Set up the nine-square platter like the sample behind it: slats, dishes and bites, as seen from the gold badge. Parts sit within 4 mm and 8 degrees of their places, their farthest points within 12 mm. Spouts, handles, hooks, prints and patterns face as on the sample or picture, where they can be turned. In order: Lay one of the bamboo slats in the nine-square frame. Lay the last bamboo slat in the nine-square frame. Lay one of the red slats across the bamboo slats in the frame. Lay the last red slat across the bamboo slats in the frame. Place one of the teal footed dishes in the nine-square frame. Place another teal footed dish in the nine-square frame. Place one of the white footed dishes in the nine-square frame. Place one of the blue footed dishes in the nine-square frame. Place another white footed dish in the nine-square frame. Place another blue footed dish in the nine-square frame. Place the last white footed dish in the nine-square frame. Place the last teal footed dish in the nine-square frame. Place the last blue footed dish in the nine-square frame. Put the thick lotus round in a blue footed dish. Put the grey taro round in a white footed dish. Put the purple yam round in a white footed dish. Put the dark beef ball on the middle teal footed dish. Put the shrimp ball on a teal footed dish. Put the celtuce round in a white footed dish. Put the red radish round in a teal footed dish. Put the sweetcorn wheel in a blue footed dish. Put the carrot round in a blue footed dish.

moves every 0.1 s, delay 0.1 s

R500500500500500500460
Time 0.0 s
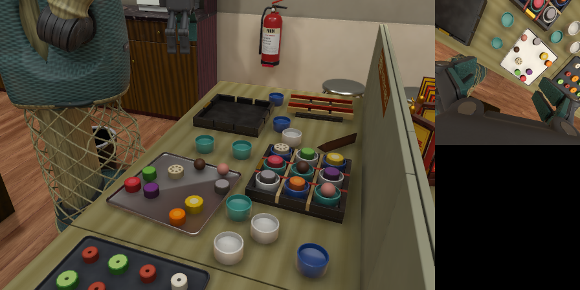C531 R480553463501600500491500400112e431445561

R503500502500500500460
R508500506500500500460
R515500511500501500460
R521499515500501500460
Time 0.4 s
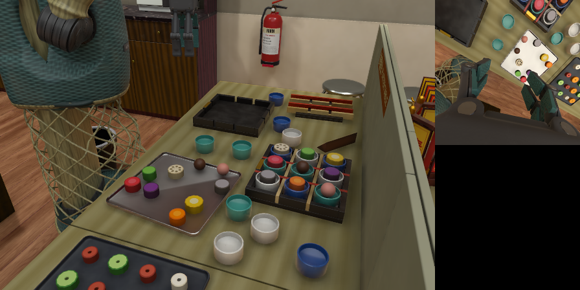C531 R482553465501600500491500400061e431446561

R528499519500502500466e500500503
R535500523500502500500e499499500
R539501526500502500500e500500498
R543502529500502500500e503502500
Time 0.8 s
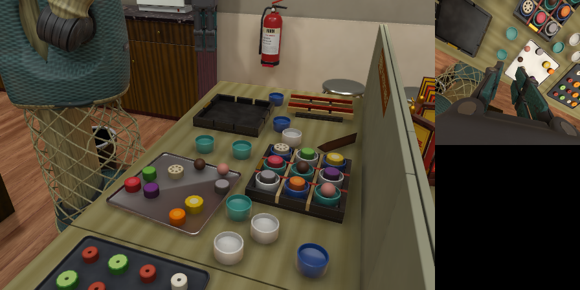C531 R496553474500600500488500401026e432447564

R544502529500502499500e504502497
R544503529500502499500e509506500
R543504529501503499500e511506497
R544506529e512506496
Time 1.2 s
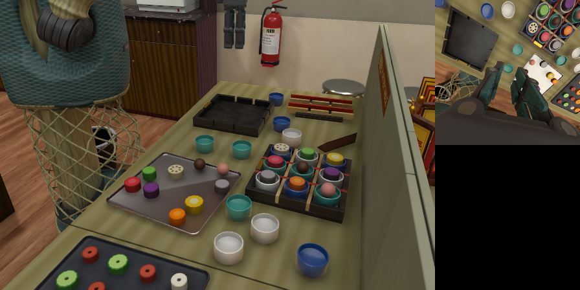C531 R517555488500600500484499401026e437449564

R543507528500502499500e515509498
R543508528500503500500e514509494
R543509529e518511495
R543510528501502499500e518511493
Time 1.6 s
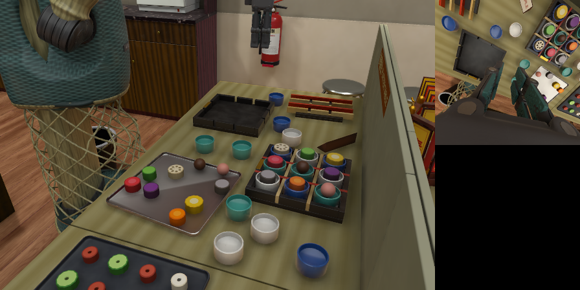C531 R536558501499600499481499402026e444454563

R543513528500503499500e519513492
R541514527e521516495
R541516527500502499500e522517492
R541518527500502499500e524520494
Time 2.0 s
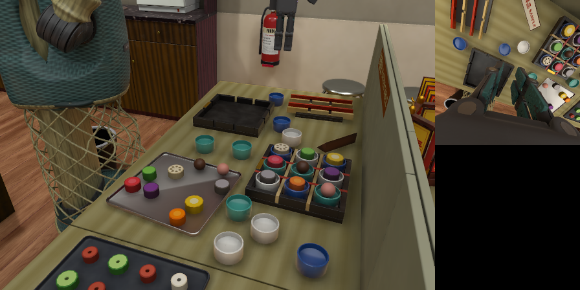C531 R552564512499600499478499403026e451459561

R540521526501502499500e527524501
R539525525501502499500
R537529524500502499500
R535532523500502499500e526529497
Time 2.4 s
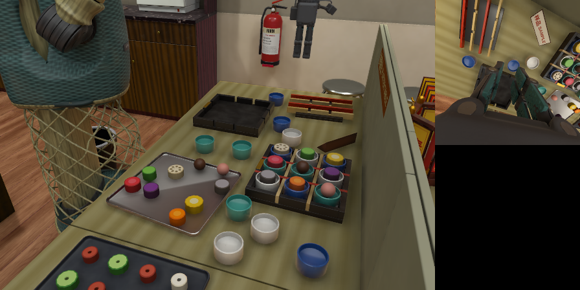C531 R572575525500600500474500403026e466473561

R532535521500502499500e524528491
R528539518500502499500
R524543515
R520546513500501499500
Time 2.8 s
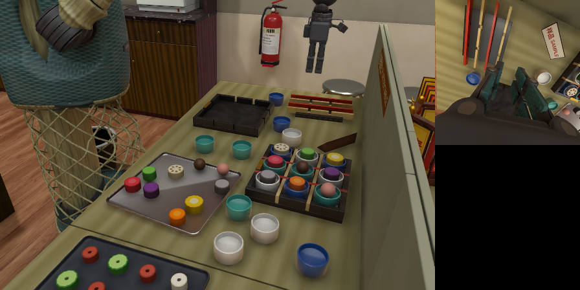C531 R584592534500600500472500404026e477487559

R515547509
R509546506
R505538503
R502527501
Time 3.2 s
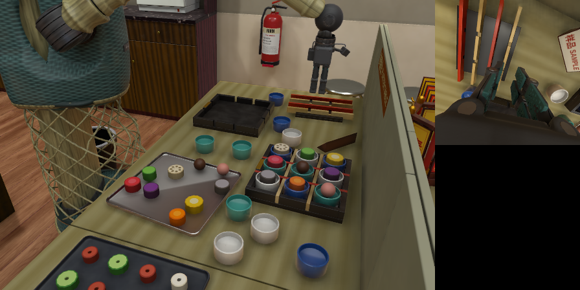C531 R589612537500600500471500404026e484499559

R500517500
R500511500
R500507500
R500505500
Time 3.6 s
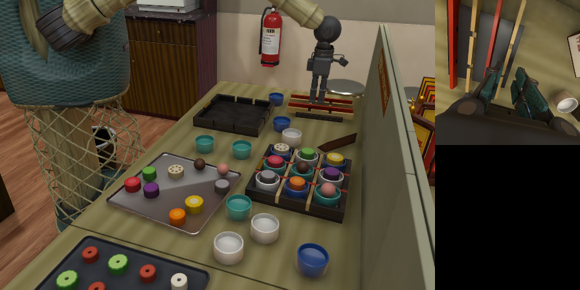C531 R590617537500600500471500404026e486502559

hold
R499501501
hold
R500500500
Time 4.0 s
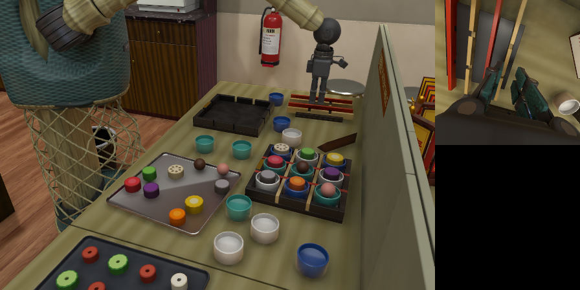C531 R589618537500600500471500404026e486503559

R500500500
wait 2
R501500500
R504503500
R508507500
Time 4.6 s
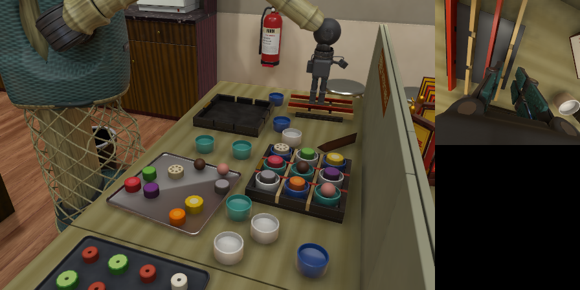C531 R590619537500600500471500404026e487504559

R510514501
R509520501
R506518500
R502513500e505511502
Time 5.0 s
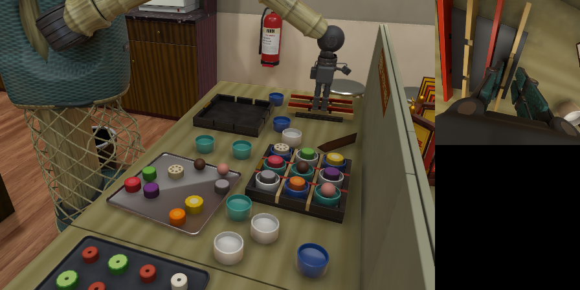C531 R594626538500600500471500404026e490511557

R500508500
R499505501500500500500
R499504500
hold
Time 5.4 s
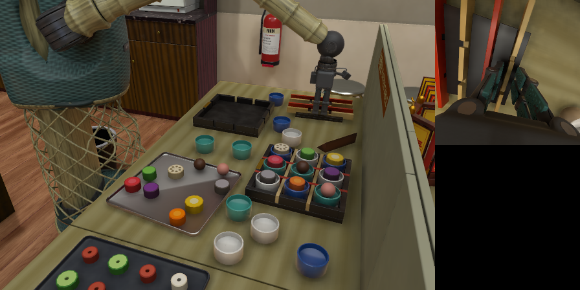C531 R594629538500600500471500404026e491513558

hold
hold
hold
R500500500500500500474
hold
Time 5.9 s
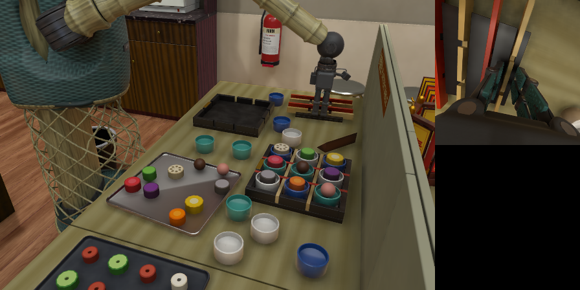C531 R594629538500600500471500404025e491513558

hold
hold
R500499500
R500494500
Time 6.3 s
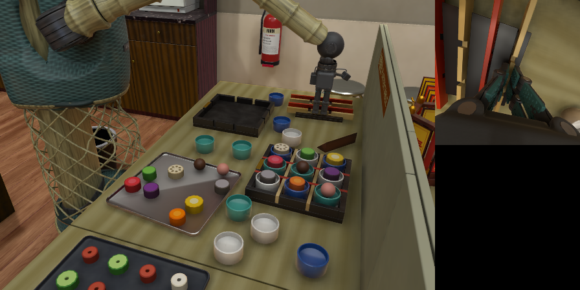C531 R594629538500600500471500404007e491513558

R500487500
R498478501500499500500
R495472501500498500500
R486470501499493499500
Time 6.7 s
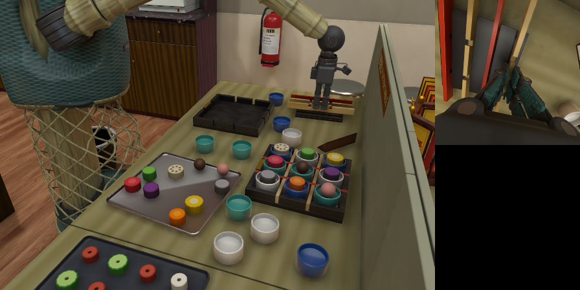C531 R593621538500600500472500404007e488507558

R475473502498487499500
R467479502497484499500
R465485502497483499500
R465491502497483500500
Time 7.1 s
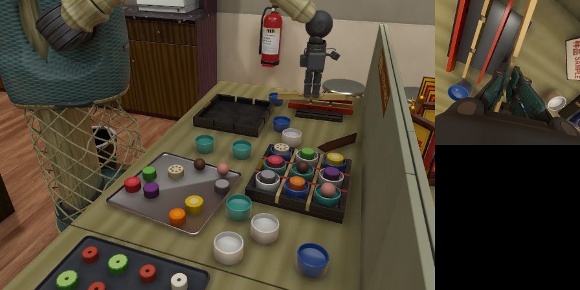C531 R582612538503600497491497400007e481494561

R465494502497483500500e479472508
R465496503497482499500e479473506
R465496502497482499500
R465497502497483499500
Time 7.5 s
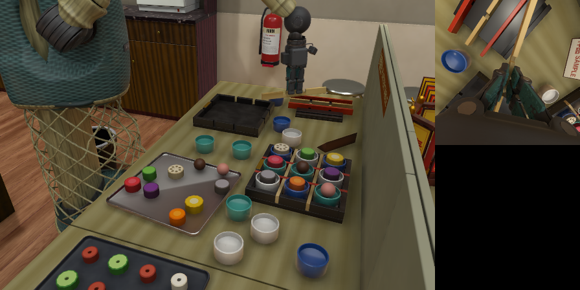C531 R567610539506600493518492402007e471480563

R465499502497483499500
R465500503497483499500
R465499502497483499500
R465499501497483500500
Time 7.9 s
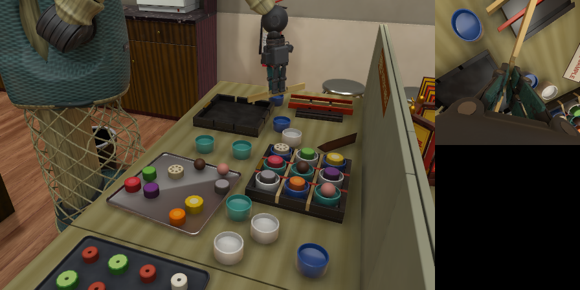C531 R549610539512599490546486412007e460467561

R466499501497483500500
R466500502497482499500
R465501503497483499500
R465502502497483499500
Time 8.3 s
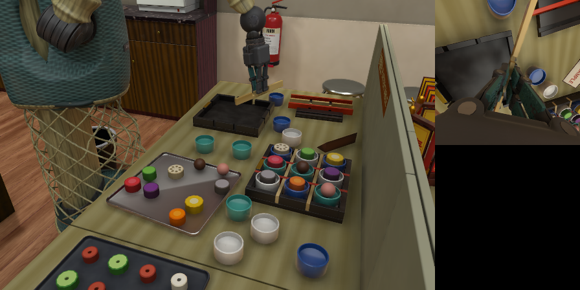C531 R536610540516598489565482426007e453460558

R465502502497483499500
R465503503498483499500
R465505502498483499500
R467508502497484499500
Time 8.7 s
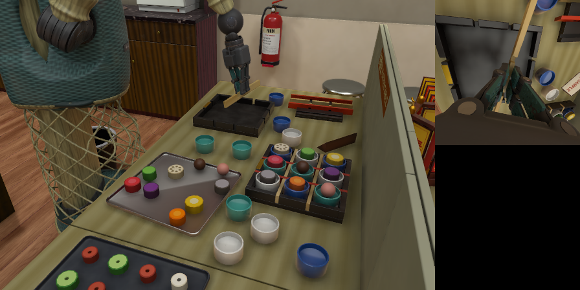C531 R520611540521597490581477446007e445454555

R471511502497485499500
R478512502498489500500
R486512501499493500500
R493511500
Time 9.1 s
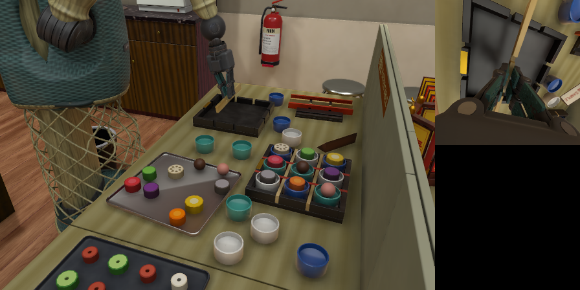C531 R508617541524597491590474465007e443452553

R498508500
R500506500
R500504500
hold
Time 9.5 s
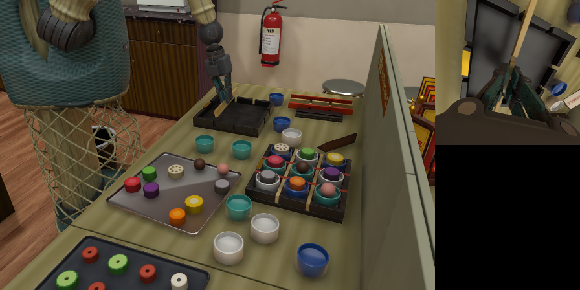C531 R508620541524597491590474466007e446454554

R500501500
hold
hold
hold
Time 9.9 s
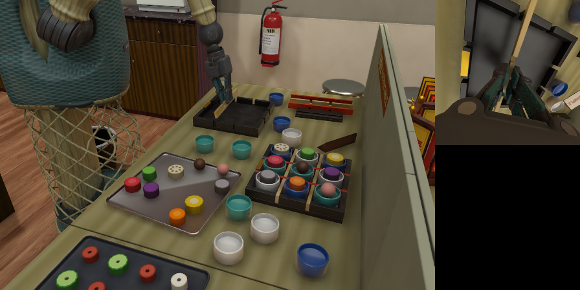C531 R508620541524597491590474466007e446454554

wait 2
R497504501499500499500
R495508501499500498500
R496508501
R499506501
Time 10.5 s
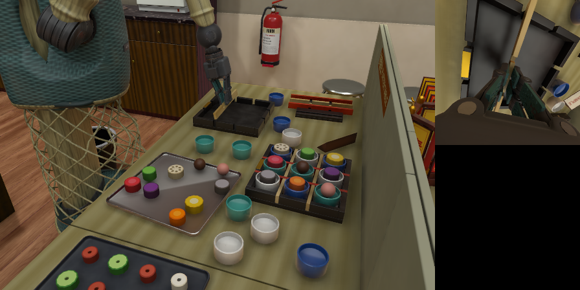C531 R507622541526596490590472466007e448456557

R499503500
R499501501
R499501501
R499501501
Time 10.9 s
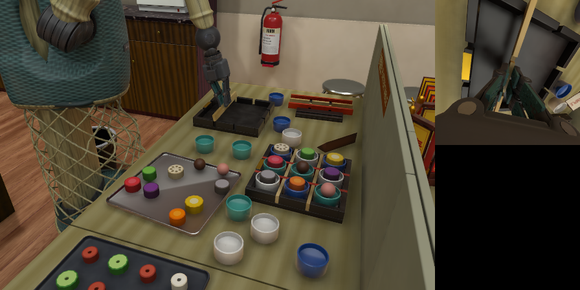C531 R506623541526596490590472466007e448456557

R500501500502499505500
R501501500504499510500
R502502499505499513500
R502502498506499514500e510507461
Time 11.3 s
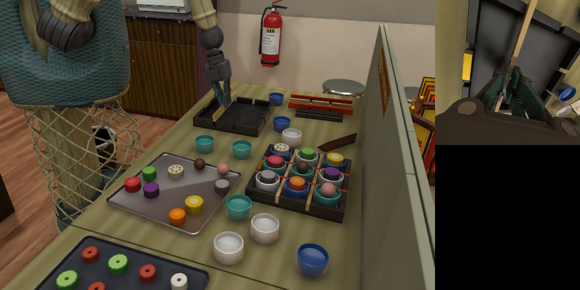C531 R507624541519598493591480465007e449456550

R502501499504500511500
R501500500502500506500
R500500501501500502500
hold
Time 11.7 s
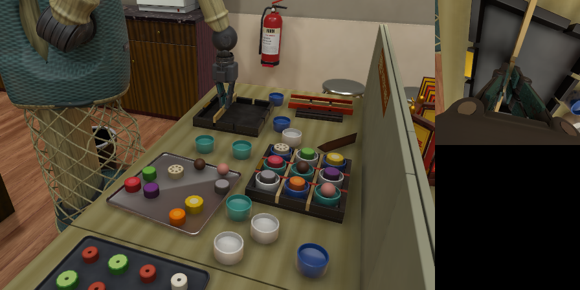C531 R508625541502600499594497465007e453459538

R500500500
hold
hold
R500502500
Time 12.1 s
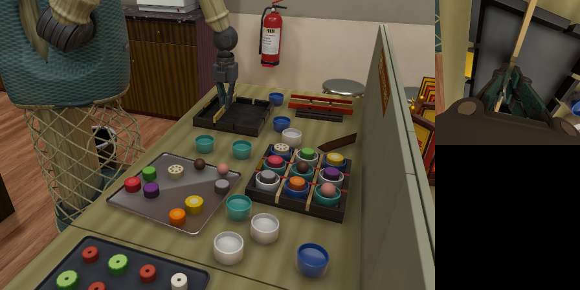C531 R508625541502600499593498465007e453459537

R500505499
R500508500
R500508500
R500506500
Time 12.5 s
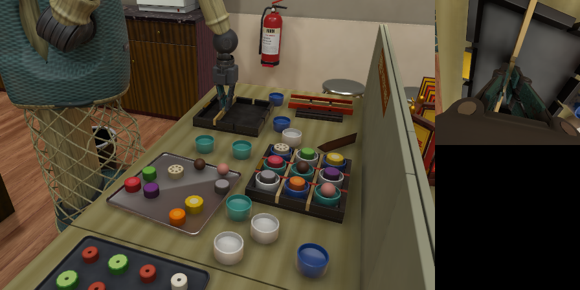C531 R508628540502600499594498465007e455461538

R500503500
hold
R500501500
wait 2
R500501501500500500518
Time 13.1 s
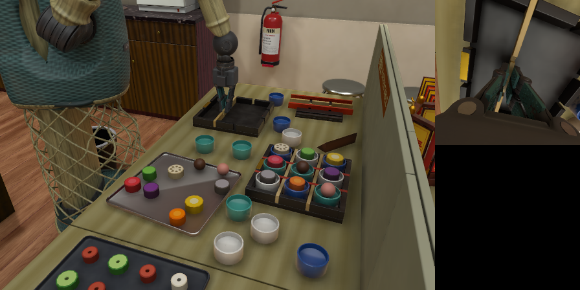C531 R508629540502600499594498465007e456462538

hold
hold
hold
R500496500
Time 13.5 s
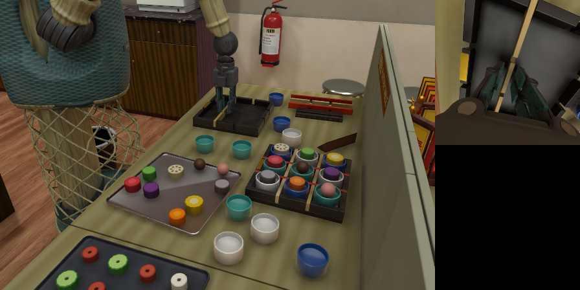C531 R508629540502600499594498465025e456462538

R500491500
R500484500
R502476501500501500500
R510471502500505500500
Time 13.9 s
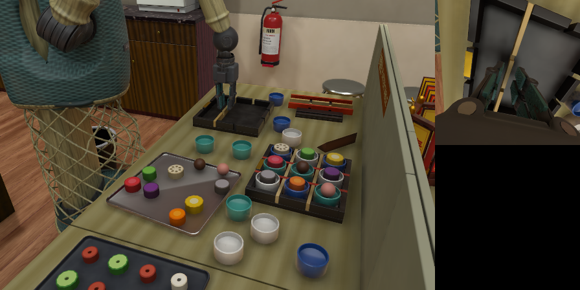C531 R508622541502600499593498464025e451458537

R521472504500510501500
R530477506500514501500
R535484507500517500500
R536489507500518500500
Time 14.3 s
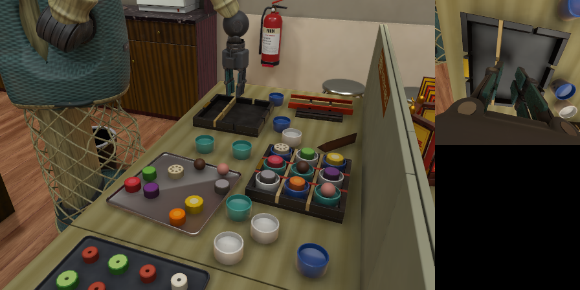C531 R518612543501600499586498449025e449455540

R536493507500518500500
R536495507500517500500
R536497507500517500500
R535498507500517500500
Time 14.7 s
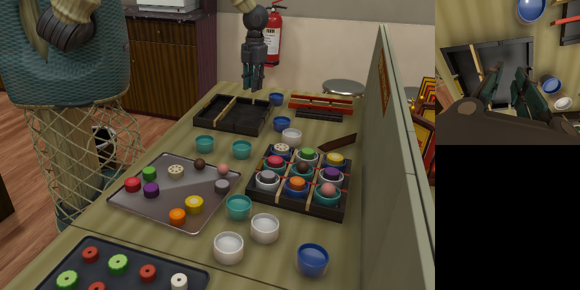C531 R536609546500600499567499426025e456462550

R535499507500518499500
R536500507500518499500
R536500507500517499500
R536500507500517500500
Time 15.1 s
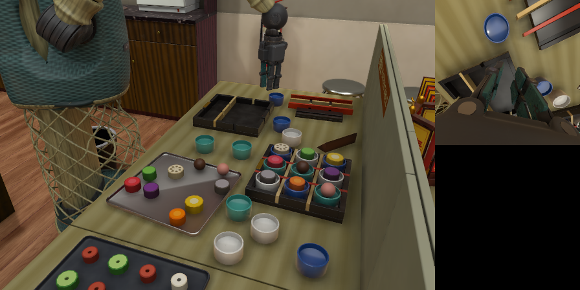C531 R552609550500600499544499410025e463470558

R535500506500517500500
R535501507500517499500
R535501507500518499500e517522505
R536501507500518499500e518523499
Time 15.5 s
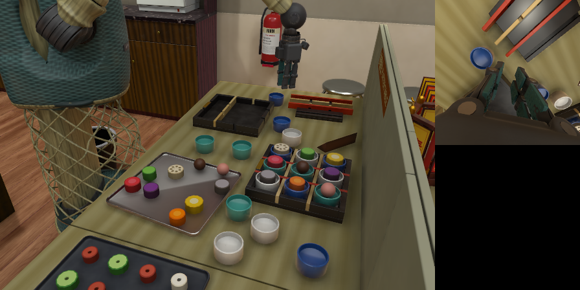C531 R567609553500600499519499402025e471480563

R536502506500517499500e518526502
R535504507500517500500e519528502
R535505508500517500500e520529496
R535507506500517499500e520531496
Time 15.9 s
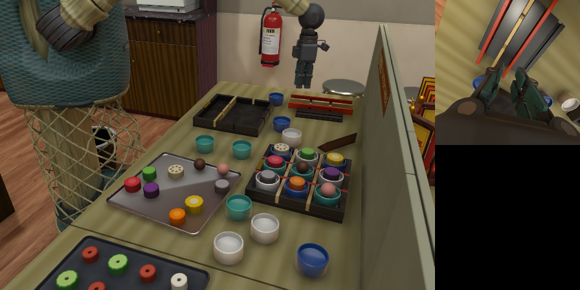C531 R581610556499600499496499400025e478489563

R533510505500516499500e518533501
R526512505501513499500e515530503
R518513504500509499500e511524502
R510512502500505499500e507516501
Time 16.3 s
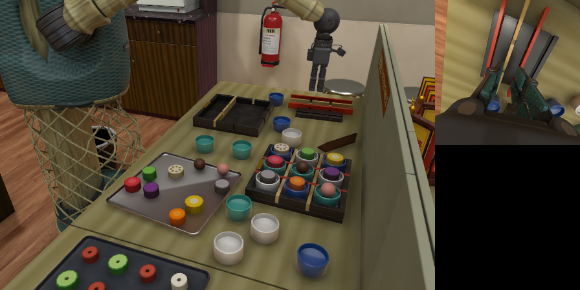C531 R594615558499600500474500403025e486503563

R504509500
R500507500
R500504500
R500503500
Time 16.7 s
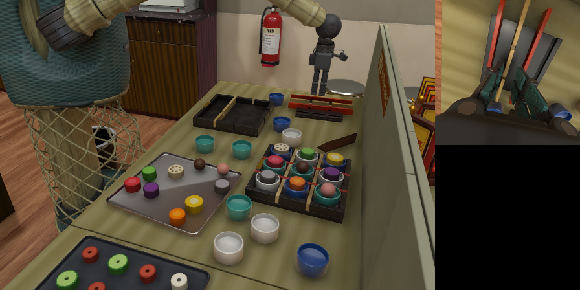C531 R596619559500600500471500404025e488508563

hold
hold
R499500500
hold
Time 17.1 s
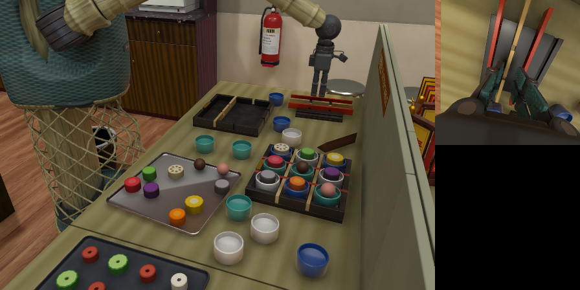C531 R596620559500600500471500404025e488509563

R500500500
hold
hold
R503502500
R507506499
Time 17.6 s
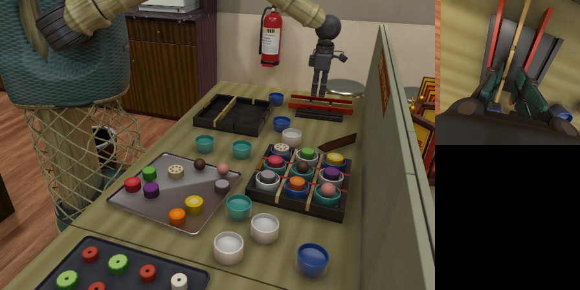C531 R596620559500600500471500404025e488509563

R509514498
R509519499
R505516500
R501511500
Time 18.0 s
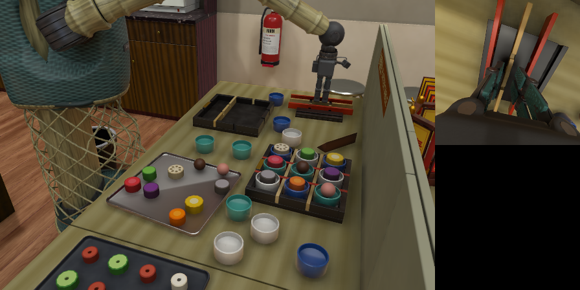C531 R600627558500600500471500404025e492517561

R499507500
R500505500
R500503500
R500501500
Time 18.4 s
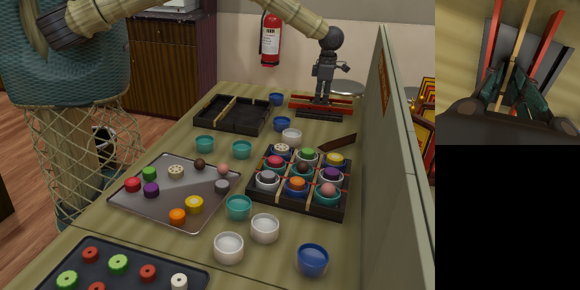C531 R600629558500600500471500404025e492518561

hold
hold
hold
R500500500500500500474
hold
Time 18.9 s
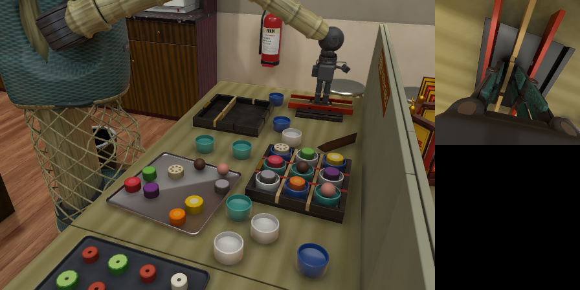C531 R600629558500600500471500404022e492518561

hold
hold
hold
hold
R500497501
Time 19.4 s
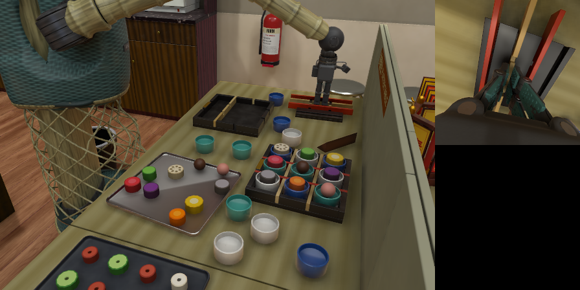C531 R600629558500600500471500404007e492518561

R500491501
R499482500
R497475499
R491472498499496500500
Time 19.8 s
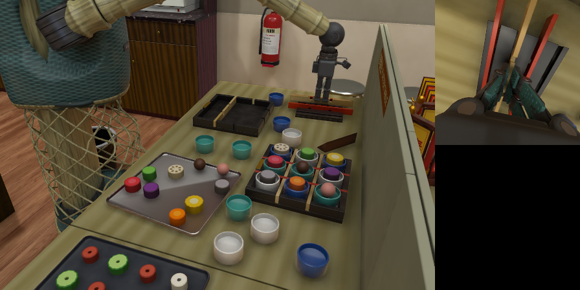C531 R599623558500600500471500404007e490514561

R482472495498489499500
R473476493497485499500
R469482491497484499500
R469489491497483500500
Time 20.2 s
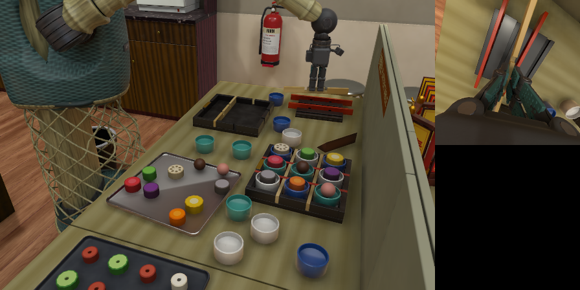C531 R591613556503600497488497401007e485501562

R469494491497482500500
R469495491497483499500
R469495492497483499500
R469496492497483499500
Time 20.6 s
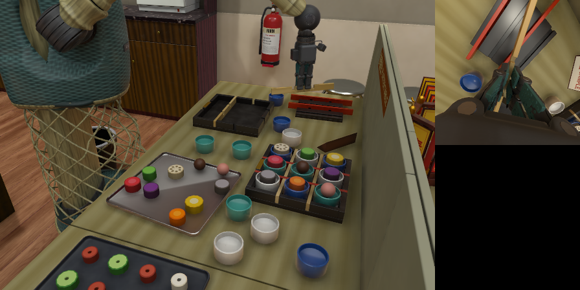C531 R577610551506600493514493401007e476486561

R469498491497483499500
R469499491497483500500
R469499491497483500500
R469500491497482499500
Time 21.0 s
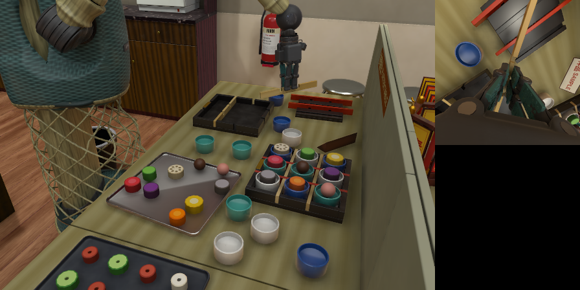C531 R562610546510599491542487410007e466473556

R469500491497482499500e483481492
R469500491497483499500
R469500492497483499500
R469501491497483499500
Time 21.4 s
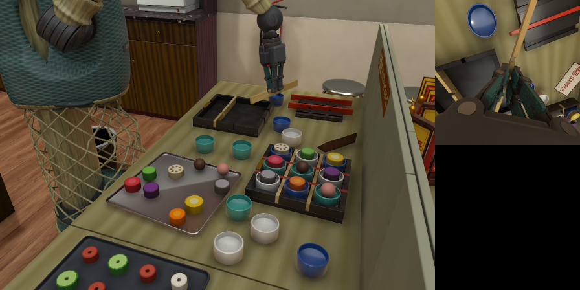C531 R548610542516598489564482426007e459464552

R469502491497483499500
R470503491497483499500
R470504492497483499500
R470507492497484499500
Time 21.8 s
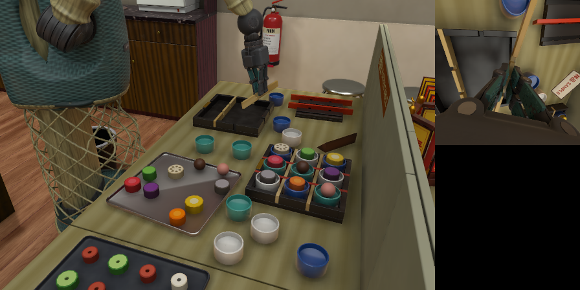C531 R535612538520597489581477446007e452458546

R471509492498485499500
R476511493498487499500
R484512495498491500500
R491511498499495501500
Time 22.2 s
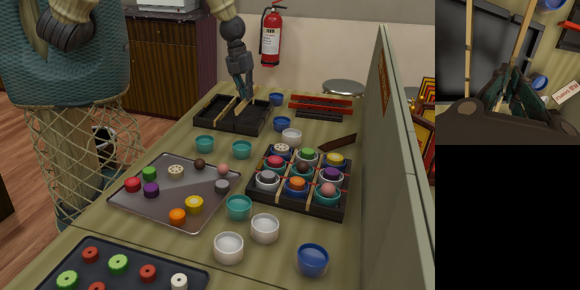C531 R525616535524597491590474464007e450457543

R497510500
R499507500
R500504500500500499500
R500502500
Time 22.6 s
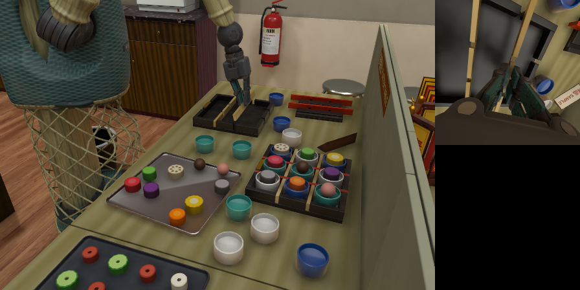C531 R524620534524597491590474465007e452458543

R500502500
hold
hold
hold
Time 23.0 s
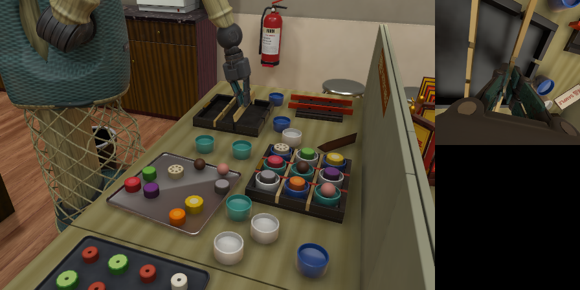C531 R524620534524597491590474465007e453459543

R499500501
hold
R500500500
hold
R500500500
hold
R500502501
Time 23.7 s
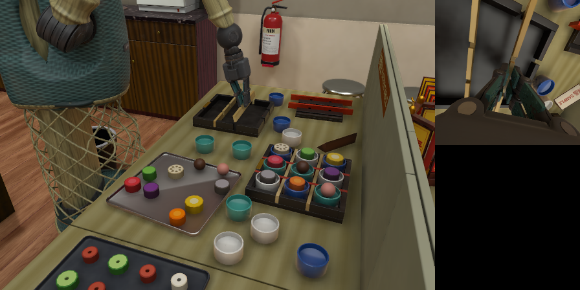C531 R524620534524597491590474465007e453459543

R500505501499499500500
R500506501
R501506501
R500504500
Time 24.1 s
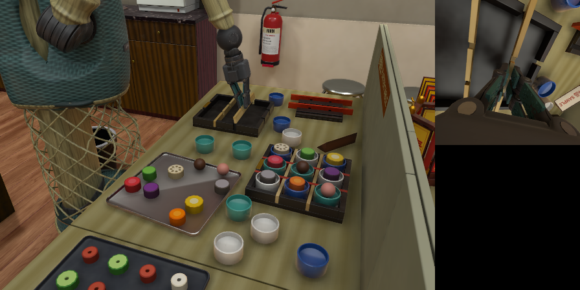C531 R524623535524597490590474466007e455461545

R499502500
hold
R498502501
R499501501502500502500
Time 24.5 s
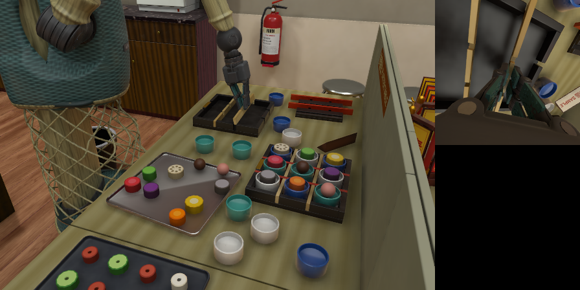C531 R524623535524596489590474466007e455461547

R501501500504500506500
R502502498505500511500
R503503498506500514500
R503502499505500514500
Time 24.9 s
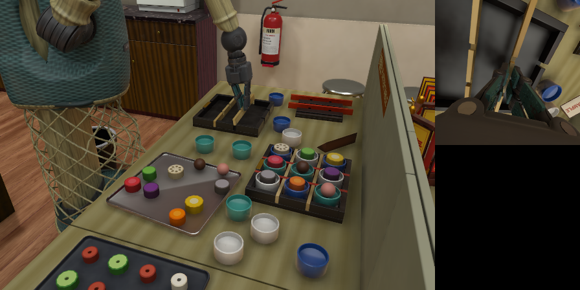C531 R524624534512599495593487465007e457464529

R502500499503500509500
R501500500502500504500
hold
hold
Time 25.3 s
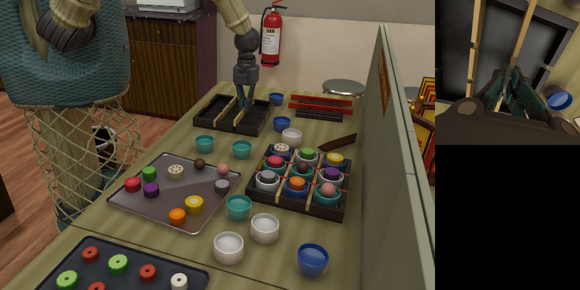C531 R525625534500600500594500465007e459467522

hold
R500502501
R501504502
R501507502
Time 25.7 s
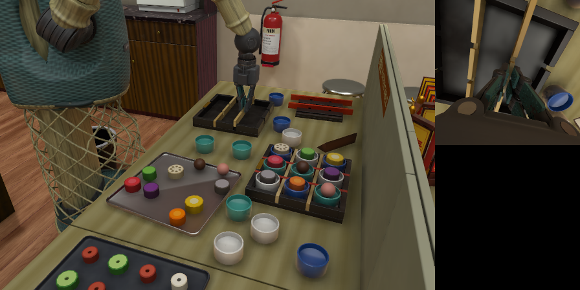C531 R525625534500600500593499464007e460467523

R500509501
R499507500
R499503500
R500501500
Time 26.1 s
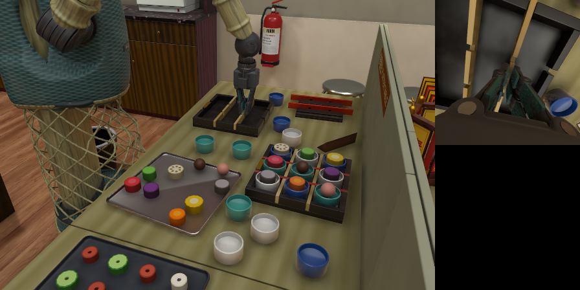C531 R525628535500600500593499464007e462469523

hold
hold
R500500499
hold
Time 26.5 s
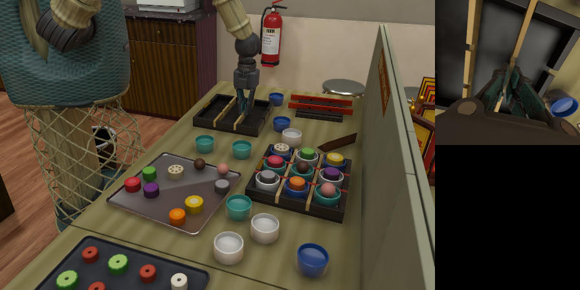C531 R525629534500600499593499464007e462469523

R500501500
R500502500
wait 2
R500502500500500500518
hold
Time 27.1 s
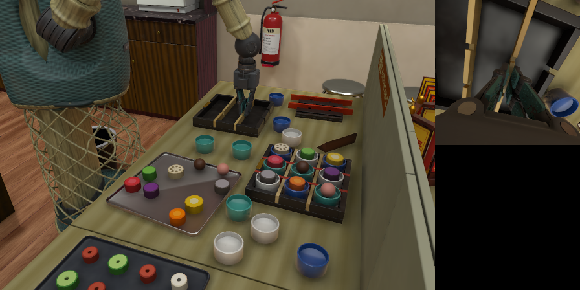C531 R525629534500600499593499464007e462469523

hold
hold
R499496500
R499490500
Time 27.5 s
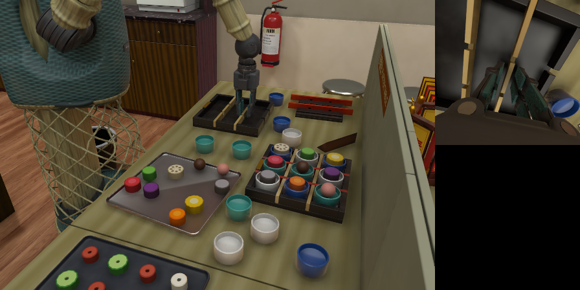C531 R525629534500600499593499464025e462470523

R501482501
R503474501500502500500
R510471502500506500500
R519473504500512500500
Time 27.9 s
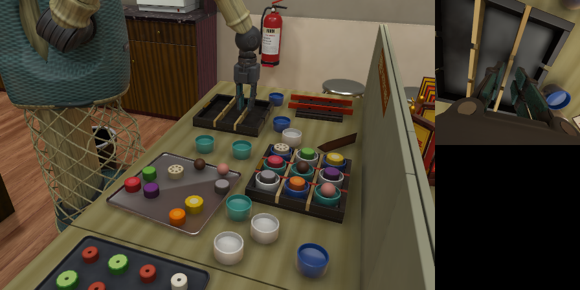C531 R526622534501600499593499463025e458465522

R527478506500517500500
R530485507500518500500
R530490506500519500500
R530493505500519500500
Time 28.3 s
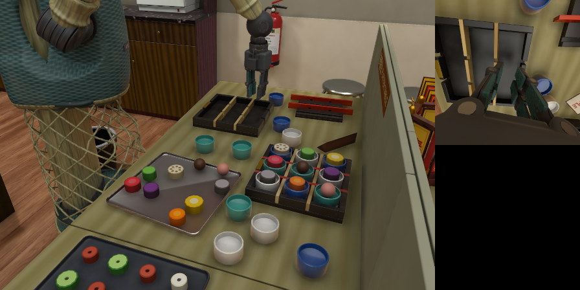C531 R538611537500600499580499440025e458465530

R530495506500519500500
R530497507500519500500
R530498507500519500500
R529499506500519499500e515514522
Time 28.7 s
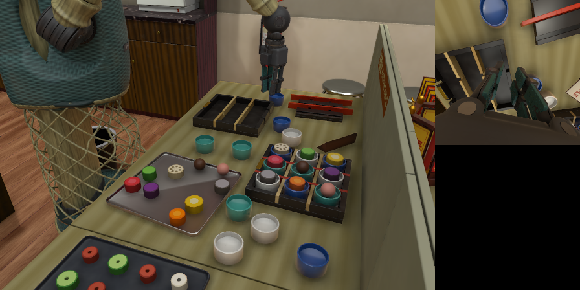C531 R551609540500600500559500420025e465470538

R529499505500518499500
R529500506500518500500
R530501506500519500500
R530502507500519499500
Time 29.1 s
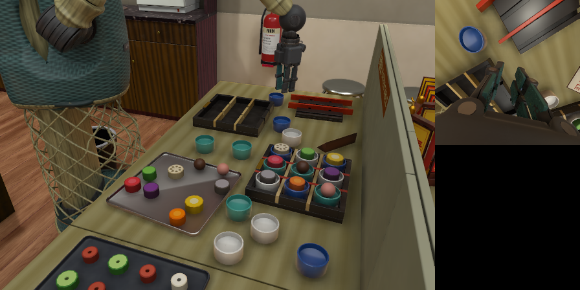C531 R563609542500600500538500407025e469475544

R529501506499519499500
R529501506499519499500
R530504506500519500500
R530506506500519500500
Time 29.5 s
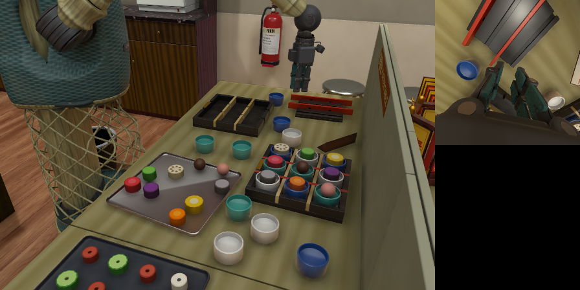C531 R576610545500600499509499400025e476484552

R529507505500518499500
R527508506500517499500
R522511504500514499500
R515513503500509499500
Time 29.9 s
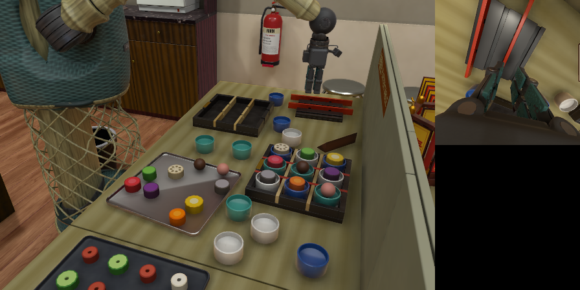C531 R590613548499600500478500402025e485500556

R509512501500506499500
R504509501
R501507501
R500504501
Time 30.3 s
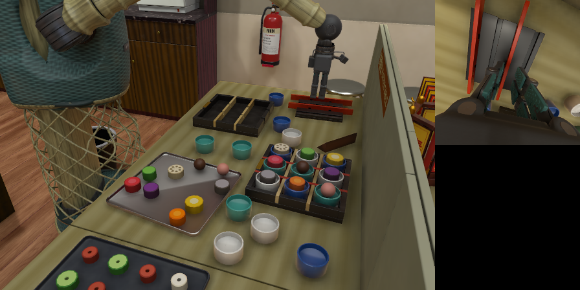C531 R593618549500600500471500404025e487504557

R499503500
R499502500
hold
hold
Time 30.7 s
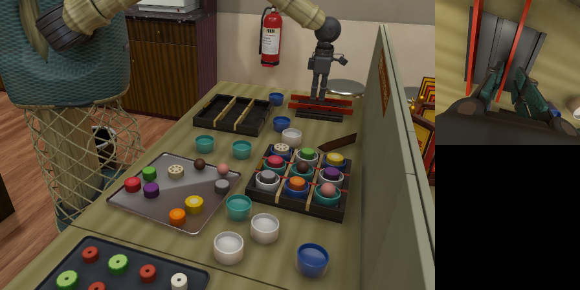C531 R593620549500600500471500404025e487505557

hold
hold
R504503499
R507507498
R509514498
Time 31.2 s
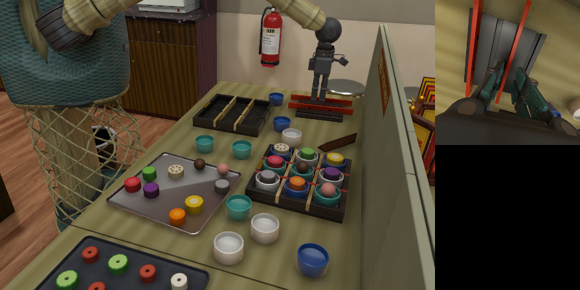C531 R594620549500600500471500404025e488506557

R508518498
R505516499
R502511500500500500500
R500507500
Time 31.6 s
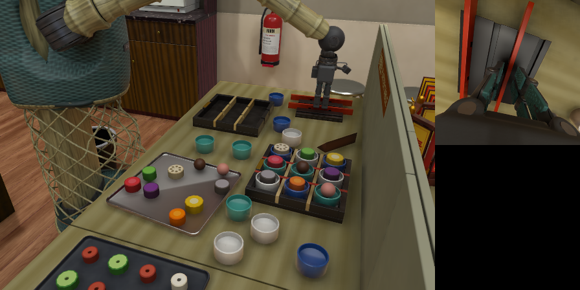C531 R597628548500600500471500404025e491514555

R499505500
hold
R500501500
hold
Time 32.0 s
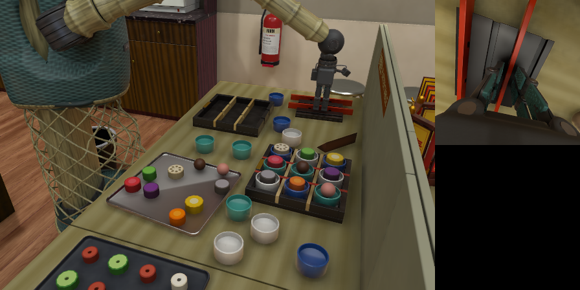C531 R597629548500600500471500404025e492514555

hold
hold
R499500500500500500474
hold
hold
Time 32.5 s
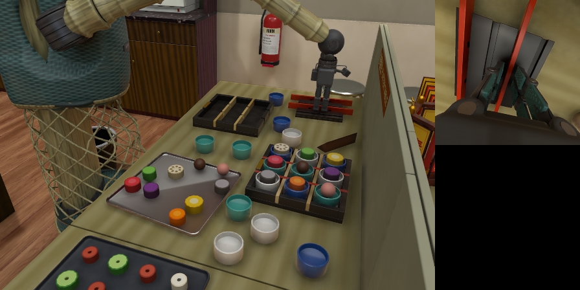C531 R597630548500600500471500404011e492514555

R500499501
R500498501
R500493500
R500486500
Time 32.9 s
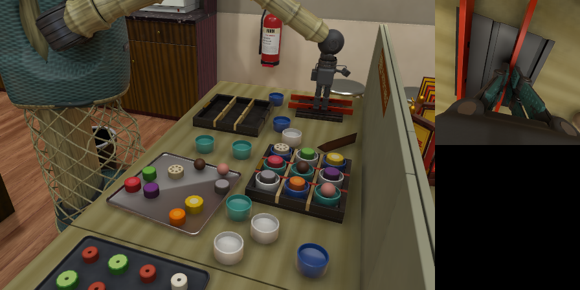C531 R597629548500600500471500404007e491514555

R498477500
R493471499499500500500
R480469497498501501500
R465471494497501502500
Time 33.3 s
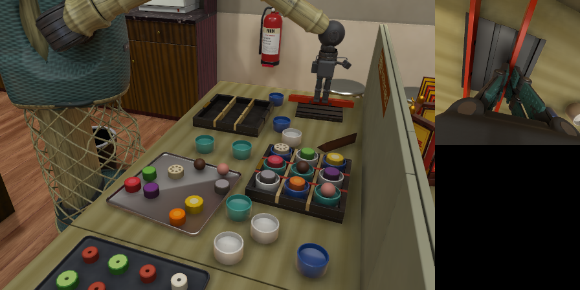C531 R595619547500600499471499404007e487503557

R454478491496501502500
R448486490496501502500e473459518
R445492489495501503500e473462510
R444495489495501503500e474464502
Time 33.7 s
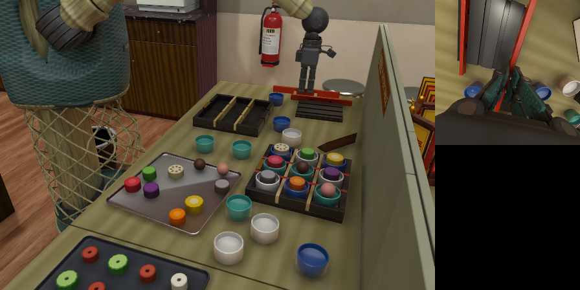C531 R575611543499600494469494405007e475484562

R444498488495501503500e475468505
R444499488495502503500e476471503
R444500490495502503500e476473500
R444501489495501503500
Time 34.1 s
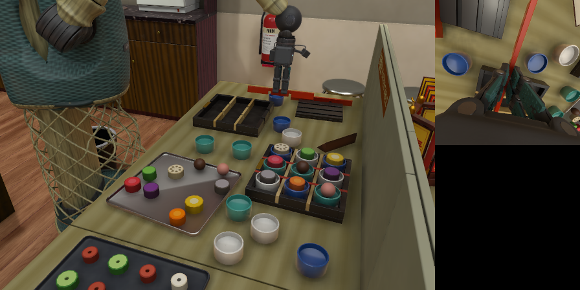C531 R550610538495599486468486407007e464471562

R444503488495501502500
R446505489495502502500e480482502
R449508491496502503500e485486499
R454512490496501503500e490492506
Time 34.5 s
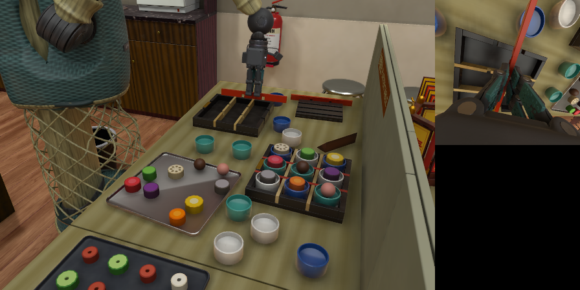C531 R526611533493598479466478409007e455463564

R468514493e497499509
R481514497498500501500e502504507
R492512499
R497509499
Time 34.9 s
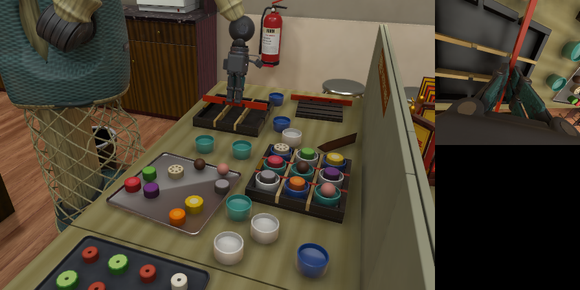C531 R514617530491597476466474410007e455463567

R499506500
R500504500
R500502500
R500501500
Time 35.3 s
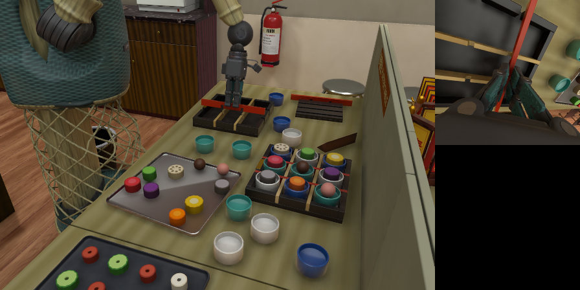C531 R514620530491597476466474410007e456465567

hold
R500501501
hold
R500500500
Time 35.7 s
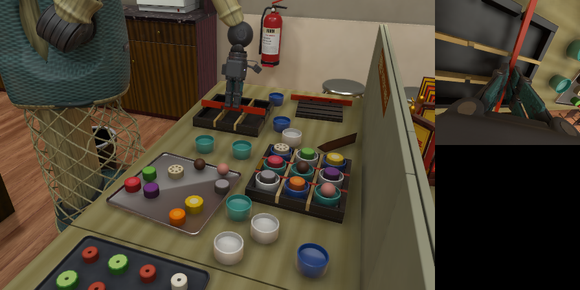C531 R514620530491597476466474410007e456465567

hold
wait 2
R500503501499501500500
R500506501e505504500
R500507501499500500500e505503494
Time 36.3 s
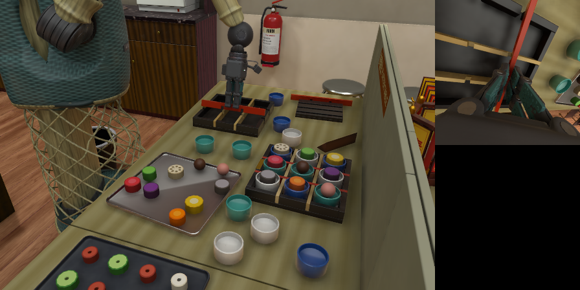C531 R514621530491596475465473410007e457466567

R500505500e504502492
Re502501496
R500500502
R500501502
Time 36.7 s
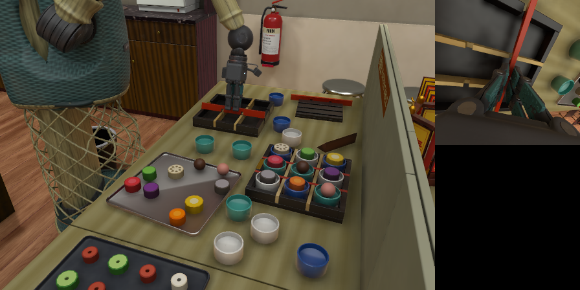C531 R514623530491596475466473410007e458466566

R500501502
R500500500504500499500
R499500498509500497500
R499502497514500495500
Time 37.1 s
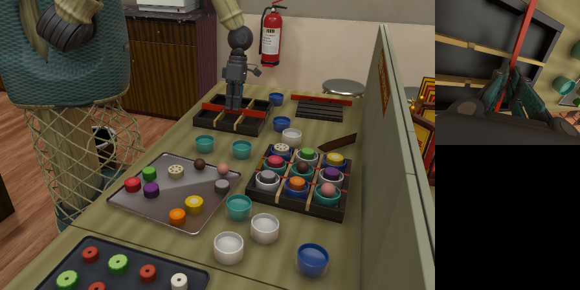C531 R514623530492597478465477409007e458464558

R499502497515500494500
R499501498512500495500
R499500499507500497500
R500500500
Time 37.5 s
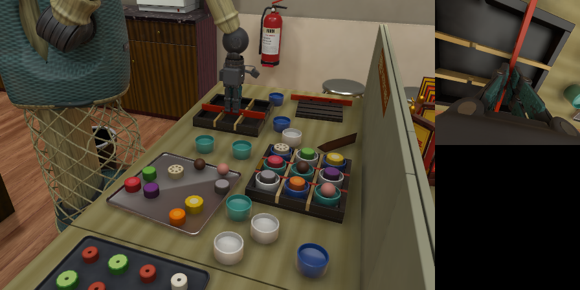C531 R513624529499600497464497407007e456461535

R500500501
hold
hold
R500502500
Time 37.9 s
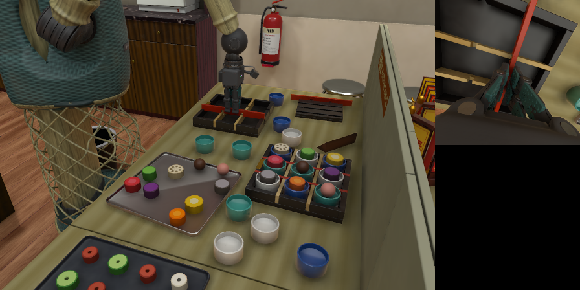C531 R513624529500600498464498407007e456461534

R500504500
R500504500
R500503500
R501501500
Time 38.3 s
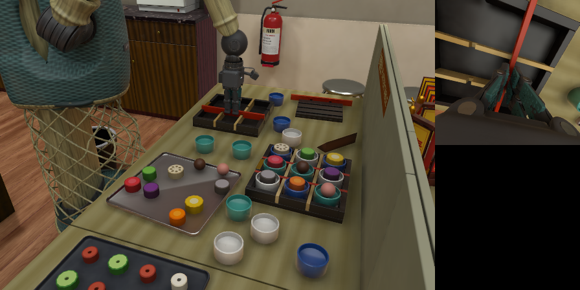C531 R513626529499600498464498407007e457462534

R501501499
R501501500
R500501502
R499501502
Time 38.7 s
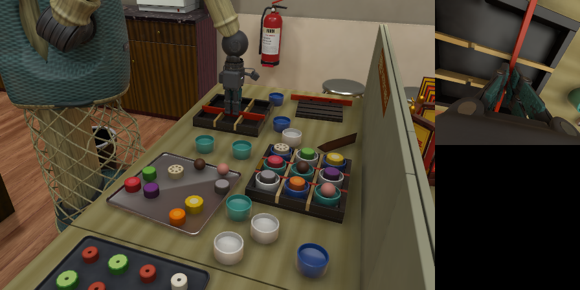C531 R514626529499600498464498407007e457463534

R498501501
R498502500
R499503499
R500507500
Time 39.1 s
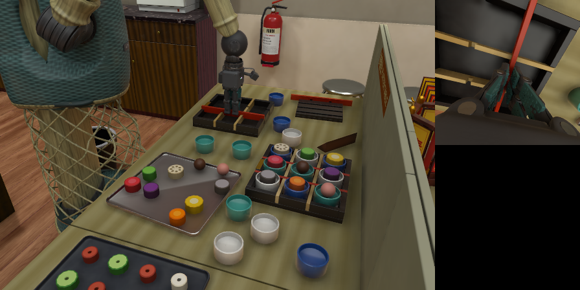C531 R513626529499600498464498407007e457463534

R500510500
R500510500
hold
hold
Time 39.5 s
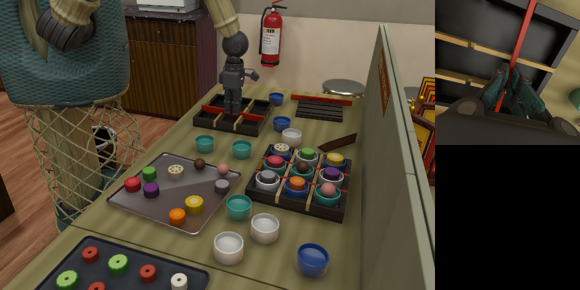C531 R514627529498600499465498407007e458463533

hold
R499502501
R499497501
hold
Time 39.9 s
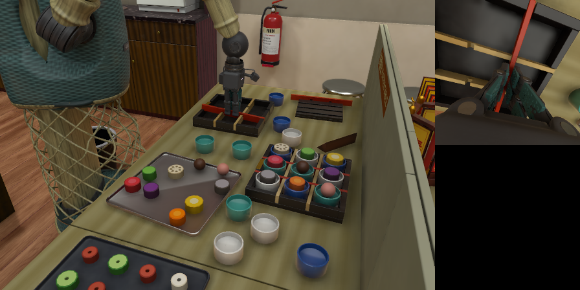C531 R514627529499600499464498407007e457463534

R499498502
R499500501
R498500501
R499500500
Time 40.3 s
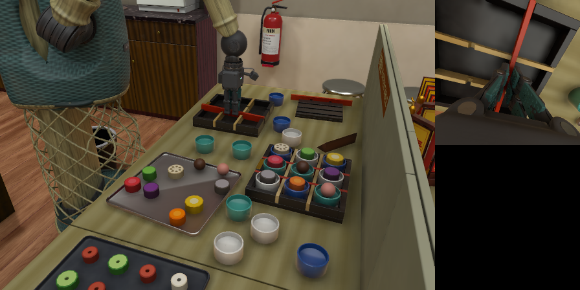C531 R513626529500600498464498407007e457462535

hold
R500500499
hold
R501500499
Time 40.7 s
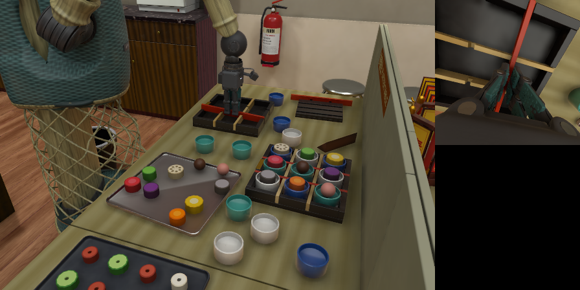C531 R513626529499600498465498407007e457463534

R502499500
R502499500
R502500501
hold
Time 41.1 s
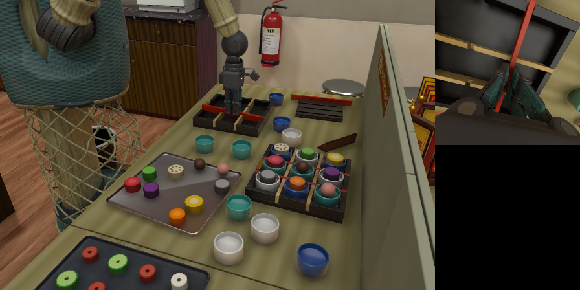C531 R514626528499600498464498407007e457463534

R500500502
hold
R499500502
R498501501
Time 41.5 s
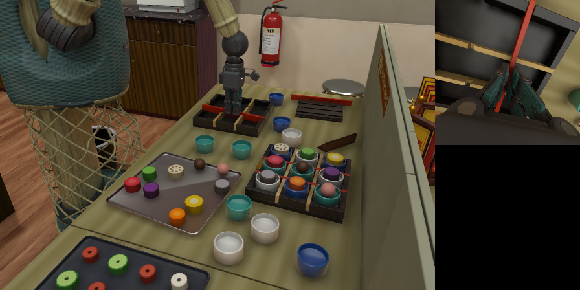C531 R514626529499600498464498407007e457463535

R499503501
R500504500
R500504500
R499504501
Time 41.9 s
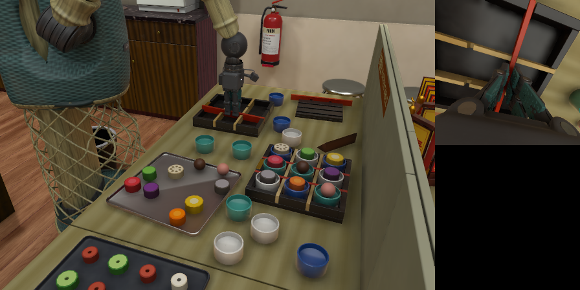C531 R514627529500600498464498407007e458463535

R499504501
R500504500501500502500
hold
hold
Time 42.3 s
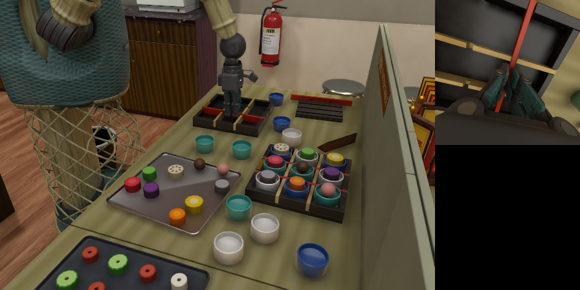C531 R514628529501600498464498407007e458464535

hold
R500502501501500502518
hold
R500501500
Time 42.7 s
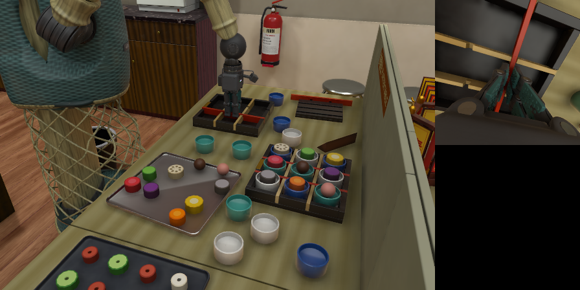C531 R514629529501600498464499407021e458464534

hold
R499496500
R499491500
R501483501
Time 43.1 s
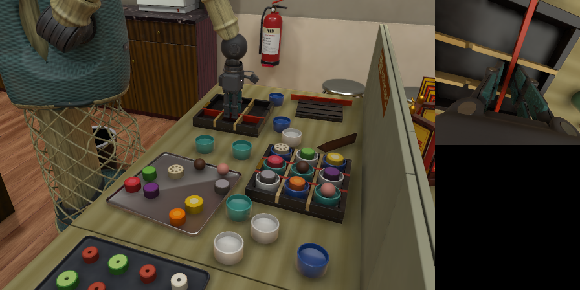C531 R513628529500600499464499407025e457463533

R503474502
R511470506
R525470511
R537476516500499500500
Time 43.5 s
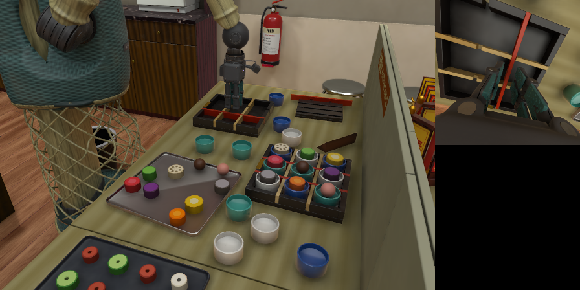C531 R517616531500600499464499407025e451458536

R544483520500498500500
R547490522
R549494523500499500500
R550497523
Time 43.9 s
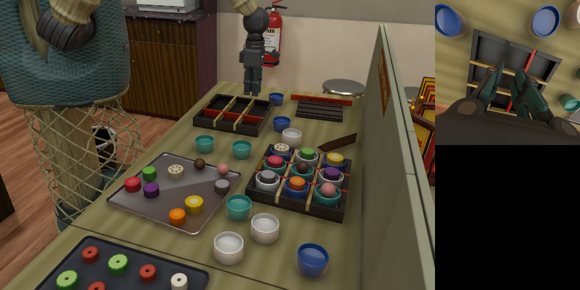C531 R537609540499600499466499406025e458463542

R549500522500499499500e524524508
R549500522e524526507
R549500522501499499500e525528509
R550501522
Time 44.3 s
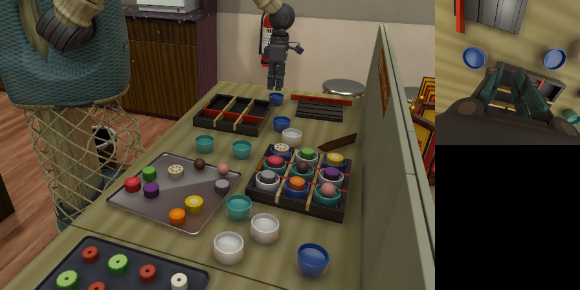C531 R556609549499600499467499406025e466471545

R550502522500499499500
R549503522500498499500
R549504522
R547508521500499499500
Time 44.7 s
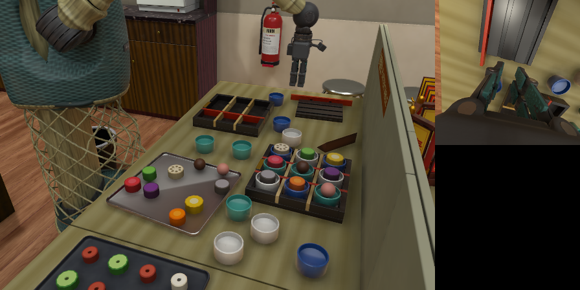C531 R580609560499600499470499405025e480491552

R544512520500499499500
R535514515
R523515509
R511513505
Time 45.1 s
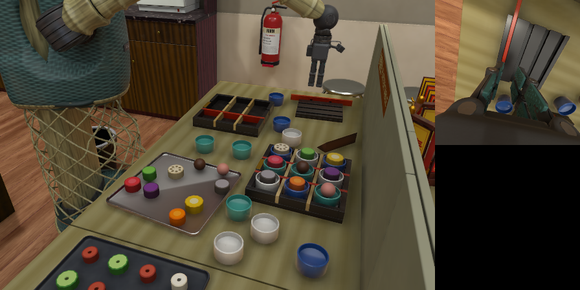C531 R597615568499600499470499404025e489509556

R504510502
R501507500
R500505499
R500503499
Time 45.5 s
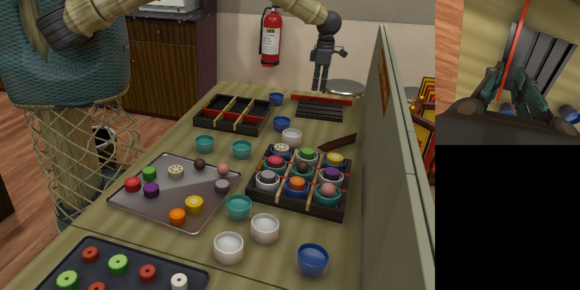C531 R599619569500600499471499404025e490512556

R500502500
hold
hold
hold
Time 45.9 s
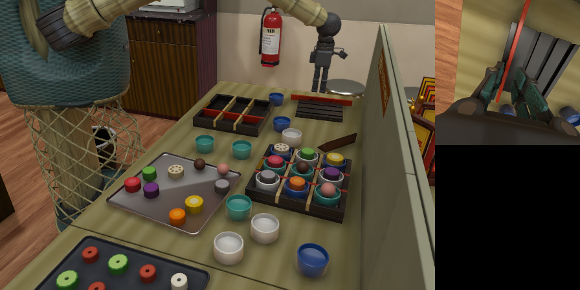C531 R599620569500600500471500404025e490512556

hold
R503503499500499500500
R506507499
R508515498
R508519498
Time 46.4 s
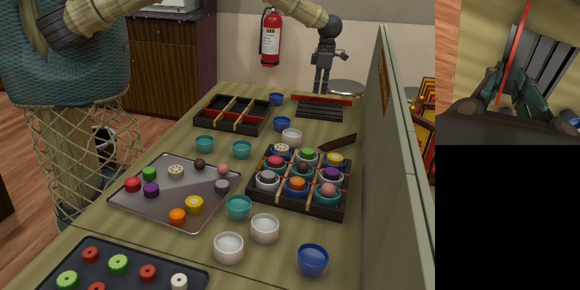C531 R601623569500600500471499404025e492516556

R505517499
R501511500
R499507501
R500505501
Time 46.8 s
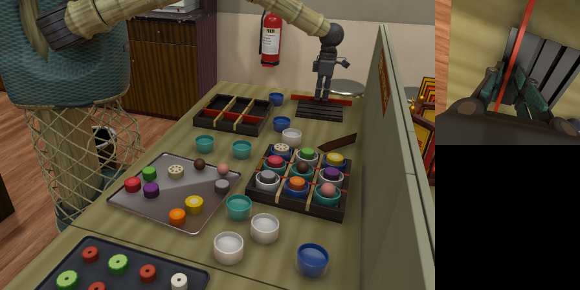C531 R602629568500600500471500404025e494521556

hold
R500501500
hold
hold
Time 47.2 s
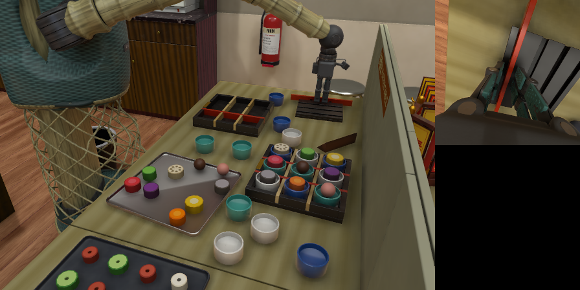C531 R603630568500600500471500404025e494522556

R500500500
hold
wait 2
R500499500500500500474
hold
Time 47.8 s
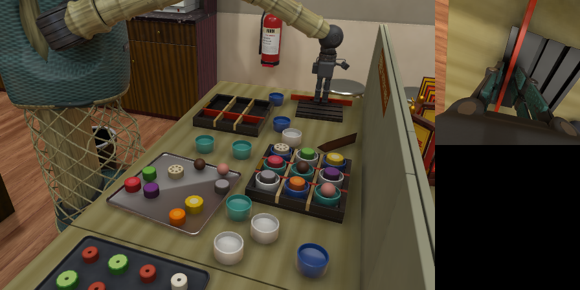C531 R603630568500600500471500404025e494522556

R500500500
hold
hold
hold
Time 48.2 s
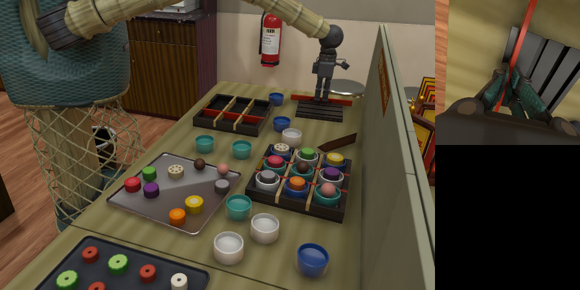C531 R603630568500600500471500404007e494522556

R500497500
R500492500
R499483500
R498475500
R491471498
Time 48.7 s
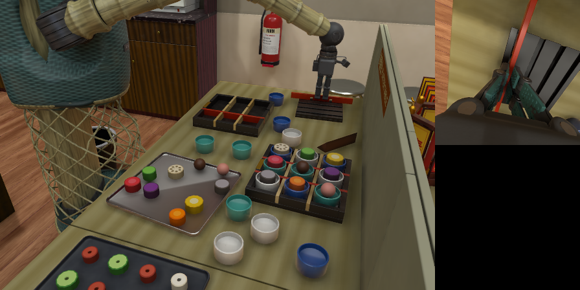C531 R603625568500600500471500404007e493517556

R479470495498500501500
R466473492497501502500
R457480491497501502500
R453487489496501502500
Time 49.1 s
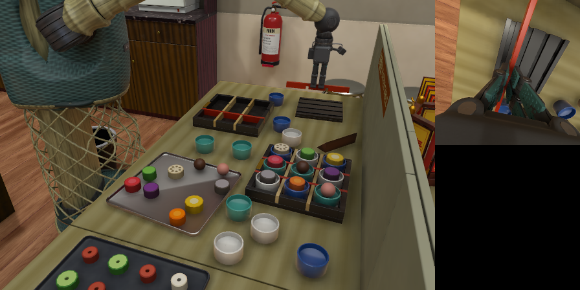C531 R592613565499600497470497405007e484498556

R452492488495501502500
R451495488496501503500
R450497489496501503500
R450499489496501503500
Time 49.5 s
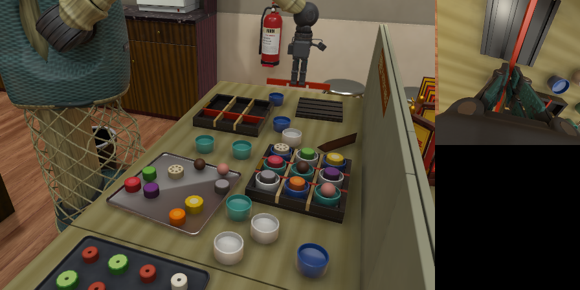C531 R573610561498600492469491405007e475485559

R451500489495501502500
R451500489495502502500
R451501489496502503500
R451503488496501503500
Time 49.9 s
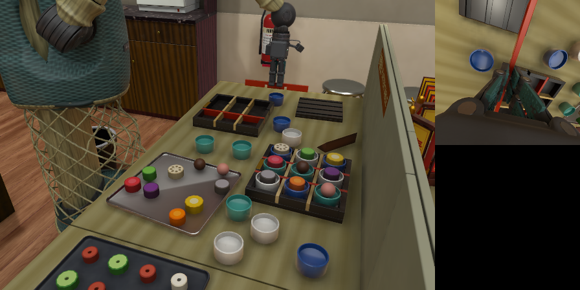C531 R549610555495599484467484407007e462470564

R451505487495501502500e481482502
R453507489495501502500e485484495
R457510490496501502500
R466513492497501502500
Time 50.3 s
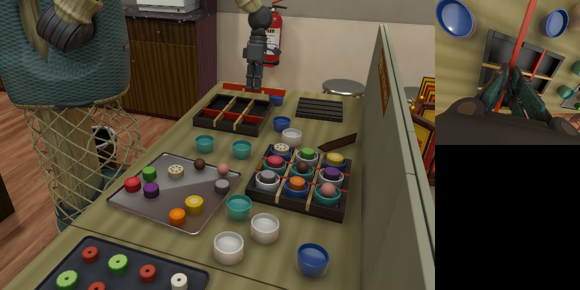C531 R531612549493597479466477409007e456464564

R479514496
R490512498
R496510499
R499507500
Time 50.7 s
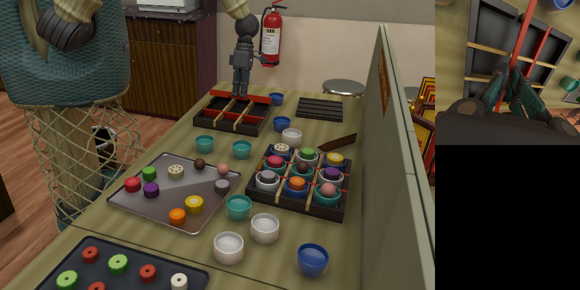C531 R520618547491597476466474410007e456465567

R500504501
R500503500
hold
R500501500
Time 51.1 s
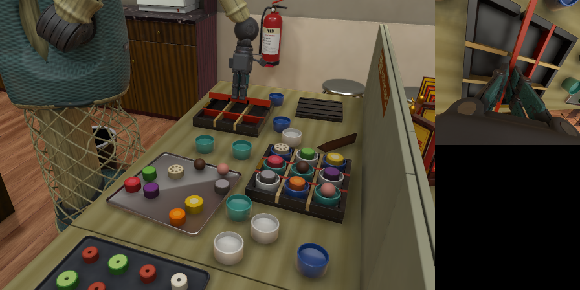C531 R520620547491597476466474410007e457465567

hold
hold
hold
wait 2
R500503502499500500500e502502501
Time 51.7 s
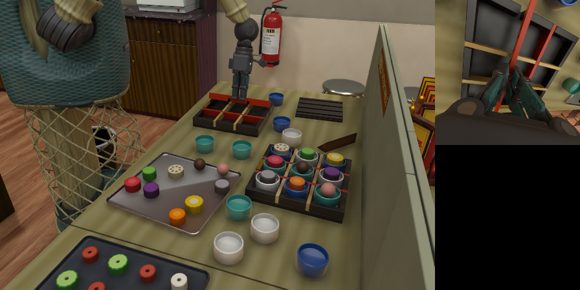C531 R520620547491597476466474409007e457466567

R499507503e504504500
R500508503e505504497
R500505501e504502494
R500503501e502501495
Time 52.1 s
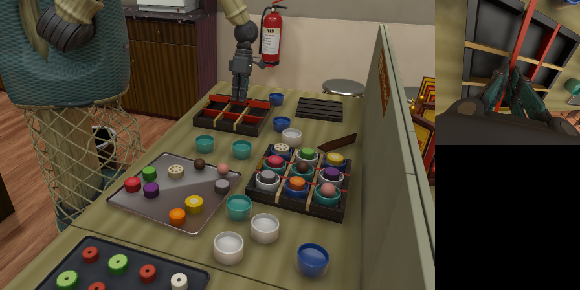C531 R520623548491596475466474410007e459467566

Re501501498
R500500502
hold
R500501500504500498500
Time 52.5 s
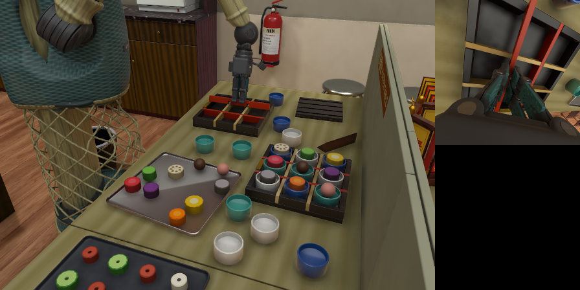C531 R520624548491596475466474410007e459467566

R500501499509500496500
R499502498514500495500
R499502498515500494500
R499501498512500495500
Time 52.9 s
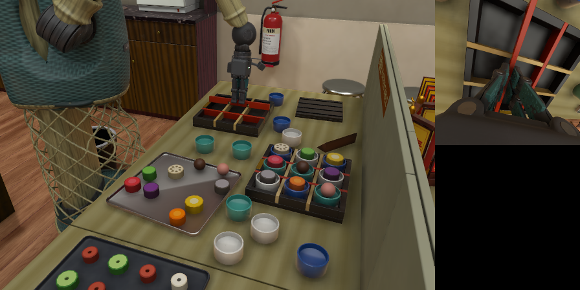C531 R520624547497599490465490407007e459464546

R499501499507500497500
hold
hold
hold
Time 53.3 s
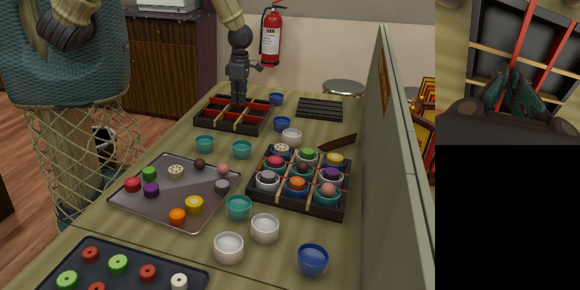C531 R520625546500600499465499406007e458464538

R500502501
R500504501
R500504501
R500503501
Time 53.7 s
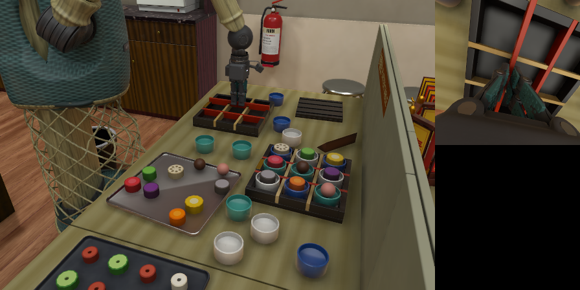C531 R520626546500600499465499407007e459464538

R500502500
R501502499
R501502501
R500502502
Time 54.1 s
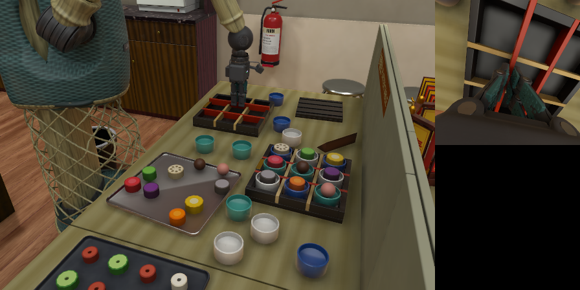C531 R520626546500600499465499407007e459465538

R499502502
R497502502
R498503501
R500502500
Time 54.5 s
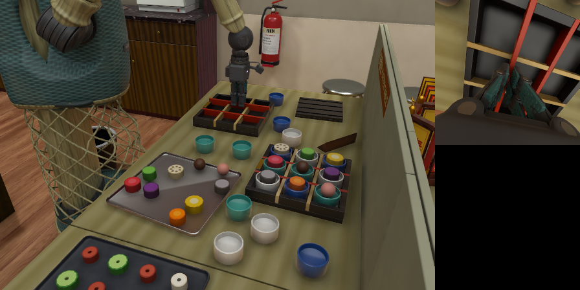C531 R519627547500600499465499407007e459465539

R501504500
R501507500
R500506501
hold
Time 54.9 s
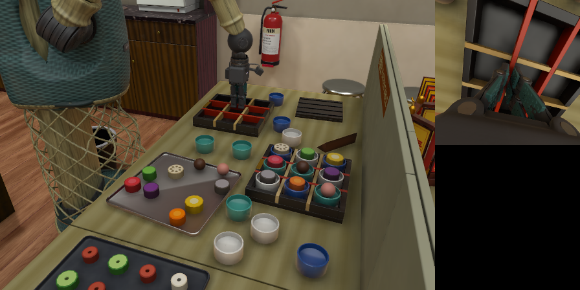C531 R520628546500600499465499407007e461466538

hold
R500500501500500500518
hold
hold
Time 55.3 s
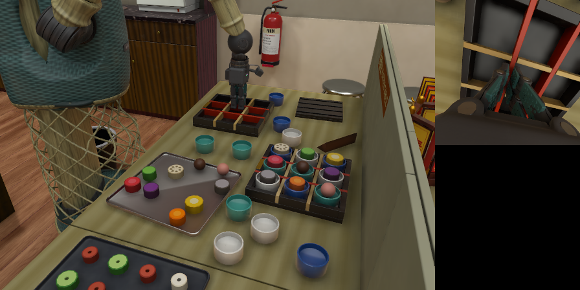C531 R520629547500600499465499407012e461466539

R500500500
R500499500
R500494500
R500488500
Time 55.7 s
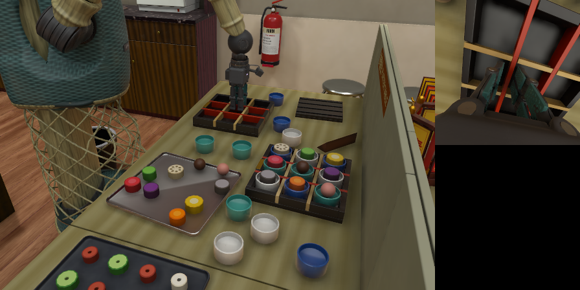C531 R520629547500600499465499407025e460466539

R499480499
R498473496
R494469487
R489469477e473480477
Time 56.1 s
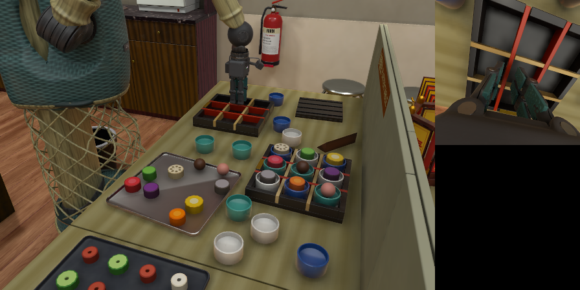C531 R519621546500600499465499407025e455461537

R485475466
R482482459
R481489457
R481493456
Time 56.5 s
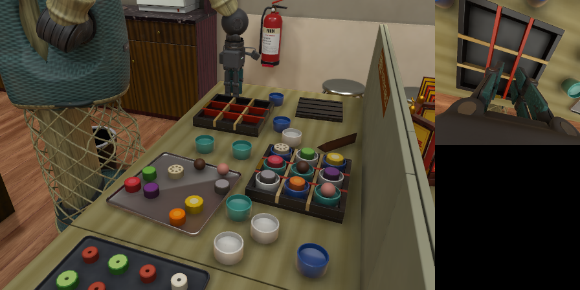C531 R512609529500600499464500407025e442453522

R480497455
R480499454500500500500
R480500455
R480501455
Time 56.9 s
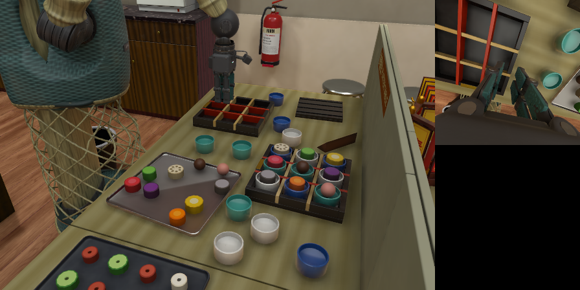C531 R504608509501600500464500407025e434451509

R480503455
R480506456
R482510459e489507471
R484512464e493508473
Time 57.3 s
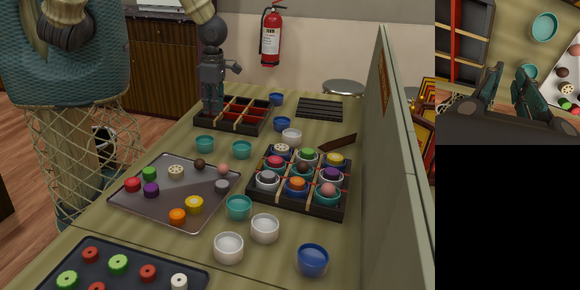C531 R496609492501600500464500407025e429452499

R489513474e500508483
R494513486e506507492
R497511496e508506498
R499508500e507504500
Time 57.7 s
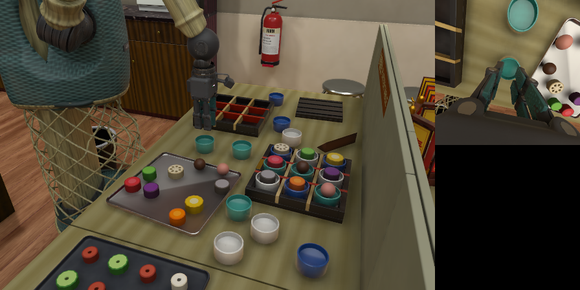C531 R491615479500600500464500407025e428456489

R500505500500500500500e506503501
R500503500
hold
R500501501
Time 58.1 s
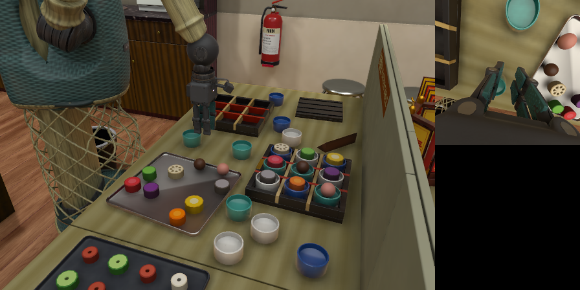C531 R491618479500600500464500407025e430457489

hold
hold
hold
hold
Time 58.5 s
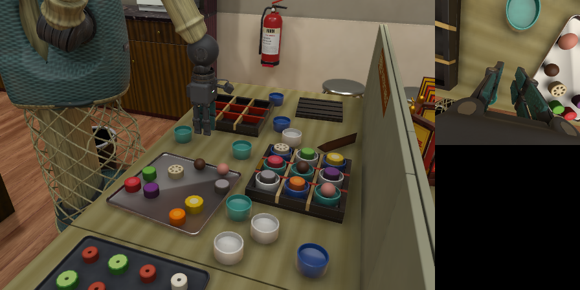C531 R491618479500600500464500407025e430457489

hold
R499495501500500500540
R498490502500500500540
R493487506500500500540
R487488511500500500533
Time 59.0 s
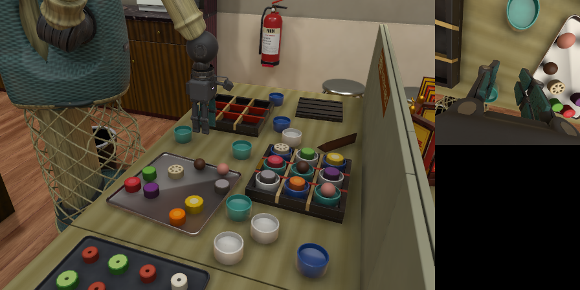C531 R489615480500600500464500407066e427454491

R479493518
R473498523
R471502525
R473504524
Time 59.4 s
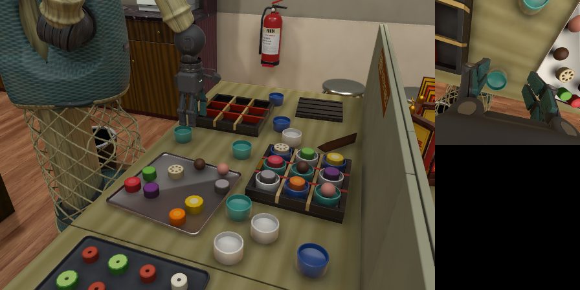C531 R479613489501600500464500407074e423449497

R480506518
R487507511
R494507505
R498506502
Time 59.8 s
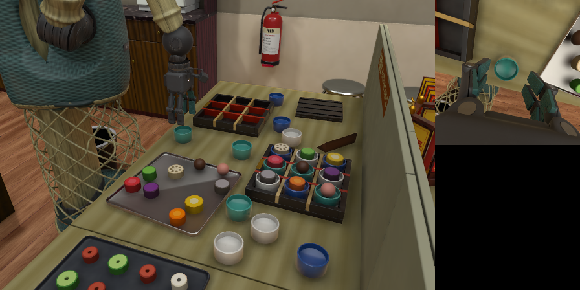C531 R472616495500600500464500407074e423448501

R499505501
R500503500
R500501500
R500501500
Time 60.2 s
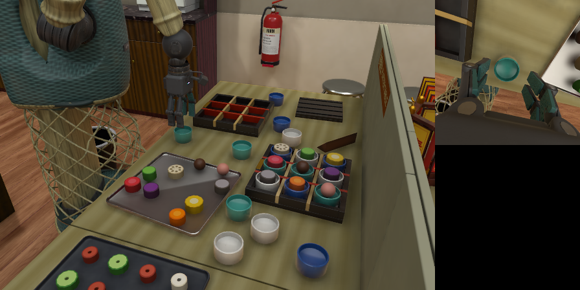C531 R472618495500600500464500407074e426449501

hold
hold
hold
R500503501
R499508502
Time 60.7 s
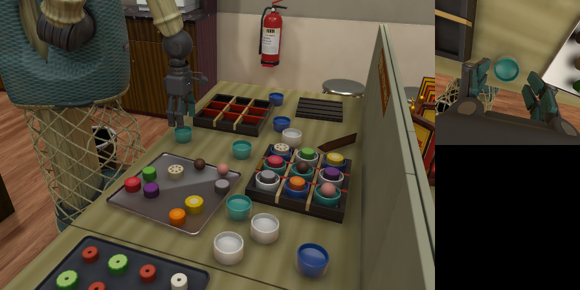C531 R472618495500600500464500407074e426450501

R499514502
R500517501
R500514501
R499510500
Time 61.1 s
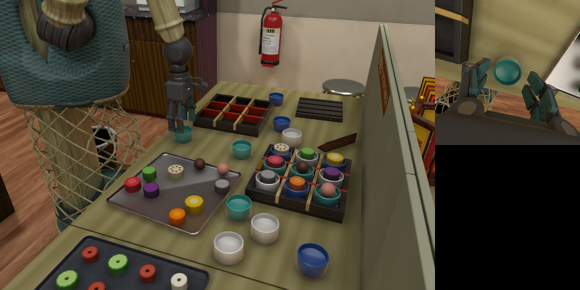C531 R472624495500600500465500407074e433454501

R499506500500500500500
R500504500
hold
R500501501
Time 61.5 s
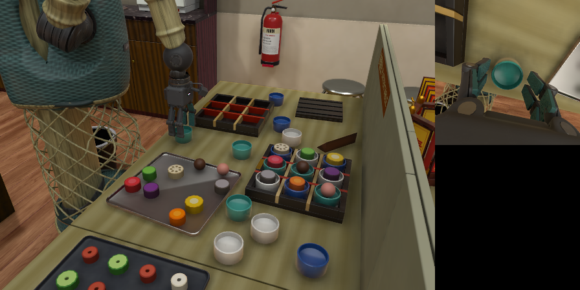C531 R472627495500600500465500406074e435455500

hold
hold
hold
R500500500500500500481
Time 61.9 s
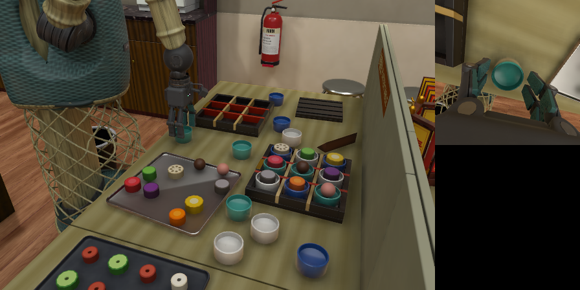C531 R472627495500600500465500406074e436455500

hold
hold
hold
R500496500
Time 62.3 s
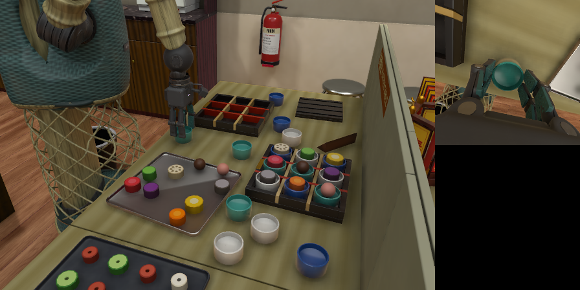C531 R472627495500600500465500406058e436455500

R500491500
R500484501
R502476503
R507470508
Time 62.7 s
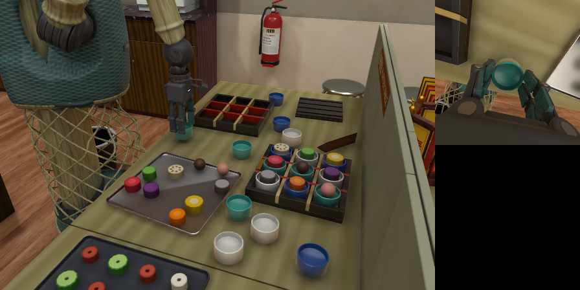C531 R472622495500600500464500407058e432453501

R515468514e476485509
R523471521
R530477527
R534484531
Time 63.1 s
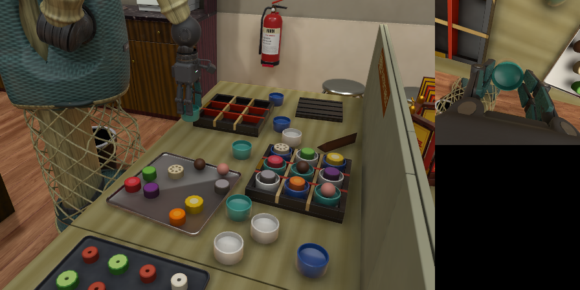C531 R482608504500600500464500407058e423446508

R536491533
R536496533
R536499533
R536501534
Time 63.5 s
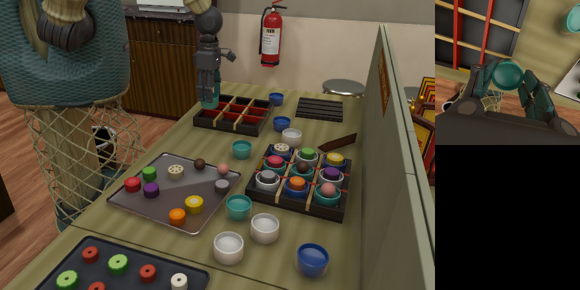C531 R497606519500600500464500407058e431447518

R536504534
R534508532
R532512529
R525514523e525515511
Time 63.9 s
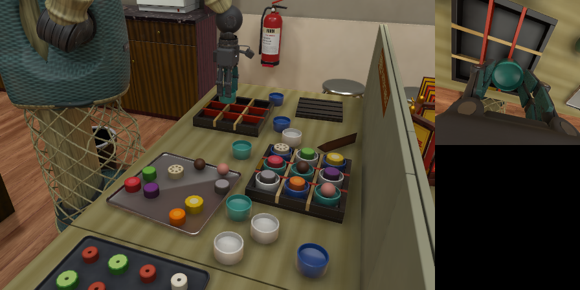C531 R512609534499600500465500407058e443453527

R515514514e519512505
R507513506e513509502
R502510502e508507501
R500507500e504504500
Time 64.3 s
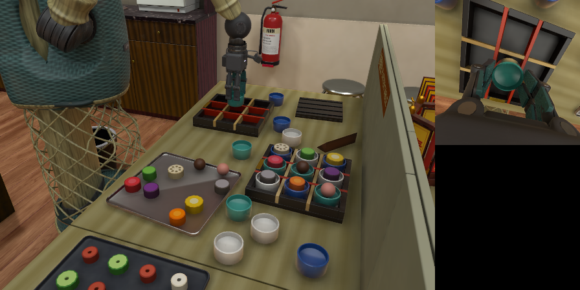C531 R517615538500600500465500406058e450457529

R500504500e503502499
R500502500e502501499
R500501500e501501500
Re500501500
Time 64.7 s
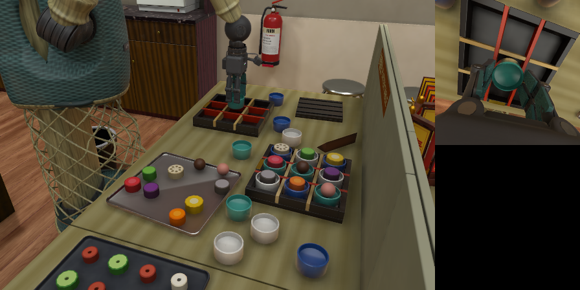C531 R517616538500600500465500406058e451458529

R499500500
hold
hold
hold
R500504500
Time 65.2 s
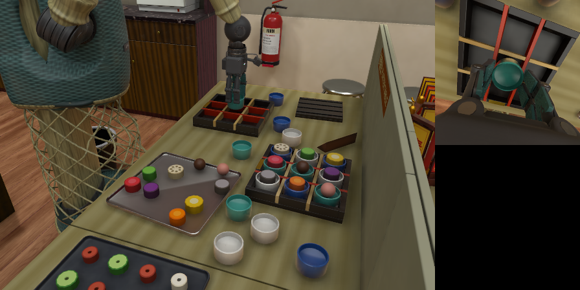C531 R516616538500600500465500406058e451458529

R499509499
R499513499
R499514500
R499512501
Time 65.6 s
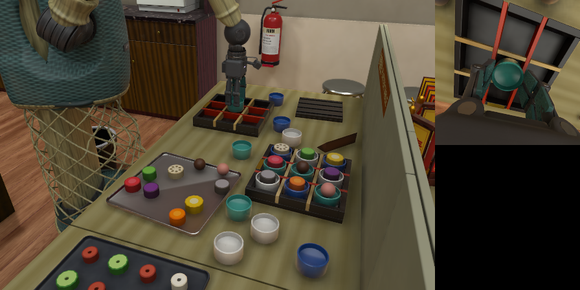C531 R516621537500600500465500406058e454461529

R500508500
R500505500
R500503500
hold
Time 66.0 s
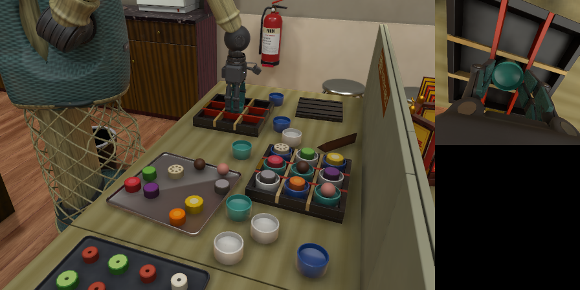C531 R516624537500600500465500406058e456462530

hold
R500500500500500500515
hold
hold
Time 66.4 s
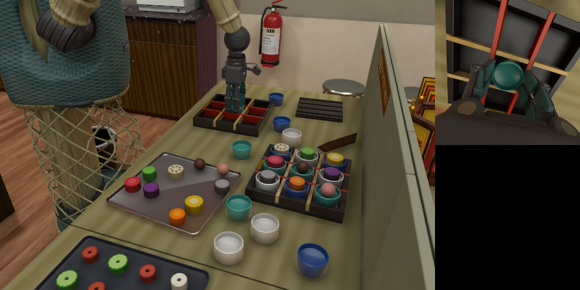C531 R516624537500600500465500406061e456463530

hold
R499497500
R499491500
R500484499
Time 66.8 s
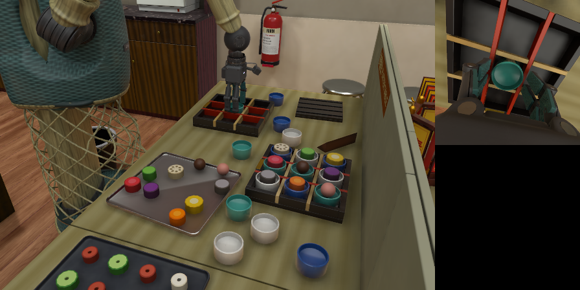C531 R516623537500600500465500406073e455462530

R500477497
R501473487
R501475473
R501480461
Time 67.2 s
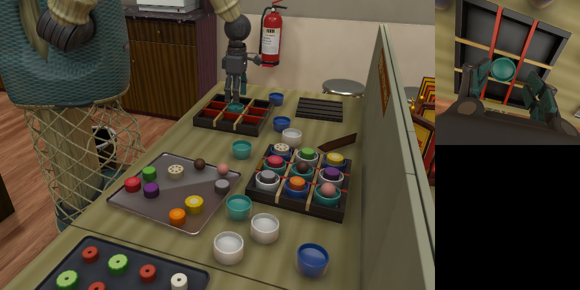C531 R516612531500600500465500406073e447456525

R502486454e486497467
R502491452e490501466
R502496450e492504468
R502499450e494506470
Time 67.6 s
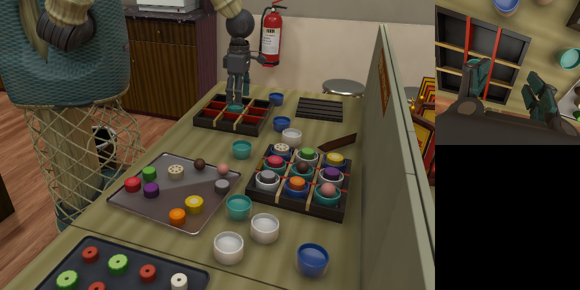C531 R517608510500600501465501406073e442456510

R502500450e494508470
R502502450e495509470
R502504451e497511471
R502507453e499512473
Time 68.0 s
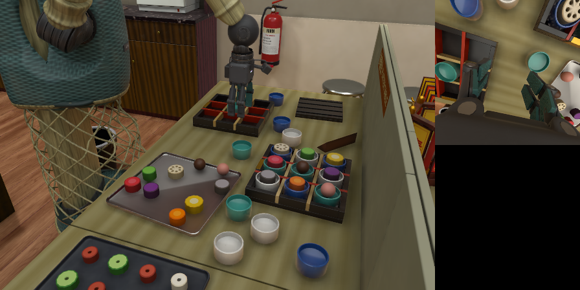C531 R518608490500600501465501406073e440459499

R501511456e501514475
R502513466e503514480
R501514479e506512488
R500512491e507508495
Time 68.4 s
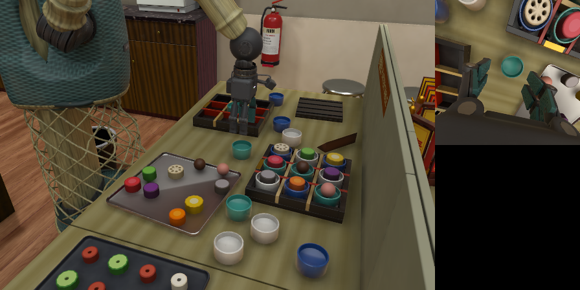C531 R519614472500600501465501406073e441466486

R500509497e506505498
R500506500e504503500
R500504501e503502501
R500503501e502502501
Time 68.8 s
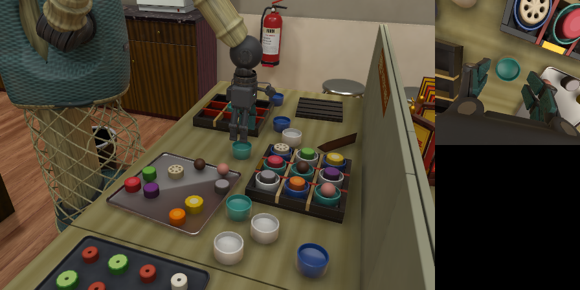C531 R519617471500600500465500406073e443468485

Re501501500
hold
R500500500
hold
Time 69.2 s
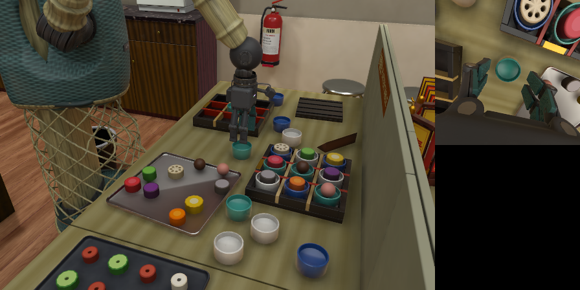C531 R519618471500600500465500406073e443468485

hold
R500499501
hold
hold
R500499501
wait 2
R500499501
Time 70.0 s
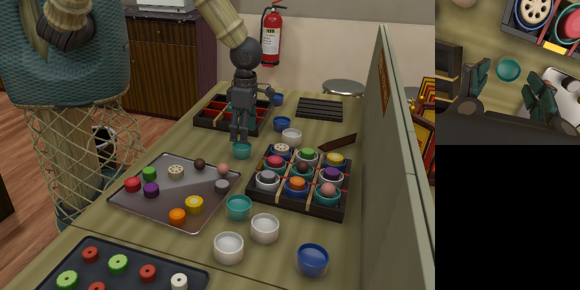C531 R519618471500600500465500406073e443468485

hold
R500500501
R499504500
R499508499
R499513499
R499517500
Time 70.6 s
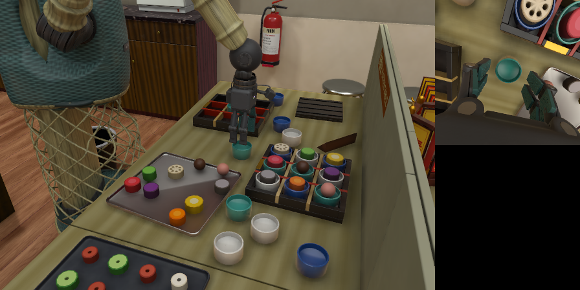C531 R519620471500600500465500406073e445470485

R499515500
R500510500
R500506500
R500504501
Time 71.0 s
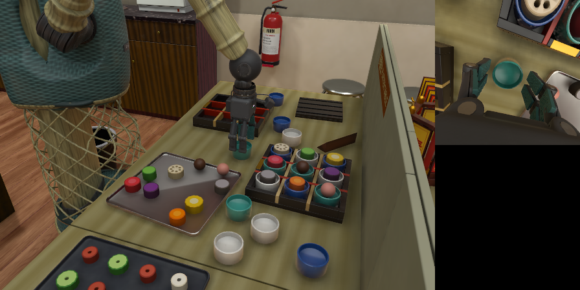C531 R519626471500600500465500406073e447473484

R500502501
R500501501
hold
hold
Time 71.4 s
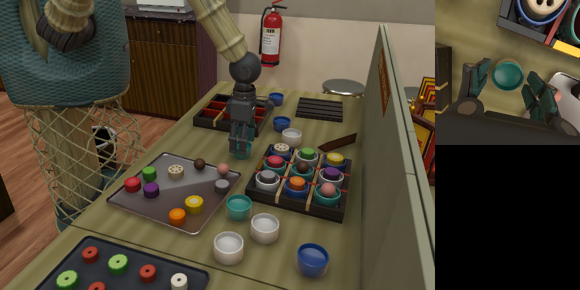C531 R519627471500600500465500406073e448473484

hold
R500500500500500500483
hold
hold
hold
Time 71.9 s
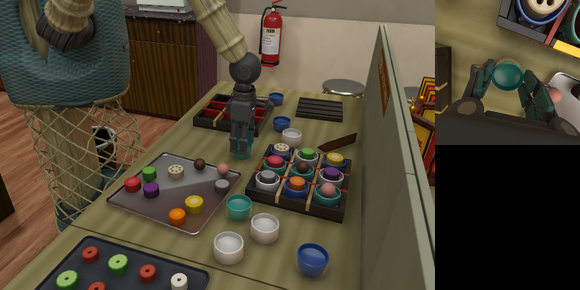C531 R519628471500600500465500406058e448474484

R500496501
R500490501
R499482501
R498475503
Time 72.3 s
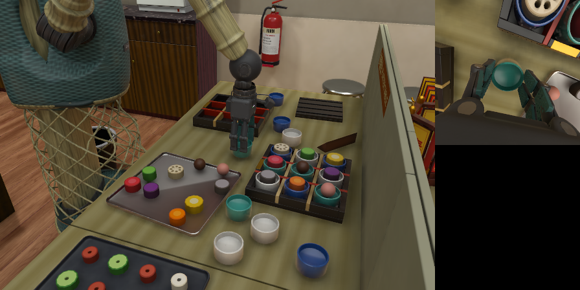C531 R519624471500600500465500406058e446471485

R497468510
R495464519e481477514
R493465529e481476519
R491471539e485476525
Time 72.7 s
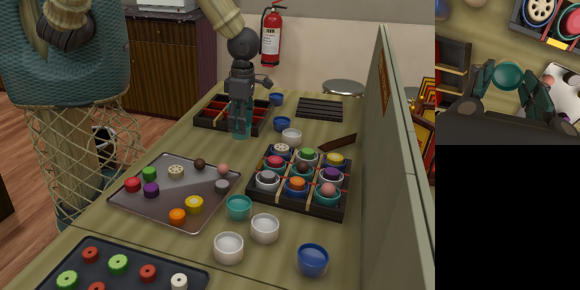C531 R517611477500600500464500407058e440464488

R488479546e489478529
R487486549e492481530
R487492549e495485530
R487496550e497488530
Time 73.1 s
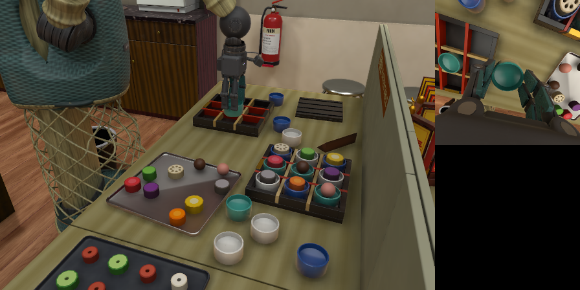C531 R511602499500600500465500406058e434452505

R487499551e499490530
R487500550e499491530
R487501551e500492530
R487504551e502494531
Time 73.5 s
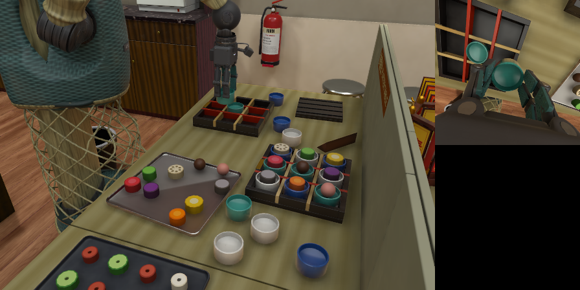C531 R505602522500600500465500407058e433448519

R488507548e504497530
R489511544e507500528
R491513535e509502522
R494514523e510505513
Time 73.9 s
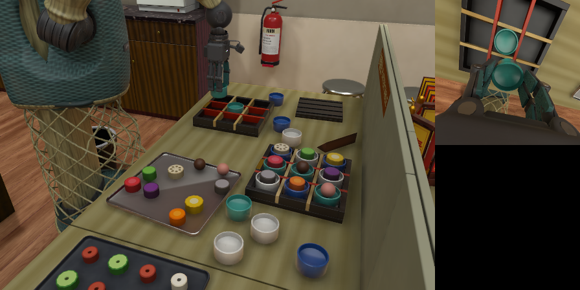C531 R500607541500600499465500407058e436448533

R497512511e510506505
R499510504e508505501
R500507501e506504499
R500504500e504503499
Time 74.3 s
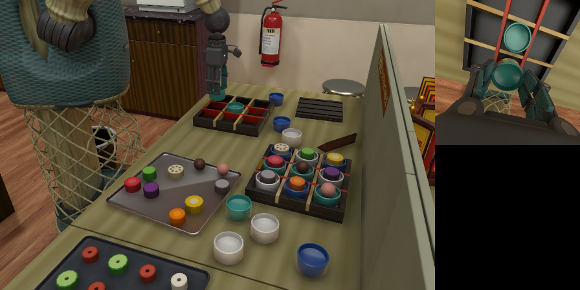C531 R499611544500600500465500406058e439449535

R500502500e503501499
R500502500e502501499
Re501501500
hold
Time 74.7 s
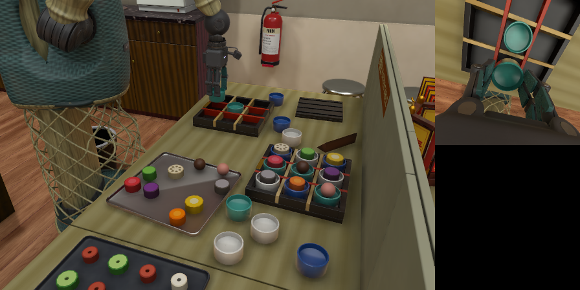C531 R499613544500600500465500406058e441450535

hold
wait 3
R499500500
hold
R500500500
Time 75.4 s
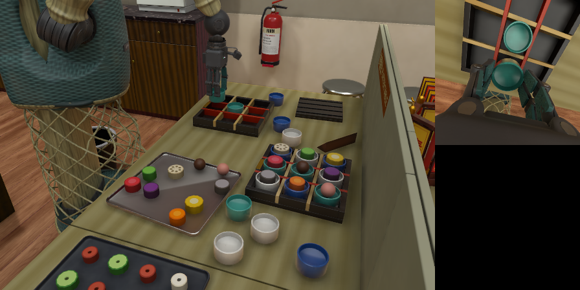C531 R499613544500600500465500406058e441450535

hold
R500500500
hold
R499504499
R499509499
R499514500
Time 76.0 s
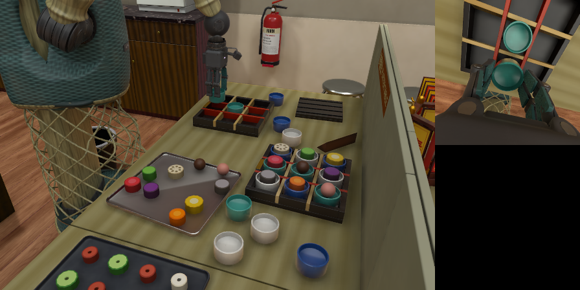C531 R499614543500600500465500406058e442451535

R499515500
R500516500
R500515500
R500512501
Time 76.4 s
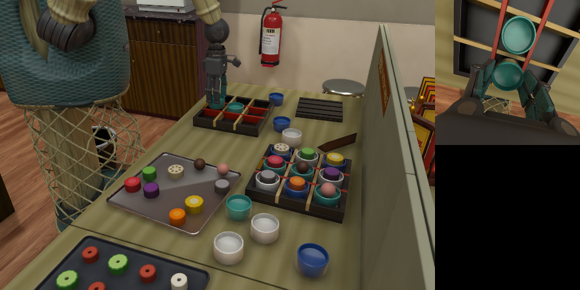C531 R499621543500600500465500406058e448455535

R500508501
R499505500
R499503500
hold
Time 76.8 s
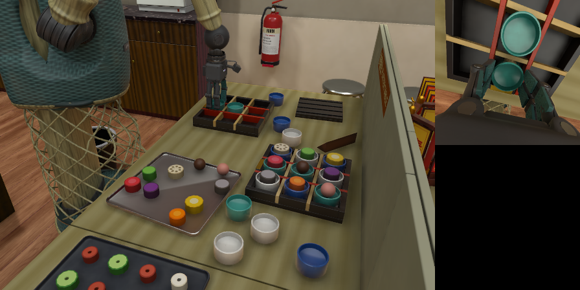C531 R499624543500600500465500406058e450457536

hold
R500500501500500500515
hold
hold
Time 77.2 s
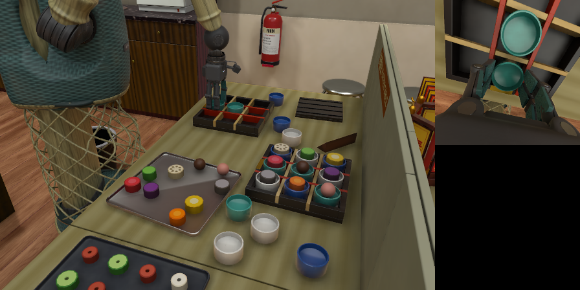C531 R499625543500600500465500406070e450457536

R500500500
R500499500
R500494500
R500487500
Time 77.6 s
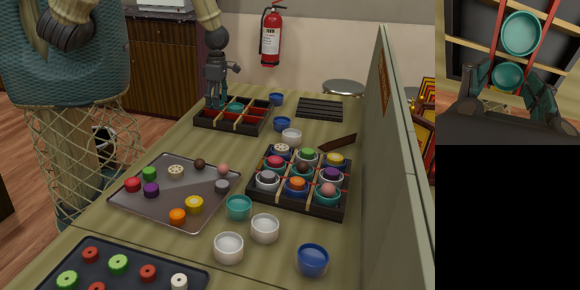C531 R499624543500600500465500406073e450457536

R502479498e484489495
R506474494499501500500e482488491
R517474486e486491486
R527478477500501500500e493498481
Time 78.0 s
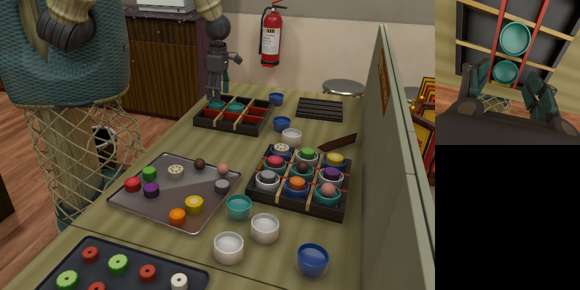C531 R501615541500600500464500407073e444453534

R535484470
R538490467500501500500
R539494466500501500500
R540496466500502500500
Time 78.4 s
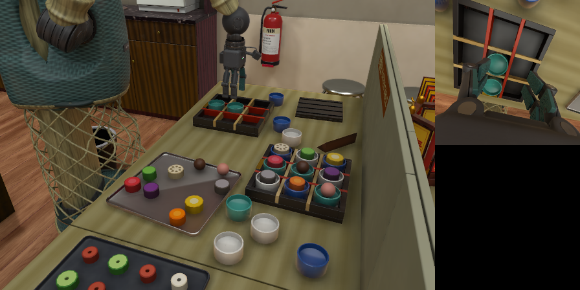C531 R519608526500600500462500407073e445455521

R539499466
R539500466499501499500
R539501466499501499500
R539502466
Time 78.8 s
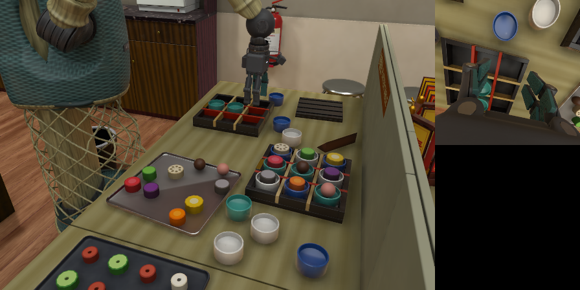C531 R536608511499600500460500408073e453464513

R539504466500502500500
R539505466
R536509469499501499500
R532512473499501499500e519527486
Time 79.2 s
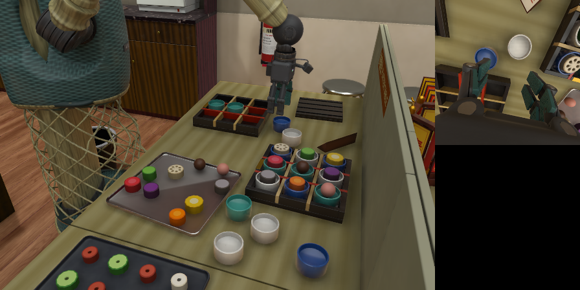C531 R553610497499600500459500409073e462475506

R522514481e515523488
R513514489
R505511497
R501507501
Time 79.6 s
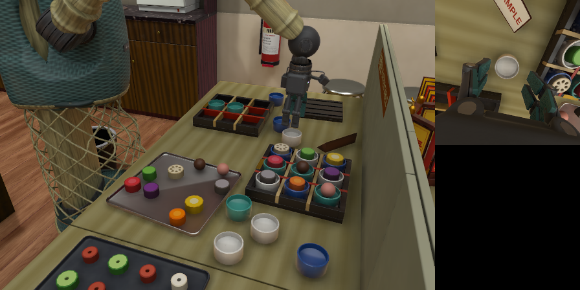C531 R560616491499600500458500409073e467483502

R500505501
R500503500
R500502500
R500501501
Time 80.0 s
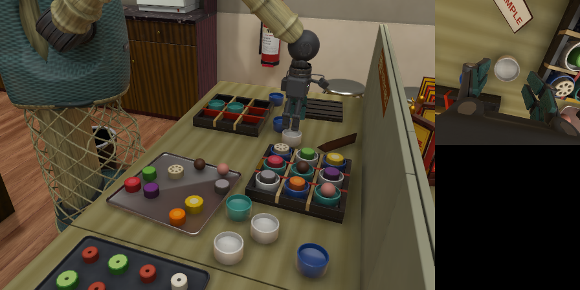C531 R560618491499600500458500409073e468484502

hold
hold
hold
R499503501
R499508502
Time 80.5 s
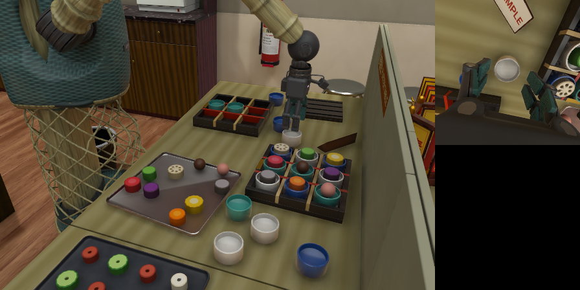C531 R560619491500600500458500409073e468484502

R500514501
R500517501
R500515501
R500510501
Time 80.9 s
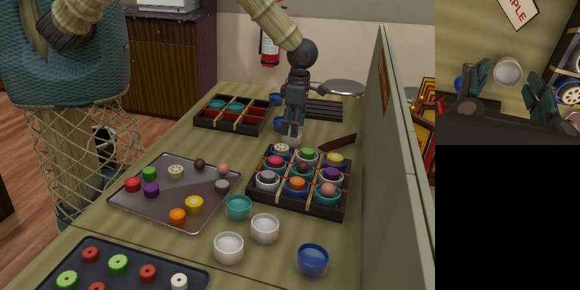C531 R560625491499600500458500409073e471488502

R499505500
R499503500
R500503500
hold
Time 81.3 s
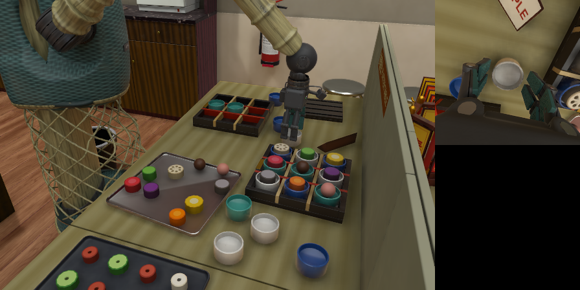C531 R560627491500600500458500409073e472489502

hold
hold
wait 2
R500500501500500500483
hold
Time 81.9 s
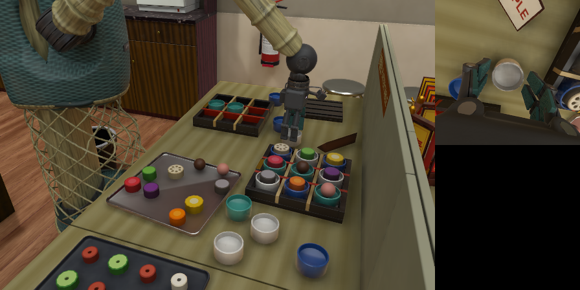C531 R560627491500600500458500409073e472489502

hold
hold
R499497500
R499491500500500500497
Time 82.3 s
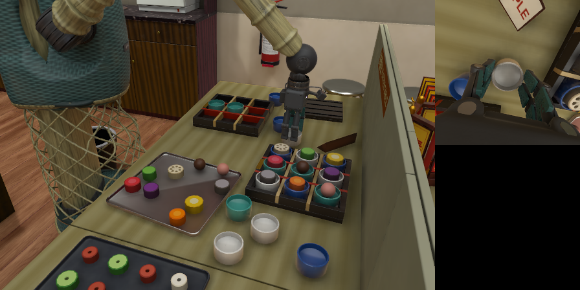C531 R560627491500600500458500409059e472489502

R500483501
R499476502
R496469506
R492464512
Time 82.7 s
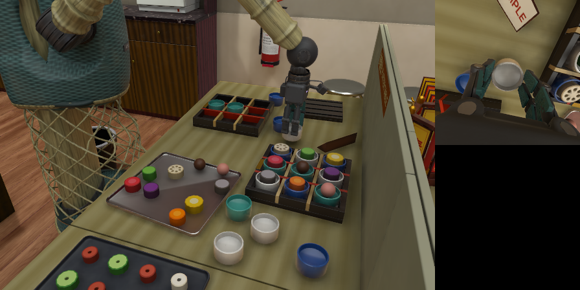C531 R560621491500600500458500409059e469485502

R486464521500499500500
R480470530500498500500
R477480537e481473517
R475489540500498500500e484477518
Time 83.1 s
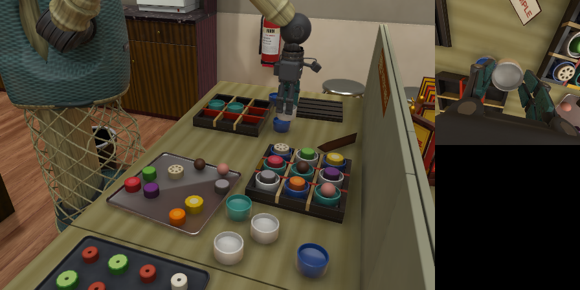C531 R553606502500600500460500409059e459470510

R473496540e487480520
R472500541500498501500e489484522
R474504540500498501500
R476508537500498500500
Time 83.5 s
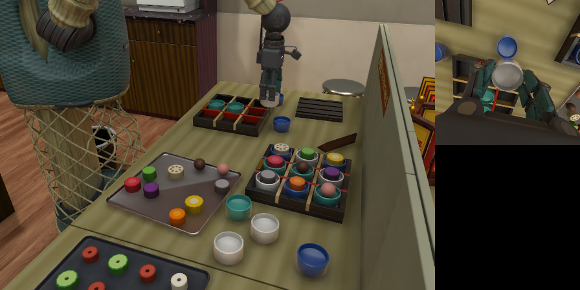C531 R542604518500600500462500408059e455464517

R481511528501498500500
R488513518
R495512508
R498510503
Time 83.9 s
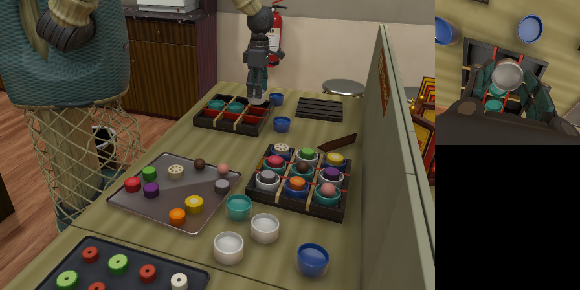C531 R534609530501600500464500407059e454461524

R499506501
R499504501
R500503500
hold
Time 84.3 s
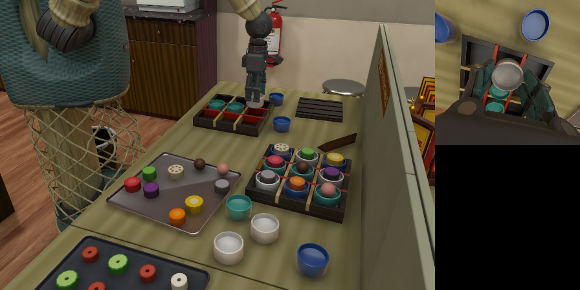C531 R533612531500600500464500407059e455463524

hold
hold
R500500500
hold
hold
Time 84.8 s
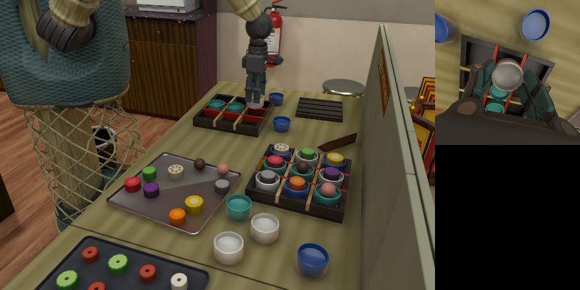C531 R533613531500600500464500407059e456463524

hold
R500500502
R501503503
R501506502
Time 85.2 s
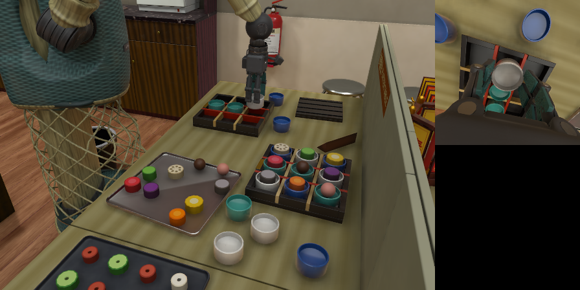C531 R534614531500600500464500407059e456464525

R501509501
R500512500
R500514500
R500515500
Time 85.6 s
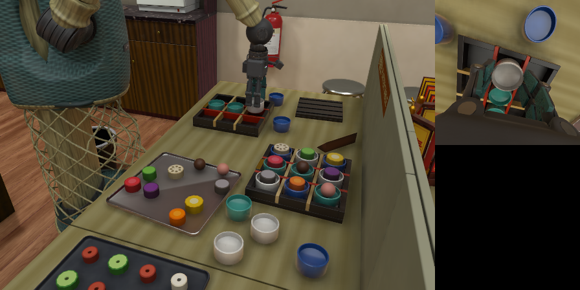C531 R534618531500600500464500407059e458466525

R500514500
R499510500
R499507501
R500504501
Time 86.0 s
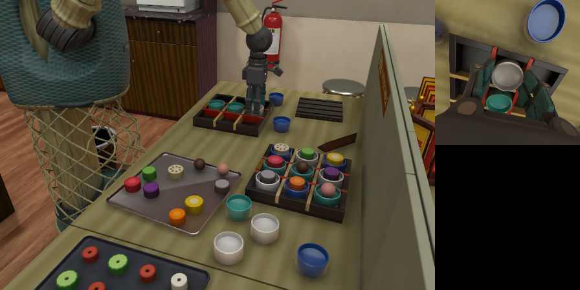C531 R534623531500600500464500407059e462469525

R500503500
hold
hold
R499500500500500500515
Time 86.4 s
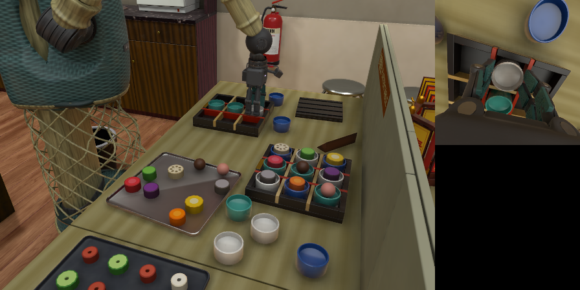C531 R534624531500600500464500407059e463470525

hold
R500500501
hold
R500499500
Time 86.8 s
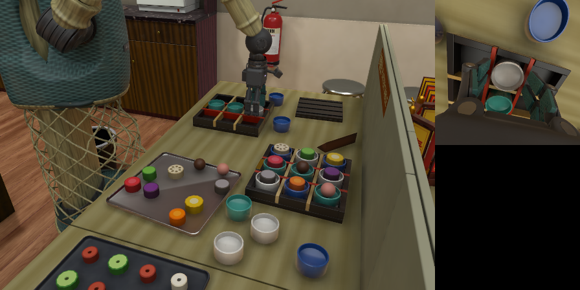C531 R534625531500600500464500407074e463470526

R500494500
R500487500
R503479498500498500500
R506475495500495500500
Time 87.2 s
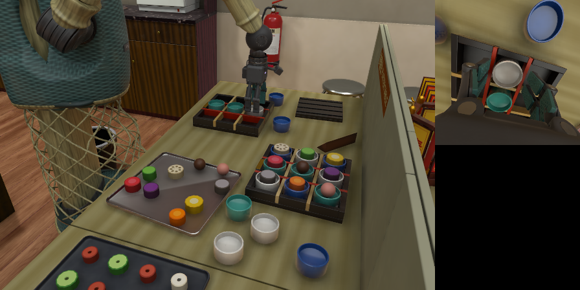C531 R534619531500600500465500406074e460467525

R512480490500490500500
R518487486500485500500
R521493483500483500500
R522497483500482500500
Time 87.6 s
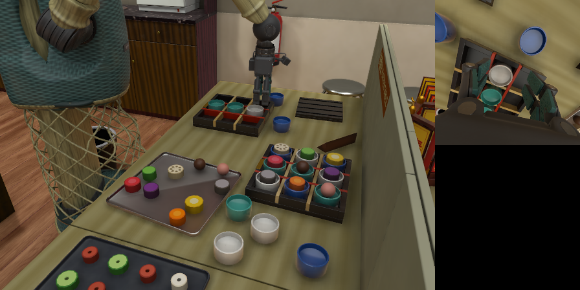C531 R541613525500600500485500401074e459468517

R521499483499482500500e507515474
R521501482499482500500e507516475
R521502483500483500500
R518505485500485500500
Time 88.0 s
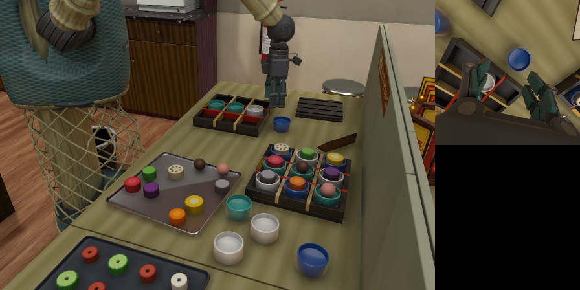C531 R551613518499600500512500401074e462475506

R514506489500488499500
R509507493500492499500
R505507496500496500500
R502508499
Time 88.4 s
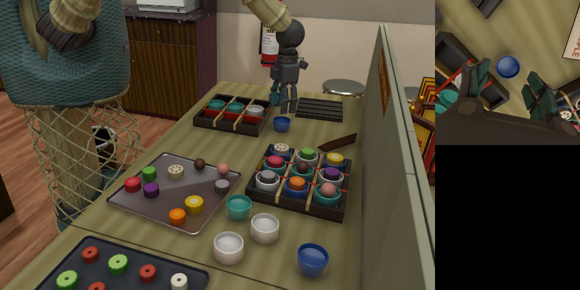C531 R555615514500600500525500403074e464479502

R501506501
R500503501500500499500
R499501500
R499501500
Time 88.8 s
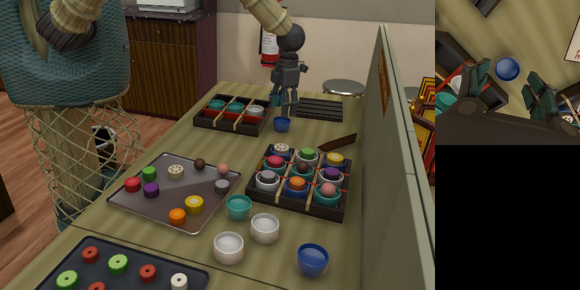C531 R556618514500600500526500403074e465481501

hold
hold
hold
R500503501
R500508501
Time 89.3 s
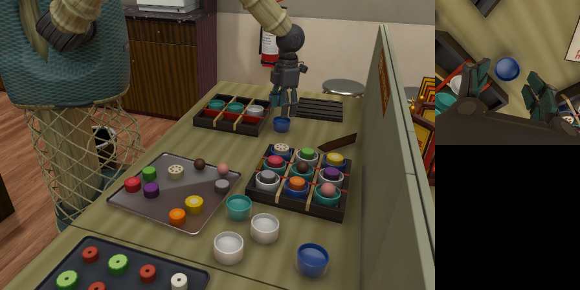C531 R555618514500600500526500403074e466482501

R500514500
R500517500
R500514500
R500509500
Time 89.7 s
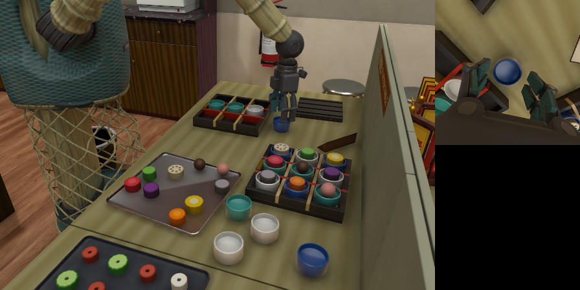C531 R556624514500600500526500403074e468484502

R500506501
R500504501
R500502500
R500501500
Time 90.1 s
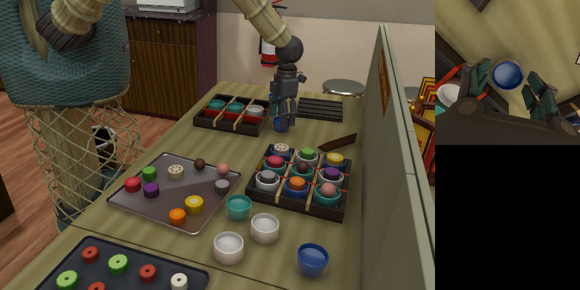C531 R556627514500600500526500403074e469486502

hold
hold
hold
R500500500500500500482
hold
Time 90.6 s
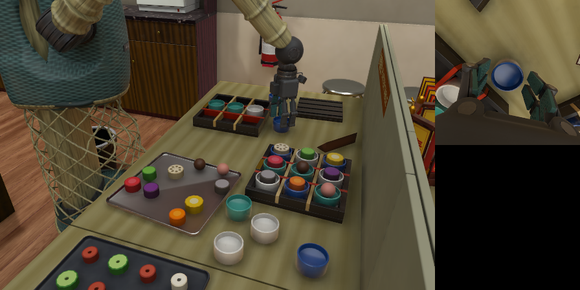C531 R556627514500600500526500403073e470486502

hold
hold
R499496500
R499491500
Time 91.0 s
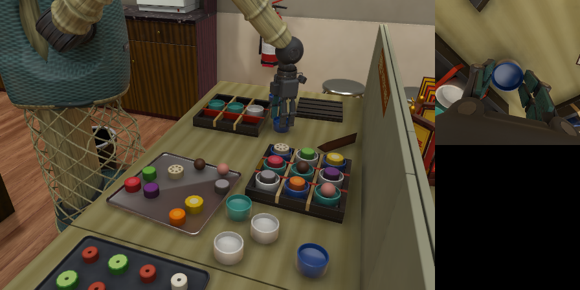C531 R556628514500600500526500403059e470486502

R499483501500499500500
R498475501
R493468502500496500500
R485464503500491500500
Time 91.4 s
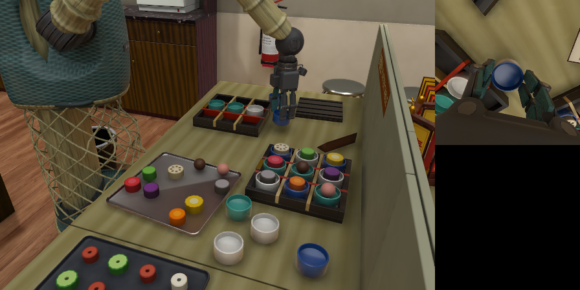C531 R554617514500600500529500404059e464480501

R478466504500487500500e474477488
R474474504500484501500e474481486
R472484505500483501500e477485486
R472490505500483501500e479488486
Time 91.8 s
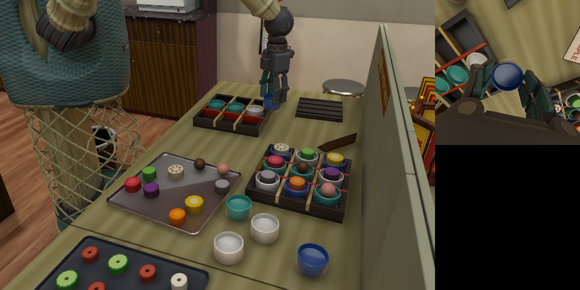C531 R543606516500600500550500413059e453471496

R471494505500483500500e480490486
R470497505500482500500
R471499505500482501500
R472500505500483501500
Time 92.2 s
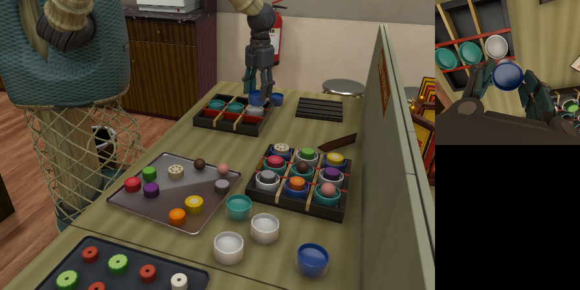C531 R530604518500600500571500430059e444467490

R472501505500483500500
R471502505500483500500
R472504504500484501500
R474507504500484501500
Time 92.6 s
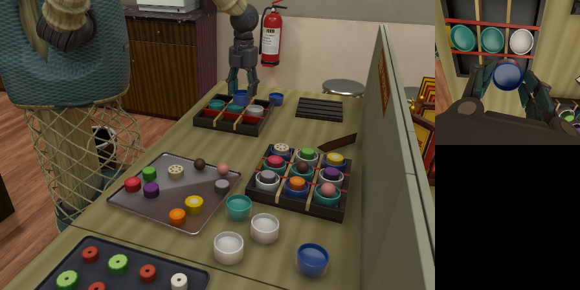C531 R518605519500600500587500450059e438465485

R478509504500487500500
R485510503500491500500e498504492
R491510502500495501500e502505494
R496510501500498501500
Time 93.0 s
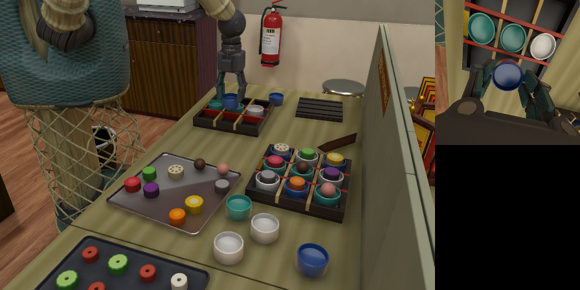C531 R511609520500600500593500463059e436465482

R499507500
R500504500
R500502501
R500502501
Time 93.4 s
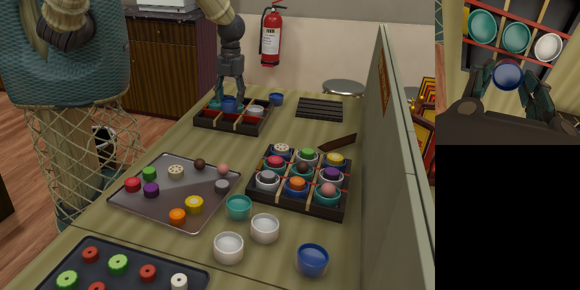C531 R510612520500600499593500464059e438466482

hold
hold
hold
hold
R500504499
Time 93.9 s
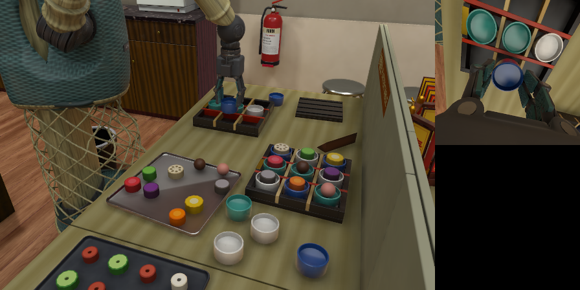C531 R510613520500600500593500464059e438466483

R499509499
R499514499
R500515500
R500515500
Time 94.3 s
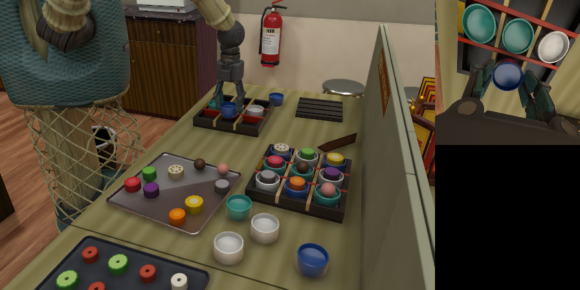C531 R510618520500600500593500464059e442469484

R499515500
R500512500
R500508501
R500505501
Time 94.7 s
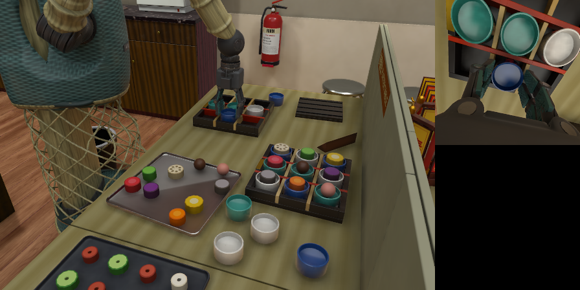C531 R510624520500600499593500464059e446471485

R500503500
R500501500
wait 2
R500500500500500500514
hold
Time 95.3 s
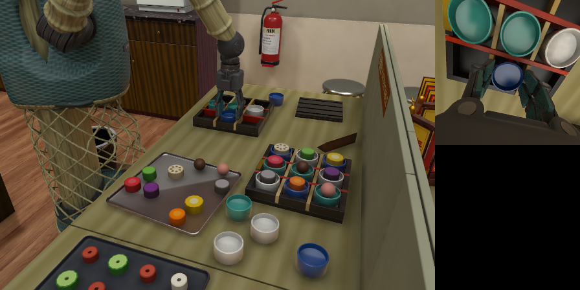C531 R510625520500600500593500464059e446471485

hold
R500500501
R500497501
R499493501
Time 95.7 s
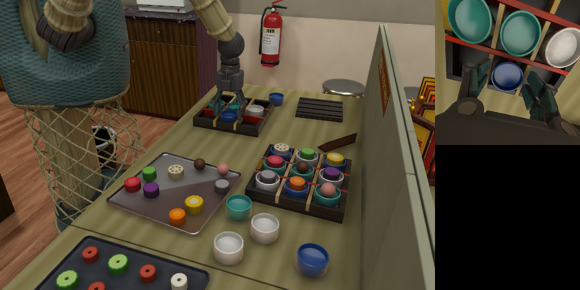C531 R510625520500600500593500464073e446471485

R499487500
R500480500
R500478500e485493491
R500481500e486494492
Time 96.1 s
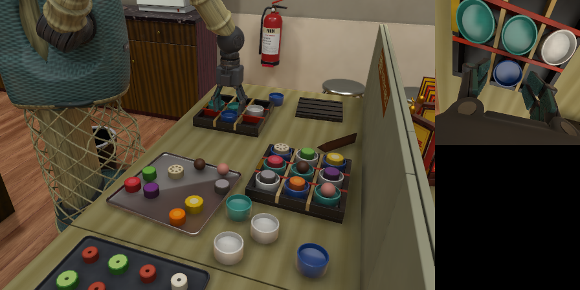C531 R510619520500600500593500464073e443469484

R500487500500500500500
R501490501
R500494501
hold
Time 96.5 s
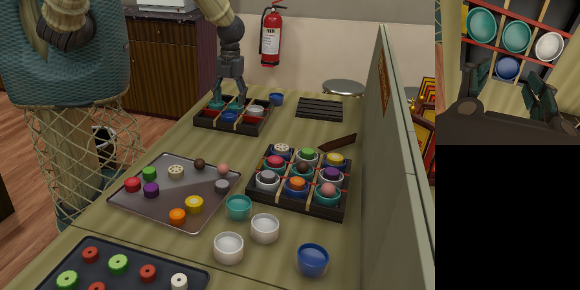C531 R510612520500600500593500464073e438466482

R500500500
hold
hold
B502500496
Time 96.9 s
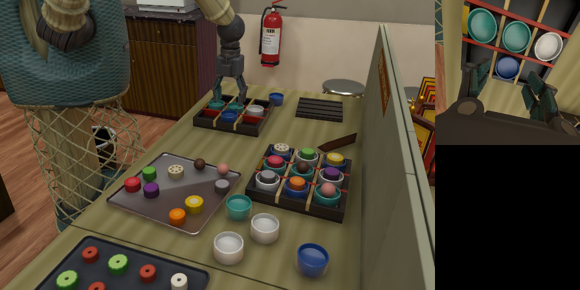C531 R510612520500600500593500464073e438466482

B508500484
R500500500 B516500468
R500500498 B523499453
B528498441
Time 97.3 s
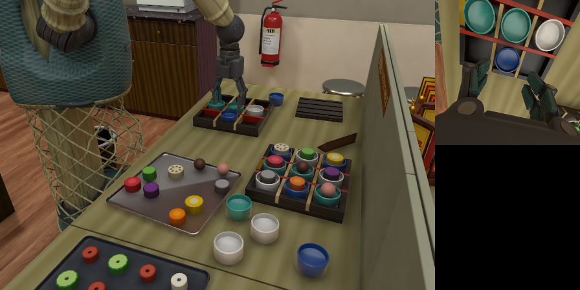C531 R509612509500600499591500458073e433466475

R499500499 B532498435
B533498436
B531498438
B527498445
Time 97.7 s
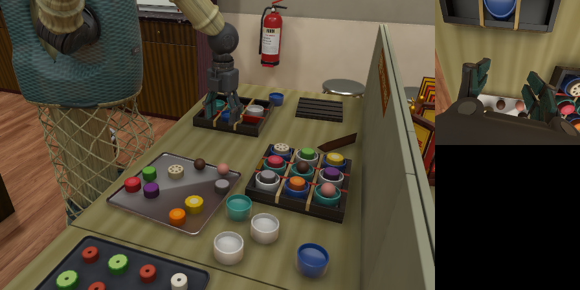C531 R502612478500600500581500441073e420466459

B522499457
B514499473
B506500488
R501498503
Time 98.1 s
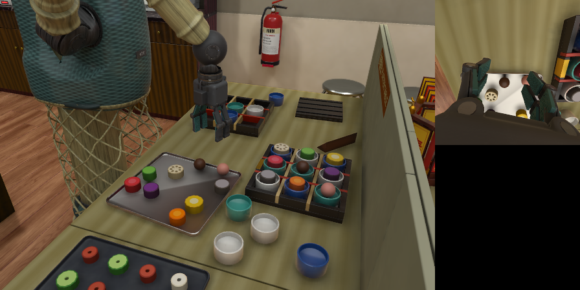C531 R496612462500600500574500433073e414466453

hold
hold
hold
hold
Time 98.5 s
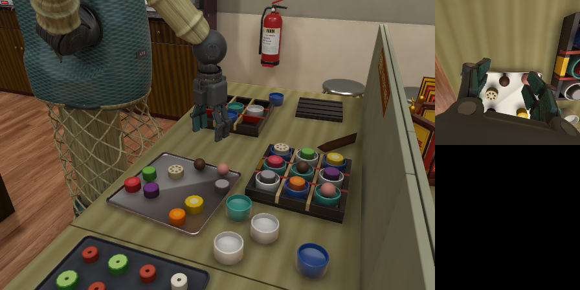C531 R496612462500600500574500432073e414466453

hold
hold
hold
R500495498
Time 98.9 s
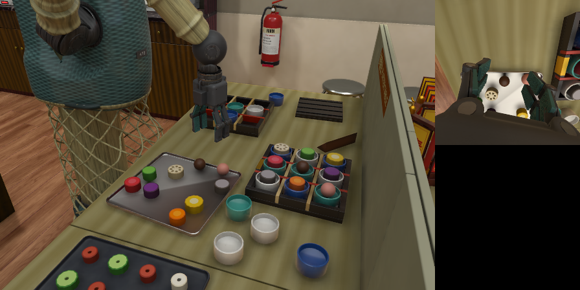C531 R496612462500600500574500432073e414466453

R501490493
R502490484500499500500
R504494474
R506497463500498500500
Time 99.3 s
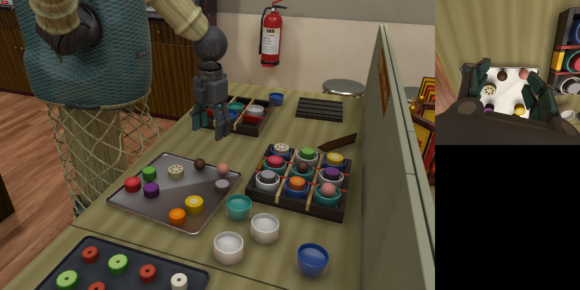C531 R497608455500600500574500433073e410467450

R506499455500497500500
R506500451
R506501449499498500500e492520478
R507501449499497500500
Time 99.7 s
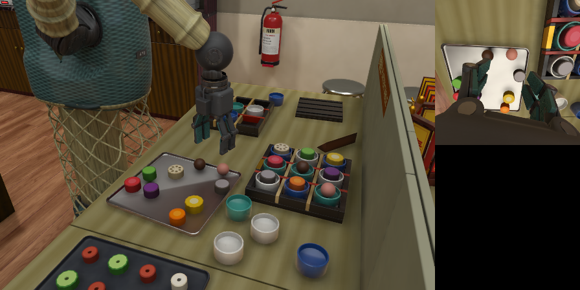C531 R500608434500600500577500436073e406476441

R507500448500497500500
R507500448500498500500
R507500449499498500500
R507500449499497499500
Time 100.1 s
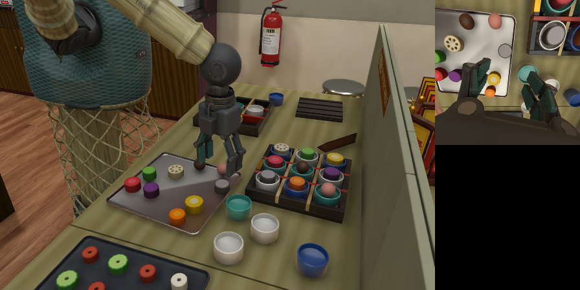C531 R503608411499600501579501439073e405485433

R507501449499497499500e502523485
R507503449499498500500e505525486
R507506449499498500500
R507509453499498500500
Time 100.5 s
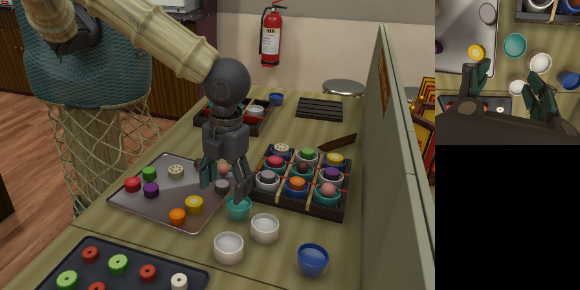C531 R506609390499600501581501442073e406493428

R506511459499498499500
R504513472
R503513484499499500500
R502511494
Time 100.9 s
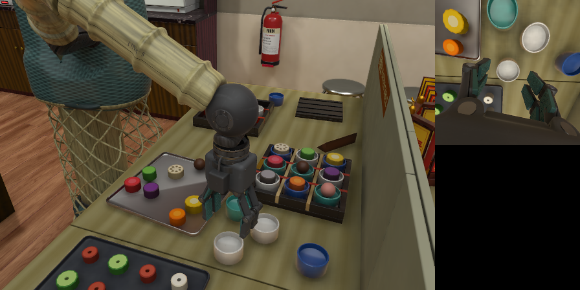C531 R508615374500600501583501444073e411505423

R501508500
R500505501
R500503501
hold
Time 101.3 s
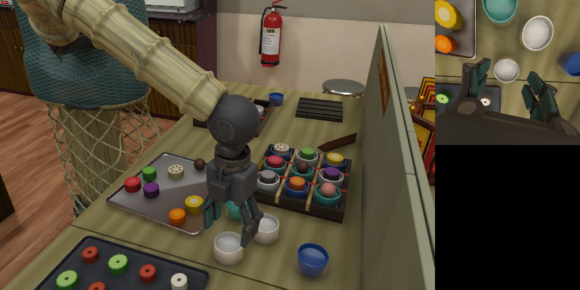C531 R508618373500600500583500444073e412506423

R501501501
hold
R500499501
hold
hold
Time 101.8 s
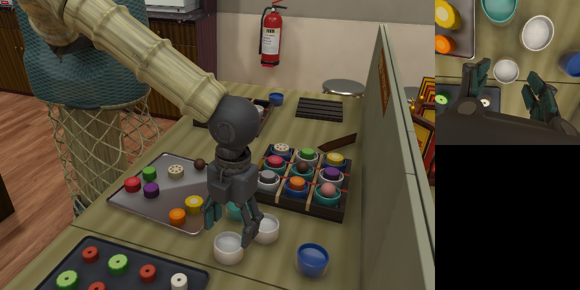C531 R508619374500600500583500444073e413506423

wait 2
R499503501
R498508501
R498513500
R498517500
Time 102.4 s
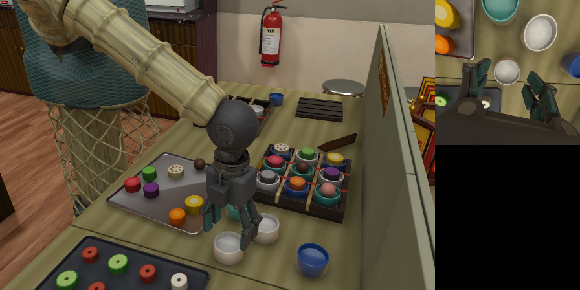C531 R508621374500600500583500444073e413507423

R499515501
R500509501
R501504501
R500503501
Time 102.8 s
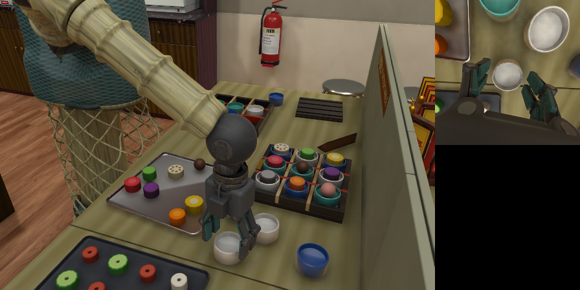C531 R507627373500600500583500444073e414510422

R500502501
R500502500
hold
R500499501
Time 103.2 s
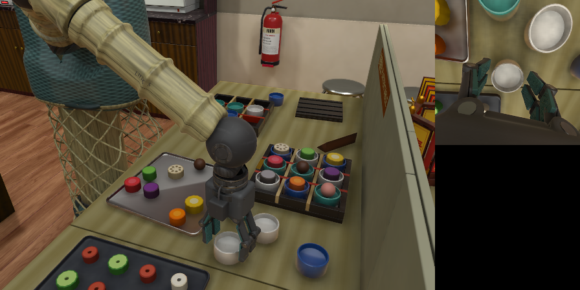C531 R507628373500600500583500444073e415511422

hold
hold
R500500501500500500483
hold
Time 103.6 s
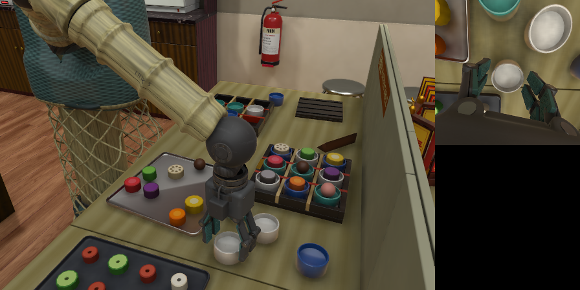C531 R507628373500600500583500444073e415510422

hold
hold
R500498500
R500492500e495499499
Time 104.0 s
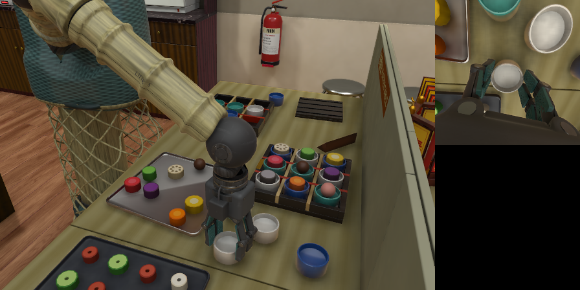C531 R507628374500600500583500444059e415511422

R500485501
R500477503
R501470507
R502463518500499500500
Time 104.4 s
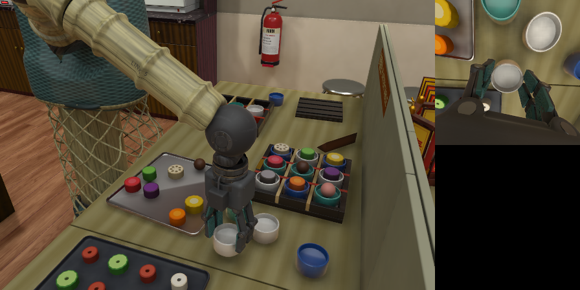C531 R507619375500600500583500444059e412506423

R503462529
R504467540500499500500
R505475549500498500500e492473513
R505484553e495476513
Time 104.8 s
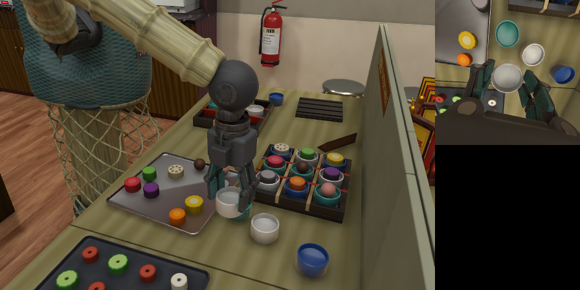C531 R509606388500600500584500446059e408496427

R505490555500498500500e500478514
R506495556500498501500e504480515
R506498557501498501500
R506499557501498500500
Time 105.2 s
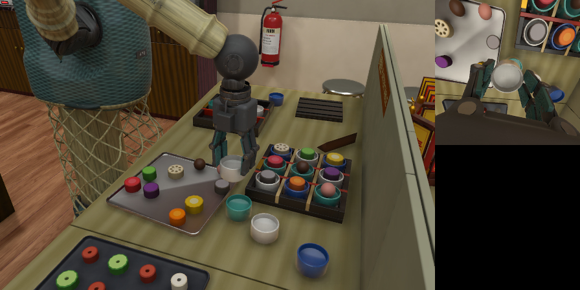C531 R511603415500600499586500448059e409484435

R505499557501498500500
R505499557501498500500
R506500556501498500500e512487516
R506500556500498500500e514487517
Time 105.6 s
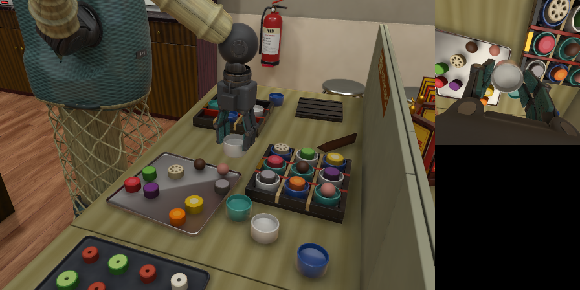C531 R513603440500600500587500451059e414476443

R505499556500498500500
R505499556501498500500
R506499556501498500500
R506499556501498500500
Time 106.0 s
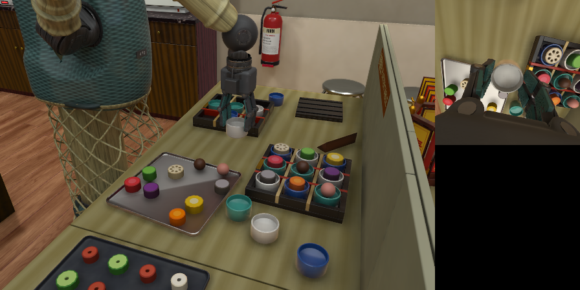C531 R515603465500600499589499454059e421470453

R505500556501498500500
R506500556501498500500e519492524
R505499555500498500500e519493524
R505499555500498500500e520492526
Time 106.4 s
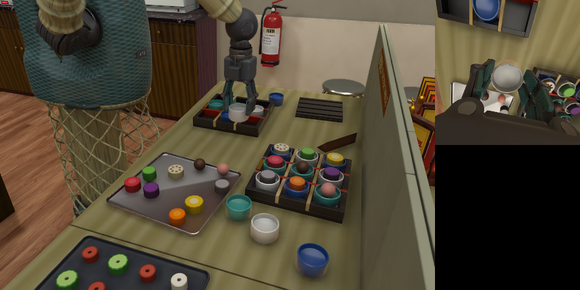C531 R517603489500600499590500456059e430465465

R506499556501498500500e521492529
R506500557501497500500e521494530
R505500556
R505500555501498500500
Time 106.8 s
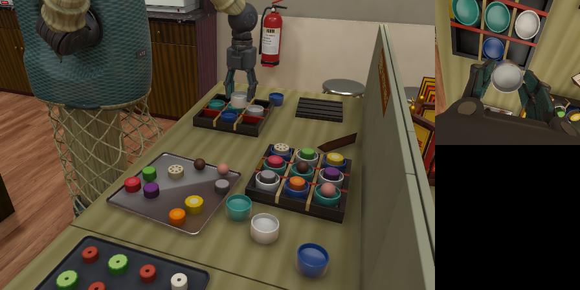C531 R519603511500600499591500459059e437462476

R506500555501498500500
R506502555501498500500
R506505554500498500500
R505508551500498500500
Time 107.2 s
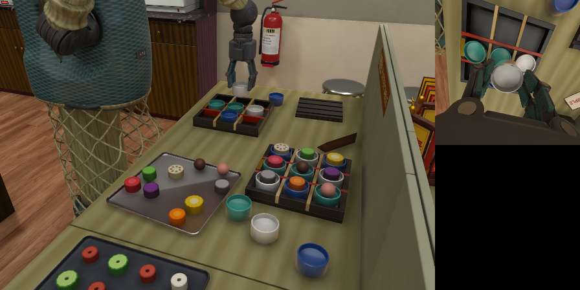C531 R521604539500600499593500462059e449460496

R505511545e521506527
R503514532501499500500e518508518
R502514518
R501511508
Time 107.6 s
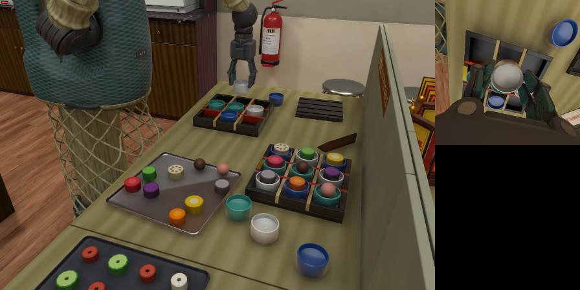C531 R523610553499600499593500464059e457463506

R500508503
R500506500
R500504500
R500502500
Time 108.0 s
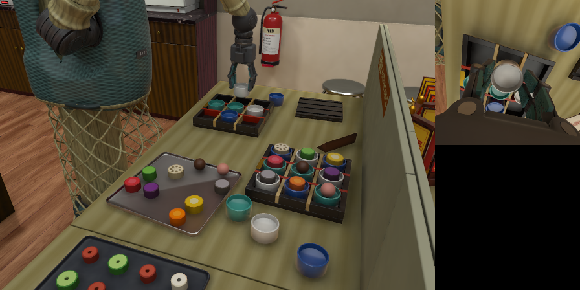C531 R523613554500600500593500464059e458464507

R500501500
hold
hold
R500500500
hold
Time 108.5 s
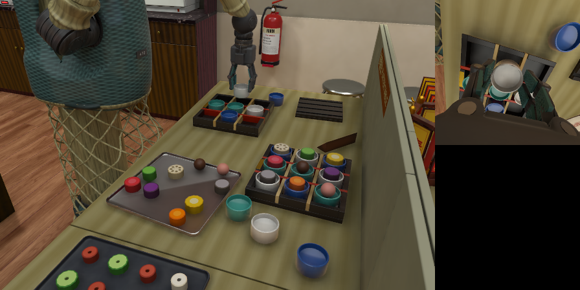C531 R523613554500600500593500464059e459465508

hold
R500501503
R500503505
R500506504
R500509501
R500512500
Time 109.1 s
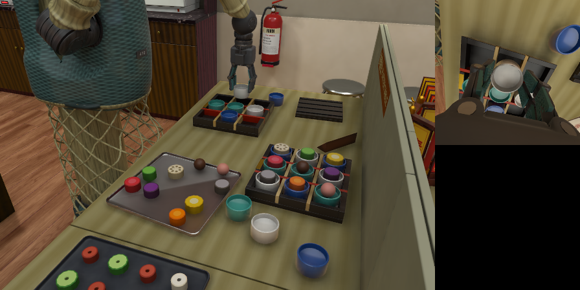C531 R523615556500600500593500464059e461466510

R500515500
R500516500
R499515500
R500511500
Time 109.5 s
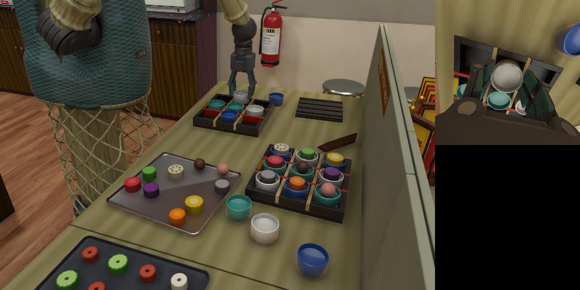C531 R523622555500600500593500464059e465469512

R500507500
R500505500
R500503500
hold
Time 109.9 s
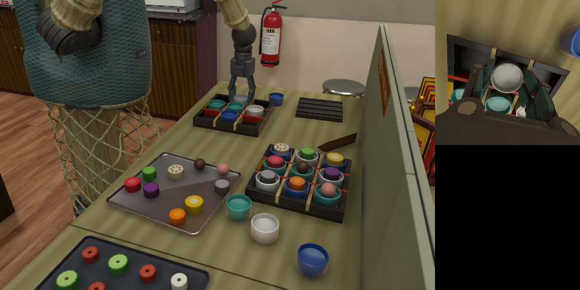C531 R523625555500600500593500464059e466470513

hold
R499500500500500500515
hold
hold
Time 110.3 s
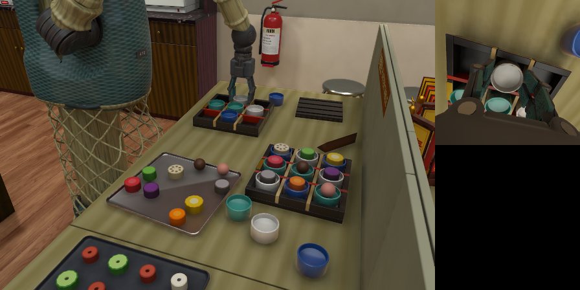C531 R523625555500600500593500464074e466470513

hold
R500499501
R500494501
R500487500
R500479496
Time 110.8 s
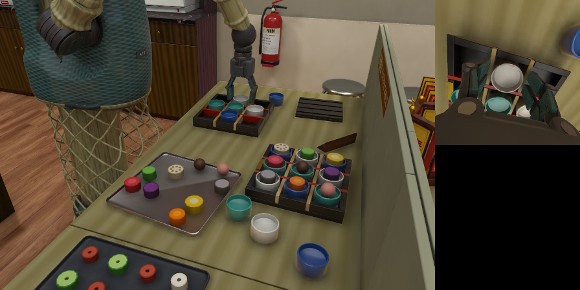C531 R523624555500600500593500464074e465470512

R501474490
R503474477
R505477463
R506483453e481499460
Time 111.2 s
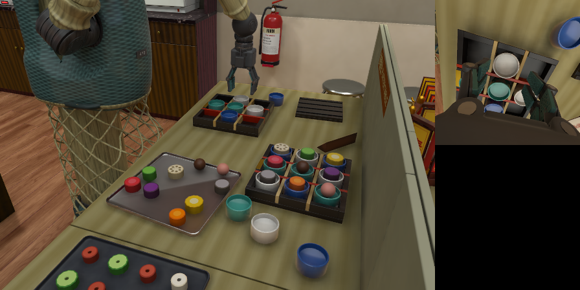C531 R523614550500600500593500464074e459465506

R507489449e483503459
R507494448e485505462
R507497448
R506499447
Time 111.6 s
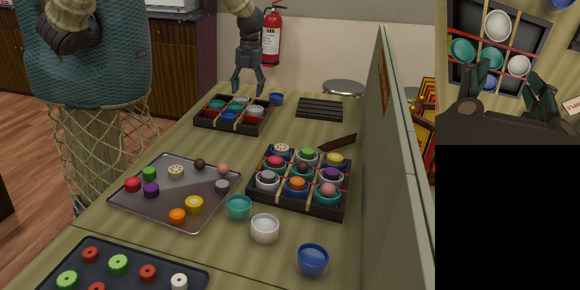C531 R527608526500600500593500464074e450467484

R506500447
R507500447
R507500447
R507500447
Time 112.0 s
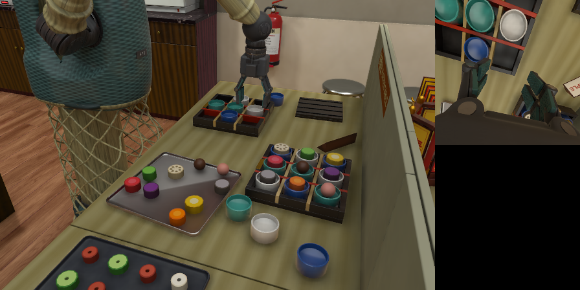C531 R530608502499600500593501464074e444471470

R507500447e488514471
R507500447e488515471
R507500447
R506500448
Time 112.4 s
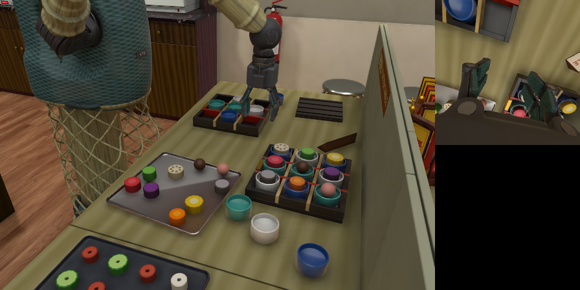C531 R533608481499600500593501464074e440476460

R506500448
R507500447
R507500447
R507500447e493518480
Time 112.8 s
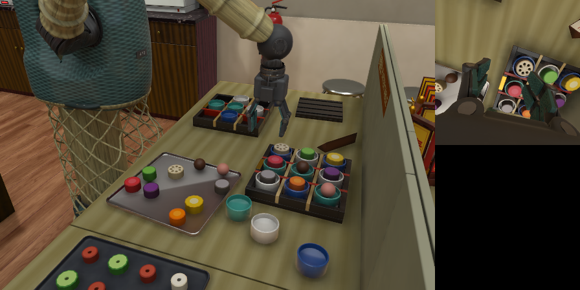C531 R536608454499600501593501464074e436485448

R507500447e494520481
R507500448e497519484
R507500447
R507500447
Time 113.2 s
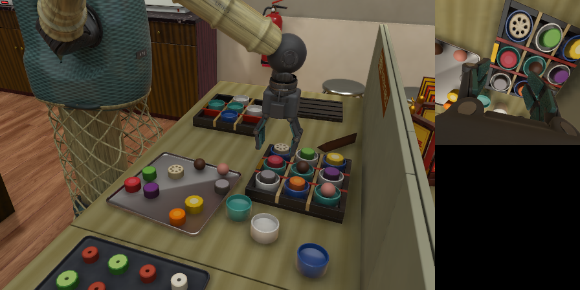C531 R540608431499600501593501464074e434494440

R507500448
R507499447
R507500447
R507501447
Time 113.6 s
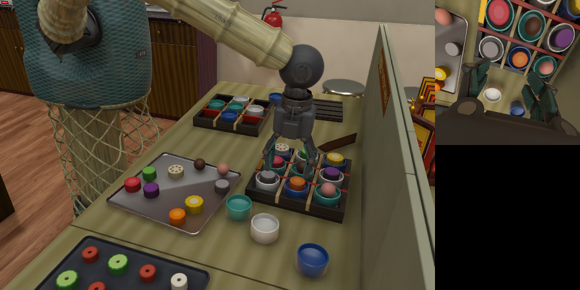C531 R543608407499600501593501464074e437504435

R507501448e510530491
R507503448
R507505447
R508509452
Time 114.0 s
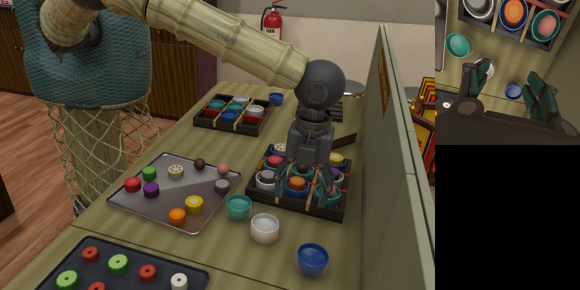C531 R546609383499600501593501464074e443519433

R507512458
R504514470
R503514483
R502511494
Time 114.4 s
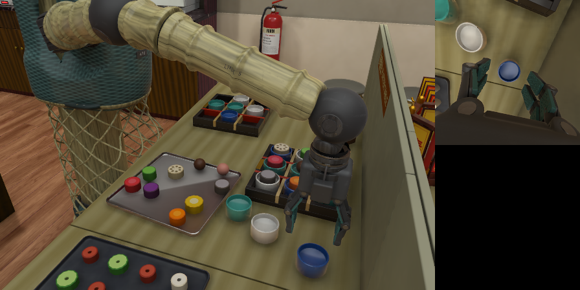C531 R548614368499600501593501464074e450532433

R502507499
R501504500
R500504501
hold
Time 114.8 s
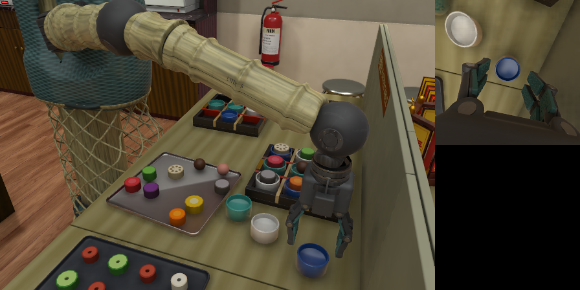C531 R549618366500600500593500464074e452536434

R500501501
hold
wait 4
R500498501
hold
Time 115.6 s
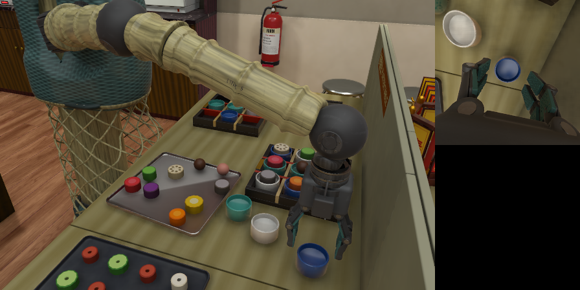C531 R549619366500600500593500464074e452536434

R500499501
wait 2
R500503501
R500508502
R500514502
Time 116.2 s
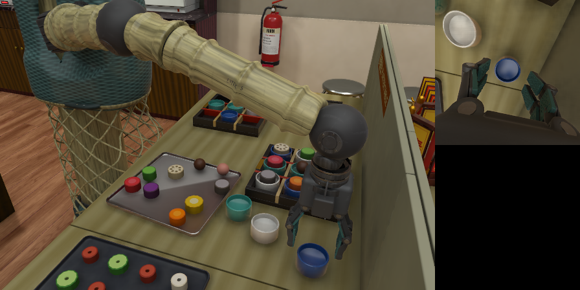C531 R549620366500600500593500464074e452537434

R500517501
R501514501
R501509501
R500505501
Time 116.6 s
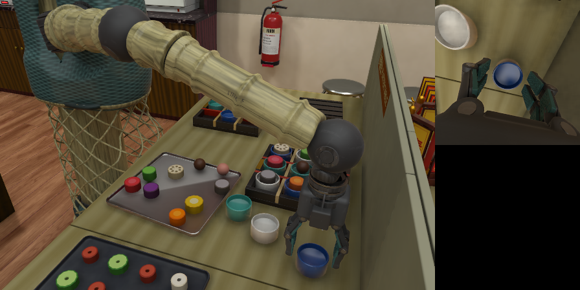C531 R549626366500600500593500464074e453540434

R499503501
R500502501
R500501500
hold
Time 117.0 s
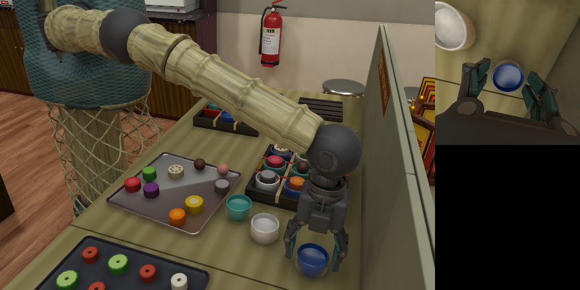C531 R549628366500600500593500464074e453541434

R500500501
hold
hold
R500499501500500500482
hold
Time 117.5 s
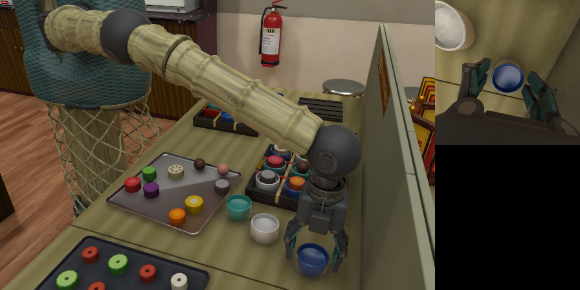C531 R549628366500600500593500464074e453541433

hold
hold
R500498500
R500493500
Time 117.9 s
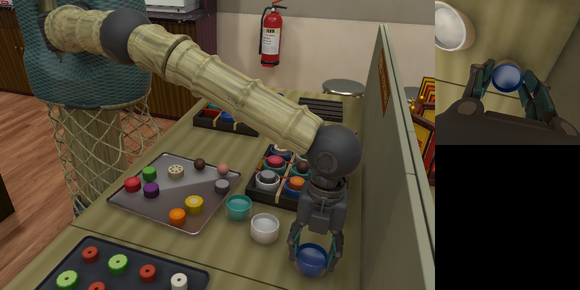C531 R549628366500600500593500464059e453541434

R500486501
R500478503
R500470506
R499464515
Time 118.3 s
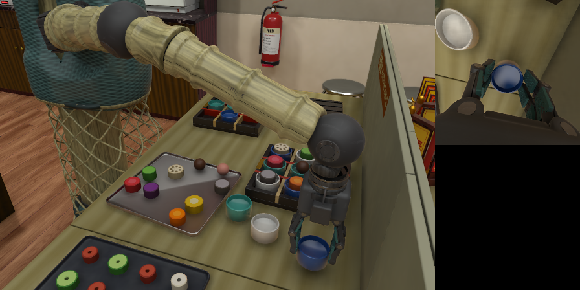C531 R549620367500600500593500464059e452535434

R499462526e482462498
R498466537e479458499
R498474545
R499482550
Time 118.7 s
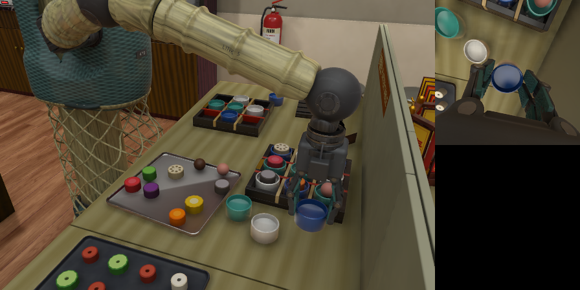C531 R548606382500600500593500464059e443516434

R499488552
R499493553
R498497554
R498499555e494478509
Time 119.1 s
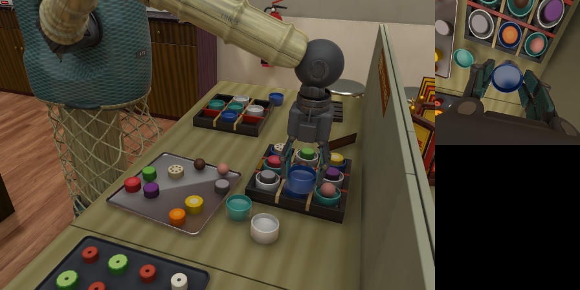C531 R547602405500600499593500464059e439502438

R499499555e496481510
R499499554e498481512
R499499553e500481513
R499500554
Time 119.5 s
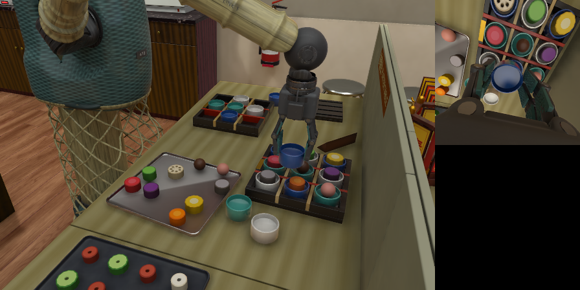C531 R546602426500600499593500464059e437495441

R499500554
R498500553
R498498553
R498499553e506486517
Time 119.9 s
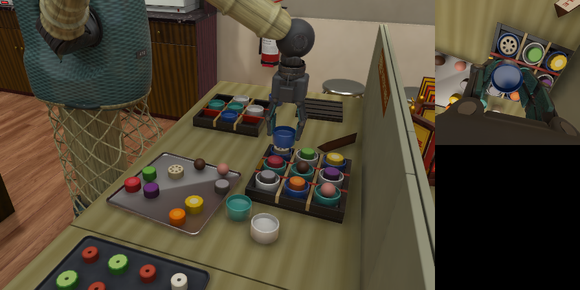C531 R545603449500600500593500464059e439487449

R499499554e507487518
R499500553e509487520
R498499553e509487522
R498499553e510487523
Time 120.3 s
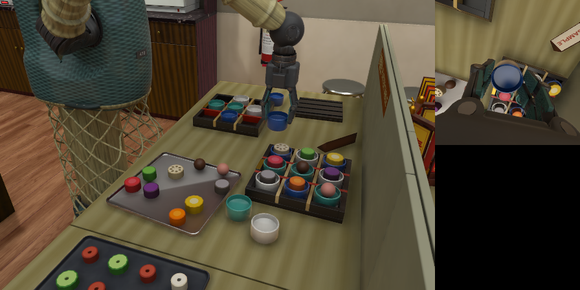C531 R544602476500600500593500464059e444479460

R498500553e511488524
R498500553e511489525
R499499553e511490526
R498499553e512490526
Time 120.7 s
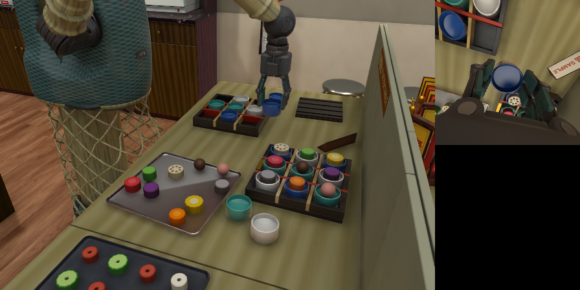C531 R543603496500600500593500464059e448475469

R498500553e512491527
R499500553e512492529
R498501552e512493530
R498502553e513494530
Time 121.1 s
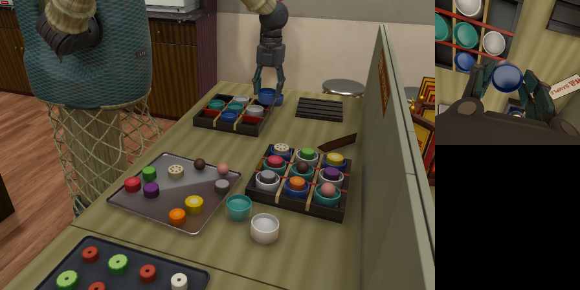C531 R542603522500600500593500464059e455470486

R498505552e514497531
R499509549e515500530
R499512543e515502527
R499513530e513504520
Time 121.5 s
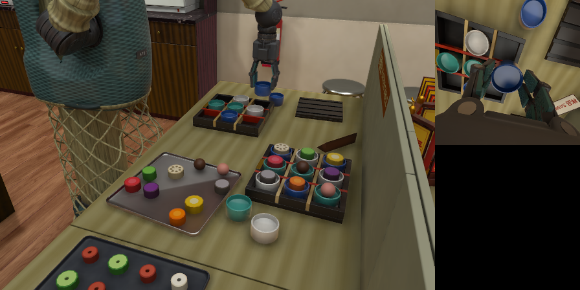C531 R541606542500600500593500464059e460469497

R499513517e509505511
R499511507e506505505
R499508502e504503501
R500505500e503502500
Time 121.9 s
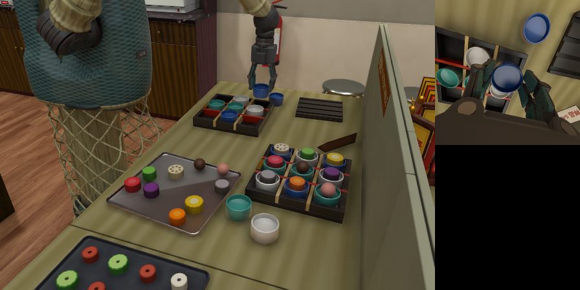C531 R540612548500600500593500464059e465472503

R500504500e502502500
R500503500e501501499
Re500501500
R500500500
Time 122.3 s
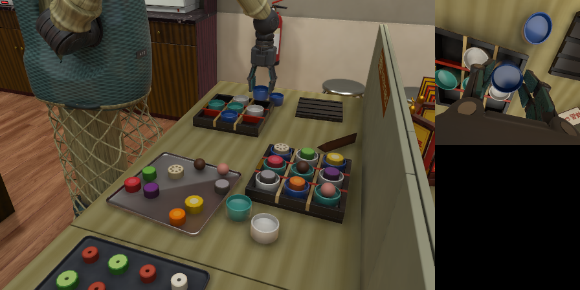C531 R540613548500600500593500464059e465472504

hold
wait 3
R500500500
R500501499
hold
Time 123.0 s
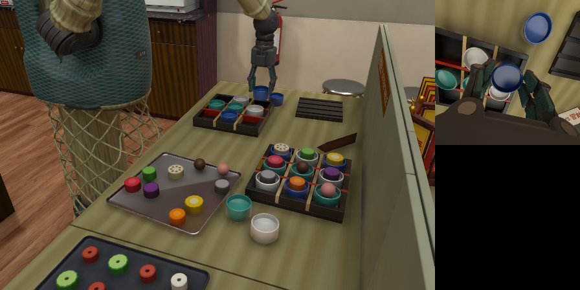C531 R541613548500600500593500464059e465472504

hold
hold
R500504501
R501509501
R501513501
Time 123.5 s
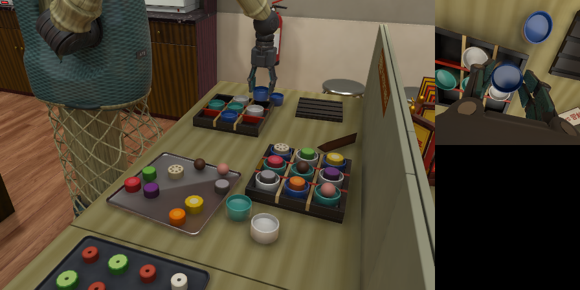C531 R541615548500600500593500464059e467474504

R500515500
R500515500500500499500
R500514500
R499512500
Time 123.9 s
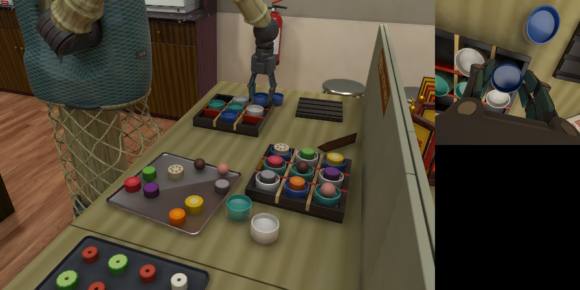C531 R541621548500600500593500464059e470476506

R500510500
R501505500
R501502500
hold
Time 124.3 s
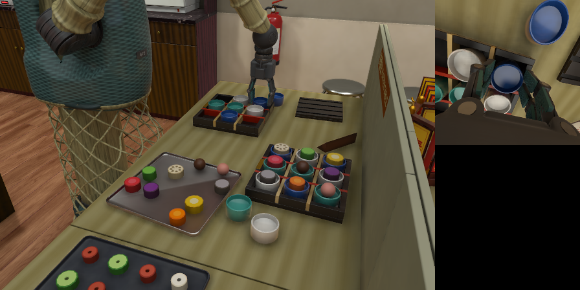C531 R541625548500600500593500464059e471478506

R501501500
hold
hold
R500499500500500500505
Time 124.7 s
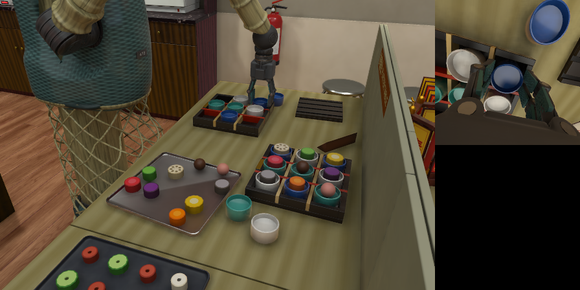C531 R541625548500600500593500464059e471478506

hold
hold
hold
R500499500
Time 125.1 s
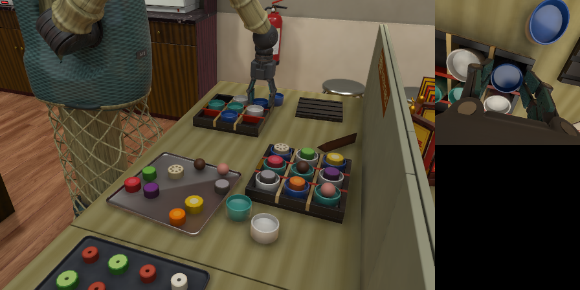C531 R541625548500600500593500464064e471478506

R500494500
R500487500
R499478496
R499473489500499500500
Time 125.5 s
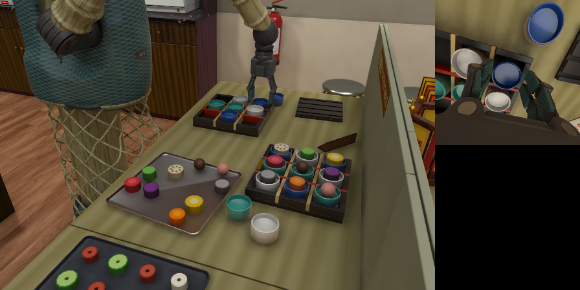C531 R541621548500600500593500464064e470477506

R498474475500498500500
R496479461500498500500e479492466
R495485451500497500500
R495491446500496500500
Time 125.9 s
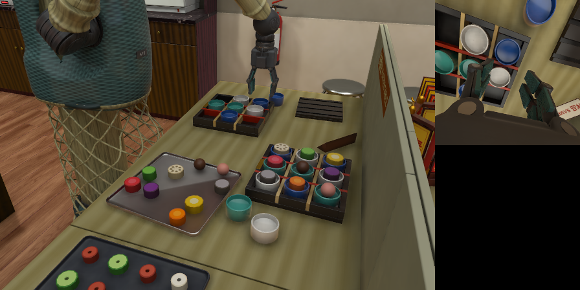C531 R539610532500600500595500467064e459471491

R495495446500497500500
R495497446499497500500
R495499445499496500500
R495500445500496500500e481510463
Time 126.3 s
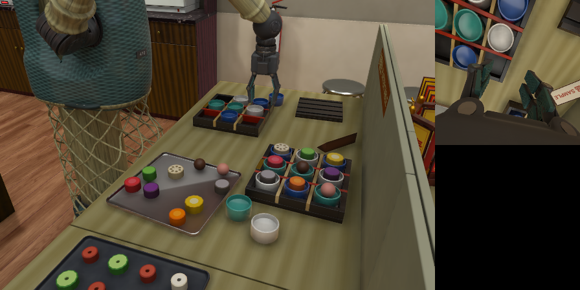C531 R537608508501600500596499473064e451473475

R495500446500497501500e481511464
R495500445499497500500e481510468
R495500445499497500500
R495499446500497500500
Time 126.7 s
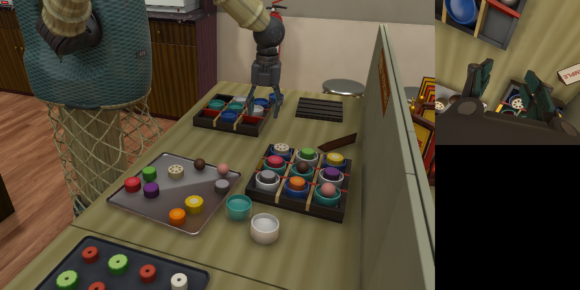C531 R535608486500600500597500477064e444477463

R495500445499496500500
R495500445499496500500
R495500446499497500500e482515474
R495500446499497500500
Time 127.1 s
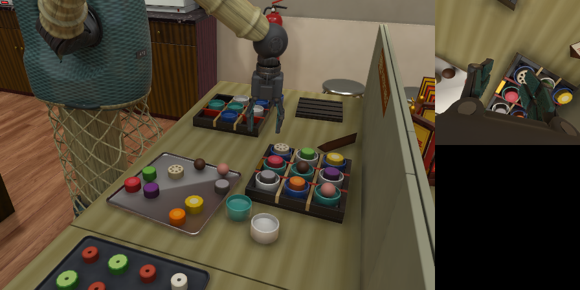C531 R533608458500600500599500483064e433484447

R495500446500497500500
R496499446500497500500
R495500446499496500500
R495500445499496500500
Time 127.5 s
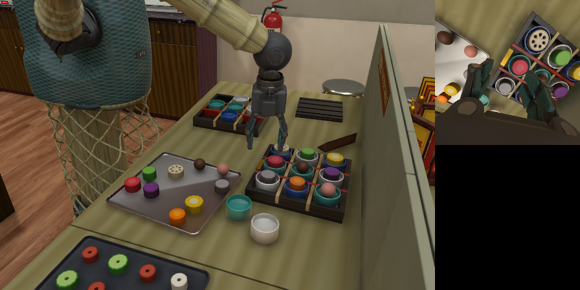C531 R532608437500600501599500487064e428489440

R495500446499497500500e488519482
R495501446499497500500
R495503445499497500500
R496505446500497500500
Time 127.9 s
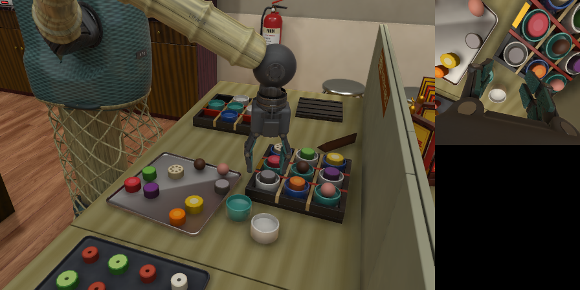C531 R529609413500600500600500493064e423497432

R495509450500497500500
R496512455499497500500
R497513469
R499513483499499499500
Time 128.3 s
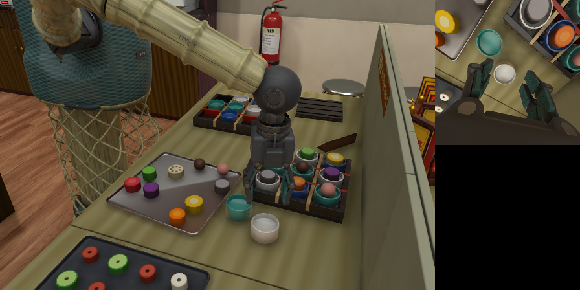C531 R527614390500600501600500497064e423508426

R500510494
R500508499
R501506501
R501504501
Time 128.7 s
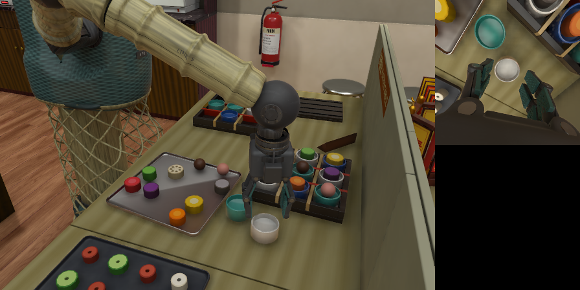C531 R527618388501600500600499498064e423511425

hold
R500500501
R500500501
hold
hold
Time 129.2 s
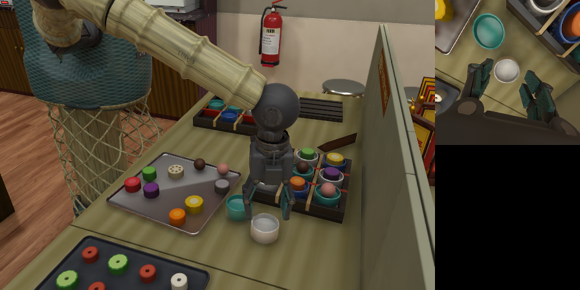C531 R528619388501600500600499498064e424511425

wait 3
R500499501
Re499502498
R500499501
hold
hold
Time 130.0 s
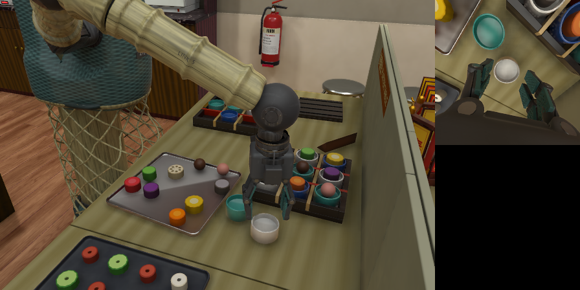C531 R528619388501600500600499498064e424512425

R500503501500500500511
R499507500
R499513500
R500517500
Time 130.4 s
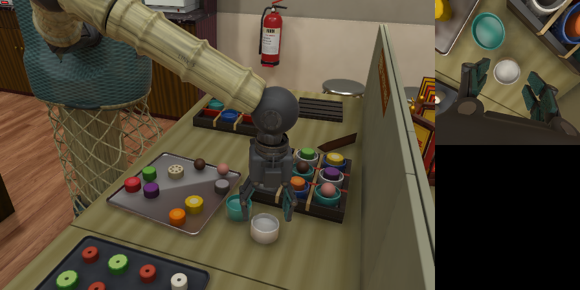C531 R527621388501600500600499498075e424512425

R500515501
R500510501
R500505501
R500503501
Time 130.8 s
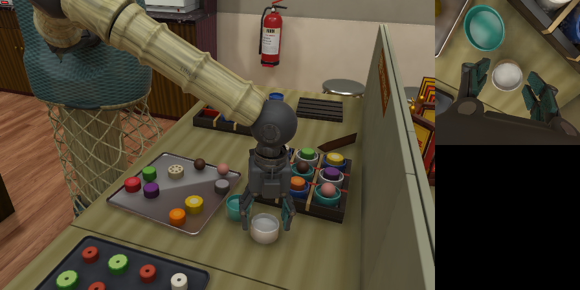C531 R527627388501600500600499498075e426515424

R500502501
R500502500
hold
hold
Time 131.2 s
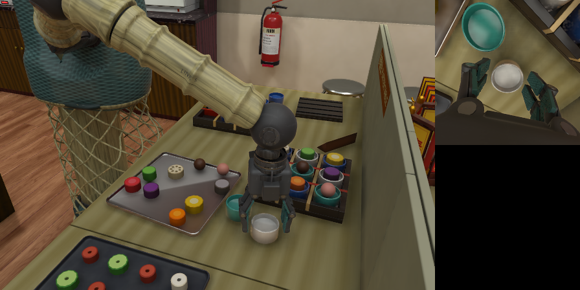C531 R527628388501600500600499498075e426516424

hold
R500499501500500500482
hold
hold
hold
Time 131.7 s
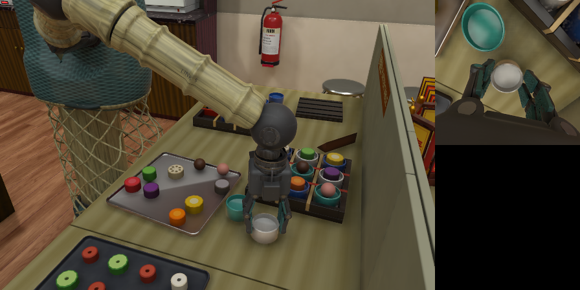C531 R527628388501600500600499498059e426516424

R500496501
R500490501
R500481502
R499473504
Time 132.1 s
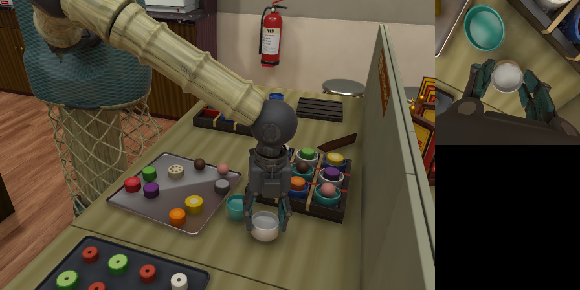C531 R527624388501600500600499498059e425514424

R497465511e488481503
R495462522500501501500e484475505
R492464534500503501500
R490471544500504500500
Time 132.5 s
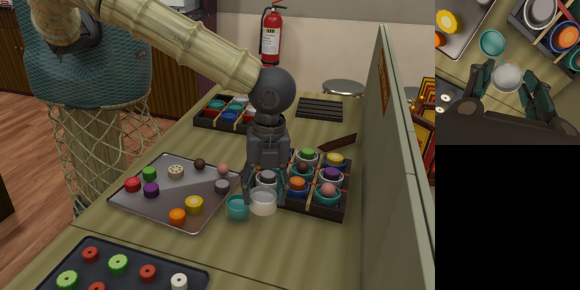C531 R525609397500600500600500496059e418503427

R488479550500503500500
R487487553500503501500
R487493555501504501500e490477511
R487497556501504500500e492480511
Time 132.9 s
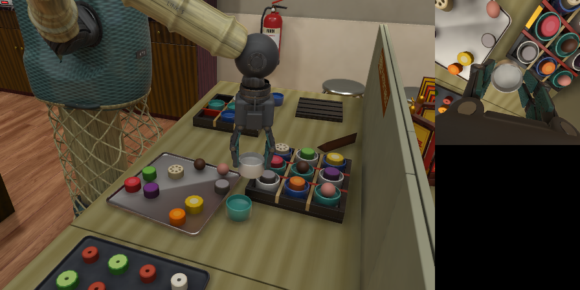C531 R519603420500600499600500490059e412490432

R487498555501504500500e495480513
R487499555501504501500e498480514
R487500556500504501500e501480515
R487500556500504500500e502480517
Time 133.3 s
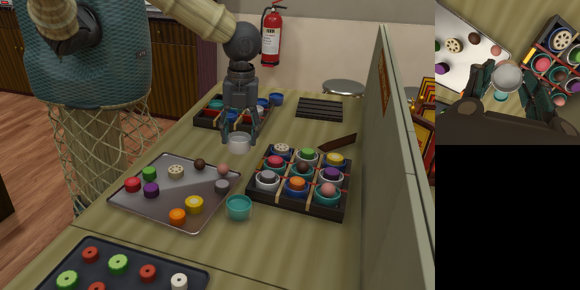C531 R514602441500600499599500485059e411483436

R487499555501504500500
R487500555501504501500
R487500555501504501500
R487500555501504500500
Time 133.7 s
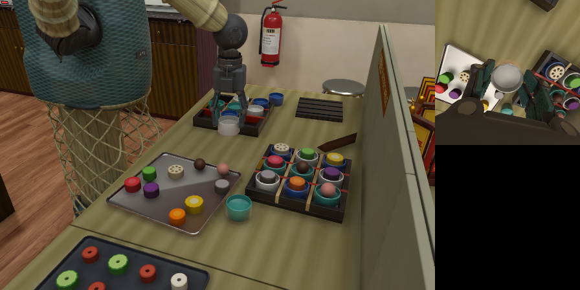C531 R507603468500600499598500478059e414471448

R487499555501504500500
R486499555501503500500e511483525
R487500555501503500500e512484526
R487501555501504500500e514484529
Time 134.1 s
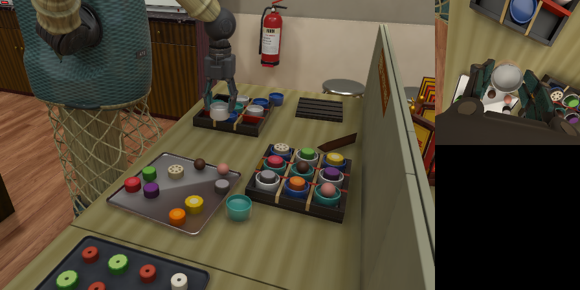C531 R502603489501600499596499473059e417464457

R487502555501504501500e516485533
R488503555500504501500e518485535
R488506553500504500500e520488536
R489510549501503500500e521490536
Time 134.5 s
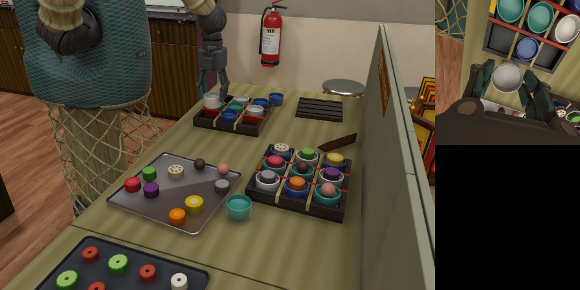C531 R496604512500600499594500467059e424457473

R491513539501502500500e521495530
R495514525501502500500e518499521
R498512513
R499510505
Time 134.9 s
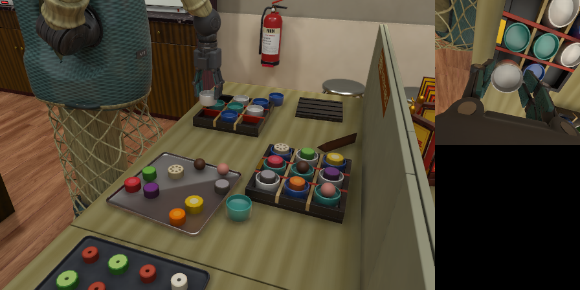C531 R492610527500600499593500464059e434454489

R500507502
R500505501
R501503501
R500502500
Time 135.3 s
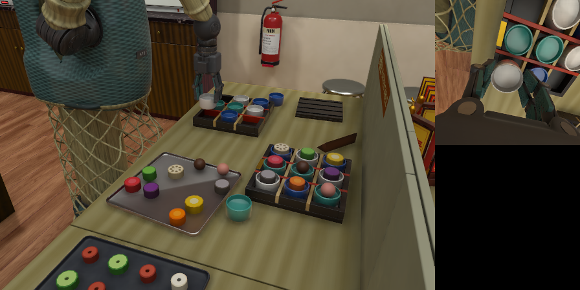C531 R492613528500600500593500464059e437455490

R500501500
hold
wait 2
R501501499
R502503498
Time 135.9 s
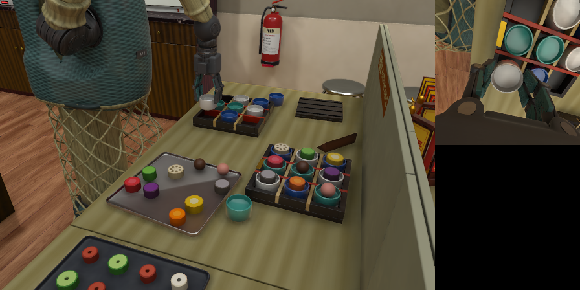C531 R492613528500600500593500464059e437455490

R501506498
R500510499
R500513500
R500514501
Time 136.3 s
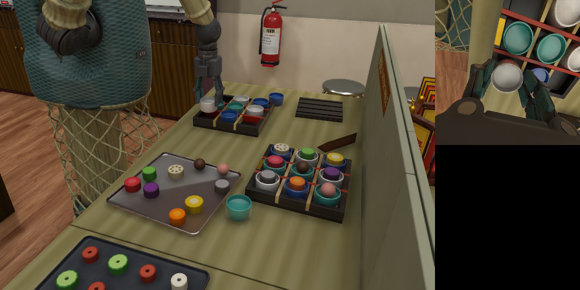C531 R492617527500600500593500464059e441457491

R500515500
R500514500
R500511500
R500508501
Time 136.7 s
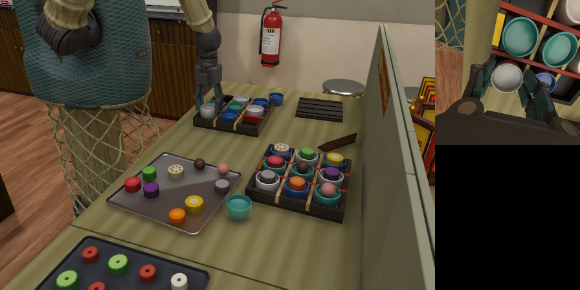C531 R493623527500600500593500464059e447459494

R499505500
R499503500
hold
hold
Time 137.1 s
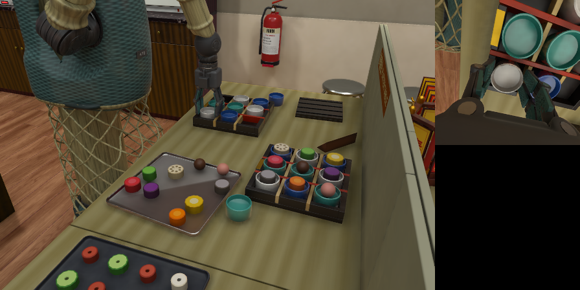C531 R492625527500600500593500464059e448460496

R501500501500500500505
hold
R500500500
hold
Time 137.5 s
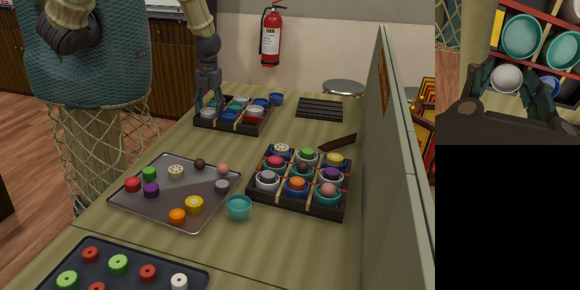C531 R493625527500600500593500464064e448460496

R500499500
R500494500
R500487500
R500478497
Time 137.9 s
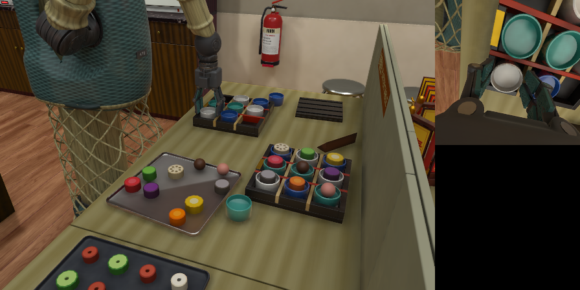C531 R493624527500600500593500464064e446459494

R501473490500502500500
R504474475500505500500
R507478462500508500500
R508484452500510500500e472504462
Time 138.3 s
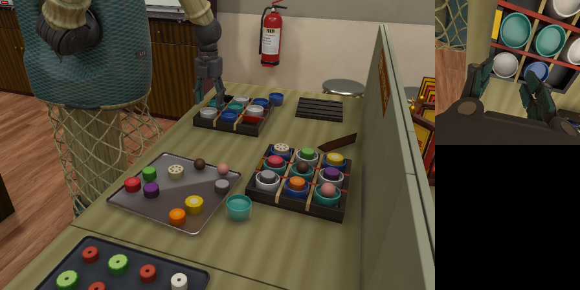C531 R494613519500600500591499459064e433456483

R509490448500510500500e477507464
R509495446500510501500
R510497445499511501500
R510499445499511500500
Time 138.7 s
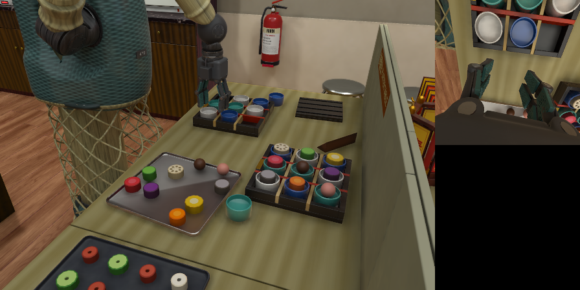C531 R497609499500600501585500447064e425458471

R510500446499511500500
R510500445499511500500
R510500445499511500500
R510501445499511500500e492514479
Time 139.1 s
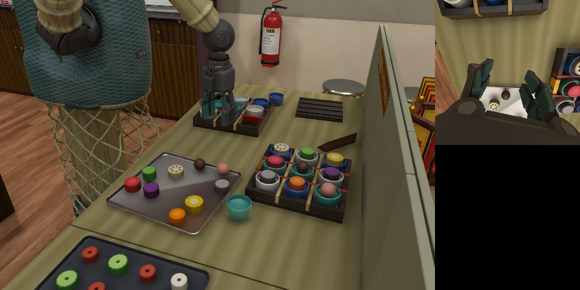C531 R502608471500600501573501432064e419465458

R510501445499511500500
R510500445499511500500
R510500446499510499500
R510501446499511499500
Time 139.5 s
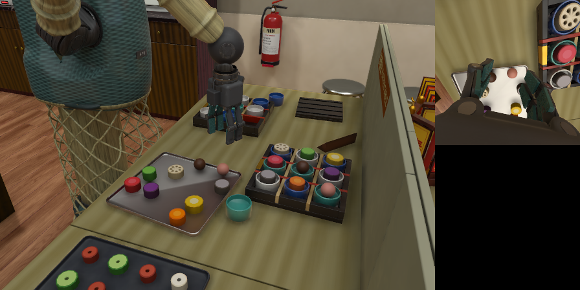C531 R506608450500600501563501422064e417470451

R510501445499511500500
R509503445499511500500
R510505447499511500500e504520484
R509508450499510500500
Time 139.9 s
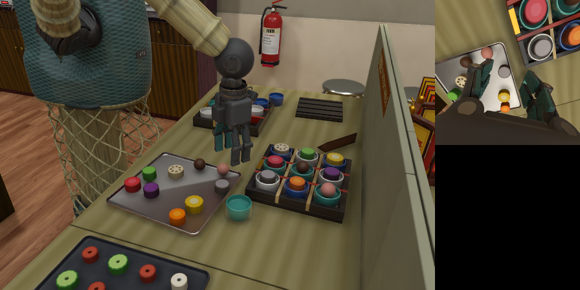C531 R510609426500600501549501413064e417477444

R508512455499509500500
R506514468499506500500
R504514482499503500500
R502511493
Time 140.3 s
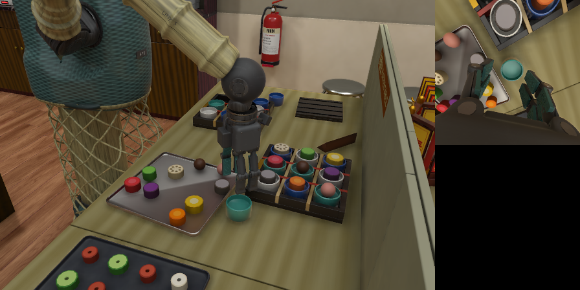C531 R514615406499600501537501407064e422488437

R501508499499501499500
R500506501
R500504501
R500502501
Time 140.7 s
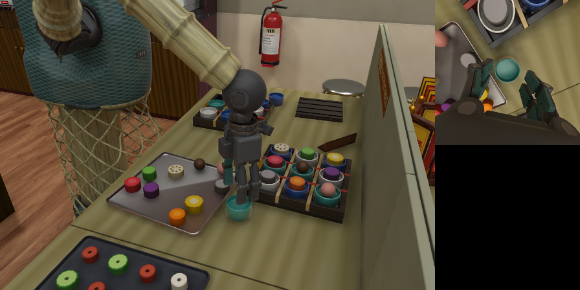C531 R514618405500600500535500406064e423489437

R500501501
hold
hold
R499503501500500500511
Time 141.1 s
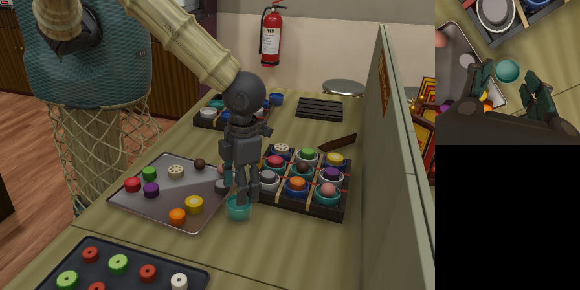C531 R514619405500600500535500406064e423489437

R499508500
R499514500
R500517500
R500514501
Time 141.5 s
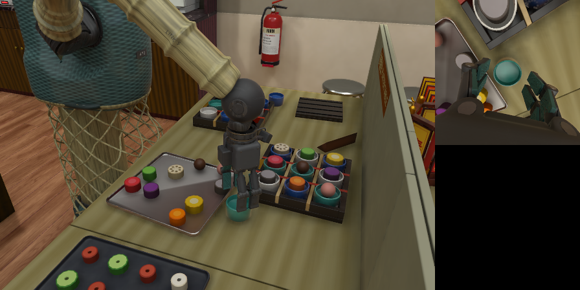C531 R514624405500600500535500406075e424491436

R500509501
R500505501
R500503500
R500502500
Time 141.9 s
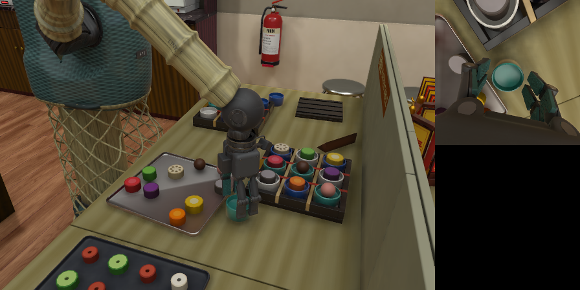C531 R514628405500600500535500406075e426494436

R500502501
hold
hold
hold
R500499500500500500482
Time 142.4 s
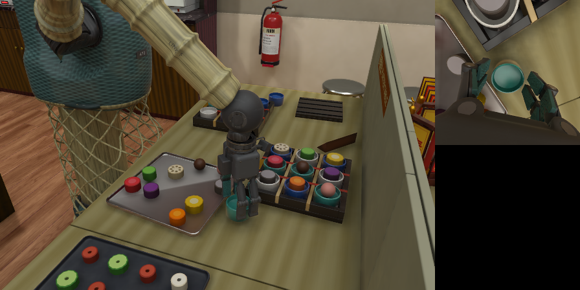C531 R514628405500600500535500406075e426494435

hold
hold
hold
R500497501
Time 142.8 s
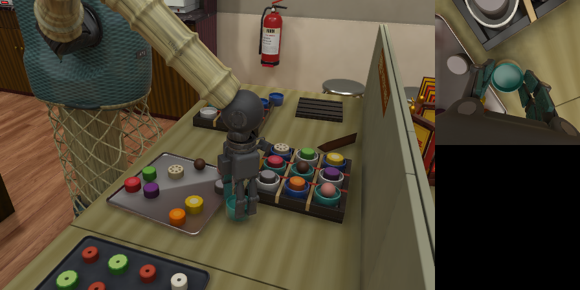C531 R514628404500600500535500406059e426494435

R500491501
R500482501
R500473502e490488503
R501466507500501500500e488483506
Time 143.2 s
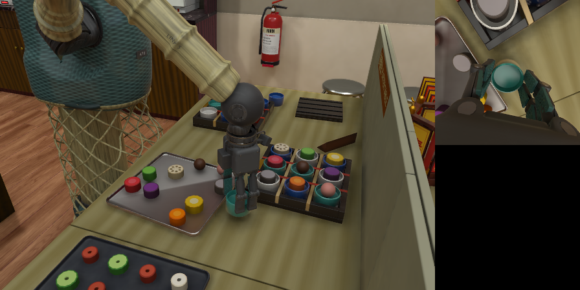C531 R514623405500600500535500406059e425492436

R502460513500502500500e489477511
R503460524500504501500e493473517
R505467537500507501500
R506478546500509500500
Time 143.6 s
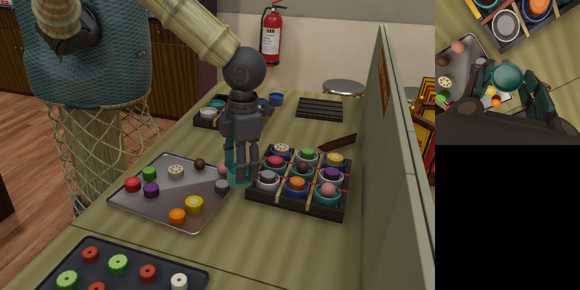C531 R515605415500600500529500404059e420479444

R507489550500510500500
R507496552500510500500
R507499553501510501500
R507500553501510501500e515486528
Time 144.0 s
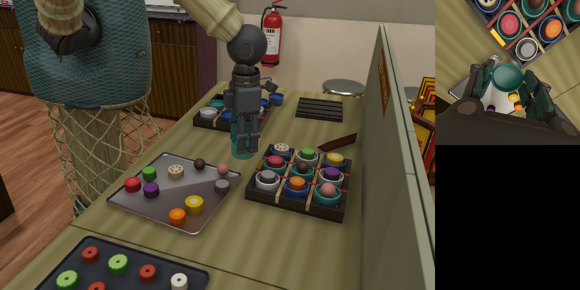C531 R518603438500600500514500401059e426469457

R507500552500510500500e515486529
R506500552500510500500
R507499553501510500500
R507499553501510500500
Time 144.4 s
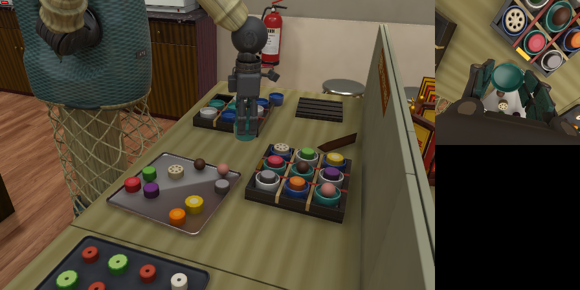C531 R520603458500600499500499400059e432464468

R507499552500510500500
R507500552500510500500
R507500553501510500500
R507501552501510500500
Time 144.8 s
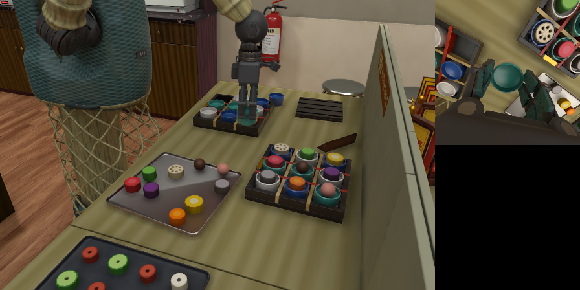C531 R524603484500600500483500401059e441458489

R506503551501510500500
R507506550500509500500e516498534
R507510546500509500500e517501532
R505513537501507500500
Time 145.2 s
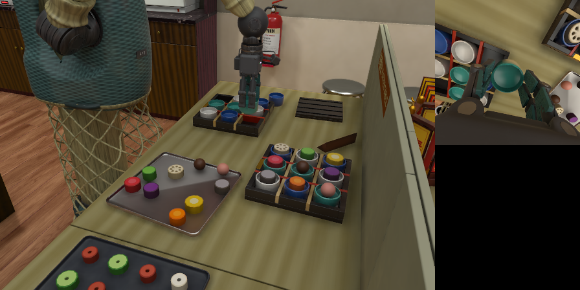C531 R526606506500600499468499405059e448456506

R503514523501504500500
R501513511501502500500
R500510504
R500506501
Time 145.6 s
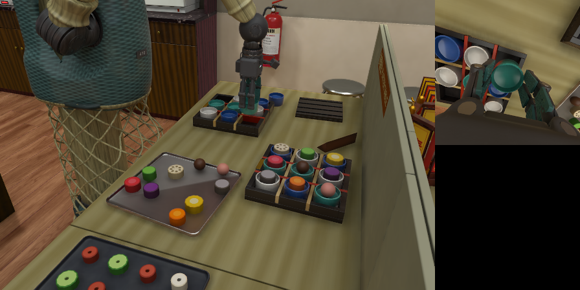C531 R527611513500600500464500407059e453459511

R500504500
R500503500
hold
R500501500
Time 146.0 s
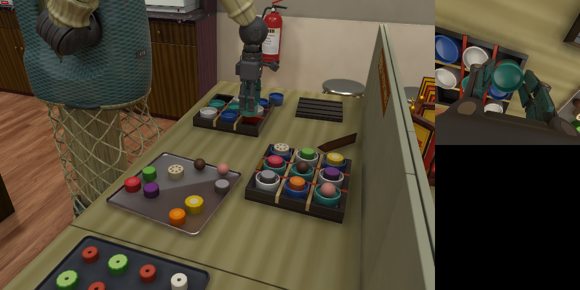C531 R527613513500600500465500406059e454460510

hold
hold
hold
hold
R500504501
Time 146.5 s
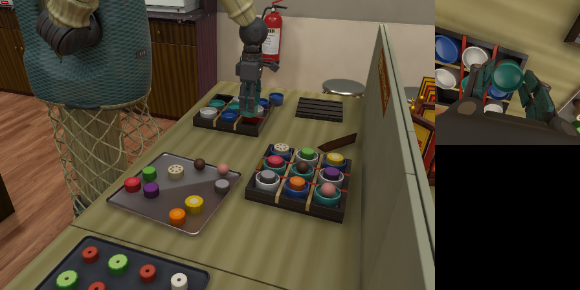C531 R527613513500600500465500406059e454460510

R501509501
R501514501
R500516501
R499516501
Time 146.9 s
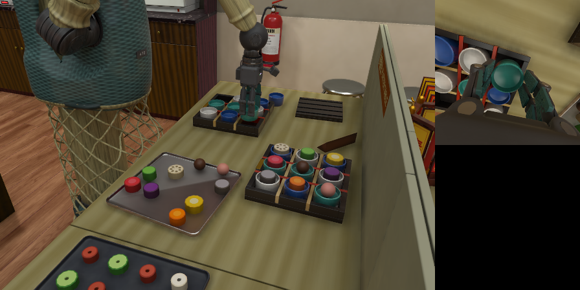C531 R527618513500600500465500406059e457462510

R500515500
R500512500
R500509500
R500505500
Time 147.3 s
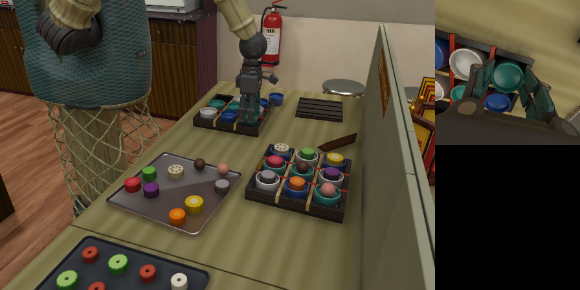C531 R527625513500600500465500406059e461466511

R500503500
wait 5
R500500500
hold
hold
R500501500500500500505
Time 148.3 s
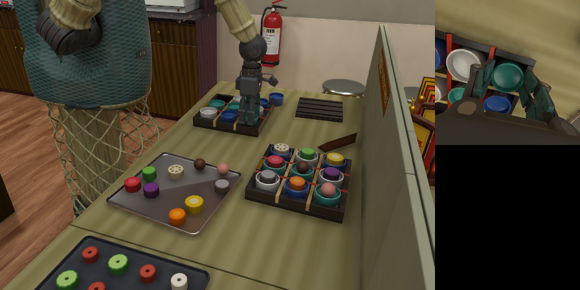C531 R527625513500600500465500406059e462467511

hold
R500500500
hold
R499496500
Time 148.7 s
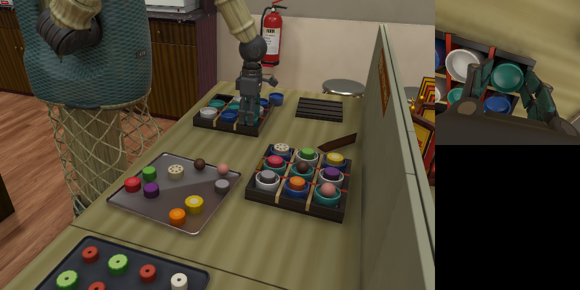C531 R527626513500600500465500406064e462467511

R500492500
R501484501
R501477503
R505474511
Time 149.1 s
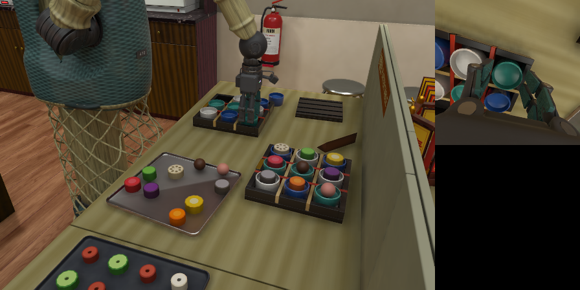C531 R528622513500600500465500406064e460465511

R512474522
R518478532
R523484539
R524491542
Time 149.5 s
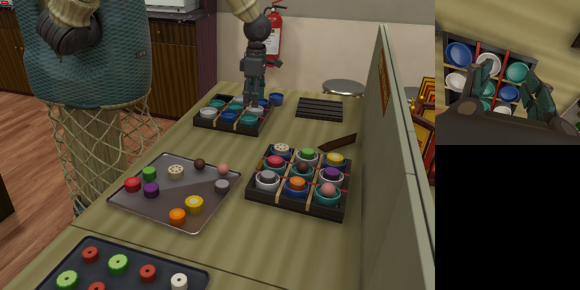C531 R532611522500600500465500406064e456460517

R524496543e512507526
R524499543e513510523
R524500542500500499500e515513512
R524502543e516515503
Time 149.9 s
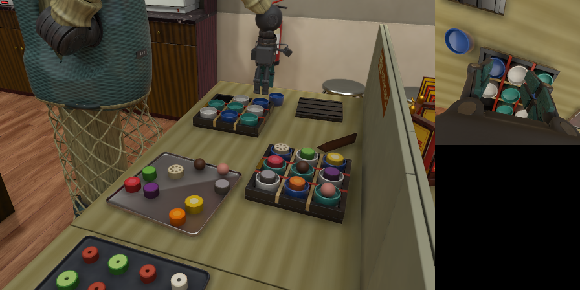C531 R543608541500600500465500406064e461463529

R524504542e519518502
R523508540e521521500
R522511538e522524498
R516514529e520524493
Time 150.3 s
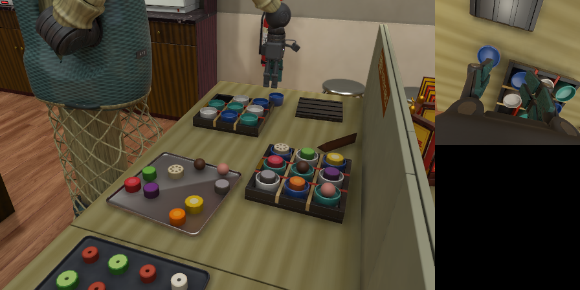C531 R553610560500600500465500406064e469471531

R510514518e516520489
R505512508e511514490
R501509503e506508495
R499507501e503504499
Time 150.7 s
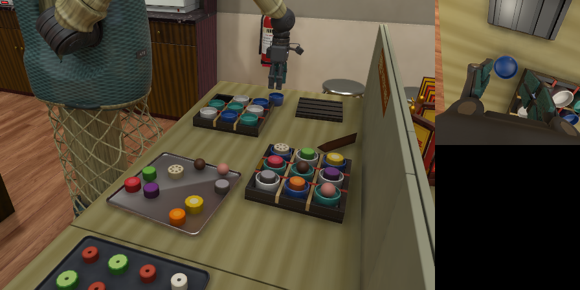C531 R558617569500600500465500406064e477480528

R499505500e502503500
R500503499
hold
R500500500
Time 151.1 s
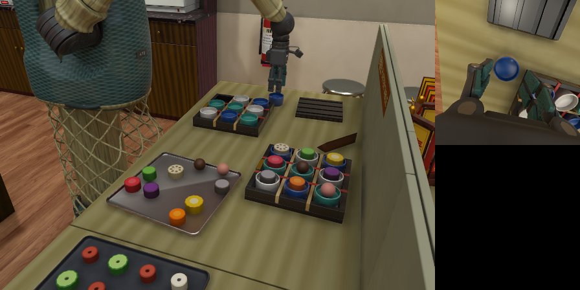C531 R558619569500600500465500406064e477481528

hold
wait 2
R500504501500500500511
R501508502
R501514502e508511495
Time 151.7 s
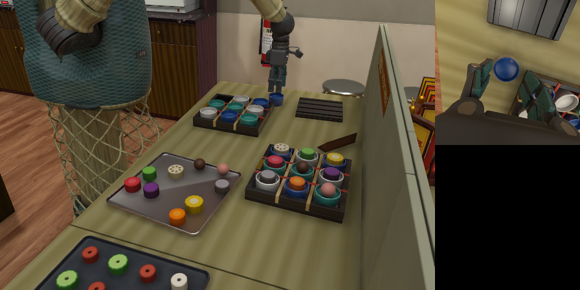C531 R558620569500600500465500406075e478482528

R501517501e510515489
R501515500e508513492
R500510500e505507498
R499506501e503504501
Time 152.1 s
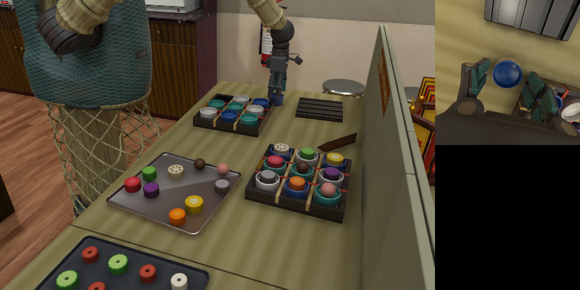C531 R558626569500600500465500406075e481486525

R500504501e502502501
Re501502501
R500501499
hold
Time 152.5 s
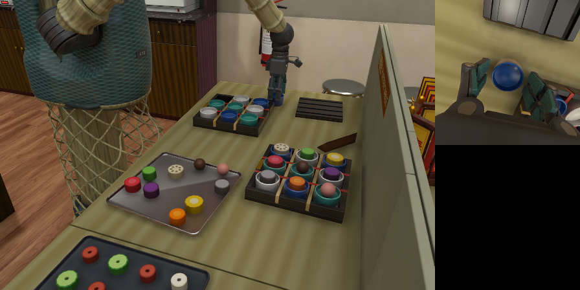C531 R558628569500600500465500406075e482488526

R500500500
hold
hold
R500500500500500500481
hold
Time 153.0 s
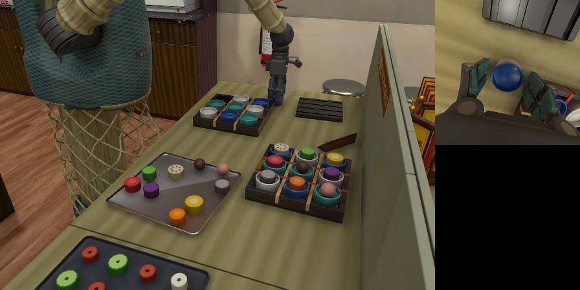C531 R558628569500600500465500406075e482488526

hold
hold
R499498500
R499493500
R500487500
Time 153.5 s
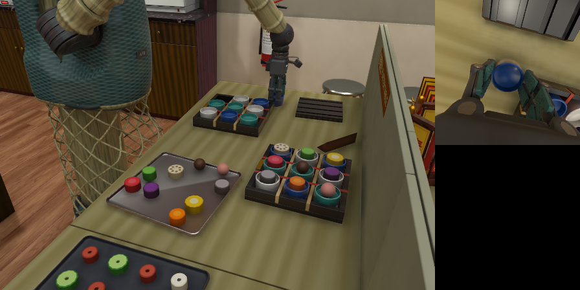C531 R558628569500600500465500406059e482487525

R499479500
R495471500
R487464499e481475493
R477462497e475470491
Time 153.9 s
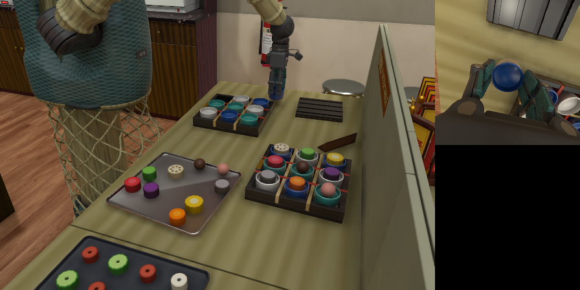C531 R557619569500600500465500406059e478482525

R466467496e471467491
R456476495e469468491
R451486493e469471492
R448493493e471474494
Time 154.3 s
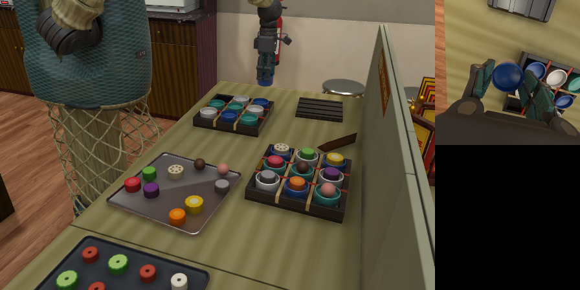C531 R541605567501600500465500406059e462465520

R447499493e473477496
R448503493e475480498
R451508494e480485501
R457511495e486489503
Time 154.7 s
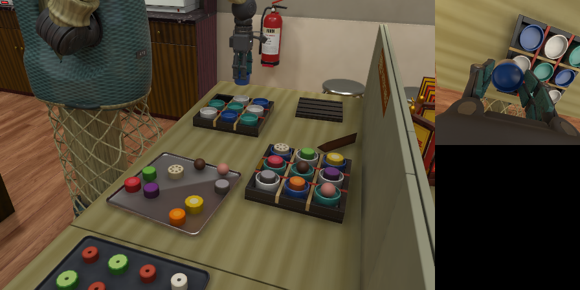C531 R518605563501600500465500406059e451455520

R470513496e494495504
R483513497e501501504
R493512499e505504503
R497509500
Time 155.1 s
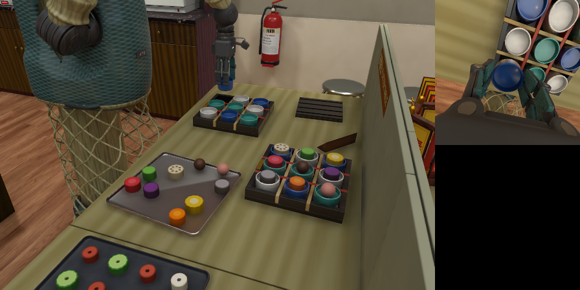C531 R507610562501600500464500407059e449454521

R499506500
R500504500
hold
R500501500
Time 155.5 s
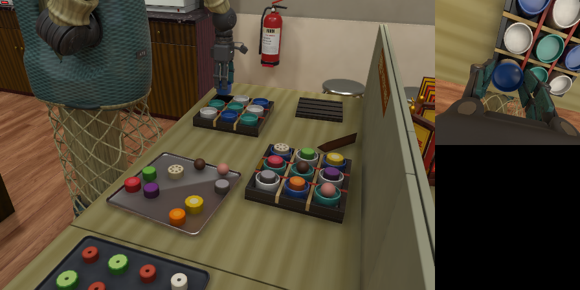C531 R506613562500600500464500407059e451456522

hold
R500500501
hold
hold
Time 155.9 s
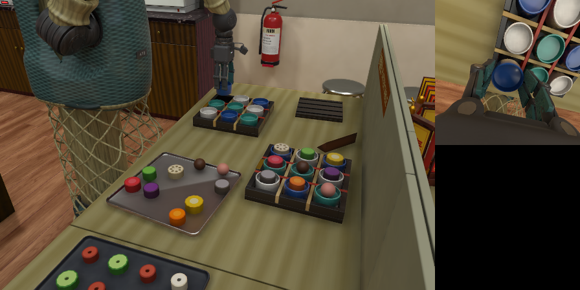C531 R506614562500600500465500407059e451456523

hold
R499504500
R499509499
R500513500
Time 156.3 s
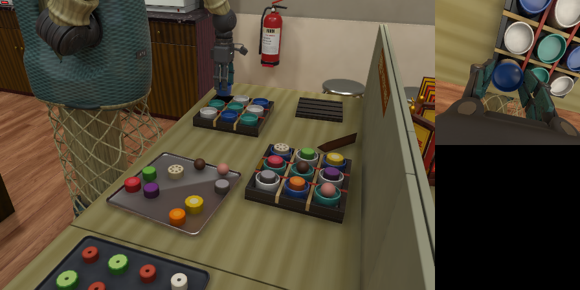C531 R506616562500600500465500406059e453457524

R500515500
R499516500
R500515500
R500511500
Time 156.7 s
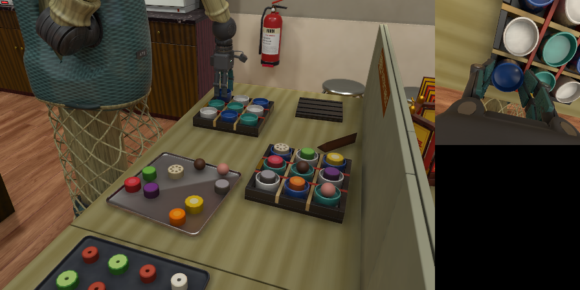C531 R506622562500600500465500406059e457460527

R500508500
R499505500
R500503500
hold
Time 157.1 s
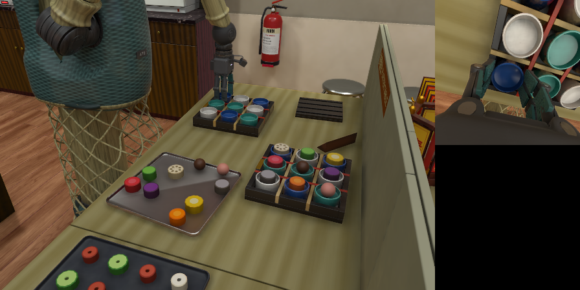C531 R506625562500600500465500406059e459461528

hold
hold
R500500500500500500505
hold
hold
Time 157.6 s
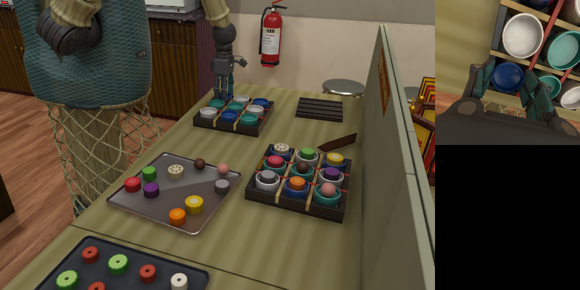C531 R506625562500600500465500406064e459461528

hold
R499497501
R499491501
R499483497
R499477492e484488481
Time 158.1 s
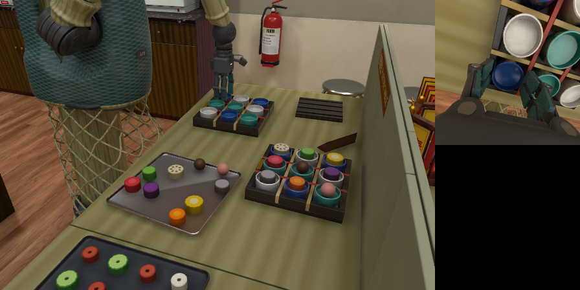C531 R506624562500600500465500406064e458460528

R497476481e481488473
R493480466e478489466
R491486455e478491462
R490491449e479494461
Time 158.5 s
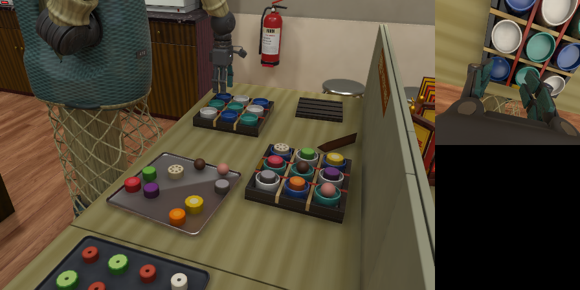C531 R504614553500600500465500406064e449455517

R489495448e479497462
R489497447e479499464
R488498447e479500465
R487500448e479501466
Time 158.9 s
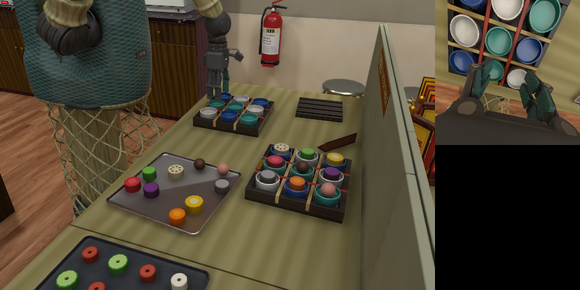C531 R499611527500600501465501406064e437453494

R486500448e478502467
R486500447e476502467
R485500448e475503469
R483500449e473503470
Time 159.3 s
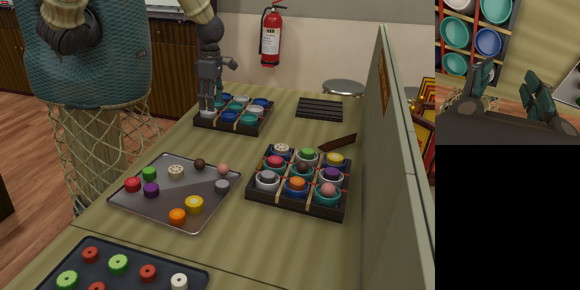C531 R493611504500600501465501406064e426455478

R482499449e471504471
R481499449e470505471
R481500449e470506473
R481501449e469507475
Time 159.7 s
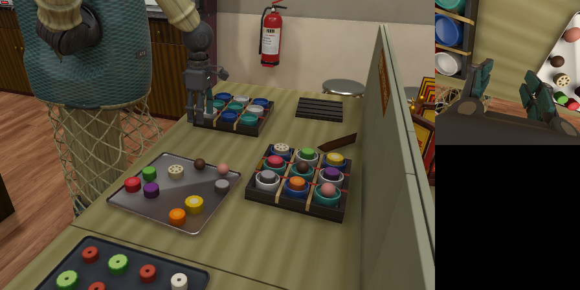C531 R486611484500600501465501407064e416457467

R480502450e469508475
R479503450e470509476
R479506452e473510478
R480510456e479512481
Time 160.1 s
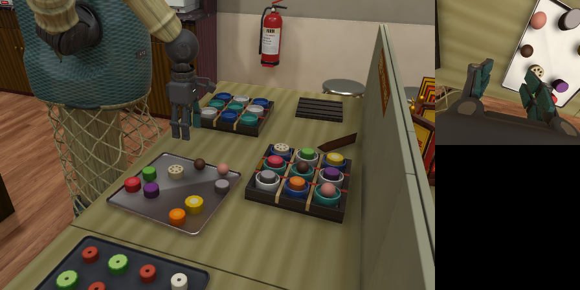C531 R476612459500600501465501406064e398462452

R485513465e488511485
R491514477e498509490
R496512488e505505496
R499509496e507503499
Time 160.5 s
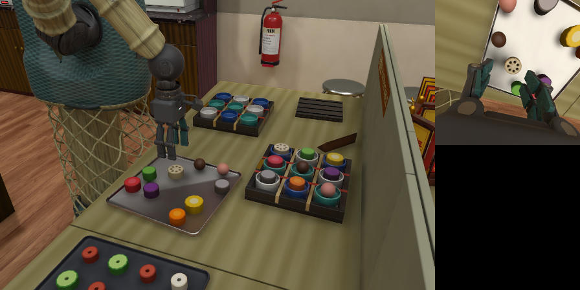C531 R470617446500600501465501406064e394466446

R499506500
R499504500
R500503500
R501502501
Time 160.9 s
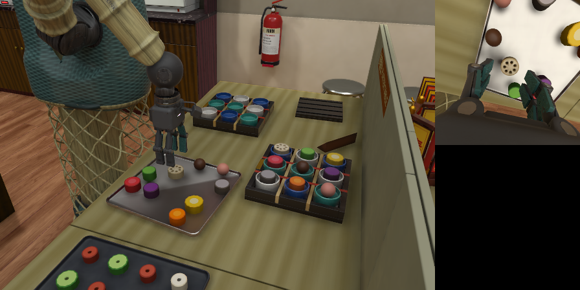C531 R470621445500600500464500407064e396467446

R501501501
hold
hold
hold
R500503499500500500488
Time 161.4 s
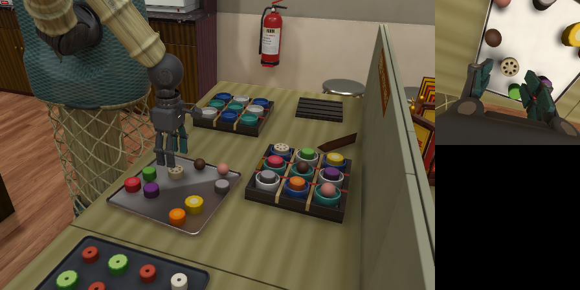C531 R470621445500600500464500407064e397468446

R500508498
R501514498
R501517499
R500514500
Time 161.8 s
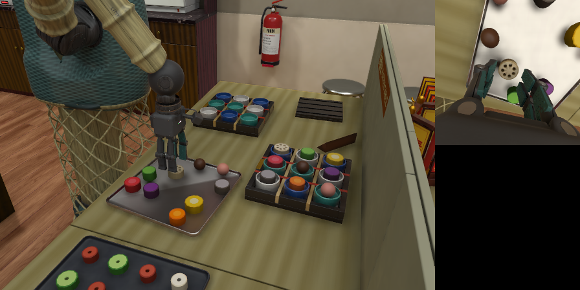C531 R470626444500600500464500407052e400469445

R500509501
R500506501
R500504501
R500502500
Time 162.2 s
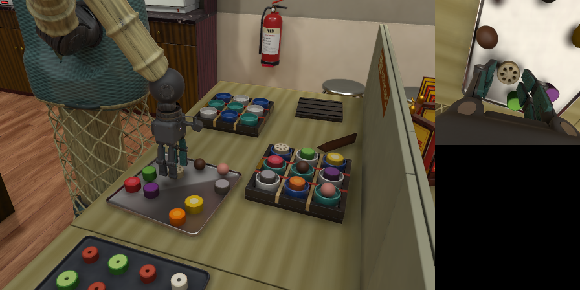C531 R470630444500600500464500407052e405471444

R500501500
hold
hold
R500499501500500500491
hold
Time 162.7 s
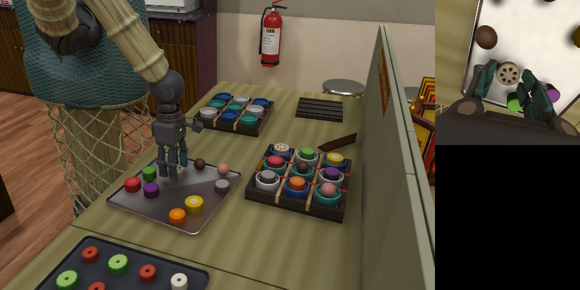C531 R470631444500600500464500407052e405472444

hold
R500500500
R500499500e498501498
R500494500e494499499
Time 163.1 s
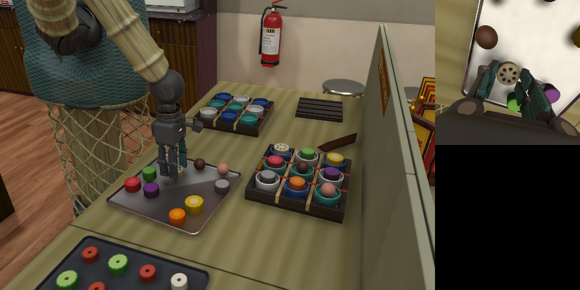C531 R470630444500600500464500407043e405472444

R500487501e489495501
R501479502e483491504
R502472504e480488506
R505466512500499500500e481485511
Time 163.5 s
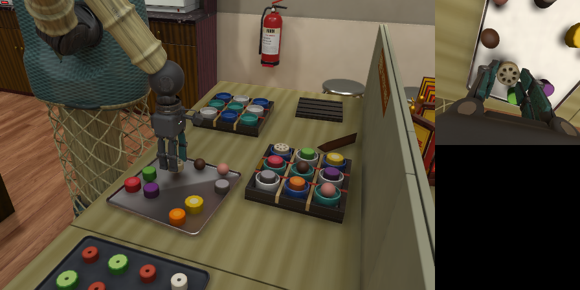C531 R471622444500600500464500407043e398468446

R509464522e487483515
R514469533500498501500e499483518
R519476542500497501500e511485520
R520485546500497500500e519487521
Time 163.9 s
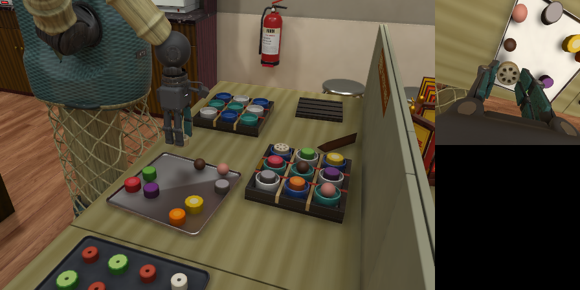C531 R475609456500600500467500406043e395462451

R520491547500497500500e523489521
R520495549500497500500e527492522
R519498550501497500500e529493523
R518499550501497500500e529494523
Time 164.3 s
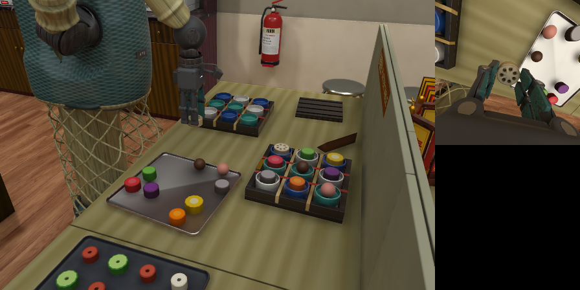C531 R484606477500600499471499404043e406457462

R518500550501497500500e529495523
R517500550501497499500e528496525
R516500551501497499500e528496526
R515500551501497500500e527497527
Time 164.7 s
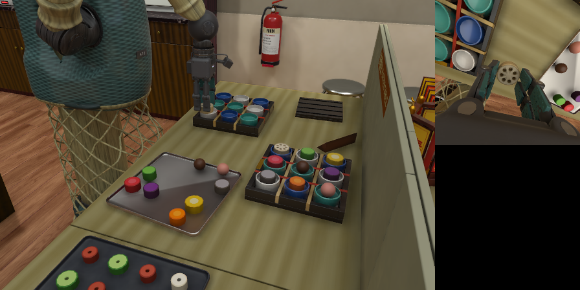C531 R491606499500600499476499403043e419454474

R514501551501497500500e526499528
R513501551501497500500e524499528
R513500551501497499500e523499528
R512501552501497499500e523500529
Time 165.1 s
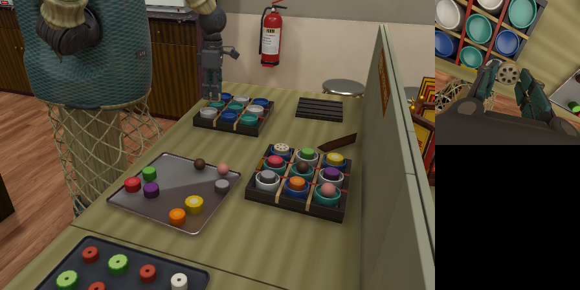C531 R497606524500600499481499402043e433452491

R511502552501497500500e522502531
R511503552501497500500e522503532
R510505551501497500500e522504532
R509509548501497500500e523506532
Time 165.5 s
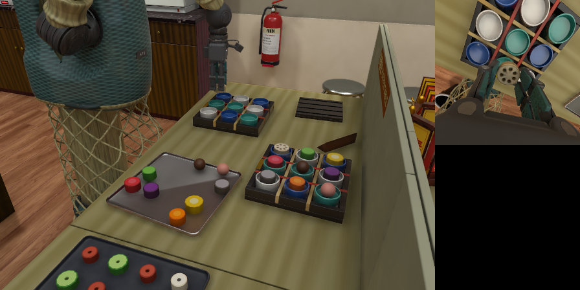C531 R501607547499600499485499401043e443452507

R508512543e522508529
R505514530501499499500e519508522
R503514517501499499500e515508514
R501511507e510506508
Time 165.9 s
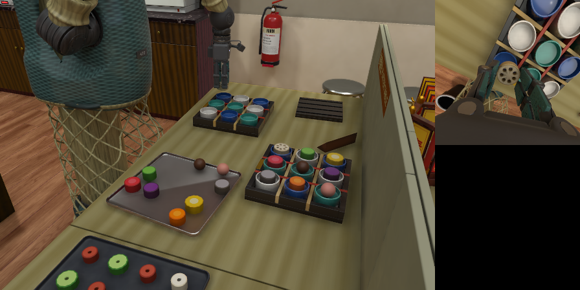C531 R503612560500600499488499401043e449455517

R501509502e506505504
R500506500e504503501
R500504500e503502501
Re502501501
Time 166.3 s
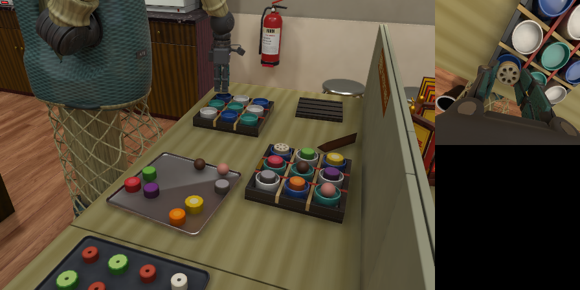C531 R504616561500600500488500401043e453457519

R500501500
hold
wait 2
R500503501
R499507502
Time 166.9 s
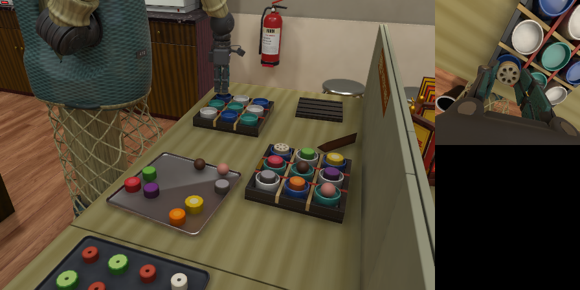C531 R504616561500600500488500401043e453457520

R500509501
R500509500
R500508500
R500506500
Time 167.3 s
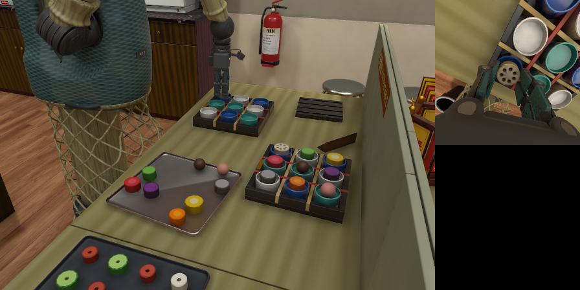C531 R504621562500600500488500401043e456459522

R500504500
hold
R499501500
hold
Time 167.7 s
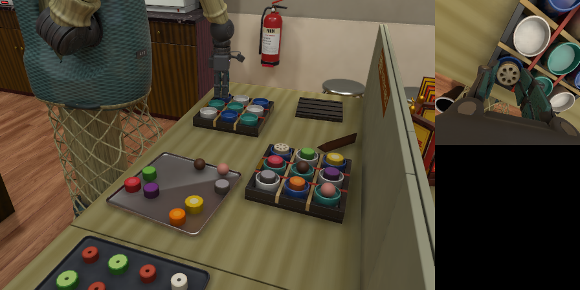C531 R504622562500600500488500401043e457460523

hold
hold
R500500500500500500506
hold
hold
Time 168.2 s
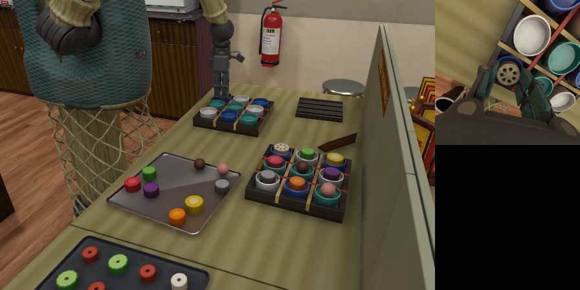C531 R504622562500600500488500401049e457460523

hold
R500496500
R500490500
R500484496
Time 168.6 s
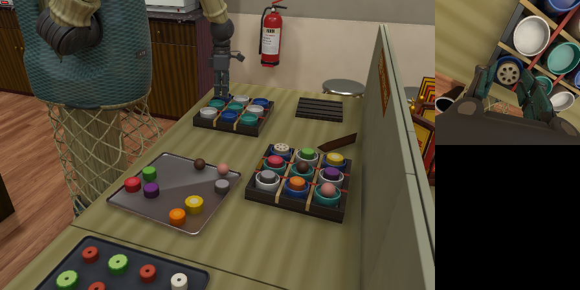C531 R504620562500600500488500401049e456459522

R500479489
R500479478e481491472
R499483464e481494463
R500489453500501500500e481497460
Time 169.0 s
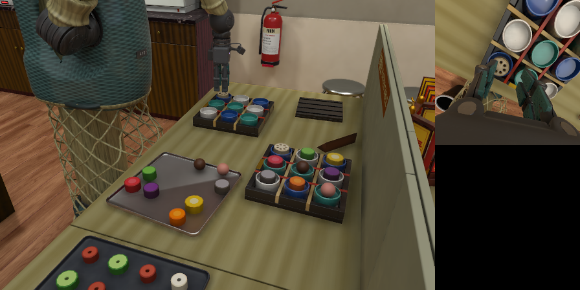C531 R504612554500600500488500401049e450456515

R500493448e482499460
R499496447e482502461
R499498446499501500500e483503463
R499499446
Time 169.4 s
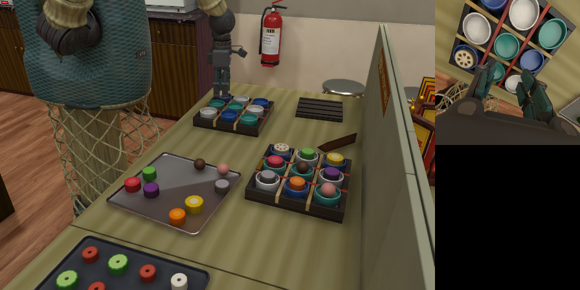C531 R504609528500600501486501401049e440456492

R500499446
R500500446499501501500
R500500446e482509466
R500500446499501500500e480510466
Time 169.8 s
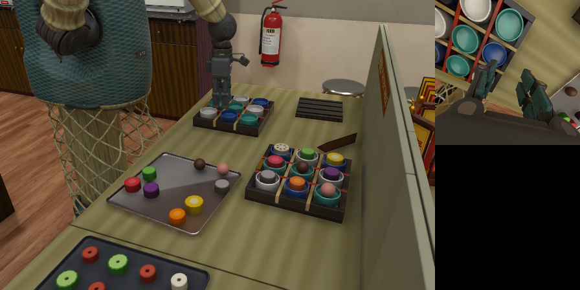C531 R504609504499600500485500401049e432459476

R500500445e480510468
R500500446499501500500e481510470
R500500446
R500499446499501500500
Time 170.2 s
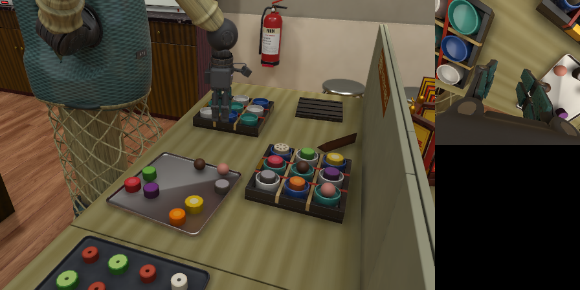C531 R504609480500600500484500401049e423464461

R500499446
R500500446e482514474
R500501446499501500500e483516474
R501503446e486516477
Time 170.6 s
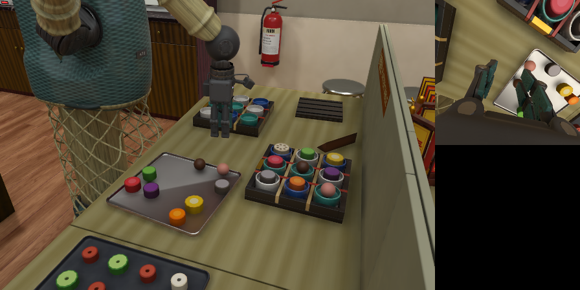C531 R504609456500600500483500401049e415471449

R500505446499501500500e489517479
R500508449e492518480
R500512453e496519482
R500516464499501500500e500517486
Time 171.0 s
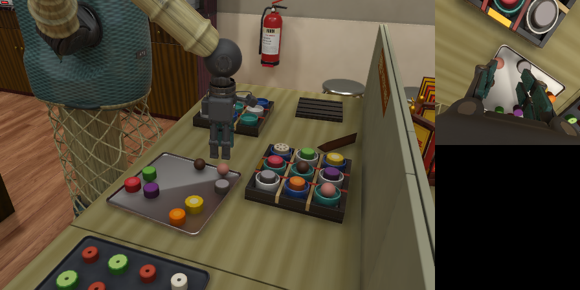C531 R504613433500600500482500402049e411480439

R501516478e503513491
R501513491e505508495
R501509498e505504498
R500507500e504502500
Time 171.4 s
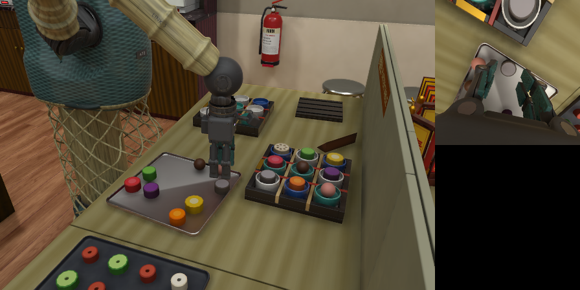C531 R504619427499600500481500402049e412484436

R500505500e503501501
R500503501e501500500
Re501500500
R500500501
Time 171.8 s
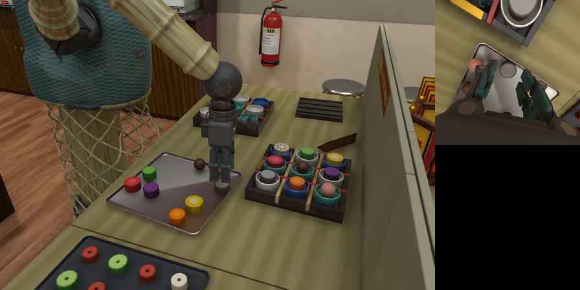C531 R504621427500600499481499402049e413485436

hold
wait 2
R500503500
R500508499
R500514499
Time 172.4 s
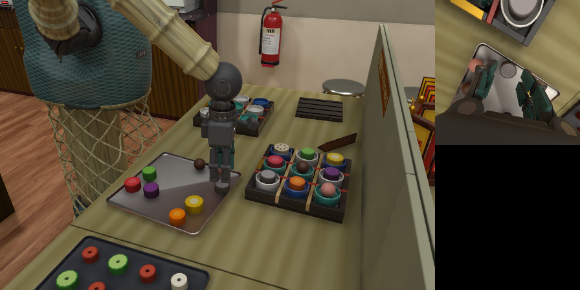C531 R504622427500600499481499402049e413485436

R500517499
R500514500
R500509501
R500506501
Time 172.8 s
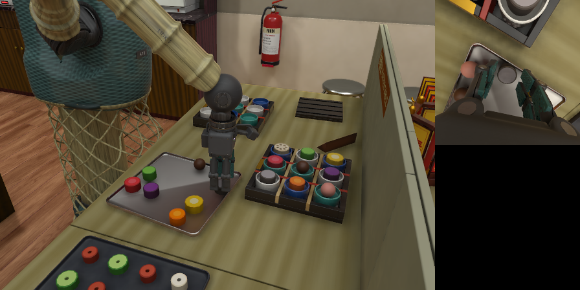C531 R504629426500600500481499402049e417488435

R500504500
R500502500
R500501501
hold
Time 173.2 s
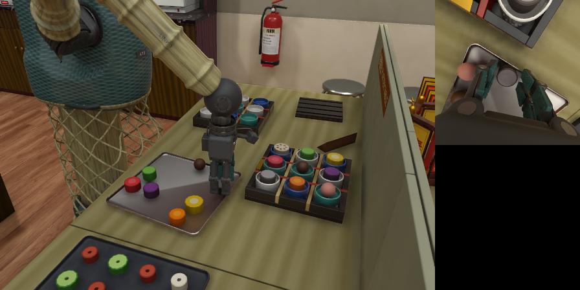C531 R504630426500600499481499402049e418489435

hold
R500500500
hold
R500499500500500500487
hold
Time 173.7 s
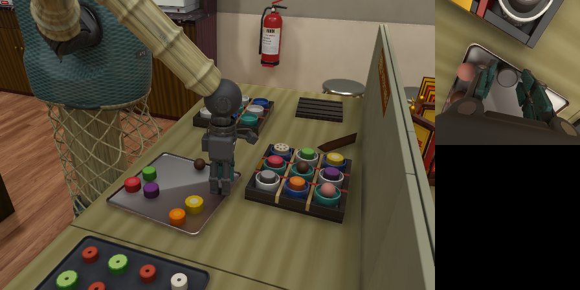C531 R504631426500600499481499402049e418489435

hold
R500500501
R500499501
R500494501
R500487500
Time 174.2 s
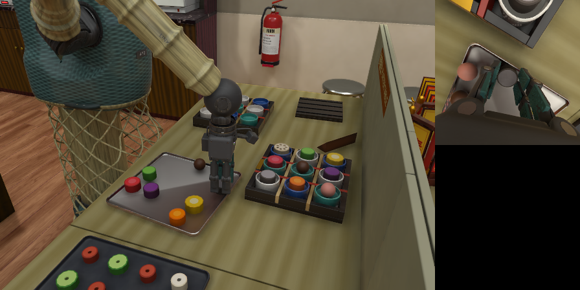C531 R504630426500600499481499402038e418489435

R500478501
R499470504e484488503
R499464513
R498462523
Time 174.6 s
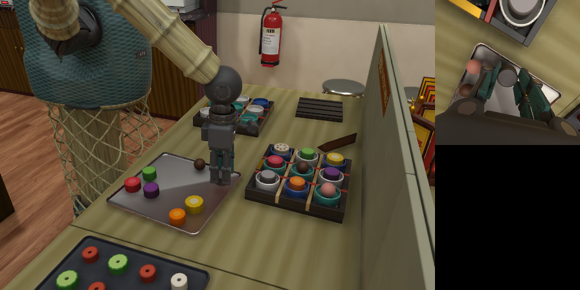C531 R504619427500600499481499402038e411482437

R497465535500501500500
R496472545
R495482550e498478520
R494489552501501500500e502481519
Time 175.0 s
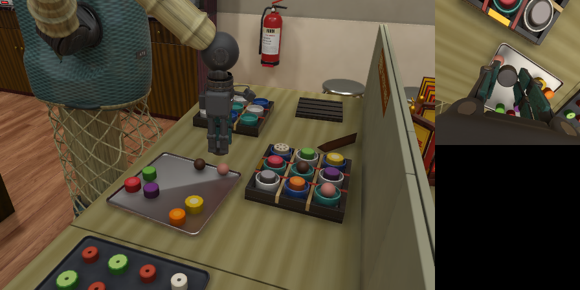C531 R502607441500600499480499402038e409473444

R494494553e507481522
R494497554501501501500e511482524
R495499555500501501500e513484525
R495500555500501500500
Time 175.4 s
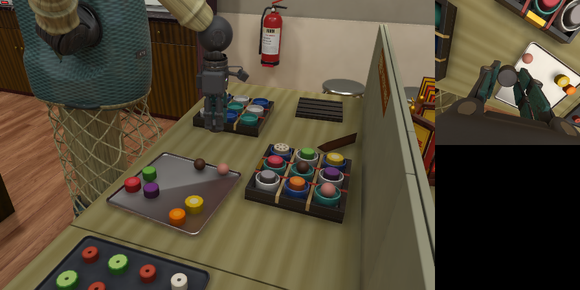C531 R499603467500600499479499402038e413462458

R494500554501502500500
R494499554
R494500554e515488528
R494501554501501500500e516490528
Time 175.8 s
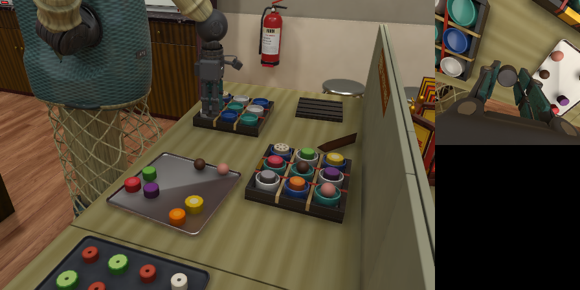C531 R496603488500600499477499403038e418456469

R495503554e518490532
R495505553501501500500e520492534
R495509550e521495534
R496512545501501500500e522497532
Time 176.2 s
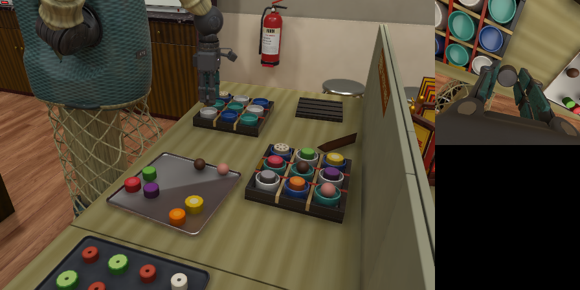C531 R494605511500600499475499403038e426451484

R497513532e521501524
R499513519e517503514
R500512508e513505507
R500509502e508504503
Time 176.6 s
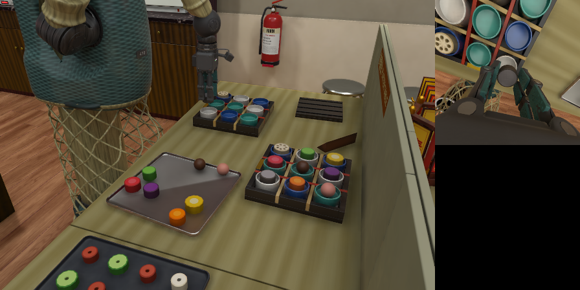C531 R492610526500600499474499403038e435451496

R500506500e505503500
R500504501e504502500
Re502501500
R500501500
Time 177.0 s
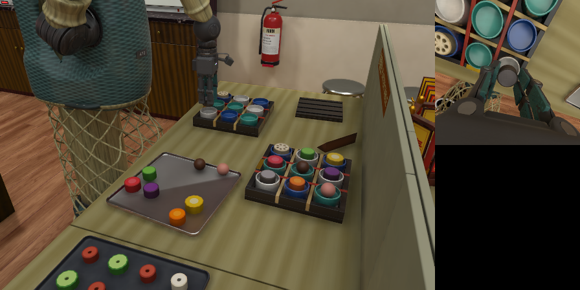C531 R492614526500600500475500403038e438452497

hold
hold
hold
R501504500
R502509500
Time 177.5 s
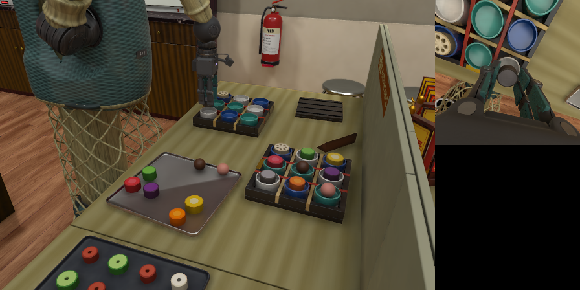C531 R492614526500600500475500403038e438452497

R502513500
R501514500
R500511501
R499508500
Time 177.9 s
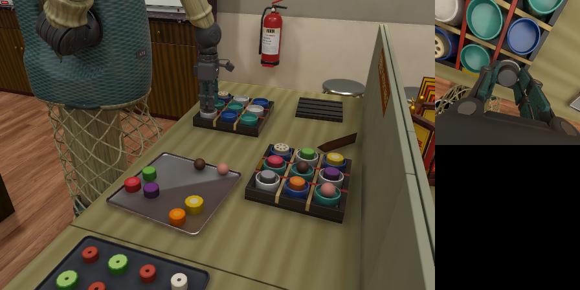C531 R493620526500600500475500403038e444455500

R499505500
R500503500
hold
hold
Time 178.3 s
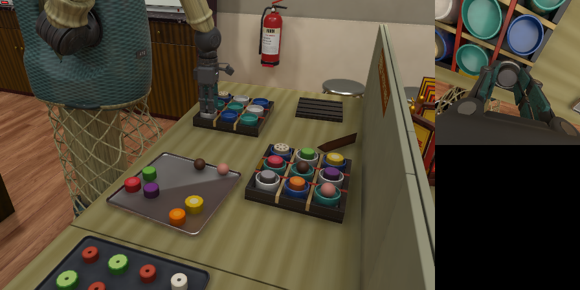C531 R493622526500600500475500403038e445456501

hold
R500500501500500500506
hold
hold
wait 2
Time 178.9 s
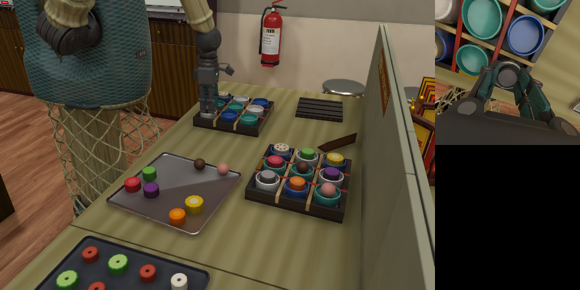C531 R493622526500600500475500403038e445456501

hold
hold
hold
R500497500
R500491500
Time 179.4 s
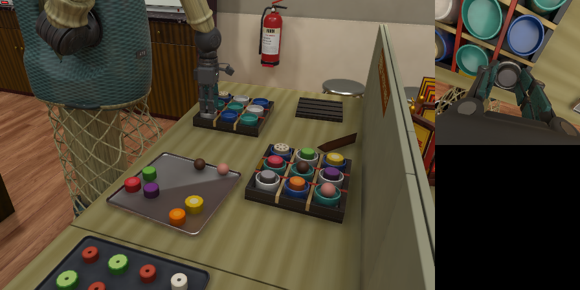C531 R493622526500600500475500403044e445456501

R498484497
R497478491e476491482
R495478479e470492473
R491483465e468495468
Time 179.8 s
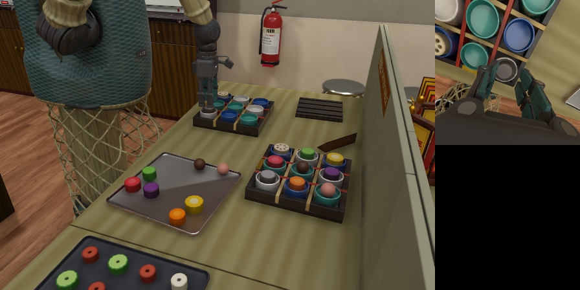C531 R492614524500600500475500403044e439453497

R488488455e467498464
R487492451e468501463
R486495449e468503466
R486498449e469505468
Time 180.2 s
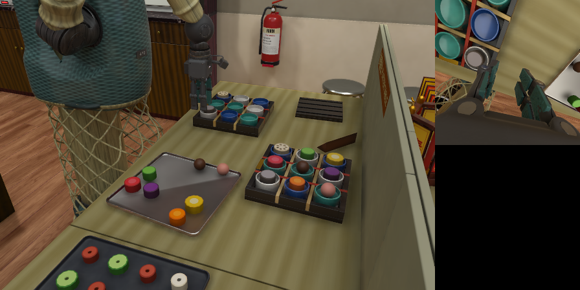C531 R487609503500600501475501403044e424452481

R485499449e470506469
R484500448e469507471
R484500448e469508473
R483500449e468509474
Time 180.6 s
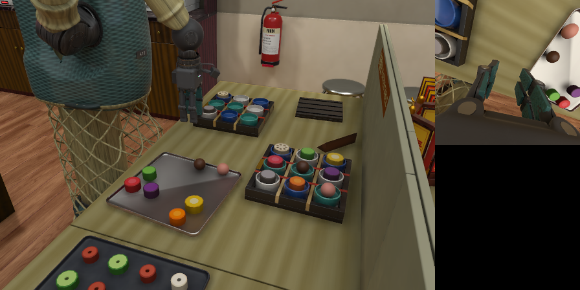C531 R479609477500600501475501403044e406456462

R483500449e468509476
R483500449e468510478
R482500449e468511479
R481501449e469512480
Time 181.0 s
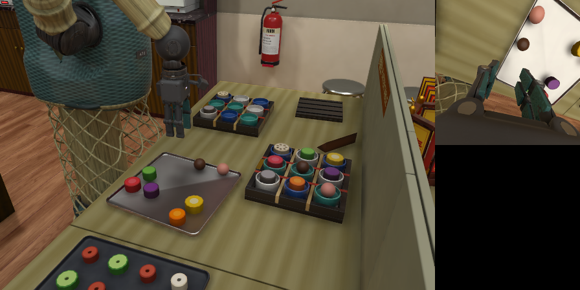C531 R471609455500600501475501403044e390462450

R480503450e470513481
R481506450e473514483
R481509452e478515484
R483514456e484516484
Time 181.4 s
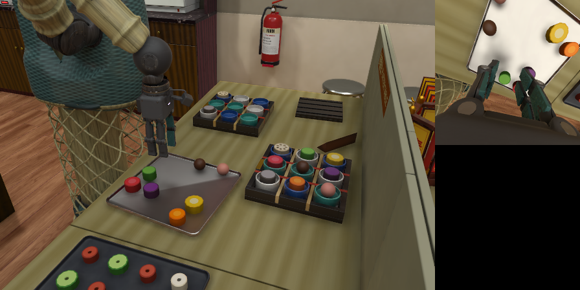C531 R463611433500600501475501403044e377469441

R487517467e493514486
R492517480e501510491
R497514491e506505495
R499510497e507503498
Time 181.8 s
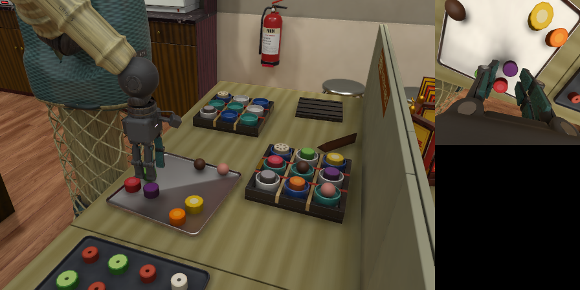C531 R459619423500600501475501403044e376475436

R500507499e506501499
R500505500e504501499
Re503500500
R500501501
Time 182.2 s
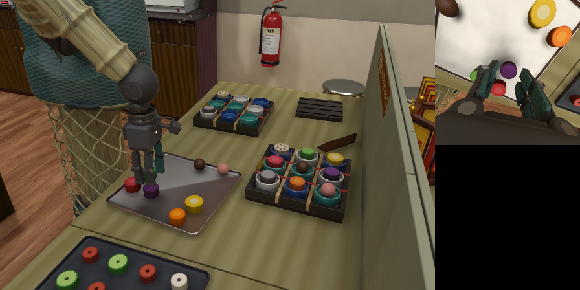C531 R458621423500600500475500403044e377475436

hold
hold
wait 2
R501503500500500500504
R501508499
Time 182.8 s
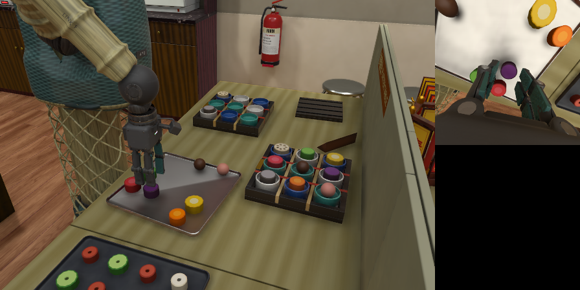C531 R458622423500600500475500403044e378476436

R501514498
R500517498e509508494
R500514500e507507495
R500509501e506504497
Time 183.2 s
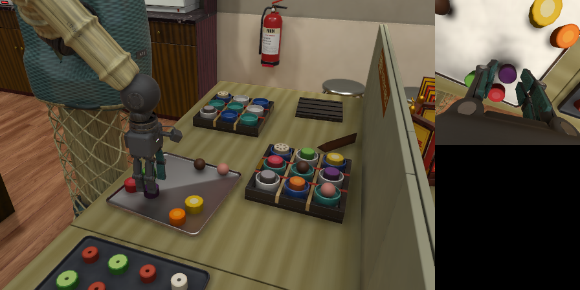C531 R459627422500600500474500403048e382478434

R500505501e504502498
R500503501e502501499
R500502500e502501500
R500501500e501500500
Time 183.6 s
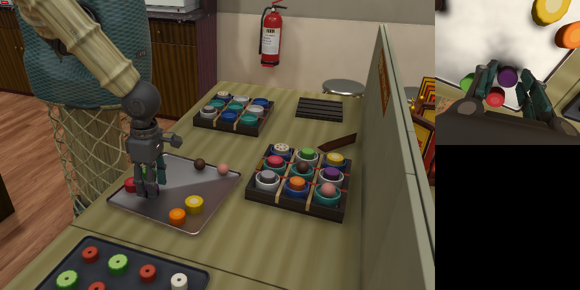C531 R459630422500600500475500403048e384479433

hold
hold
hold
R500500501500500500488
hold
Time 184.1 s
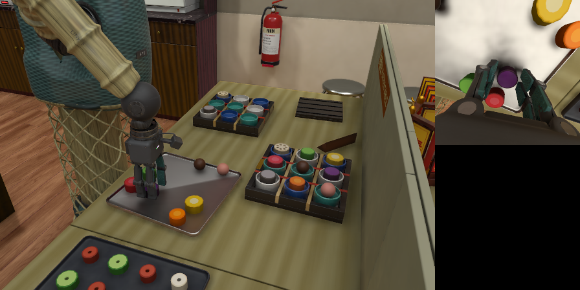C531 R459631422500600500475500403048e384479433

hold
hold
R500496500
R500491500
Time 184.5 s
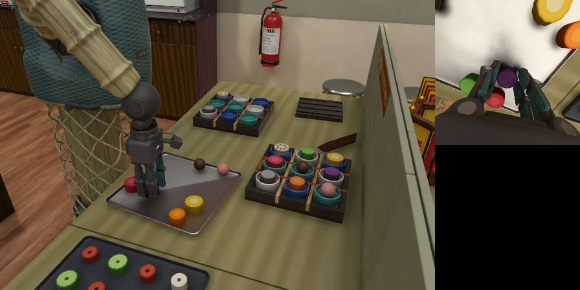C531 R459630422500600500475500403038e383479433

R500483501
R501475502e484490507
R504467505e483487510
R509462512e487483514
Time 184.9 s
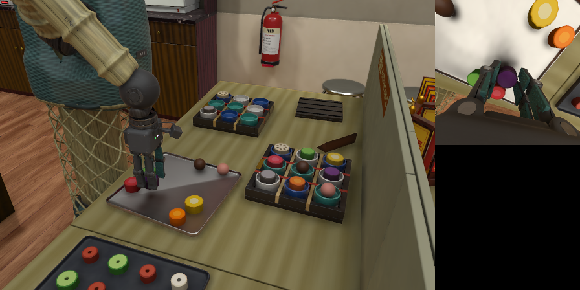C531 R459620423500600500475500403038e377475436

R516462522e496481517
R522468531e507481517
R526476537e518483517
R529484540e525485516
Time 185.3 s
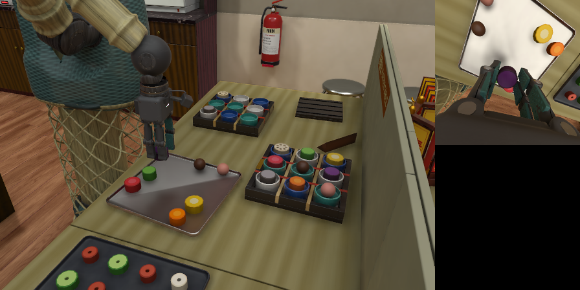C531 R467607433500600500475500403038e378468442

R530491542500500500500e530488516
R530495543e533490516
R530497543e535492516
R531499543e536493517
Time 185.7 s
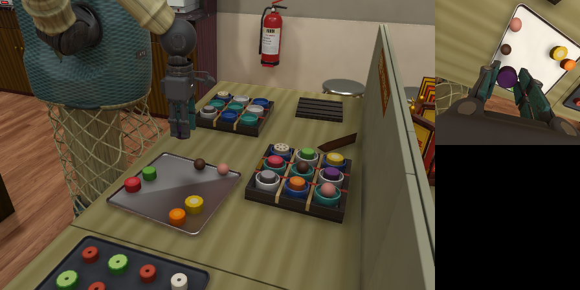C531 R481603454500600499474499403038e395461452

R531500543e537495518
R531500543e536496519
R531500543e536497519
R531500542e535498520
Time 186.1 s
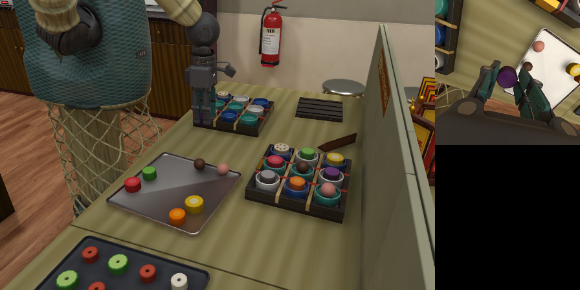C531 R495603473500600499475499403038e412459462

R531500542e534499522
R531500543e534501522
R531500543e533501523
R531500543e532502524
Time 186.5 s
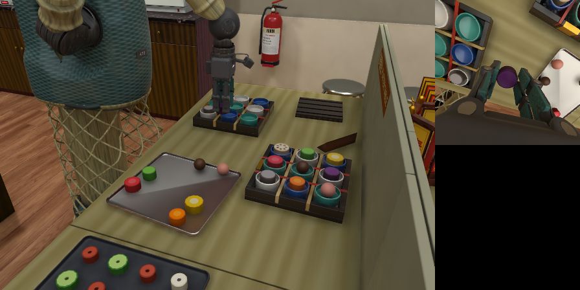C531 R506603490500600499475499403038e423458470

R531500542e531504524
R530501542e531505524
R531502542e531506525
R531504542e531508526
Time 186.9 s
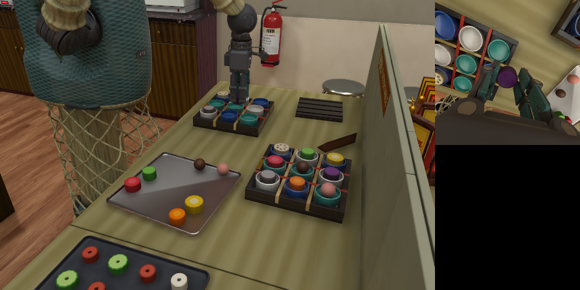C531 R521603511500600500475500403038e441460485

R529508541e531510525
R527511538e530512524
R522513530e526512520
R514513518e518510513
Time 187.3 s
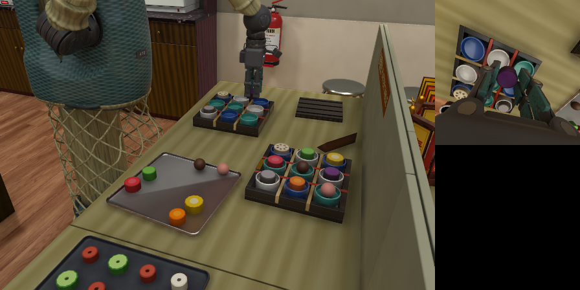C531 R533608528499600500475499403038e454465496

R507512509e512508506
R503510503e507506502
R500507500e504503501
R500505500e502502500
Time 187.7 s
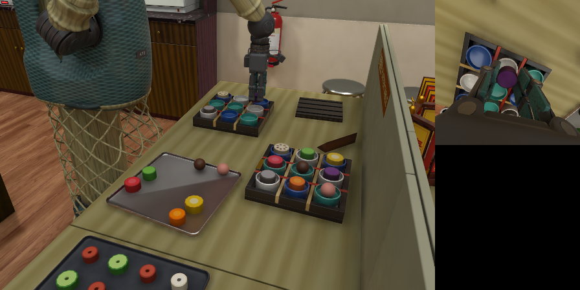C531 R535612530500600500475500403038e458467498

Re501501500
R500502500
hold
hold
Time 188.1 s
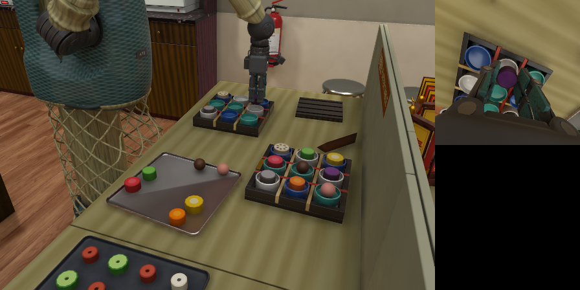C531 R535613530500600500475500403038e459468498

hold
hold
R497501502
R495503503
R497506502
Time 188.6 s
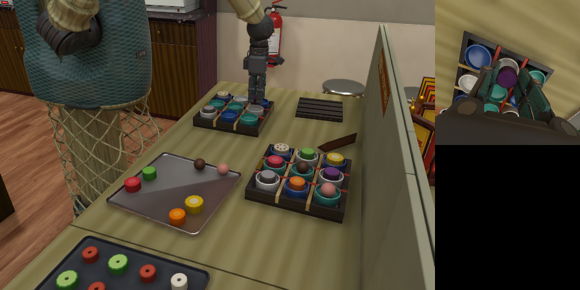C531 R534614531500600500475500403038e459468499

R499509501
R500512500
R500513500
R500510500
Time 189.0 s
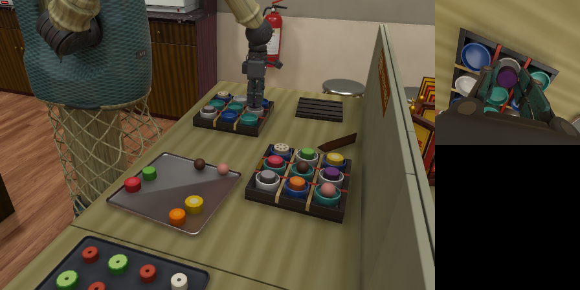C531 R533618531500600500475500403038e461469499

R500507500
R500504500
R500503501
hold
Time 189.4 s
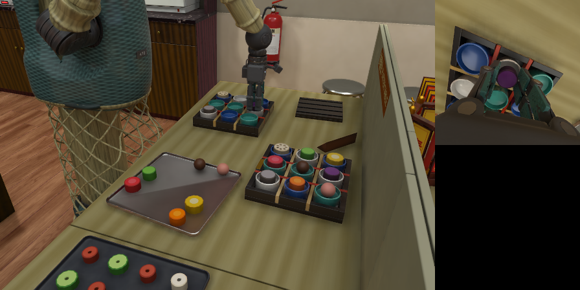C531 R533621531500600500475500403038e463471500

hold
hold
R500500500500500500507
hold
hold
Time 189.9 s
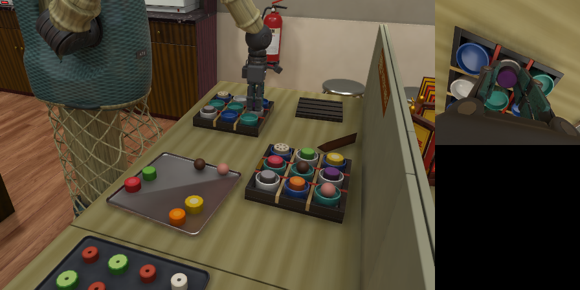C531 R533622531500600500475500403038e463471500

hold
R500496500
R500491500
R498484498e490493494
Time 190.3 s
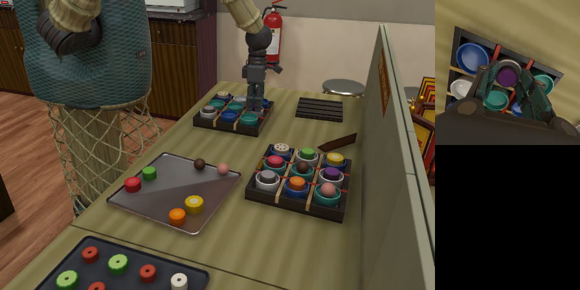C531 R534621531500600500475500403045e462470500

R495479493e484489489
R489478483e479487484
R482482472e475487479
R477488463e472489474
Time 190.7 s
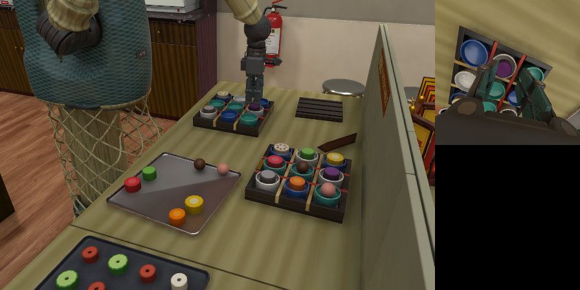C531 R530612526500600500475500403045e453465493

R475492459e471492472
R473495457e472494471
R473497456e472495472
R473498457e472496473
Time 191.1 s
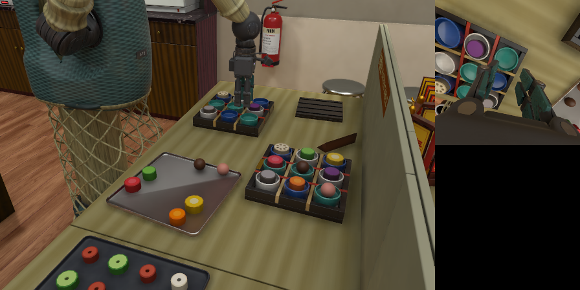C531 R519609507501600500475501403045e440462480

R473500457e472498474
R473500457e471499475
R474500456e471500475
R473500457e470501476
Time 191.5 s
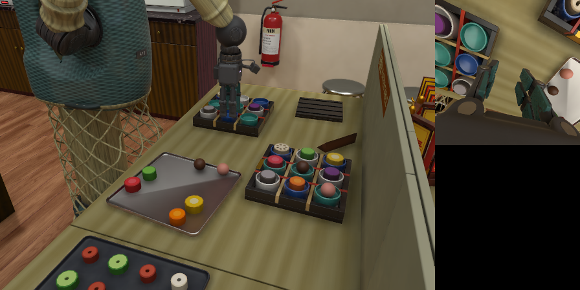C531 R507609488500600501475501403045e427461468

R474501457e470502477
R474504457e472504477
R474506457e473505478
R475510460e477507480
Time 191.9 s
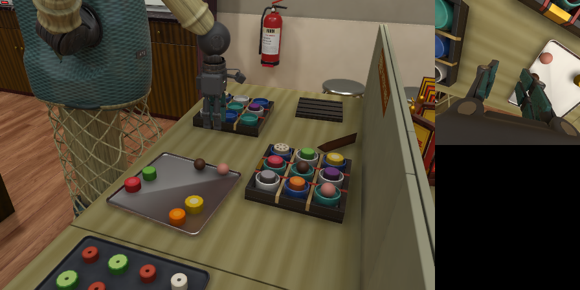C531 R496610468501600501475501403045e413463457

R477515463e483510481
R483517472e492509486
R490517484e501508492
R496514493e506506497
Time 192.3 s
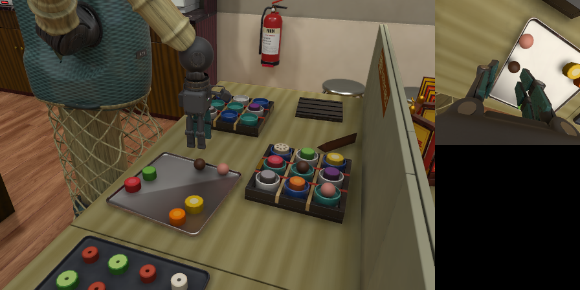C531 R487616453500600501474501403045e408468449

R499510499e508503500
R500506500e507501501
R500504500e505501501
R500503501e503501500
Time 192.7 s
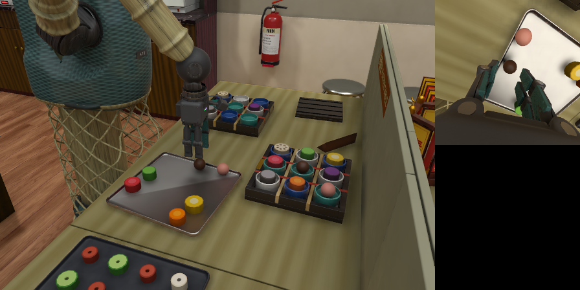C531 R486620452500600500475500403045e411469449

R500502501e502501500
Re501500500
hold
hold
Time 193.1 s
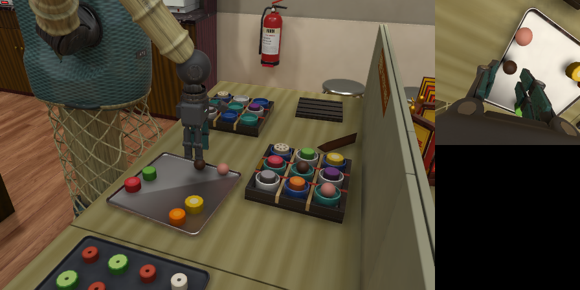C531 R486621452500600500475500403045e412469449

hold
R500504499500500500497
R500508498
R501514498
R501517498
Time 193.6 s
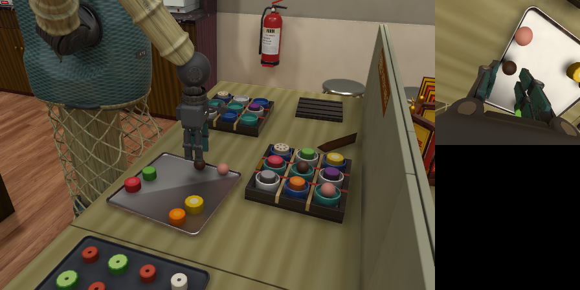C531 R486624452500600500475500403042e414471448

R501515499
R501510500
R500506501
R500504501
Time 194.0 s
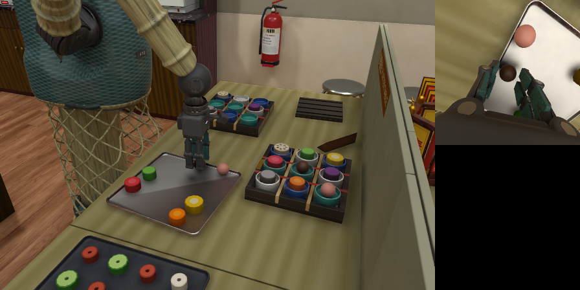C531 R487629451500600500475500403042e418473448

hold
R500501500
hold
hold
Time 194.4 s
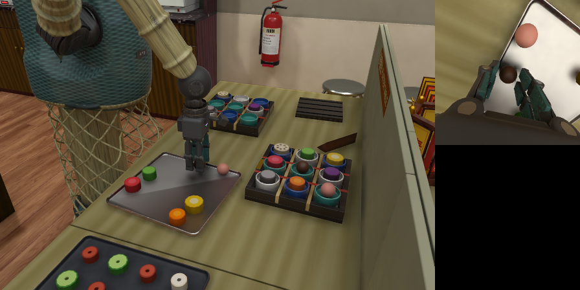C531 R486631451500600500475500403042e419474448

hold
R500500501500500500491
Re498501498
R500499500
hold
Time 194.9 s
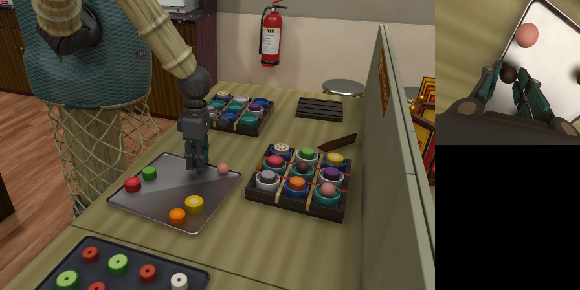C531 R486631451500600500474500403033e418474448

R500496500
R500491501
R500482501
R501474502
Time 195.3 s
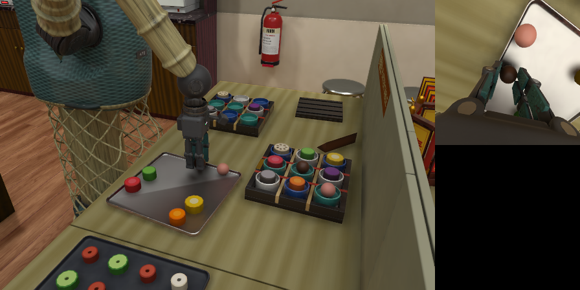C531 R486629451500600500475500403033e417473448

R503466508e480485507
R505461517e481482511
R509462528500501500500e490480518
R513469539e502481523
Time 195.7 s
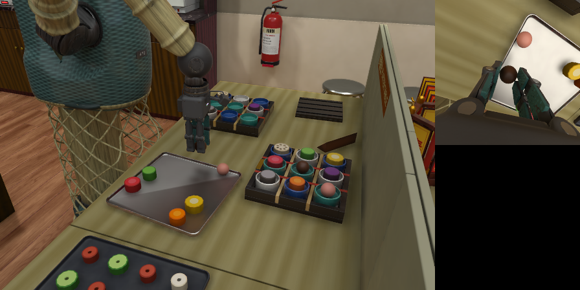C531 R488613456500600500474500403033e408464454

R516478547500501501500e513484526
R517486551500502501500e520487528
R518492552e524490528
R518496552e526492529
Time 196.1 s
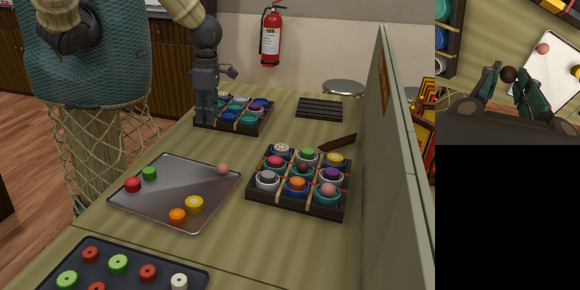C531 R495604477500600499472499404033e416457467

R518499552501501500500e528493529
R518500553501502500500e528495530
R518501553e528496531
R518501552e527498531
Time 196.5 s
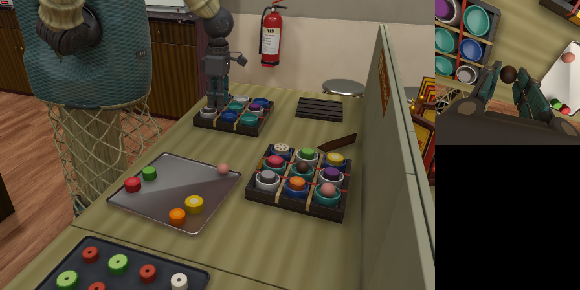C531 R502603501499600499470499404033e429454482

R518502552500501499500e527499532
R518504553501502499500
R517507551501502500500
R516511547
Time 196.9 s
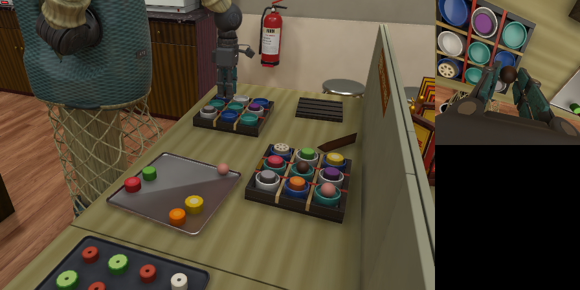C531 R509604521500600499469499405033e438454493

R513513537
R509514523
R504513511
R502510505
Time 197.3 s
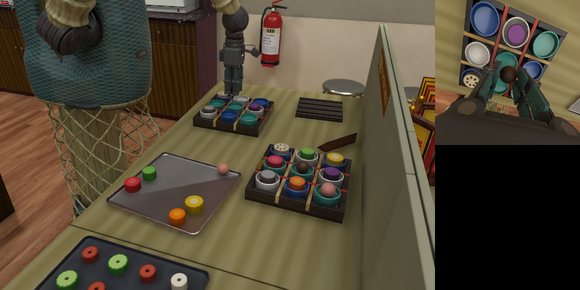C531 R515611538499600499468499405033e450457507

R501507502
R500505500
R500503499
R500502500
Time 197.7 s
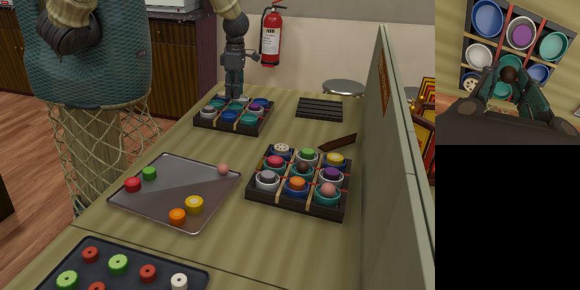C531 R515614539500600500468500405033e451458508

R500501500
R500500500500501500500
R500500500e500501497
hold
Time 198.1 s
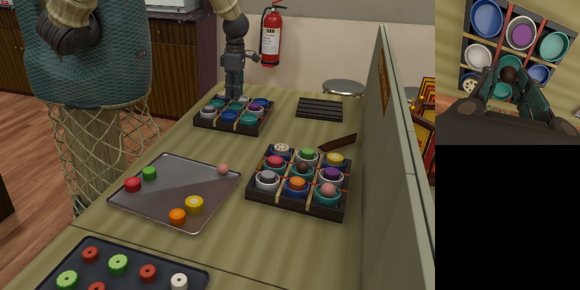C531 R515614539500600500467500405033e452459507

hold
hold
R499504500
R498509499
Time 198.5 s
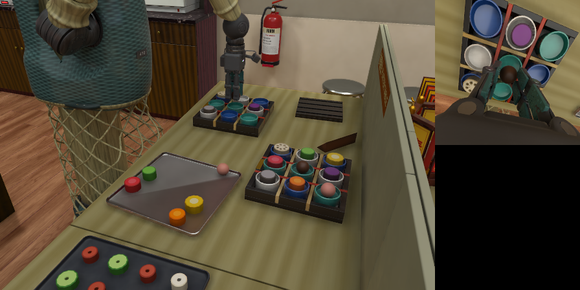C531 R515614539500600500467500405033e452459507

R499512499
R500513500
R500511500
R500508500
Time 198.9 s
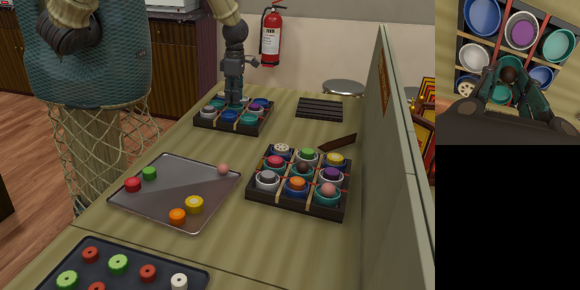C531 R515620538500600500467500405033e456462509

R500505500
R500503500
hold
hold
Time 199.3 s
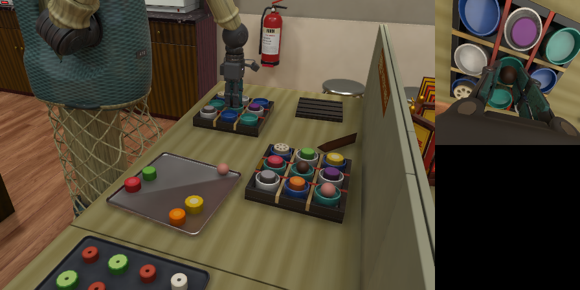C531 R515622538500600500467500405033e457462509

hold
R500500501500500500506
hold
hold
hold
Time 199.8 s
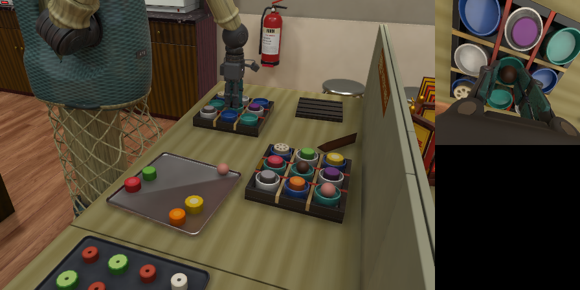C531 R515622538500600500467500405039e457462509

R500496500
R500490500
R499483499
R499475497
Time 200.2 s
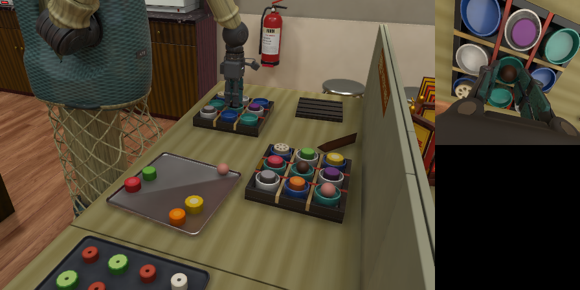C531 R515620538500600500467500405039e455461509

R498473486e477489481
R496477470e475492470
R494484456e475495464
R493490450e477498463
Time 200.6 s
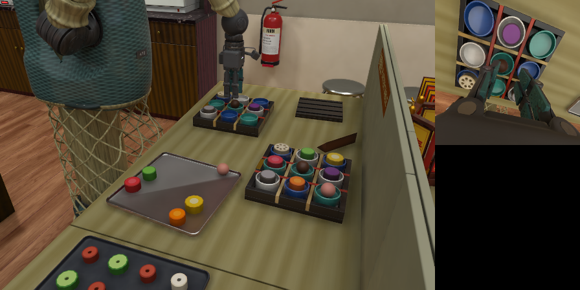C531 R513608529500600500467500405039e443456497

R493494448e478501464
R493497447e479503466
R493499447e480504467
R493499447e480505468
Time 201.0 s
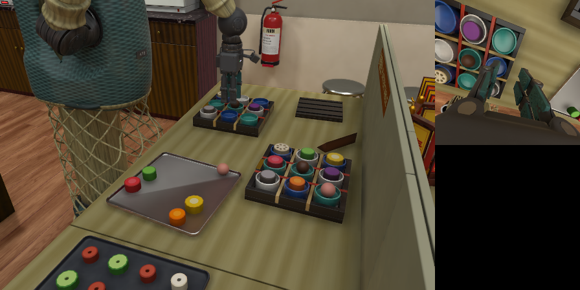C531 R511606508500600500467500405039e436457484

R493500447e480507469
R493500447e480508470
R493501447e480509471
R493502447
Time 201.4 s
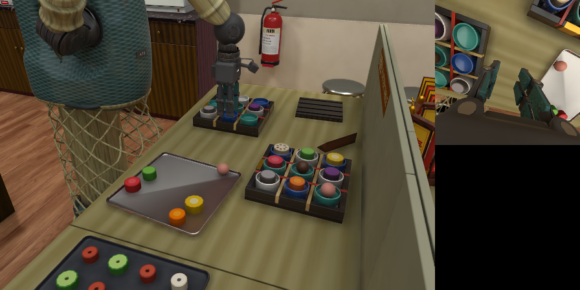C531 R508606485500600501467500405039e427461469

R493505447
R493508448
R494513451e490516474
R495519457e495519476
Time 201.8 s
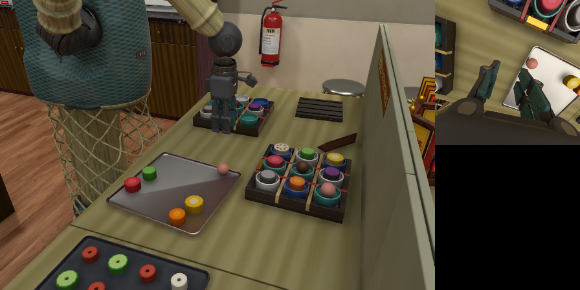C531 R504609458500600501467500405039e418468453

R496522468
R499520483
R500515494
R500511499
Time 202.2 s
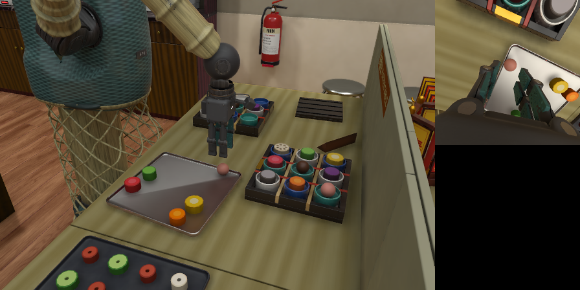C531 R503618446499600501467500405039e419474448

R500507500
R500505501
R501503501
hold
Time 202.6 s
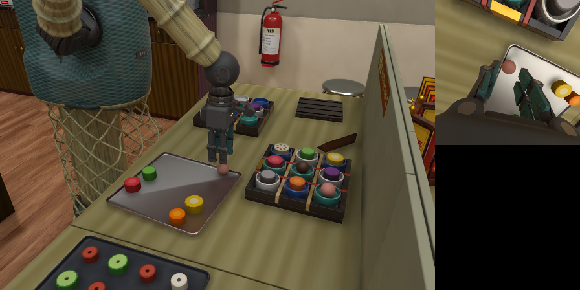C531 R503621446500600500467500405039e421475448

R500500500
hold
hold
R500500501
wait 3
R500504500500500500503
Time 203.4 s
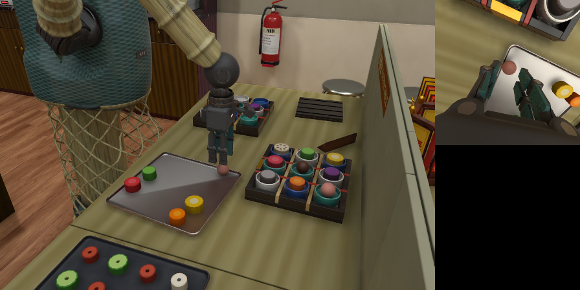C531 R503621446500600500467500405039e422475448

R500508499
R500513499
R500517499
R500515500
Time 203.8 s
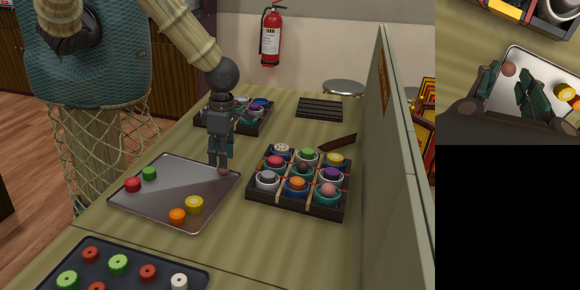C531 R503626446500600500467500405042e425478447

R500510501e504506496
R500506501e501504496
R500504500e501503498
R500502500e501501500
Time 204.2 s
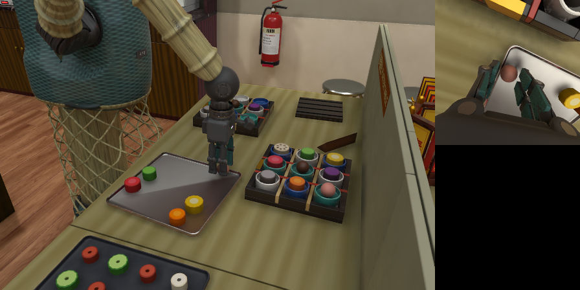C531 R503630446500600500467500405042e426480446

R500501501
hold
hold
R500500500
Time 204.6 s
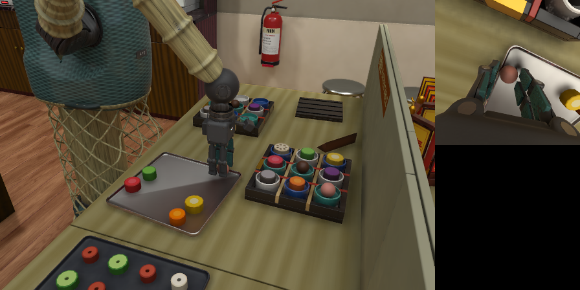C531 R503631446500600500467500405042e427480446

hold
R500500500500500500491
hold
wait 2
R500498501
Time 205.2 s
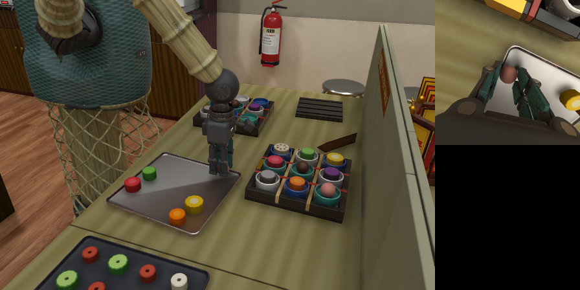C531 R503631445500600500467500405034e427480446

R500493501
R500487501
R500479501
R501471502
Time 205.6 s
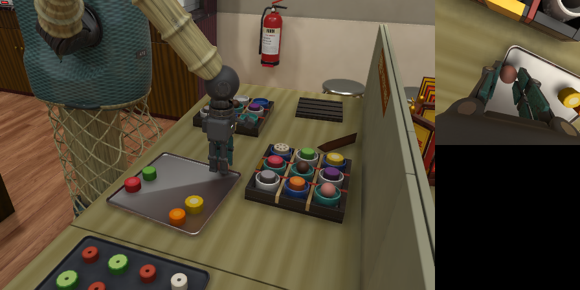C531 R503627446500600500467500405033e424477447

R503463508
R505459516e484481511
R509462528e491481515
R512469537e500482520
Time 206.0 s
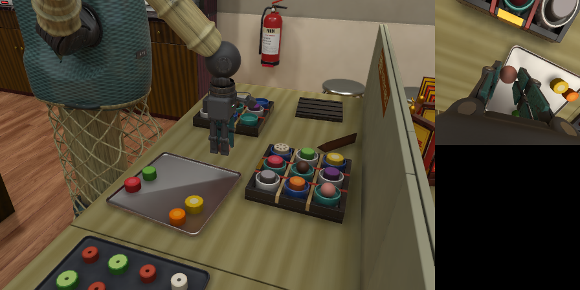C531 R505611451500600500467500405033e418469452

R515477543e509484524
R517484547e515487525
R517491549e519489525
R516496549e522492526
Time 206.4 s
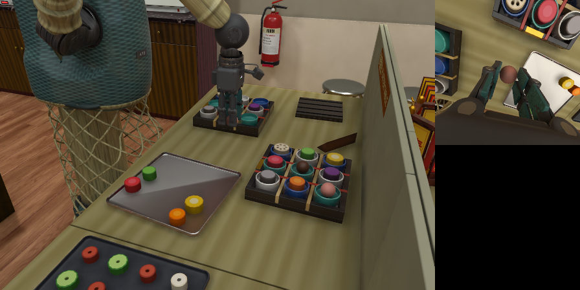C531 R511601470500600499467499405033e424462464

R516499549e523494526
R517501550e524496526
R517503550e525498527
R517505549e525499527
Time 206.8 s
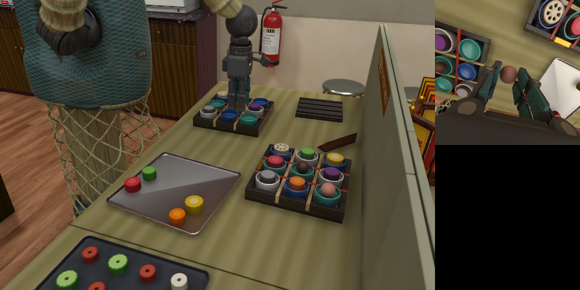C531 R518601492500600499467499405033e435460477

R516508545e526502526
R514512540e525504523
R509514528
R505513516
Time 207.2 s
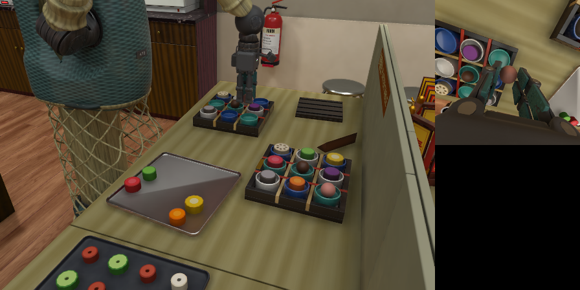C531 R525606511499600499467499405033e446462488

R502511506
R501509502
R500506500
R500503500
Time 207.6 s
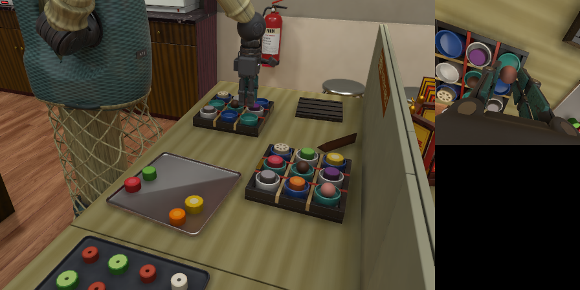C531 R526611514500600500467500405033e449464489

R500501500
R500501500
hold
hold
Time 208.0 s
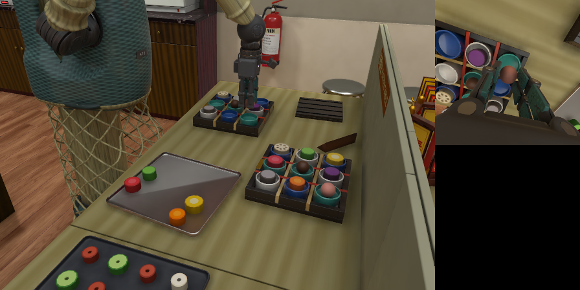C531 R526611514500600500467500405033e449464489

hold
R500504501
R500509502
R500512501
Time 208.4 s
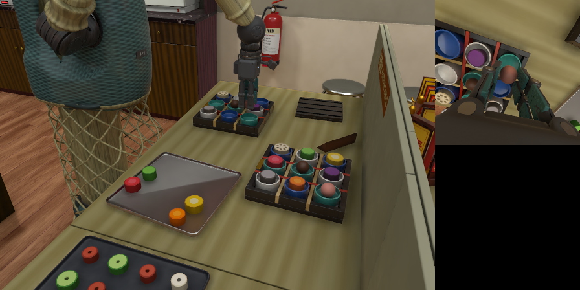C531 R526613514500600500467500405033e451465490

R500513500
R500513500
R500513500
R500510500
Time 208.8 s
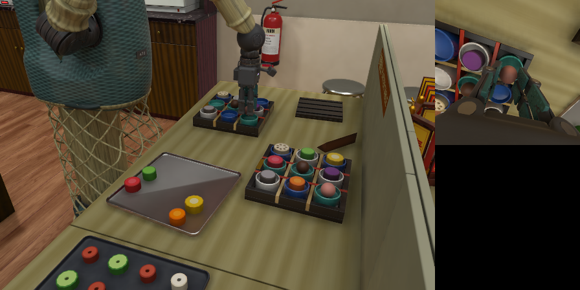C531 R526619514500600500467500405033e454467491

R500507500
R500504501
R500503501
hold
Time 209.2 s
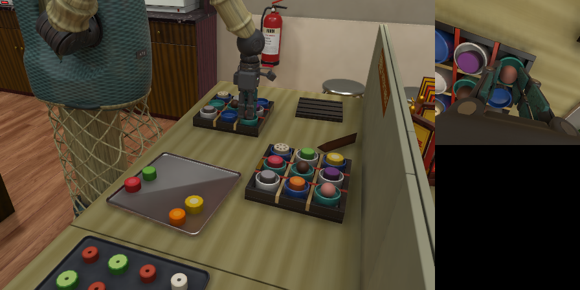C531 R526622514500600500467500405033e456468491

hold
hold
R500500500500500500506
hold
hold
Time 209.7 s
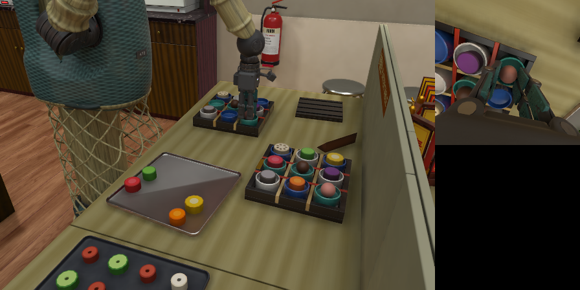C531 R526622514500600500467500405039e456469491

hold
R500498500
R500493500e495497496
R499487500e491494495
R498479499500499500500e485490495
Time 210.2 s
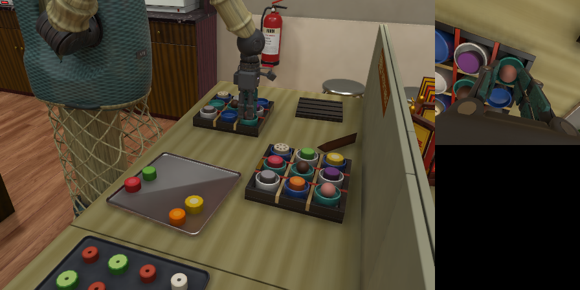C531 R526620514500600500467500405039e454467490

R495474496500497500500e479487492
R484475485500493500500e471487481
R473479473500489500500e464488471
R466486466500486500500e460492465
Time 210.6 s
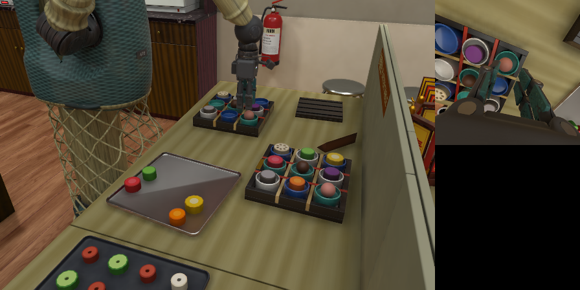C531 R521609510500600500475500403039e442462482

R463492463500484500500
R463496463500483500500
R462498463500483501500
R462499462499483501500e457505464
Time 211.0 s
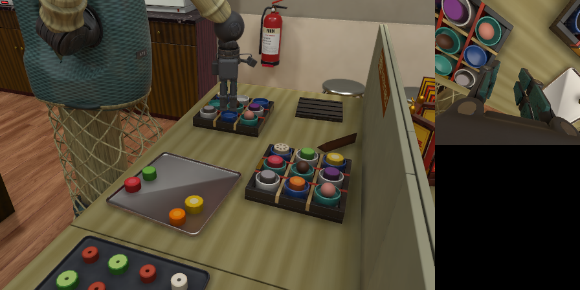C531 R507606495501600500496500400039e428461470

R462500462499484500500e455507464
R462500462500484500500
R462500462500483501500
R462500462499483501500
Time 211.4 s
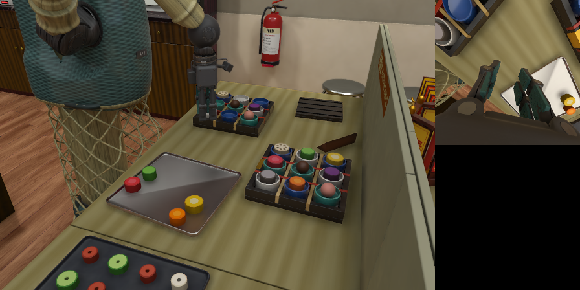C531 R490606478501600501521500402039e407464453

R462500462499484501500e448514473
R462502462499484500500e446518474
R462504462499483500500e447520477
R463506462499483501500e450521480
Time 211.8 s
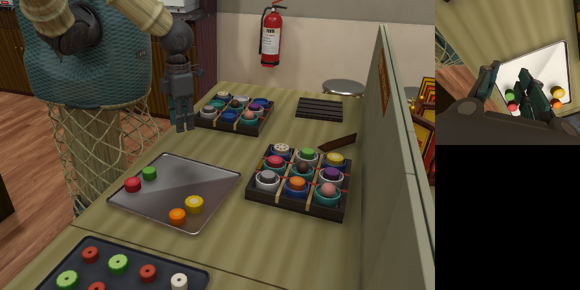C531 R471607459501600501548500412039e377473438

R465510463499484501500e453522483
R468517467499486501500e462522485
R472522472499488501500e473521487
R483521482499492501500e488514491
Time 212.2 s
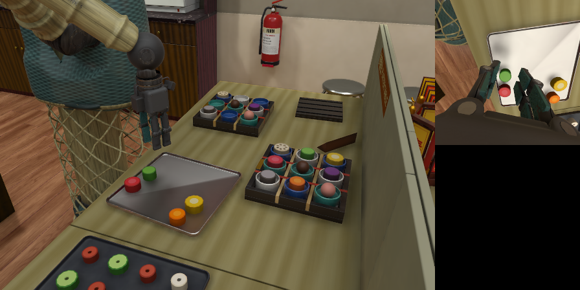C531 R456612444501600501567500426039e359484430

R492518491
R497513497499499500500
R499509499
R500506500
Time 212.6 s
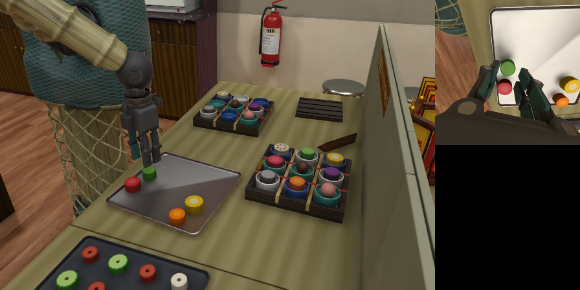C531 R453619440500600500571500429039e359486428

R501504500
hold
R500501501
hold
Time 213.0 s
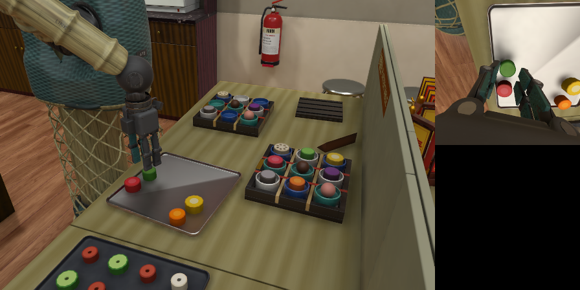C531 R453621440501600500571500429039e361486428

hold
hold
R499503501500500500507
R498506501
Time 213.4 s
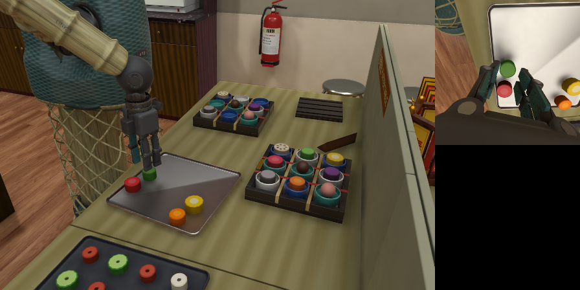C531 R453622440501600500571500429039e362486428

R498511501e505505496
R499515501e508507494
R500513501e508506495
R500509500e505504497
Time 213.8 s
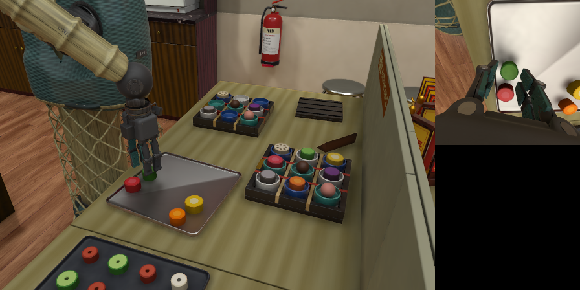C531 R452626440500600500571500430046e364488426

R500505501e504502499
R500503501e502501499
Re501501500
R500501500
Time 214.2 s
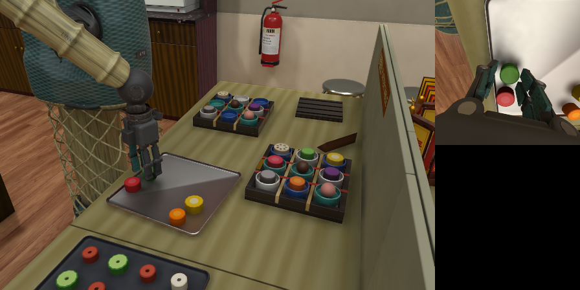C531 R452630440500600500571500429046e365489426

hold
hold
R500500501500500500490
hold
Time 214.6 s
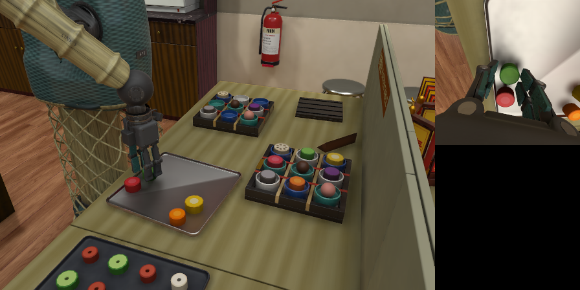C531 R452630440501600500571500429046e365489426

hold
hold
R500498500
R500493500
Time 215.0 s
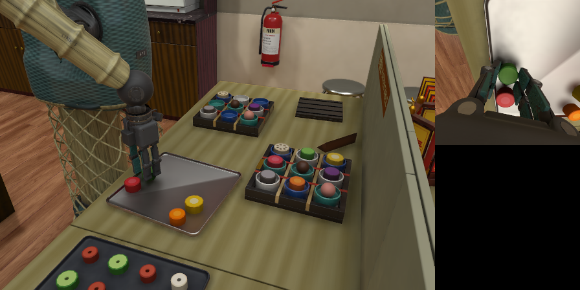C531 R452630440500600500571500429037e365489426

R500487501
R501478502e488492506
R502470503e485490508
R506463507500499501500e488487511
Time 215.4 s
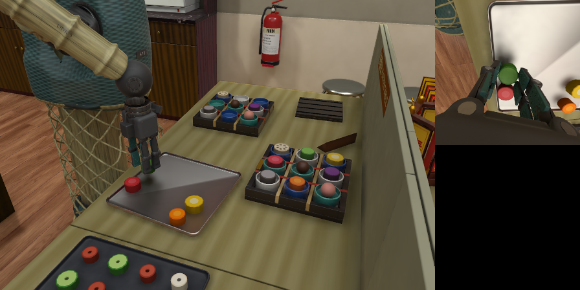C531 R452621440501600500571500429037e360486428

R512460515500498501500e494484512
R520462524500497500500e507482513
R525469532500496500500e520481512
R530478537500496500500e531483511
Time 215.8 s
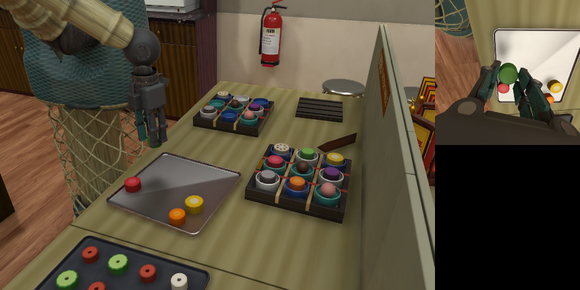C531 R459606448500600500573500432037e360480433

R532485540500496500500e539484511
R533492542500495500500e543486511
R533496543501495500500e546488512
R533498543501495500500e547490513
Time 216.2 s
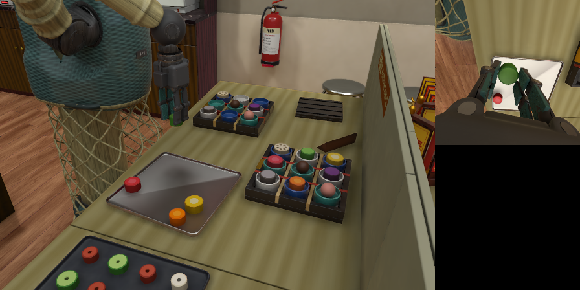C531 R474600469500600499579500438037e382471440

R532499543501495499500e547491515
R531500544501496499500e546492517
R531501545501496499500e546494519
R530501545500495499500e545496520
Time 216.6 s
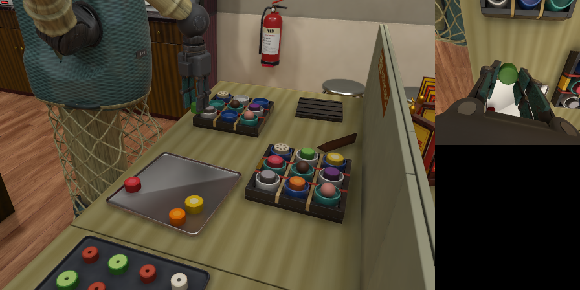C531 R486600486500600499582500443037e398467446

R530500545501495500500
R529500546501495500500
R528501546501495499500
R528500547501495499500e538500525
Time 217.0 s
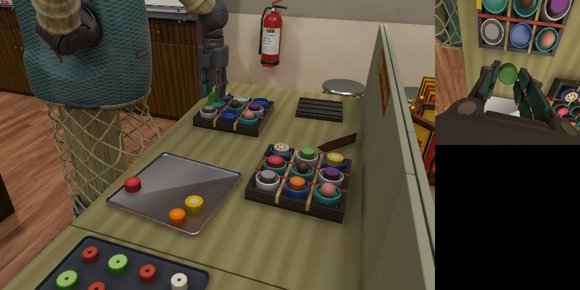C531 R498600506499600499586500450037e418465457

R527500547501496499500e537502524
R526501547500496499500e537503526
R525502548500495500500
R525503548501495500500
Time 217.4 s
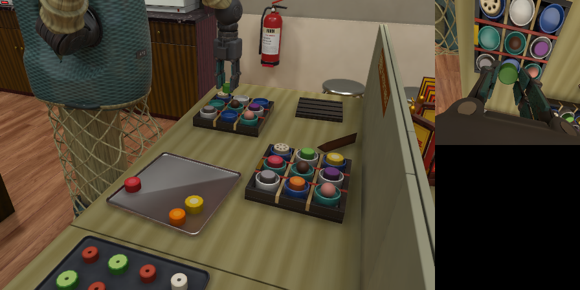C531 R511600530499600499590500457037e439465473

R525505547501495499500
R523509544501496499500
R520513540501496500500e532512526
R514514528500497499500e525512518
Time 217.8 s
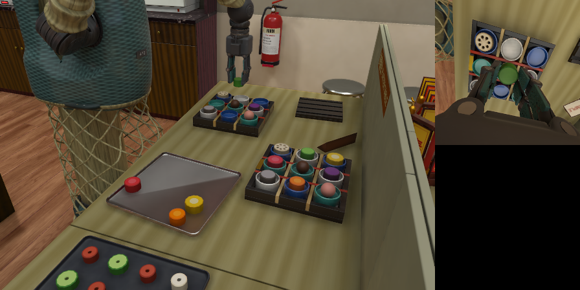C531 R520603547499600500593500462037e450467484

R508514515e516509511
R503511506501499499500e509506506
R501508502e505504502
R501506500
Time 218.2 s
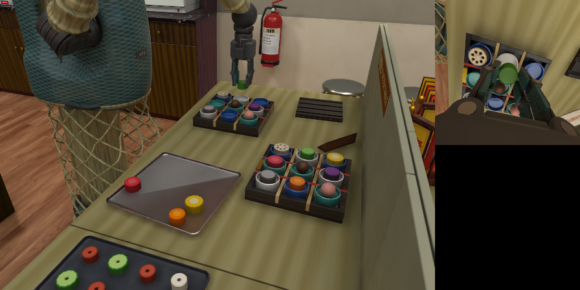C531 R523609553500600500594500465037e458471490

R500504500
R500502500
R500501500
R500501500
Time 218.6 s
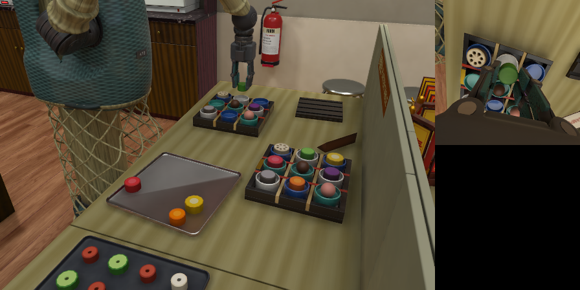C531 R523611554500600500594500465037e459472490

hold
hold
hold
R498504500
R497508500
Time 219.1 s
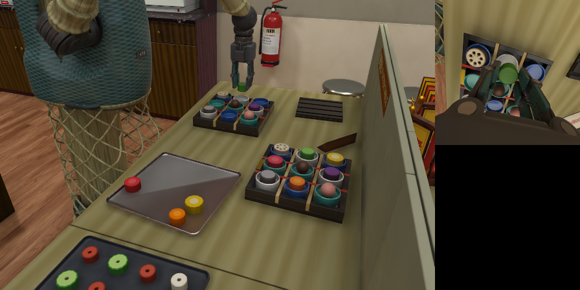C531 R523611554500600500594500465037e459472490

R498512500
R500513500
R500514500
R500513500
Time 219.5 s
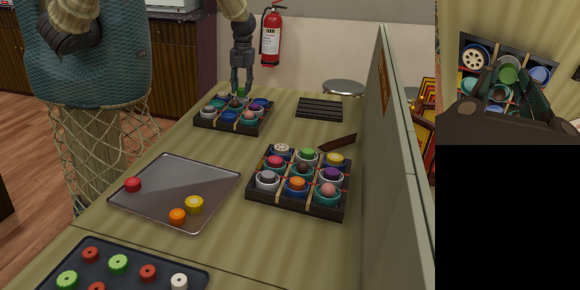C531 R522617553500600500594500465037e462474492

R499511501
R500508501
R500505500
R500502500
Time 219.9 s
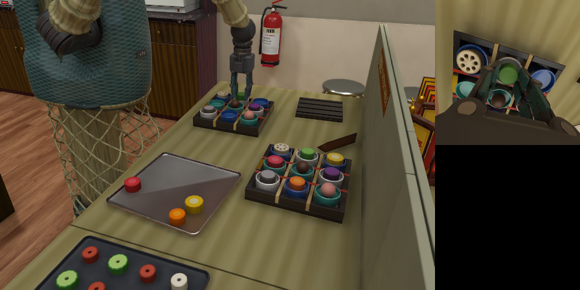C531 R522621554500600500594500465037e465476494

hold
R500500500
R500500500
hold
R500500500500500500506
hold
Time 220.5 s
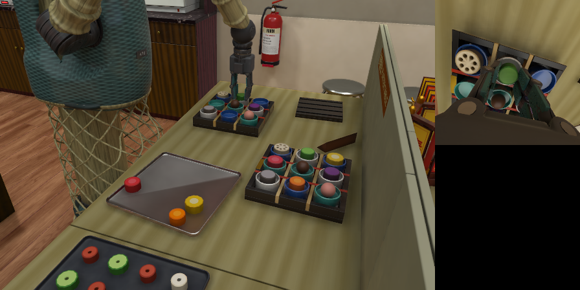C531 R522621553500600500594500465039e465476494

hold
hold
R500498501
R500493501
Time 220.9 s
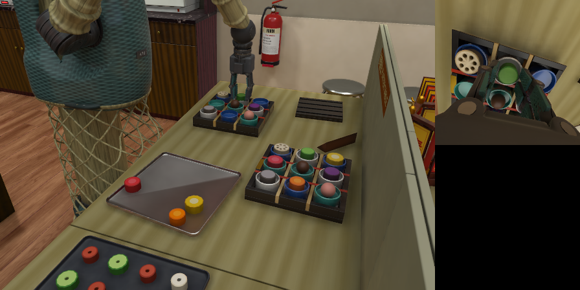C531 R522621554500600500594500465043e465476494

R499488500
R498480497e488493490
R496475492e483491485
R491477479e477489478
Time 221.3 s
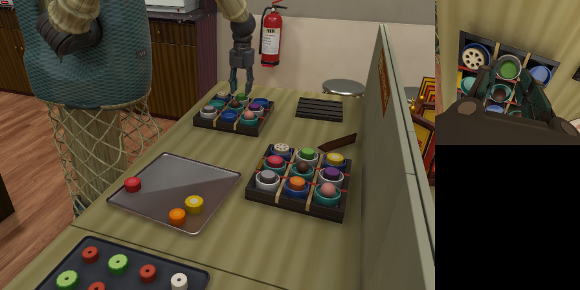C531 R521613552500600500593500465043e459472490

R486482466e472490471
R482487457e469493466
R479492454e467495465
R478496453e467498466
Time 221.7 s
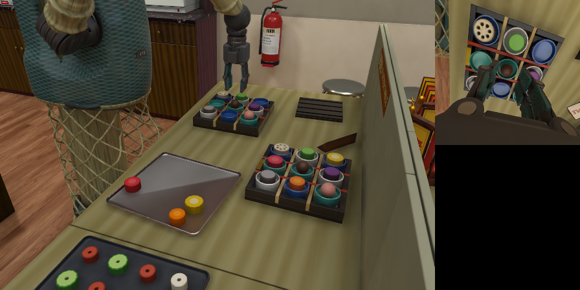C531 R514607534501600500594500465043e446469475

R479498453e467499467
R478498453e466500468
R477499454e466501470
R477500454e464503471
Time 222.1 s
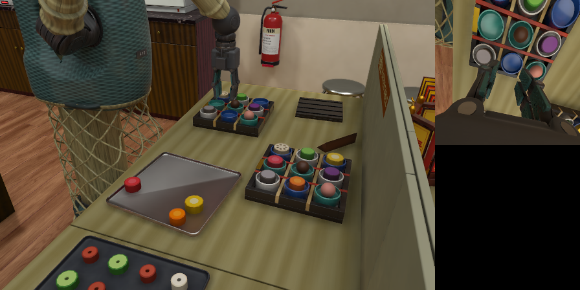C531 R504606513501600501594500465043e430469460

R476500454e463504472
R475500455e461505473
R474500456e460505475
R473500456e458507476
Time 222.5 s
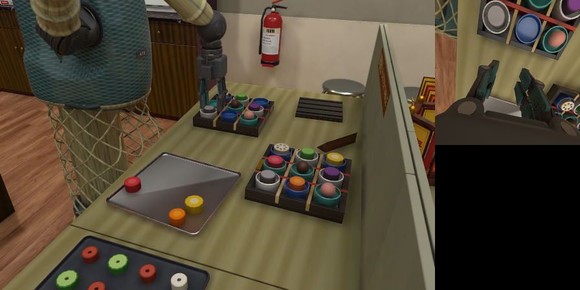C531 R493606493500600501594500465043e413471447

R473499456e456507477
R471500457e455509479
R471500457e454510481
R471500458e453511483
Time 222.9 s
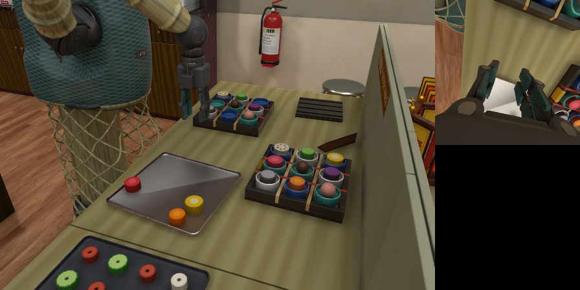C531 R481606474501600501594500465043e392476437

R470499458e452513484
R468499459e451514486
R468500459e451515489
R468502460e452517491
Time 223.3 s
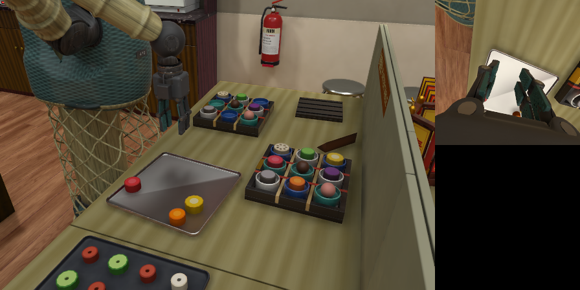C531 R467606455501600501593500464043e369483429

R468503460e453518493
R467505460e455518495
R467509461e460519496
R471516465e468518496
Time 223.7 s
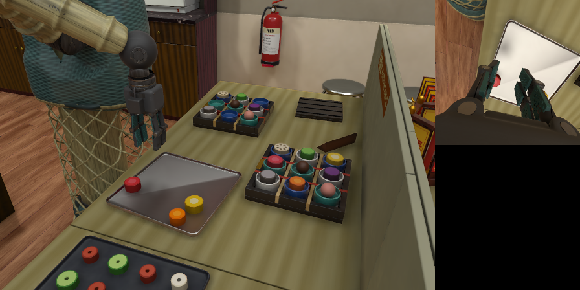C531 R455609440501600501594500465043e353490427

R476521471e478516497
R484520481e490511497
R492516490e500506497
R498512497e504503497
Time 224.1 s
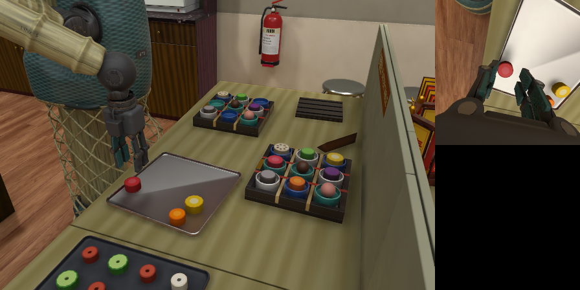C531 R445618429500600501593500465043e342499424

R500509500
R500505500
R500503500
R500502500
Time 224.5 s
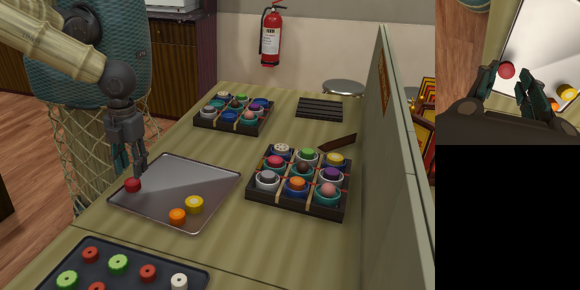C531 R445621429500600500593500464043e343500423

hold
hold
hold
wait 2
R500504501500500500507
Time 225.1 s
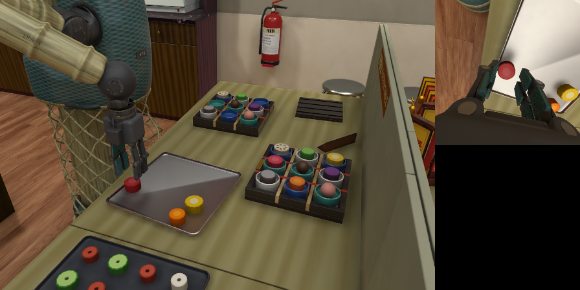C531 R445621428500600500593500464043e343500423

R499508501
R499513500e503507495
R499516500e504509494
R499515500e505507495
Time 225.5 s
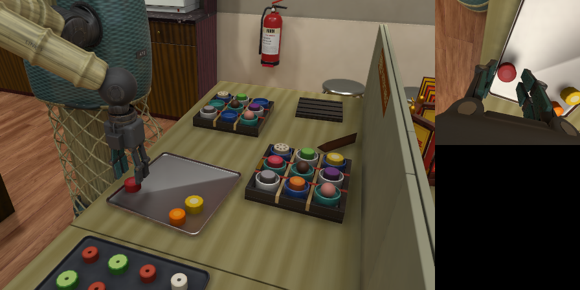C531 R445627428500600500593500464050e345502422

R500509501e504504497
R501505501e503502498
R500503501e502502499
R500502500
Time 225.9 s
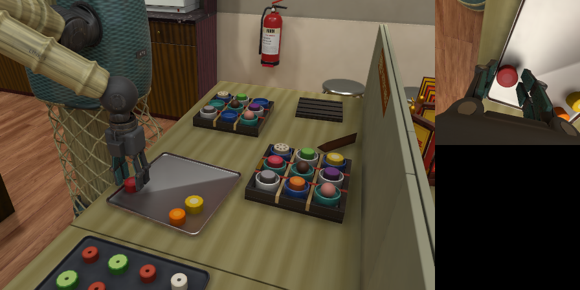C531 R445630428500600500593500464050e346504421

hold
R500500501
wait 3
R500500500500500500488
hold
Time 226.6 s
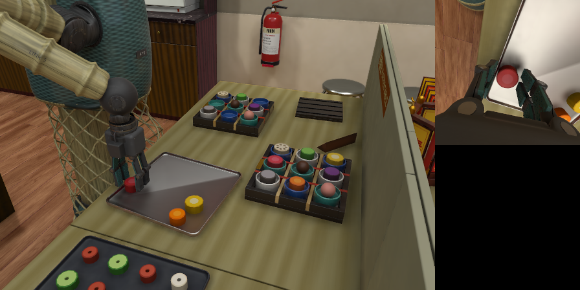C531 R444631428500600500593500464050e346504420

hold
R501499501
R501496501
R500491501
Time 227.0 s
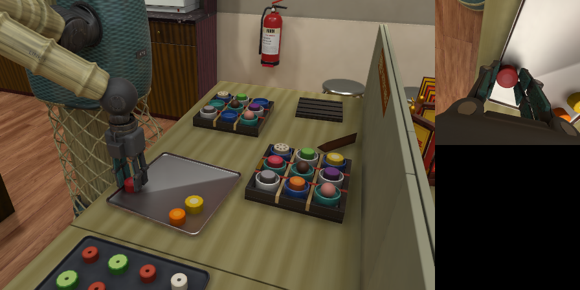C531 R445630428500600500593500464040e346503421

R500483501e493493506
R501474501e490490508
R504467505e492486509
R510461510e498482510
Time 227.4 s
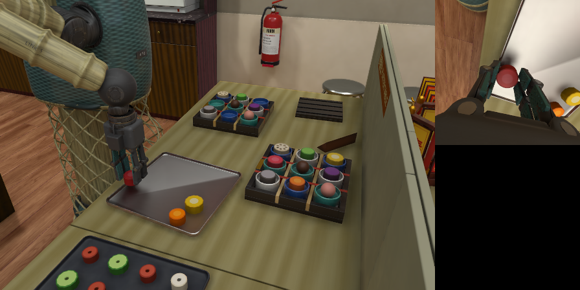C531 R445623429500600500593500464040e343501423

R517461517e507479510
R525465525e519479508
R531473531e530479506
R534481535e539478506
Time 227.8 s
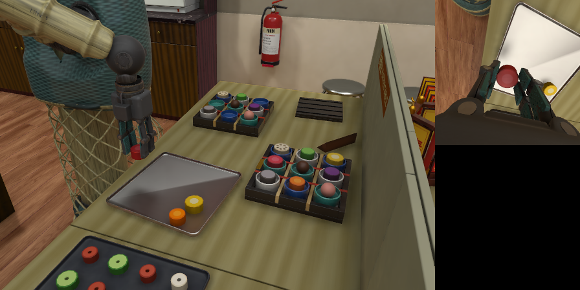C531 R454606438500600500593500464039e350489428

R535488537e544479506
R535493540e547480508
R534496541e548482510
R533499542e549484512
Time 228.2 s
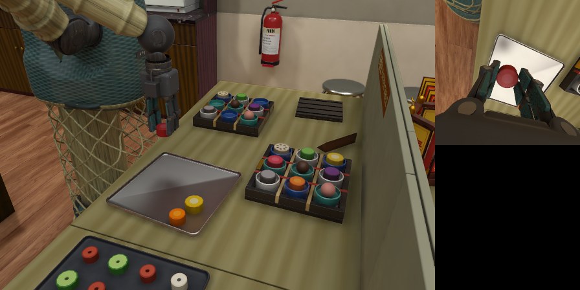C531 R469601454500600500593500464039e371479432

R531500543e548485513
R529500544e546487515
R527500546e545487518
R524500547e544488520
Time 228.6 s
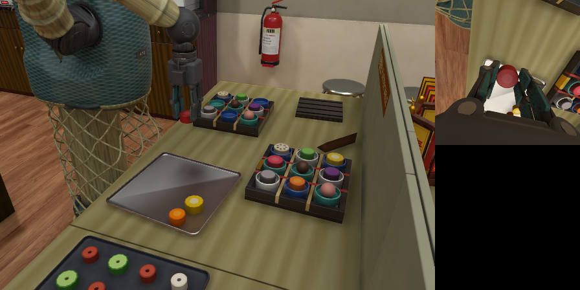C531 R482601474499600499593500465039e393472440

R522500549e542488522
R520501549e540489524
R517500550e538490525
R515500551e536490527
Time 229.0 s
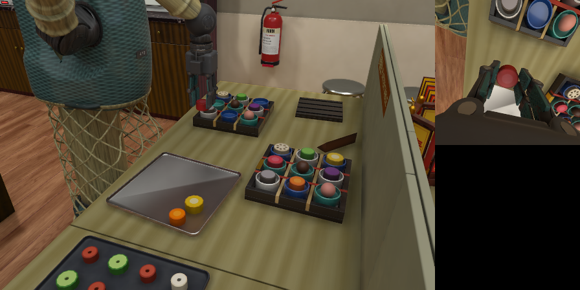C531 R491601495500600499594500465039e411467452

R513500551e535491529
R511501552e534492530
R509503552e533493532
R507505552e533494534
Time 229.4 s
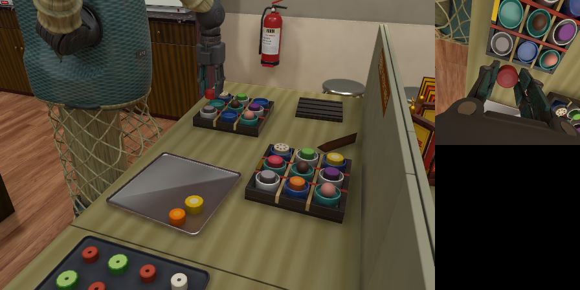C531 R496601518500600499594500465039e427462466

R507507550e532496535
R506510547e532498534
R504513537e528501529
R503514523e521503520
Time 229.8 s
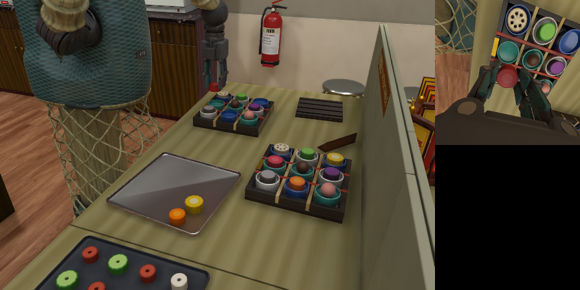C531 R498605539500600499594500465039e440461482

R502513512e514505511
R501510504
R500507501
R500504500
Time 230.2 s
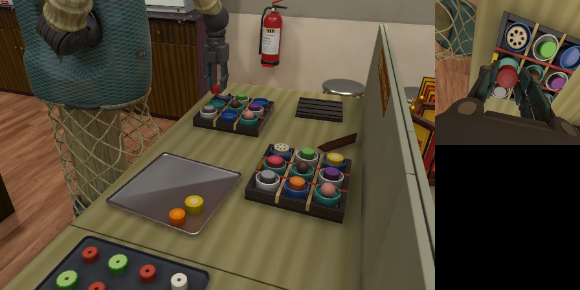C531 R499610544500600500594500465039e445462485

R500503500
R500502500
hold
hold
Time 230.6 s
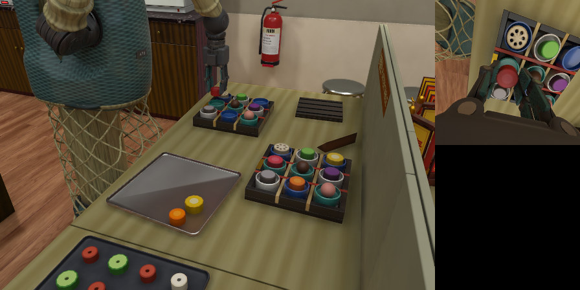C531 R499611544500600500594500465039e445462486

hold
R500500500
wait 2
R500504500
R501508500
R501512500
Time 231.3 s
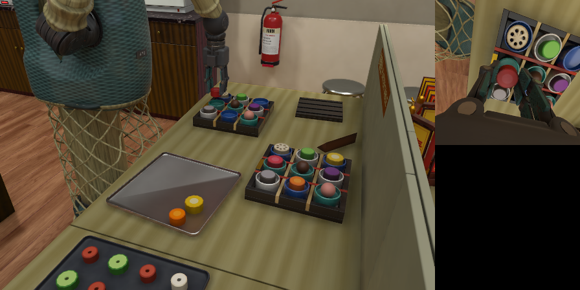C531 R499613544500600500593500464039e446463486

R500514500
R499514500
R500513500
R500510500
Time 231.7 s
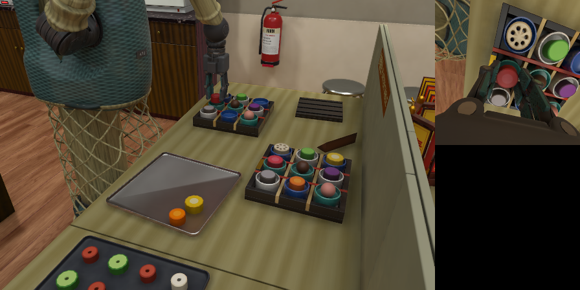C531 R499619544500600500593500465039e451465489

R500507500
R500505500
R500503500
hold
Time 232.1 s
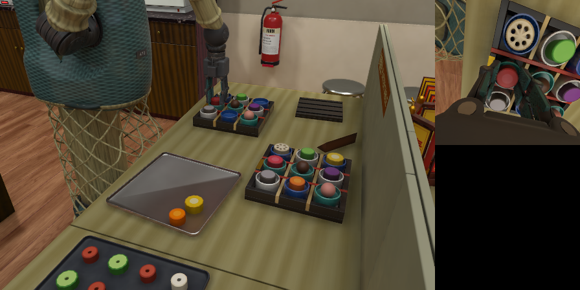C531 R499622544500600500594500465039e453466491

hold
hold
R500500500500500500506
hold
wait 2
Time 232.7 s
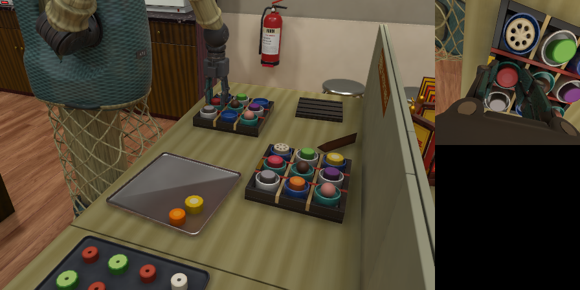C531 R499622544500600500594500465046e453466491

R500497501
R500491501
R500483499e488496489
R499476496e482494484
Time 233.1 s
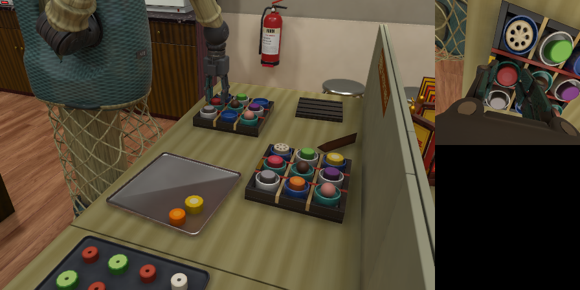C531 R499618544500600500593500465046e450465489

R498475486e476493478
R497478471e471496469
R496484458e468500463
R496489451e468504462
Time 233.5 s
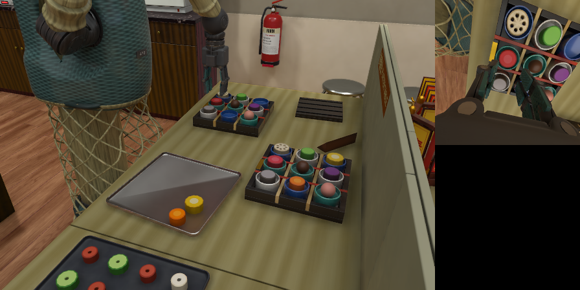C531 R498608532500600500594500465046e437463475

R495494450e469506463
R495497450e470508465
R495498449e470509468
R495499448e470510470
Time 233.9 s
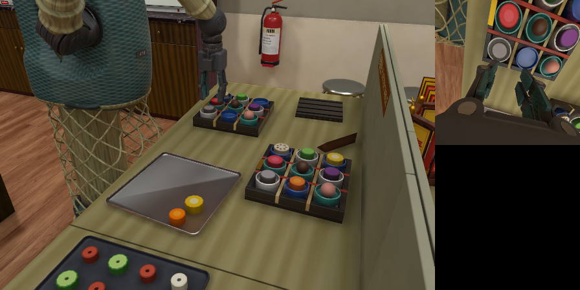C531 R496606510500600501594500465046e423466459

R495500448e471511471
R495500448e471512473
R495500448e471513475
R495500448e472513477
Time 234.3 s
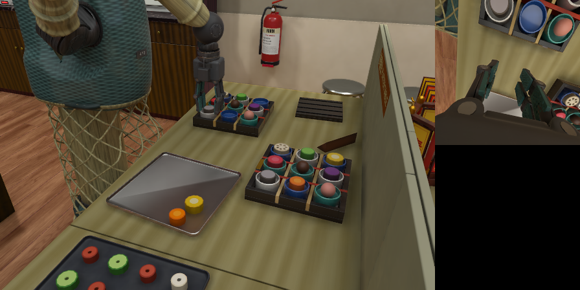C531 R494606486500600501594500465046e410472445

R495500449e474513479
R496500449e475513481
R496500448e475514482
R496500448e476515483
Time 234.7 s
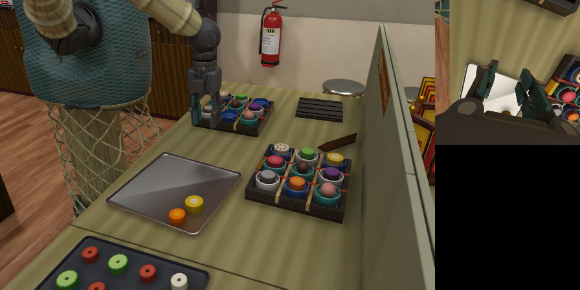C531 R492606466500600501594500465046e400477438

R495500448e478514485
R496500448e480514486
R496500448e482515487
R496502449e484515488
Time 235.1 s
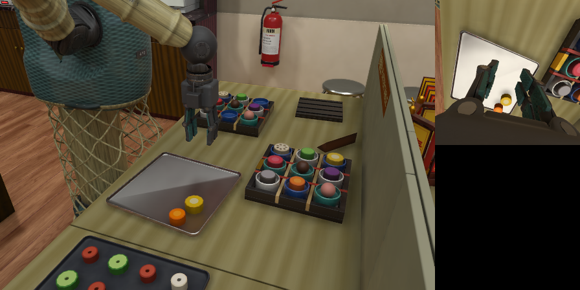C531 R490606440500600501594500465046e387486428

R495505449e487516488
R495508449e490517488
R496513452e495517489
R497519458e499518490
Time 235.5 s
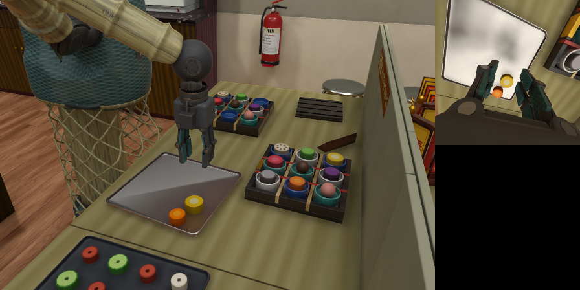C531 R488610418500600501594500465046e382494423

R498521469e503516492
R499519483e505511495
R500515494e506506497
R500510499e505504498
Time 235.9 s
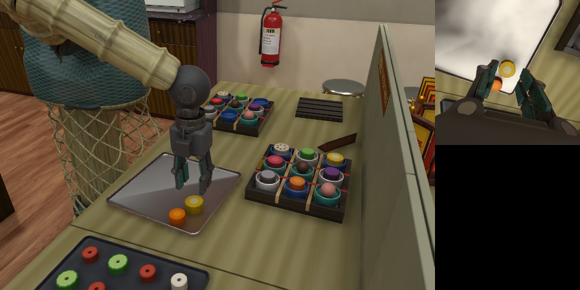C531 R487619409500600501594500465046e384499420

R500506501e503502499
R500504501e502501500
R500502501e502501500
R500501501e501501500
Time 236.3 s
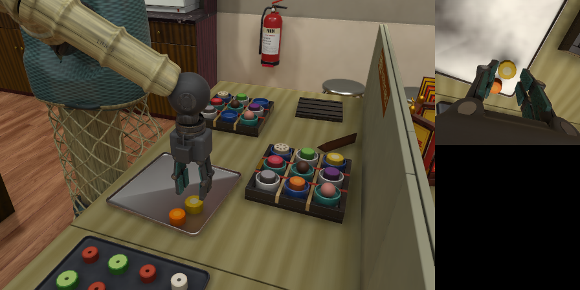C531 R487621409500600500594500465046e385500420

Re501500500
R500500500
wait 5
R501499501
hold
hold
hold
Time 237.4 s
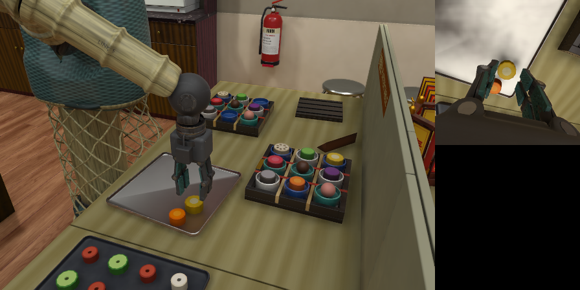C531 R487621409500600500594500465046e385500420

R500503502500500500507
R500508502
R499513501
R499516501
R500515501e505507497
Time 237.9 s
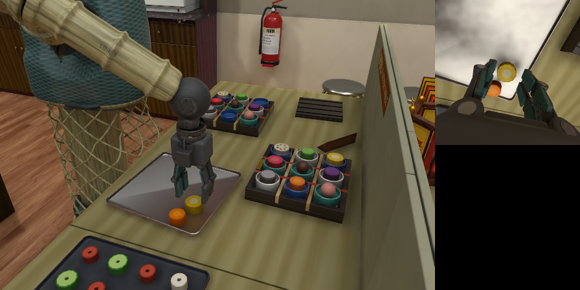C531 R487625409500600500594500465053e387501419

R500510500e503507497
R500506500
R500503501
R500501501
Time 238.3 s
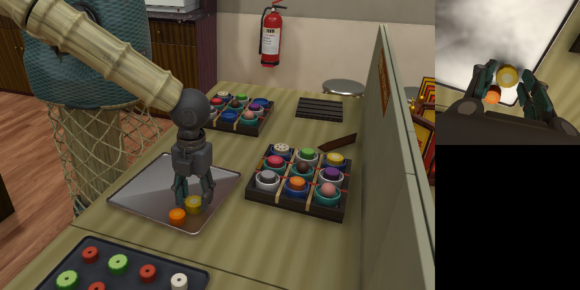C531 R487630409500600500594500465053e388504418

R500501501
hold
hold
hold
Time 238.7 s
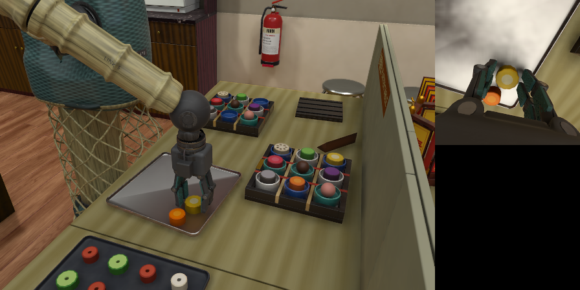C531 R487631409500600500594500465053e389504418

R500499501499500500488
hold
R500499500500500500500
hold
R500497500
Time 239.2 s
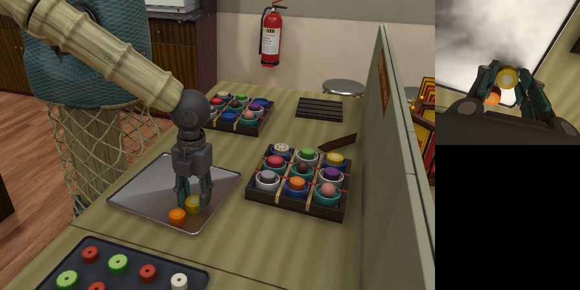C531 R487630409500600500594500465043e389503419

R501490501
R501481502
R500473502
R502466506e489488505
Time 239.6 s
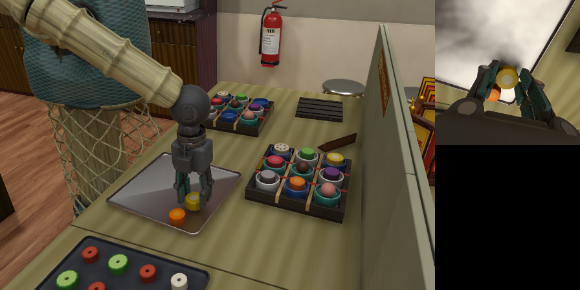C531 R487625409500600500594500465043e386500420

R505460514e491485507
R510460524e498480511
R514464535e507478514
R517473543e514479515
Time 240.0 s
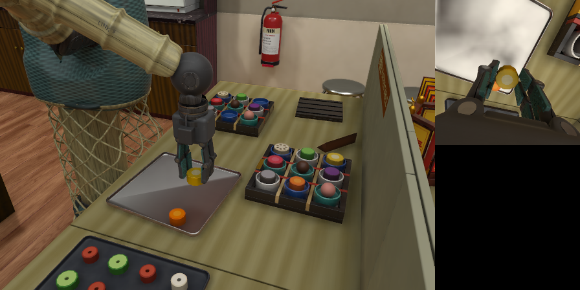C531 R490608417501600500593499465043e385492424

R519481548e520480515
R520488549e525483515
R520494551e528485515
R520498551e530487516
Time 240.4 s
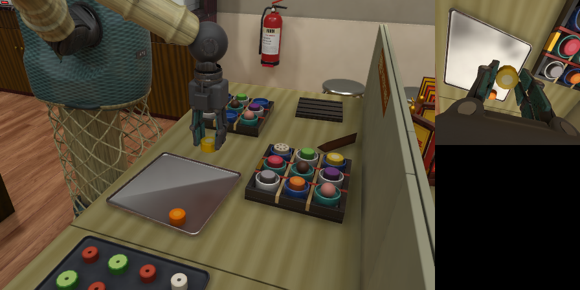C531 R498601438500600499593500464043e395483431

R521499551e532488517
R521500551e533489518
R521500551e533489519
R520500551e533490520
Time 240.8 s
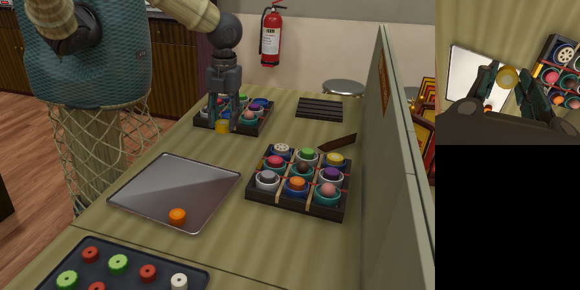C531 R506601458500600499593500464043e406479438

R520500551e533491522
R520500551e534492524
R521500551e534494525
R521499551501499500500e533495525
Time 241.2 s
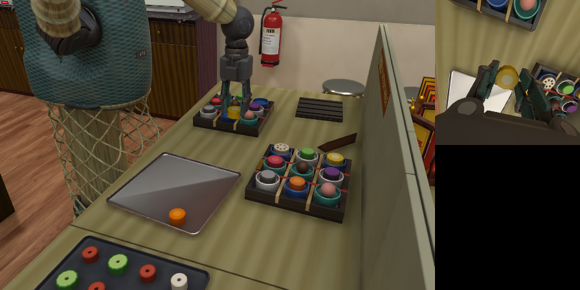C531 R516601483500600499594500465043e425474451

R520499550e532496527
R520500551e532496528
R521500551e532498529
R521500550e531499530
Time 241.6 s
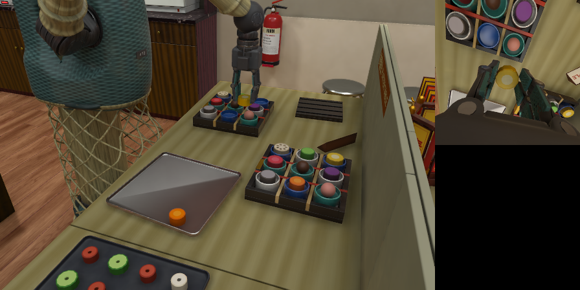C531 R524601506499600500594500465043e439472465

R520501550e531500531
R520502551e531502532
R521503551e530504533
R520507548e529506532
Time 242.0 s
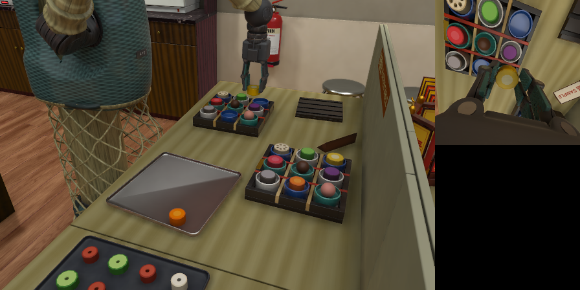C531 R533602528499600500594501465043e453472480

R518510545e528508530
R514513535e524509525
R509514522e517508517
R504512511e511507509
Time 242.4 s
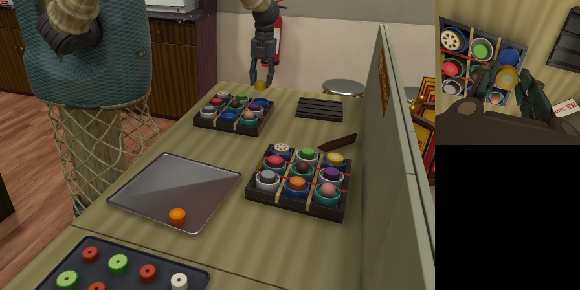C531 R540606545499600500594501465043e462475489

R501510504e506505503
R500507500e504504501
R500505500e502503500
R500503500e501502500
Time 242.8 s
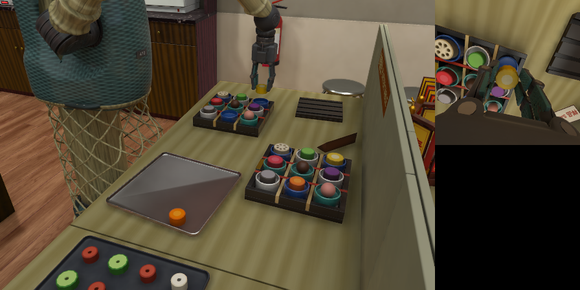C531 R541610548500600500594500465043e465477492

R500502500e501501500
Re501500500
hold
hold
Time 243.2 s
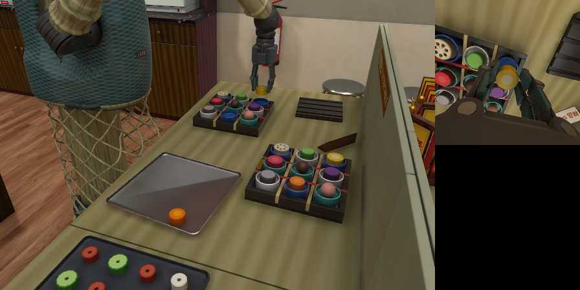C531 R541611548500600500594500465043e466478492

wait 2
R498502501
R497503502
R498505502
R500508501
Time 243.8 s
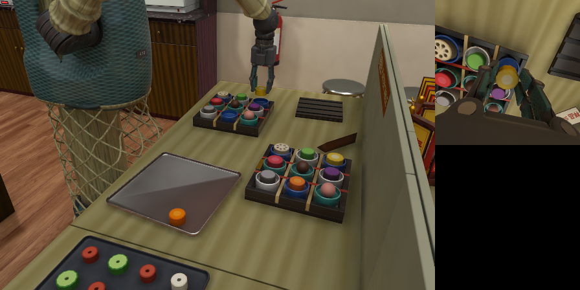C531 R540612548500600500594500465043e466478492

R500511500
R500512500
R500512500
R500512500
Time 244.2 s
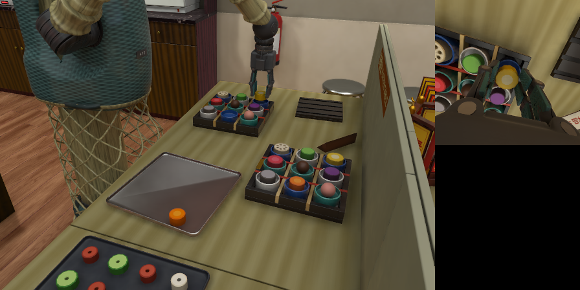C531 R540617549500600500594500465043e468480493

R500510500
R500507500
R499504500
hold
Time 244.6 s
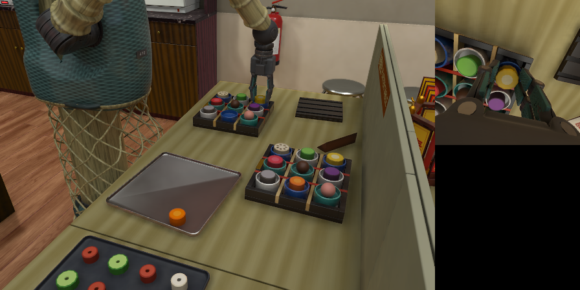C531 R540621548500600500594500465043e470482494

R500501501
hold
hold
R500499500
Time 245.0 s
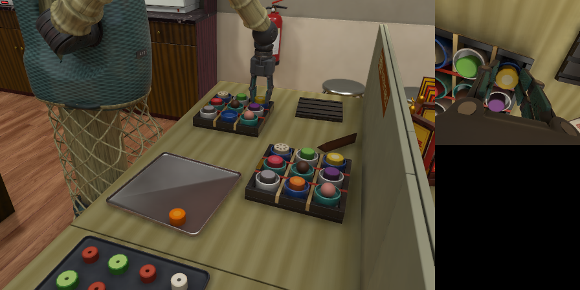C531 R540622549500600500594500465043e470482495

hold
hold
R500500500500500500506
hold
hold
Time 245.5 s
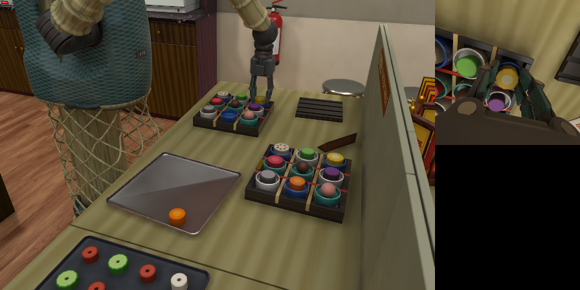C531 R540622548500600500594500465049e470482495

hold
R500496500
R500491500
R499483499e492494495
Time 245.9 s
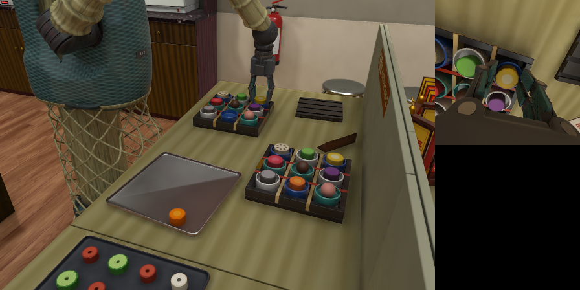C531 R540621548500600500594500465049e469481494

R498476497e488490492
R494474487e482487486
R488477472e476487477
R483484460e472490469
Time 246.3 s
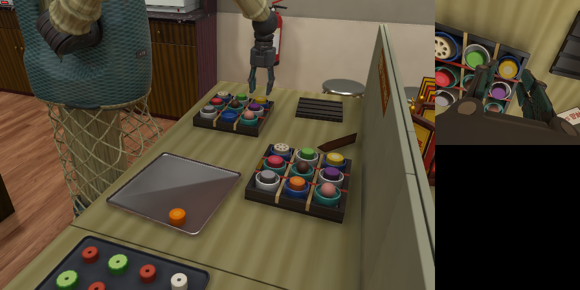C531 R539612546500600500594500465049e464477491

R480489453e471492466
R479494452e471495466
R480496452e471497468
R479499451e471499469
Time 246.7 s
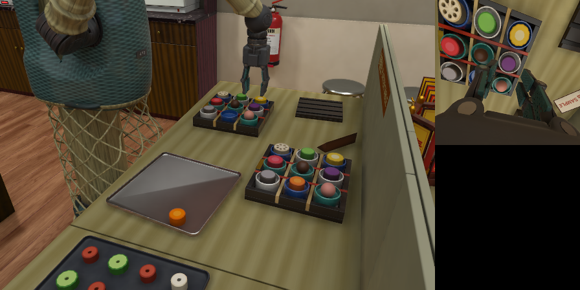C531 R530606524500600500594500465049e448473472

R479499451e470500469
R479499451e469501470
R479500451e469502471
R479500452e469504472
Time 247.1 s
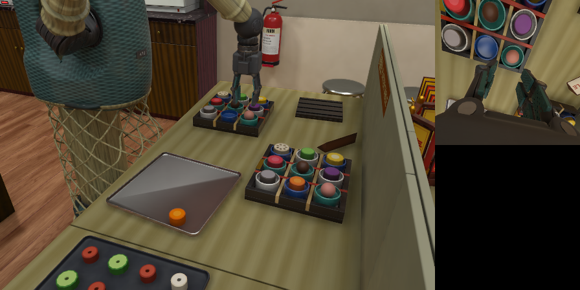C531 R522606504500600501594500465049e438473461

R480500452e468504473
R480500451e467505475
R479500451e466506476
R479500452e466508477
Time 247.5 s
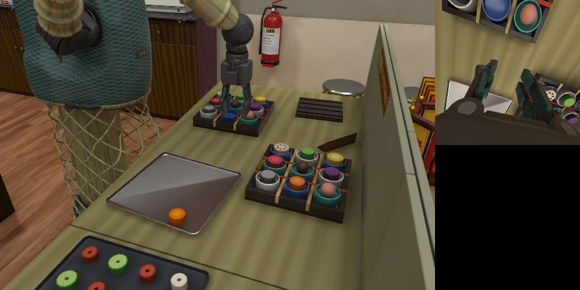C531 R513606482500600501594500465049e423475449

R479499451e466508478
R480499452e467509479
R480500452e467510480
R480500451e467511482
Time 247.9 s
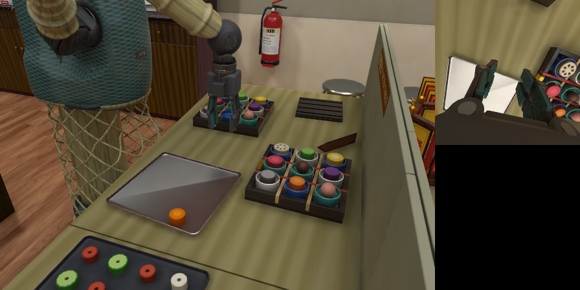C531 R504606461500600501594500465049e407480438

R480499451e468511484
R479499451e469512485
R480499451e470513486
R480501452e472514487
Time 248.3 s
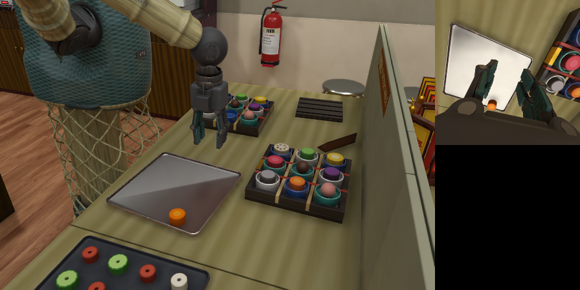C531 R494606436500600501594500465049e389487428

R480502452e474514488
R480504452e476515489
R480507452e479516489
R481513455e483517490
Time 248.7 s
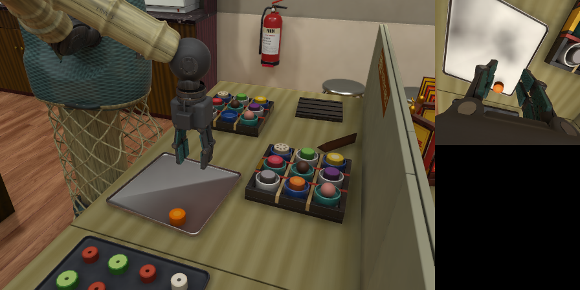C531 R485607414500600501594500465049e378494422

R484519460e489518490
R488522471e495516492
R494520484e501510495
R498515494e503506497
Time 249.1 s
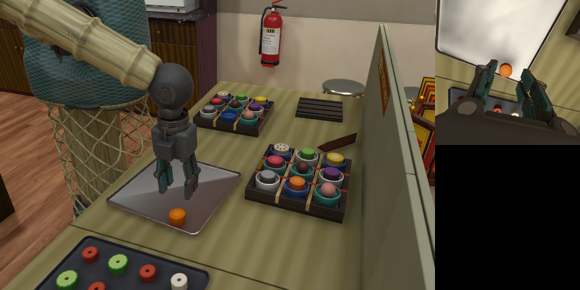C531 R478616398500600501594501465049e375501419

R500510500e504503498
R500506501
R500504501
R500503501
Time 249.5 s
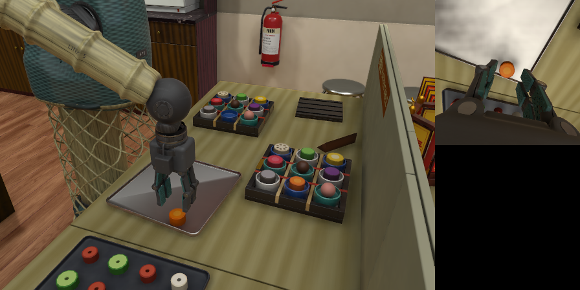C531 R478620397500600500594500465049e376502418

hold
R501500500
hold
R500500501
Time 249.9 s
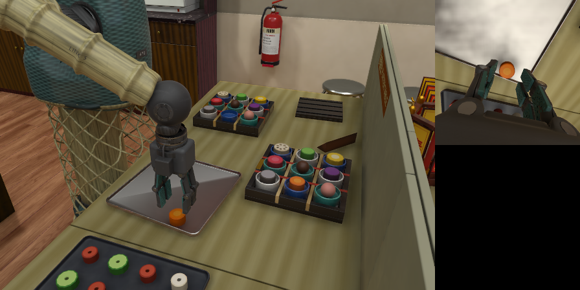C531 R478621397500600500594500465049e376503418

hold
hold
hold
R500503501499500500497
R499507501
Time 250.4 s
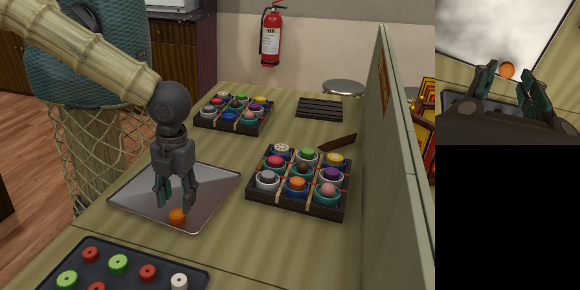C531 R478622398500600500594500465046e377503418

R499513501500500500500
R499517501
R500514501
R500509501
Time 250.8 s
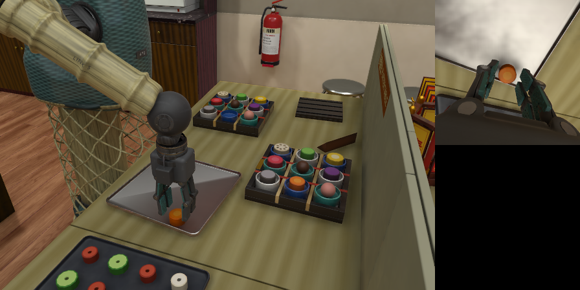C531 R478628398500600500594500465046e378504417

R500505501
R500503501
R500502500
hold
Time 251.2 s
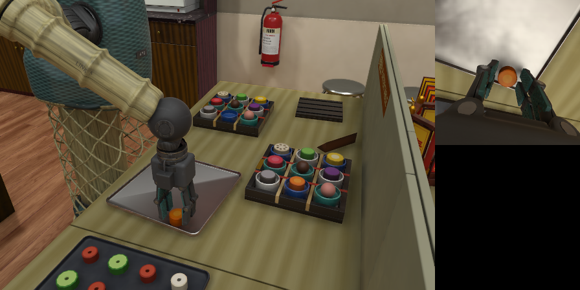C531 R478630398500600500594500465046e380505417

R500500501
hold
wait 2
R500499500500500500488
Re497504498
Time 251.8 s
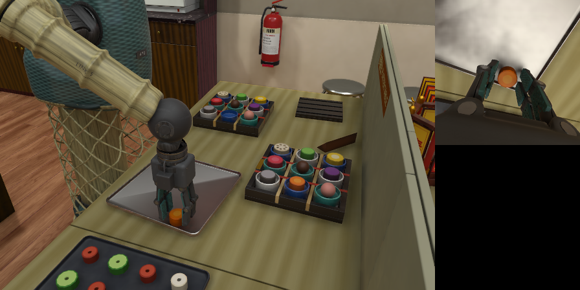C531 R478630398500600500594500465046e380505417

hold
R500500501
R500496501
R500490501
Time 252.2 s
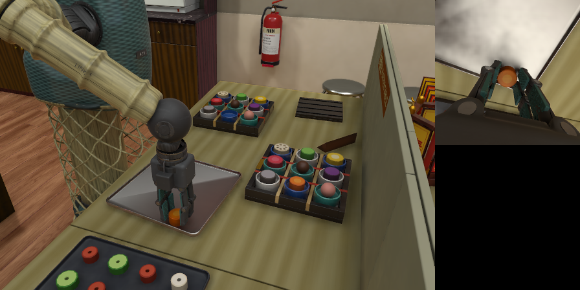C531 R478630398500600500594500465036e379506416

R501482501
R501473502
R502465507
R504458515e490483509
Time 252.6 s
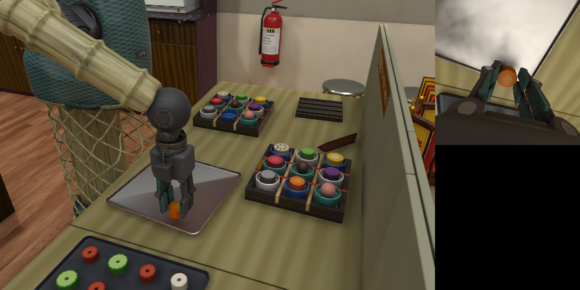C531 R478621398500600500594500465036e375501419

R507459526e493481510
R509465537e500478512
R512473545e507478513
R514481551e513479513
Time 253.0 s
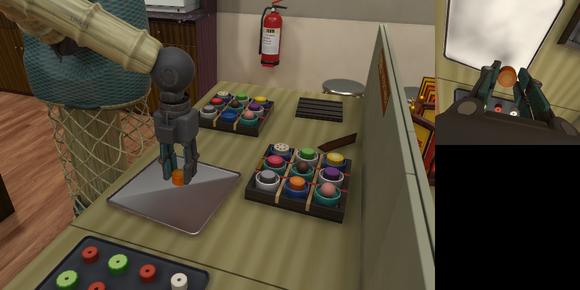C531 R480606409500600500594500465036e374494422

R514489553e517481512
R515494554e521482512
R515498554e524484513
R515500554e526485514
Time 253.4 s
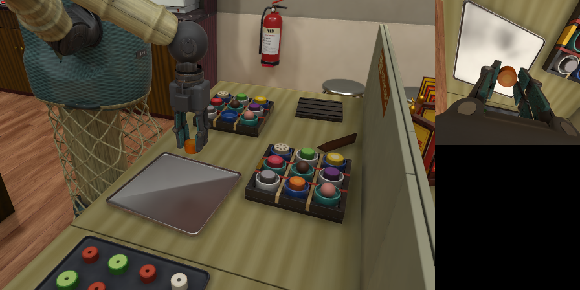C531 R486600431500600499594500465036e381485428

R514500554e528485515
R515500555e529485516
R515500555e531486517
R515500554e532486519
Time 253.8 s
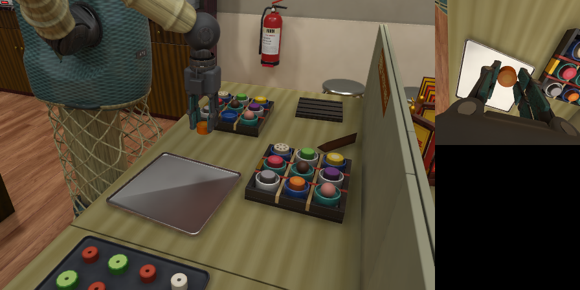C531 R493600458500600499594500465036e397476438

R515500554e533487521
R515500554e533488522
R515501554e534489524
R515501554e535490526
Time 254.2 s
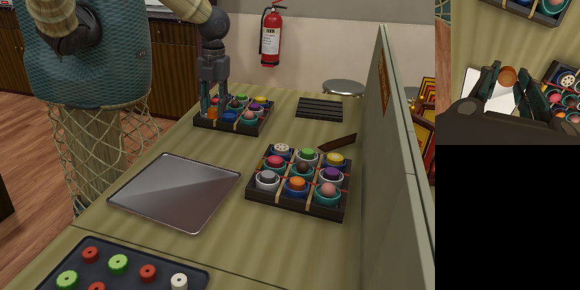C531 R499600482500600499594500465036e412470449

R515502555e535491527
R515504555e536493528
R514507552e536496529
R514511548e536498529
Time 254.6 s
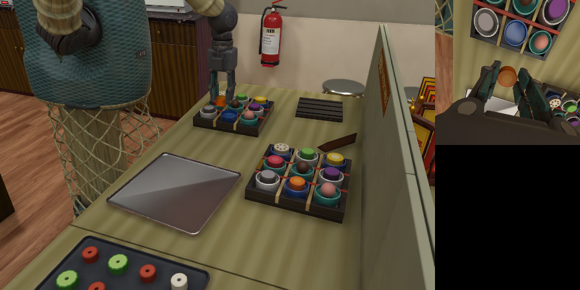C531 R505602506500600499594500465036e428466462

R511513539e532501524
R507514525e523504515
R504513513
R502511505
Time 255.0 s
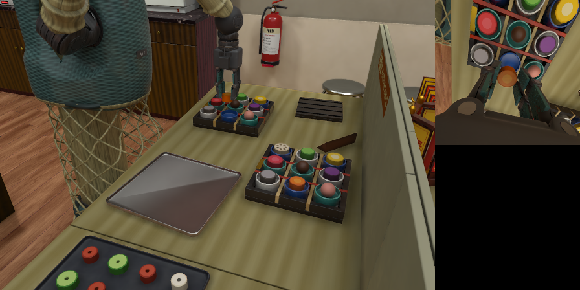C531 R509608520500600499594500465036e439467471

R501508501
R500505500
R500503500
hold
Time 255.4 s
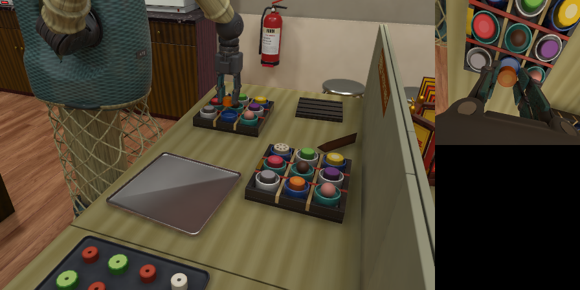C531 R509611520500600500594500465036e440467471

R500501501
hold
hold
hold
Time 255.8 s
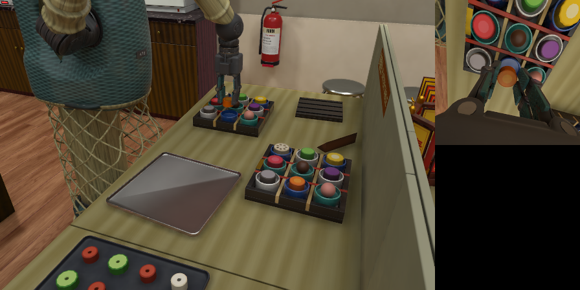C531 R509611521500600500594500465036e441468471

R501504499
R502508499
R501512500
R500513500
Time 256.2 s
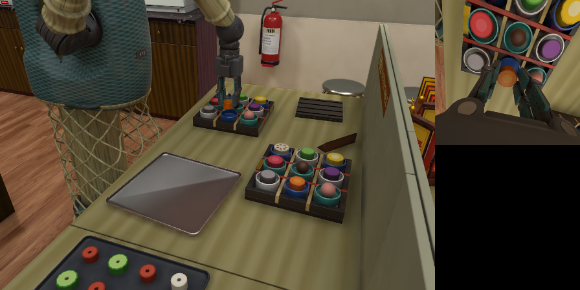C531 R510615520500600500594500465036e443469472

R500513500
R500513500
R500511500
R500507501
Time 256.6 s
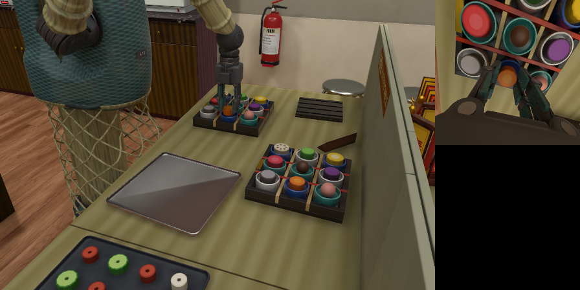C531 R510620520500600500594500465036e447471474

R500504501
R500503500
hold
hold
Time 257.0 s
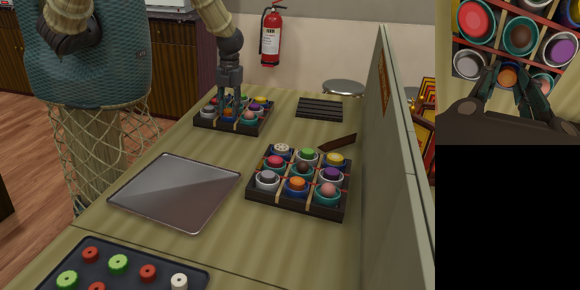C531 R510622520500600500594500465036e448472474

hold
R500499500500500500506
hold
hold
hold
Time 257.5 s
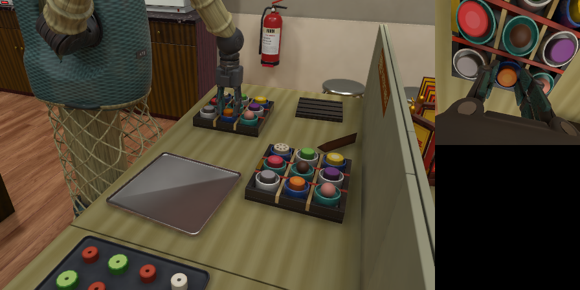C531 R510622520500600500594500465042e448472474

R500497501
R500493501
R499486500
R499479500e485494492
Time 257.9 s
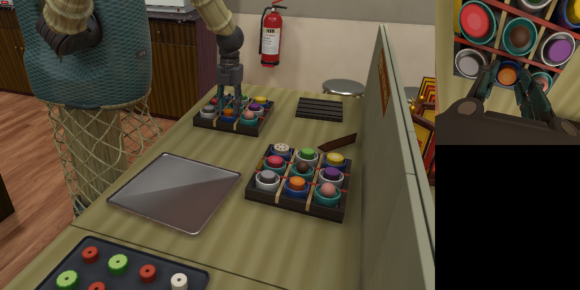C531 R510618520500600500594500465042e446470473

R500471501
R501464503
R502461508
R505461515
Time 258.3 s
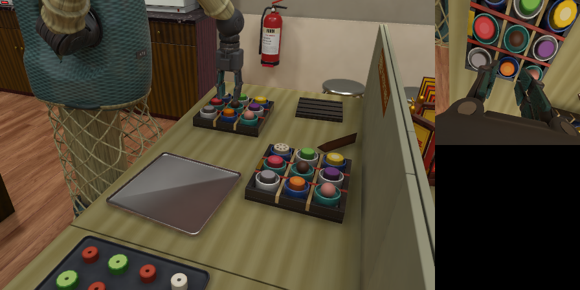C531 R510603522500600500594500465042e436465471

R507470523e496491509
R509485532e510496516
R509499531
R507506523
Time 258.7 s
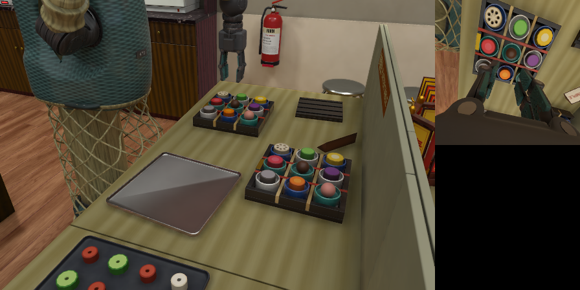C531 R513595534500600499594500465042e439462478

R504507512
R501507505
R500506501
R500504501
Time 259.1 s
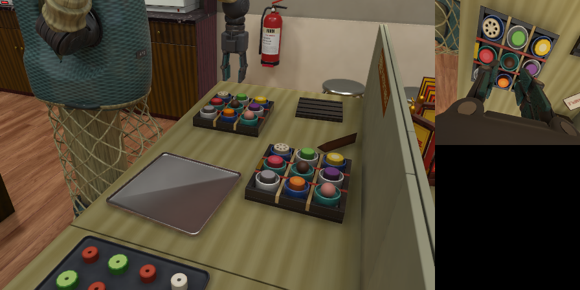C531 R514599537500600500594500465042e442463481

R500502500
R500501500
R500501500
hold
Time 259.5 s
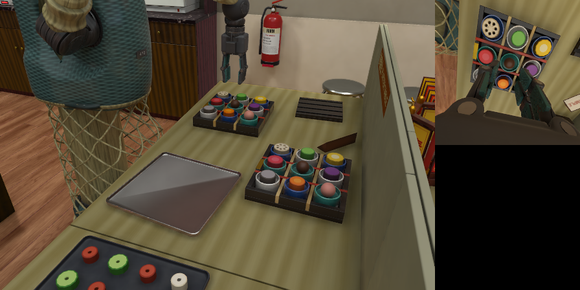C531 R514599537500600500594500465042e443463481

hold
hold
hold
hold
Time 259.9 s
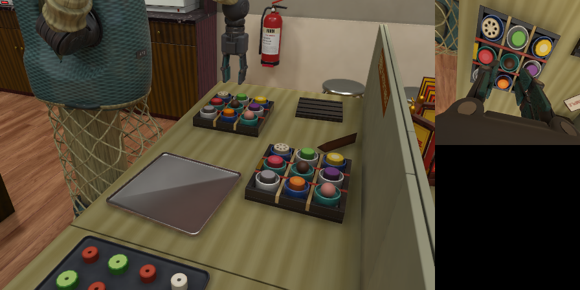C531 R514599537500600500594500465042e443463481

R500500500
hold
hold
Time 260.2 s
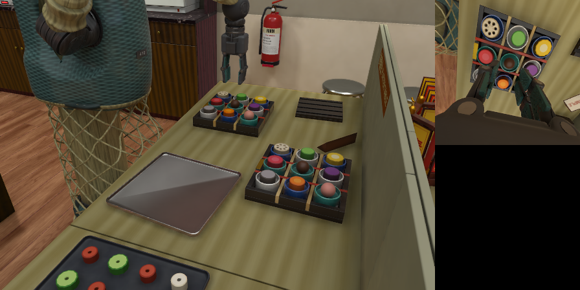C531 R514599537500600500594500465042e443463481

R500500500
done
